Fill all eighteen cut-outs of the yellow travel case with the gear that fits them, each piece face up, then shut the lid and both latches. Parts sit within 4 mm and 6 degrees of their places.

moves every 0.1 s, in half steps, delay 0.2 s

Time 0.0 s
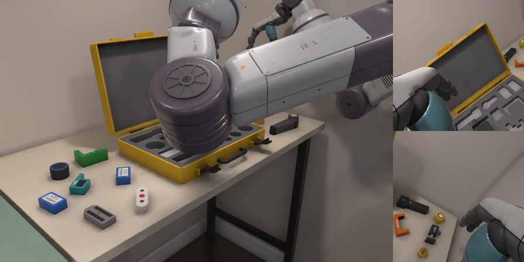C523 R570564612500600499434501575119t521486652i530630654m506630655e645593545 L502541495500600501567500425119t521514652i530370654m506370654e500545376

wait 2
Li501500500m501500500
Li503500500m502500500
Lm503500500
Li502499500
hold
Li501500500
hold
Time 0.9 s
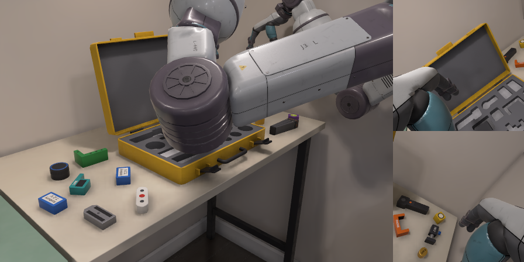C523 R570564612500600499434501575119t521486652i530630654m506630655e645593545 L502541495500600501567501425119t521514652i534370654m509370654e500545376

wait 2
Ri501500500m501500500
Ri503500500m502500500
Rm503500500
Ri502501500
hold
Ri501500500
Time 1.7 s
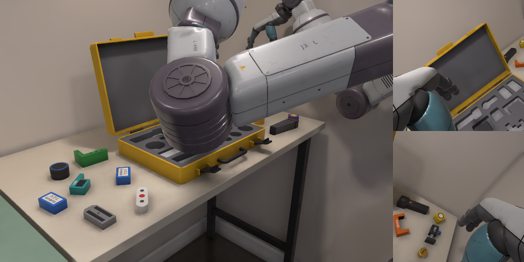C523 R570564612500600499434501575119t521486652i533629654m508630655e645593545 L502541495500600501567501425119t521514652i534370654m509370654e500545376

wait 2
B500502500
B499508500
B498516500
B498523500
B498528500
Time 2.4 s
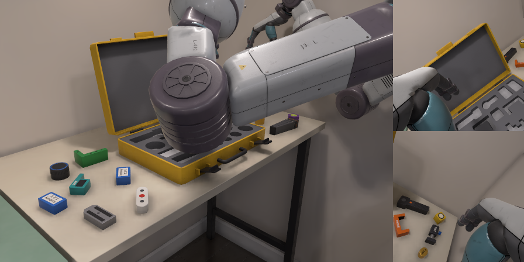C523 R570564612500600499434501575119t521486652i534630654m509630655e644593545 L502541494500600500567500425119t521514652i534370654m509370654e499545375

B497532500
B497534500
B497533500
B497529500
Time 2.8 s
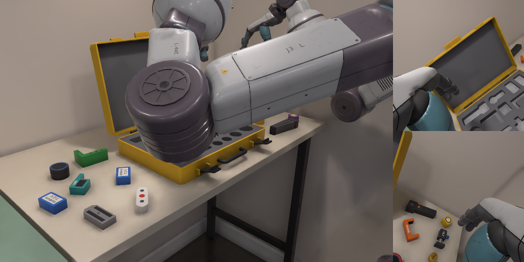C523 R562564603500600499433501575119t521486652i534630654m509630655e636593536 L493541486500600500567500426119t521514652i534370654m509370654e491545367

B497524500
B498518500
B499511500
hold
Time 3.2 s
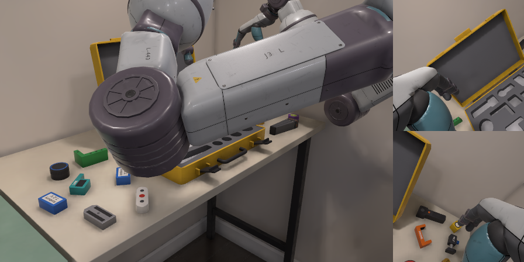C523 R553564594500600500434501575119t521486652i534630654m509630655e628593527 L484542476500600501567501425119t521514652i534370654m509370654e483545358

hold
hold
hold
hold
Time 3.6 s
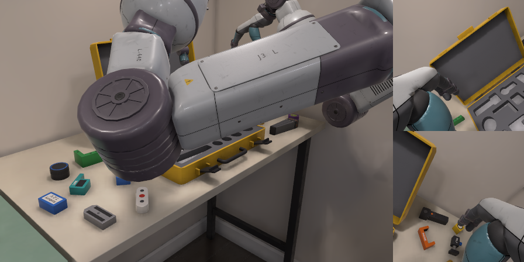C523 R551564592500600499434501575119t521486652i534630654m509630655e626593525 L483541474500600501567500425119t521514652i534370654m509370654e481545356

hold
hold
hold
hold
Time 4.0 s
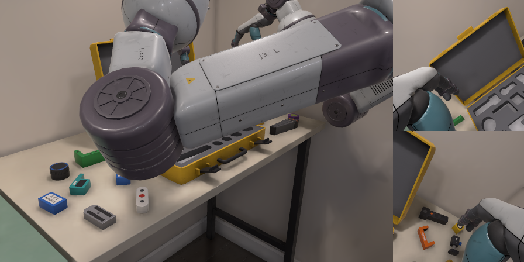C523 R551564592500600499433501575119t521486652i534630654m509630655e626593525 L483541474500600501567501426119t521514652i534370654m509370654e481545356

R500498500t500501500i500499500m500499500e508498507
R500494500e516494515
R503494499e519494516
R507500494e526500515
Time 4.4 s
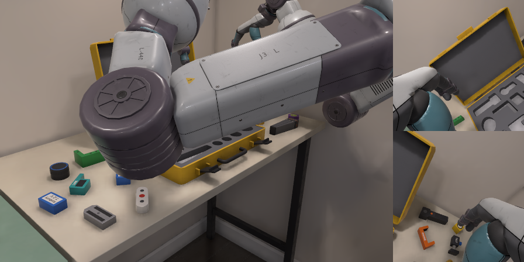C523 R551564592500600499434501575119t521487652i534629654m509630655e627592527 L483541474500600501567500425119t521514652i534370654m509370654e481545356

R521522480e555516513
R537544467e574534499
R549568457
R551584451
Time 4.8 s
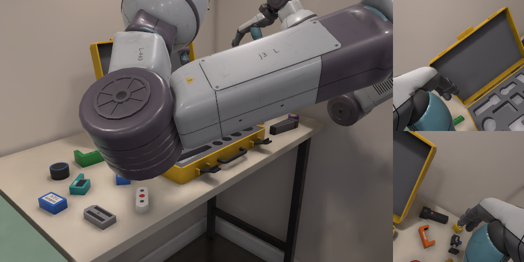C523 R554566589501600500434501575119t521487652i534629654m509629654e638595529 L483542474500600501567500425119t521514652i534370654m509370654e481545356

R541590460500500500500
R527582474
R511560489
R503536497
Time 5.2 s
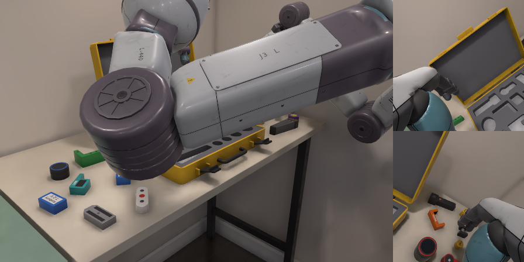C523 R564583581500600500434500575119t521487652i534629654m509629655e651607517 L483541474500600501567501425119t521514652i534370654m509370654e481545356

R500514500
R500506500
hold
hold
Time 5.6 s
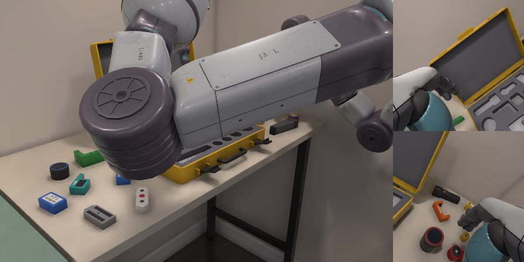C523 R565590580500600500434500575119t521487652i534629654m509629655e654609515 L483541474500600501567501425119t521514652i534370654m509370654e481545356

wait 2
B500502501
B501506502
B501511503
B502517504
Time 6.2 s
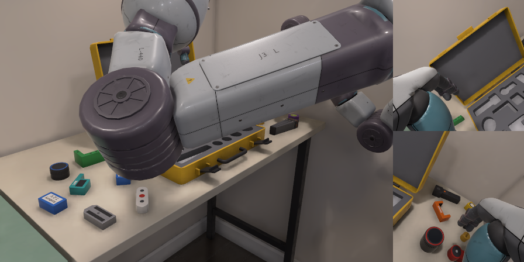C523 R564590580500600500433500575119t521487652i534629654m509629655e653609515 L483541474500600500567500426119t521514652i534370654m509370654e481545356

B503522505
B503526506
B503529507
B504532508
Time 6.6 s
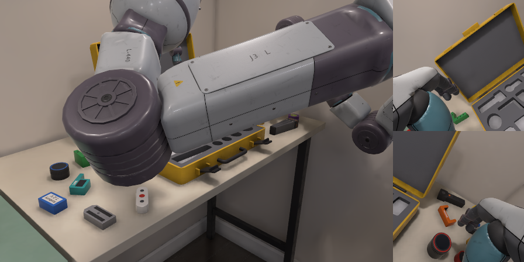C523 R556590574500600500432500574119t521487652i534629654m509629655e644609510 L476541468500600500568501426119t521514652i534370654m509370654e474545348

B504535509
B504537509
B504538510
B504538510
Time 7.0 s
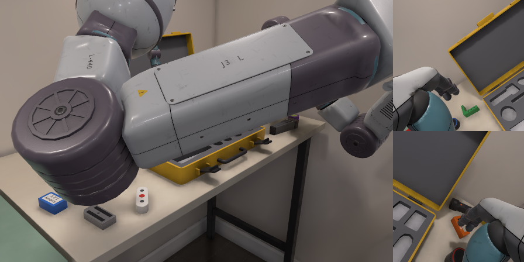C523 R543590565500600500431500572119t521487652i534629654m509629655e634609504 L465541457500600500569501428119t521514652i534370654m509370654e467545339

B504537509
B504536509
B504534509
B504532508
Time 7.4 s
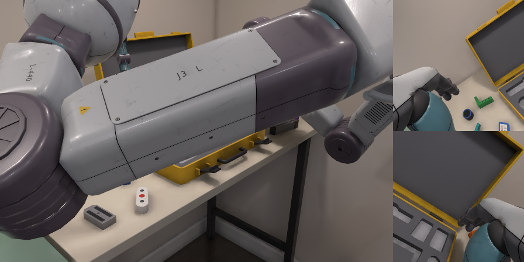C523 R523590551500600500429500570119t521487652i534629654m509629655e614609492 L448541441500600501571501430119t521514652i534370654m509370654e453545321

B504528507
B503525506
B502520505
B502515504
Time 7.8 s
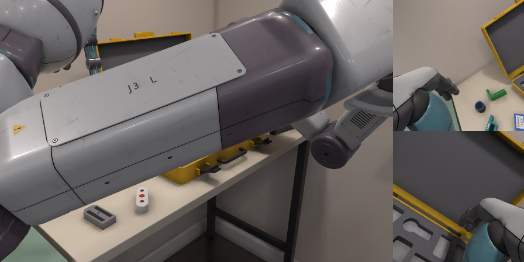C523 R510590542501600500427500569119t521487652i534629654m509629655e605609486 L438542430500600501573501432119t521514652i534370654m509370654e446545312

B501510503
B501505501
hold
hold
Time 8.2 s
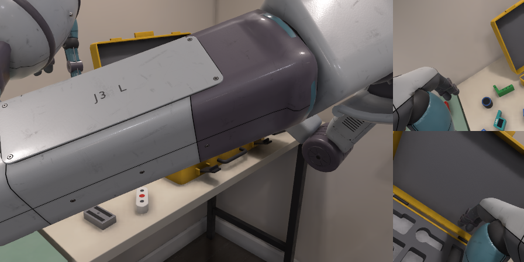C523 R503590537501600500426500568119t521487652i534629654m509629655e598609481 L432541423500600501574501432119t521514652i534370654m509370654e442545306

hold
hold
hold
hold
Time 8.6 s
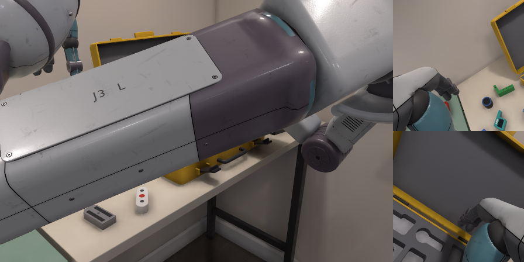C523 R503590537500600500426500568119t521487652i534629654m509629655e598609481 L432541424500600500574500432119t521514652i534370654m509370654e442545306

hold
hold
hold
hold
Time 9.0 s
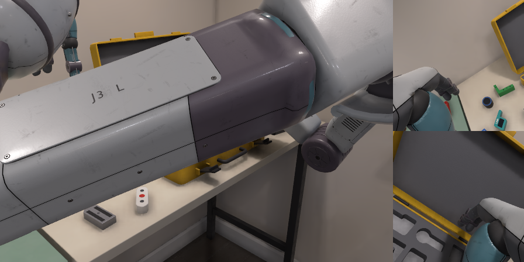C523 R503590537500600500426500568119t521487652i534629654m509629655e598609481 L432541424500600501574501432119t521514652i534370654m509370654e442545306

hold
hold
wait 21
Le498490495
Le496470483
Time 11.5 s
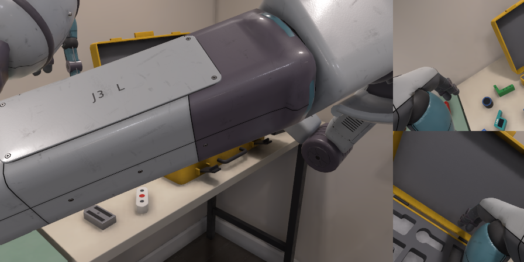C523 R503590537500600500426500568119t521487652i534629654m509629655e598609481 L432541424500600501574501432119t521514652i534370654m509370654e442545306

Le495454474
L500498500e496448471
Le498450473
Le499454476
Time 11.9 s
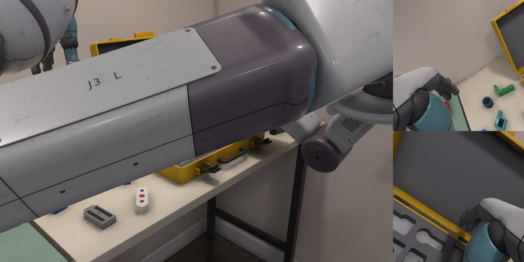C523 R503590537500600500426500568119t521487652i534629654m509629655e598609481 L432541424500600500574500432119t521514652i534370654m509370654e441540303

Le501456477
Le500466483
hold
hold
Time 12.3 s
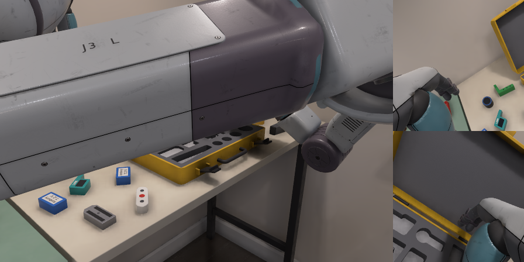C523 R503590537500600500426500568119t521487652i534629654m509629655e598609481 L432542424500600500574500432119t521514652i534370654m509370654e440530298

hold
hold
hold
hold
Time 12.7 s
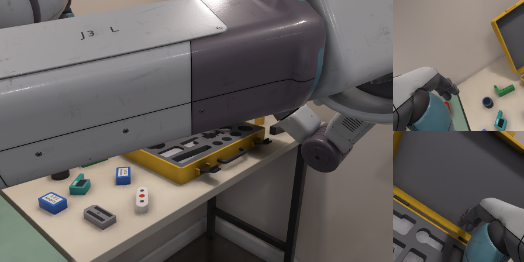C523 R503590537500600500426500568119t521487652i534629654m509629655e598609481 L432541424500600500574500432119t521514652i534370654m509370654e440528297

R500496500t500508501i500494501m500497500 L500496500t500497501i500506501m500503500
R500494500t500511501i500490501m500493500 L500494500t500494501i500510501m500507500
R504494501t500513501i500489501m500491500 L499494502500502500500t500491501i500511500m500509500
R512498503t500511500i500490500m500490500 L498498506500506500500t500490500i500510500m500510500
R535500509t500511500i500490500m500490500 L494504521500520500500t500490500i500509500m500510500
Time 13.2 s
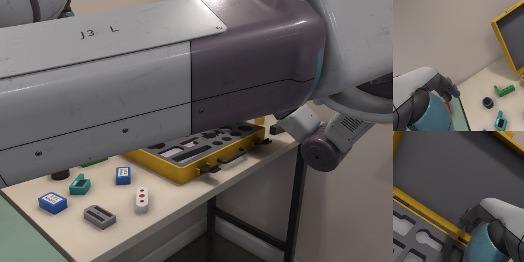C523 R503589537500600500426500568105t522497653i534620655m509624654e597609481 L432541424500600500574501432111t522509653i534379655m509375654e440527297

R564500517t500511500i500489500m500489500 L488512541500536500500t500490500i500510500m500511500
R599500526t500511500i500489500m500489500 L482536562500552500500t500490500i500510500m500511500
R622504533t500511500i500490500m500489500 L476562579502560501500t500489500i500510500m500511500
R636518536t500510500i500490500m500490500 L472584588502564501500t500489500i500510500m500510500
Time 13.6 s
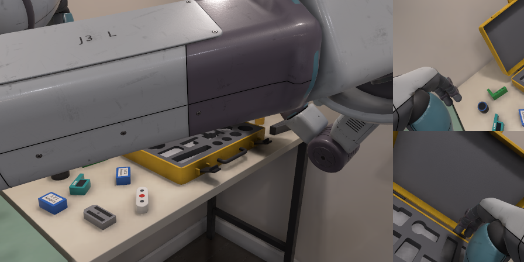C523 R516589540500600500426500568074t522513653i534605655m509609654e607611482 L429544432500600500555500416082t522494653i534394655m509391654e439530302

R636534536t500508500i500495500m500490500 L471592590502564501500t500489500i500511500m500510500
R628560535t500501500i500495500m500490500e607520456 L471596590502564501500t500490500i500511500m500511500e493548579
R612580531t500501500i500495500m500495500e598522442 L471598590502564501500t500491500i500511500m500511500e495546590
R580592521t500499500i500499500m501500500e577520440 L469598589502564501500t500491500i500505500m500510500
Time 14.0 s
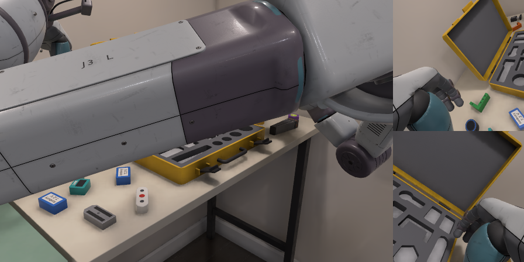C523 R544595548500600500426500568053t522522653i534595655m509595655e629614477 L424562450500600500511500401054t522481653i534408655m509404655e437541316

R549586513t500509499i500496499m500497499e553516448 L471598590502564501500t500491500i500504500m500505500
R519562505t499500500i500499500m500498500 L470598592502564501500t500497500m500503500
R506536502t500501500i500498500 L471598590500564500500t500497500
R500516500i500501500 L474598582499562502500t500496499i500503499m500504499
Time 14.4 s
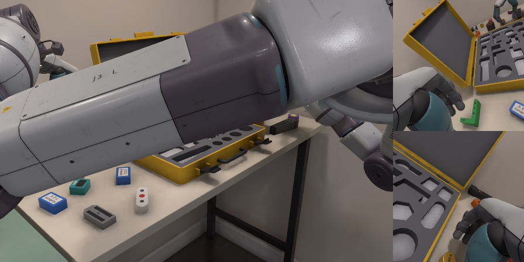C523 R555611551500600500426500568046t522526653i534591654m509592654e640617468 L419580467500600500470500405037t522471653i534414655m509413654e437548333

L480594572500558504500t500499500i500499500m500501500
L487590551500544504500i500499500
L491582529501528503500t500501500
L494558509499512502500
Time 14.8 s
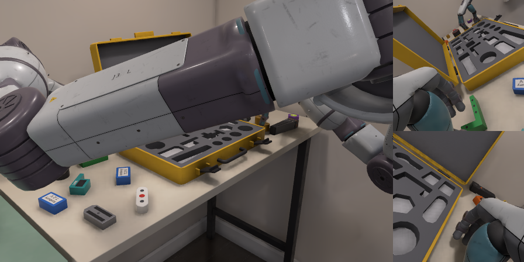C523 R556614551500600500426500568047t521525653i534592654m509592654e642618465 L413602485501600501430501429034t521469653i534415654m509415654e442554369

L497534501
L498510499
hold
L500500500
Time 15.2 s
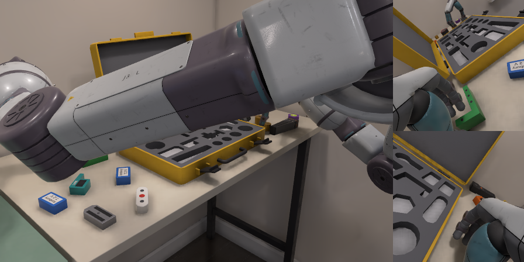C523 R556614551500600500426500568047t521525653i534592654m509592654e642618465 L413611486500600500426500433034t521470653i534415654m509415654e444556374

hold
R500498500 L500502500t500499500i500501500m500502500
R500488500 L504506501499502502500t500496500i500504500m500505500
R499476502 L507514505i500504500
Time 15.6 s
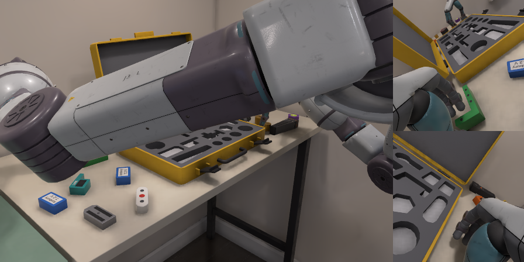C523 R556614551500600500426500568047t521525653i534592654m509592654e642618465 L413611486500600500426500433034t521469653i534415654m509416654e444556374

R500470504 L510520508500502500500t500496500i500504500m500505500e502502505
R500470511 L508524507500502500500t500497500i500504500m500505500
R500482532 L503522503t500497500i500504500m500505500
R497492561 L502518501t500497500i500504500m500505500
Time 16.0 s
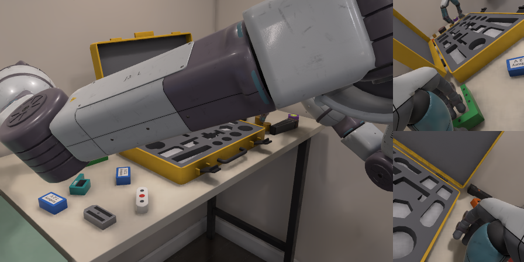C523 R556609551500600500426500568047t521525653i534592654m509592654e641617468 L414614487499600500425499434024t522465653i534419654m509421655e445557375

R497500595 L500510500t500497500i500505500m500505500
R497500621 Lt500497500i500505500m500505500
R498500637e466458577 Lt500496500i500505500m500505500
R496498640e461454577 Li500505500m500501500
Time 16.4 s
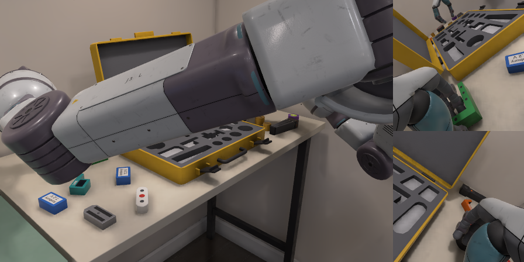C523 R555608566501600499426501568047t522525653i534592654m509592654e639613477 L414617487499600500425499434015t522462653i534425655m509428655e445558376

R496498640e461448577 Lt499501500i500505500
R497498639e464444576 Lt499498500i500501500m500502499
R497500628e464444570 Lt501486496i498506497m500508496
R497504611e467450558 Lt503472491i497511495m499513494
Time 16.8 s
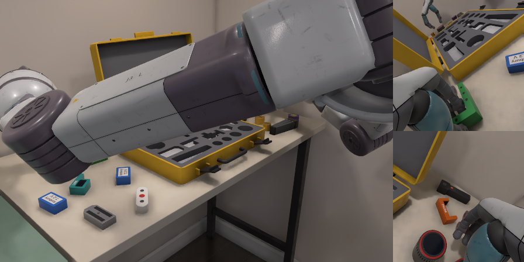C523 R554608596501600498426502568047t522525653i534592654m509592654e631603494 L414617487499600500425499434012t522462653i534430655m509429655e445558376

R499518579 Lt504465485i497515493m498517491
R500530545504502500500 L500496500t504466486m498516492
R499532519 L500484500i497516494m499517492
R500524506 L500464500
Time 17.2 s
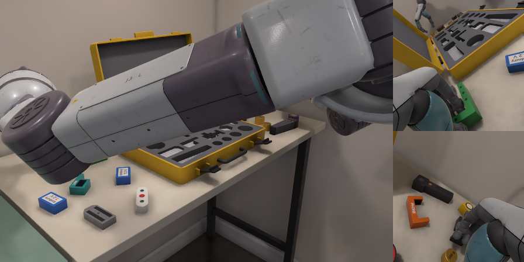C523 R554610616500600498426502568047t522525653i534592654m509592654e623592507 L414617487499600500425499434008t521458653i533430654m508431654e445558375

R500514500 L501434498i497517493
R501506498 L503414497500494500500
L512422492500480500500
L520452482500466500500e482498431
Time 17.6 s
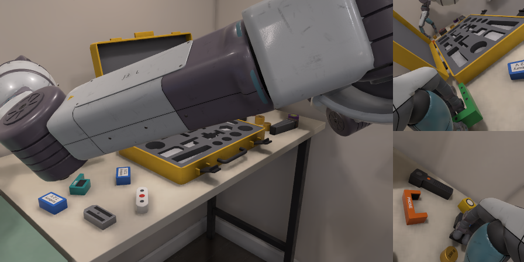C523 R554614618501600500427501568047t522525653i534592654m509592654e623592507 L415605487498600500426499433007t522458653i533430654m512430655e443554373

L536480475501452498500
L546490475501442498500
L556498479503438499500
L561500487503436499500i497516493m496518490
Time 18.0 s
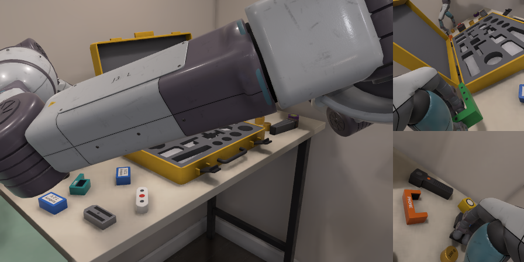C523 R554614618501600500427500568047t522525653i534592654m509592654e623592507 L420599483498600499447499415007t522458653i533430654m512430655e441555361

L564500495503436499500
L566500502503438499500
L564500508503438499500
L562500512503436499500
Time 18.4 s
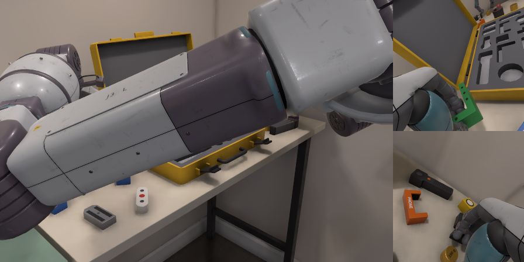C523 R554614618501600500427500568047t522525653i534592654m509592654e623592507 L434599481499600500496500400007t522458653i533430654m513431654e441560343

L562500516501436498500
L561500520500436500500
L560500523500436500500
L561502526499436502500
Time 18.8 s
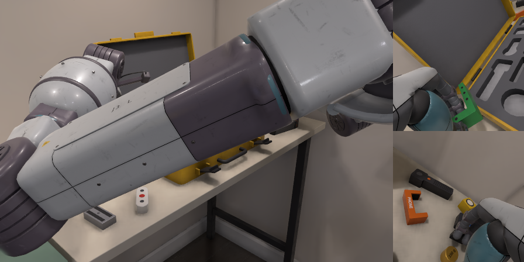C523 R554614617501600500427500568047t522525653i534592654m509592654e623592507 L445599484500600501536501407007t522458653i533430654m513431654e444565344

L560502528499436502500e534536584
L559502530499436502500t504467486i498515494m494519490e538532594
L557500531497436501500e544532601
L557502531497438501500e552532609
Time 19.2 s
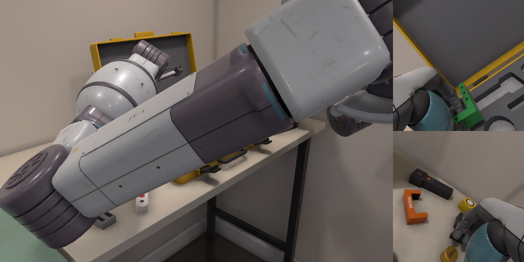C523 R554614618501600500427500568047t522525653i534592654m509592654e623592507 L458599489500600502574502433007t522458653i533430654m513431654e450573358

L558502533497436501500m500517491e559528611
L557500535498440499500m502515492e537490609
L546498531496454499500e483422586
L527498519496468500500e451380565
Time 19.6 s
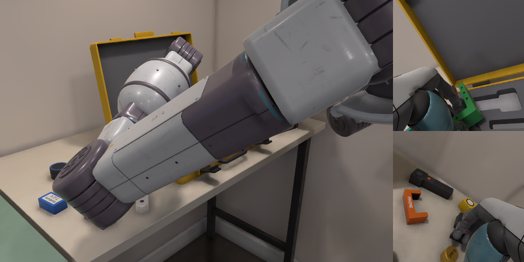C523 R554614618501600500427501568047t522525653i534592654m509592654e623592507 L469599495500600503596501474007t524458653i534430655m506432654e460580378

L515498510497474501500t500467487m498517491e454382551
L518502509498476499500e472402549
L519498512498476499500e485414550
L529496520497468497500e497402568
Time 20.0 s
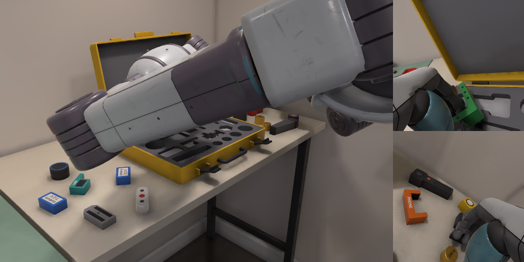C523 R554614617501600500427501568047t522525653i534592654m509592654e623592506 L476599500499600502600501499007t525458653i535430655m511431655e453557395

L540498529497454497500e515386592
L548496536498442499500e536386606
L552496538498436499500e553406605
L550496537498438499500e560430593
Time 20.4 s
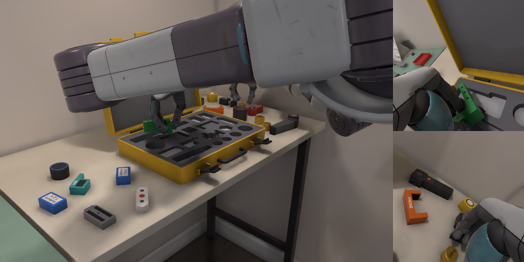C523 R554614618501600500427500568047t522525653i534592654m509592654e623592506 L483599505499600502595501530007t525458653i535430655m511431654e456536412

L543496534498440499500e561448580
L532496523499454497500e547468555
L515498510499478497500t499467486m496517491e524486527
L503496503
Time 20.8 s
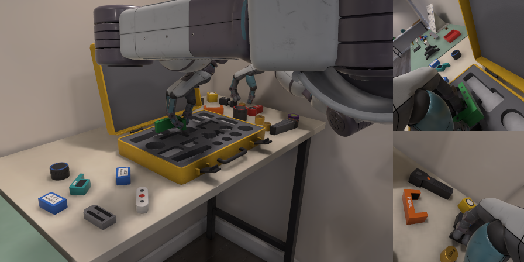C523 R554615618501600500427501568047t522525653i534592654m509592654e623592506 L492599511498600501575500566007t525458653i535430655m511431654e467525428

L500500500500500500500
L500498500
hold
hold
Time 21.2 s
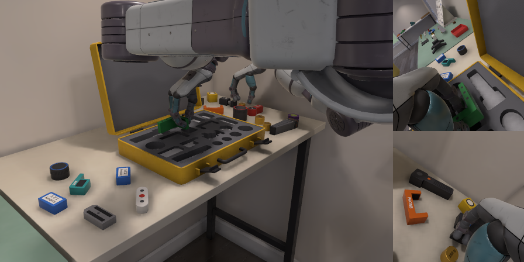C523 R554614617501600500427500568047t522525653i534592654m509592654e623592506 L492599511499600501573500568007t525458653i534430655m510431655e468524429

hold
L502500501
R502500501 Lt498467486
R502500501
hold
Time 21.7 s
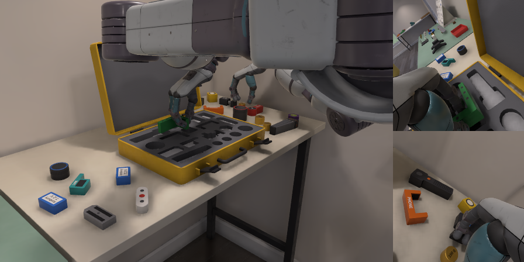C523 R554614618501600500427500568047t522525653i534592654m509592654e623592506 L493599512499600501573500568007t525458653i534430655m510431655e468524429

hold
L503510503500492500500e509492510
L507520505500486500500e517488517
L507514505500488500500e514490514
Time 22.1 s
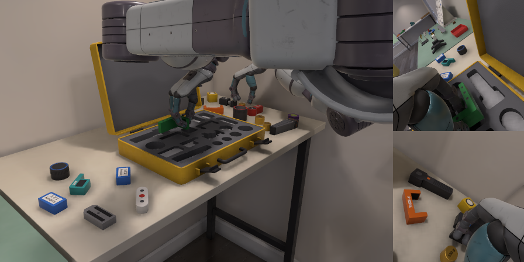C523 R554614618501600500427500568047t522525653i534592654m509592654e623592507 L493599512499600501573500568007t524458653i534430655m510431655e468524429

L503504503
hold
hold
hold
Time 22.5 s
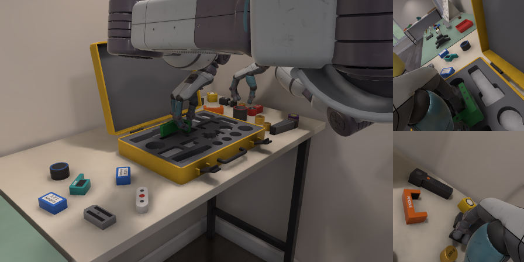C523 R554614618501600500427500568047t522525653i534592654m509592654e623592507 L494602513499600501568500573007t524458653i534430655m510431655e471522432

hold
L501502498497502501500t497467486i497514494
L501506496494504504500e506512502
L502508494493506506500
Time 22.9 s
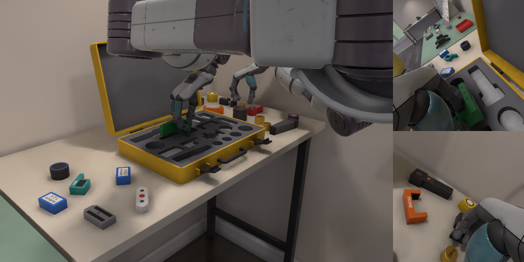C523 R554614618501600500427500568047t522525653i534592654m509592654e623592506 L494602512499600500569501573007t524458653i535430655m510431655e471522432

L500508494493506506500
L500506496495504507500
L500510496
L501512498
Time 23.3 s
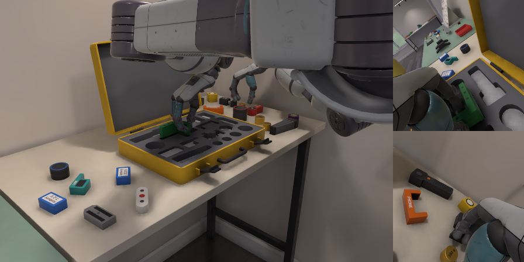C523 R554614618501600500427500568047t522525653i534592654m509592654e623592507 L494603511495600496571506570007t524458653i535430654m510431655e472524433

L500510500
L500510500
L500510500
L500510500
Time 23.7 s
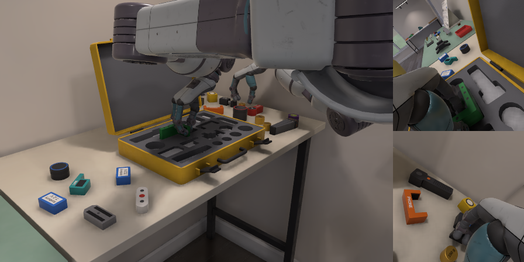C523 R554614618501600500427500568047t522525653i534592654m509592654e623592507 L494606511494600496571507570007t524458653i535430654m510431655e473526433

L500498500
hold
L500500500
hold
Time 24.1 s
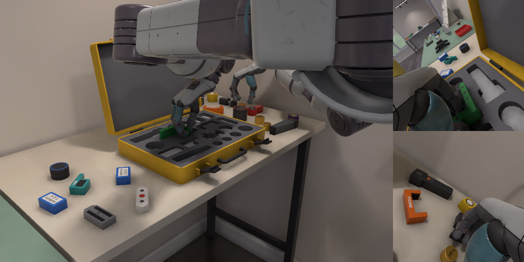C523 R554614618501600500427500568047t522525653i534592654m509592654e623592506 L494607511494600496571507570007t524458653i535430654m510431655e473526433

hold
Lt496468487
Lt498470488i497513495m497517491
R500504500t500503500i500497500m500496500 L502500501t498485495i498506498m498508496
R498510499t500505500i500496500m500495500 L502500501498500499500t501500500i500499500m501500500
R497518497i500496500m500495500 Lt500501500m501500500
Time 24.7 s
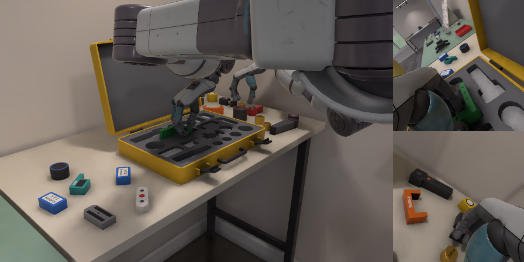C523 R554614618501600500427500568047t522525653i534592654m509592654e623592507 L494607511494600496571507570007t524458653i535430654m510431655e473526433

R497524497498500499500t500504500i500496500m500495500 Lm501500500
R497524497t500503500i500496500m500495500 Lt499501499i500500499m500500499
R498522499t500503500i500496500m500495500 L499498502t499502499i500499499m500499499
R501526498t500504500i500496500m500495500 L499490502t499505500i500495500m500495500
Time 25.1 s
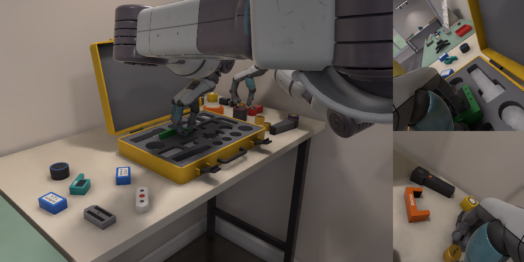C523 R553617617501600500427501568035t522530653i534586654m509585654e623593506 L494607511495600495571507570012t524460653i535427655m510429655e473526434

Ri500496500 L499480502t499507501i499491501m499489500e496478500
Rt500504500i500496500m500496500 L499474504t498509501i499490501m499488500e495468502
R498524499495500496500t499498500i500496500m500497501 L499470504500502500500t499509500i499489500m499488500e495466502
R498522499i500501500m500498501 L494478498500510500500t499510500i500489500m500489500e488472493
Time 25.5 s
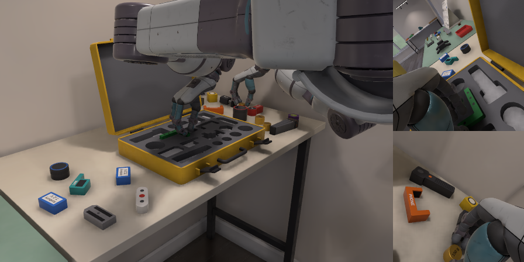C523 R554618617500600502427498568026t522534653i534581654m509579654e623594505 L494604510494600495571507570025t523466653i534421655m510421655e473523434

Rt500498500i500502500m500498501 L485488490498520499500t499511500i500489500m500489500e478464485
Rm500498501 L471498476499534497500t499509500i500491500m500491500e463444473
Rt500502500i500502501m501503501 L458500460499548497500t500505500e444436452
Rt501515496i499496499m500499499 L446498446497558497500t500501500e429440429
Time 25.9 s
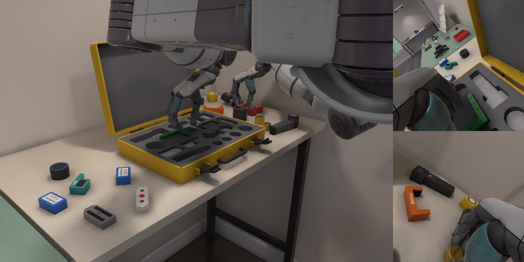C523 R554618617500600502427499568024t521531653i533579654m509574653e623594505 L493600509494600495576508564048t522477653i534408655m509408655e471518432

Rt503528492i498488496m500493496 L441500438498562495500e422452414
R497490501t504533488i498484494m499488494 L439496435500562496500e423450401
R499472497t504530490i498483495 L441498432500562496500e428454394
R499442497i498481494m499488495 L441498432500562496500e428472382
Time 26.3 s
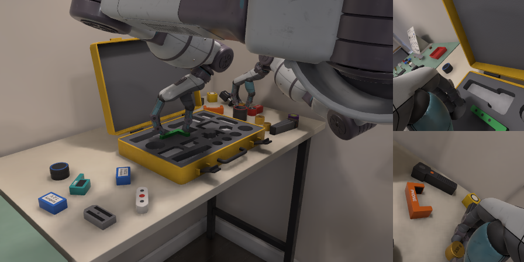C523 R553621617501600500427501568018t521538652i533580654m509572652e623594505 L481600497494600496597506524058t521481653i534403655m509403655e453503414

R500416494500498500500t503528489i497478493 L440500433500562496500
R494416476500490500500t502525491i496479493m500493498 L438502433500562496500
R488442448500482500500t503528489i496477492 L438502433500562496500e447474361
R481476413498474499500 L438502433500562496500e457474358
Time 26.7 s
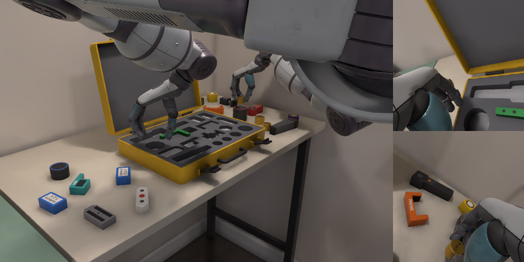C523 R553610617501600500427501568014t522540652i535582655m508567651e623591507 L470600485495600497599504484058t521481653i534403655m509403655e442498395

R474492385498468499500t503530489i496475492m500492497 L440500433501562496500e465478353
R468498367498466499500 L438498435501562496500e474484348
R465502359498464499500 L438500435501562496500e481508342
R466500358498464499500 L436500434501562496500e488530334
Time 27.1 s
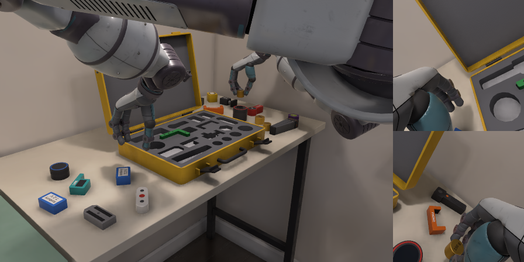C523 R549602600501600501416501554013t522540652i536581655m509567651e627595504 L458600471496600497581502442058t521481653i534403655m509403655e433493366

R466502358496464500500 L436502434501562496500
R467502366496466500500e507530460 L439502437501558496500
R470502379496468499500e503526465 L444500446501552496500
R475504394496472499500e501522470 L452502453500546496500
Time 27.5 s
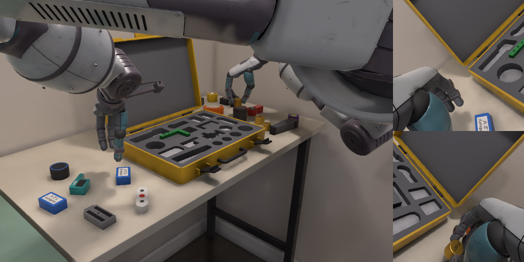C523 R542601567501600502404500528013t522540652i536581655m509566652e632605491 L444600455496600498541500409058t521481653i534403655m509403655e431493330

R480504415496478500500 L458500464500538496500
R483502433496482500500 L468500472500528496500
R486502443498484499500 L470500478501522498500
R487502445498486499500i494475491m499494497 L470500478500522500500e504492491
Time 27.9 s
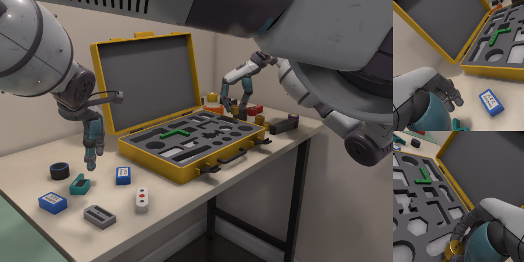C523 R537602548501600501401501512013t522540652i536581655m509566652e633608487 L436600446497600499513499401058t521481653i534403655m509403655e433486324

R485500445498486499500 L473500476498524499500e499530463
R483498435497484501500 L471502469498528499500e498570439
R481500424498482499500 L465502463501534498500e500590434
R481500417498480499500 L462500459501536498500e504586441
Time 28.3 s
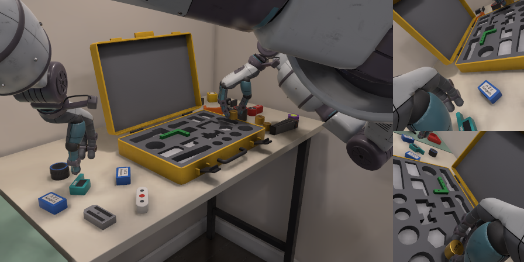C523 R534602535501600501400501500013t522540652i534581655m508566651e633610483 L430600441498600499493499400058t521481653i534403655m509403655e434488317

R479498412500476500500 L460504459501540498500e504576457
R476500402498472499500e516498504 L457516455500548500500e501562481
R478502408498472499500e521490513 L462528459500548500500e497546501
R484506436497478501500 L473546475501536498500e495536517
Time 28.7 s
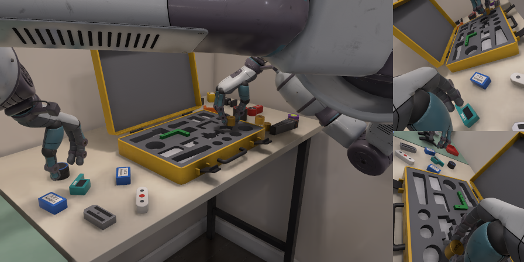C523 R530602517501600501401501484013t522540652i534581655m508566651e634612481 L422601432499600500465500406058t521481653i534403655m509403655e435504308

R491516462497486501500 L486558486498522499500
R495514485 L493544495
R499510497i496474490m500495498 L498522499
R502504501
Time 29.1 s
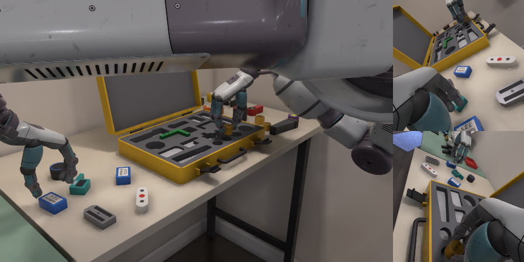C523 R527604505501600501405501470013t522540652i534581655m508566651e635611481 L417610427500600501445500417058t521481653i534403655m509403655e434511311

L500500500
L500500500
hold
hold
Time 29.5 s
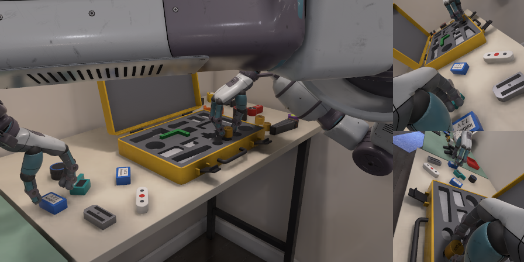C523 R527604504501600501404501470013t522540652i534581655m508566652e636611480 L417612427499600500445500417058t521481653i534403655m509403655e434511311

hold
R498498499
hold
Ri496473490m500496498
R500500500
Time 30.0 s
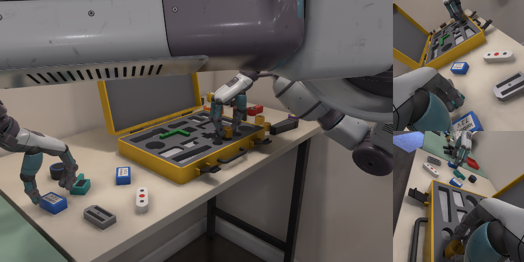C523 R527604504501600501404501470013t522540652i534581655m508566652e635611480 L417612427499600500445500417058t521481653i534403655m509403655e434511311

hold
hold
R499502502
R497508503499500502500
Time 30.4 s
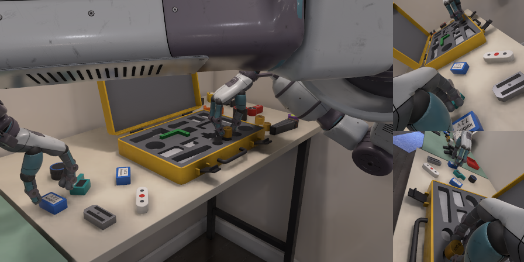C523 R527605504501600501404501470013t522540652i534581655m508566652e635611480 L417612427499600500445500417058t521481653i534403655m509403655e434511311

R497510503
R497510503499500502500m500497499
R499510504500500504500
R499510504
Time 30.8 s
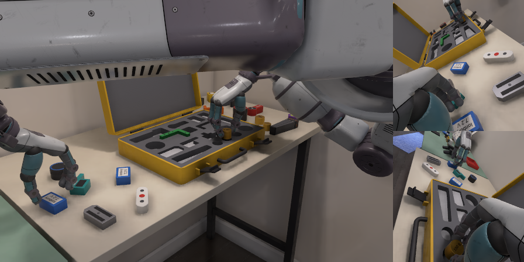C523 R526606505500600500404500471013t522540652i534581655m508566652e636612480 L417612427499600500445500417058t521481653i534403655m509403655e434511311

R499510502
R499512502
R500498500
R500498500
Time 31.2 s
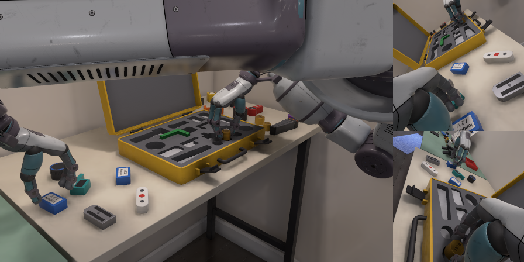C523 R526608506498600500404498471013t521540652i534581655m508566652e637612479 L417612427499600500445500417058t521481653i534403655m509403655e434511311

hold
hold
hold
hold
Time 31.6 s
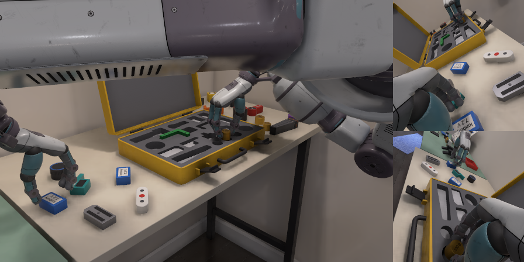C523 R526607506498600500404498471013t521540652i534581655m508566652e637612479 L417612428499600500445500417058t521481653i534403655m509403655e434511311

hold
R502498501497502501500
R506496500
R506500500
R502506501i495472489m500497499
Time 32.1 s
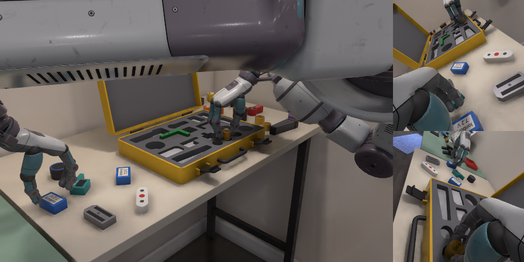C523 R526607506498600499404498471013t521540652i534581655m508566652e637612478 L417612427499600500445500417058t521481653i534403655m509403655e434511311

R500508500
R498508499
R500508500
R500500500
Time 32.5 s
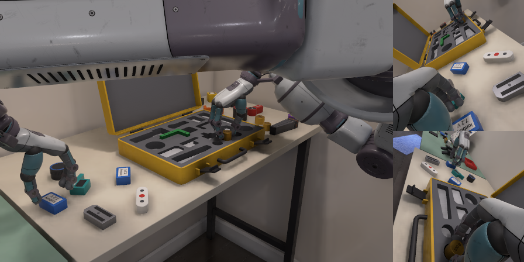C523 R527608506498600499404498471013t521540652i533581655m508566652e638612478 L417612427499600500445500417058t521481653i534403655m509403655e434511311

hold
hold
Rm501498500
hold
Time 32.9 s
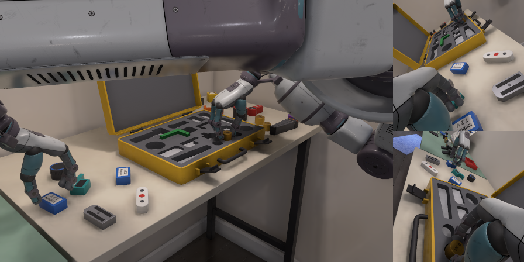C523 R527609506498600499404498471013t521540652i533581655m508566652e638612478 L417612427499600500445500417058t521481653i534403655m509403655e434511311

hold
Rt502528490i497476492m500499500 L500502500t500499500i500501500m500501500
Rt501514496i498487496 L497512501t500495500i500504500m500504500
Rt499500500i499500500m500500499 L494522500t500494500i500505500m500506500
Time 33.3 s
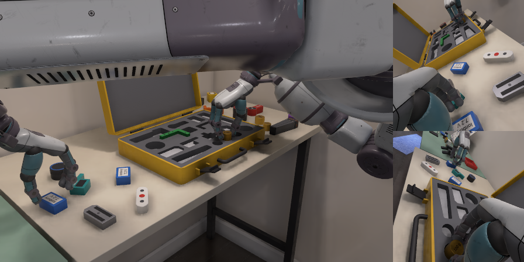C523 R527609506498600499404498471013t522540652i533581655m508566652e638612478 L417612427499600500445500417058t521481653i534403655m509403655e434511311

Rt500499500i499500500m500501500 L494528500i500506500m500506500
Ri500500499 L496528500500502500500t500496500i500506500m500506500
R500500500t500499500i500500499m500502501 L500518500t500496500i500506500m500506500
R500496500t500498500i500501500m500502500 L502506501500500500500t500496500i500506500m500506500
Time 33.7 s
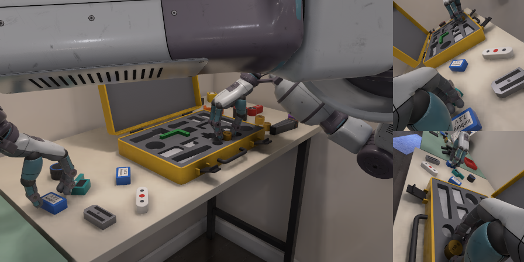C523 R526609506498600499404498471016t521538653i533583656m508566652e638612478 L416617427499600500445500417046t521476653i534409655m509409655e434514313

R500484500t500494500i500504500m500507500 Lt500496500i500506500m500506500
R500474500t500491500i500507500m500515501 Lt500496500i500506500m500506500
R500470500t500490501i500508500m501519502 Lt500499500i500501500m500501500
R502472505498504499500t500490501i500509500m501517502 Lt501486497i499506498m499506497
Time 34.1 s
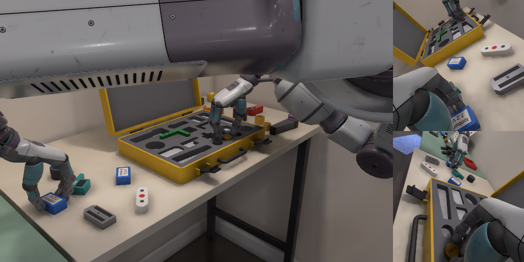C523 R526607506498600499404497471021t521536653i533585655m508569652e637612479 L417618428500600500444500417036t521472653i534416655m509416655e434515313

R506480524498512499500t500490501i500510500m500514501 Lt502473493i498512496m499511495
R512492546500522500500t500489500i500510500m500512500 Lt503464488i498517494m499516493
R524500580500534500500t500489500i500510500m500511500e511498500 Lt503466489
R532500609500542500500t500489500i500510500m500511500e510496506 L500496500t504465489i498518495m499517494
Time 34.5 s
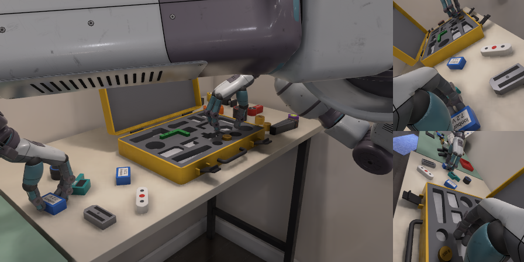C523 R527602509498600499403498477054t521521654i533598655m509594655e637610482 L417618427500600500444500417032t521470653i534417654m509418654e434515313

R537500631501548498500t500493500i500506500m500507500e508490514 L500484500
R538500638501550498500i500502500e505486519 L500466500
R539498640501550498500i500499500e501484524 L501436503e503468488
R540500638501550496500i500498500e496484526 L506416507e503462488
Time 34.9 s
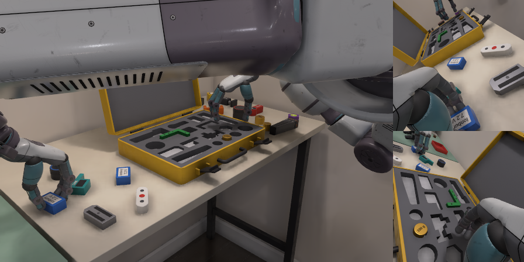C523 R533602529498600499400498503077t521510654i533609655m509605655e638610483 L417617427500600500444500417032t521470653i534418655m509418655e434514313

R540500638503550497500e492482527 L518424526500502500500e499468502
R538500638505548498500e487482527 L532450545e494478526
R536502628503548497500 L551480574498504499500e488486553
R529502612503544499500 L565492597e484490573
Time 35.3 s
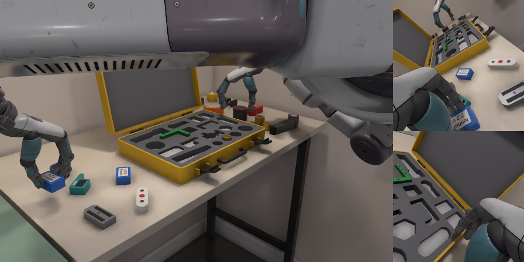C523 R542602561500600498410500543077t521509654i533607655m509606654e636605490 L419601431499600500444500417032t521470653i534418655m509418655e434507313

R522512582504534500500 L575500609500504500500e484492590
R515526549504522500500 L579500611500504500500e487492598
R506524522504512500500 L581496611502506501500e492490602
R502520505 L581498611e496492608
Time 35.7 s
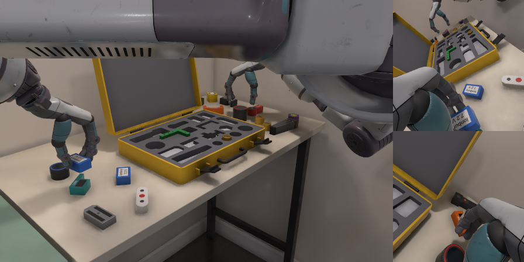C523 R547604582500600498425501566077t521509654i533607655m509606654e633603493 L433600451499600499442499419032t521470653i534418655m509418655e430504331

R498512499 L581500611503504499500e502494610
L580498613503504499500e507496612
R500500500 L579496615502504501500e514496613
L580500613500504500500e520500618
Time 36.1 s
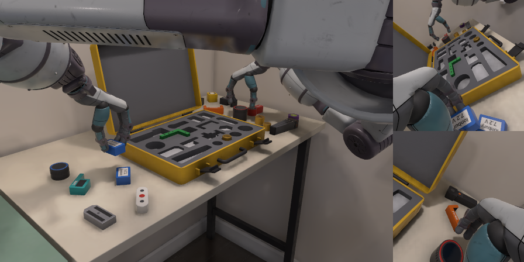C523 R548607584500600500427500569077t521509654i533607655m509606654e633604492 L450600474499600499439499421032t521470653i534418655m509418655e431503355

L580500613502504501500e526500615
L580500613502504501500e532502616
L581502611502504501500e538508616
L578498612502504501500e546508613
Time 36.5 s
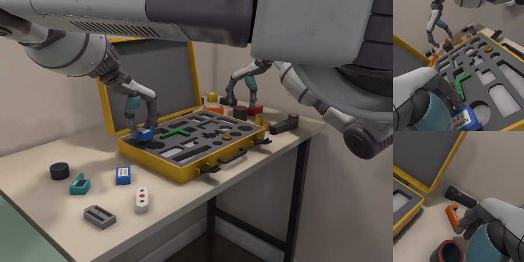C523 R548607584501600500427500568077t521509654i533607655m509606654e633604492 L466599498499600499437499423032t521470653i534418655m509418655e436503380

L578498612502504501500e551512610
L580500613502504501500e558516609
L580502613502504501500e565520607
L576498612502504501500e572520601
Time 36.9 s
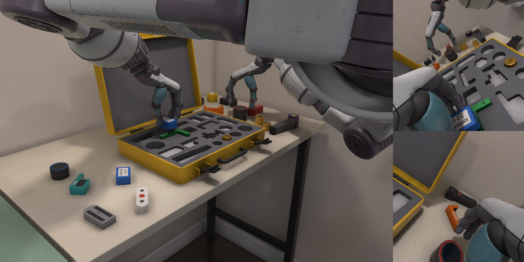C523 R548607583501600500427500568077t521509654i533607655m509606654e633604492 L483600522499600499434499425032t521470653i534418655m509418655e447506404

L570498601502504501500e572522591
L559500585e565522575
L539508558504502501500e547520551
L521516534
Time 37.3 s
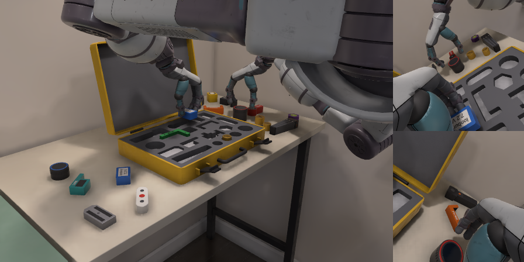C523 R548607584501600500427500568077t521509654i533607655m509606654e633604492 L497600542499600499432498427032t521470653i534418655m509418655e458510420

L508518514
L501514503
L498506499500500500500
L498502499
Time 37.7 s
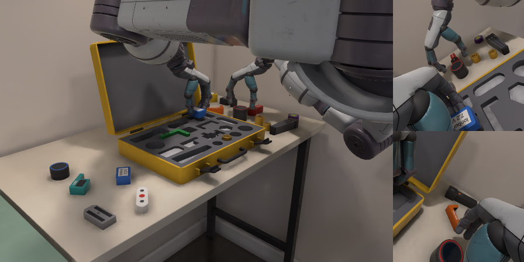C523 R548607583500600500427500568077t521509654i533607655m509606654e633604492 L504602551499600500431499427032t521470653i534418655m509418655e466514428

hold
hold
hold
hold
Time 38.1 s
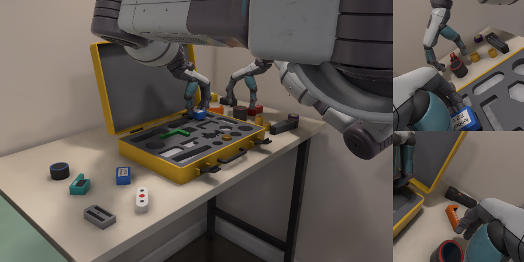C523 R548607583500600500427500568077t521509654i533607655m509606654e633604492 L503603550499600500431499427032t521470653i534418655m509418655e466515428

L498498499
hold
L498498499
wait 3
L500502500
L500506500502500501500
L498510499
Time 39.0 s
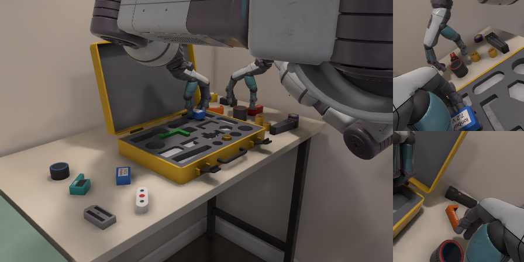C523 R548607583500600500427500568077t521509654i533607655m509606654e633604492 L503603550499600500431499427032t521470653i534418655m509418655e466515428

L498510499
L500510500
L500508500
L500508500
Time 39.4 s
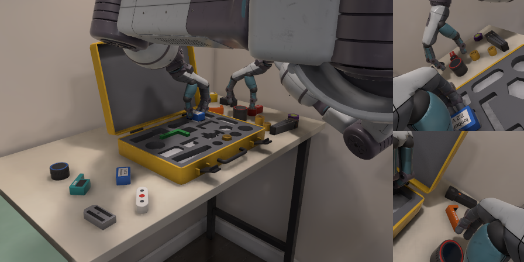C523 R548607583500600500427500568077t521509654i533607655m509606654e633604492 L503605550498600501431499427032t521470653i534418655m509418655e466516428

L500510500
L500500500
hold
hold
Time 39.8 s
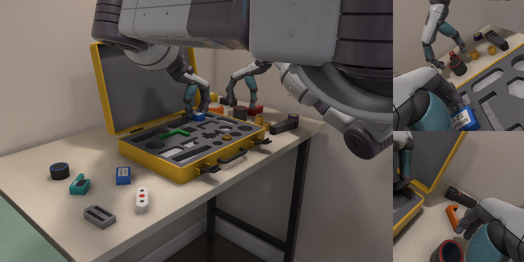C523 R548607583500600500427500568077t521509654i533607655m509606654e633604492 L503606550498600500431499427032t521470653i534418655m509418655e466517428

hold
hold
hold
hold
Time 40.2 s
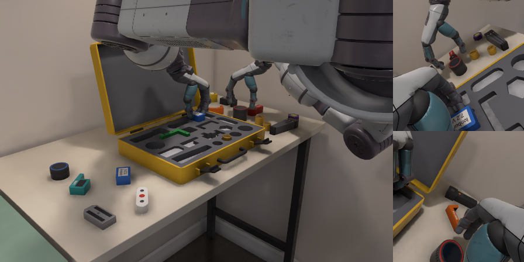C523 R548607583500600500427500568077t521509654i533607655m509606654e633604492 L503606550498600501431499427032t521470653i534418655m509418655e466517428

L501496498501500498500
R500500500 L501492498501498496500
hold
L500502500
L502510501
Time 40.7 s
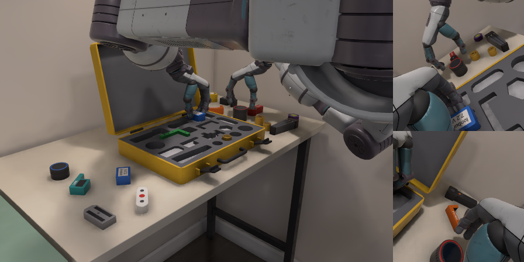C523 R548607583500600500427500568077t521509654i533607655m509606654e633604492 L503605550500600501432501427032t521470653i534418655m509418655e465517427

L502512501
L500500500
L500498500
hold
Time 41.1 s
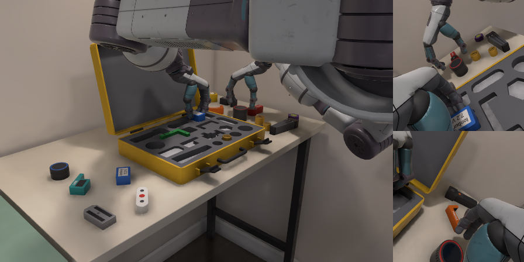C523 R548607583500600500427500568077t521509654i533607655m509606654e633604492 L503606550500600501432501427032t521470653i534418655m509418655e465518427

hold
hold
hold
hold
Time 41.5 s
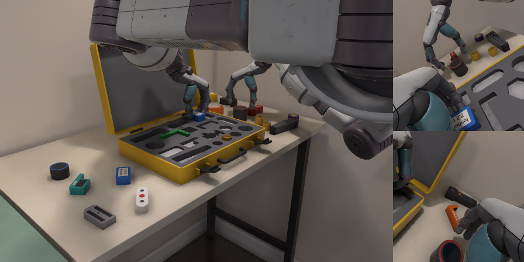C523 R548607583500600500427500568077t521509654i533607655m509606654e633604492 L503606550500600501432501427032t521470653i534418655m509418655e465518427

L500502500
L500504500502500501500
L500506500
L500504500
L500504500
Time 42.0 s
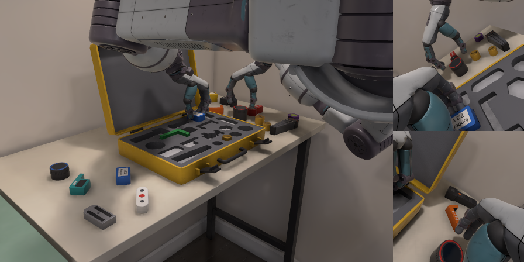C523 R548607583500600500427500568077t521509654i533607655m509606654e633604492 L503606550500600502432501427032t521470653i534418655m509418655e465518427

L502506501
L500506500
L500506500
hold
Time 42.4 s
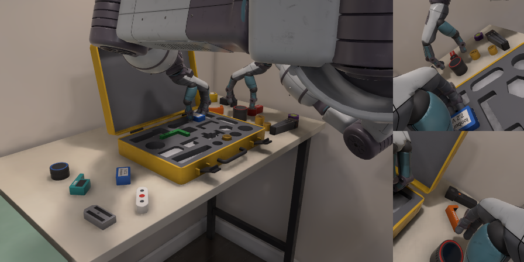C523 R548607583500600500427500568077t521509654i533607655m509606654e633604492 L503607550500600502432501427032t521470653i534418655m509418655e465519427

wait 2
L501504498
L501502498
L498500499t506465488i497518494m499517493
L497498501
L497500501
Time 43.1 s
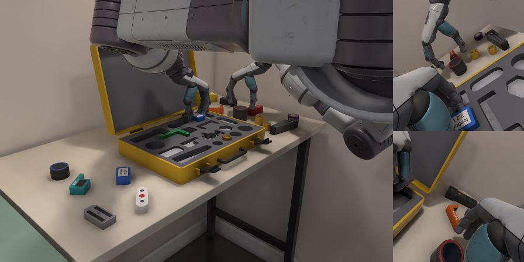C523 R548607583500600500427500568077t521509654i533607655m509606654e633604492 L503607550499600502432501427032t521470653i534418655m509418655e465519427

L500502500
L500504500
L500506500
hold
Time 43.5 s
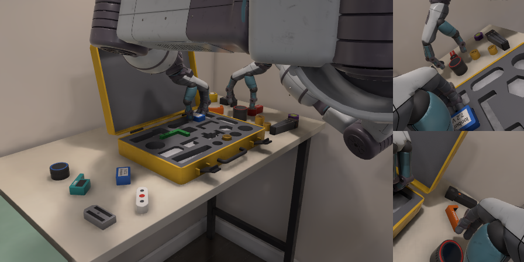C523 R548607583500600500427500568077t521509654i533607655m509606654e633604492 L503607550500600502432501427031t522469653i533417655m509418655e465519427

hold
L501502503t503466489
hold
L502500501
L503498499
L504500500
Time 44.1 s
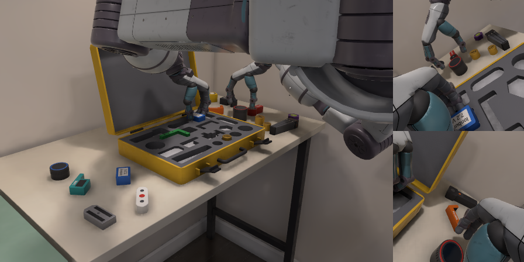C523 R548607583500600500427500568077t521509654i533607655m509606654e633604492 L503607551499600502432501427032t522470653i533417655m509418655e465519427

L503502499
L502504501
hold
L502506501
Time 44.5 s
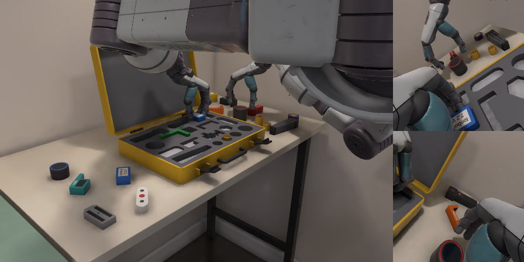C523 R548607583500600500427500568077t521509654i533607655m509606654e633604492 L503607550499600502432501427031t521470653i533418655m509418655e465519427

L501504498
L501502498
hold
L499500497
L497498497
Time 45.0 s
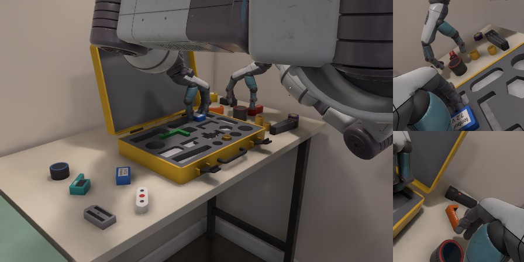C523 R548607583500600500427500568077t521509654i533607655m509606654e633604492 L503607550499600502432501427031t521469653i533418655m509418655e465519427

hold
L498502499
L498504499
L498506499
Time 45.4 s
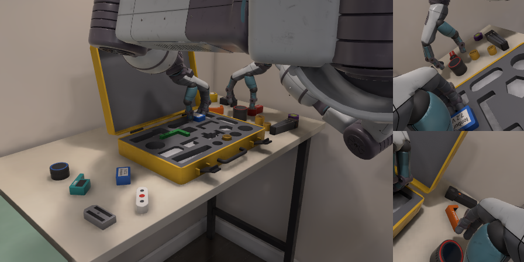C523 R548607584500600500427500568077t521509654i533607655m509606654e633604492 L503607550500600502432501427031t521469653i533417655m509418655e465519426

hold
L496506499
L496504499
L494502500
L497504501
hold
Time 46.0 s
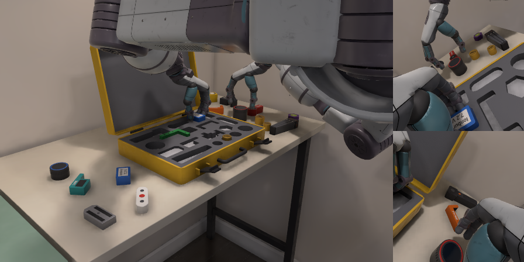C523 R548607583500600500427500568077t521509654i533607655m509606654e633604492 L503607550500600502432501427031t521469653i533417655m509418655e465519426

L498506499
hold
L500508500
L497506501
L495504502
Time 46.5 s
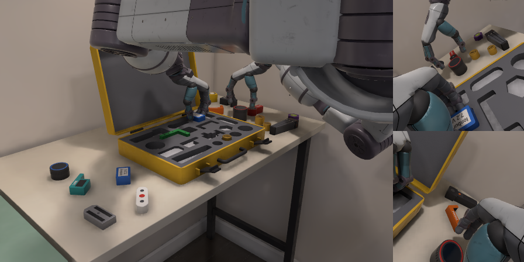C523 R548607583500600500427500568077t521509654i533607655m509606654e633604492 L503607550500600502432501427031t521469653i533417655m509418655e465520427

hold
L495502502
L497500503
L499502502
hold
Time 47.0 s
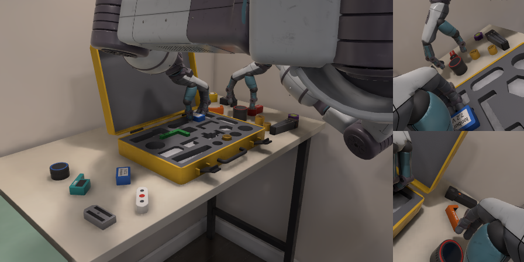C523 R548607583500600500427500568077t521509654i533607655m509606654e633604492 L503607551500600502432501427031t522469653i533417655m509418655e465520427

L499504502
L499506502
Lt502466489
L498508499
hold
L497506501
hold
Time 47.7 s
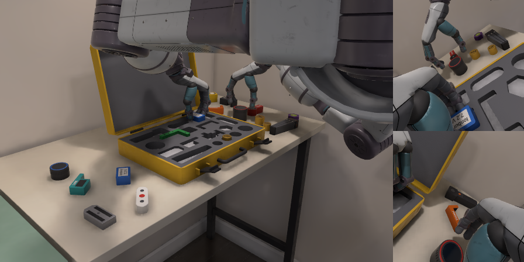C523 R548607583500600500427500568077t521509654i533607655m509606654e633604492 L503607550499600502432501427031t521469653i533417655m509418655e465520427

L500504500
L499502502
L498502506
L500502506
L503500503
L499498502
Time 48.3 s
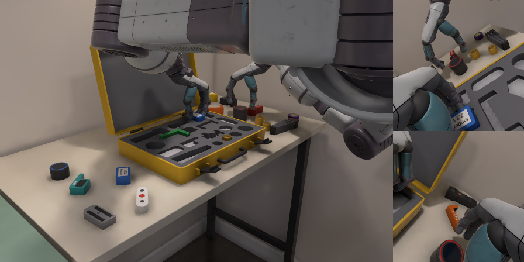C523 R548607583500600500427500568077t521509654i533607655m509606654e633604492 L503607551500600502432501427031t521470653i533418655m509418655e466520427

L497500501
L497504501
L497506501
hold
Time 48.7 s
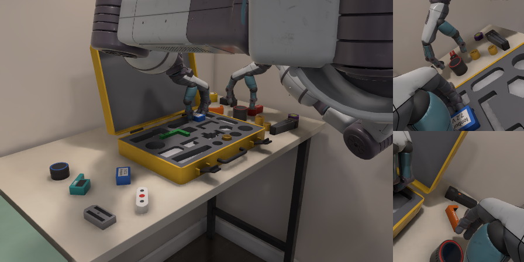C523 R548607583500600500427500568077t521509654i533607655m509606654e633604492 L503607551500600502432501427031t521470653i533418655m509418655e465520427

L499506502
L501504503
L504504501
L502502501
L503500499
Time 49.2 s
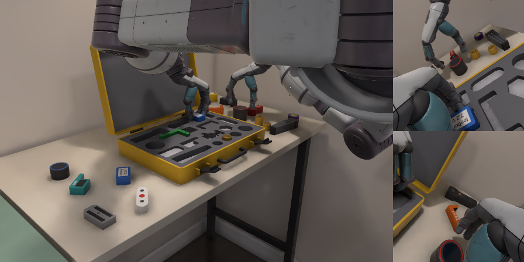C523 R548607583500600500427500568077t521509654i533607655m509606654e633604492 L503607551499600502432501427031t521470653i533418655m509418655e465520427

L505500498
hold
L503498497
L501498496
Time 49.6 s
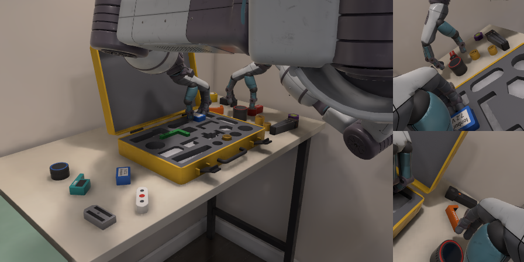C523 R548607583500600500427500568077t521509654i533607655m509606654e633604492 L503607550499600502432501427031t520470653i533418655m509418655e465520427

L501502498
L503504499
L502506501
L502508501
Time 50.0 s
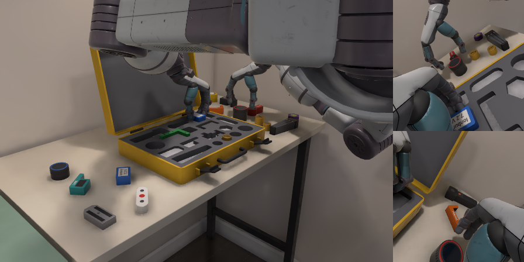C523 R548607584500600500427500568077t521509654i533607655m509606654e633604492 L503607550499600502432501427031t520470653i533418655m509418655e465520426

hold
L500508500
hold
L501504498
L500504496
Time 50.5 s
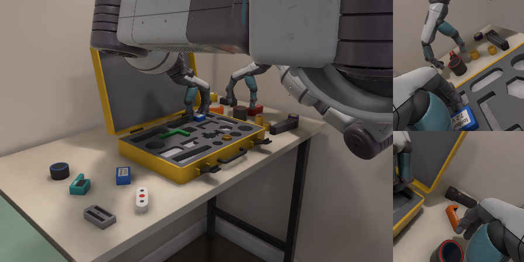C523 R548607583500600500427500568077t521509654i533607655m509606654e633604492 L503607550499600502432501427031t520470653i533418655m509418655e465520427

L499502497
L497500497
hold
L498502499
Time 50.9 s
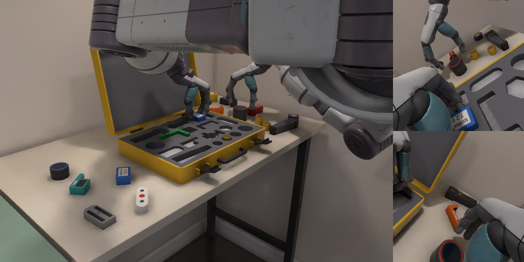C523 R548607584500600500427500568077t521509654i533607655m509606654e633604492 L503607550499600502432501427031t520469653i533418655m509418655e464520426

L500504500
hold
L500506500
L496504499
L494502498
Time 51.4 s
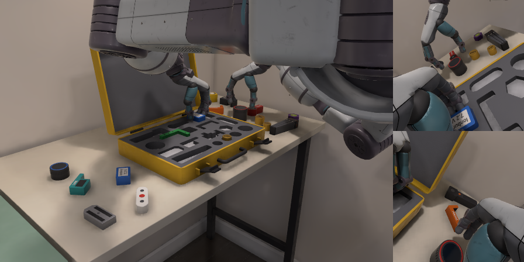C523 R548607583500600500427500568077t521509654i533607655m509606654e633604492 L503607550499600502432501427031t520469653i533418655m509418655e465520426

L494502498
L494500500
L494498500
L496500500
L497502501
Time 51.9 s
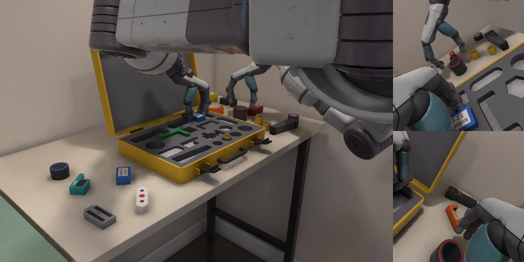C523 R548607584500600500427500568077t521509654i533607655m509606654e633604492 L503607550500600502432501427031t521469653i533418655m509417655e464520426

L498504499
L498506499
L496506500
L494506500
L493502502
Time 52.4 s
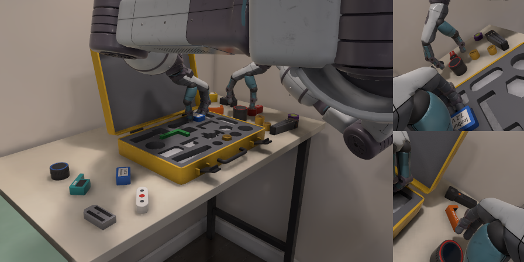C523 R548607583500600500427500568077t521509654i533607655m509606654e633604492 L503607550500600502432501427031t520469653i533418655m509417655e465521426

L496502500
L497504501
hold
L498506499
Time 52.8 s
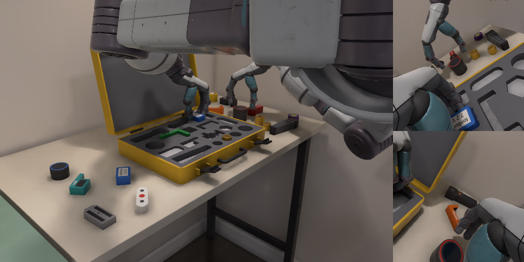C523 R548607583500600500427500568077t521509654i533607655m509606654e633604492 L503607550500600502432501427031t521469653i533418655m509417655e465521426

hold
L497504503
L494502504
L492502503
L494500504
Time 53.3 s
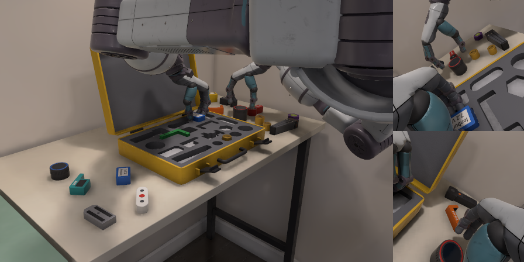C523 R548607583500600500427500568077t521509654i533607655m509606654e633604492 L503607550499600502432501427031t521470653i533418655m509418655e465521426

L497498503
L497500501
L497502501
L497504501
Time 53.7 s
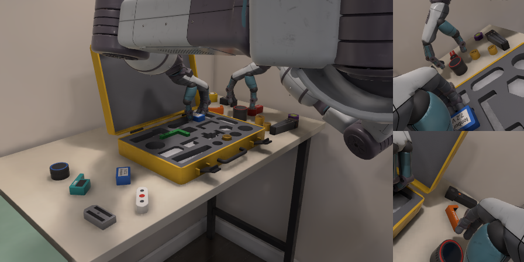C523 R548607583500600500427500568077t521509654i533607655m509606654e633604492 L503607551500600502432501427032t521470653i533418655m509418655e465521426

L497506501
hold
L497506503
L498502506
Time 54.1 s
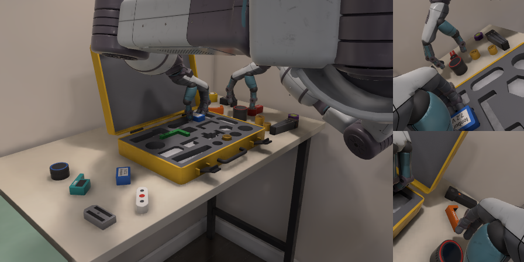C523 R548607583500600500427500568077t521509654i533607655m509606654e633604492 L503607551500600502432501427031t521470653i533418655m509418655e465521426

hold
L497504501
hold
L497506501
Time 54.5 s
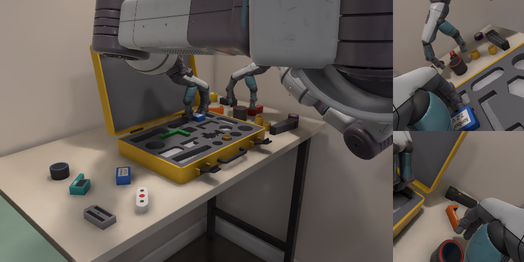C523 R548607583500600500427500568077t521509654i533607655m509606654e633604492 L503607551500600502432501427032t521470653i533418655m509418655e465522427

L498506499
hold
L499504504
L500502506
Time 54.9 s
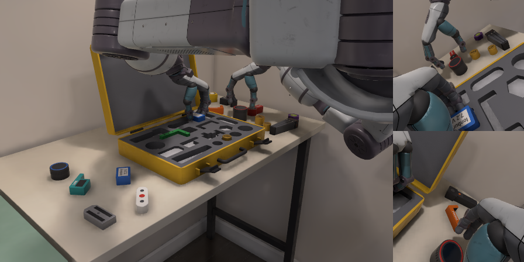C523 R548607583500600500427500568077t521509654i533607655m509606654e633604492 L503607551499600502432501427031t521469653i533418655m509418655e465521426

hold
L501500503
L499500504
L499502502
hold
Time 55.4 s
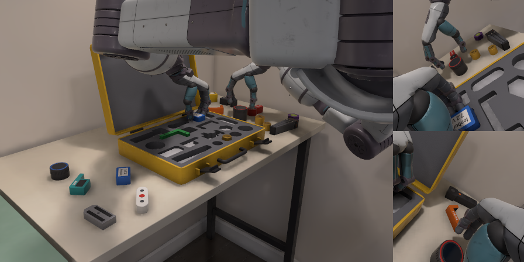C523 R548607583500600500427500568077t521509654i533607655m509606654e633604492 L503607551499600502432501427031t521470653i533418655m509418655e465522427

L497504501
hold
L499506502
L501504503
L503502503i499517495m499518492
L500502500
hold
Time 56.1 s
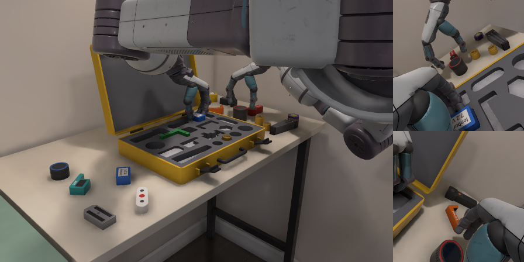C523 R548607583500600500427500568077t521509654i533607655m509606654e633604492 L503607551499600502432501427032t521470653i534418655m509418655e465522427

L500504500
L500506500
hold
L503506499
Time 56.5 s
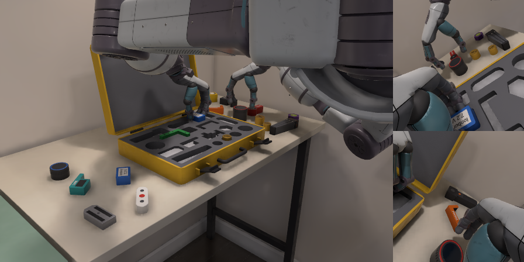C523 R548607583500600500427500568077t521509654i533607655m509606654e633604492 L503607551499600502432501427031t521470653i534418655m509418655e465522426

L505504498
L505502498
L505500498
L504500495
L503500497t505465489i497517495
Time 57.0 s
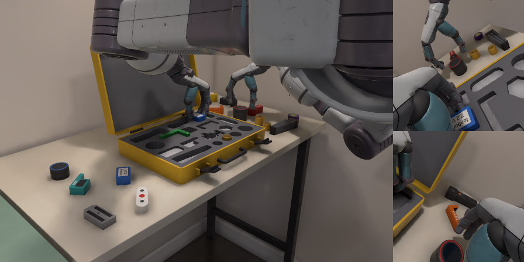C523 R548607583500600500427500568077t521509654i533607655m509606654e633604492 L503607550499600502432501427031t520470653i534418655m509418655e465521426

L503498497
L501498498
L501500498
L500502500
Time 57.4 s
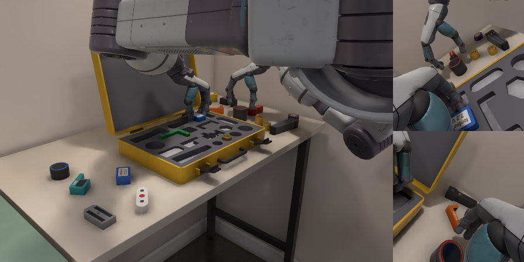C523 R548607584500600500427500568077t521509654i533607655m509606654e633604492 L503607550499600502432501427031t521470653i534418655m509418654e464521426

L500504500
L500506500
L501506498
L501506496
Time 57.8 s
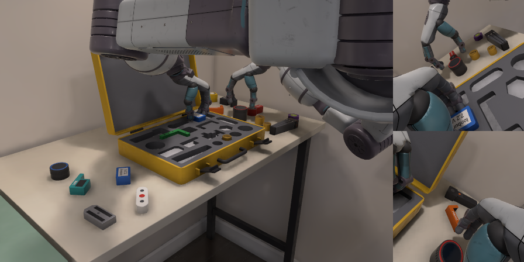C523 R548607583500600500427500568077t521509654i533607655m509606654e633604492 L503607550499600502432501427031t521470653i534418655m509418654e465522426

L500502496
L499502497
L498504499
hold
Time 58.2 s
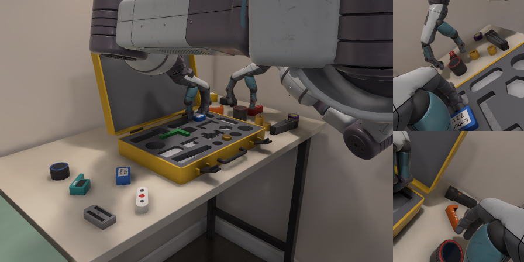C523 R548607584500600500427500568077t521509654i533607655m509606654e633604492 L503607550499600502432501427031t521470653i534418655m509418654e464522426

L498506499
hold
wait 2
L500500500
hold
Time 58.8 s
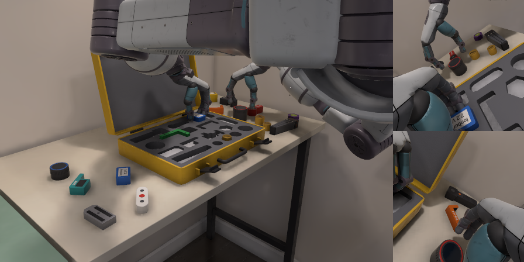C523 R548607583500600500427500568077t521509654i533607655m509606654e633604492 L503607550499600502432501427031t521470653i534418655m509418654e465522426

hold
hold
R500506500t500501500m500498500 Lt503477494i499512497m499512496
R500516500t500503500i500497500m500495500 Lt501494499i500503499m500503499
R500524500499500497500m500495500 Lt500501500i500499500m500499500
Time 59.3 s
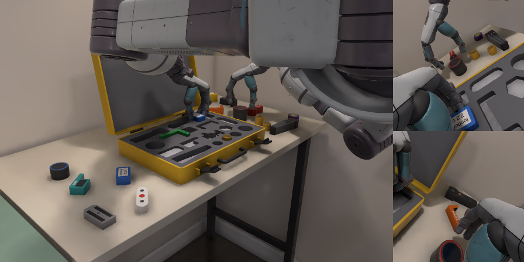C523 R548607583500600500427500568077t521509654i533607655m509606654e633604492 L503607550499600502432501427032t521470653i534418655m509418654e464522426

R498526499t500503500m500495500
R498524499t500503500i500497500m500495500 L498502499i500499500
R500520500t500503500m500495500 Lt500501500m500500499
R500510500t500503500i500497500m500495500 L499492497t500503500i500497500m500497500
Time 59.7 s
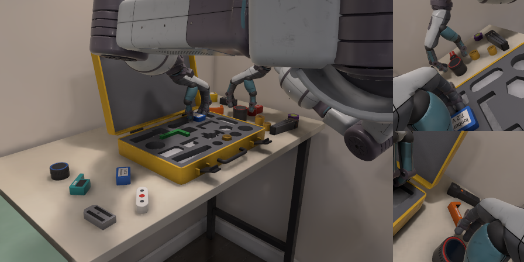C523 R548612583502600500427501568068t521513654i533604655m509599655e633605490 L503607550500600502432501427036t521472653i534416655m509416655e464522426

Rt500504500i500496500m500495500 L499478497t500507500i499493500m500492500
Rm500495500 L498468499t500508500i500490500m500489500
Rt500504500i500495500m500495500 L499468497t500508500i500490500m500490500
Rt500504500i500495500m501500500 L493480484498494499500t500508500i500490500m500491500
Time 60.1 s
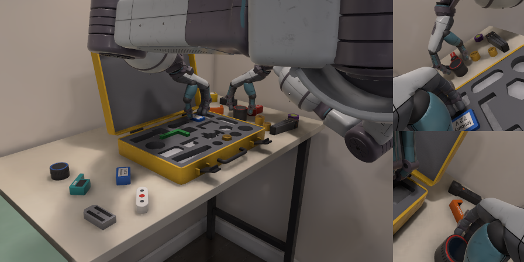C523 R548614583501600500427501568059t521517654i533599655m509593655e634606490 L503603550499600502432501427049t521478653i533408655m509408655e463520425

Rt500504500i500494500m500502500 L481492467498486499500t500509500i500490500m500491500e468468468
Rt500505500i500494500 L462500438501478498500t500510500i500490500m500490500e447452443
Rt500501500i500498500m500499500 L447500410501472498500e433436418
Rt501513498i500493498m500492498 L437498392499470497500e433424407
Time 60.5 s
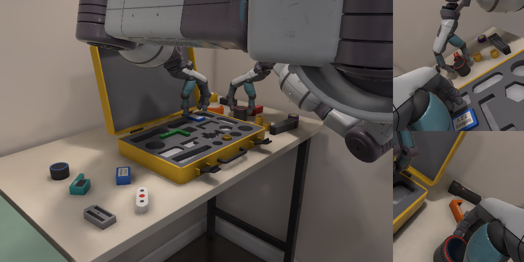C523 R548614583501600500427501568053t521520654i533594655m509593655e634606490 L500601545499600502437501422070t521487653i534397655m509397655e460516422

R501498498t502527494i499487497m500486496 L435500382498468499500
R500484500t503536491i498482496m499484495 L433500381498468499500
R499464502t503534491i498482496 L434498379498468499500
R498436499t504535491i498479496m499483495 L434502379496468499500e458456393
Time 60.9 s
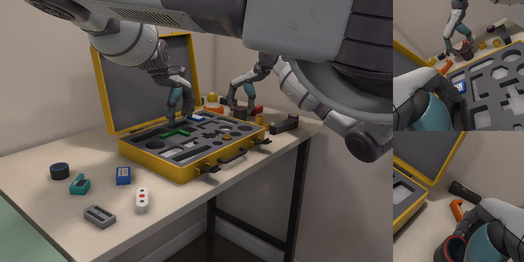C523 R548613583501600500427501568048t521523653i534593655m509590654e634605490 L485601519499600502459502409080t521492653i534392655m509392655e444495398

R496416494500498500500 L434500379496468499500e447510367
R484424476500492500500 L430504378496466499500e449528357
R463446458500488500500 L427500379498466499500e462518362
R445474433498482499500 L433500381498468499500e472516364
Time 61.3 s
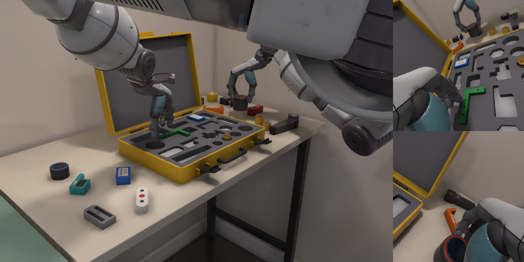C523 R547600583501600500426501568047t521523653i534593655m508588654e632602494 L473601497500600501479501402080t521492653i534392655m509392655e437490380

R428490416498478499500 L436502384498468499500e481520363
R418498403500476500500 L442508396497470501500e489524380
R414498397500476500500 L449522411497472501500e496530402
R412502395498476499500 L464544439498478499500e498540439
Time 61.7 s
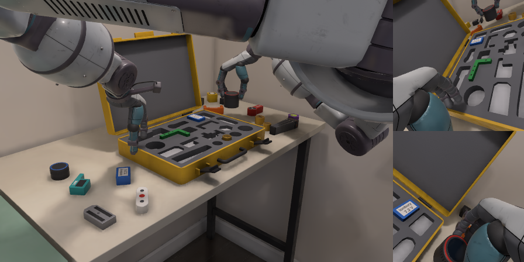C523 R534595568501600500418501557047t521523653i534593655m508588654e628603495 L459601472500600501503501400080t521492653i534392655m509392655e431494350

R412498397497476501500 L479554466498486499500
R412502397497476501500 L492552486497494501500
R413498399499476502500e443514480 L497532497
R414496397499476502500e440510478 L500512500
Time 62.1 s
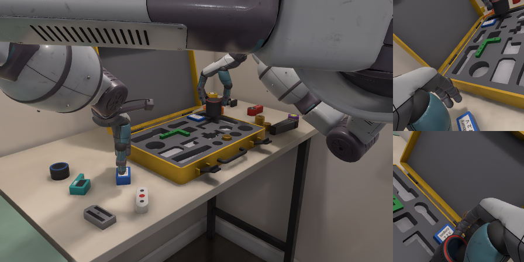C523 R514595543501600500408501540047t521523653i534593655m508588654e617606489 L452611460500600500517500401080t521492653i534392655m509392655e430504335

R413498393497476501500e438508478
R411496394499474502500e437504480
R412498395500474500500e436502477
R414500397498476499500e434502476
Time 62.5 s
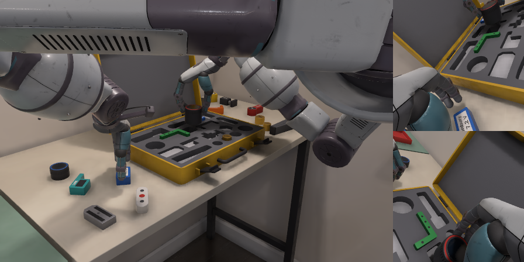C523 R498595523501600500403500525047t521523653i534593655m508588654e607608486 L452613461500600500517500401080t521492653i534392655m509392655e430505335

R415498400497476501500
R423500407499476502500e452490496
R433496420499478502500e468480515
R457506446499486502500e483486510
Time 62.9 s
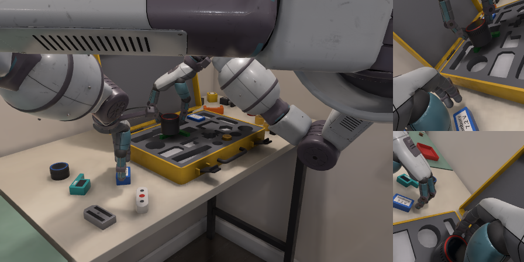C523 R480595502501600500400501507047t521523653i534593655m508588654e593608481 L452613460500600500517500401080t521492653i534392655m509392655e430505335

R477516472497492501500
R492518488
R497512497499498502500
R500508500
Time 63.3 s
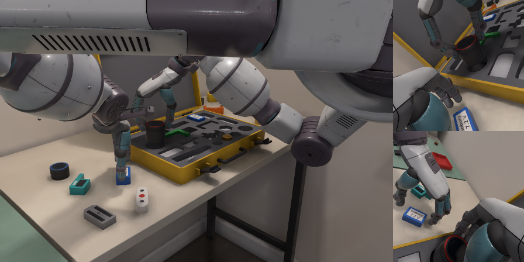C523 R471597491501600500400501497047t521523653i534593655m508588654e588605483 L452613460500600500517500401080t521492653i534392655m509392655e430505335

hold
hold
Rt505536490i497479495m500485495
hold
Re511490521
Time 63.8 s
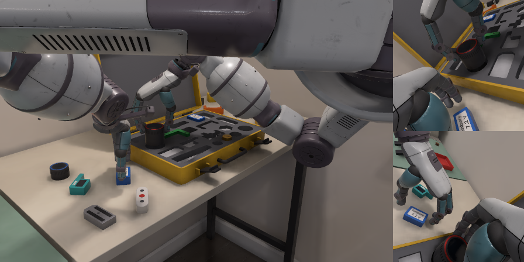C523 R471598491500600500400500497047t521523653i534593655m508588654e589606482 L452613460500600500517500401080t521492653i534392655m509392655e430505335

Re521480540
Re525474551
Re518480537
hold
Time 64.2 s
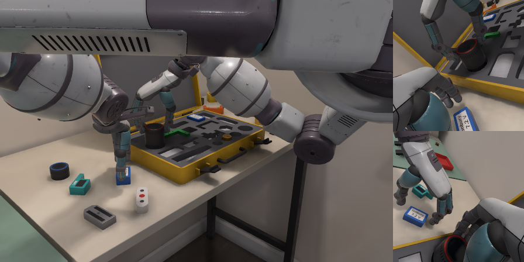C523 R471599491500600501400500497047t522523653i534593655m508588654e591604486 L452613460500600500517500401080t521492653i534392655m509392655e430505335

hold
hold
R500500500
R501504503498500499500
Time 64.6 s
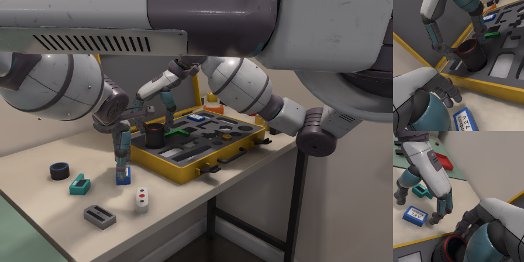C523 R471599491500600500400500497047t522523653i534593655m508588654e593601491 L452613460500600500517500401080t521492653i534392655m509392655e430505335

R501506503
R499508502498500499500
R499508502498498499500
R500508500
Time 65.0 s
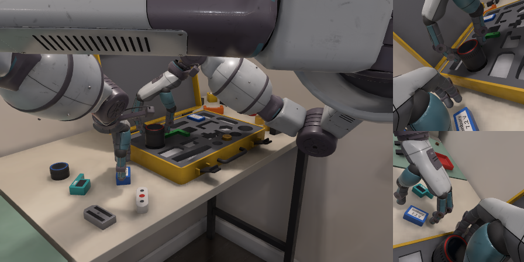C523 R471600492501600500400501497047t522523653i534593655m508588654e593602491 L452613461500600500517500401080t521492653i534392655m509392655e430505335

R500508500
R500510500
R500510500
R500512500
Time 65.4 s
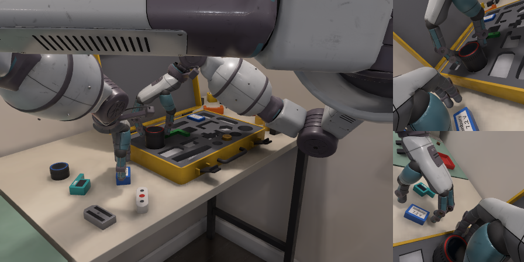C523 R471602492501600499400501496047t522523653i534593655m508588654e594602490 L452613460500600500517500401080t521492653i534392655m509392655e430505335

R500512500
R500510500
R500508500
R500508500
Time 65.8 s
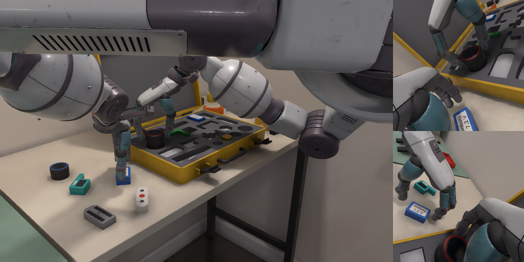C523 R471605492501600499400501496047t522523653i534593655m508588654e595603489 L452613460500600500517500401080t521492653i534392655m509392655e430505335

R500510500
R500510500
R501508498
hold
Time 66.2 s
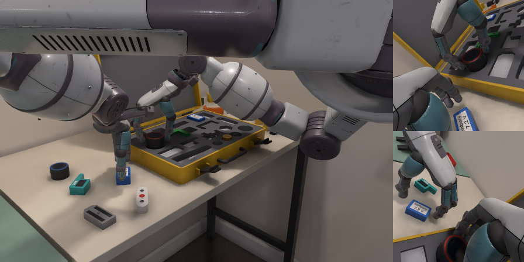C523 R471607492501600499400501496047t522523653i534593655m508588654e596604489 L452613460500600500517500401080t521492653i534392655m509392655e430505335

hold
hold
R500500500t502518497i498489498m500493498 L501510503t500495500i500502500m500504500
Rt501500500i500499500m500499500 L501520503t500494500i500503500m500505500
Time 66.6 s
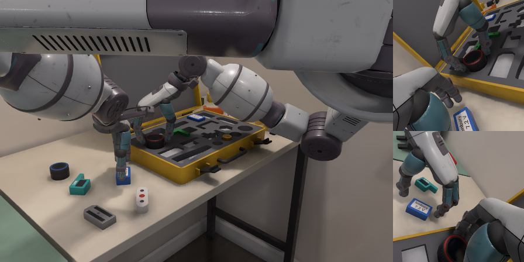C523 R471608492501600499400501496047t522523653i534593655m508588654e596604489 L452613460500600500517500401080t521492653i534392655m509392655e430505335

Rt500499500i500501500m500501500 L502528501500502500500i500503500m500505500
L500524500t500496500i500504500m500505500
R500498500t500501500i500501500m500501500 L500514500t500496500m500505500
R500494500t500500499i500501500m500501500 L500506500i500504500m500505500
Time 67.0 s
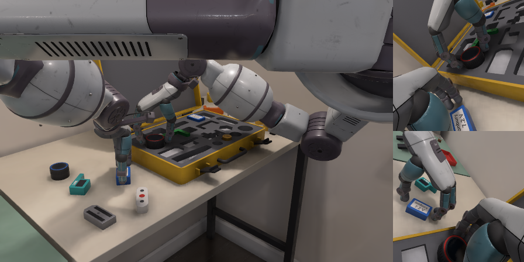C523 R471608492501600499400501496052t522520654i534594655m508590654e596604489 L452617461500600500516500401069t521486653i534396655m509398655e430509337

R500484500t500496500i500505500m500506500 Lt500496500i500504500m500505500
R500476500t500493500i500507500m500510500 L500500500t500496500i500504500m500505500
R502474501t500492500i500509500m501511500 Lt500496500i500505500m500505500
R505478504t500492500i500509500m501511500 Lt500501500i500505500m500500499
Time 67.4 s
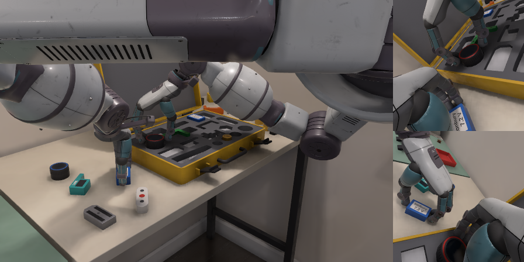C523 R471606492501600499400501496058t522518653i534598655m508594654e596603489 L452618461500600500516500401060t521483653i534400655m509403655e430509337

R518486515t500492500i499510499m500510500 Li500506500
R535494531t500491500i499510499m500511500 Lt500500499i500501500m500501500
R565500553t500490500i500510500m500511500 Lt501485498i499505499m500507499
R587500575t500490500i500510500m500510500 L500496500t502472495i499511497m499513497
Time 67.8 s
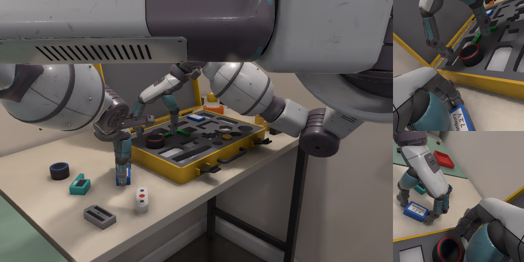C523 R473602494501600499400501496081t522508653i534610655m509608654e595602491 L452618461500600500516500401059t521484653i534405655m509404654e430509337

R602500590i500505500 L502484501t503463492i499517496m499517495e500484500
R605500595i500501500m500503500 L502466501e501472498
R605500599 L501436503i498518497m499518495e502456494
R602500602 L502412505499498502500i498518497e504444491
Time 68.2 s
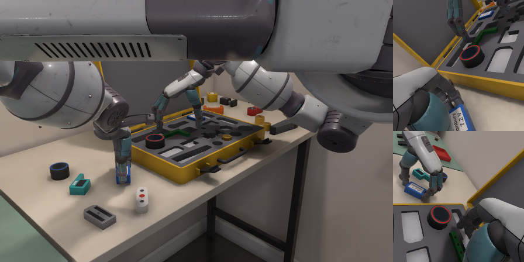C523 R494602512500600499400500496104t522496653i534621655m509620654e617600498 L452615461500600500516501401054t521480653i534406654m509406654e430506336

R598500605501500498500e582474521 L513406522499494502500e504446506
R595502608e574474520 L526416543500490500500e502458533
R589504612e565472521 L543450571498486499500e499482573
R582500618500500500500e553466525 L555476595498482499500e501500606
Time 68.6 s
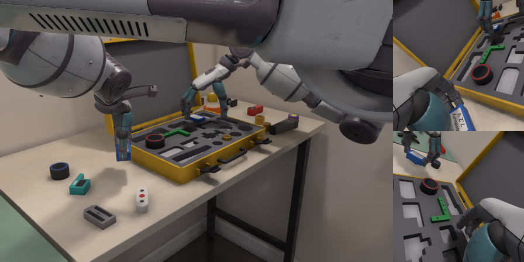C523 R515602534501600499400500496104t522496653i534620655m509620654e635595503 L455597465499600501520501402054t521480653i533406654m508407654e431496337

R574500624e537464525 L564494611498480499500e507512630
R565500629e521464530 L568500617500480500500e515516637
R551498634503500499500e497460535 L570498618502480501500e524516641
R533500635e473460541 L570500616502480501500e533518640
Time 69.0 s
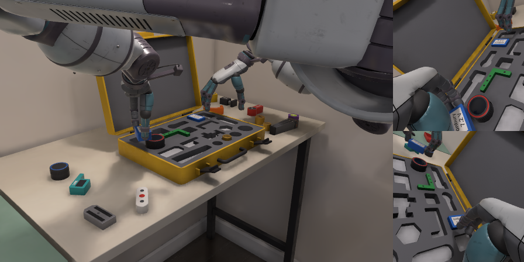C523 R531602560500600499400500496104t522496653i534620655m509620654e643587508 L467594487500600500534500406054t521480653i533406654m508407654e432498363

R504498637 L569498615501480503500e543516637
R476502632 L569502615501480503500e551518634
R448506615503498499500 L570500618502480501500e560518631
R436514593 L570500616502480501500e568518628
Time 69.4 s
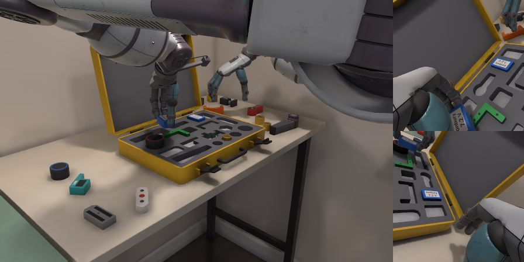C523 R533602589500600499400500495104t522496653i534620655m509620654e632578518 L482594511499600500547500412054t521480653i533406654m508407654e440501391

R444534560 L570500616502480501500e576520622
R464550531 L569500615501480503500e586520620
R483546510 L570498616501480503500e593520614
R493532502 L572498612502480501500
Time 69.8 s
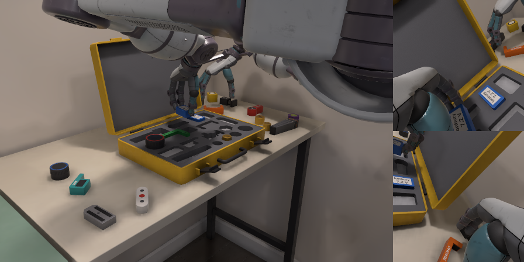C523 R523607602501600498400501494104t522496653i534620655m509620654e617571523 L494594532500600500558500419054t521480653i533406654m508407654e452504411

R498516499 L561504601504480501500e589560585
L550510586503482503500t502464492e581590562
L532534556501488503500e563604538
L516548530502492501500e541598516
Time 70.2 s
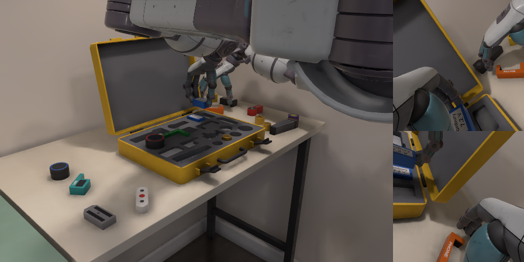C523 R522613604501600500400501494104t522496653i534620655m509620654e614572522 L508594555500600500569500428054t521480653i533406654m508407654e471511433

L504544512e519574501
L499530504e508546497
Le501522496
hold
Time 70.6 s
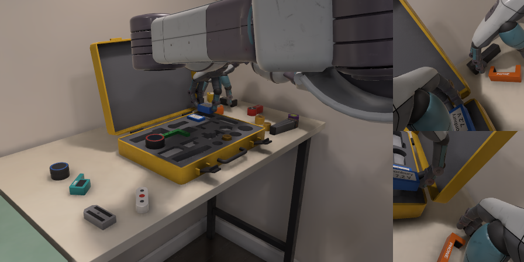C523 R522613603501600500400501494104t522496653i534620655m509620654e614573522 L512602561500600500573500432054t521480653i533406654m508407654e481532438

L501502498
hold
hold
hold
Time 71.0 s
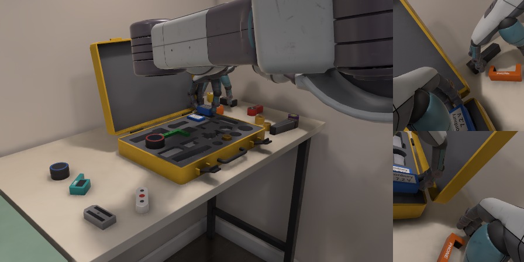C523 R522613603501600500400501494104t522496653i534620655m509620654e614572522 L512603561499600501573501431054t521480653i533406654m508407654e481533438

L500502500
L500504500e503514499
L502506501500502500500e503524497
L502508501e504526495
L500510500499502502500e505520498
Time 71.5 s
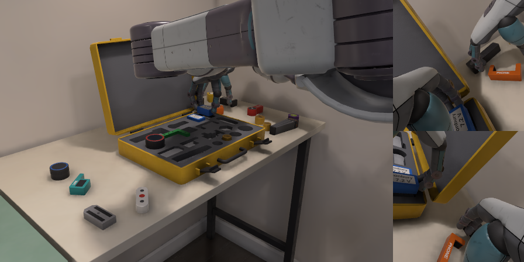C523 R522613603501600500400501494104t522496653i534620655m509620654e614573522 L512604561499600501572501431054t521480653i533406654m508407654e481535437

L500510500
L501510498
L501510498
L500508500
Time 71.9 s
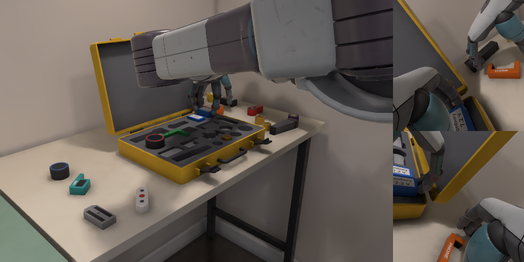C523 R522613603501600500400501494104t522496653i534620655m509620654e614573522 L512606561499600500572501431054t521480653i533406654m508407654e482538437

hold
hold
hold
R497506501t500503500i500496500m500496500 Lt500481497i500509499m500509498
R497514501499500502500t500505500i500495500m500495500 Lt500501500i500501500m500501500
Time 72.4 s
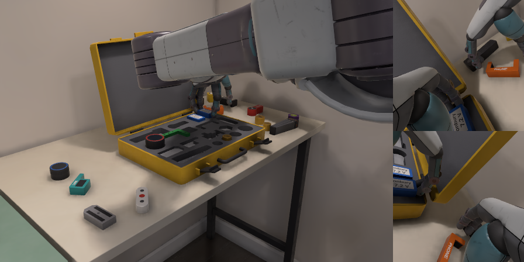C523 R522613603501600500400501494104t522496653i534620655m509620654e614573522 L512607561499600500572501430054t521480653i533406654m508407654e482539437

R496520500i500495500m500495500 Li500499500m500499500
R497524501t499504500i500495500m500495500
R497522501t499504500i500495500m500495500 Lt500499500i500499500m500499500
R499516502t500504500i500495500m500495500 L500494500t500500499i500499500m500499500
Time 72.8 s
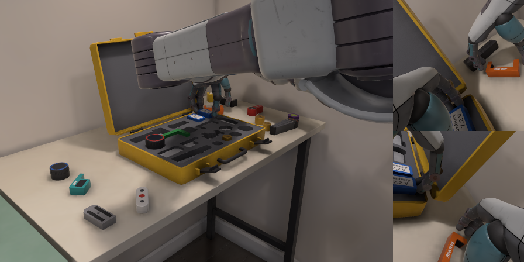C523 R521616603500600500400500494094t522501653i534615655m509615654e613573521 L512607561499600500572501430058t521483653i533405655m509405655e482539437

R500508500t500504500i500495500m500495500 L500482500t500504500i500495500m500495500
Rt500504500i500495500m500495500 L500468500t500506500i500491500m500492500
Rt500504500i500495500m500495500 L501454498t500504500i500494500
Rt500505500i500497500m500498500 L498448495e487470499
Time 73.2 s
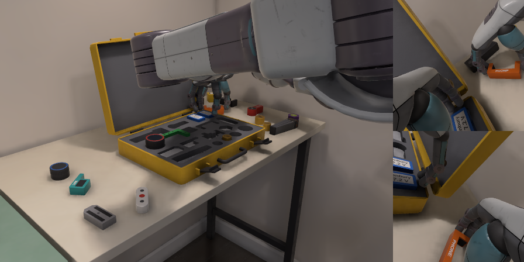C523 R521619604500600500400500494082t521506653i534608655m509608654e613574521 L512603561499600500572501431066t521487653i533399655m509400655e482538437

Rt501519500i499492500m500492499 L491464479e475476488
Rt502533498i499485500m500486498 L482486459
Rt502536496i499482499m500483497 L467502425
R498498499t502537496i499480499m500481497 L454498398t501499500e415504421
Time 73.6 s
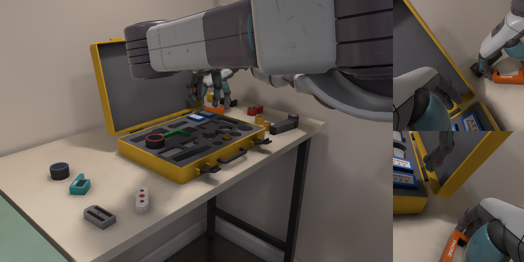C523 R521619604500600500400500494078t521508654i533607655m509607654e613574521 L511596557498600501572502430071t521488653i533397655m509397655e476534434

R498488499t502536495 L444500379e406500405
R498476499 L442500370e408500395
R501464498502502501500t502537495 L442502368e415502389
R503462497502506501500 L444502368497498497500e422500386
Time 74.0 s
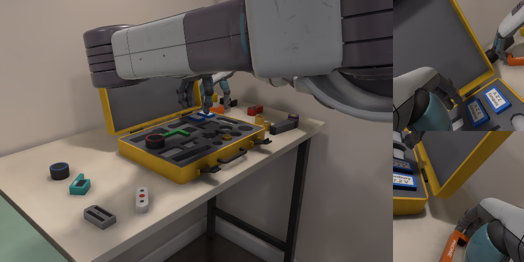C523 R521617604500600500400500494078t521508654i534606655m509606654e613573521 L500596533498600502572503430070t521487653i533397655m509397655e458534415

R508474490500518500500 L445502367e430496382
R514490480500532500500 L443502366e436494378
R524500466500546500500 L442502368e443494372
R532500457499556502500 L442500368e451492369
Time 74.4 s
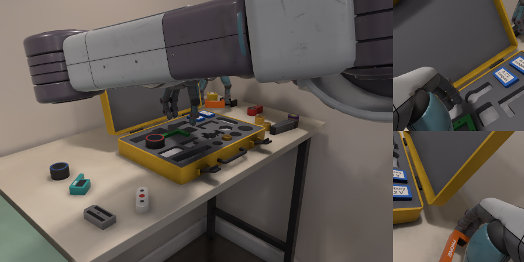C523 R522611602500600500400500507078t521508654i534606655m509606654e619576519 L488596505499600502572502431070t522487653i533397655m509397655e442534389

R537496450499560502500 L445500367e459488364
R538500448500560500500 L445500367e468486358
R536500447500560500500 L442502368e476482353
R536502447500562500500 L443502372498498499500e485482352
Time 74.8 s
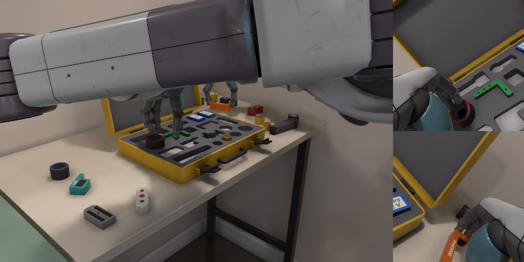C523 R529611593500600500410500543078t521508654i534606655m509606654e632585513 L478596481499600501572501431070t522487653i533397655m509397655e435533368

R536502447500562500500e522546449 L451502388e496482369
R536502447498562499500 L462500410e501484393
R532502452499558497500 L475500443e504488431
R526508461499554497500 L486502471e503494465
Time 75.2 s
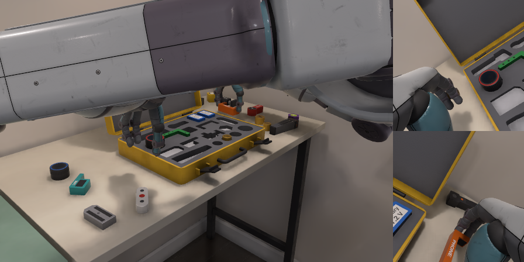C523 R536611582499600501438499578078t521508654i534606655m509606654e641594502 L467596456499600501573501432070t522487653i533397655m509397655e432530338

R517520474499540497500 Le500496489
R510534487499524497500
R504530495499512497500
R501522498499504497500t503537495
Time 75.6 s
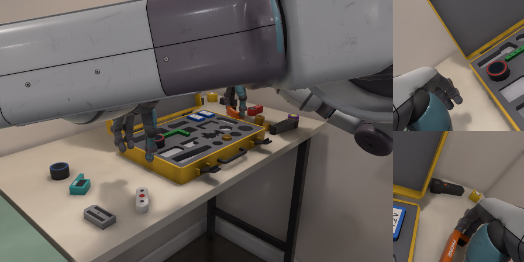C523 R542614575499600501469499595078t521508654i534606655m509606654e641603492 L465597450500600501573501432070t522487653i533397655m509397655e432528328

hold
hold
hold
hold
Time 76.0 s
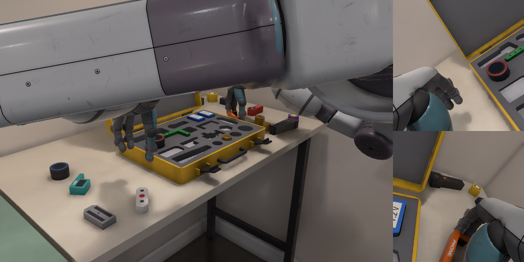C523 R542617574500600500471500596078t522508654i534606655m509606654e640603491 L465596450500600500573501432070t522487653i533397655m509397655e432528328

R500502500
R500506500
R500510500
R500512500
R500510500
R500506500
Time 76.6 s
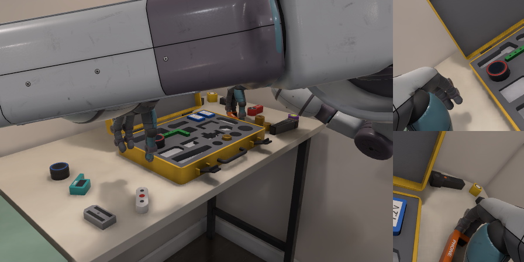C523 R542618575500600500471500596078t522508654i534606655m509606654e640604490 L465596450500600500573501432070t522487653i533397655m509397655e432528328

R500500500
hold
hold
hold
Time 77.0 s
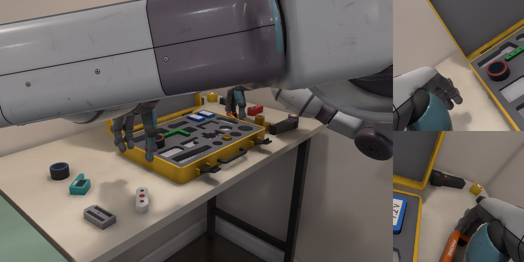C523 R542619575500600500471500596078t521508653i534606655m509606654e640604490 L465597450500600500573501432070t522487653i533397655m509397655e432528328

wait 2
Rt502522499i499489500m499489499 L500496500t500503501i500498500m500498500
Rt500504500i500498500m500498500 L500494500t500506501i500494500m500494500
Rt500499500i500501500m500501500 L501494503t500509500i500491500m500491500
L505498510500502500500t500510500i500490500m500490500
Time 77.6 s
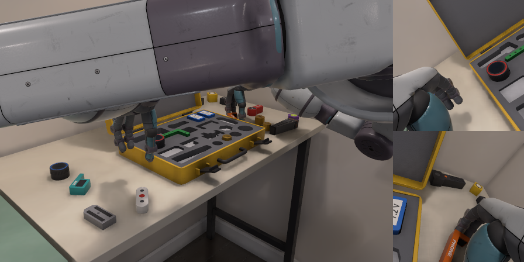C523 R542619575500600500471500596078t522508653i534606655m509606655e640604490 L465596450500600500573501432071t521488653i533397655m509396655e432528328

R500498500t500500501i500501500m500501500 L520500531500506500500t500511500i500490500m500490500
R500494500t500499500 L536500555500508500500t500508500i500492500m500492500
R500482500t500497500i500504500m500504500 L554500586500510500500e498510604
R501462503t500494499i500507500m500507500 L566500610500514500500e503510630
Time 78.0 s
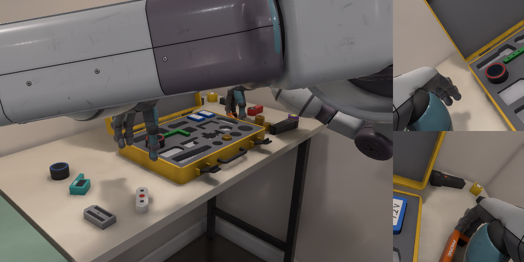C523 R542618574500600500471500596083t521505654i534608655m509608655e640604491 L468595455500600501571501430099t521502654i534383655m509383655e432529335

R501430503t500495500 L575500622500516500500e512512640
R506404500t500498500 L577500621500514500500e522514640
R523394496 L577498621502514501500e530510637
R545404494 L577500621502514501500e538510633
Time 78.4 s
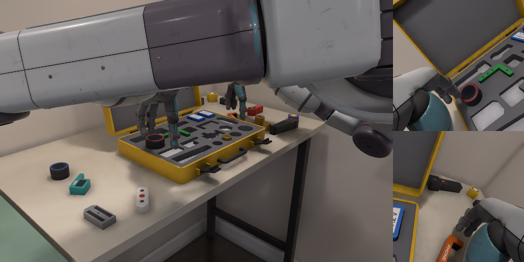C523 R542608575500600501471499596095t521500653i534615655m509615655e639600495 L482596477500600500564500423104t521504653i534380655m509380655e434531364

R581438491 L577500621502514501500e545510627
R613470491498502499500 L578498623502514501500e550508623
R634494486 L578500623502514501500e556506619
R641498485 L578498623502514501500e563504613
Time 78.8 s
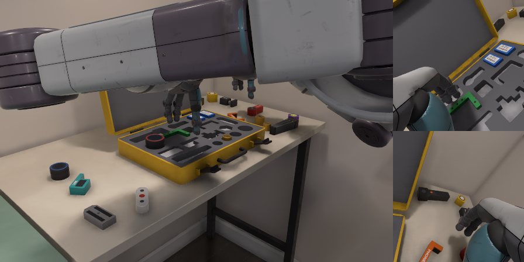C523 R554591573500600501471499596095t521500653i534615655m509615655e649596497 L497595503499600499556500417104t521504653i534380655m509380655e443533392

R644500484 L576496622503514499500e570502607
R640502484499502497500 L575498622503514499500e576500603
R624502486 L575500622504514501500e582500599
R599500489 L576500624504514501500e587500595
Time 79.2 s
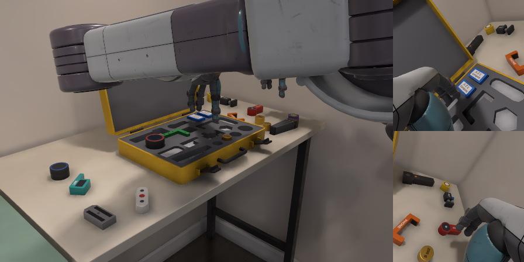C523 R580590571500600501471499596095t521500653i534615655m509615655e666596488 L512595526500600499548499412104t521504653i534380655m509380655e454533410

R564502495 L576500624504514500500e595500591
R533502498 L573504621503514499500e600502584
R511500500 L566516612504514500500e601506576
L557536600504512501500e598516562
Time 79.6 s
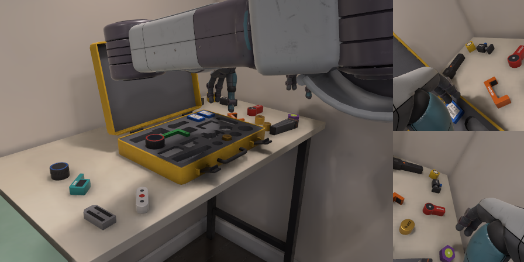C523 R602590568501600501472500596095t521500653i534615655m509615655e680596477 L530595555499600499538499407104t521504653i534380655m509380655e478532436

L541556570504510501500e578528542
R500500500 L524568542
L506558517504502500500
L498536506e511534494
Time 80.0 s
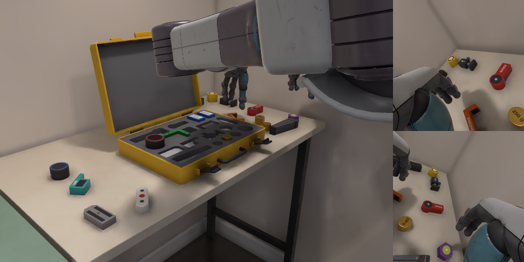C523 R603590568501600500472500596095t521500653i534615655m509615655e680596477 L542604573499600498530499405104t521504653i534380655m509379655e496537446

L494518500
hold
hold
hold
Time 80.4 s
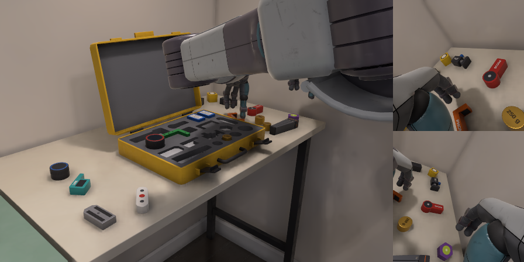C523 R602590568501600500472500596095t521500653i534615655m509615655e680596477 L542610574499600500529500404104t521504653i534380655m509380655e498541445

Rt500501500i500499500m500498500 L498508499t500499500i500501500m500502500
Rt500504500i500496500m500495500 L496514500501502503500t500496500i500504500m500505500
Rt500508500i500492500m500492500 L496522500t500496500i500504500
Rt500510500i500490500m500490500 L499522502t500496500i500504500m500505500
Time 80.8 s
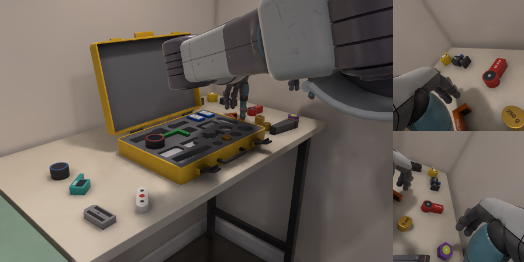C523 R602590568501600500472500596093t521501653i534615655m509614655e680596477 L542611574499600500529501404103t521504653i533380655m509381655e498542445

Rt500511500i500490500m500490500 L500522500t500496500i500504500m500505500
Rt500509500i500496500m500495500 L500518500t500496500i500504500m500505500
Rt500503500i500496500m500496500 L500512500t500496500i500504500m500505500
Rt500503500i500497500 Lt500497500i500504500m500505500
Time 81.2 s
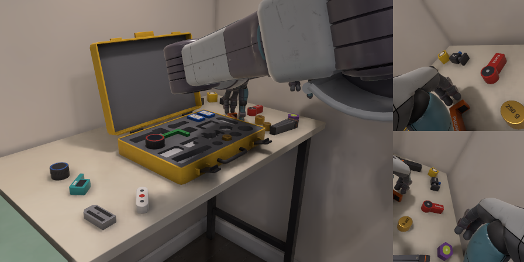C523 R602590568501600500472500596072t522511653i534604655m509604655e680596477 L542615575498600501528501404092t522499654i533386655m509387655e499544445

Rt500505500i499496500m500495499 Lt500497500i500504500m500505500
Rt500499500i500499500m500499500 Lt500497500i500504500m500505500
Rt500502500i500498500m500499500 Lt500501500i500504500m501500500
Rt500499500i500500499m500501500 Li500504500
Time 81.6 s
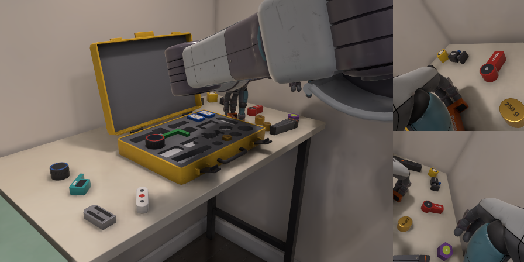C523 R602590568501600500472500596062t522517653i534600655m509599654e680596477 L542617575498600501528501404083t522495654i533391655m509392655e500545445

Ri500501500 Lt500493500i500502500m500503499
Ri500501500 Lt501478500i500507500m499510499
R500498500 Lt502465497i499514499m499516497
R500494500 L500498500t502463496i499517499m500518497
R497494501 L500486500i499519499m500519497
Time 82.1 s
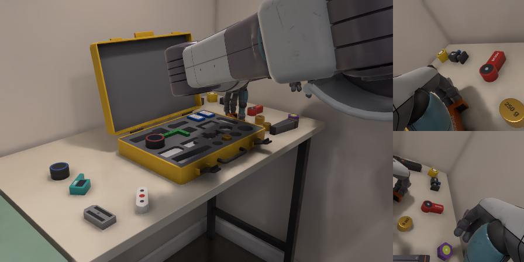C523 R602590568501600500472500596062t522517653i534600655m509599654e680596477 L542617575498600501528501404079t522493654i534393655m509394654e500545445

R493496508 L500468500t501464495
R476498523 L499440497
R457500543 L496420494500504500500e472456500
R431500567 L487424484500516500500e454456491
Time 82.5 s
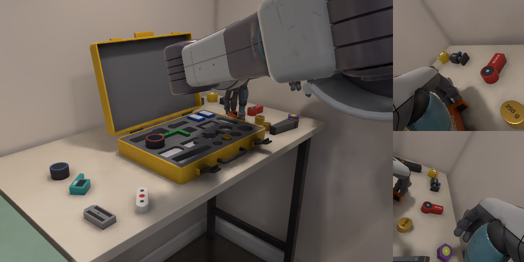C523 R602589569501600500472500596062t522517653i534599655m509599654e680596478 L542614575498600501528501404078t522492654i534394655m509394654e499544445

R412500588e428482579 L475446471498530499500e437470473
R401500599 L457476451498544499500e416490452
R397498599 L442490434498554499500e403498434
R397498599 L435498421497558497500e401504424
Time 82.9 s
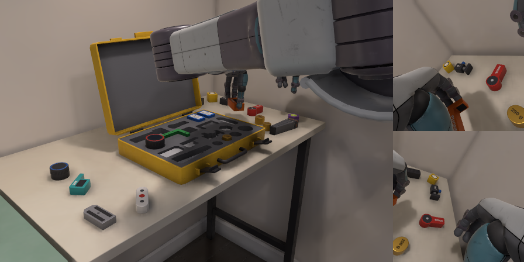C523 R589590582502600500472501596062t522517653i534599655m509599654e669592492 L540599571497600501518501402077t521492653i534394655m509394654e490536442

R397498599 L434498416497560497500e409504421
R398500600 L433500413497562497500e419508421
R398498600 L435500419499560497500e434510427
R398500600 L441502427497558497500e451514440
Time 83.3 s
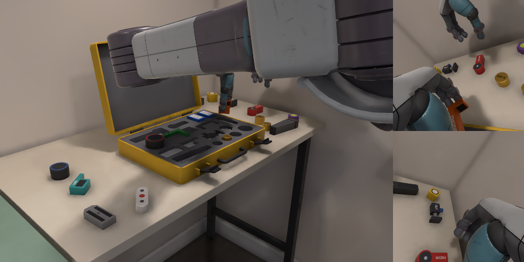C523 R567590603502600499472502596062t522517653i534599655m509599654e648586508 L527598555497600501477500403077t521492653i534394655m509394654e470536428

R397502599 L451504440497552497500e468516455
R396506601 L467510459497538497500t503463496
R398512600 L481516477497524497500
R407536588 L494520489
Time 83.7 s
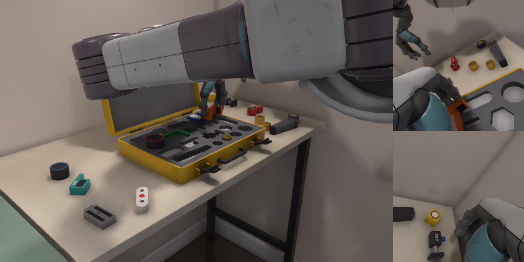C523 R543590626502600498472502596062t522517653i534599655m509599654e616572522 L514598539498600501437500422077t521492653i534394655m509394654e458539413

R421560576 L499516497
R442576555 L500510500
R463580533
R482564514
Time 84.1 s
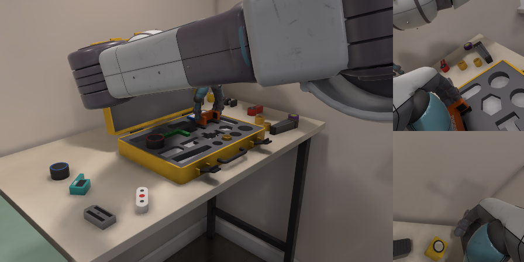C523 R527597643502600498472503596062t522517653i534599655m509599654e598561526 L513602537499600500431499427078t522492654i534394655m509394654e458541413

R494538504
R498516499
hold
hold
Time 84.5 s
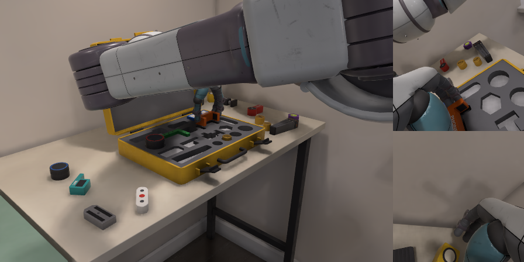C523 R522610647502600500472501596062t522517653i534599655m509599654e590558525 L513602537499600500432499427078t522492654i534394655m509394654e459542413

hold
hold
hold
L501500498501502503500
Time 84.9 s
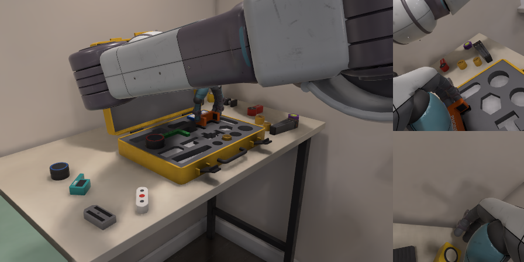C523 R522610647501600500472500596062t522517653i534599655m509599654e590558525 L513602537499600500432499427078t522492654i534394655m509394654e459542413

L501506498
L498510499502502501500
L498512499
L498510499
L500510500
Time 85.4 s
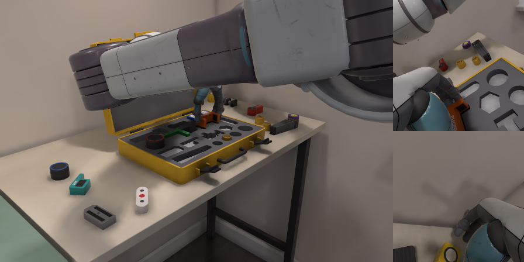C523 R522610647501600500472500596062t522517653i534599655m509599654e590558525 L513604537498600501431499428078t522492654i534394655m509394654e459543412

L500510500
L500510500
L500508500
L500506500
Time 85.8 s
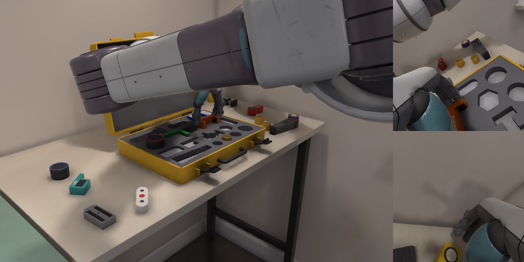C523 R522610647501600500472500596062t522517653i534599655m509599654e590558525 L513606537498600501431499428078t522492654i534394655m509394654e459544412

hold
hold
hold
hold
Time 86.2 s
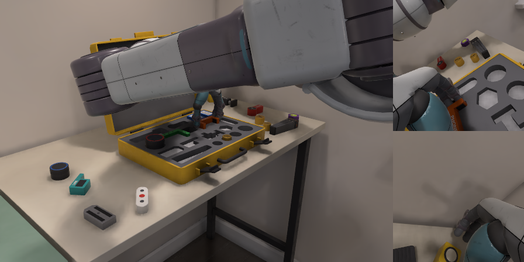C523 R522610647501600500472500596062t522517653i534599655m509599654e590558525 L512607537498600501431499428078t522492654i534394655m509394654e459545412

R500484500 Lt503470497i498514499m499515498
R500462500 Lt501489500i499505500m500506499
R503430499 Lt499500500i501500500m501500500
R507412492 Lt499500500i501500500m500499500
R524418477 L500498500t499500500i500499500m500499500
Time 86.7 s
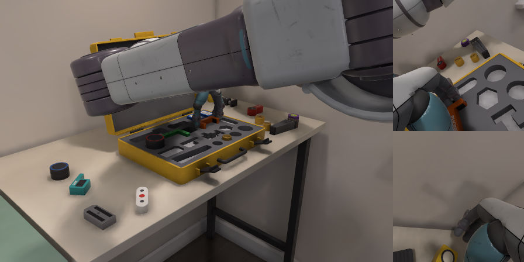C523 R522603647501600501472500596062t522517653i534599655m509599654e591557526 L512607537498600501431499428080t522494653i534393655m509394654e459545412

R545442457 L500494500m500499500
R571474433 L502486501t500502500i500498500m500498500
R591492416 L502474501t500506500i500493500m500493500e493482502
R602502405 L502468501t500505500i500493500m500493500e493478502
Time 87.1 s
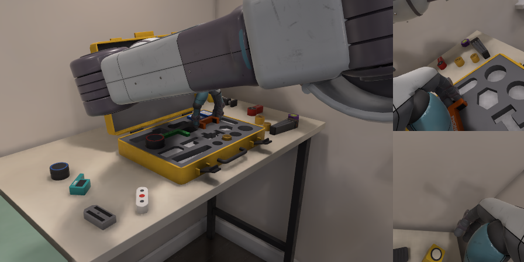C523 R528590641501600501472499596062t522517653i534599655m509599654e598561526 L512606537499600501431500428083t522495653i534392655m510392654e459544412

R602500400 L504468501e495480502
R602498400 L519478505500498500500e503486508
R602502398 L537494510500494500500
R603502401 L570500523498490499500t500499500
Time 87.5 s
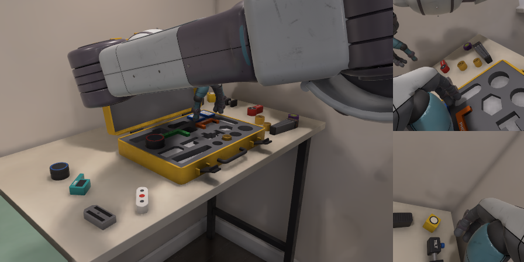C523 R552589618501600502472498596062t522517653i534599655m509599654e631581515 L514600537498600501431500428095t522500653i534385655m510385654e458540413

R603504401 L597502532498486499500
R603502401 L620500539500484500500e549490560
R604502399 L628500542500484500500e558486566
R602502398 L631498543502484501500
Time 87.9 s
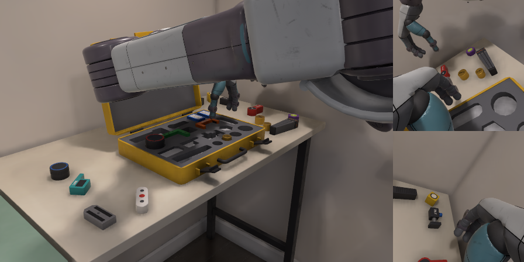C523 R573589597501600502472498596062t522517653i534599655m509599654e655589503 L533600543499600500438499421094t522499653i534385655m510385654e466539422

R602502400 L628502540502484501500
R592502407 L618508538500484500500
R581502420 L601518533500486500500e571504549
R556504445 L568538523502490501500e554512532
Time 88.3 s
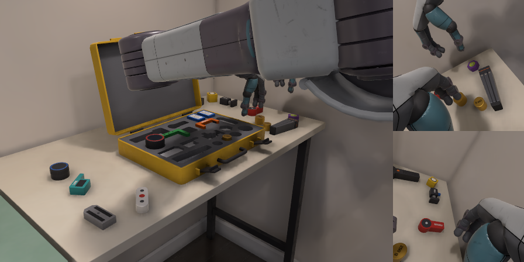C523 R594589577500600502472498596062t522517653i534599655m509599654e674594486 L559601552499600499448499415094t522499653i534385655m510385654e481539436

R534504468 L538554513502494501500
R512506485 L513550505
R504506495 L501532503e509534495
R500502500 L497512501e502524494
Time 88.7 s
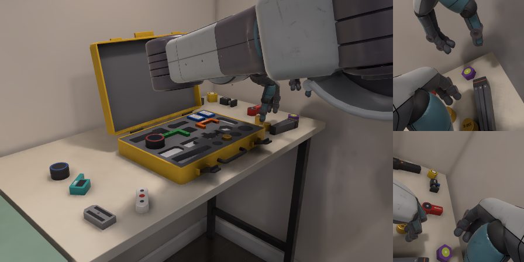C523 R602590569501600501472499596062t522517653i534599655m509599654e680596478 L569609555499600499452499412094t522499653i534385655m510385654e489541440

L501506498
hold
hold
L500502500
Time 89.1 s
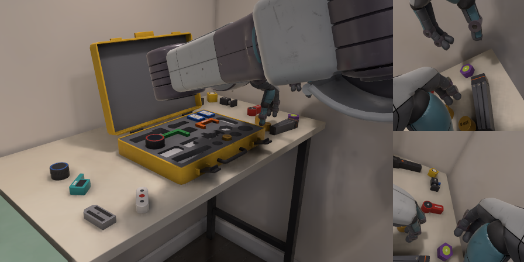C523 R602590568501600500472500596062t522517653i534599655m509599654e680596477 L569611555499600500452499412094t522499653i534385655m510385654e490546440

hold
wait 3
Lt500497500i500503500m499504500
Lt500496500i500505500m499505500
Lt500496500m500505500
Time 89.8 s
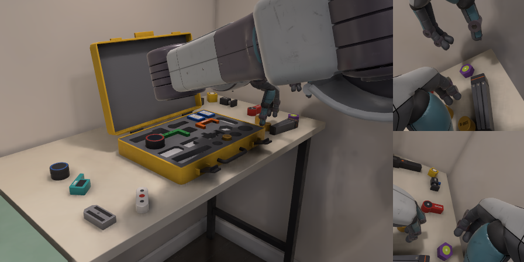C523 R602590568501600500472500596062t522517653i534599655m509599654e680596477 L569611555499600500452499412094t522499653i534385655m510385654e490546440

Lt500496500i500505500m500505500
Lt500496500i500505500m500505500
Lt500496500i500505500m500505500
Lt500496500i500505500m500505500
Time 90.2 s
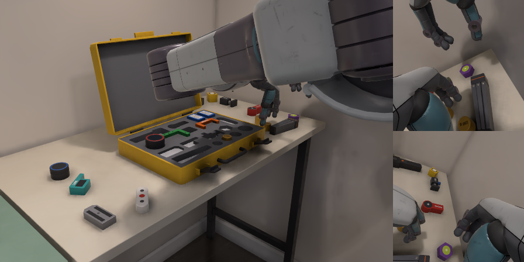C523 R602590568501600500472500596062t522517653i534599655m509599654e680596477 L569611555499600500452499412082t522494653i534391655m509392654e490546440

Lt500496500i500505500m500505500
Lt500496500i500505500m500505500
L502502501t500496500i500505500m500505500
L502504501t500496500i500505500m500505500
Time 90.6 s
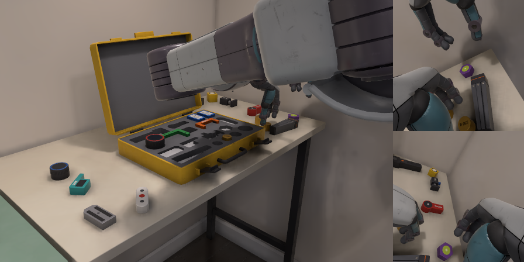C523 R602590568501600500472500596062t522517653i534599655m509599654e680596477 L569611555499600500452499412071t522489653i534398655m509398655e490546440

L500506500t500496500i500505500m500505500
L500510500t499496500i500505500m500505500
L500512500t499496500i500505500m500505500
L500514500t500496500i500505500m500505500
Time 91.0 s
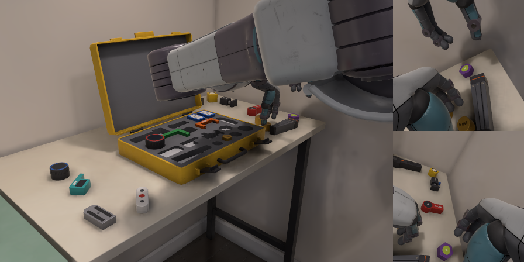C523 R602590568501600500472500596062t522517653i534599655m509599654e680596477 L569612555499600500452499412061t522485653i534403655m509404655e491546440

L498514499t500495500i500505500m500505500
L500514500t500495500i500505500m500505500
L500514500t500495500i500505500m500505500
L500512500t500495500i500505500m500505500
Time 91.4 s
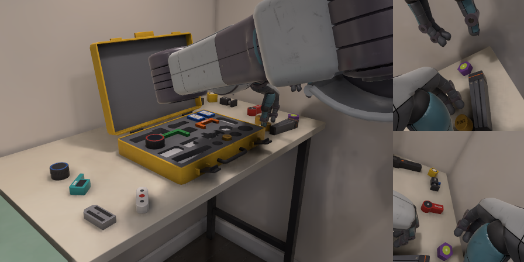C523 R602590568501600500472500596062t522517653i534599655m509599654e680596477 L569615555499600500452499412048t521479653i534411655m509411655e491548439

L500508500t500495500i500505500m500505500
Lt500495500i500505500m500505500
L500502500t500495500i500505500m500505500
Lt500495500i500506500m500505500
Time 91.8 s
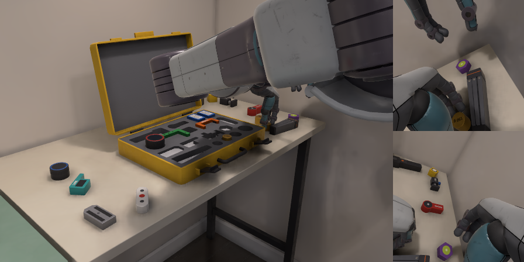C523 R602590568501600500472500596062t522517653i534599655m509599654e680596477 L569617555499600500452499412035t522473653i534417655m509418655e492549439

Lt500494500i500506500m500505500
Lt500494500i500506500m500505500
Lt500499500i500501500m500502500
Lt501487496i499507497m500506497
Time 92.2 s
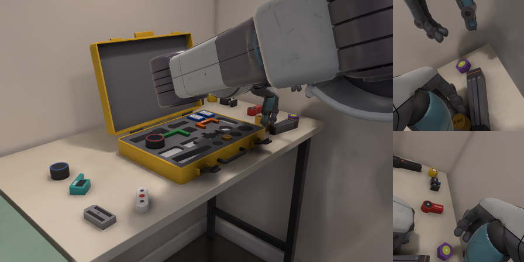C523 R602590568501600500472500596062t522517653i534599655m509599654e680596477 L569617555499600500452499412024t522468654i534423655m509423655e492549439

Lt502474492i498512495m499511494
Lt503465487i497517493m499516492
L500496500i497516494
L500482500t503466488i497517494m499516493
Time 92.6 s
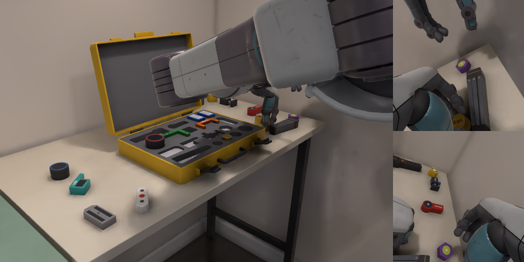C523 R602590568501600500472500596062t522517653i534599655m509599654e680596477 L569617555499600500452499412020t522466653i534425654m509425654e492549439

L500464500t503467488
L499436497e483464504
L497418492500504500500e476452501
L483424478500518500500
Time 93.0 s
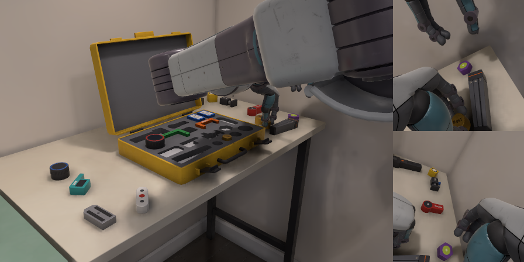C523 R602590568501600500472500596062t522517653i534599655m509599654e680596477 L569613555499600500452499412019t521464653i535426654m508425654e490546440

L465450458500532500500
L438478433498546499500
L422492414498556499500
L412500401498560499500e425514429
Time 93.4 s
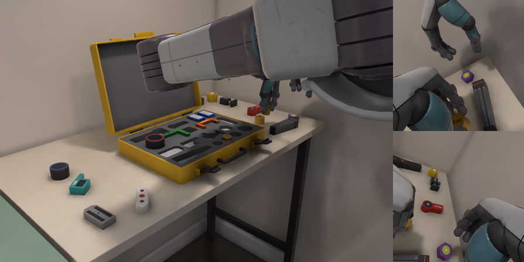C523 R603590568501600500472500596062t522517653i534599655m509599654e680596477 L566600551498600501442500418018t521464653i535426654m508425654e484540437

L412502395496562499500e431514430
L411500394496562499500e438514433
L411502394496562499500e446514436
L410500396496562500500e453506439
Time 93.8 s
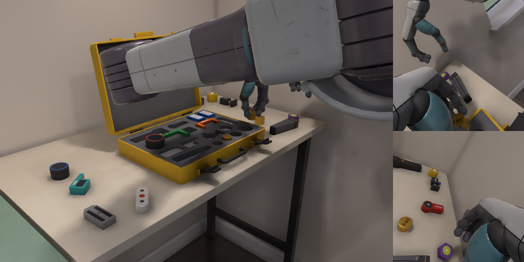C523 R602590568501600500472500596062t522517653i534599655m509599654e680596477 L549599531498600502414499449018t521464653i535426654m508425654e468543423

L412502397496562500500e459500445
L419502406496560500500e468496455
L431504419496554500500e476496469
L453516445496540500500e488500482
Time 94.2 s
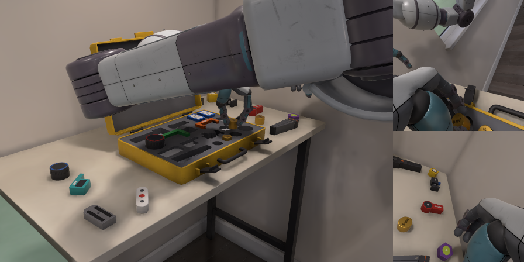C523 R602590568501600500472500596062t522517653i534599655m509599654e680596477 L530599509498600502400499491018t521464653i535426654m508425654e457545409

L474530468496526500500e498506495
L490522487496514500500
L497508497
hold
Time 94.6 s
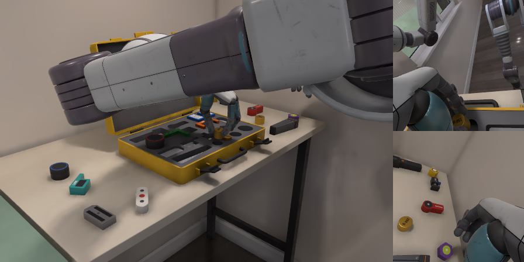C523 R602590568501600500472500596062t522517653i534599655m509599654e680596477 L520602497499600502402499521018t521464653i535426654m508425654e453545403

hold
L501500498499500502500
hold
hold
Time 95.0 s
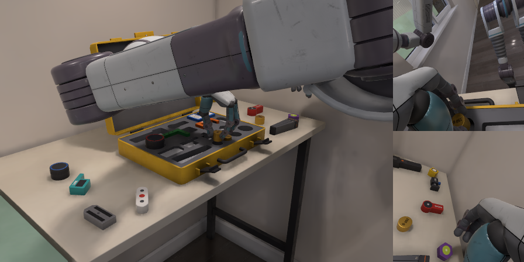C523 R602590568501600500472500596062t522517653i534599655m509599654e680596477 L519603496499600500403499523018t521464653i535426654m508425654e454545404

L500504500
L499506497
L499508497
L499508497
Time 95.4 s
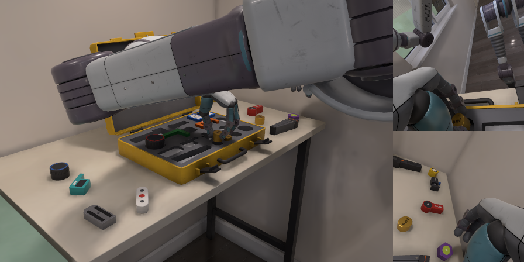C523 R602590568501600500472500596062t522517653i534599655m509599654e680596477 L519603496498600500403498523018t521464653i535426654m508425654e454545404

L501508498
L500508500
L500508500
L500510500
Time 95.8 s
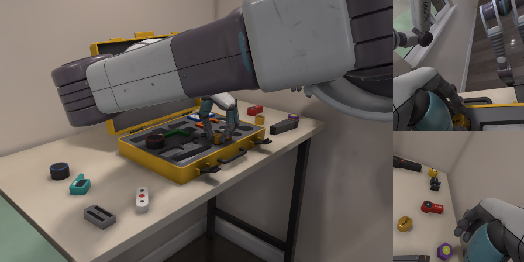C523 R602590568501600500472500596062t522517653i534599655m509599654e680596477 L519605495498600500403498523018t521464653i535426654m508425654e454547403

L500510500
L500508500
hold
hold
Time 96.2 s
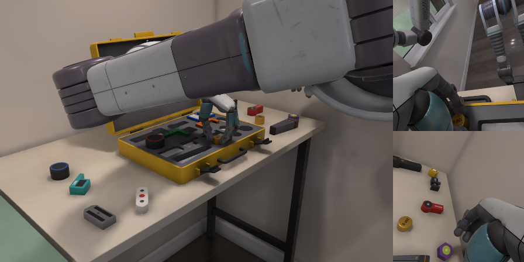C523 R602590568501600500472500596062t522517653i534599655m509599654e680596477 L519607496498600500403498523018t521464653i535426654m508425654e454548403

R500498500 Lt503475492i497513495m500513494
R500496500 Lt501491498i499504499m500505498
R499494502 Lt500501500i500499500m500499500
R493496508
R475498525 Li500499500m500499500
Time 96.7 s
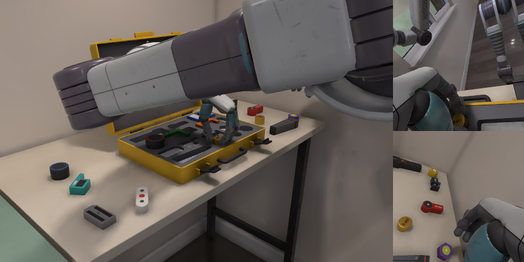C523 R602590568501600500472500596062t522517653i534599655m509599654e680596478 L519607496498600500403498523020t521466653i534426654m508424654e454548403

R456500545 L500496500t500500499i500499500m500499500
R431500567 L500484500t500502500i500496500m500497500
R412500586 L499474502t500506500i500491500m500492500
R402498597 L497468501t500508500i500488500m501490499
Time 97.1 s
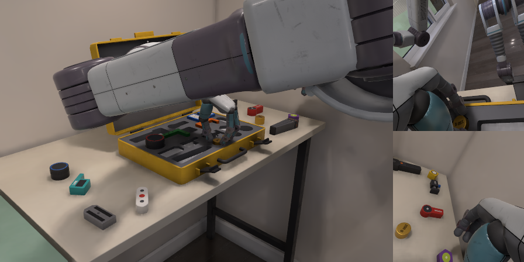C523 R596590575501600500472501596062t522517653i534599655m509599654e674593487 L519607495498600500403498523023t521467653i535424654m508422655e454547403

R398500600 L495470496500498500500t500509500i499488500m501489500
R398500600 L484480481502496501500i499491500m501492500e480486475
R398500600 L470492460500492500500e470492452
R397498599 L447498432500488500500t500501500m500498500e455498418
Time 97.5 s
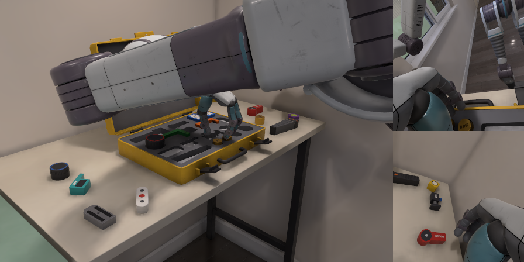C523 R578590593502600499472502596062t522517653i534599655m509599654e661588501 L519601495498600500403498523043t521475653i534412654m509412654e453545403

R395498598 L428500409501484498500e446502386
R395498598 L415500394501482498500e445498367
R395498598 L411500388499482497500e452494359
R397504599 L412500386498484499500e460490355
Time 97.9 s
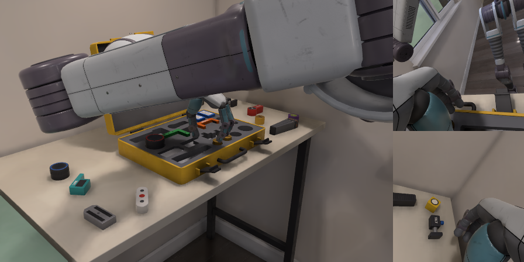C523 R557590614502600498472502596062t522517653i534599655m509599654e637581515 L509600483497600501401497515050t521478653i534407654m509407654e444544387

R400514596 L412502386498484499500e468488356
R407536588 L413500388498484499500e478484358
R419558575 L416500392499484497500e489480365
R440574554 L421508400498484499500e498482374
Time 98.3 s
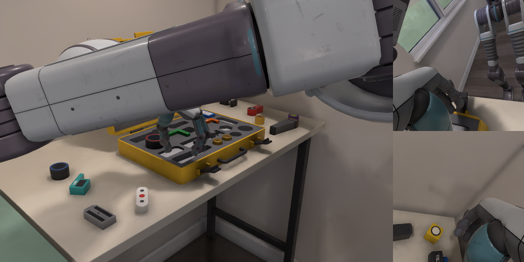C523 R536591634502600498472502596062t522517653i534599655m509599654e610568524 L490600459498600501400498502050t521478653i534407654m509407654e436542356

R463582533 L428520409498484499500e505488390
R483566515 L449542433498488499500e507500421
R495540507 L469558460498492499500
R499518502 L488554482
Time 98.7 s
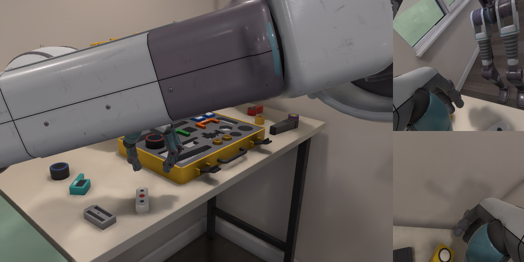C523 R523605646502600498472502596062t522517653i534599655m509599654e591556526 L474602437499600501400499490050t521478653i534407654m509407654e435539329

L495534496
L499516502
R500502500
hold
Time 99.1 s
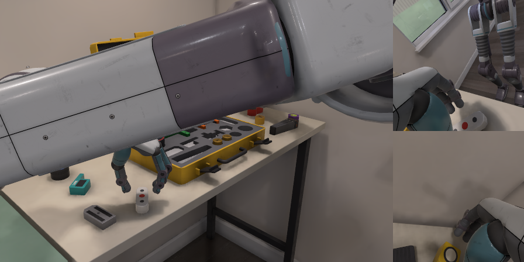C523 R522610647501600500472500596062t522517653i534599655m509599654e591558525 L469612432500600500401500487050t521478653i534407654m509407654e436542323

hold
R501508498t500501500i500499500m500499500
R501516498t500505500i500495500m500495500
R501522498
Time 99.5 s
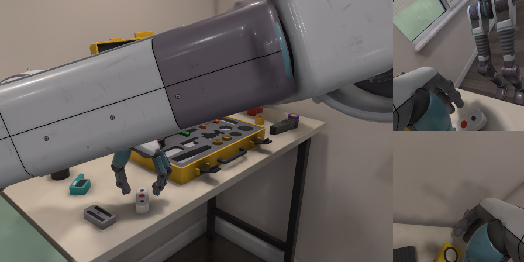C523 R522610647501600500472500596062t522517653i534599655m509599654e590558525 L469613432499600500401499487050t521478653i534407654m509407654e436542323

R499522497497500501500t500505500i500495500m500495500
R499522497t500504500i500495500m500495500
R500518500t500504500i500495500m500495500
Rt500504500i500495500m500495500
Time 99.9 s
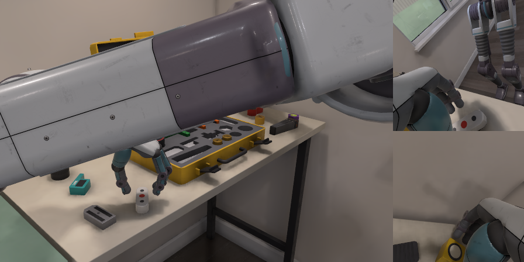C523 R522615647501600499472501596051t522522654i534594655m509593654e590559525 L469613432499600500401499487050t521478653i534407654m509407654e436542323

Rt499504500i500495500m500495500
Rt499505500i500495500m500495500
Rt500505500i500495500m500495500
Rt501507498i500497499m500498499
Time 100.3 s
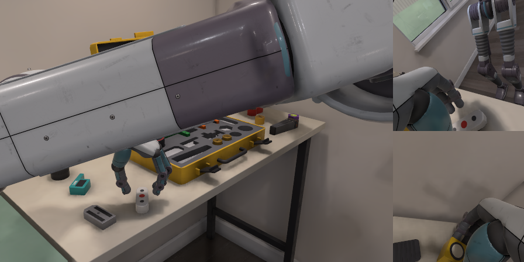C523 R522617647501600499472501596040t521526654i534587655m509587654e590559525 L469613432499600500401499487050t521478653i534407654m509407654e436542323

Rt502520495i499492498m499492497
Rt503532491i498486496m499486495
R500498500t503534489i498483495m499484494
R500484500t503535489i498482495m499483494
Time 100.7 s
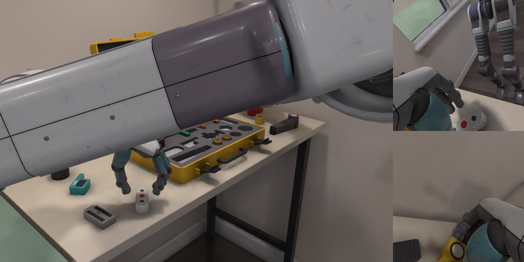C523 R522617647501600499472501596037t522529653i534586655m509586654e590559525 L469613432499600500401499487050t521478653i534407654m509407654e436542323

R500464500
R503434499
R507416492
R522424476500496500500
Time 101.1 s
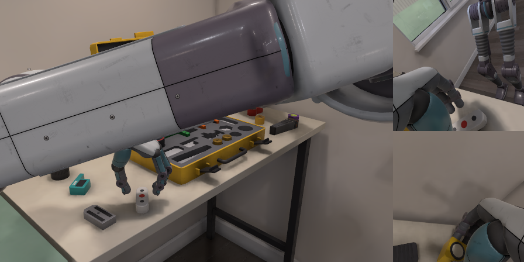C523 R522610647501600499472501596036t521529653i534586654m509585654e591558525 L469613432499600500401499487050t521478653i534407654m509407654e436542323

R538452457500492500500
R556480429500488500500
R563492406498486499500
R558500385498486499500
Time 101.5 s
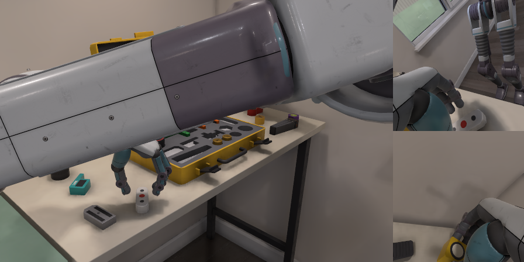C523 R528598640501600501469500595036t521530653i534586654m509585654e599563525 L469613432499600500401499487050t521478653i534407654m509407654e436542323

R543500373498486499500
R524502363496484499500
R504500360496484500500
R486502361496484500500
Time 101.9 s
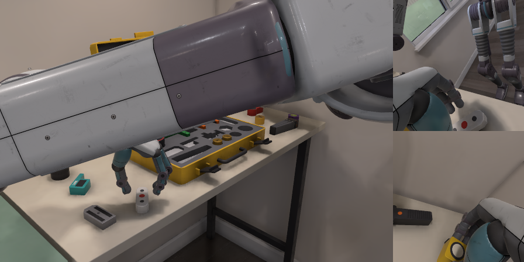C523 R539598612501600502458498591036t521529653i534586654m509585654e627584514 L470613432499600500401499487050t521478653i534407654m509407654e436542323

R472502362496484499500e531534465
R458502365496486499500e514528469
R449502368496486499500
R439504371496484499500
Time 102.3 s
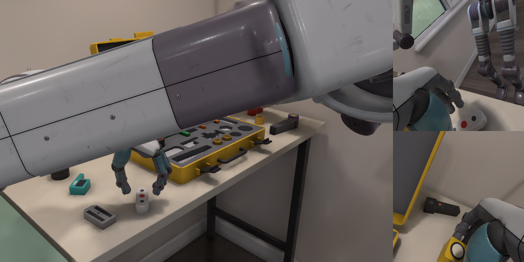C523 R534597584500600502448498586036t521529653i534586654m509585654e635592505 L469613432499600500401499487050t521478653i534407654m509407654e436542323

R433502375496484499500
R426502376496484499500
R423500379498484499500
R419500382498484499500
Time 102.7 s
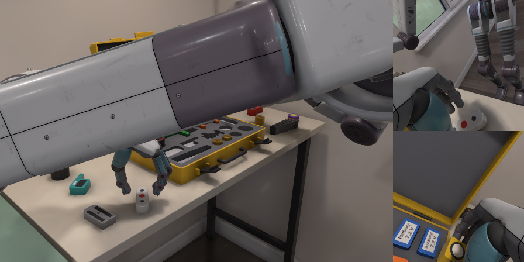C523 R523598560501600501440499580036t521529653i534586654m509585654e633596501 L469613432499600500401499487050t521478653i534407654m509407654e436542323

R416500385497484501500
R422500398497486501500
R429500414498488499500
R449508439498490499500
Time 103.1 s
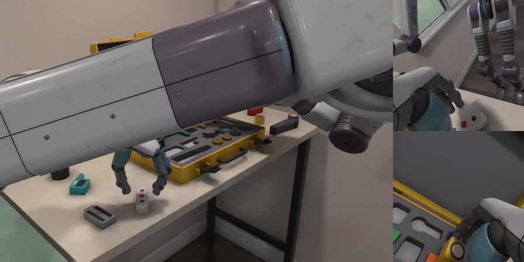C523 R504598533501600501431500572036t521529653i534586654m509585654e618602495 L469613432499600500401499487050t521478653i534407654m509407654e436542323

R470514462499492502500
R489518485499496502500
R497514497
R500510500
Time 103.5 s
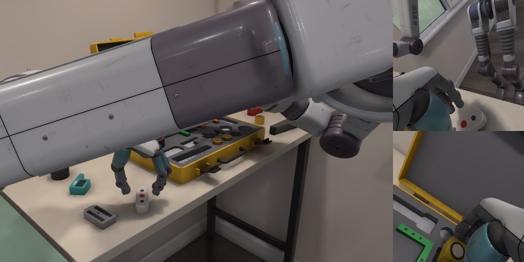C523 R496600524501600501427500568036t521529653i534586654m509585654e613604492 L469613432499600500401499487050t521478653i534407654m509407654e436542323

hold
hold
hold
hold
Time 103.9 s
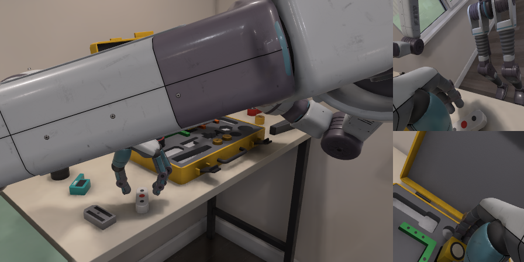C523 R496602524501600501427500568036t521529653i534586654m509585654e613604492 L469613432499600500401499487050t521478653i534407654m509407654e436542323

R502502501
R501504498498502499500
R501506496
R501506496498502499500
R503510499
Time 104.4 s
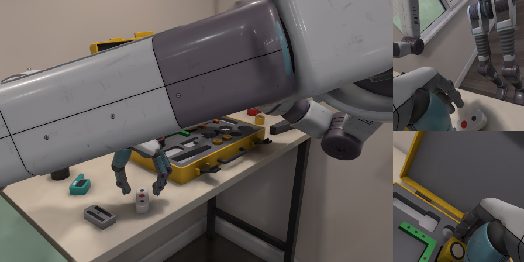C523 R497602524501600500428501569036t521529653i534586654m509585654e613605491 L469613432499600500401499487050t521478653i534407654m509407654e436542323

R501510498
R500512500
R500510500
R500510500
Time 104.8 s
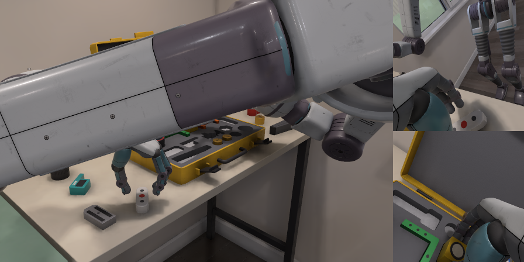C523 R497605523501600499428501569036t521529653i534586654m509585654e614605490 L469613432499600500401499487050t521478653i534407654m509407654e436542323

R500510500
R500512500
R500512500
R500510500
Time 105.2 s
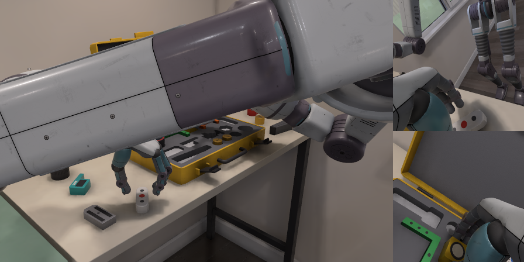C523 R497607523501600499428501569036t521529653i534586654m509585654e615606490 L469613432499600500401499487050t521478653i534407654m509407654e436542323

R500510500
hold
hold
hold
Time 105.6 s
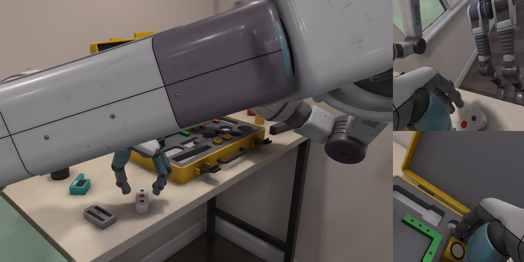C523 R497609523501600499428501569036t521529653i534586654m509585654e616606489 L469613432499600500401499487050t521478653i534407654m509407654e436542323

Rt503528492i498485496m500486495 L500508500t500499500i500501500m500501500
R500502500t501511498i499494499m500494498 L498514499t500495500i500504500m500505500
Rt500499500i500501500m499500500 L499520497
R500500500m499501500 L499524497502498501500i500504500m500505500
Ri500501500m500501500 L500524500t500497500i500504500m500505500
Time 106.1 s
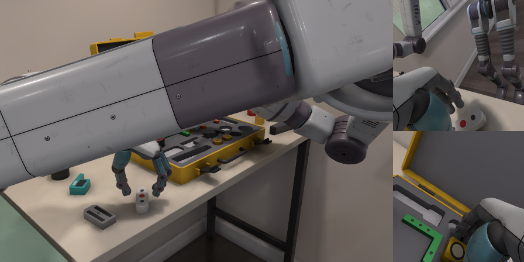C523 R497609523501600499428501569037t521528653i533586654m509586654e616606489 L469615432499600500401499487045t521475653i534409654m509410654e437543323

R500496500t500500499i500501500m500501500 L500518500500500500500i500504500m500505500
R500484500t500498500i500503500m500502500 Lt500497500i500504500m500505500
R500472500t500494500i500507500m500507500 Lt500497500i500504500m500505500
R500468500t500493500i500507500m500508500 Lt500497500i500504500m500505500
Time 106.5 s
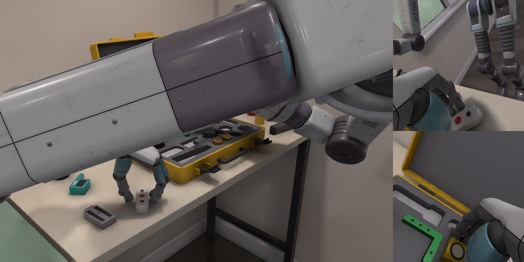C523 R497609523501600499428501569041t521527653i534588655m509587655e616606489 L469619432499600500401499486037t521472653i534414654m509416654e437544323

R506472502t500496500m500505500 Lt500497500i500504500m500505500
R520480508 Lt500496500i500504500m500505500
R543492517500502500500 Lt500501500i500504500m500500499
R579500529500504500500 Lt500499500i500499500m500501499
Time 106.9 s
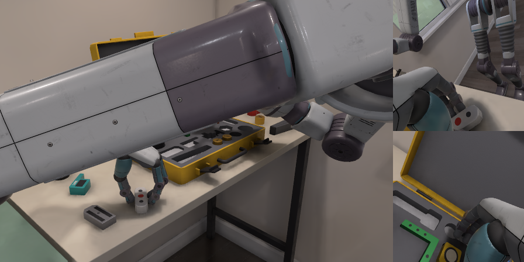C523 R497603523501600499428501569054t521521653i534595655m509595655e614605491 L469619432499600500401499486029t521469653i534419654m509421655e437544323

R608500538500504500500e601492510 Lt501487497i499505498m500507497
R626500545500504500500 Lt502473493i498511497m499513496
R631500549 L500498500t503465488i498516495m499517493
R633500550501504498500 L499482502
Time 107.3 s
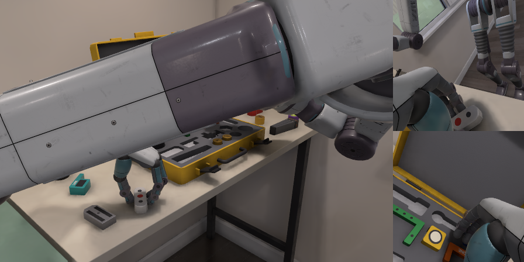C523 R512602529501600500429501571054t521520653i534595655m509595655e628604492 L469619432499600500401499486026t522468653i534421654m509422654e437544323

R634500548501504498500 L499464502t503466488i498517494m499518492e494480498
R635500549500504500500 L501434503e493468497
R635498549500504500500 L507414509500498500500e491466501
R635500549501504498500e606470464 L520426531500492500500e490478520
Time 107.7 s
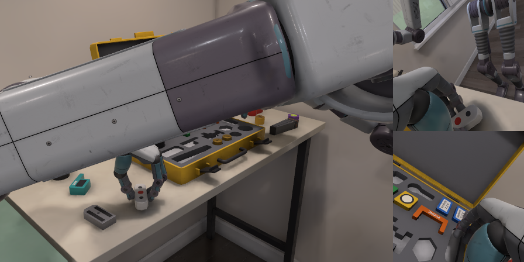C523 R540602540501600500431500573054t521520653i534595655m509595655e655600491 L469616432499600500401499486024t522466653i534421654m509423654e437543323

R632504548501504498500e596474458 L533458558498488499500e491496546
R621506548501504498500e581478457 L547482589498484499500e493512577
R606514542 L557494613500482500500e498518598
R576536530499504497500 L567500625500480500500e502520610
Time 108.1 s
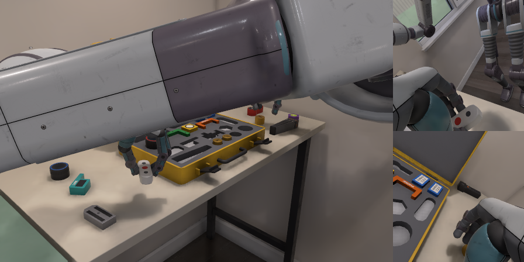C523 R572602551500600501433499574054t521520653i534595655m509595655e683592480 L474601440499600500402499480024t522466653i534422654m509423654e434539332

R545552518 L570500628502480501500e508518615
R519548507 L570500628502480501500e513516615
R506530502 L568500628503480499500e519514615
R501516498 L568502628503478499500e526512615
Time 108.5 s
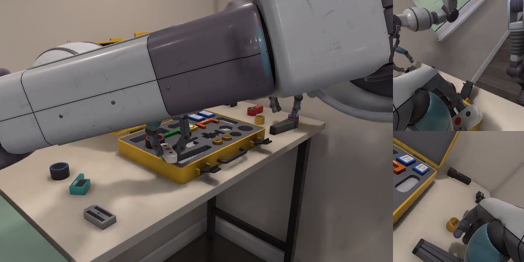C523 R586609557501600500435501576054t521520653i534595655m509595655e689593473 L488601466499600499406498466024t522466653i534422654m509423654e436542356

L570500628502478501500e530508615
L571498627504480501500e536506615
R500500500 L572500627504480501500e544504612
L570500628504480501500e550500612
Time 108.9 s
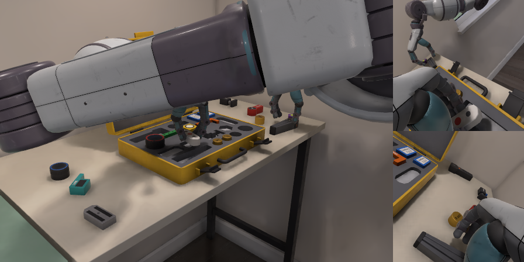C523 R586612556501600501435501576054t521520653i534595655m509595655e689593472 L502600493499600498412498452024t522466653i534422654m509423654e442544381

L570500628504480501500e557498611
L570502628502478501500e565498609
L568498628504478501500e570494605
L563500617504480501500e570494594
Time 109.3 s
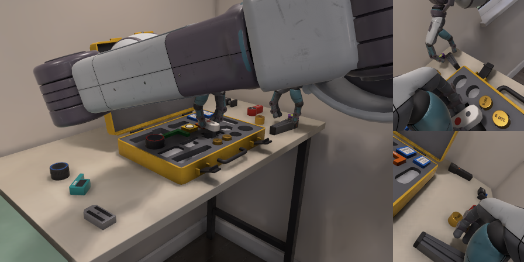C523 R586612556502600501435501576054t521520653i534595655m509595655e689593472 L517601520499600498420498440024t522466653i534422654m509423654e454544406

L557502602504482501500e565494579
L540508574504486501500e549498556
L521516545504490501500e531502530
L505520519
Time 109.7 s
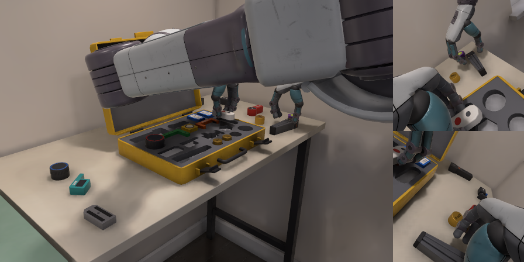C523 R586612557502600500435501576054t521520653i534595655m509595655e689593472 L528600541499600498428498431024t522466653i534422654m509423654e466542421

L500516504
hold
L500504500
hold
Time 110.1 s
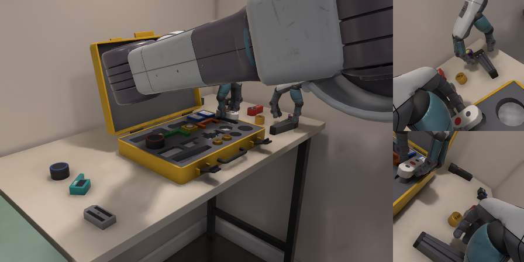C523 R586612556501600501435500576054t521520653i534595655m509595655e689593472 L531604547498600499431498428024t522466653i534422654m509423654e470544425

hold
hold
L498502499501502498500
L500506500503504499500
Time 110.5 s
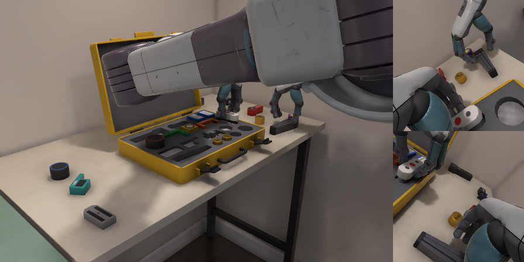C523 R586612556501600501435500576054t521520653i534595655m509595655e689593472 L532604547498600500431499428024t522466653i534422654m509423654e470544425

L500510500502506501500
L500508500502506501500
L500508500
L500508500
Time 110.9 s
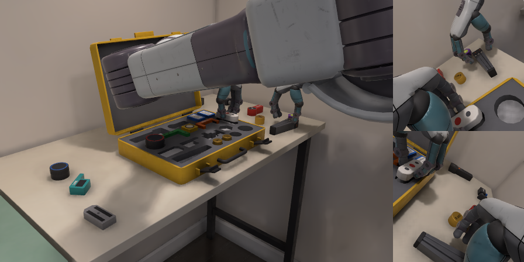C523 R586612556501600501435500576054t521520653i534595655m509595655e689593472 L531605547499600501429500429024t522466653i534422654m509423654e471545425

L500508500
L500508500
hold
L500500500
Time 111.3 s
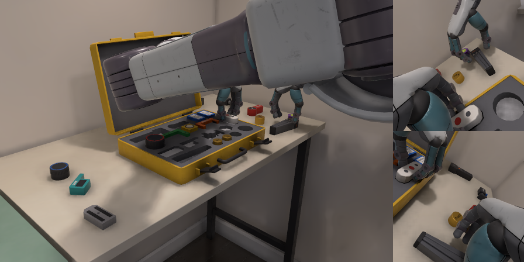C523 R586612556501600501435500576054t521520653i534595655m509595655e689593472 L531607547499600501428500430024t522466653i534422654m509423654e471546425

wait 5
R500502500t500502500 Lt503468490i498516495m499517493
R501512498t500505500i500496500m500496500 Lt501484496i499508498m499508497
R503524499t500506500i500495500m500495500 Lt500500499i499500500m500501500
R503530499i500495500m500495500 Lt500501500i500499500m500499500
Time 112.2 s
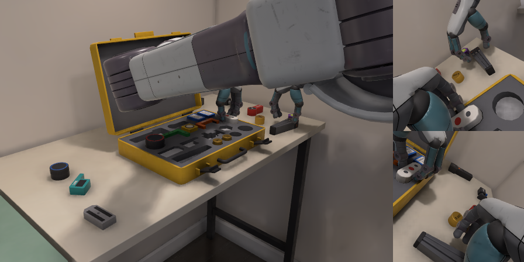C523 R586612556501600501435500576054t521521653i534595655m509595655e689593472 L531607547499600501428500430024t522466653i534422654m509423655e471546425

R500528500499500502500t500504500i500495500m500495500
R500516500t500503500i500495500m501495500 L499498502t500499500i500499500
R500506500t500503500i500495500m501495500 L499496502t500501500i500498500m500499500
Rt500503500i500495500m500495500 L500484500t500504500i500494500m500494500
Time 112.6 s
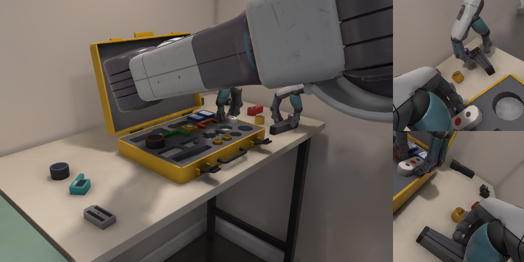C523 R586618556501600500435501576040t521527653i534588655m509588655e689595469 L531607547499600501428500430028t521469653i534420655m509421655e471546425

Rt500504500i500495500m500499500 L501468498t500506500i500493500m500489499
Rt500504500i500495500 L500452500t500504500m500492499
Rt500499500i500498500 L498448495498498499500t500501500
Rt501511498i499494499m499493498 L490464483498490499500t500499500
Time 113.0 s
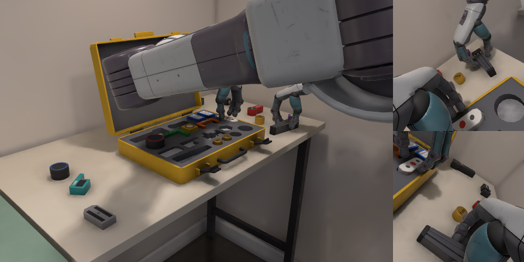C523 R586618556501600500435500576033t521530653i534583655m509584655e689595469 L531604547499600502428500430037t521472653i534414655m509415655e471545425

Rt502525493i498488496m499487495 L475486466500478500500m500501500e455486461
Rt504535488i498484494m499483493 L457500436500466500500t500499500e432490428
R500496500m499484494 L438500411501456498500e418490403
R498484499i498483495m499483494 L426498393501450498500
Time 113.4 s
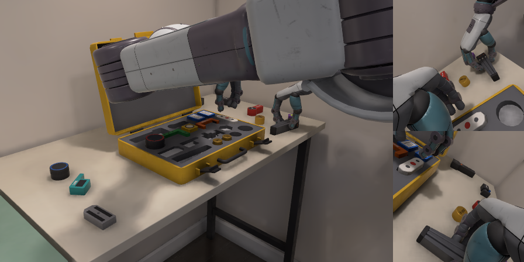C523 R587619556500600500435500576029t521532653i533580654m509582654e689595468 L528597542498600501436500423041t521473653i534412655m509411654e461540417

R499472497t503533489 L422500386499448497500
R499464497 L423500384498448499500
R498464499498494499500 L422500386498448499500e447506378
R494476498498480499500 L421502385498448499500e455506379
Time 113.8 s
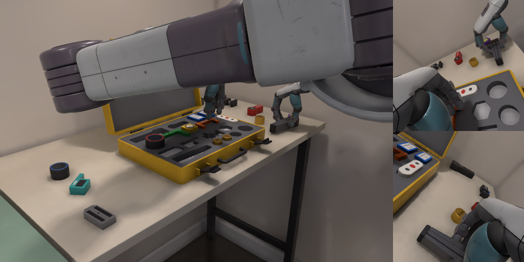C523 R586615556500600500435500576028t521533653i534581655m509582654e689594470 L512596520499600502468501405040t521473653i534412655m509412654e445541391

R488490493501464498500 L421502385496448499500e463508380
R482500486501450498500 L421504383496448499500e473510384
R476496484500442500500 L421500385497448501500e479504384
R473498481499438502500 L421500385497448501500e484500386
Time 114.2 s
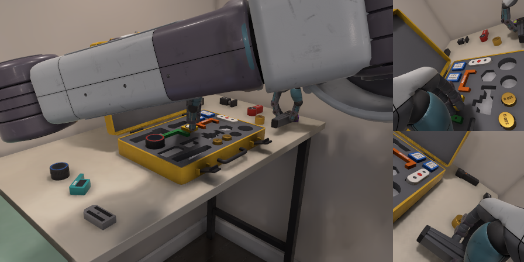C523 R585611555501600500422501562028t521533653i534581655m509582654e692588476 L496597495500600502506502400040t521473653i534412655m509412654e437543365

R471500480499436502500e498466544 L421502385496448500500e489498390
R471500480498436499500e489470549 L420502387496448500500e494494395
R471498480498436499500 L423502390496448500500e499492399
R473500481500438500500 L430502404496452500500e502492417
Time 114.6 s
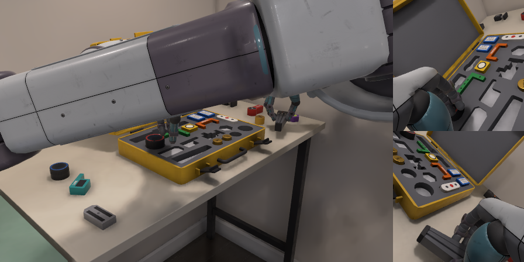C523 R580611551501600501404500527028t521533653i534581655m509582654e693582482 L481596474500600502539502408040t521473653i534412655m509412654e435543346

R476504484500442500500 L445502422496458500500e504494439
R485516490498456499500 L465502452497472501500e502496467
R491526496498472499500 L482502476497484501500
R494530498
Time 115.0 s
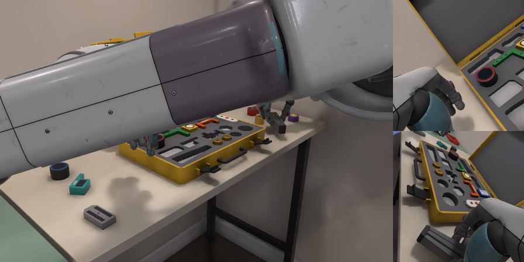C523 R574611547500600502402501479028t521533653i534581655m509582654e688576494 L466596452500600502570501428040t521473653i534412655m509412654e436541325

R498520499
R501510498
hold
hold
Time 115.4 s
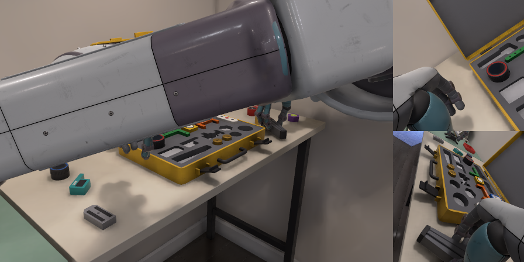C523 R573616547500600501404501471028t521533653i534580655m509582654e687577494 L465596451500600501573501431040t521473653i534412655m509412654e436541325

R500500500
hold
Re485524490
Re470546478
Re463556475
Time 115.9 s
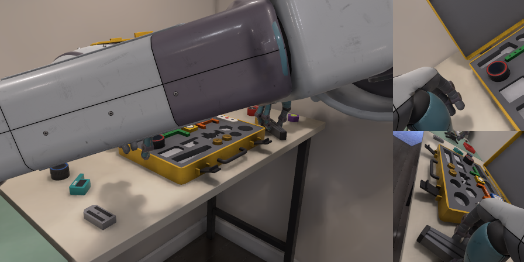C523 R573617547500600501404501471028t521533653i534580655m509582654e686579493 L465596451500600501573500431040t521473653i534412655m509412654e436541325

Re460552476
Re458552477
Re455548478
Re467532485
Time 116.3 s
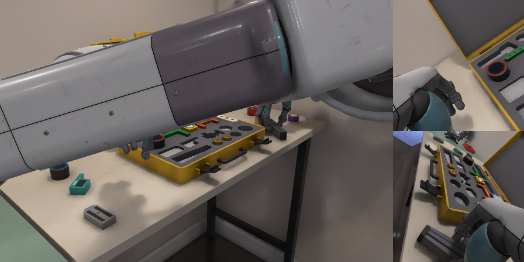C523 R573617546500600501404500471028t521533653i534580655m509582654e680588489 L465596451500600500573500431040t521473653i534412655m509412654e436541325

hold
hold
hold
hold
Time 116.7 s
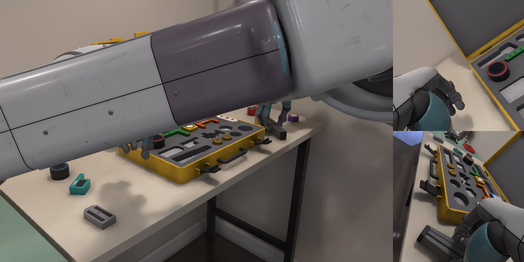C523 R573617547500600501404500471028t521533653i534580655m509582654e674595485 L465596451500600501573501431040t521473653i534412655m509412654e436540325

hold
R500502500
R500506500
R500508500
R500508500
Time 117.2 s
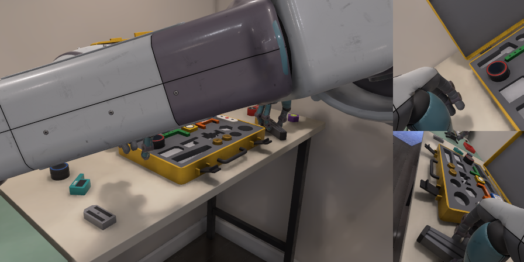C523 R573618547500600501404501471028t521533653i534580655m509582654e674595485 L465596451500600501573500431040t521473653i534412655m509412654e436541325

R500506500
hold
R500498500
hold
hold
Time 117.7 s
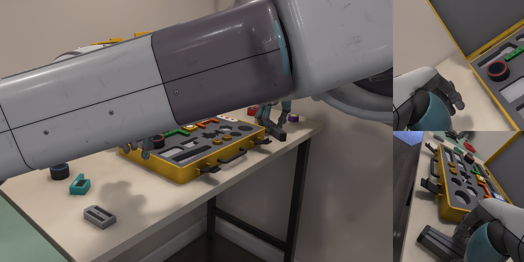C523 R573618547500600501404501471028t521533653i534580655m509582654e674595485 L465596451500600501573501431040t521473653i534412655m509412654e436541325

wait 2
R500500500
Rt501517495i499491497m500492497 L500498500t500504500i500496500m500496500
Rt499500500i500499500m500499500 L500496500t500507500i500493500m500493500
Rt500499500i500501500m500501500 L502494501
L503496503500504500500t500503500
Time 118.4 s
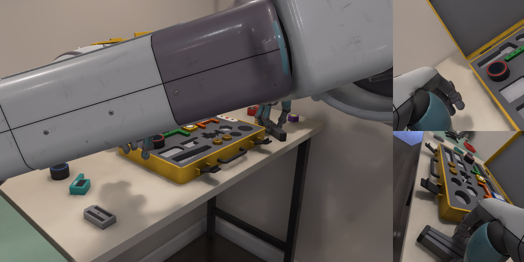C523 R573618547500600501404501471029t521532653i534581654m509582654e674595485 L465596451500600501573500431044t521475653i534410655m509410654e436540325

Rt500501500i500501500m500501500 L516498515500512500500
R500498500t500500499i500501500m500501500 L536500534500526500500
R500490500t500497500i500506500m500505500 L562500555500540500500e495504550
R500480500t500493500i500509500m500508500 L584500576500550500500e496504576
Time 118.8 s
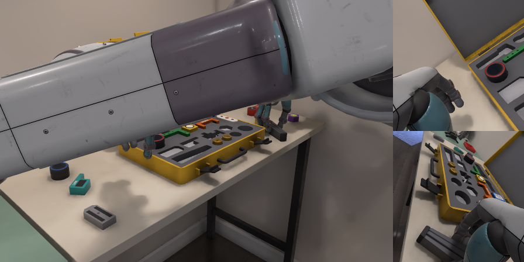C523 R573618546500600501404501471033t521530653i534582655m509584655e674595485 L466595452500600500570501429053t521479653i534405655m509405654e436540326

R499472502m500506500 L600498589500556500500e499508594
R501470503t500497500 L606500596501556498500e503508607
R500476511497506501500 L608500596501556498500e506506610
R498488527499518502500t500501500 L608498596503558499500e513502615
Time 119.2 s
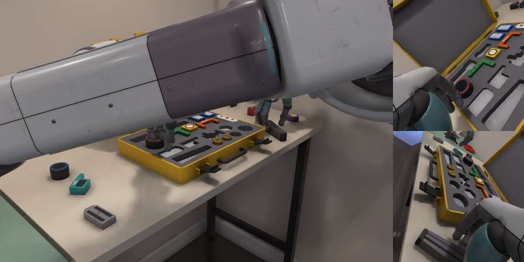C523 R573614547500600501404501471047t521524653i534591655m509591655e674593487 L485595469499600499537500407053t521479653i534405655m509405654e435542347

R495496556500534500500 L608498596503558499500e519498617
R496500587500548500500 L608498596501558498500e526496620
R494500614499558502500 L608498596501556498500e533492623
R492500630501564503500 L608498598501556498500e540488623
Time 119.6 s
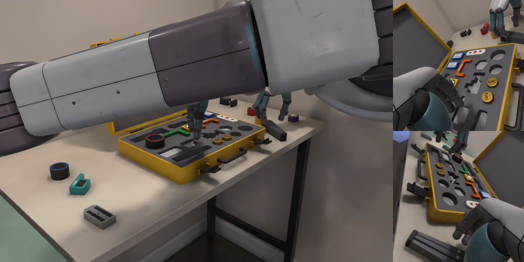C523 R572611555501600500401501488047t521525653i534591655m509592655e671593489 L508595488499600499497499400054t521479653i534405655m509405654e439542373

R492502634502564501500 L608500598501558496500e548488624
R492500636503564499500 L608498598501558496500e559490624
R491498627504564500500 L608500596503556499500e572494623
R491498615504562501500 L608498596503556499500e583498623
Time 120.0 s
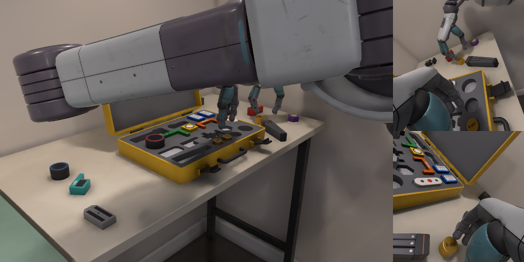C523 R571612578500600499404501527046t521525653i534591655m509592655e663593494 L528595506498600499461498408054t521479653i534405655m509405654e446539393

R495500588504550501500 L608498596501556498500e597504620
R497504557504534500500 L608500596501556498500e613512617
R498500532506520500500 L605506593503556499500e625516609
R500506511 L596526583503554499500e631522599
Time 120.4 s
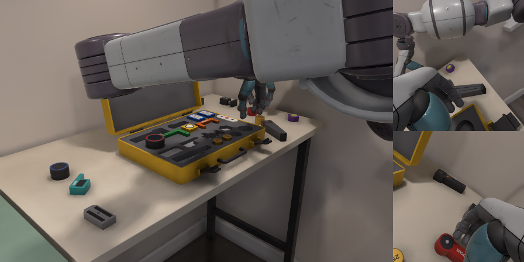C523 R569612603500600498425502566046t521525653i534591655m509592655e650592501 L553595529498600499423498436054t521479653i534405655m509405654e469539426

R500506500503502499500 L575546566503546499500
L548564542502532501500
R498498499 L522564521502518501500
L506546507
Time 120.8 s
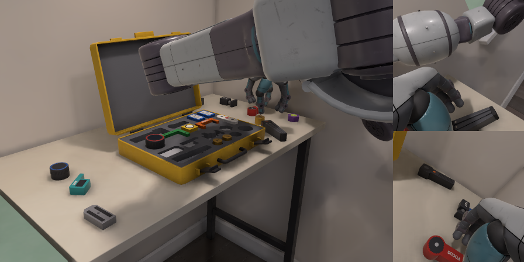C523 R569613606500600500429501571046t521525653i534591655m509592655e649593501 L570600544499600499406499465054t521479653i534405655m509405654e490543440

L500522500
hold
L500502500
hold
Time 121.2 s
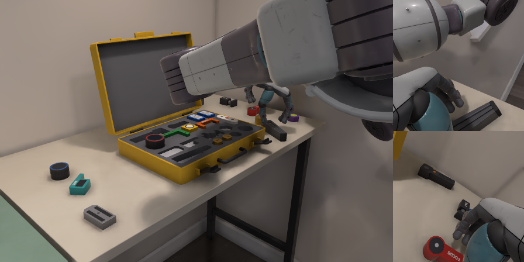C523 R568612606501600500429500571046t521525653i534591655m509592655e649593501 L573610546499600499404499472054t521479653i534405655m509405654e498548443

hold
L502512501t500496500i500504500m500503500
L504524500502500501500t500494500i500505500m500504500
L505532498i500505500m500504500e503512497
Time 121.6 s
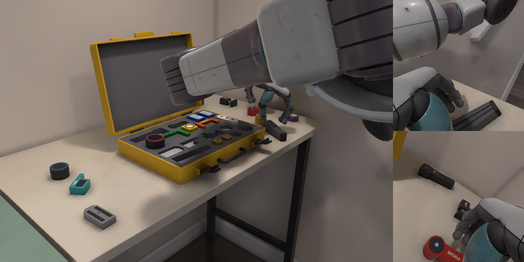C523 R569613606501600500429500571046t521525653i534591655m509592655e649593501 L573611546499600500404499472054t521479653i534405655m509405654e498548443

L503530499t500496500i500505500m500504500e503510497
L500518500t500497500i500505500m500504500e503506499
Lt500497500i500505500m500504500
Lt500497500i500505500m500504500
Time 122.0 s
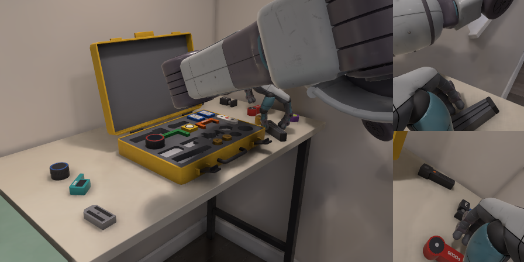C523 R569613606501600500429500571046t521525653i534591655m509592655e649593501 L574617546498600500404499472041t521473653i534412655m509411654e499551442

Lt500497500i500505500m500504500
Lt500496500i500505500m500504500
Lt500496500i500500499m500504500
Lt499500500i500501500m499500500
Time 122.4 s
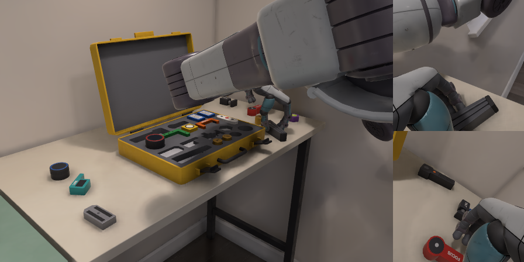C523 R569612606501600500429500571046t521525653i534591655m509592655e649593501 L574617546498600501404499472032t521470653i534418655m509416654e499551442

Lt501488497i499507498m499505498
Lt502475493i498514497m499511496
Lt504466489i498518495m499516494
L500484500i498517494
L500466500500498500500t504466488i498518494m500516494
L498434499
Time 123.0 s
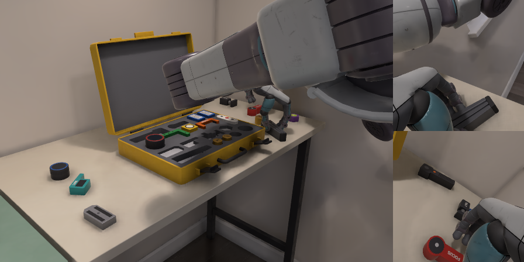C523 R569613606501600500429500571046t521525653i534591655m509592655e649593501 L574617546498600500404499472027t521467653i534420655m508418654e499551442

L496414494500494500500e468456498
L481422482500480500500e443458482
L464452466498464499500e419472460
L441480447499450497500e396484436
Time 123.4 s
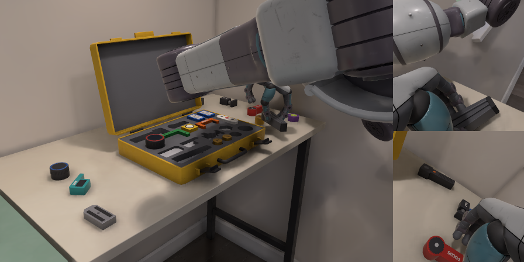C523 R569613606501600500429500571046t521525653i534591655m509592655e649593501 L574605546498600501405499470027t521467653i534420655m510418654e495545443

L427490435501442498500e383480420
L418496425501438498500e387480410
L417500420499438497500
L417498420499438497500
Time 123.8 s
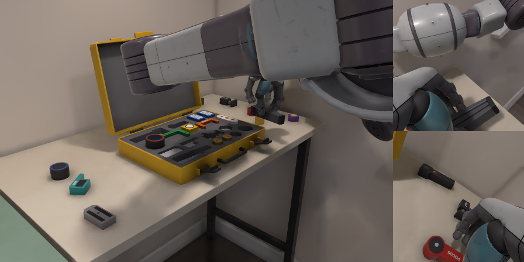C523 R569613606500600500429500571046t521525653i534591655m509592655e649593501 L560599534498600501423499436027t521467653i534420655m510418654e469539426

L419500421498436499500
L419500423498436499500
L417500422498436499500
L415500421498436499500e458520417
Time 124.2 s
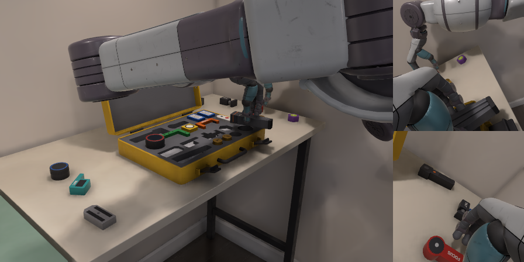C523 R569613606500600500429500571046t521525653i534591655m509592655e649593501 L545599519499600501455500411027t521467653i534420655m510418654e456539410

L417500422497436501500e466518422
L416498424497436503500e472516429
L417500422497436503500e477516433
L416502424497436501500e480516436
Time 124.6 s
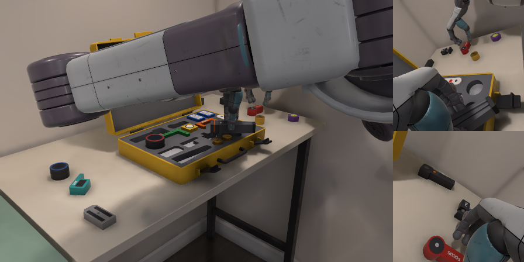C523 R569613606500600500429500571046t521525653i534591655m509592655e649593501 L528598503501600501500501400027t521467653i534420655m510418654e447544392

R500500500 L418502425497436501500e484516442
L425502429497438503500e490514455
L435502440497444503500e495514468
L456508459497458503500e502514484
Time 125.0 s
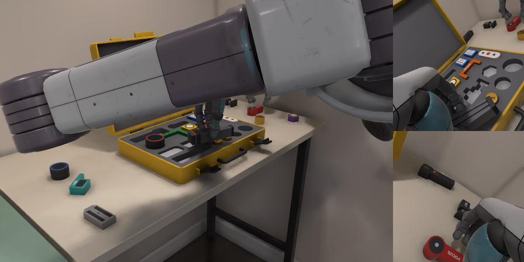C523 R569613606500600500429500571046t521525653i534591655m509592655e649593501 L508598485501600502550501414027t521467653i534420655m510418654e441549374

L473518476495472502500e504514495
L488520491496486500500e506510502
L496518499
L500510500
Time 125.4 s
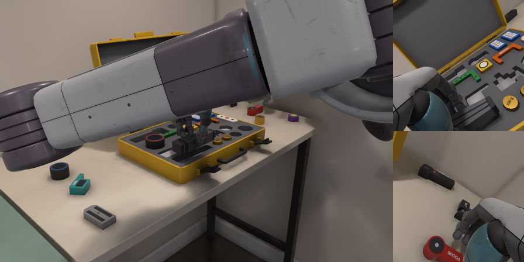C523 R569613606501600500429500571046t521525653i534591655m509592655e649593501 L499600477500600502572501431027t521467653i534420655m510418654e442552370

L500504500499500502500
hold
hold
L502500501
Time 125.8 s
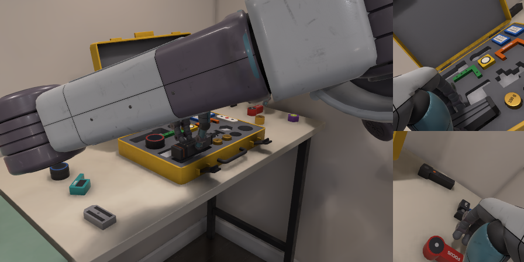C523 R569613606501600500429500571046t521525653i534591655m509592655e649593501 L499602477500600501573501431027t521467653i534420655m510418654e442552370

L502504501497496501500
L502508501497494503500
L502510501
L501512498499498502500
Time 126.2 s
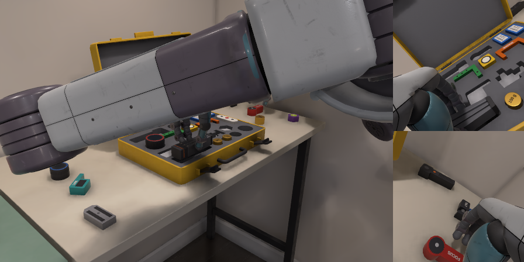C523 R569613606501600500429500571046t521525653i534591655m509592655e649593501 L499602477499600500574501433027t521467653i534420655m510418654e442553371

L501512498500498500500
L500510500
L500510500t505466488
L500510500
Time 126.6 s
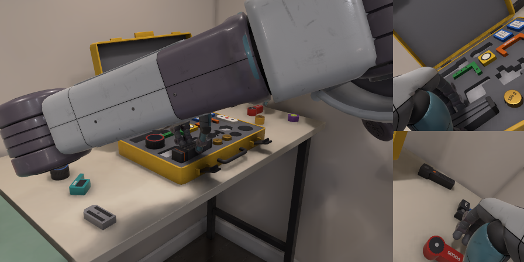C523 R569613606501600500429500571046t521525653i534591655m509592655e649593501 L499605477498600499575501434027t521467653i534420655m510418654e443555372

L500508500
L500504500
hold
hold
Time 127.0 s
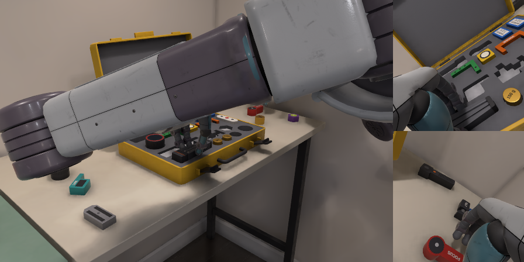C523 R569613606501600500429500571046t521525653i534591655m509592655e649593501 L499607477499600499575501434027t522467653i534420655m510418654e444556372

R500508500t500501500i500498500m500498500 Lt504474492i497514496m499513495
R500514500t500505500i500494500m500495500 Lt501491498i499505499m499504499
R500522500500502500500m500495500 Lt500501500i501500500m500499500
R500524500t500504500i500494500m500495500 Li500499500
R500524500t500504500i500494500m500495500 L500498500i500499500m500499500
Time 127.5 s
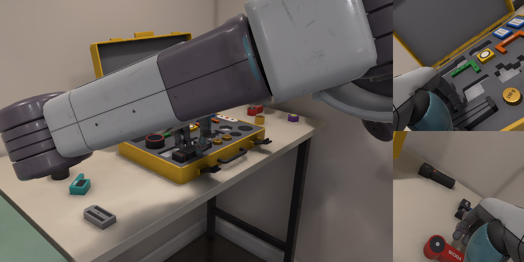C523 R569614606501600500429500571043t521526653i534589655m509589655e649593500 L499607477499600500575501434028t522467653i534420655m510418654e444556372

R500518500i500494500m500495500 L500494500t500500499i500499500
R500510500t500504500i500494500m500495500 L500484500t500502500i500497500m500497500
Rt500504500i500494500m500495500 L500474500t500506500i500492500m500494500e493482506
Rt500504500i500500499m500495500 L500468500t500508501i499490500m500491500
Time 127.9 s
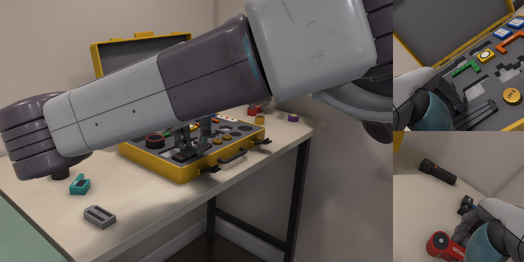C523 R569619606501600500430500571029t521532653i534580655m509582655e649595499 L499606477498600500575501434031t522469653i535418655m510416654e444555372

Rt500499500m500494500 L497470497t500509500i499489500m500490500
Rt500501500i500498500m500499500 L486482482t500510500i500489500m499489500
Rt501514497i499491499m500495497 L468494462t500511500i500489500m499489500
Rt502528491i498485496m499490494 L444500435500498500500t500511500i500489500m500489500e473482410
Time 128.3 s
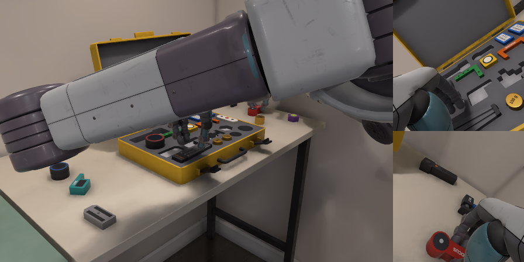C523 R569619606501600500430500571024t521533653i534579654m509577655e649595499 L499601477498600500575501434049t522477653i534408655m510407654e442552372

R498496499t504536487i497483494m499485493 L425498412t500511500i500489500m500489500e469472376
R500484500t504534487 L412498397501496498500t500511500i500490500m500489500e473464350
R501466498i497482493m499484493 L408502389t500510500i500491500m500491500e483462336
R499436497 L406500390m500495500e495456333
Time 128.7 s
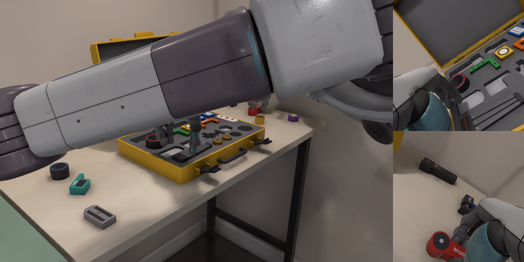C523 R568619606500600500430500571020t521536653i534576655m509576654e649594499 L486600462498600500576501435081t521492653i534391655m509390655e436547347

R494418493 L406500390500498500500e507452335
R478422485 L406498390501496498500e519446338
R461448468 L408504391501496498500e529444344
R435476447498498499500 L415510398e537450362
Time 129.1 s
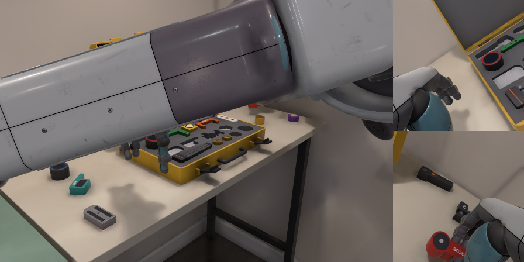C523 R568605605500600501430500571020t521536653i534576655m509576654e649591503 L467600439499600500577501436096t521500653i534384655m509384655e438537312

R414490430 L426520411500498500500e538458388
R401500418500498500500 L445544438
R397500417500498500500 L465560465500498500500
R394502415 L484554485
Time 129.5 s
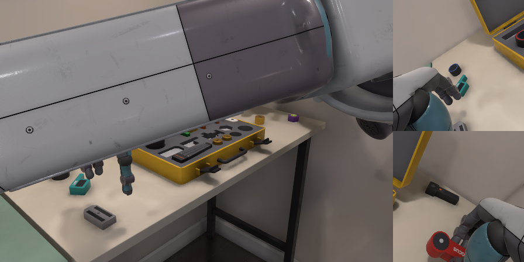C523 R556600595500600500429500571020t521536653i534576655m509576654e644593502 L452602420500600500578501437096t521501653i534384655m509384655e443529291

R394500415498498499500e436524481 L495534496
R396498414e433524480 L500514500
R397498412499496502500e433520480
R398500410e431520479
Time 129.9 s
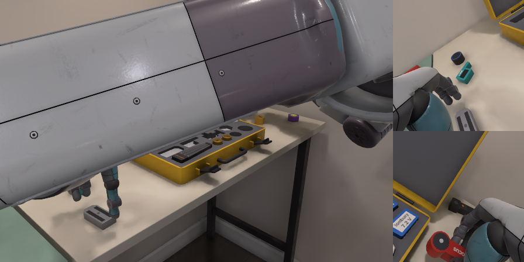C523 R531600574501600500429500570020t521536653i534576655m509576654e629599498 L447613416500600500578500438096t521501653i534384655m509384655e446530287

R397498412
R396502414498498499500
R398500415 L500500500
R408498423500496500500
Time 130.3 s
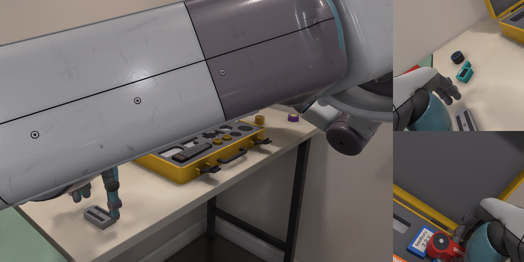C523 R509600556500600500428500569020t521536653i534576655m509576654e614603493 L447613415500600500578500438096t521501653i534384655m509384655e446530287

R423500433
R447508455
R469516475499500502500
R488518491
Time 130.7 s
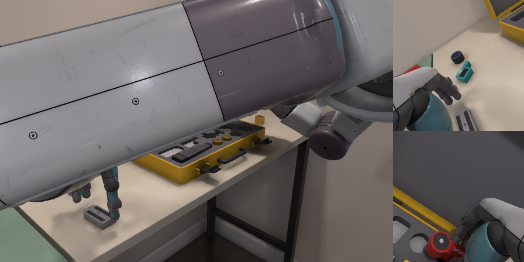C523 R491601540501600500426501567020t521536653i534576655m509576654e602604489 L447613415500600500578500438096t521501653i534384655m509384655e446530287

R499516497
hold
hold
hold
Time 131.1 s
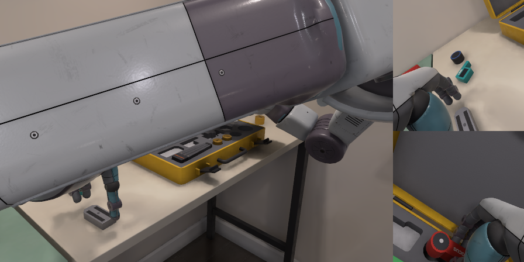C523 R489604538501600500426500568020t521536653i534576655m509576654e601606488 L447613416500600500578500438096t521501653i534384655m509384655e446530287

R500502500
R500504500499500502500
R502506501
R502506501500500504500
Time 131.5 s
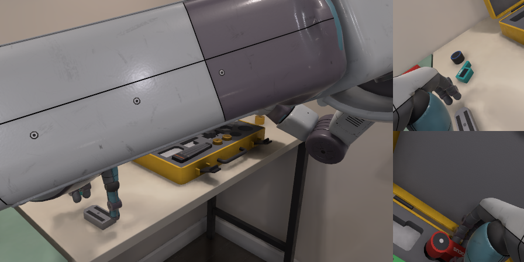C523 R489604538500600500426500568020t521536653i534576655m509576654e601606487 L447613415500600500578500438096t521501653i534384655m509384655e446530287

R503508499
R501510498
R500510500
R500510500
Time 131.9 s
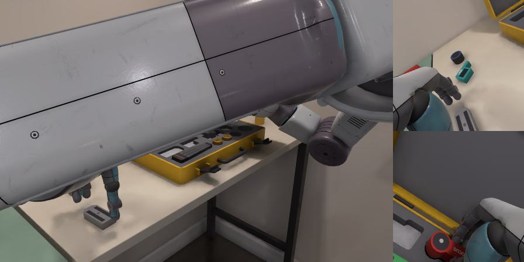C523 R489606538498600500426499568020t521536653i534576655m509576654e603607486 L447613415500600500578500438096t521501653i534384655m509384655e446530287

R500510500
R500508500
R500506500
R500504500
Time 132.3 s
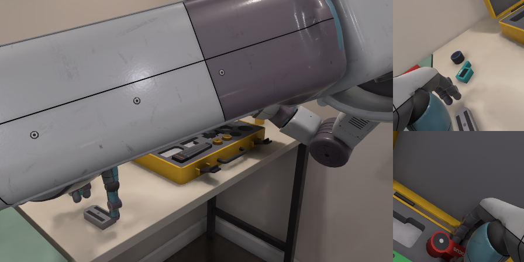C523 R489608538498600500426499568020t521536653i534576655m509576654e604607486 L447613415500600500578500438096t521501653i534384655m509384655e446530287

hold
hold
Rt504525492i498486495m499488495 L500508500t500498500m500502500
Rt501509498i499495499m500496499 L499514502t500495500i500503500m500505500
Rt500499500i500501500m500501500 L499522502t500495500
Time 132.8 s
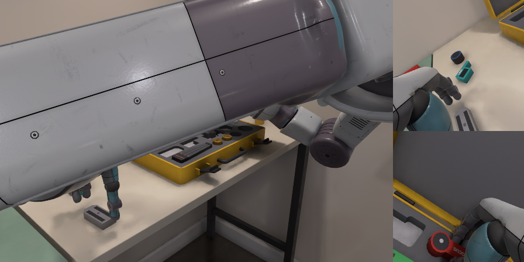C523 R489609538498600500426499568020t521536653i534576655m509577654e604607485 L447613415500600500578501438096t521501653i534384655m509384655e446530287

L500524500t500495500i500503500m500505500
R500500500 L501522498t500495500i500503500m500505500
R500496500t500499500i500500499m500500499 L500516500t500495500i500503500m500505500
R500486500t500497500i500502500m500502500 L500510500t500496500i500503500m500505500
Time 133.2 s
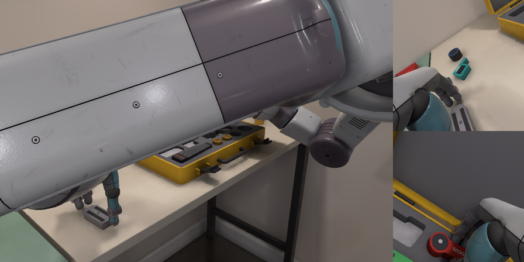C523 R489609538498600500426499568024t521534653i534578655m510579654e604607485 L447618416500600500578500438084t522494653i534388655m509391655e446533288

R500476500t500494500i500508500m500508500 L500504500t500496500i500503500m500505500
R500468500t500492500i500511500m500510500 Lt500496500i500503500m500505500
R504470501t500491500i500511500m500511500 Lt500496500i500503500m500500499
R515480506t500491500i500510500m500510500 Lt500501500i500504500m500499500
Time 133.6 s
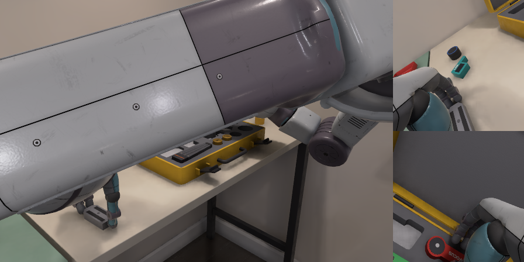C523 R489605538498600500426498568034t521530653i534584655m510584654e603607486 L447619416500600500578501438076t522490653i534392655m509395655e446533288

R531492514
R560498528t501497500 Li500504500
R588500539 Lt500493500i500502500m500503500
R608500549 Lt501479498i499508499m500510498
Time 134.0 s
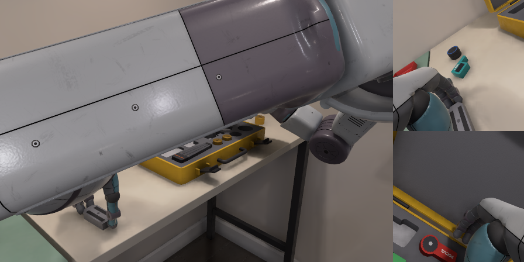C523 R496602541498600500426498568055t521520653i534595655m510595654e607606488 L447619416500600500578500438075t522491653i534396655m509395655e446533288

R619500553499500497500 L502496501t502466496i499514499m500515497
R623500555 L500484500t502465494i499517498m499517496
R623500555 L500464500t502463493i498519498m499519496
R623500555 L501434503500502500500
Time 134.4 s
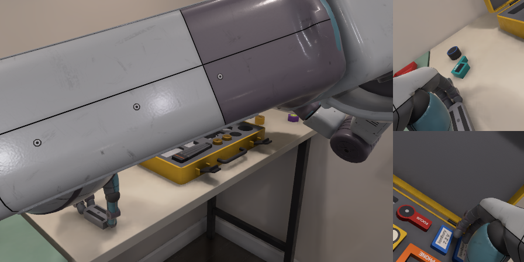C523 R520602552499600500426499568055t522520653i534596655m510596654e627605491 L447618416500600500578500438070t522486653i534396655m509396654e446533288

R623500555501500498500 L503414508500506500500e497464492
R623500555 L513426522500520500500
R618502555499500497500e579482495 L524452542500536500500
R605510550e566486490 L536480566498550499500
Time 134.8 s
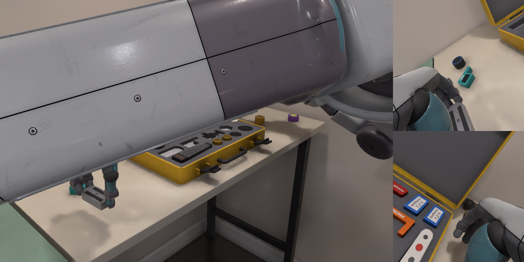C523 R545602564499600501426499567055t522520653i534596655m510596654e647602491 L448603418499600501574501433069t522486653i533396655m508396654e446527286

R589520541e555490485 L544492584500560500500
R560540528 L553500594501564498500
R535552516 L554500597501564498500
R515546506501500498500 L556500597501566498500e470508593
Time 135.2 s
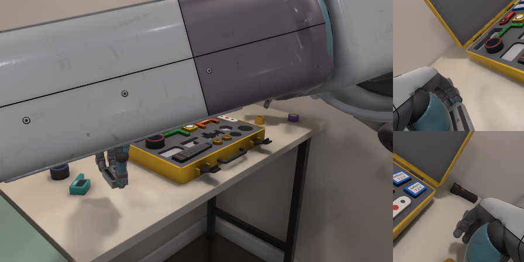C523 R563604572500600500426500567055t522520653i534596655m510596654e657600488 L456601431499600500546500411069t522486653i533396655m508396654e442528294

R504528501 L554498598501566498500e471500602
R500512500 L554498598501564498500e472498609
R500506500 L556500599501564498500e478500616
L556500597503564499500e484500623
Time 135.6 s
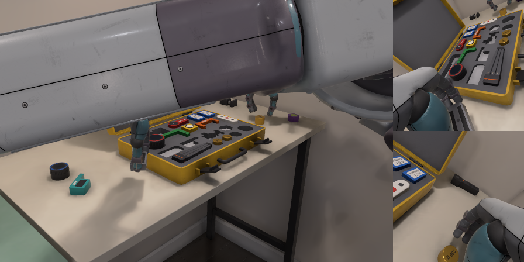C523 R566613573500600500426500567055t522520653i534596655m510596654e661601485 L469601454499600499495499400069t522486653i533396655m508396654e434529319

L554498597503564499500
L552502587501562498500
L545500578501558498500
L530506555500544500500
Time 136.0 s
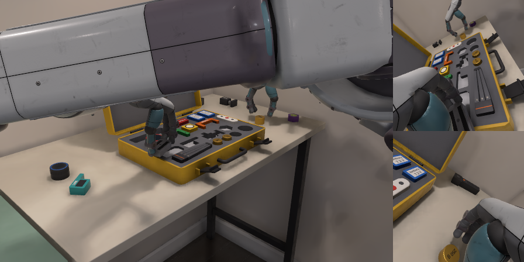C523 R566613573501600500426500567055t522520653i534596655m510596654e661602485 L481601473499600499450499414069t522486653i533396655m508396654e432530345

L518516531500528500500
L508518512
L503514503t501464493
L498508499502500501500
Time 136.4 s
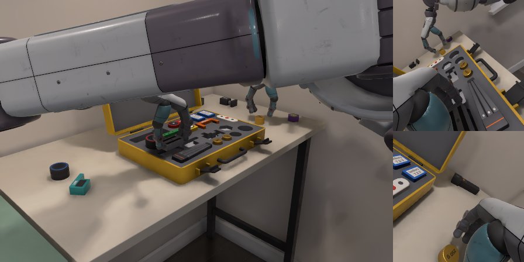C523 R566613573501600500426500567055t522520653i534596655m510596654e661602485 L485603481499600499431499427069t522486653i533396655m508396654e433533357

hold
hold
hold
L499500497
L499504497498500499500
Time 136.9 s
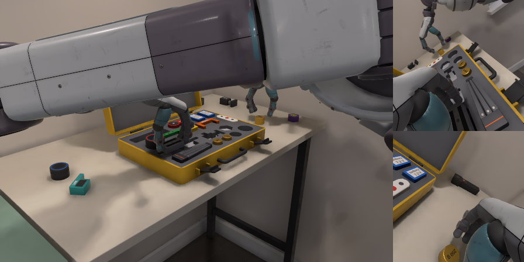C523 R566613573500600500426500567055t522520653i534596655m510596654e661602485 L485604481499600500431499427069t521486653i533396655m508396654e434534357

L499506497
L499506497e499496502
L498506499
L498506499
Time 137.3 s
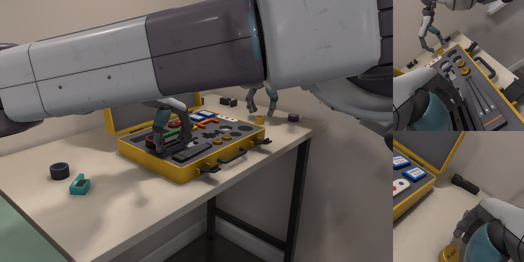C523 R566613573500600500426500567055t522520653i534596655m510596654e661602485 L485605481500600499431499427069t521486653i533396655m508396654e434535357

L500508500
L500508500500502500500
L500506500
hold
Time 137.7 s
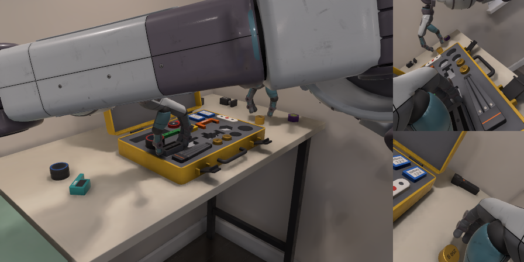C523 R566613573500600500426500567055t522520653i534596655m510596654e661602485 L485607481500600499431499427069t521486653i533396655m508396654e434535357

L501502498
hold
hold
R498512499t500504500i500496500m499497500 L500502500t500482498i500510500m501510499
R498524499t500506500i500495500m499495500 Lt500501500i500501500m500501500
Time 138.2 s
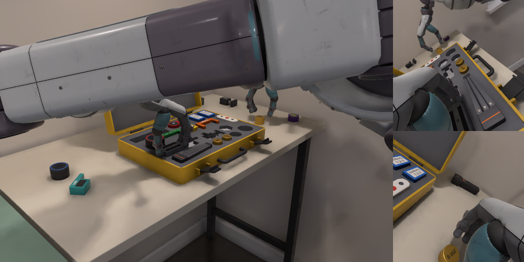C523 R566613573500600500426500567055t522520653i534596655m510596654e661602485 L485608481500600499431499428069t521486653i533396655m508396654e434535357

R500530500i500495500 Li500499500m500499500
R500526500t500504500i500495500m500496500
R500518500t500503500i500495500m500496500 L500500500t500499500i500499500m500499500
Rt500503500i500495500m500496500 L500496500i500498500m500498500
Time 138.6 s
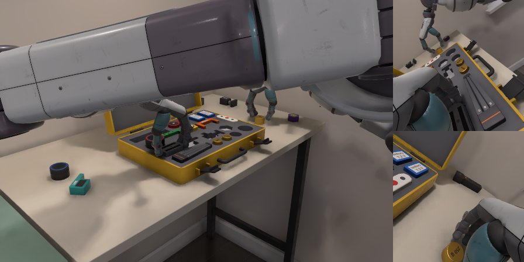C523 R566618573500600500426500567044t522526653i534589655m509590654e661603483 L485608481500600500431499428073t521489653i533395655m508395654e434536357

Rt500503500i500495500m500496500 L500484500t500504500i500494500m500494500
Rt499503500i500499500m500496500 L500468500t500509500i500491500m500491500
Rt499504500m500496500 L500446500t501507500i500494500m501494500
Rt500504500m500496500 L496436499500496500500t501503500i500499500m501498500e493464497
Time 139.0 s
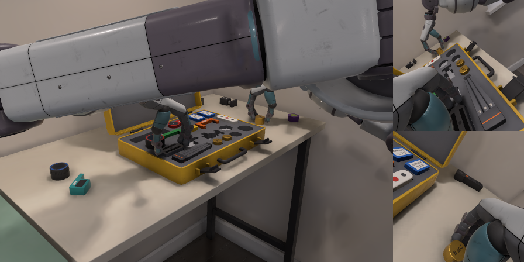C523 R566619573500600500426500567036t522529653i534585655m509586654e661603482 L485606481500600499431499428080t521491653i534391655m508391654e434535357

Rt500499500m500496500 L482454497500486500500i500502500m501502500
Rm500496500 L464480492500474500500t500499500
Rt500505499i499497499m500499499 L435498485498458499500
R498496499t501515497i499492498m500496498 L409498481500444500500
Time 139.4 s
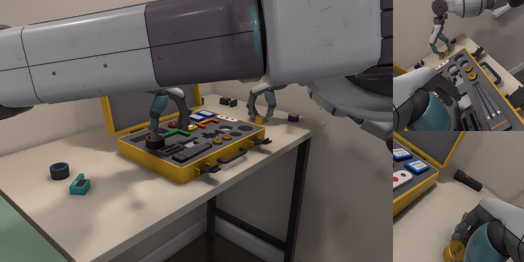C523 R566619573500600500426500567033t521530653i534586655m509581654e661603482 L481595480499600499438499422087t522496653i534388655m509388654e432528353

R498482499t502517496i499492498m500495497 L393498477500438500500e495480431
R501462498t502518496i499490498m500492498 L385500474502436501500e498482435
R499432497t502521494i499488497m500491497 L381498475501436503500e499486442
R497414492t502524493i498486496m499490496 L384502474501436503500e501494449
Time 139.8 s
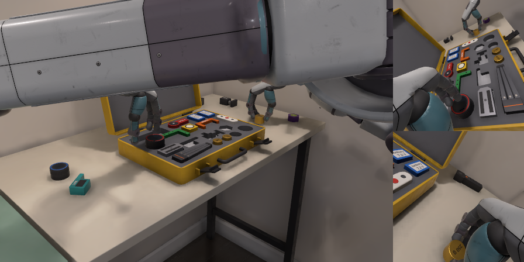C523 R566615573500600500426500567028t521533653i534584654m509580653e661602483 L460595476500600499477499403087t522496653i534388655m509389654e431525340

R485424473t503527491i498485496m499488495 L383500475501436503500
R471450448t503530490i498483495m499487494 L381500475501436503500
R454480415t504532489i498482495m500487494 L381500475501436503500
R443490394m500487495e476528473 L383504475501436503500e501502486
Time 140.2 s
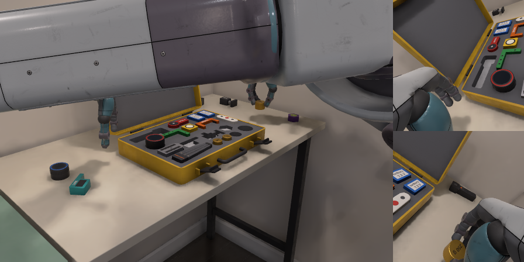C523 R563601567500600500426500567027t521534652i534584654m508579653e660600488 L435595471501600499523499403087t522496653i534388655m509389654e432525331

R435500380e468534466 L393518477499438502500
R434500377e466532467 L407538480499442502500
R432500377e462530470 L436560488499456502500
R434500377e457530472 L464572494500472504500
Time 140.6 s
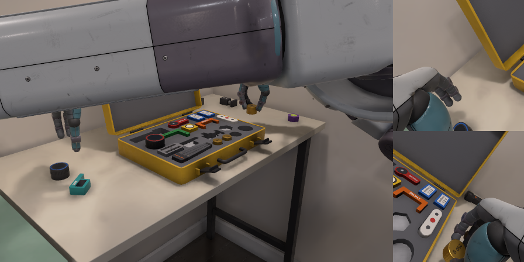C523 R552600547500600501426500567026t521535652i535584655m508578653e656605483 L415597466501600500559499419087t521496653i534388655m509389654e432525329

R439498388 L484558498500486504500
R448500402 L494536498
R464504432 L500512500
R479514460
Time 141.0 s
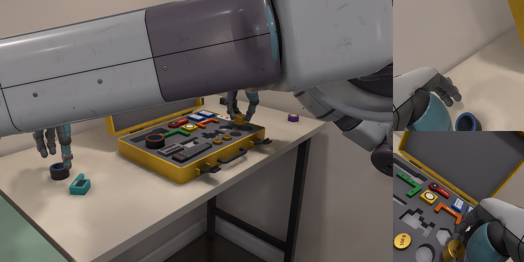C523 R539601522501600501426500568026t521535652i535584655m508578653e648611476 L407609465500600501573500432086t522495653i534388655m509389654e433531332

R491518484
R497516497
hold
hold
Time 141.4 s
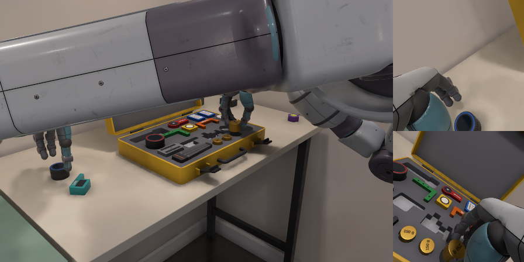C523 R535603514501600501426500567026t521535652i535584655m508578653e644614473 L407610465500600501573501432086t522495653i534388655m509389654e433532332

hold
R501500498
Ri496481494m500488495
hold
hold
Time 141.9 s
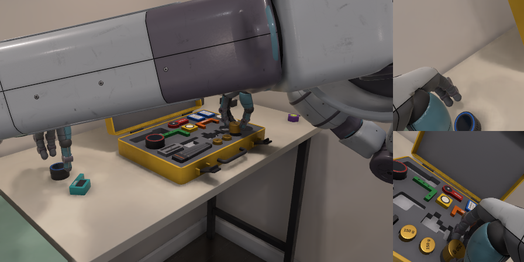C523 R535604514501600500426500567026t521535652i535584655m508578653e645614472 L407610465500600501573501431086t522495653i534388655m509389654e433532332

R502500501 Lt500496500i500503500m500504500
R504504500501502503500 Lt500495500i500505500m500505500
R507506498502502505500 Lt500495500m500505500
R505506498 L503500499t500495500i500505500m500505500
R503508499 Lt500496500i500505500m500504500
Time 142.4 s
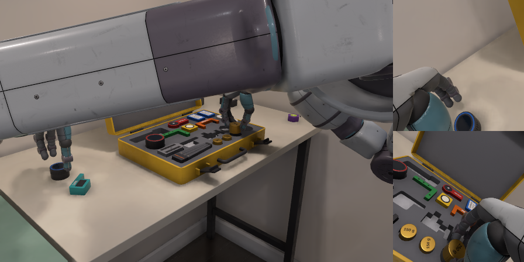C523 R535605514499600500427499568026t521535652i535584655m508578653e647614470 L407610465500600500573501431079t522492653i534392655m509393654e433532332

R500510500 Li500501500m500501500
R500510500 Lt500487500i500506500m500506500
R500508500 Lt500499500i500501500m500501500
R500508500 Lt500492500i500505500m500505500
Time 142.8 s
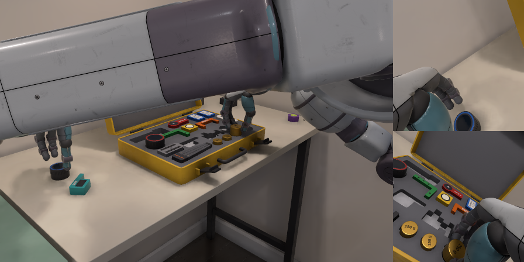C523 R536607514498600501427498568026t521535652i535584655m508578653e648615469 L408610465500600501573501431070t522487653i534396655m509397654e433532332

Lt500505500i500499500m500498500
hold
hold
Li500499500
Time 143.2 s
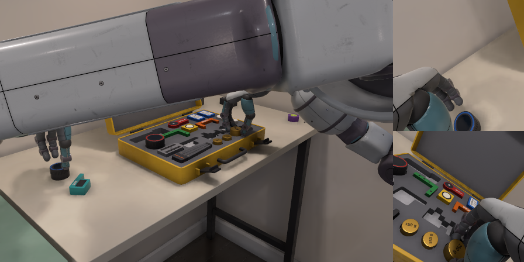C523 R536609514498600501427498568026t521535652i535584655m508578653e649615468 L408610465500600500573501431063t522483653i533400655m509399654e433532332

R500500500t504525492i497484495m500490496 Lt500498500i500501500m500501500
Rt501510498i499494499m500496499 L500510500t500495500i500505500m500505500
R501500498t499500500i500501500m500501500 L499522502t500495500
Rt500499500 L499530502498500499500t500496500i500505500m500505500
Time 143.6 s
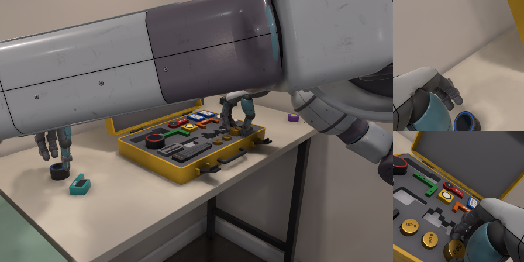C523 R536609514498600501427498568026t521535652i535584655m508578653e649615468 L408610465500600501573501431066t522485653i534399655m509398654e433532332

R500500500m500501500 L499528502t500496500i500505500m500505500
R500498500t500499500i500500499m500501500 L500520500i500505500m500505500
R500496500t500498500i500502500m500503500 Lt499496500i500505500m500505500
R500486500t500493500i500507500m500508500 Lt499496500i500505500m500505500
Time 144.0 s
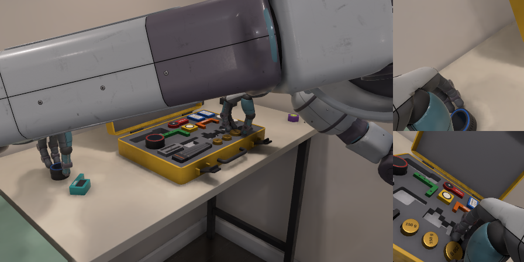C523 R536609514498600501427498568030t521533653i535586654m508580654e649615468 L408616466500600500573500431052t522479653i533407655m509406654e433535334

R500478500t500490500i499509500m500512500 Lt500496500i500505500m500505500
R500470500t500490500i499508500m501511501 Lt500496500i500506500m500505500
R500470504i499503500m501507501 Lt500496499i500503499m500501499
R502480518 Lt501482496i499508498m499507498
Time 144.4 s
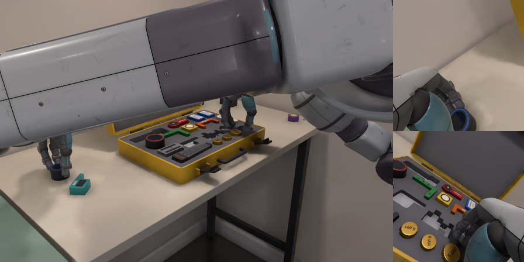C523 R536604514498600501427498568050t521523653i534595654m509592654e647614470 L408616465500600500573500431044t521476654i534412655m509412655e433535334

R503492536498498499500i500499500 Lt503469492i498513496m499512496
R503498568500496500500m500501500 Lt504465490i498517496m499515495
R504500598501494498500 L500498500t504465490i498519495m500517494
R502500621500494500500 L499484502
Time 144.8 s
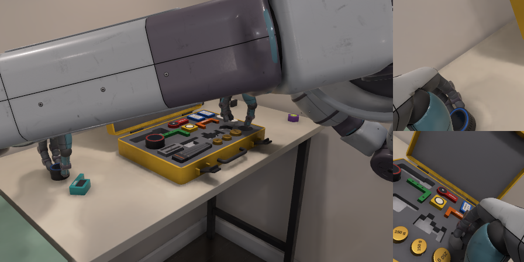C523 R536602522498600501426498567054t521521653i534595654m509595654e646612475 L408616465500600500573500431040t521473653i534412654m509412654e433535334

R497500632500494500500 L499466502
R490500636500494500500 L502436501500502500500m499516495e494468493
R485498636502494501500 L507412503500504500500e493458491
R475498634502494501500 L525402512500510500500e493458495
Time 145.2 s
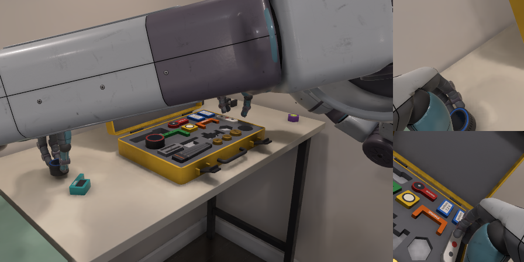C523 R536602545500600500423500564055t521520653i534595654m509595655e645607485 L407612465500600500573500431040t521473653i534413654m509413654e433534333

R470500632502494501500 L550416522500520500500e495466502
R460502630502494501500 L579448535500530500500e496480516
R451500629502494501500 L601478548498536499500e496492531
R440502625502494501500 L618498555499538497500e498502544
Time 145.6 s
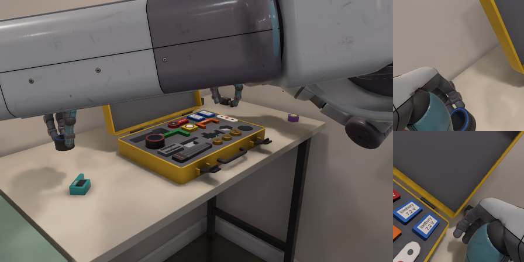C523 R530602573500600500420500560055t521520653i534595654m509595655e636598498 L415593468499600500565501424040t521473653i534413654m509413654e432526332

R433500620502494501500 L623498559501538498500e497504551
R425500614504494501500 L625498558501540498500e500506556
R421500609504494501500 L628500557501540498500e503506563
R422502594504494501500 L625498558501540498500e505504569
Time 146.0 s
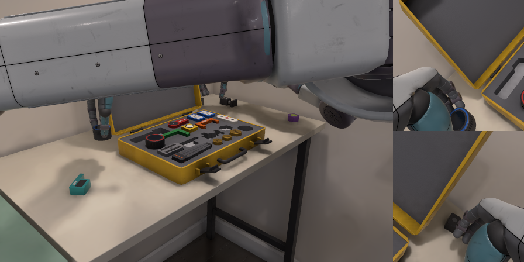C523 R518602599501600498417501556055t521520653i534595654m509595655e618586511 L439592480499600500542500409040t521473653i534413654m509413654e431525340

R429510577504496500500 L625500558501540498500e507506574
R445534552504496500500 L626502556501540498500e510508579
R466546532 L625498558501538498500e513504582
R487546512 L626498556501538498500e517504588
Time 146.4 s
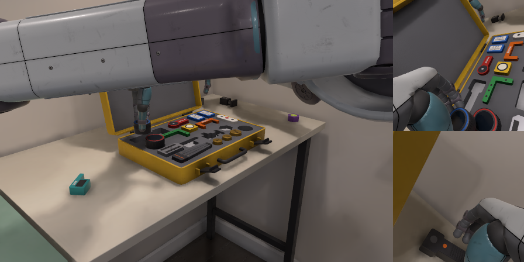C523 R501605619501600498415502552055t521520653i534595654m509595655e592567521 L469593493499600500510500401040t521473653i534413654m509413654e433527359

R495530502 L628498557500540500500e522504592
R498514499 L625498558500540500500e527504595
L625498558501538498500e535504597
L625498558501538498500e539504597
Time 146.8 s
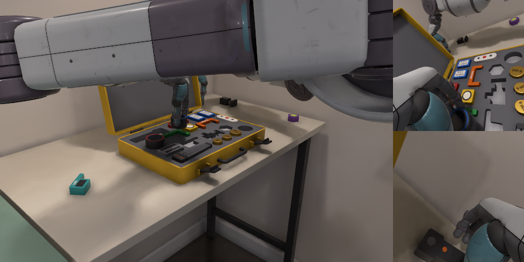C523 R500612620501600499415501552055t521520653i534595654m509595655e590567520 L493593504498600499485499401040t521473653i534413654m509413654e435527373

L626500556501540498500e545506599
L624498557501540498500e551506600
L624498557501538498500e558506598
L612502553502536501500e559510590
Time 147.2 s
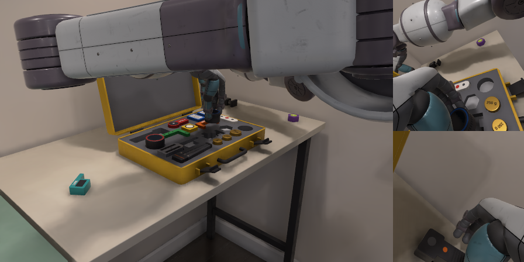C523 R500612620501600500415500552055t521520653i534595654m509595655e590567520 L519593516499600499457499410040t521473653i534413654m509413654e444528395

L599510543502534501500e558516577
L568528529501526498500e546524552
L538540519501518498500
L514542508
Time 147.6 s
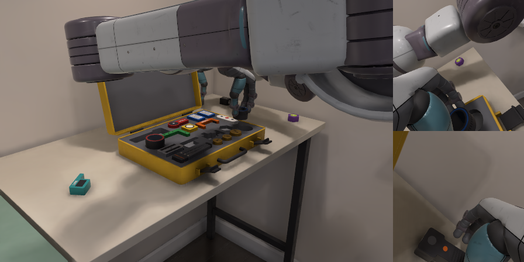C523 R500612620501600500415501552055t521520653i534595654m509595655e590567520 L542594526498600499435498424040t521473653i534413654m509413654e456530414

L504530501
R500498500 L498512499
hold
hold
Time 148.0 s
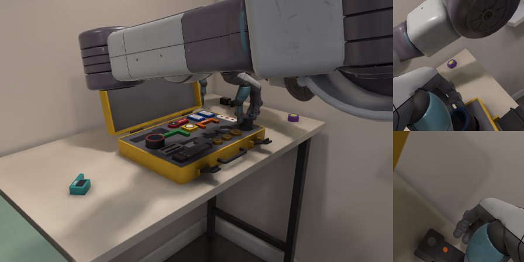C523 R499612620500600500415500552055t521520653i534595654m509595655e590567520 L545602528499600499431499427040t521473653i534413654m509413654e461535418

hold
L500500500
L500504500
L500508500503500499500
L501510498
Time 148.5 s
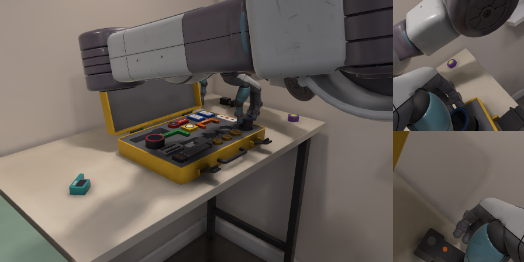C523 R500612620500600500415500552055t521520653i534595654m509595655e590567520 L545602528499600500431499427040t521473653i534413654m509413654e461535418

L501510498
L500510500
L500510500
L500508500
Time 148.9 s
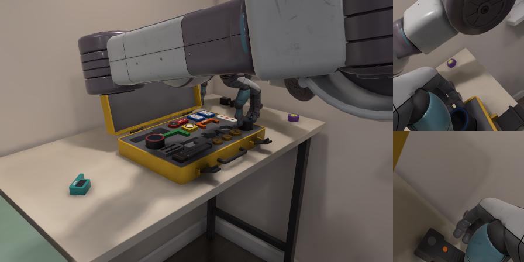C523 R500612620500600500415500552055t521520653i534595654m509595655e590567520 L545604528499600501431500427040t521473653i534413654m509413654e461537417

L500508500
L500508500
L500510500
hold
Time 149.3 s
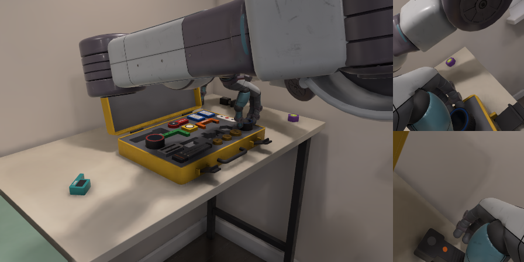C523 R500612620500600500415500552055t521520653i534595654m509595655e590567520 L545606528499600501431500427040t521473653i534413654m509413654e461539417

L500502500
hold
hold
R500508500t501502501i500498500m500498500 L500500500t503475494i498513497m500511496
R500514500t501505501i500495500m500495500 Lt501493499i499504499m500503499
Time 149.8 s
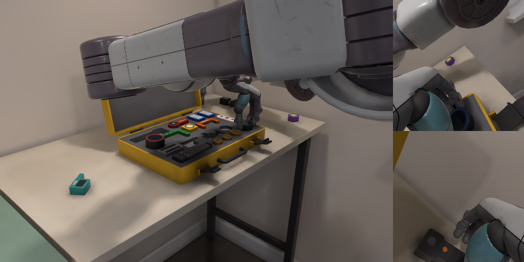C523 R500612620500600500415500552055t521520653i534595654m509595655e590567520 L545607528499600501431500427040t521473653i534413654m509413654e461539417

R497522501m500495500 Lt500501500i500499500m500499500
R497524501t500505500i500495500m500495500
R500522500t500505500i500495500m500495500 L500498500i500499500
R500518500t500505500i500495500m500495500 L500494500t500500499m500499500
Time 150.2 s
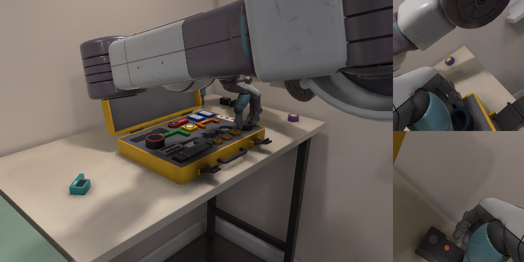C523 R499615620500600500415500552045t522525654i534591654m509590654e589568519 L545607528499600501431500427044t521476653i534411655m509411654e461539417

Rt500505500i500495500m500495500 L500482500t500502500i500497500m500497500
R500502500t500505500i500495500m500495500 L500470500t500506500i500493500m500492500e494478504
Rt500505500i500495500m500495500 L499456497i500493500e492470503
Rt500502500i500499500m500499500 L497450497e491470501
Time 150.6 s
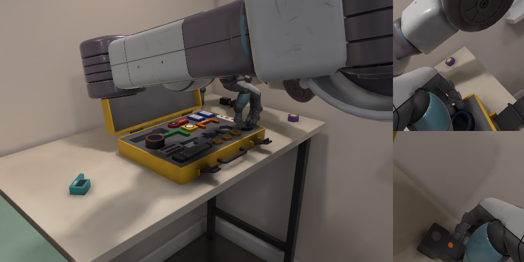C523 R499618620500600500415500552033t522531654i534584655m509584655e589568519 L545605528499600501431500427048t521477653i534409655m509409654e461537417

Rt501514496i499495498m500495497 L487462489498492499500t501501500
Rt502527491i498488496m499489495 L475488475498482499500
Rt503535487i498483495m499484493 L452498453500468500500
Rt503533488 L428498431500456500500
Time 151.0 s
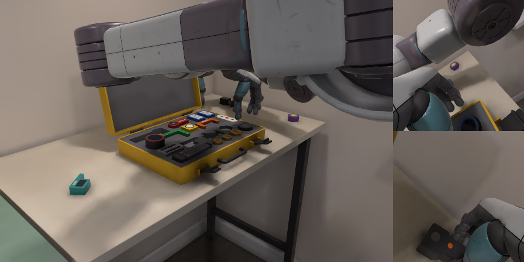C523 R500619620500600500415500552029t522533653i534583654m509583654e589568519 L543597526499600500434500425058t521482653i534403655m509403654e457532414

Ri498483495m499483494 L413500414500450500500e435496397
R498496499 L406502407500450500500e438502390
R500486500 L404500406498450499500e445508384
R500476500 L404500406498450499500e456512384
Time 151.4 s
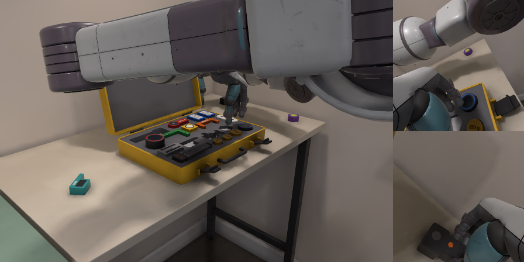C523 R499619620500600500415500552028t522535653i534583654m509583654e589568519 L531597514499600501457500410058t522482653i534403655m509403654e448532400

R503462499 L404498406497448501500e464508385
R507460494500498500500 L404502406497448501500e469508387
R521476478500492500500 L404502406497448501500e475508389
R537490461500484500500 L402502405497450501500e481504389
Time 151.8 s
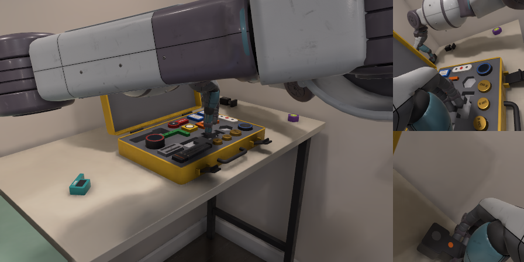C523 R499614621500600500415500552028t522535653i534583654m509583654e590567519 L510596494500600501493501400058t522482653i534403655m509403654e437534375

R561500438500476500500 L404502406497450501500e487498392
R581498420498472499500 L404500406497448501500e492496396
R594500408498470499500 L406500405497448501500e498494402
R596500403497470501500 L409500408497450501500e502492408
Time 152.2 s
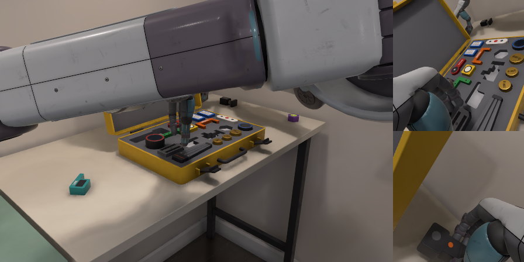C523 R509611610501600501409500540028t522535653i534583654m509583654e607579516 L487596472501600501535501406058t522482653i534403655m509403654e433535345

R597498401496470500500 L419500423497454503500e503494428
R597500401496470499500 L434504439497460501500e505496450
R596504403496470499500e604530459 L459504462497472501500
R596502403496470499500 L479502481497484501500
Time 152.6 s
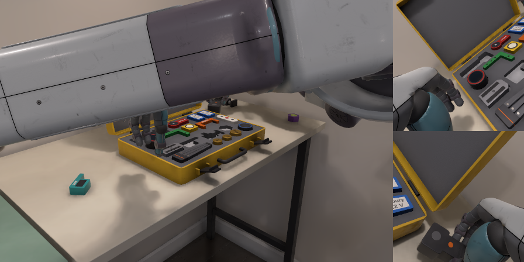C523 R527610593500600502403499523028t522535653i534583654m509583654e626587511 L471596456500600502562501422058t522482653i534403655m509403654e433534330

R597500401494470498500
R597500401494470498500
R595500400496468500500e598506453 L500500500497500501500
R595500402496468499500e591504448
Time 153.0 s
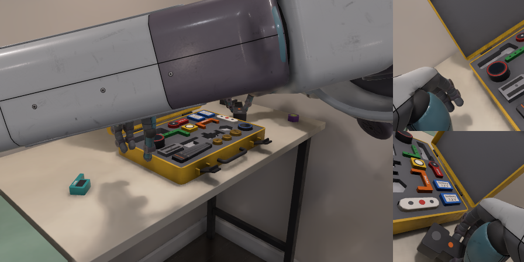C523 R547610572500600502400500502028t522535653i534583654m509583654e649592502 L465596450500600502573501431058t522482653i534403655m509403654e434533326

R586502411496470499500
R572502425496474499500
R551518447494480498500
R529528470496488499500
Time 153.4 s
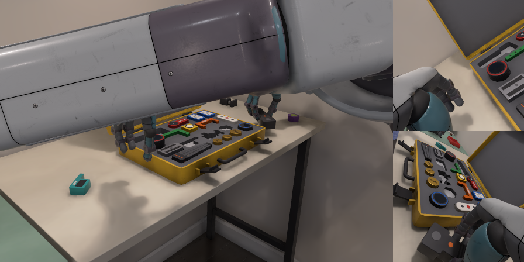C523 R568610550499600502403500477028t522535653i534583654m509583654e672593488 L465596450500600501573501431058t522482653i534403655m509403654e434533326

R513530490496494499500
R503522497
R500510500
hold
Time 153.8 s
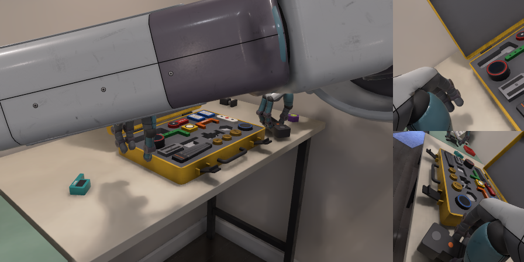C523 R574615544500600500405500470028t522535653i534583654m509583654e676593485 L465597450500600501573501431058t522482653i534403655m509403654e434533326

hold
hold
hold
R500504500
R500508500
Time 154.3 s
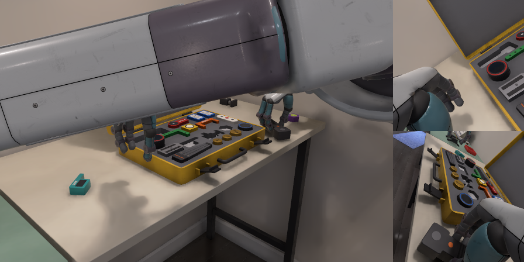C523 R574616544500600500405500470028t522535653i534583654m509583654e676593485 L465596450500600501573501431058t522482653i534403655m509403654e434533326

R500510500
R500508500
hold
R500498500
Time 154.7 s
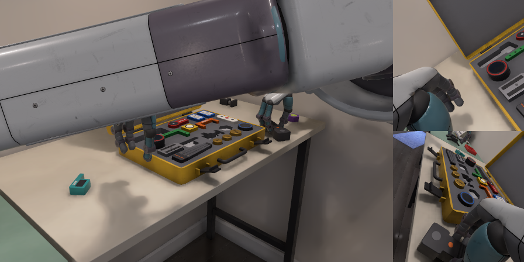C523 R574618544500600500405500470028t522535653i534583654m509583654e676594485 L465597450500600500573501431058t522482653i534403655m509403654e434533326

hold
hold
R500500500
hold
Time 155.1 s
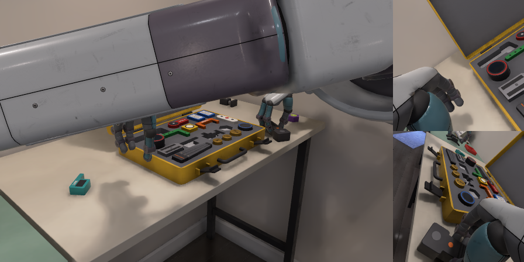C523 R574618544500600500405500470028t522535653i534583654m509582654e676594484 L465596450500600501573501431058t522482653i534403655m509403654e434533326

hold
Rt503531489 Lt500499500
Rt501515496i499492498m499492497 Lt500498500i500501500m500501500
Rt500499500i500501500m500499500 Lt500492500i499504500m500504500
Rm500501500 L500498500t500499500i500501500m500501500
Ri500501500 L500494500t500493499i500504499m500504499
R500498500t500501500i500501500m500501500 L503494503500502500500t500502500i500499500m500499500
R500496500t500500499i500502500m500502500 L508496507500506500500i500499500m500499500
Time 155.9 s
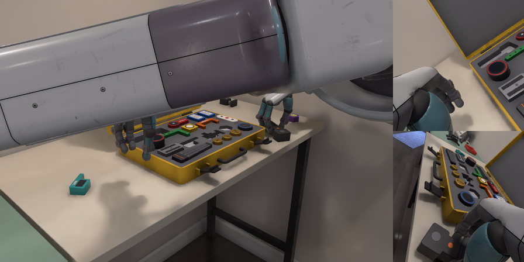C523 R574618544500600500405500470032t522532653i534584654m509584654e676594484 L465596450500600501573501431051t522477653i534406654m509405654e434533326

R500484500t500495500i500505500m500505500 L525498523500518500500
R500474500t500490500i500508500m500508500 L549500541500532500500
R499468502t500489500i500510500m500510500 L574500563500546500500e495502562
R498472506500502500500t500490500i500511500m500510500 L593500582500554500500e495502584
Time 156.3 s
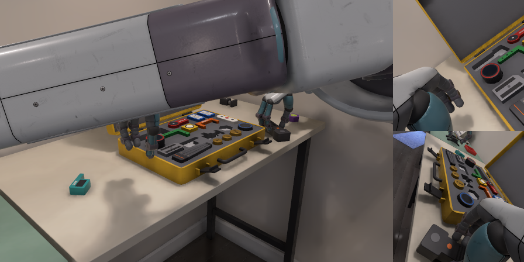C523 R574615544500600500405500470042t522527653i534590654m509589655e676593485 L470595455500600500563500423053t521479653i534405654m509405654e433534330

R491482522500508500500t500490500i500511500m500510500 L605500593500556500500e499502601
R485496544500516500500t500490500i500511500m500511500 L609500594501556498500e505504607
R473502575500526500500t500489500i500511500m500511500 L609500594501556498500e510500611
R460502602500534500500t500489500i500511500m500511500 L609500594501558498500e515498615
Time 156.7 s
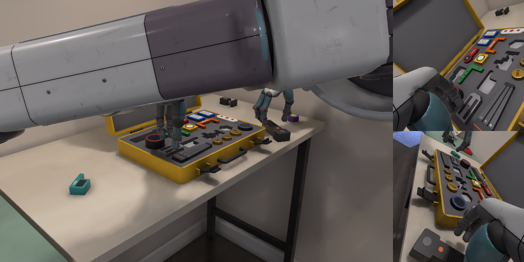C523 R573611547500600500404500474066t521515653i534602655m509601655e675592488 L488596470499600499533500406053t522479653i534405654m509405654e433534345

R452498623502538501500t500489500i500510500m500510500 L608498596503558499500e520494618
R448500632502540501500t500493500i500505500 L609502594501556498500e529492619
R449498635502540501500 L609500594501556496500e536488622
R449496635504540501500 L609496594501558496500e544484623
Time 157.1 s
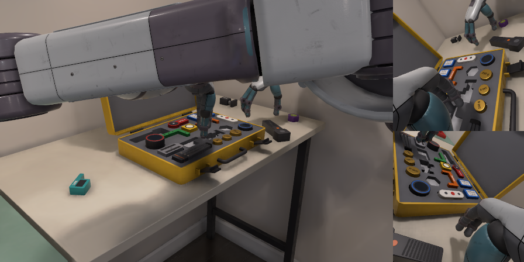C523 R563612573501600499400501501095t521501653i534616655m509616655e660590499 L514596492498600499487499401053t522479653i534405654m509405654e438533377

R448502632504538500500 L610500593501558498500e555490623
R447498634506538500500 L608498596503556499500e566492623
R447498634506540500500 L608500596503556497500e577498621
R449502630504540500500 L609502594501556496500
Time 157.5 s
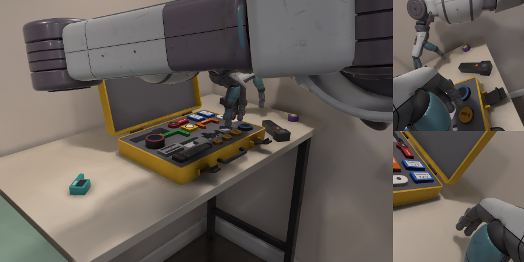C523 R553611597501600498403502525096t521500653i534616655m509616655e646587508 L534596509498600499452498412053t522479653i534405654m509405654e445530397

R452498621506538500500 L609498594501556498500
R458498606506536500500 L609500594501556498500
R471502574506528500500 L602514585503554499500e623534602
R482502545506518500500 L589528574503550499500e623534587
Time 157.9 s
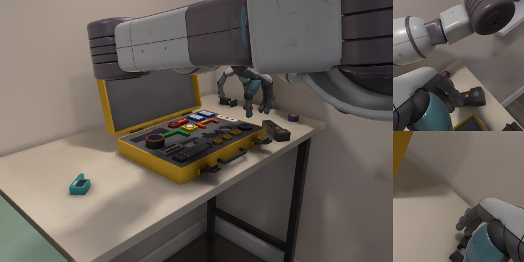C523 R542612626501600498416502554096t521500653i534616655m509616655e620574520 L559596532499600499418498443053t522479653i534405654m509405654e471533429

R493506519 L561552552502538501500e601540559
R498506506 L538564530502526501500e573542533
R498504499502500501500 L513556511e538532513
L503532503e514518501
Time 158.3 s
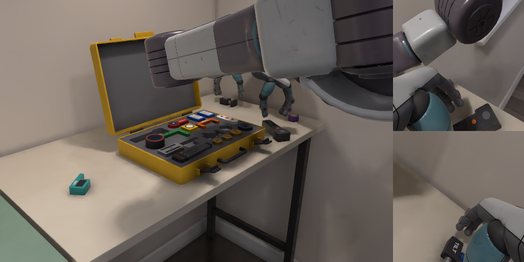C523 R540613632501600500420501560096t521500653i534616655m509616655e615572522 L574606543499600499405499470053t522479653i534405654m509404654e492541442

L497512501502500501500e501506498
Le498502499
L500502500
hold
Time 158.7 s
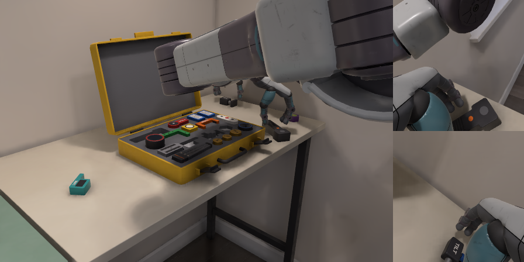C523 R539613632501600500420501560096t521500653i534616655m509616655e615572521 L574610544499600499404499471053t522479653i534405654m509404654e494544443

hold
R500500500
L500504500t500497500i500503500m500503500
L502510501t500495500i500505500m500504500
L503518499501500498500m500504500
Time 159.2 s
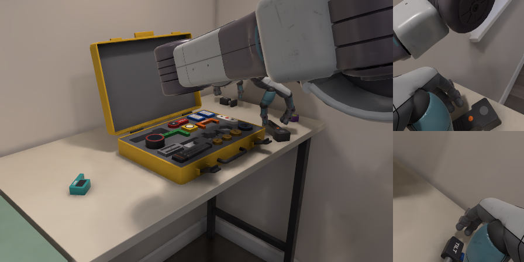C523 R539613632501600500420501560096t521500653i534616655m509616655e616573521 L574610544499600500404498471053t522479653i534405654m509404654e494544443

L503522499t500496500i500504500m500504500
L501524498t500497500i500504500m500504500
L500520500502500501500t500497500i500504500m500504500
R500490500 L500514500t500497500i500504500m500504500
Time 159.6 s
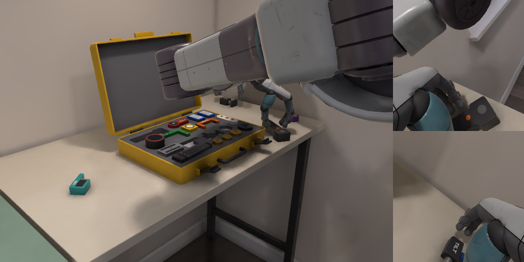C523 R539613632501600500420501560096t521500653i534616655m509616655e616573522 L574614544499600500404499471042t522473653i534411654m509410654e495547442

R500476500 Lt500497500i500504500m500504500
R501450498 Lt499496500i500504500m500504500
R501422496 Li500499500m500504500
R511418483 Lt500496500m500504500
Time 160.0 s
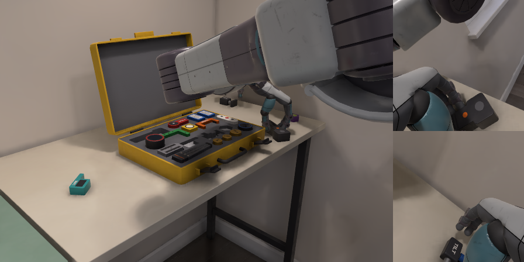C523 R539610632501600500420501560096t521500653i534616655m509616655e616571522 L574616544499600501404499471034t522470653i534416654m509415654e495548442

R526440461 Lt500495499i500503499m500502499
R544474431 Lt502482495i499511498m500508497
R560490408 Lt503470490i498516496m499514494
R569500390 L502492501t503468489i498516496m499515494
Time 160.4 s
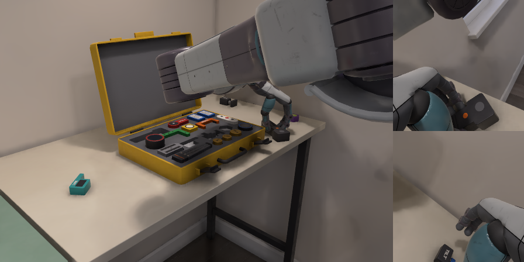C523 R542596628501600501420500560096t521500653i534616655m509617655e621571522 L574616544499600501404499471031t521468653i534415654m509417655e495548442

R575502379e607556435 L503476499t503467489i498517495m499516494
R576502377 L500448500t503468489
R576502377 L494420498500498500500e477452504
R576506377496500499500 L481418493500488500500e457450494
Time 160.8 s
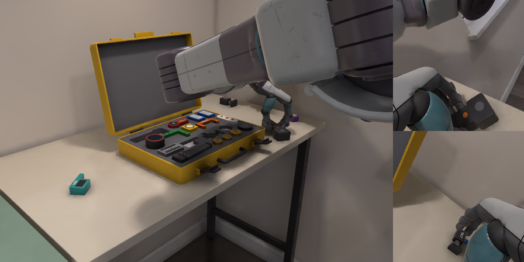C523 R555595607501600502420499560096t521500653i534616655m509617655e643583512 L575615544499600501404499471028t522466653i534418654m509418654e495547442

R575506375 L461438489500472500500e439458476
R570502381 L433466480498458499500e419468455
R563502394 L404484471499446497500e402468438
R550504417 L385496465499438497500
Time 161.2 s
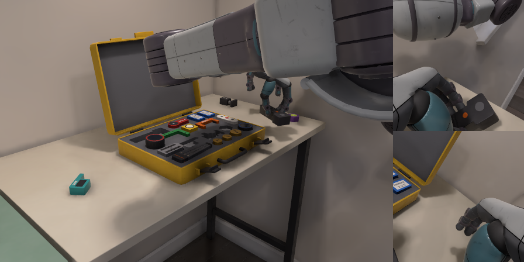C523 R573594578500600502421499561096t521500653i534616655m509617655e668593491 L569599542499600501409499458028t521466653i534418654m509418654e482536437

R532506446 L378498465501436498500
R517508472 L378500465498438499500
R508508490 L378502465498438499500
L378500465498436499500e433480424
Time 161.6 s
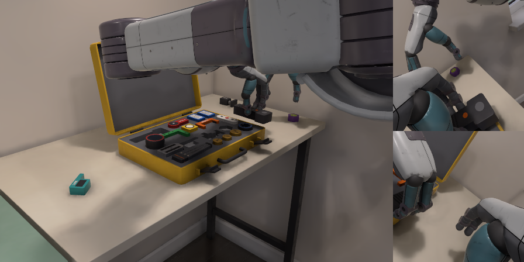C523 R582594563500600502420499561096t521500653i534616655m509617655e675596482 L548598536499600501432500427028t521466653i534418654m509418654e466531425

R500504500 L379500463500436500500e443486426
L377498462500436500500e451496429
L377498462499436502500e460506433
L378502465497436501500e466510439
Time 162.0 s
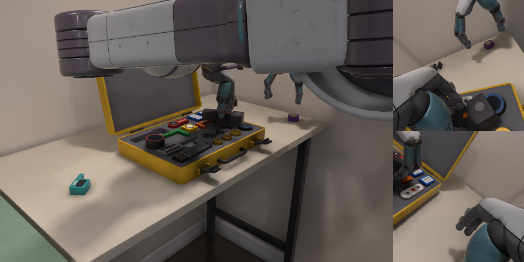C523 R583596562501600501420500561096t521500653i534616655m509617655e676596481 L519598528500600501478501403028t521466653i534418654m509418654e449527404

L379500468497436501500e473506444
L378502465497436501500e477506450
L378498465499436502500e481504456
L385500465499438502500e485504466
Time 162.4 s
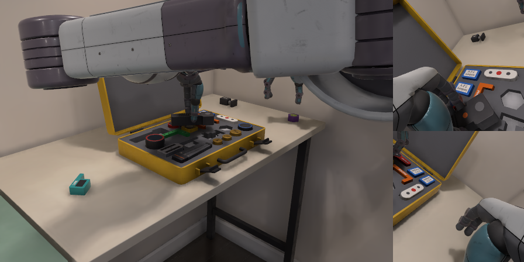C523 R583596562501600500420500561096t521500653i534616655m509617655e676596481 L494598520501600500524500403028t521466653i534418654m509418654e443529392

L396500470497440501500e492502477
L419506477497450503500e497506490
L448512486497464503500e502508501
L477520493497480501500e504510506
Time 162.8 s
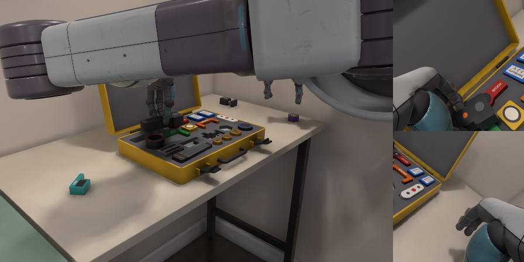C523 R583596562501600501420500561096t521500653i534616655m509617655e676596481 L473597514501600501560500420028t521466653i534418654m509418654e440530386

L492516499499492502500
L500512500
hold
hold
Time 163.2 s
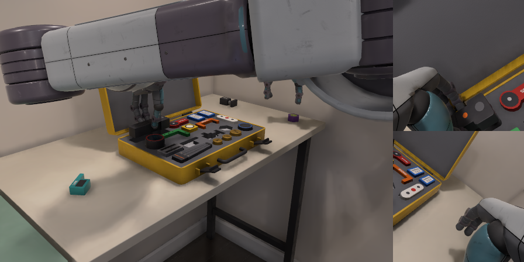C523 R583596562501600501420500561096t521500653i534616655m509617655e676596481 L465601512500600501573501431028t521466653i534418654m509418654e441532386

hold
L500502500
L501506498502500501500
L501510498
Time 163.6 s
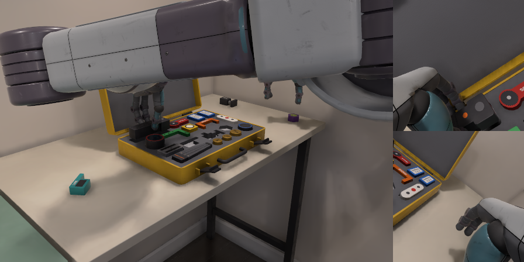C523 R583596562501600501420500561096t521500653i534616655m509617655e676596481 L465601512500600501573501431028t521466653i534418654m509418654e441532386

L501510498
L501510498
L500510500
L500508500
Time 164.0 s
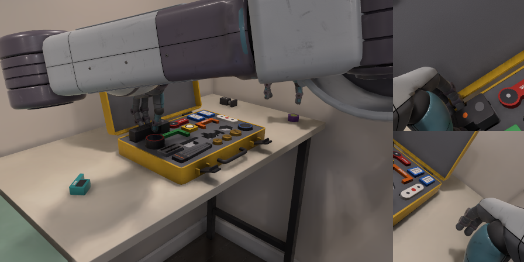C523 R583596562501600500420501561096t521500653i534616655m509617655e676596481 L465603512499600501573502431028t521466653i534418654m509418654e441534385

L502508501
L500508500
L500508500
L500506500
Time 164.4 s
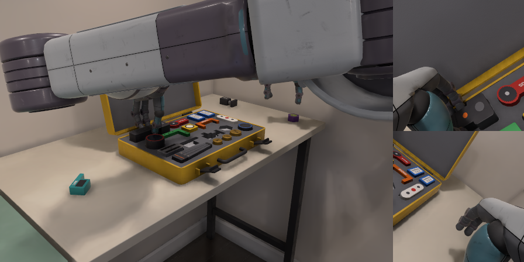C523 R583596562501600500420501561096t521500653i534616655m509617655e676596481 L465606512499600501573501431028t521466653i534418654m509418654e441535385

hold
hold
hold
R500496500 L500500500t503477493i498512497m499512496
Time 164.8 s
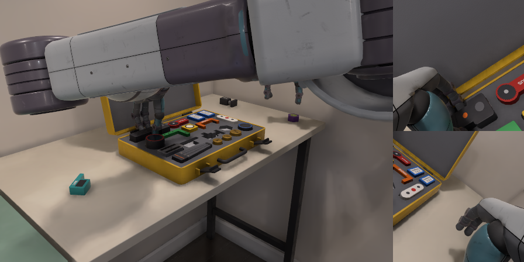C523 R583596562501600500420501561096t521500653i534616655m509617655e676596481 L465607512499600501573502431028t521466653i534418654m509418654e441536385

R500494500 Lt501493498i499504499m500503499
R497494501 Lt500501500i500499500m500499500
R494498509
R483500528e478496524 Li500499500m500499500
R469500552e464490542 L498494499t500500499
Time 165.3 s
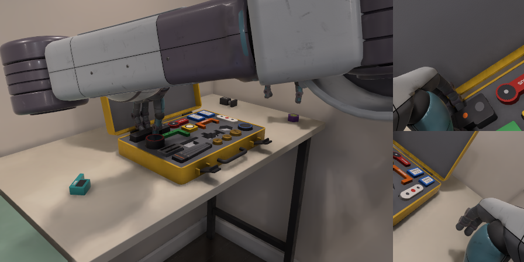C523 R583595562501600501420500561096t521500653i534616655m509617655e676595482 L465607512499600501573502431031t521468653i534416655m509416654e441536385

R448500583e447480563 L498486499t500503500i500497500m500497500
R435500605e432472579 L500476500t500507500i500493500m500493500
R428498618e418468582 L500470500t500510501i500490500m500490500
R426500621e410468576 L499472497500498500500t500511500i500489500m500489500
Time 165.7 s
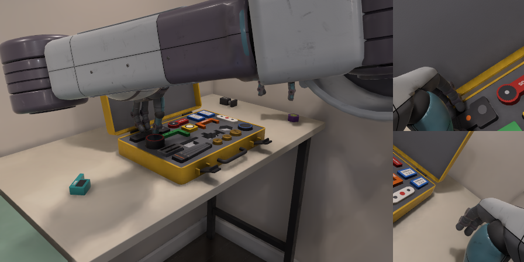C523 R576595573501600500420501560096t521500653i534616655m509617655e669593490 L465605512499600502573502431033t521469652i534415655m509415654e441535385

R426498621 L489478485500492500500t500508500i500493500
R425500619 L480494464500488500500e489494474
R425500621 L463500436500480500500e481496450
R423504618 L445500410500472500500e477496428
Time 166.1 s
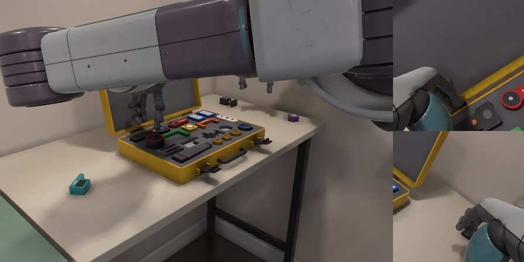C523 R559595601502600499420502560096t521500653i534616655m509617655e645583511 L464600510499600502575502434058t521481653i534402655m509402654e439532382

R430524608 L435500393499468497500e475498411
R439548594 L430500384499468497500e476496402
R458570567 L428500382498468499500e479494399
R476576540 L429500380498468499500e484492399
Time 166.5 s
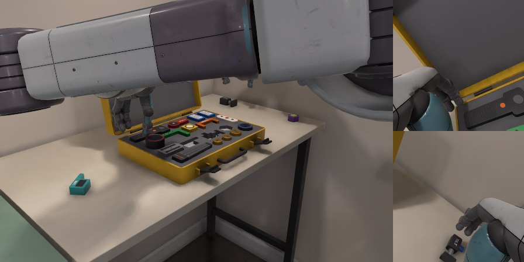C523 R544599624501600498420502560096t521500653i534616655m509617655e622572522 L452600490499600502587502450060t521482653i534402655m509402654e434531364

R491560518 L431500380498468499500e488492399
R496534505 L430500382498468499500e494492401
R500514500 L435508393497470501500e499494416
L444522407496472500500e503500432
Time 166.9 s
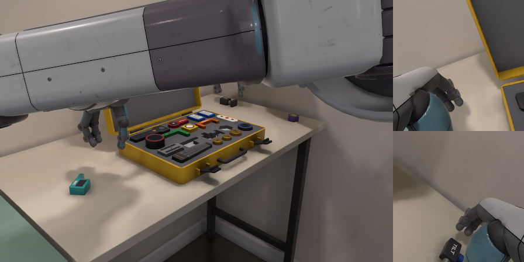C523 R539612632501600499420501560096t521500653i534616655m509617655e616572522 L438600466500600502596501472060t521482653i534402655m509402654e432530343

L463546436496478499500e505514459
L477558465498486499500e505522481
R500504500 L491552486e503520497
L497532497
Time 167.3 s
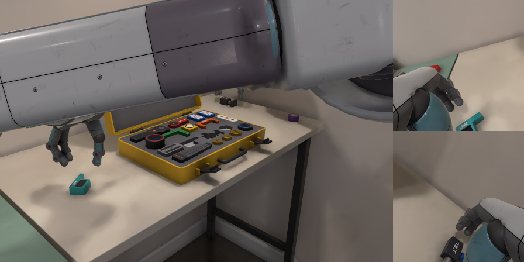C523 R539613632501600501420500560096t521500653i534616655m509617655e616572522 L428606449500600501599500489060t521482653i534402655m509402654e433532332

L501510503
L502504501
hold
hold
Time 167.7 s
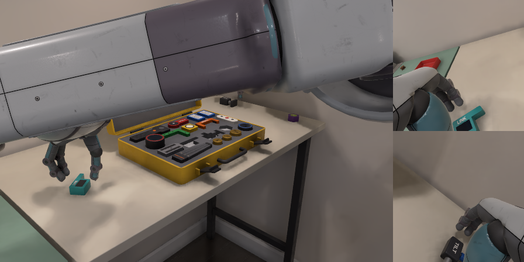C523 R539613632501600501420500561096t521500653i534616655m509617655e616572522 L427612448500600501600500491060t521482653i534402655m509402654e433534332

R499508502500504500500t500502500i500499500m500499500
R501514503500508500500t500506500i500495500m500495500
R501522503498508499500
R501524503500508500500t500506500i500495500m500495500
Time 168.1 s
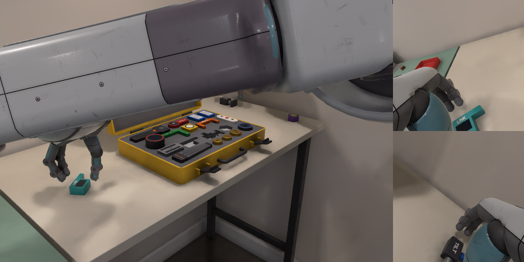C523 R539614632501600500422500562095t521501653i534616655m509616655e616573521 L427612448500600501600501491060t521482653i534402655m509402654e433534333

R499522502t500505500i500495500m500495500
R500518500500502500500t500505500i500495500m500495500
R500508500t500505500i500495500m500495500
Rt500505500i500495500m500495500
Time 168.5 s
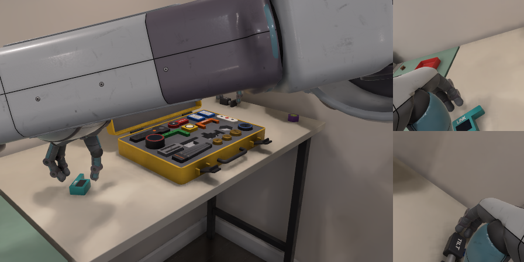C523 R540619633501600500424501565080t522508653i534608655m509609655e615574520 L427612448500600501600500491060t521482653i534402655m509402654e433534333

Rt500505500i500495500m500495500
R500500500t500505500i499497500m500497499
Rt501519499i499492500m500492499
Rt502532496i499485499m499486497
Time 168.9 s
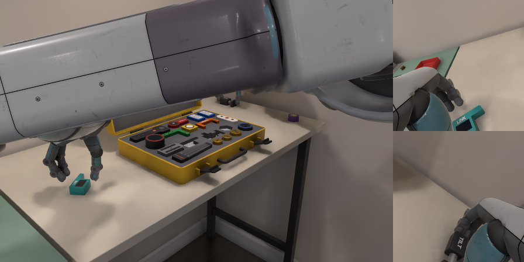C523 R540619632501600500424501566072t521512653i534604655m509604654e615574520 L427612448500600501600501491060t521482653i534402655m509402654e433534333

Rt502536494i499483498m499483496
R500498500t503537493i499481498m499481496
R500484500
R500462500
R503430499500498500500i498481498
R507412492500496500500
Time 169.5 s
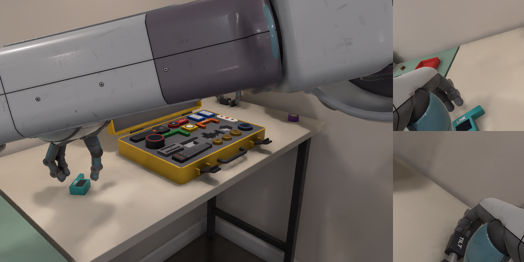C523 R540618632501600500424501566070t522514653i534604655m509604654e616574520 L427612448500600501600500491060t521482653i534402655m509402654e433534332

R522426472500486500500
R536454447500474500500
R543482414497462501500
R540494387497456501500
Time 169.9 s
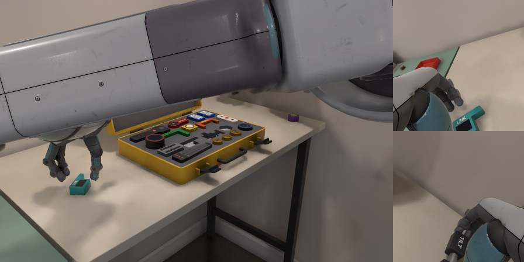C523 R542602629501600501420500560070t522514653i533604655m509604654e623573521 L427612448500600501600500491060t521482653i534402655m509402654e433534333

R524502368498452499500
R504500360498452499500
R485500357496452500500
R477502358494452500500
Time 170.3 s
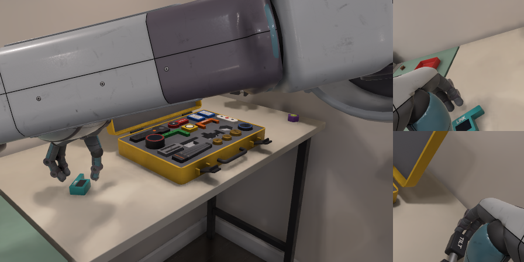C523 R549600609501600502407500536070t522514653i533604655m509604654e637580515 L427612448500600501600500491060t521482653i534402655m509402654e433534333

R467502360494452498500t501536493e511528472
R460502362496452499500 L500500500
R453502363496452500500
R448502364496454500500
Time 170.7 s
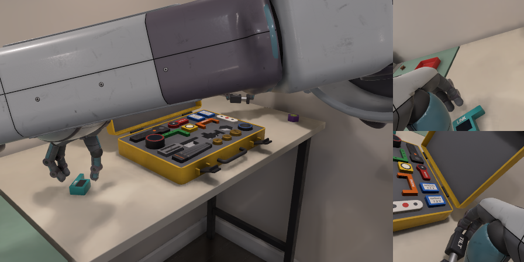C523 R544600575501600502400501499070t521514653i533604655m509604654e644588507 L427612448500600501600500491060t521482653i534402655m509402654e433534332

R444502364496454499500
R441502365496452499500e461518489
R438500368496452500500e451520489
R436500372496452500500e443518491
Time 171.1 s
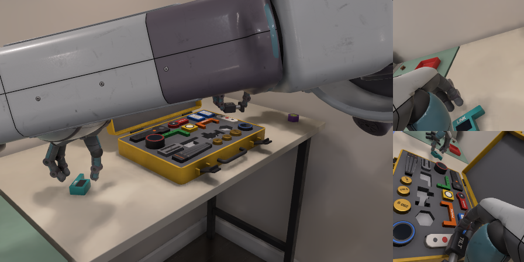C523 R534600551500600502405501470070t521514653i533604655m509604654e642590505 L427612448500600501600500491060t521482653i534402655m509402654e433534332

R439500382498454499500e439514496
R446502397498458499500
R460508426497466501500
R476516456497478501500
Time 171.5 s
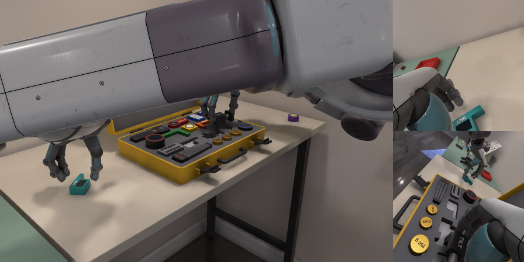C523 R521600522500600502423501437070t521514653i533604655m509604654e629594503 L427612448500600501600501491060t521482653i534402655m509402654e433534333

R488518480497490501500
R497516492
hold
R500502500
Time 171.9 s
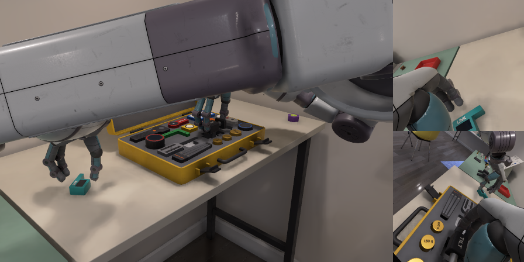C523 R516603513499600501432500427070t521514653i533604655m509604654e626596502 L427612448500600501600501491060t521482653i534402655m509402654e433534333

hold
hold
R500500500
R498504499499498497500
R496508500498496495500
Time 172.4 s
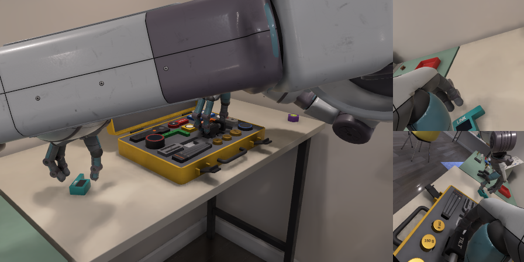C523 R516604513499600501432500427070t521514653i533604655m509604654e626596502 L427612448500600501600501491060t521482653i534402655m509402654e433534332

R496510500498496495500
R497510501
R500510500
R501508498
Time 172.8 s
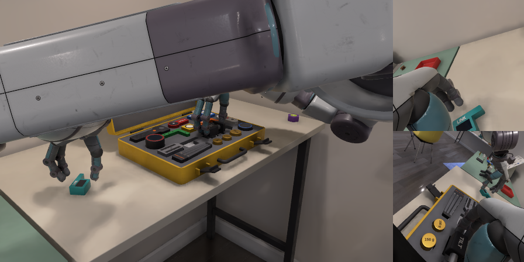C523 R516606513502600499434501425070t521514653i533604655m509604654e624595502 L427612448500600501600501491060t521482653i534402655m509402654e433534332

R501510498
R500514500
R499500502
R499498502
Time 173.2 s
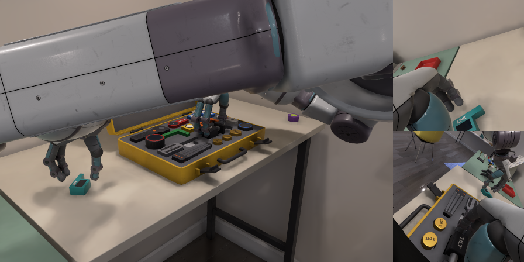C523 R516607513502600500434501425070t520514653i533604655m509604654e624595502 L427612447499600501600501491060t521482653i534402655m509402654e433534332

hold
hold
hold
hold
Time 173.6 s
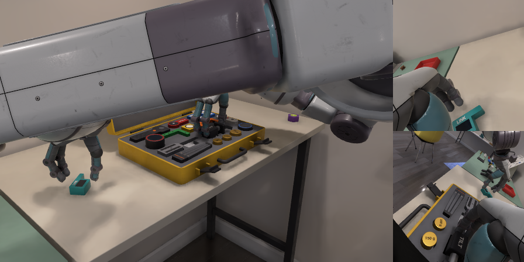C523 R516607513502600500434501425070t520514653i533603655m509604654e624595502 L427612448500600501600500491060t521482653i534402655m509402654e433534332

R500494500
R500488500
hold
hold
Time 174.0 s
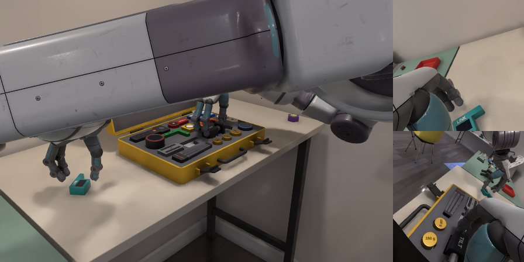C523 R516606513502600499434501425070t520514653i533603655m509604654e624595503 L427612448500600501600501491060t521482653i534402655m509402654e433534332

R501498498
hold
hold
hold
Re507490509
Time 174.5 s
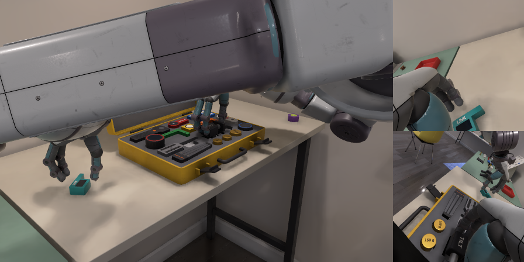C523 R516605513502600499434501425070t520514653i533603655m509604654e624595503 L427612448500600501600501491060t521482653i534402655m509402654e433534332

Re521472528
R499498502e531456540
Re534450544
Re533448541
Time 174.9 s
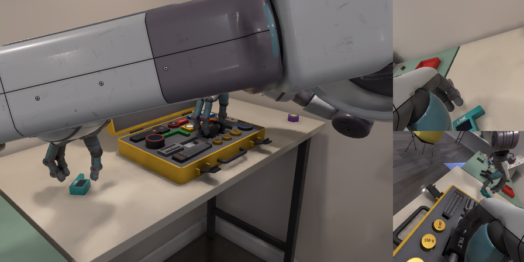C523 R516605513503600500434501425070t520514653i533603655m509604654e627590508 L427612448500600501600500491060t521482653i534402655m509402654e433534332

Re530450540
Re525454534
Rt504537493i499481498m500482497
hold
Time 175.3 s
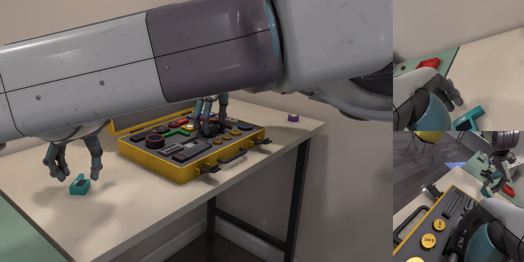C523 R516605513503600500434502425070t520514653i533603655m509604654e632582514 L427612448500600501600501491060t521482653i534402655m509402654e433534333

hold
R500500500
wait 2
R500500500500502500500
R502504501497504501500
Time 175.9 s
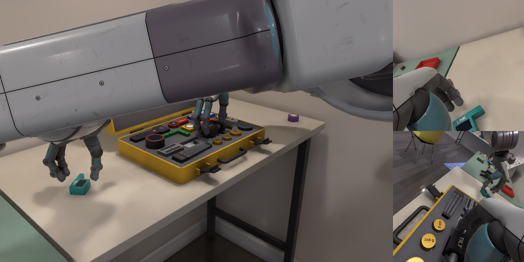C523 R516605513502600499434501425070t521514653i533603655m509604654e634579516 L427612448500600501600501491060t521482653i534402655m509402654e433534332

R502506501
R500508500
R500508500
R500510500
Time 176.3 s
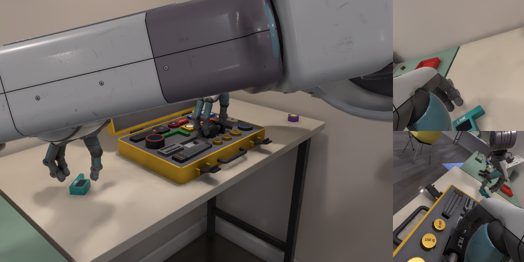C523 R516606513502600498432500426070t521514653i533603655m509604654e635579516 L427612448500600501600500491060t521482653i534402655m509402654e433534332

R500510500
R500508500
R500506500
hold
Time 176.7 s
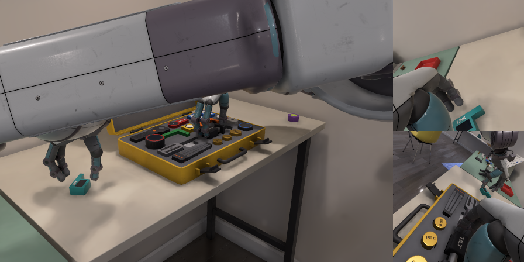C523 R516608513502600498432500426070t521514653i533603655m509604654e635580515 L427612448500600501600501491060t521482653i534402655m509402654e433534332

hold
Rt502531495i499484499m499485498 L500512500t500498500i500501500m500501500
Rt501513499i500493500m500494499 L500524500t500494500i500505500m500504500
Rt500499500i500501500m501500500 L500532500m500505500
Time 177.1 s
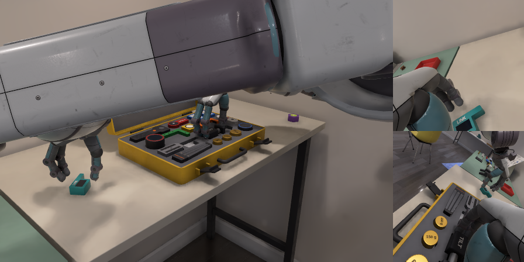C523 R516609513502600498432500426070t521514653i533603655m509604654e635580515 L427612448500600501600501491060t521482653i534402655m509402654e433534332

Rm500501500 L500528500t500496500i500505500m500505500
R500498500i500501500 L500518500t500497500i500505500m500505500
R500494500t500501500i500501500m500501500 Lt500497500i500505500m500505500
R500484500t500499500i500502500m500502500 Lt500497500i500505500m500505500
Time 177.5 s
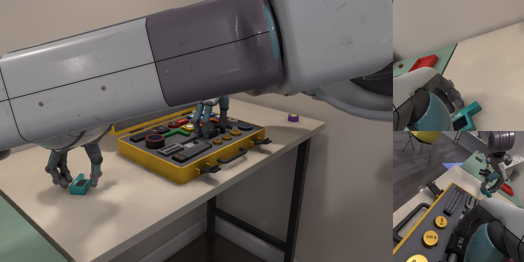C523 R516609513501600498432500426074t521511653i534605655m509605654e635580515 L427618448500600501600500491049t521476653i534407655m509407654e434537333

R500476500t500494500i500505500m500506500 Lt500497500i500505500m500505500
R500470500500502500500t500492500i500508500m500508500 Lt500497500i500505500m500505500
R502470501500504500500t500494500i500505500m500505500 Lt500496500i500505500m500505500
R510480508500514500500t500498500i500501500m500501500 Lt500499500i500501500m500501500
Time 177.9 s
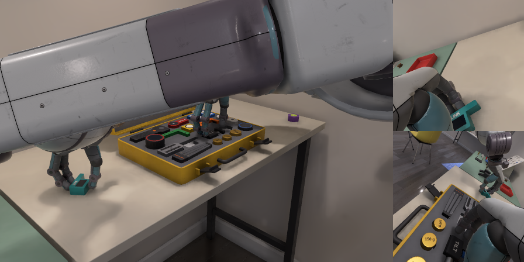C523 R516606513502600498432500426078t521509653i534608655m509608654e635579516 L427618448500600501600501491039t522473653i534414655m509413654e434537333

R519492516500526500500m500499500 Lt501487497i499506498m500505498
R536500529501542498500 Lt502474493i498512496m499511495
R548500536503554499500t500501500i500499500 L502496501t503465489i498516495m499515494
R557498546502562501500 L500482500t503467490
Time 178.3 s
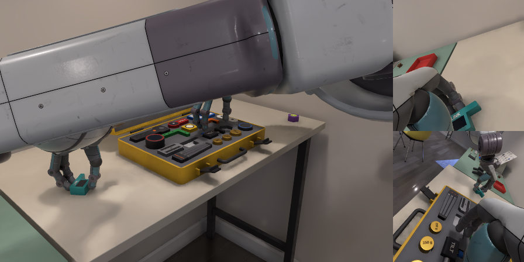C523 R518602515502600498425500434088t521504653i534612655m509612654e638578516 L427618448500600501600500491036t522472653i534416655m509416654e434537333

R561498548502564501500 L500460500t503466489i498518495m500516494e494480498
R565500549502564501500e601466484 L504428501e493464497
R563500548502564501500 L510404508500504500500m499516494e492458499
R562498550502562501500 L530404522500510500500e494462510
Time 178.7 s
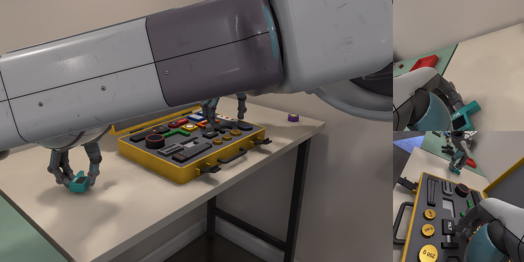C523 R530602525502600498403502477087t521505653i534611655m509612654e663572513 L427613448499600501600501491034t522470653i533416654m509416654e433533332

R563502548503562499500 L556426537498518499500e495474530
R562502550503564499500 L584456559498524499500e495490556
R562502550503564499500 L604484575498528499500e497504578
R562502550503564499500 L616498582500530500500e503512591
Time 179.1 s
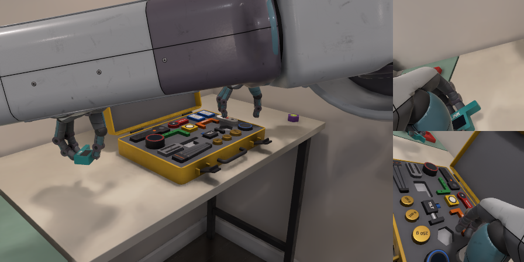C523 R542601534502600498401502517087t521505653i534611655m509612654e675567510 L433596452499600501599501484034t521470653i533416654m509416654e432528334

R562500550503564499500e535504471 L620498584500530500500e507512597
R565500549503564499500e524514471 L620498582500530500500e512512599
R565502549503564497500 L619502581500530500500e517512604
R563502548503562497500 L618500583501530498500e522512603
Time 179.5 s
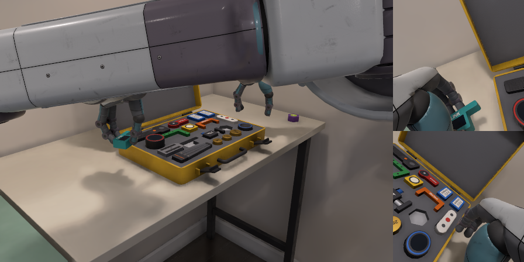C523 R556601546501600498424502565087t521505653i534611655m509612654e687565503 L460594470499600500592501461034t521470653i533416654m509416654e433530358

R560502549503560499500 L618500583501530498500e528510603
R562502550503550499500 L610502576501530498500e530510593
R563502548501538496500 L597508566501528498500e531510581
R563502546501522496500 L568526546500520500500e524518553
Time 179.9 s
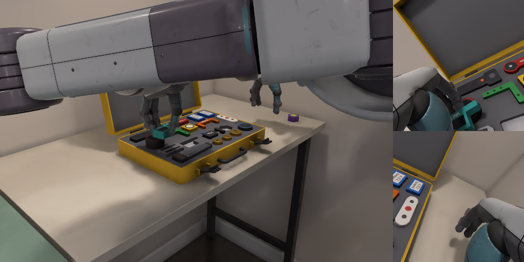C523 R568601555501600499454501589087t521505653i534611655m509612654e688569500 L481595485499600500583501444034t521470653i533416654m509416654e437532375

R563500548 L541542527502512501500e519524529
R563500548 L517544511503506499500e510524508
R563502548 L504532501
R562500550502500501500 L498514499
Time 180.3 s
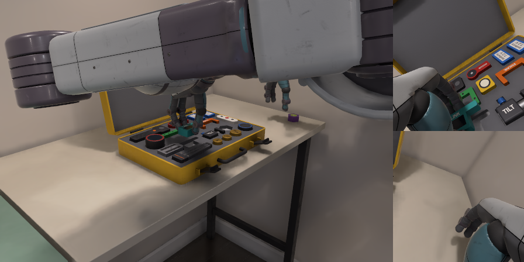C523 R583601567502600499471501596087t521505653i534611655m509612654e695566496 L498601496499600500573501432034t521470653i533416654m509416654e443536389

R560502549
R556510544
R549522539
R535544527
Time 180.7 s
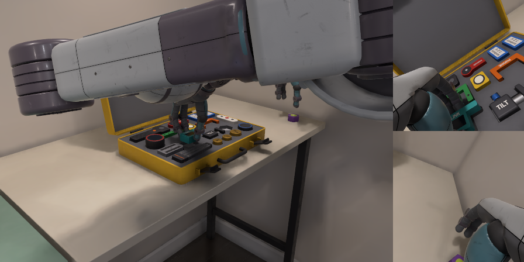C523 R595602577501600500471500596087t521505653i534611655m509612654e700565491 L498603496500600501573501431034t521470653i533416654m509416654e443537388

R519560516
R507552505
R502530501
R500512500
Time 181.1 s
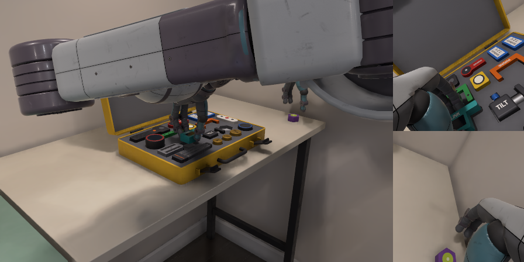C523 R601610582501600500471501596087t521505653i534611655m509612654e701567489 L498604496500600501573501431034t521470653i533416654m509416654e443537388

hold
hold
hold
Rt500504500i500497500m500496500 L500502500
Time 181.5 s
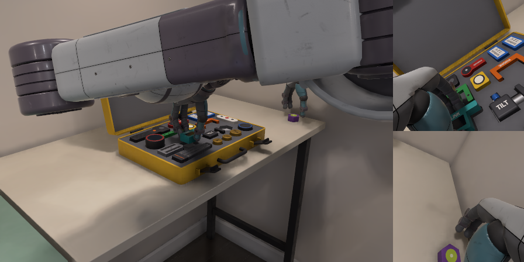C523 R602614583501600500471500596087t521505653i534611655m509612654e700569487 L498604496500600501573501431034t521470653i533416654m509416654e443537388

Rt500507500i500493500m500493500 L500506500
Rt500510500i500491500m500491500 L498508499
Rt500505500i500495500m500495500 L498508499
Rt500504500i500495500m500495500 L499508502
Rt500499500i500499500m500499500 L499510502
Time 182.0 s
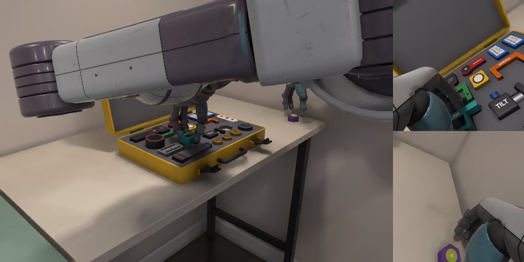C523 R602614582501600500471500596069t521513653i534603655m509603654e700569487 L497605496500600501573501431034t521470653i533416654m509416654e443538388

Rt500509500i500496500m500496500 L500510500
Rt500501500i500499500m500499500 L500510500
Rt500501500i500499500m500499500 L500506500
Rt500499500m500499500
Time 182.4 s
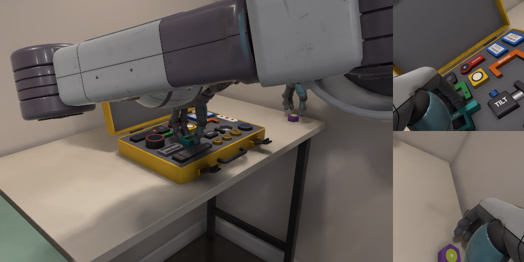C523 R602614582501600500471500596061t521518653i534599655m509600655e700569487 L497607496500600501573501431034t521470653i533416654m509416654e444540388

L500502500
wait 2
R500508500t500503500i500496500m500497500 Lt501483496i499509498m500508498
R501516498t500505500i500495500m500495500 Lt500501500i500501500m500501500
R501522498i500495500m500495500 Li500499500m500499500
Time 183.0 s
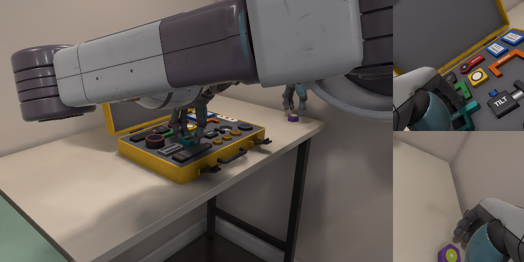C523 R602614582501600500471500596062t521517653i534599655m509599655e700569487 L497607496500600501573501431034t521470653i533416654m509416654e444540388

R503524499t500504500i500495500m500495500
R502522501t500504500i500495500m500495500 Lt500499500i500499500m500499500
R500518500500502500500t500504500i500495500m500495500 L500498500t500500499i500498500m500499500
Rt500504500i500495500m500495500 L500486500t500504500i500494500m500495500
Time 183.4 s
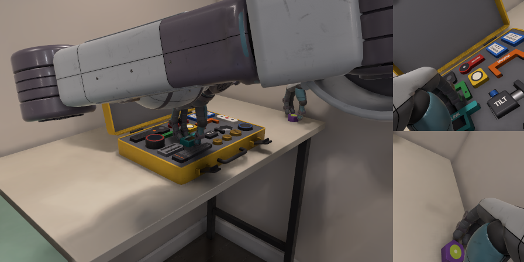C523 R602619582501600500471500596048t521523653i534592655m509591655e700571486 L497607496500600501573501431038t521473653i533415654m509414654e444540388

Rt500504500i500495500m500495500 L500470500t500506500i500491500m500492500
R500500500t500504500i500494500m500495500 L500452500t500505501i500494500m500494500e493470502
Rt500499500i500494500m500495500 L497446497t500502500i500498500e491466501
Rt500507499i500497499m500497499 L489462485e487474484
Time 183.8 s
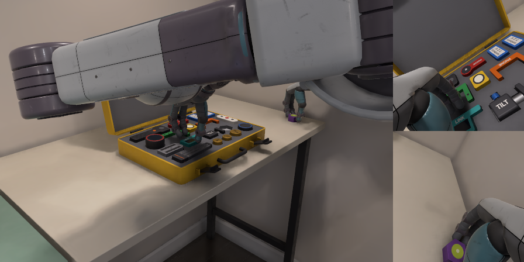C523 R602620582501600500472500596039t522526653i534586655m509586655e699572486 L497602496500600501573501431051t521478653i533406655m509407654e443537388

Rt502521496i499492498m500493497 L478486468t500499500e482490463
Rt503534491i498487496m499488495 L458496443e471492431
R498498499t504535489i498484495m499486494 L438500418e464488400
R498484499t504535488i497480494m500484494e504488506 L426500398e462484373
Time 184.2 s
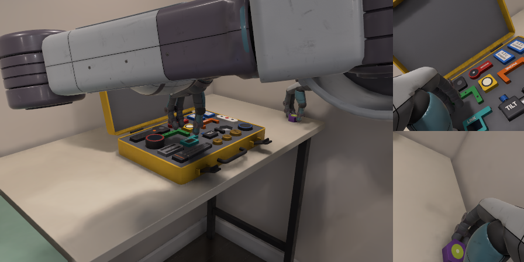C523 R602621582501600500472500596034t521529653i534585655m509583654e700572485 L493597490499600501573501431051t521478653i533407655m509407654e439533380

R498466499t505533489i497479494 L421498389e468480358
R499436497m500486495 L422500388e476480353
R495418496i496478494 L424502393e486478355
R478426485 L433500407e496480374
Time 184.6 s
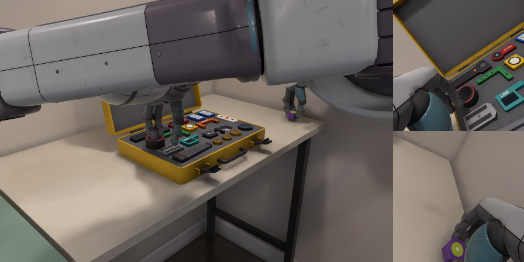C523 R602614582501600500472500596032t521531653i535586655m509581653e701569487 L477597467499600501573501431050t521478653i533407655m509407654e432529351

R456448470 L446500425e501482399
R429476451498498499500 L467502453
R408492438 L483500478
R395500429 L493500495
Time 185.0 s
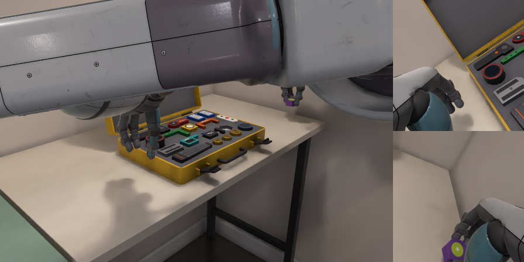C523 R596602577501600500472500596032t521531653i535586655m508581653e700565491 L466597452500600501573501431050t521478653i533407655m509407654e432526332

R391500423
R388498419
R388500419
R388500419499498502500
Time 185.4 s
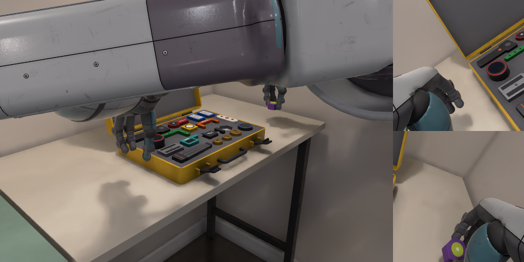C523 R574602562502600500472500596032t521531653i535586655m508581653e690569498 L465597451500600501573501431050t521478653i533407655m509407654e432526328

R388500419
R390500420
R391500421498498499500
R401500429
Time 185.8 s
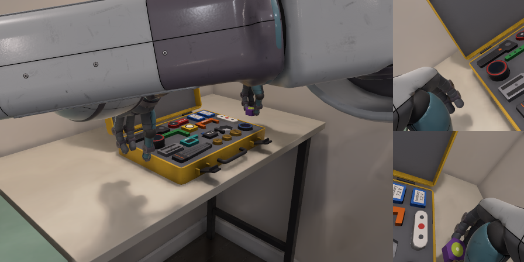C523 R550602545501600500471500596032t521531653i535586655m508581653e670581503 L465597450500600501573501431050t521478653i533407655m509407654e432526328

R416500439500498500500
R443508458e439520496
R468516477
R488518491t506533489i496477493m500487495 L502498501
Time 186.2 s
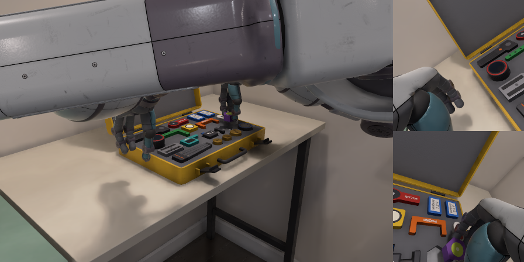C523 R531602530501600500470500595032t521531653i535586655m508581653e646592503 L465597450500600501573501431050t521478653i533407655m509407654e432526328

R497518497
hold
hold
hold
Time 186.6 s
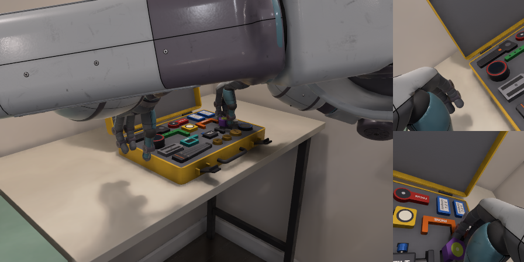C523 R528606528501600500470500595032t521531653i534586655m508581653e643594501 L465597451500600501573501431050t521478653i533407655m509407654e432526328

hold
R504500500500508500500
R505502498501514503500
R506504496501518503500
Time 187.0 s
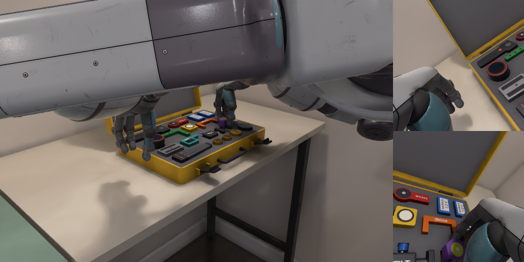C523 R528605528501600500470500595032t521531653i534586655m508581653e643594501 L465597450500600501573501431050t521478653i533407655m509407654e432526328

R506506496502516501500
R503502497502510501500
hold
R500500500
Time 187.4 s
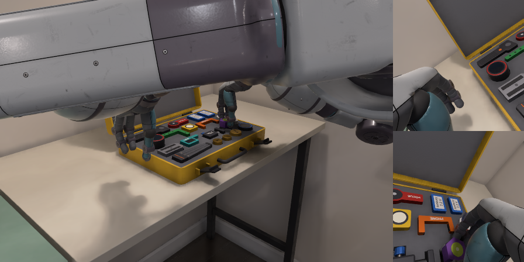C523 R529606528500600501482499598032t521531653i534586655m508581653e641596499 L465597450500600501573501431050t521478653i533407655m509407654e432526328

R499500502501500498500
R500500500
R500500500
hold
hold
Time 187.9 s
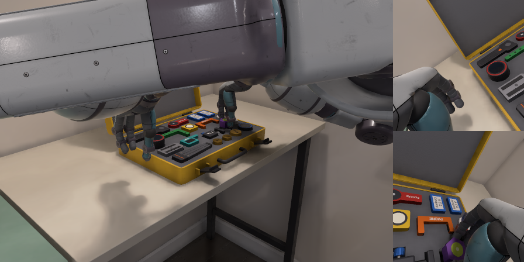C523 R529606528500600502482498598032t521531653i534586655m508581653e641596499 L465597450500600501573501431050t521478653i533407655m509407654e432526328

R500500500
R500504500
R498508499498500499500
R498510499m500488496
R500510500
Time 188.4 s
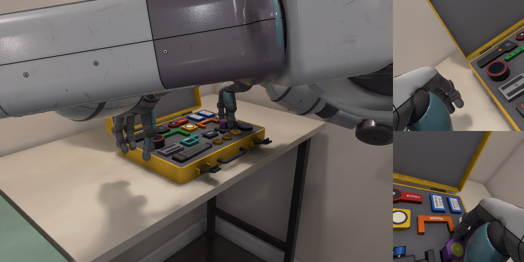C523 R529607528500600501482499598032t521531653i534586655m508581653e641596499 L465597450500600501573501431050t521478653i533407655m509407654e432526328

R500510500
R500508500
hold
hold
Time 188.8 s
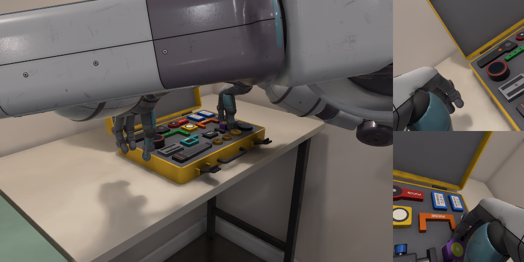C523 R529609528500600501482499598032t521531653i534586655m508581654e641597498 L465597450500600501573501431050t521478653i533407655m509407654e432526328

R500500500
hold
hold
hold
hold
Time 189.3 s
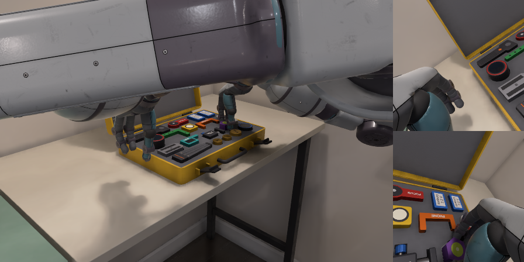C523 R529609528500600501482499598032t521531653i534586655m508581654e641597498 L465597450500600501573501431050t521478653i533407655m509407654e432526328

hold
Le503510499
Le506530491
Le509546488
Le511552487
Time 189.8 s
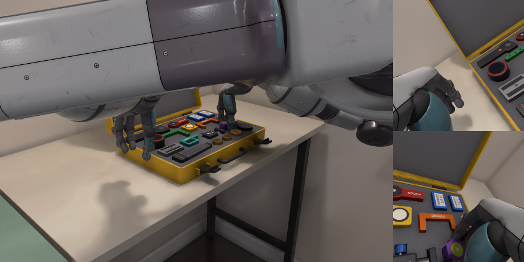C523 R529609528500600501482499598032t521531653i534586655m508581654e641597498 L465596451500600501573501431050t521478653i533407655m509407654e432526328

Le513552488
Ri496476492 Le514552491
Le516552491
Le518554492
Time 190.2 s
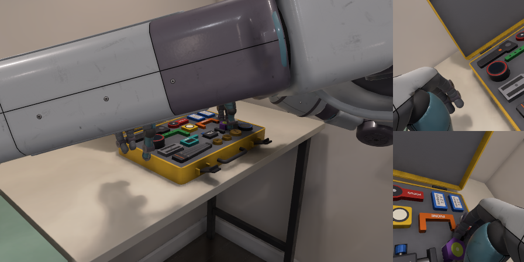C523 R529609528500600501482499598032t521531653i534586655m508581654e641597498 L465596450500600501573500431050t521478653i533407655m509407654e435536326

Le520554493
Le519554495
Le521554495
L500502500e523556496
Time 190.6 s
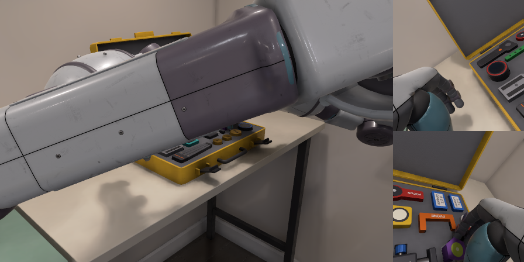C523 R529609528500600501482499598032t522531653i533586655m508581654e641597498 L465596451500600501573500431050t521478653i533407655m509406654e439550324

Le524556499
Le526556499
Le529556503
Le531556504
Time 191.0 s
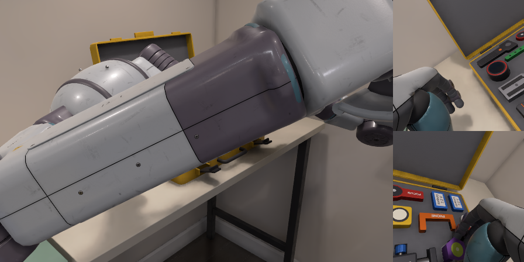C523 R529609528500600501482499598032t522531653i533586655m508581654e641597498 L465597450500600501573500431050t521478653i533407655m509406654e444562323

Le535558505
L500500500499500502500e536558506
Le538558508
Le539558509
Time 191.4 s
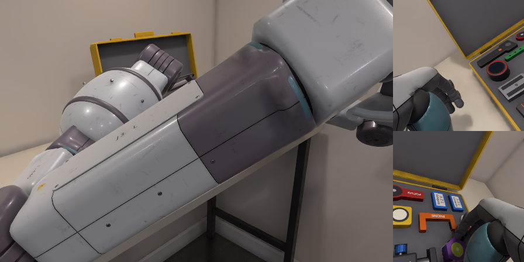C523 R529609528500600501482499598032t522531653i533586655m508581654e641597498 L465596451500600501573500431050t521478653i533407655m509406654e451574324

L500502500e542558512
Le533544509
hold
hold
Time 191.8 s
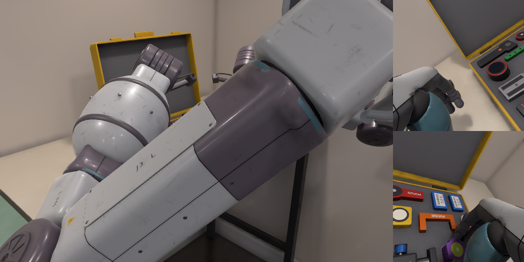C523 R529609528500600501482499598032t522531653i533586655m508581654e641597498 L465596451500600501573500431050t521478653i533407655m509406654e458583326

Rm501489496 L500500500
hold
hold
Rt502520495i499485496m500494498
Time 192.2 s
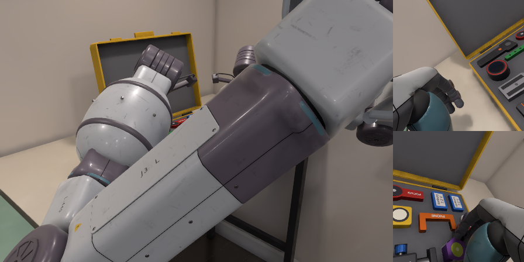C523 R529609528500600501482499598031t522531653i533586655m509580654e641597498 L465597450500600501573501431050t521478653i533407655m509406654e460585326

Rt500503500i500497500m499500500
Rt500499500i500501500m499501500
Rm500502500
R500500500t500500499i500501500
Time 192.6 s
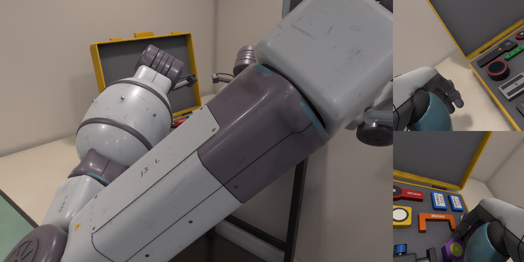C523 R529609528500600501482499598034t522530653i533587655m508581654e641597498 L465597450500600501573501431050t521478653i533407655m509406654e460585326

R500496500t500499500m500502500
R500480500t500496500i499503500m500505500
R500462500t500493500i500507499m500510500
R497438501t500493500m500510500
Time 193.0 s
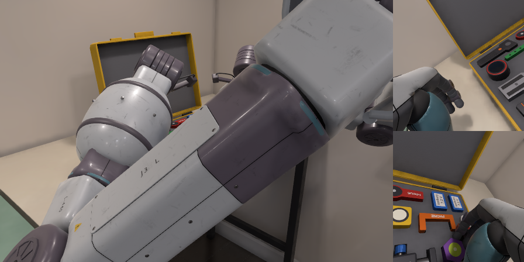C523 R529608528501600501482499598037t521528653i533589655m508583654e641597498 L465597450500600501573501431050t521478653i533407655m509406654e460585326

R494426504t500496500i501503499
R480442518
R465472534i500499500
R451494547499500497500e451484521
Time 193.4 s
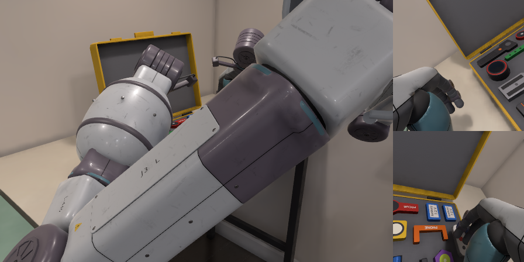C523 R527594529500600501482499598052t521522653i534595654m508594654e634594503 L465596450500600501573501431050t521478653i533407655m509406654e460585326

R445498552e449484521
R457500539e463488513
R476500523
R492498510
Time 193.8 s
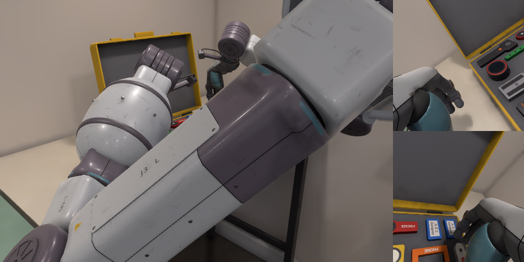C523 R517594539502600500482500598052t521521653i534594654m508594654e624591507 L465597451500600501573501431050t521478653i533407655m509406654e460585326

hold
hold
hold
hold
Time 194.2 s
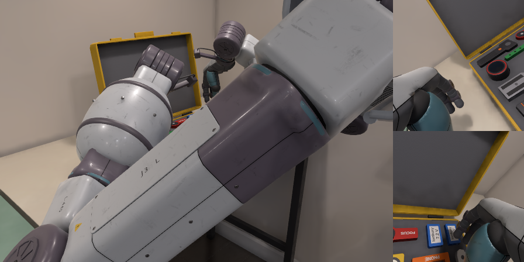C523 R516593540501600500482500598052t521521653i534594654m508594654e623591507 L465597450500600501573501431050t521478653i533407655m509406654e460585326

B505495499
B511488498
B515483497
B514484498
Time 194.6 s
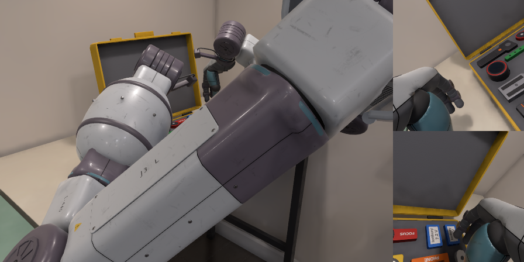C523 R517592542501600501483499598052t521521653i534594654m508594654e623591510 L465596452500600501573501431050t521478653i533407655m509406654e460585329

B508491499
hold
hold
hold
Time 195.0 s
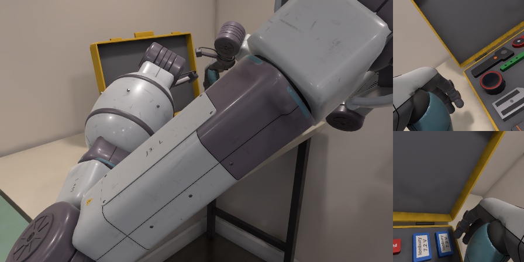C523 R518595551501600500483500599052t521521653i534594654m508594654e624591515 L466597462500600500572500431050t521478653i533407655m509406654e460585336

hold
hold
hold
hold
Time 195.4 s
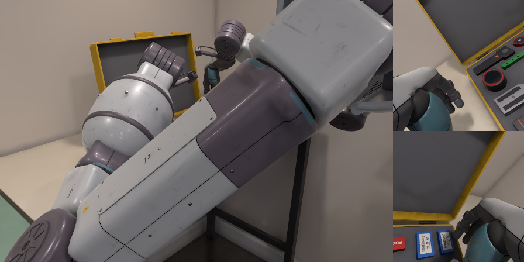C523 R517593548501600501483499599052t521521653i534594654m508594654e624591515 L465597459500600501572501431050t521478653i533407655m509406654e460585335

hold
hold
hold
R499498502t500503500i500498500m501498500 L499482502t500497500i500503500m500503500
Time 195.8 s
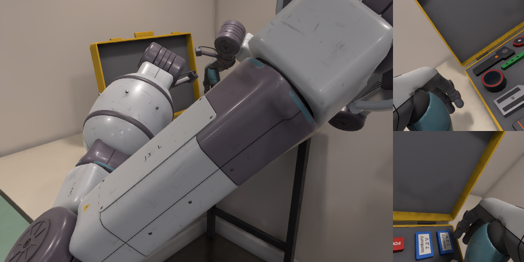C523 R517593548501600501483500599052t521521653i534594654m508594654e624591515 L465596459500600501572501431050t521478653i533407655m509406654e460585335

R500496500t500505500i500496500m501496500 L499458502t500494500i500506500m500507500
R503494499i500496500 L499424502t500491500i500509500m500509500
R508496501500498500500t500504500i500496500m500496500 L501400509t500489500i500510500m500510500
R526498504500496500500i500499500m500499500 L498384533498500499500t500491500i500505500m500505500
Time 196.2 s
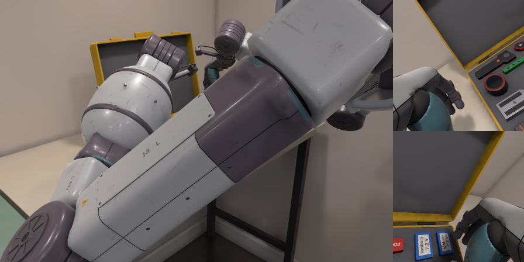C523 R518593549501600501483500599045t521525653i533590654m509591654e624591515 L465588460500600501572501431038t521472653i533413655m509413655e457583339

R552500510500492500500t501513498i499494499m499494499 L495382562495500496500t500497500i500505500m500504500e464452625
R584504516500488500500t500501500i500499500m500499500 L491382600493500495500t500502500i500501500m500501500
R610502520498486499500t500505500i500497500m500497500 L488380624493500495500t501495499i500504499m500505499
R628502520498484499500t499494501i501502501m500502501 L486382639493500495500t500499500i500501500m500501500
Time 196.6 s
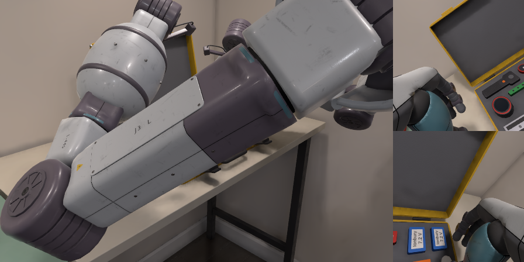C523 R525592550501600501479499598033t522533652i533586654m509587653e630590515 L464567468501600499572499431025t521465653i533420655m509419655e452577354

R632500520497484501500e662452482 L486382640493500495500t500498500i500501500m500501500e498398665
R621500515497486501500 L486382640495500496500t501491498i500505499m500504499e503384650
R600502514500486500500i500501500 L484382640497500497500t500500501i500499500m500499500e514378639
R567516509500490500500 L483398642496500494500t499502501i500498501e529384629
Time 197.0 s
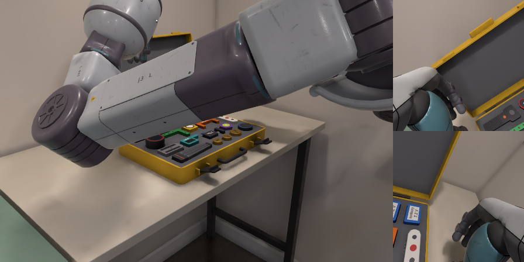C523 R554592554501600500467500594039t521528653i534588655m509588654e668580512 L461539500506600493572491431018t522461652i533423654m509422654e450553399

R538526506500494500500 L482416643496498494500t499505501i500497501e536386615
R516528504 L482454645497498497500e530378587
R504522501 L482484643499500497500e525370563
R500510500 L482498628499500497500e529376552
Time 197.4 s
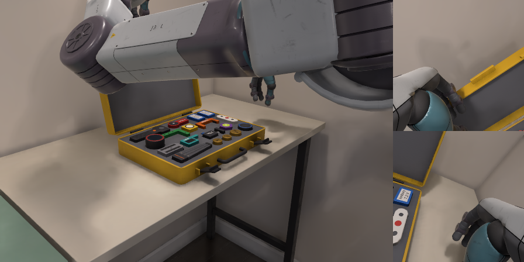C523 R564597556501600501462500592040t521528653i534588655m509588654e681576507 L459521530511599487572483432022t521463653i533421655m509420654e456527423

L483504609501498496500e541406555
L487518577e536458540
L492530546504500500500
L492534520
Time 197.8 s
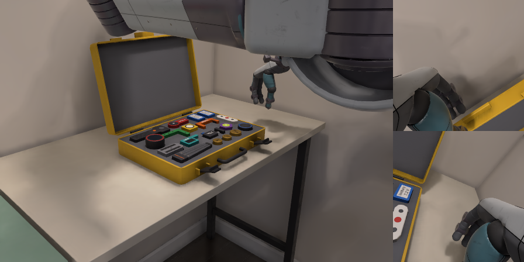C523 R564598556501600501462500592040t521528653i534588655m509588654e682577507 L456521551514598484571479433022t521463653i533421655m509420654e463508434

L491530505
L496518500
hold
hold
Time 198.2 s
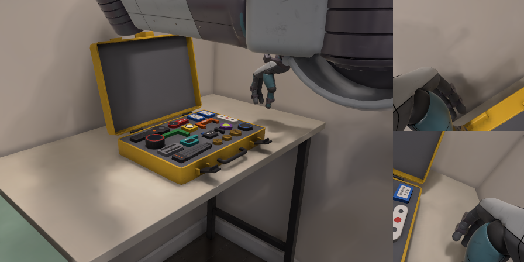C523 R564598556501600501462500592040t521528653i534588655m509588654e682577507 L455527555514598486571480433022t521463653i533421655m509420654e466508437

hold
hold
L498500499
hold
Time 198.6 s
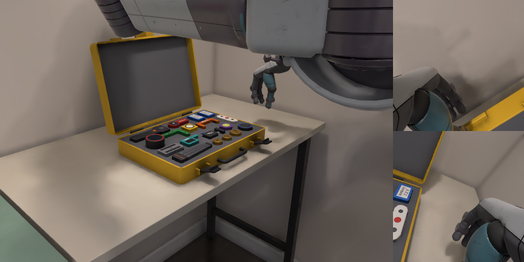C523 R564598556501600501462500592040t521528653i534588655m509588654e682577507 L455527556514598486571480433022t521463653i533421655m509420654e466509437

L498500499
L498500499
hold
hold
L503510497
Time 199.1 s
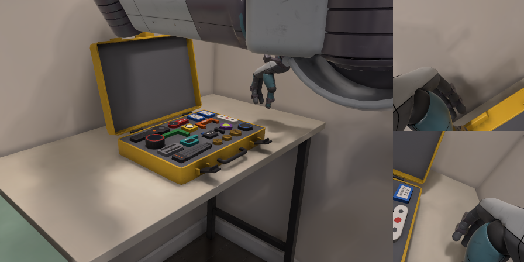C523 R564598556501600501462500592040t521528653i534588655m509588654e682577507 L455527555514598486571480433022t521463653i533421655m509420654e466509436

L506520496500498500500
L506530496
L506530496
L503524497
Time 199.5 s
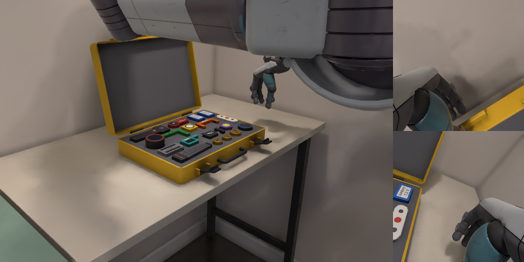C523 R564598556501600501462500592040t521528653i534588655m509588654e682577507 L456530555514598486572481433022t521463653i533421655m509420654e465512435

L503514497
R500500500 L504506495
L507502492501500503500
L517494483506500507500
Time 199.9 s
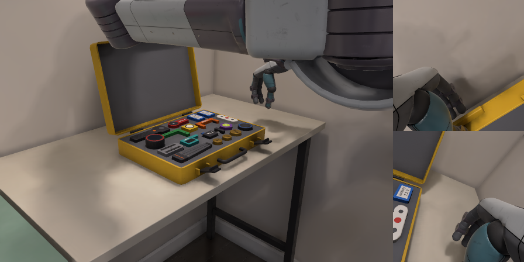C523 R564598556501600501462500592040t521528653i534588655m509588654e682577507 L456534554514598486572481433022t521463653i533421655m509420654e464514435

L534490468511500511500
L552488450517500517500m500501500e457528446
L565486438519500523500
L575490429523500524500i500502499m500502500e452514436
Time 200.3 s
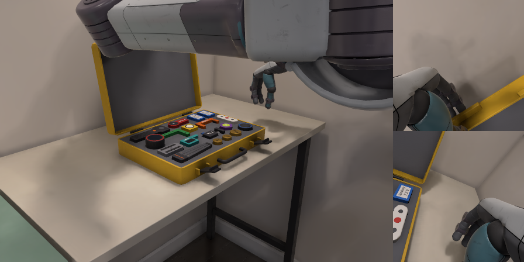C523 R564598556501600500462500592040t521528653i534588655m509588654e682577506 L462533548505600494573492432023t521463653i534420655m509419655e458519427

L580496428523500524500e454500437
L579504426523502524500e463502447
L578510427523502524500e477514459
L578522427521500523500m500502499e486524471
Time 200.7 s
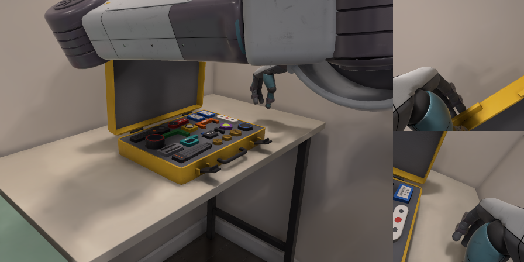C523 R564598556501600501462500592040t521528653i534588655m509588654e682577506 L476531536488599511572516433023t521463653i534421654m509420655e450521416

L576524431520500525500e493522480
L573534434520500525500e498526488
L567534440521500523500e502522494
L553534452516498519500e504520501
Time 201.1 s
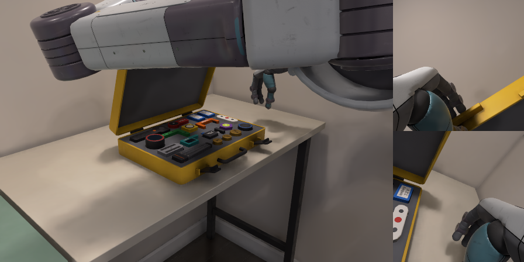C523 R564598556501600501462500592040t521528653i534588655m509588654e682577507 L493536520469590530566543438022t521463653i534421654m509421654e446526408

L539528466511498515500e506514507
L523518481505500509500i500499500m500499500
L512510492500500504500
hold
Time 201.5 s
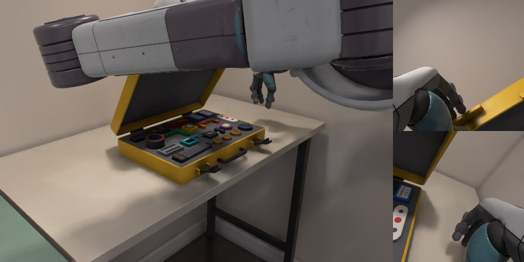C523 R564598556501600501462500592040t521528653i534588655m509588654e682577507 L501541512459583539561556444021t521463653i534421654m509422654e447530408

hold
L499500502500500500500
L500500500
hold
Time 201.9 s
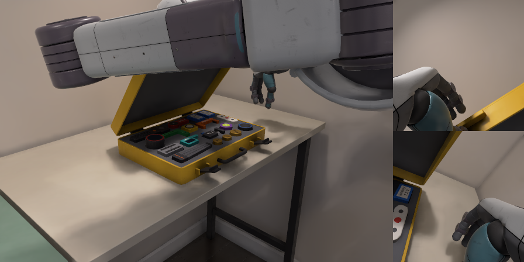C523 R564598556501600501462500592040t521528653i534588655m509588654e682577507 L502542511458582539560557444023t521464653i534420654m509421654e447530408

Lt500499500
hold
hold
L501500503
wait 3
L501502496t501503500i500496501m500496501
L503506493t501508499i500493500m500492500
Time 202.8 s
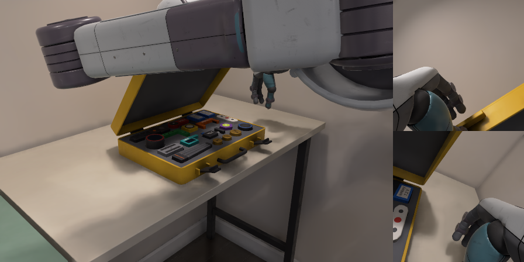C523 R564598556501600501462500592040t521528653i534588655m509588654e682577507 L502542512458582539560557444023t521464653i534420654m509421654e447530409

L508510490502500501500t500511499i500490500m500490500
L514514486t500511500i500490500m500489500
L520520482503500503500t500511500i500489500m500489500
L523526479502500505500t500511500i500489500m500489500e504510506
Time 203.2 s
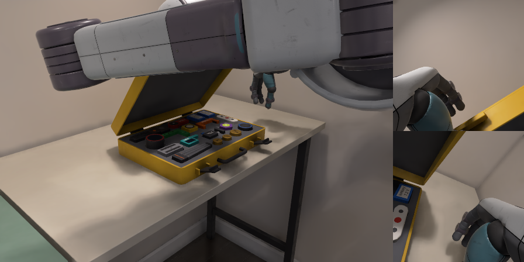C523 R564598556501600501462500592040t521528653i534588655m509588654e682577507 L503543510458582540560557444041t521473653i534412654m509412654e447531408

L528536477502502507500t500509500i500491500m500491500e505510504
L531542476501506509500e504512501
L537552472497514512500e501512498
L541562471492520514500e500512496
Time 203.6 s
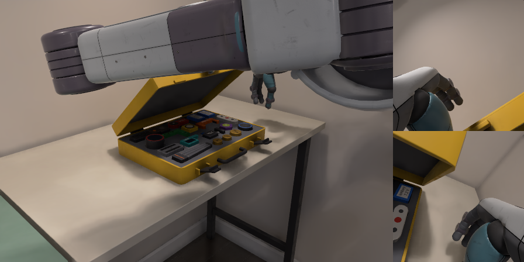C523 R564598556501600501462500592040t521528653i534588655m509588654e682577507 L508549506456579542557561444067t521486653i534399655m509399654e448534409

L543566474492522516500e501508496
L540568475491522518500e503506499
L539574477489522517500e503510499
L536576480489522517500t500499501e504512501
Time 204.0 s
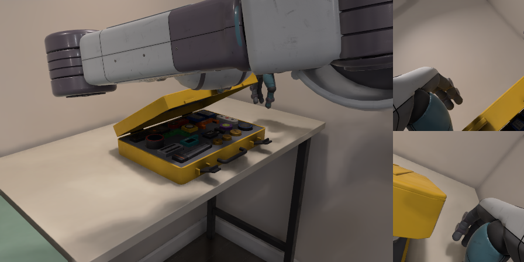C523 R564598556501600501462500592040t521528653i534588655m509588654e682577507 L517562500453576545541564435070t521488653i534398655m509397654e449536409

L532574485490522515500e504508501
L529574488487520512500e502510501
L523568490487518510500t499497500e503508499
L521566491488518508500e503508499
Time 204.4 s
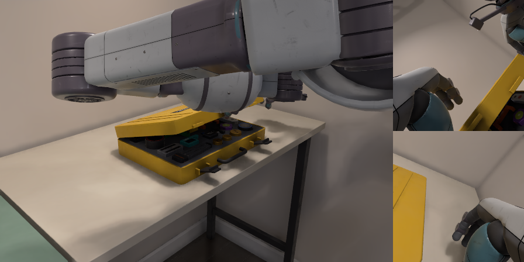C523 R564598556501600501462500592040t521528653i534588655m509588654e682577507 L524578496450573547522563425071t522489654i534398655m509397654e450538409

L516560493491514505500e503512499
L510550495495508502500t499496499e504516500
L506540496e505518498
L503534497
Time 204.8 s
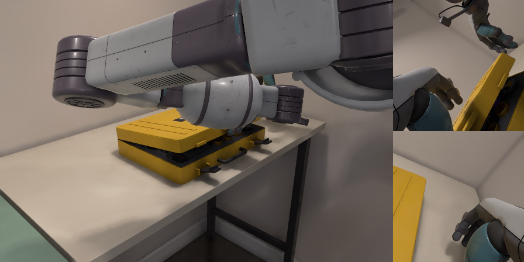C523 R564598556501600501462500592040t521528653i534588655m509588654e682577507 L528592494451573547510558419070t521488654i534398655m509397654e451541410

L503524499
L503518499
L500512500
L500510500
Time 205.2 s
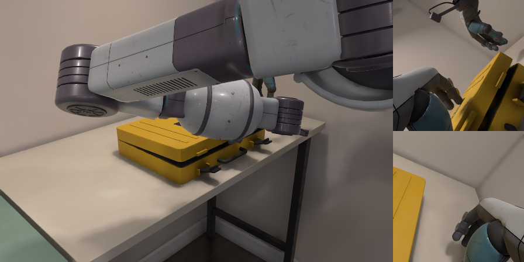C523 R564598556501600501462500592040t521528653i534588655m509588654e682577507 L529598493451573547509558419069t521487653i534398655m509397654e451544409

L500506500
L500506500
L500506500
L500506500t500498501
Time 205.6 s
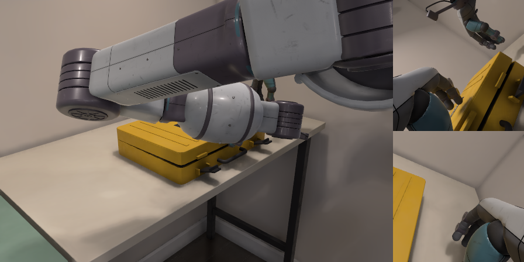C523 R564598556501600501462500592040t521528653i534588655m509588654e682577507 L529600493451574547509558419069t521487653i534398655m509397654e452546409

L500506500e500496504
L500506500
L500506500t500497500
L500508500
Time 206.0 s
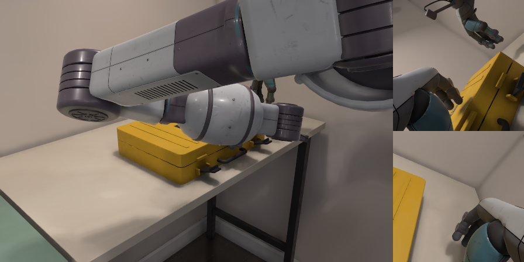C523 R564598556501600501462500592040t521528653i534588655m509588654e682577507 L529601493451574547510558419070t522488654i534398655m509397654e452546409

L500508500t500497500
hold
L504500495498500499500t499500500
L508494490494500498500t500502499
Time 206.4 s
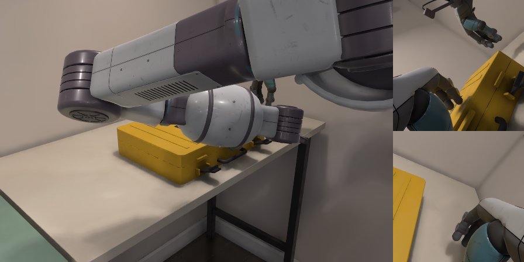C523 R564598556501600501462500592040t521528653i534588655m509588654e682577507 L529603493451574547510558419067t522485654i534398655m509397654e452547409

L512486485492500493500
L511474483490500487500
L505464483485500483500t500501500e482476485
L500460485483500483500e479466483
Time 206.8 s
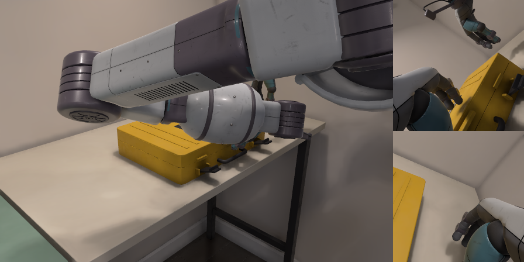C523 R564598556501600501462500592040t521528653i534588655m509588654e682577507 L531601491454577544512554417068t522486653i534398655m509397654e452547408

L498472493488500487500
hold
hold
hold
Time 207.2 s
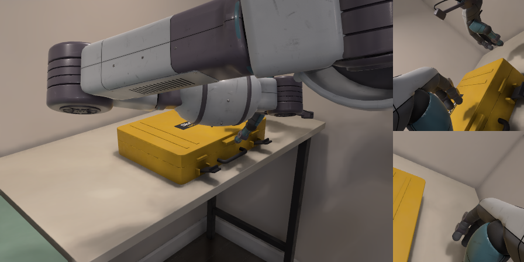C523 R564598556501600501462500592040t521528653i534588655m509588654e682577506 L531595488462585536517544412069t521487653i534398655m509397654e449542405

R500482500 L500486500
R500460500 L501470498
R496428500 L500442500e493468506
R488410502 L500424500498500499500e490454509
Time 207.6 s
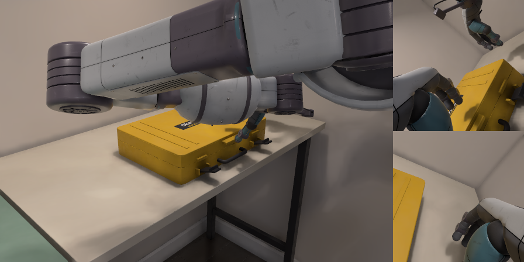C523 R564594556501600501462500592040t521528653i534588655m509588654e681575508 L531592488462585536517545412069t521487653i534398655m509397654e448541405

R463416507 L497420503490502492500e486448499
R436442509498500499500 L496438505482504485500e480458486
R404470514 L491462505473504475500e477468472
R386490517 L491484507468506468500e476478463
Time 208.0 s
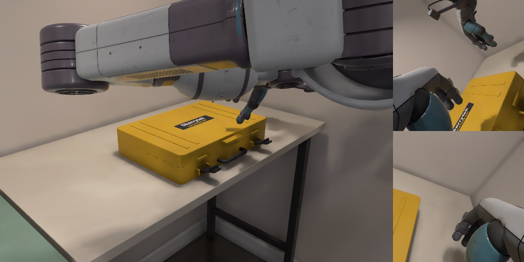C523 R557578557501600501462500592040t521528653i534588655m509588654e670573517 L532577488467589531518538409069t521487653i534398655m509397654e445532405

R379500517 L491496507465506463500e477484459
R384500517 L491498507467506463500e480488462
R409500514 L493498506474504473500e488494471
R443504508 L499502504484502481500e494500483
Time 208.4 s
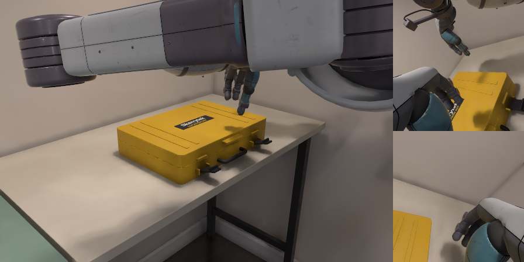C523 R533577560502600500462501592040t521528653i534588655m509588654e643577525 L531576488490599508519510402069t521487653i534398655m509397654e441528398

R474506505
R493508502 L500506500497500497500
hold
hold
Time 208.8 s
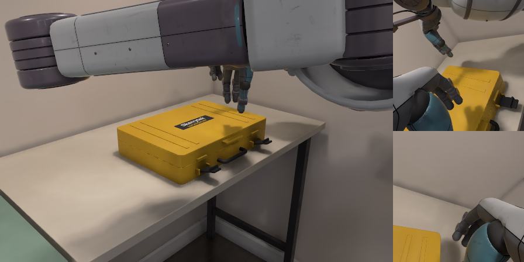C523 R524578561502600500462501592040t521528653i534588655m509588654e635577525 L531576488499600501519501402069t521487653i534398655m509397654e440528396

hold
B500499500
B500493500
B500485501
B500478501
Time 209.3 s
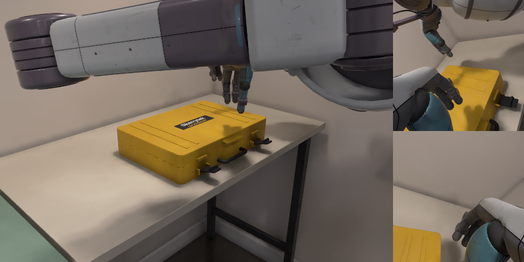C523 R524578561501600500462500592040t521528653i534588655m509588654e635578525 L531577488499600500519500402069t521487653i534398655m509397654e440528395

B500476501
B500480501
L500500500 B500488501
hold
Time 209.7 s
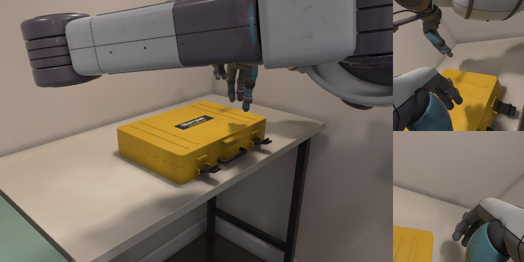C523 R531578568501600500462500592040t521528653i534588655m509588654e641578533 L537577495499600500519500402069t521487653i534398655m509397654e447528402

hold
hold
hold
hold
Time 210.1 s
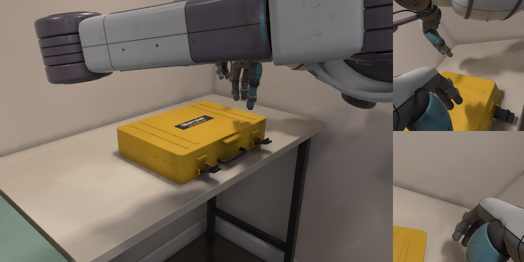C523 R531578569501600500461500592040t521528653i534588655m509588654e642578533 L537577496499600500519501402069t521487653i534398655m509397654e448528403

hold
hold
hold
hold
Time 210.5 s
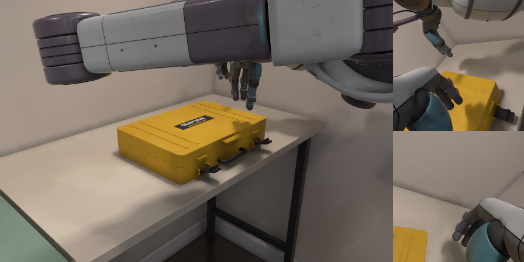C523 R531578569501600500462500592040t521528653i534588655m509588654e642578533 L538577496499600500519500402069t521487653i534398655m509397654e448528403

hold
L502498501
L500494500
L498494499500502500500
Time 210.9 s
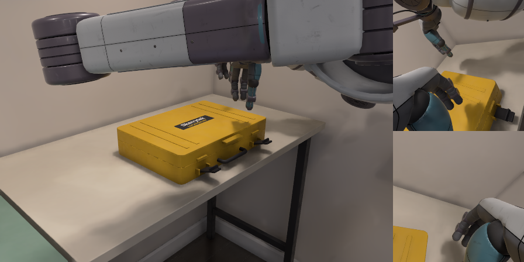C523 R531578569501600500461500592040t521528653i534588655m509588654e642578533 L538577496499600500519501402069t521487653i534398655m509397654e448528403

L498496495500506500500
L493500484501518503500
L488500471503534503500
L477500454503548503500
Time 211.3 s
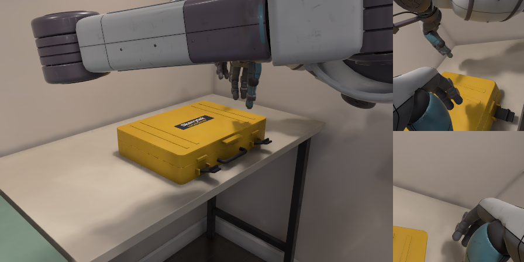C523 R531578569501600500461500592040t521528653i534588655m509588654e642578533 L537576496498600500516501401069t521487653i534398655m509397654e447527400

L471498441504556506500e465470392
L469498432503560508500e469462387
L467500431503562508500e476460387
L467502431502562507500
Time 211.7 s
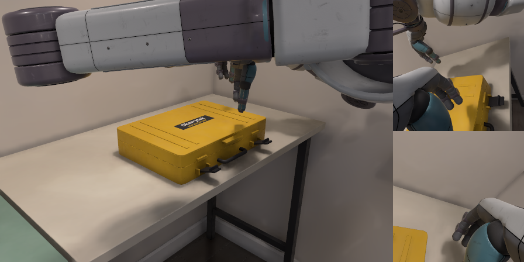C523 R531578569501600500461500592040t521528653i534588655m509588654e642577533 L533576486494600504481503402069t521487653i534398655m509397654e440521380

L467502431501562509500
L467508431500560511500
L467524431498556510500
L467548431499542508500
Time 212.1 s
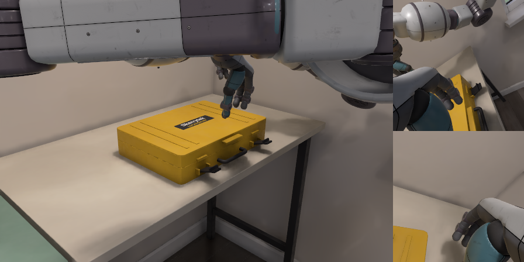C523 R531578569501600500461500592040t521528653i534588655m509588654e642578533 L527576473490599509444501417069t521487653i534398655m509397654e438516364

L467572431501526509500e505520420
L468588429503512508500e510528414
L467592431504504506500
L471594437504500506500
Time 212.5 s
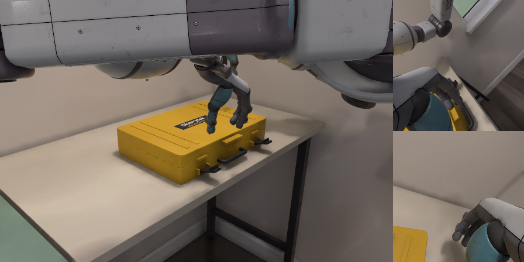C523 R531578569501600500461500592040t521528653i534588655m509588654e642578533 L519588457485598514420496439069t521487653i534398655m509397654e439517342

L476592446504500506500
L484588464
L491580479501500503500
L495556491
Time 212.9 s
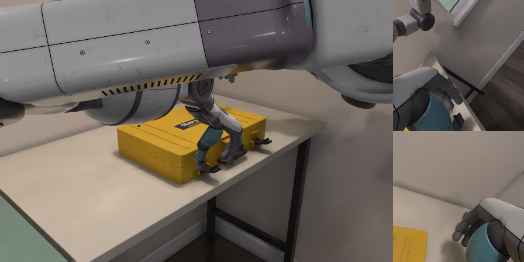C523 R531578569501600500461500592040t521528653i534588655m509588654e642578533 L513607445481597518420496440069t521487653i534398655m509397654e443526328

L498530499e500508504
L496506505
L493492508
L491482507
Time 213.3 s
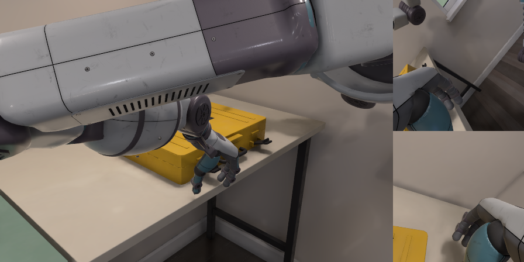C523 R531578569501600500461500592040t521528653i534588655m509588654e642577533 L512618443481597518420495440069t521487653i534398655m509397654e444529328

L493478508
L490474509
L487474512m500501500
L483476515
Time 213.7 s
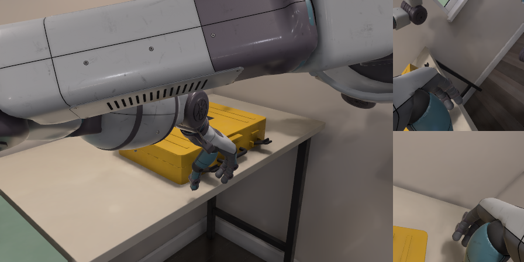C523 R531578569501600500461500592040t521528653i534588655m509588654e642578533 L510614445481597518420495440069t521487653i534398655m509397654e443526328

L483480517
L483482517
L483486515
L483490515m499500500
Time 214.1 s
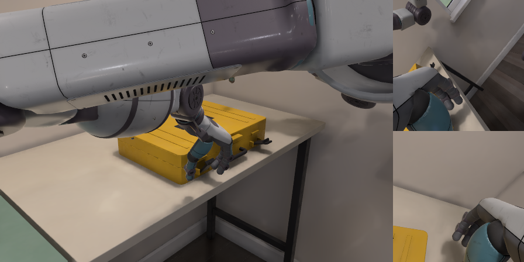C523 R531578569501600500461500592040t521528653i534588655m509588654e642578533 L507609447481596518420495440069t521487653i534398655m509398654e443524329

L486494514
L490498509
L493500506
L500498500
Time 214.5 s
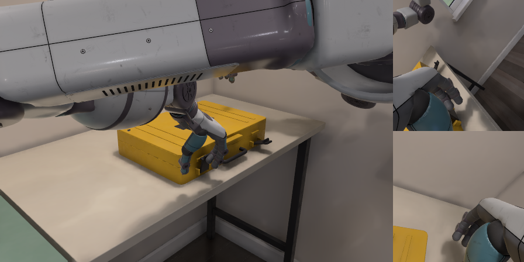C523 R531578569501600500461500592040t521528653i534588655m509588654e642578533 L504607451481597518420495440069t521487653i534398655m509398654e442523331

L507496494m501500500
L511486483
L512472475e503482475
L504452469e506470464
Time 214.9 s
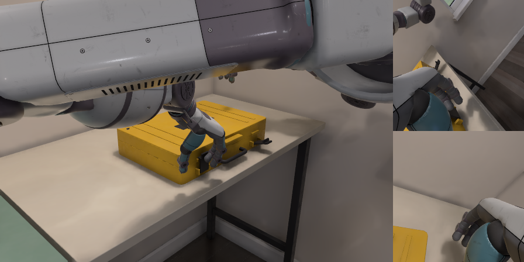C523 R531578569501600500461500592040t521528653i534588655m509588654e642578533 L504607451481597518420495440069t521487653i534398655m509398654e442523330

L495438468e509464454
L488432470
L486436475
L488454482
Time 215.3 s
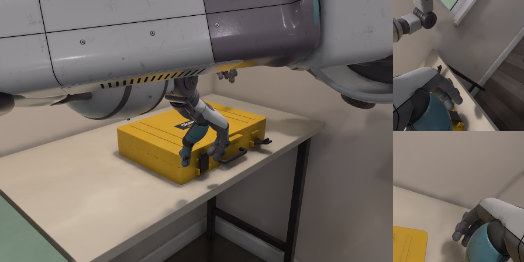C523 R531578569501600500461500592040t521528653i534588655m509588654e642577533 L504595444480596518420495440069t521487653i534398655m509398654e444515320

L491470490
L495486496
hold
hold
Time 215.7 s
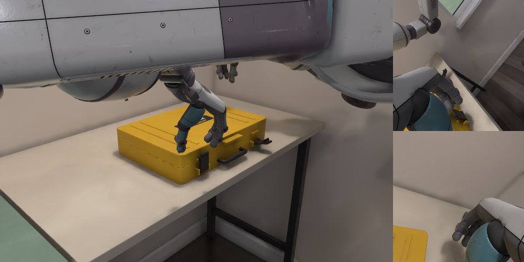C523 R531578569501600500461500592040t521528653i534588655m509588654e642578533 L503587440481596518420495440069t521487653i534398655m509398654e446513316

hold
L500496500
L500494500
L499494502
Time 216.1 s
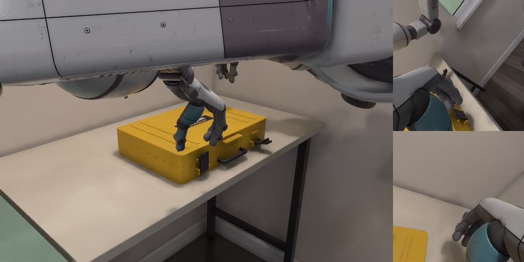C523 R531578569501600500461500592040t521528653i534588655m509588654e642578533 L502586440481597518420495440069t521487653i534398655m509398654e446512316

L504498506
L519498518500498500500
L539500532502496501500e481502553
L562500555502494501500e472508594
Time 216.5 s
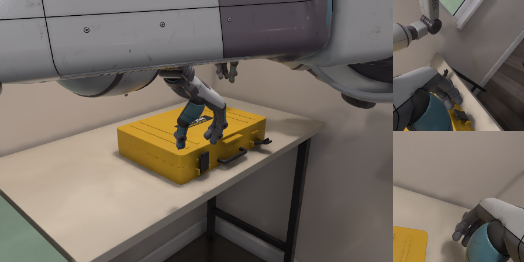C523 R531578569501600500461500592040t521528653i534588655m509588654e642577533 L504585442481597517421495439069t521487653i534398655m509398654e445513318

L582500571503494499500e470518626
L594500584503492499500e473528651
L600504589504492500500e485538664
L602516590506492500500e498554669
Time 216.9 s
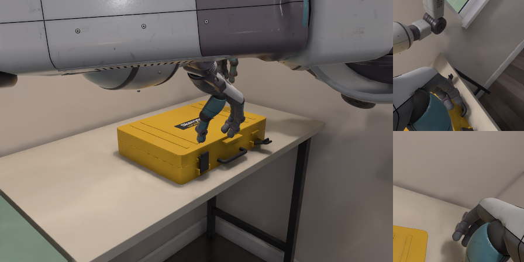C523 R531578569501600500462500592040t521528653i534588655m509588654e642578533 L517586453480596518423496436069t521487653i534398655m509398654e440514335

L603534588504492500500e514572667
L603558588504492500500e532592659
L601576587506494500500e548604646
L590590576506494500500e555608616
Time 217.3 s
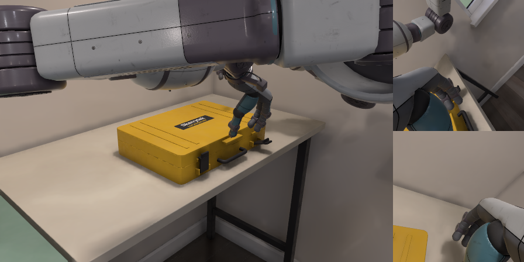C523 R531578569501600500462500592040t521528653i534588655m509588654e642578533 L538590472479596518427497431069t521487653i534398655m509398654e439525370

L576590564504494500500e556602587
L552584544504496500500e546584548
L529578524504498500500e532566517
L510556508
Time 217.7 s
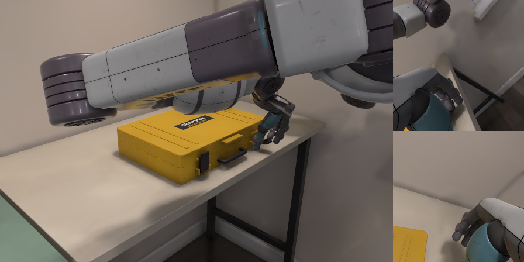C523 R531578569501600500462500592040t521528653i534588655m509588654e642578533 L556608488478596519431498428069t521487653i534398655m509398654e450545397

L499530502
L495508502
L493494506
L491484507
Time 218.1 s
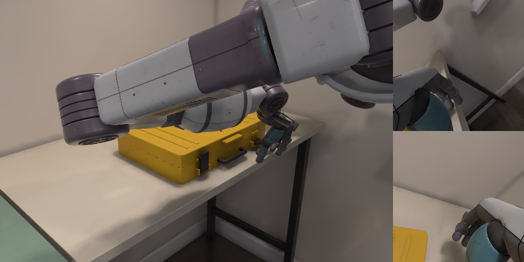C523 R531578569501600500461500592040t521528653i534588655m509588654e642578533 L558618490478595520431500427069t521487653i534398655m509398654e455555399

L491478507
L490476509
L487474512m499500500
L483476515
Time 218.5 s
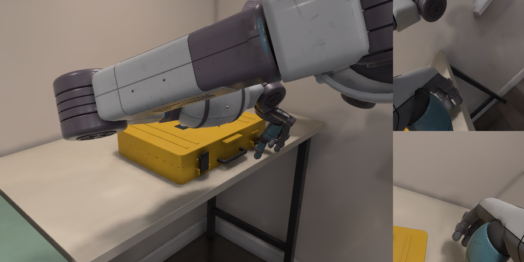C523 R531578569501600500461500592040t521528653i534588655m509588654e642578533 L556613491478595521431500428069t521487653i534398655m510398654e453551399

L480478518500498500500
L480484518
L481488516
L483492515e494480504
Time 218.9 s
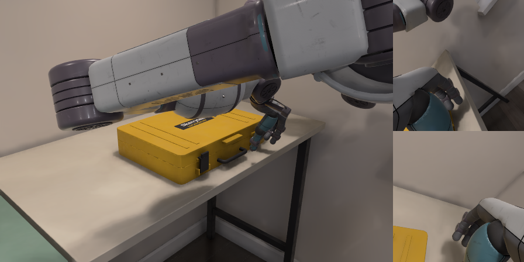C523 R531578569501600500461500592040t521528653i534588655m509588654e642578533 L552609495478595521431500427069t521487653i534398655m509398655e452547400

L487494512
L492496510
L495498507
L500498500
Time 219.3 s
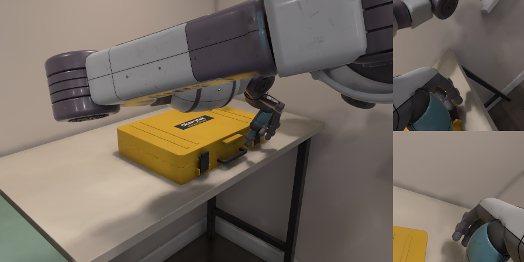C523 R531578569501600500461500592040t521528653i534588655m509588654e642578533 L550608497478595520432500427069t521487653i534398655m509398655e451544400

L505496493
L511486483
L512472475
L504452469
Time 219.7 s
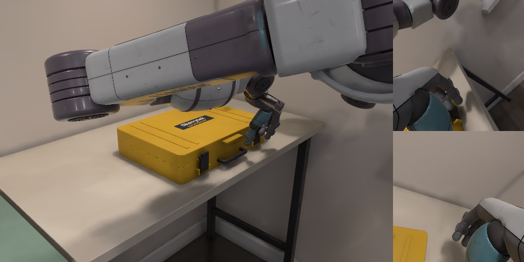C523 R531578569501600500461500592040t521528653i534588655m509588654e642578533 L550606496478595520432500427069t521487653i534398655m509398655e451544400

L495438468
L488432471
L486436475e481448484
L488452482
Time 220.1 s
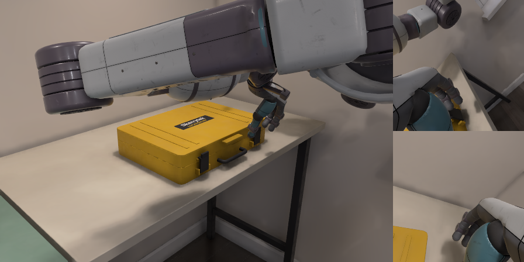C523 R531578569501600500461500592040t521528653i534588655m509588654e642578533 L550594490478595521432500427069t521487653i534398655m509398655e448538396

L492470488
L495486496
L498494499
hold
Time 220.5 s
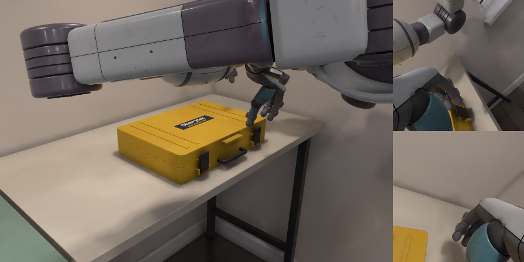C523 R531578569501600500461500592040t521528653i534588655m509588654e642578533 L548587487478595521432500427069t521487653i534398655m509398655e445531394

hold
R503496503t500497500i500504500m500504500 L497496497t500503500i500497500m500497500
R510490508t500493500i500507500m500507500 L493492491t500506500i500493500m500493500
R520482514t500490500i500510500m500510500 L488482480t500509500i500490500m500490500
R527476519t500489500i500510500m500510500 L483476472t500511500i500490500m500489500
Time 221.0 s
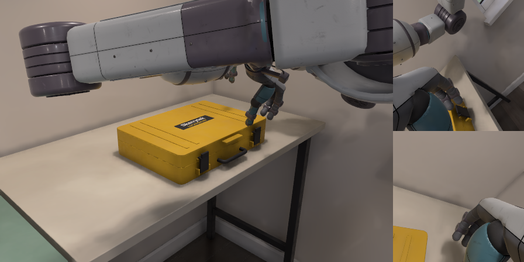C523 R532578570501600500461500592044t521526653i534591655m509590654e642577534 L547586486478595520432500427072t521488653i534396655m509396655e445531393

R532470523t500489500i500510500m500511500 L478470468t500511500i500490500m500489500
R534468524t500489500i500510500m500511500 L477470465t500511500i500490500m500490500
R532470523t500489500i500511500m500511500 L477472465t500511500i500491500m500490500
R529472524t500489500i500511500m500510500 L478474468t500510499i500493500m500490500e486468458
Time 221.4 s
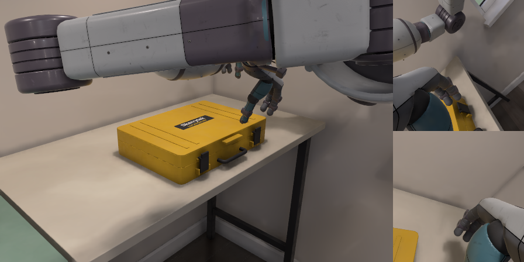C523 R536573573501600500461500592068t521514653i534602655m509602654e646575535 L544582481478595521432500427096t521500653i534384655m509383655e443528387

R521480517t501489500i500511500m500510500 L483480478
R515486512t501489500i500510500m500511500 L490486487i500496499
Rt500489500m500511500
Rt500490499i499505500m500511500 L498498499
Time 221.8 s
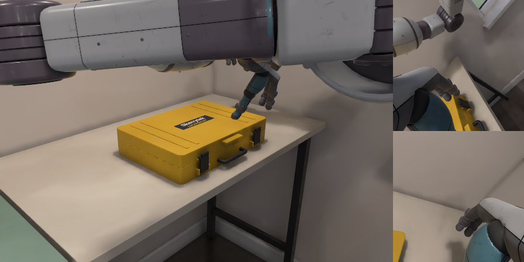C523 R542567578501600500461500592096t521500653i534617655m509616655e649571536 L540577475478595521431500427119t521513652i534373655m509371655e440522379

Ri499504500
R500500500i500505499
Ri500504499
hold
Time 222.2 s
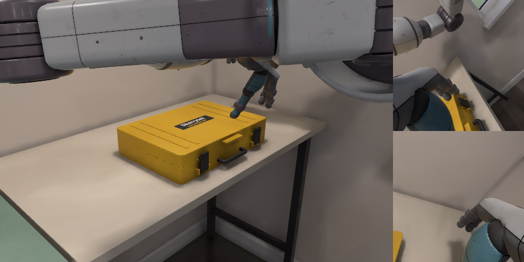C523 R543567579501600500461500592119t522487652i533627655m509630655e650571536 L539576474478595520432500427119t521514652i534370654m509370655e440521378

hold
hold
hold
hold
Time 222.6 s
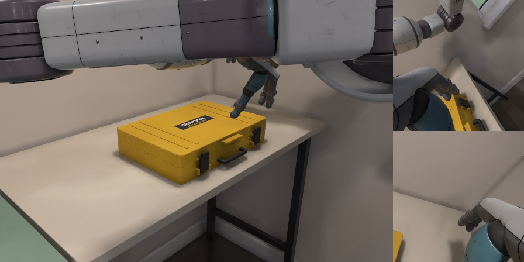C523 R543567578501600500461500592119t521486652i533630654m509630655e650571536 L540576474478595520432500427119t521514652i534370654m509370655e440521378

hold
hold
hold
hold
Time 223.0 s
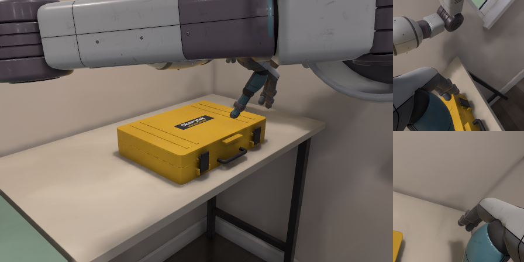C523 R543567578501600500461500592119t521486652i533630654m509630655e650571536 L539576474478595520432500427119t521514652i534370654m509370655e440521378

hold
hold
hold
hold
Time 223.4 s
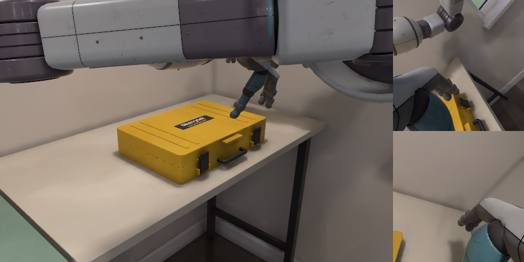C523 R543567578501600500461500592119t521486652i533630654m509630655e650571536 L539576474478595520432500427119t521514652i534370654m509370655e440521378

done
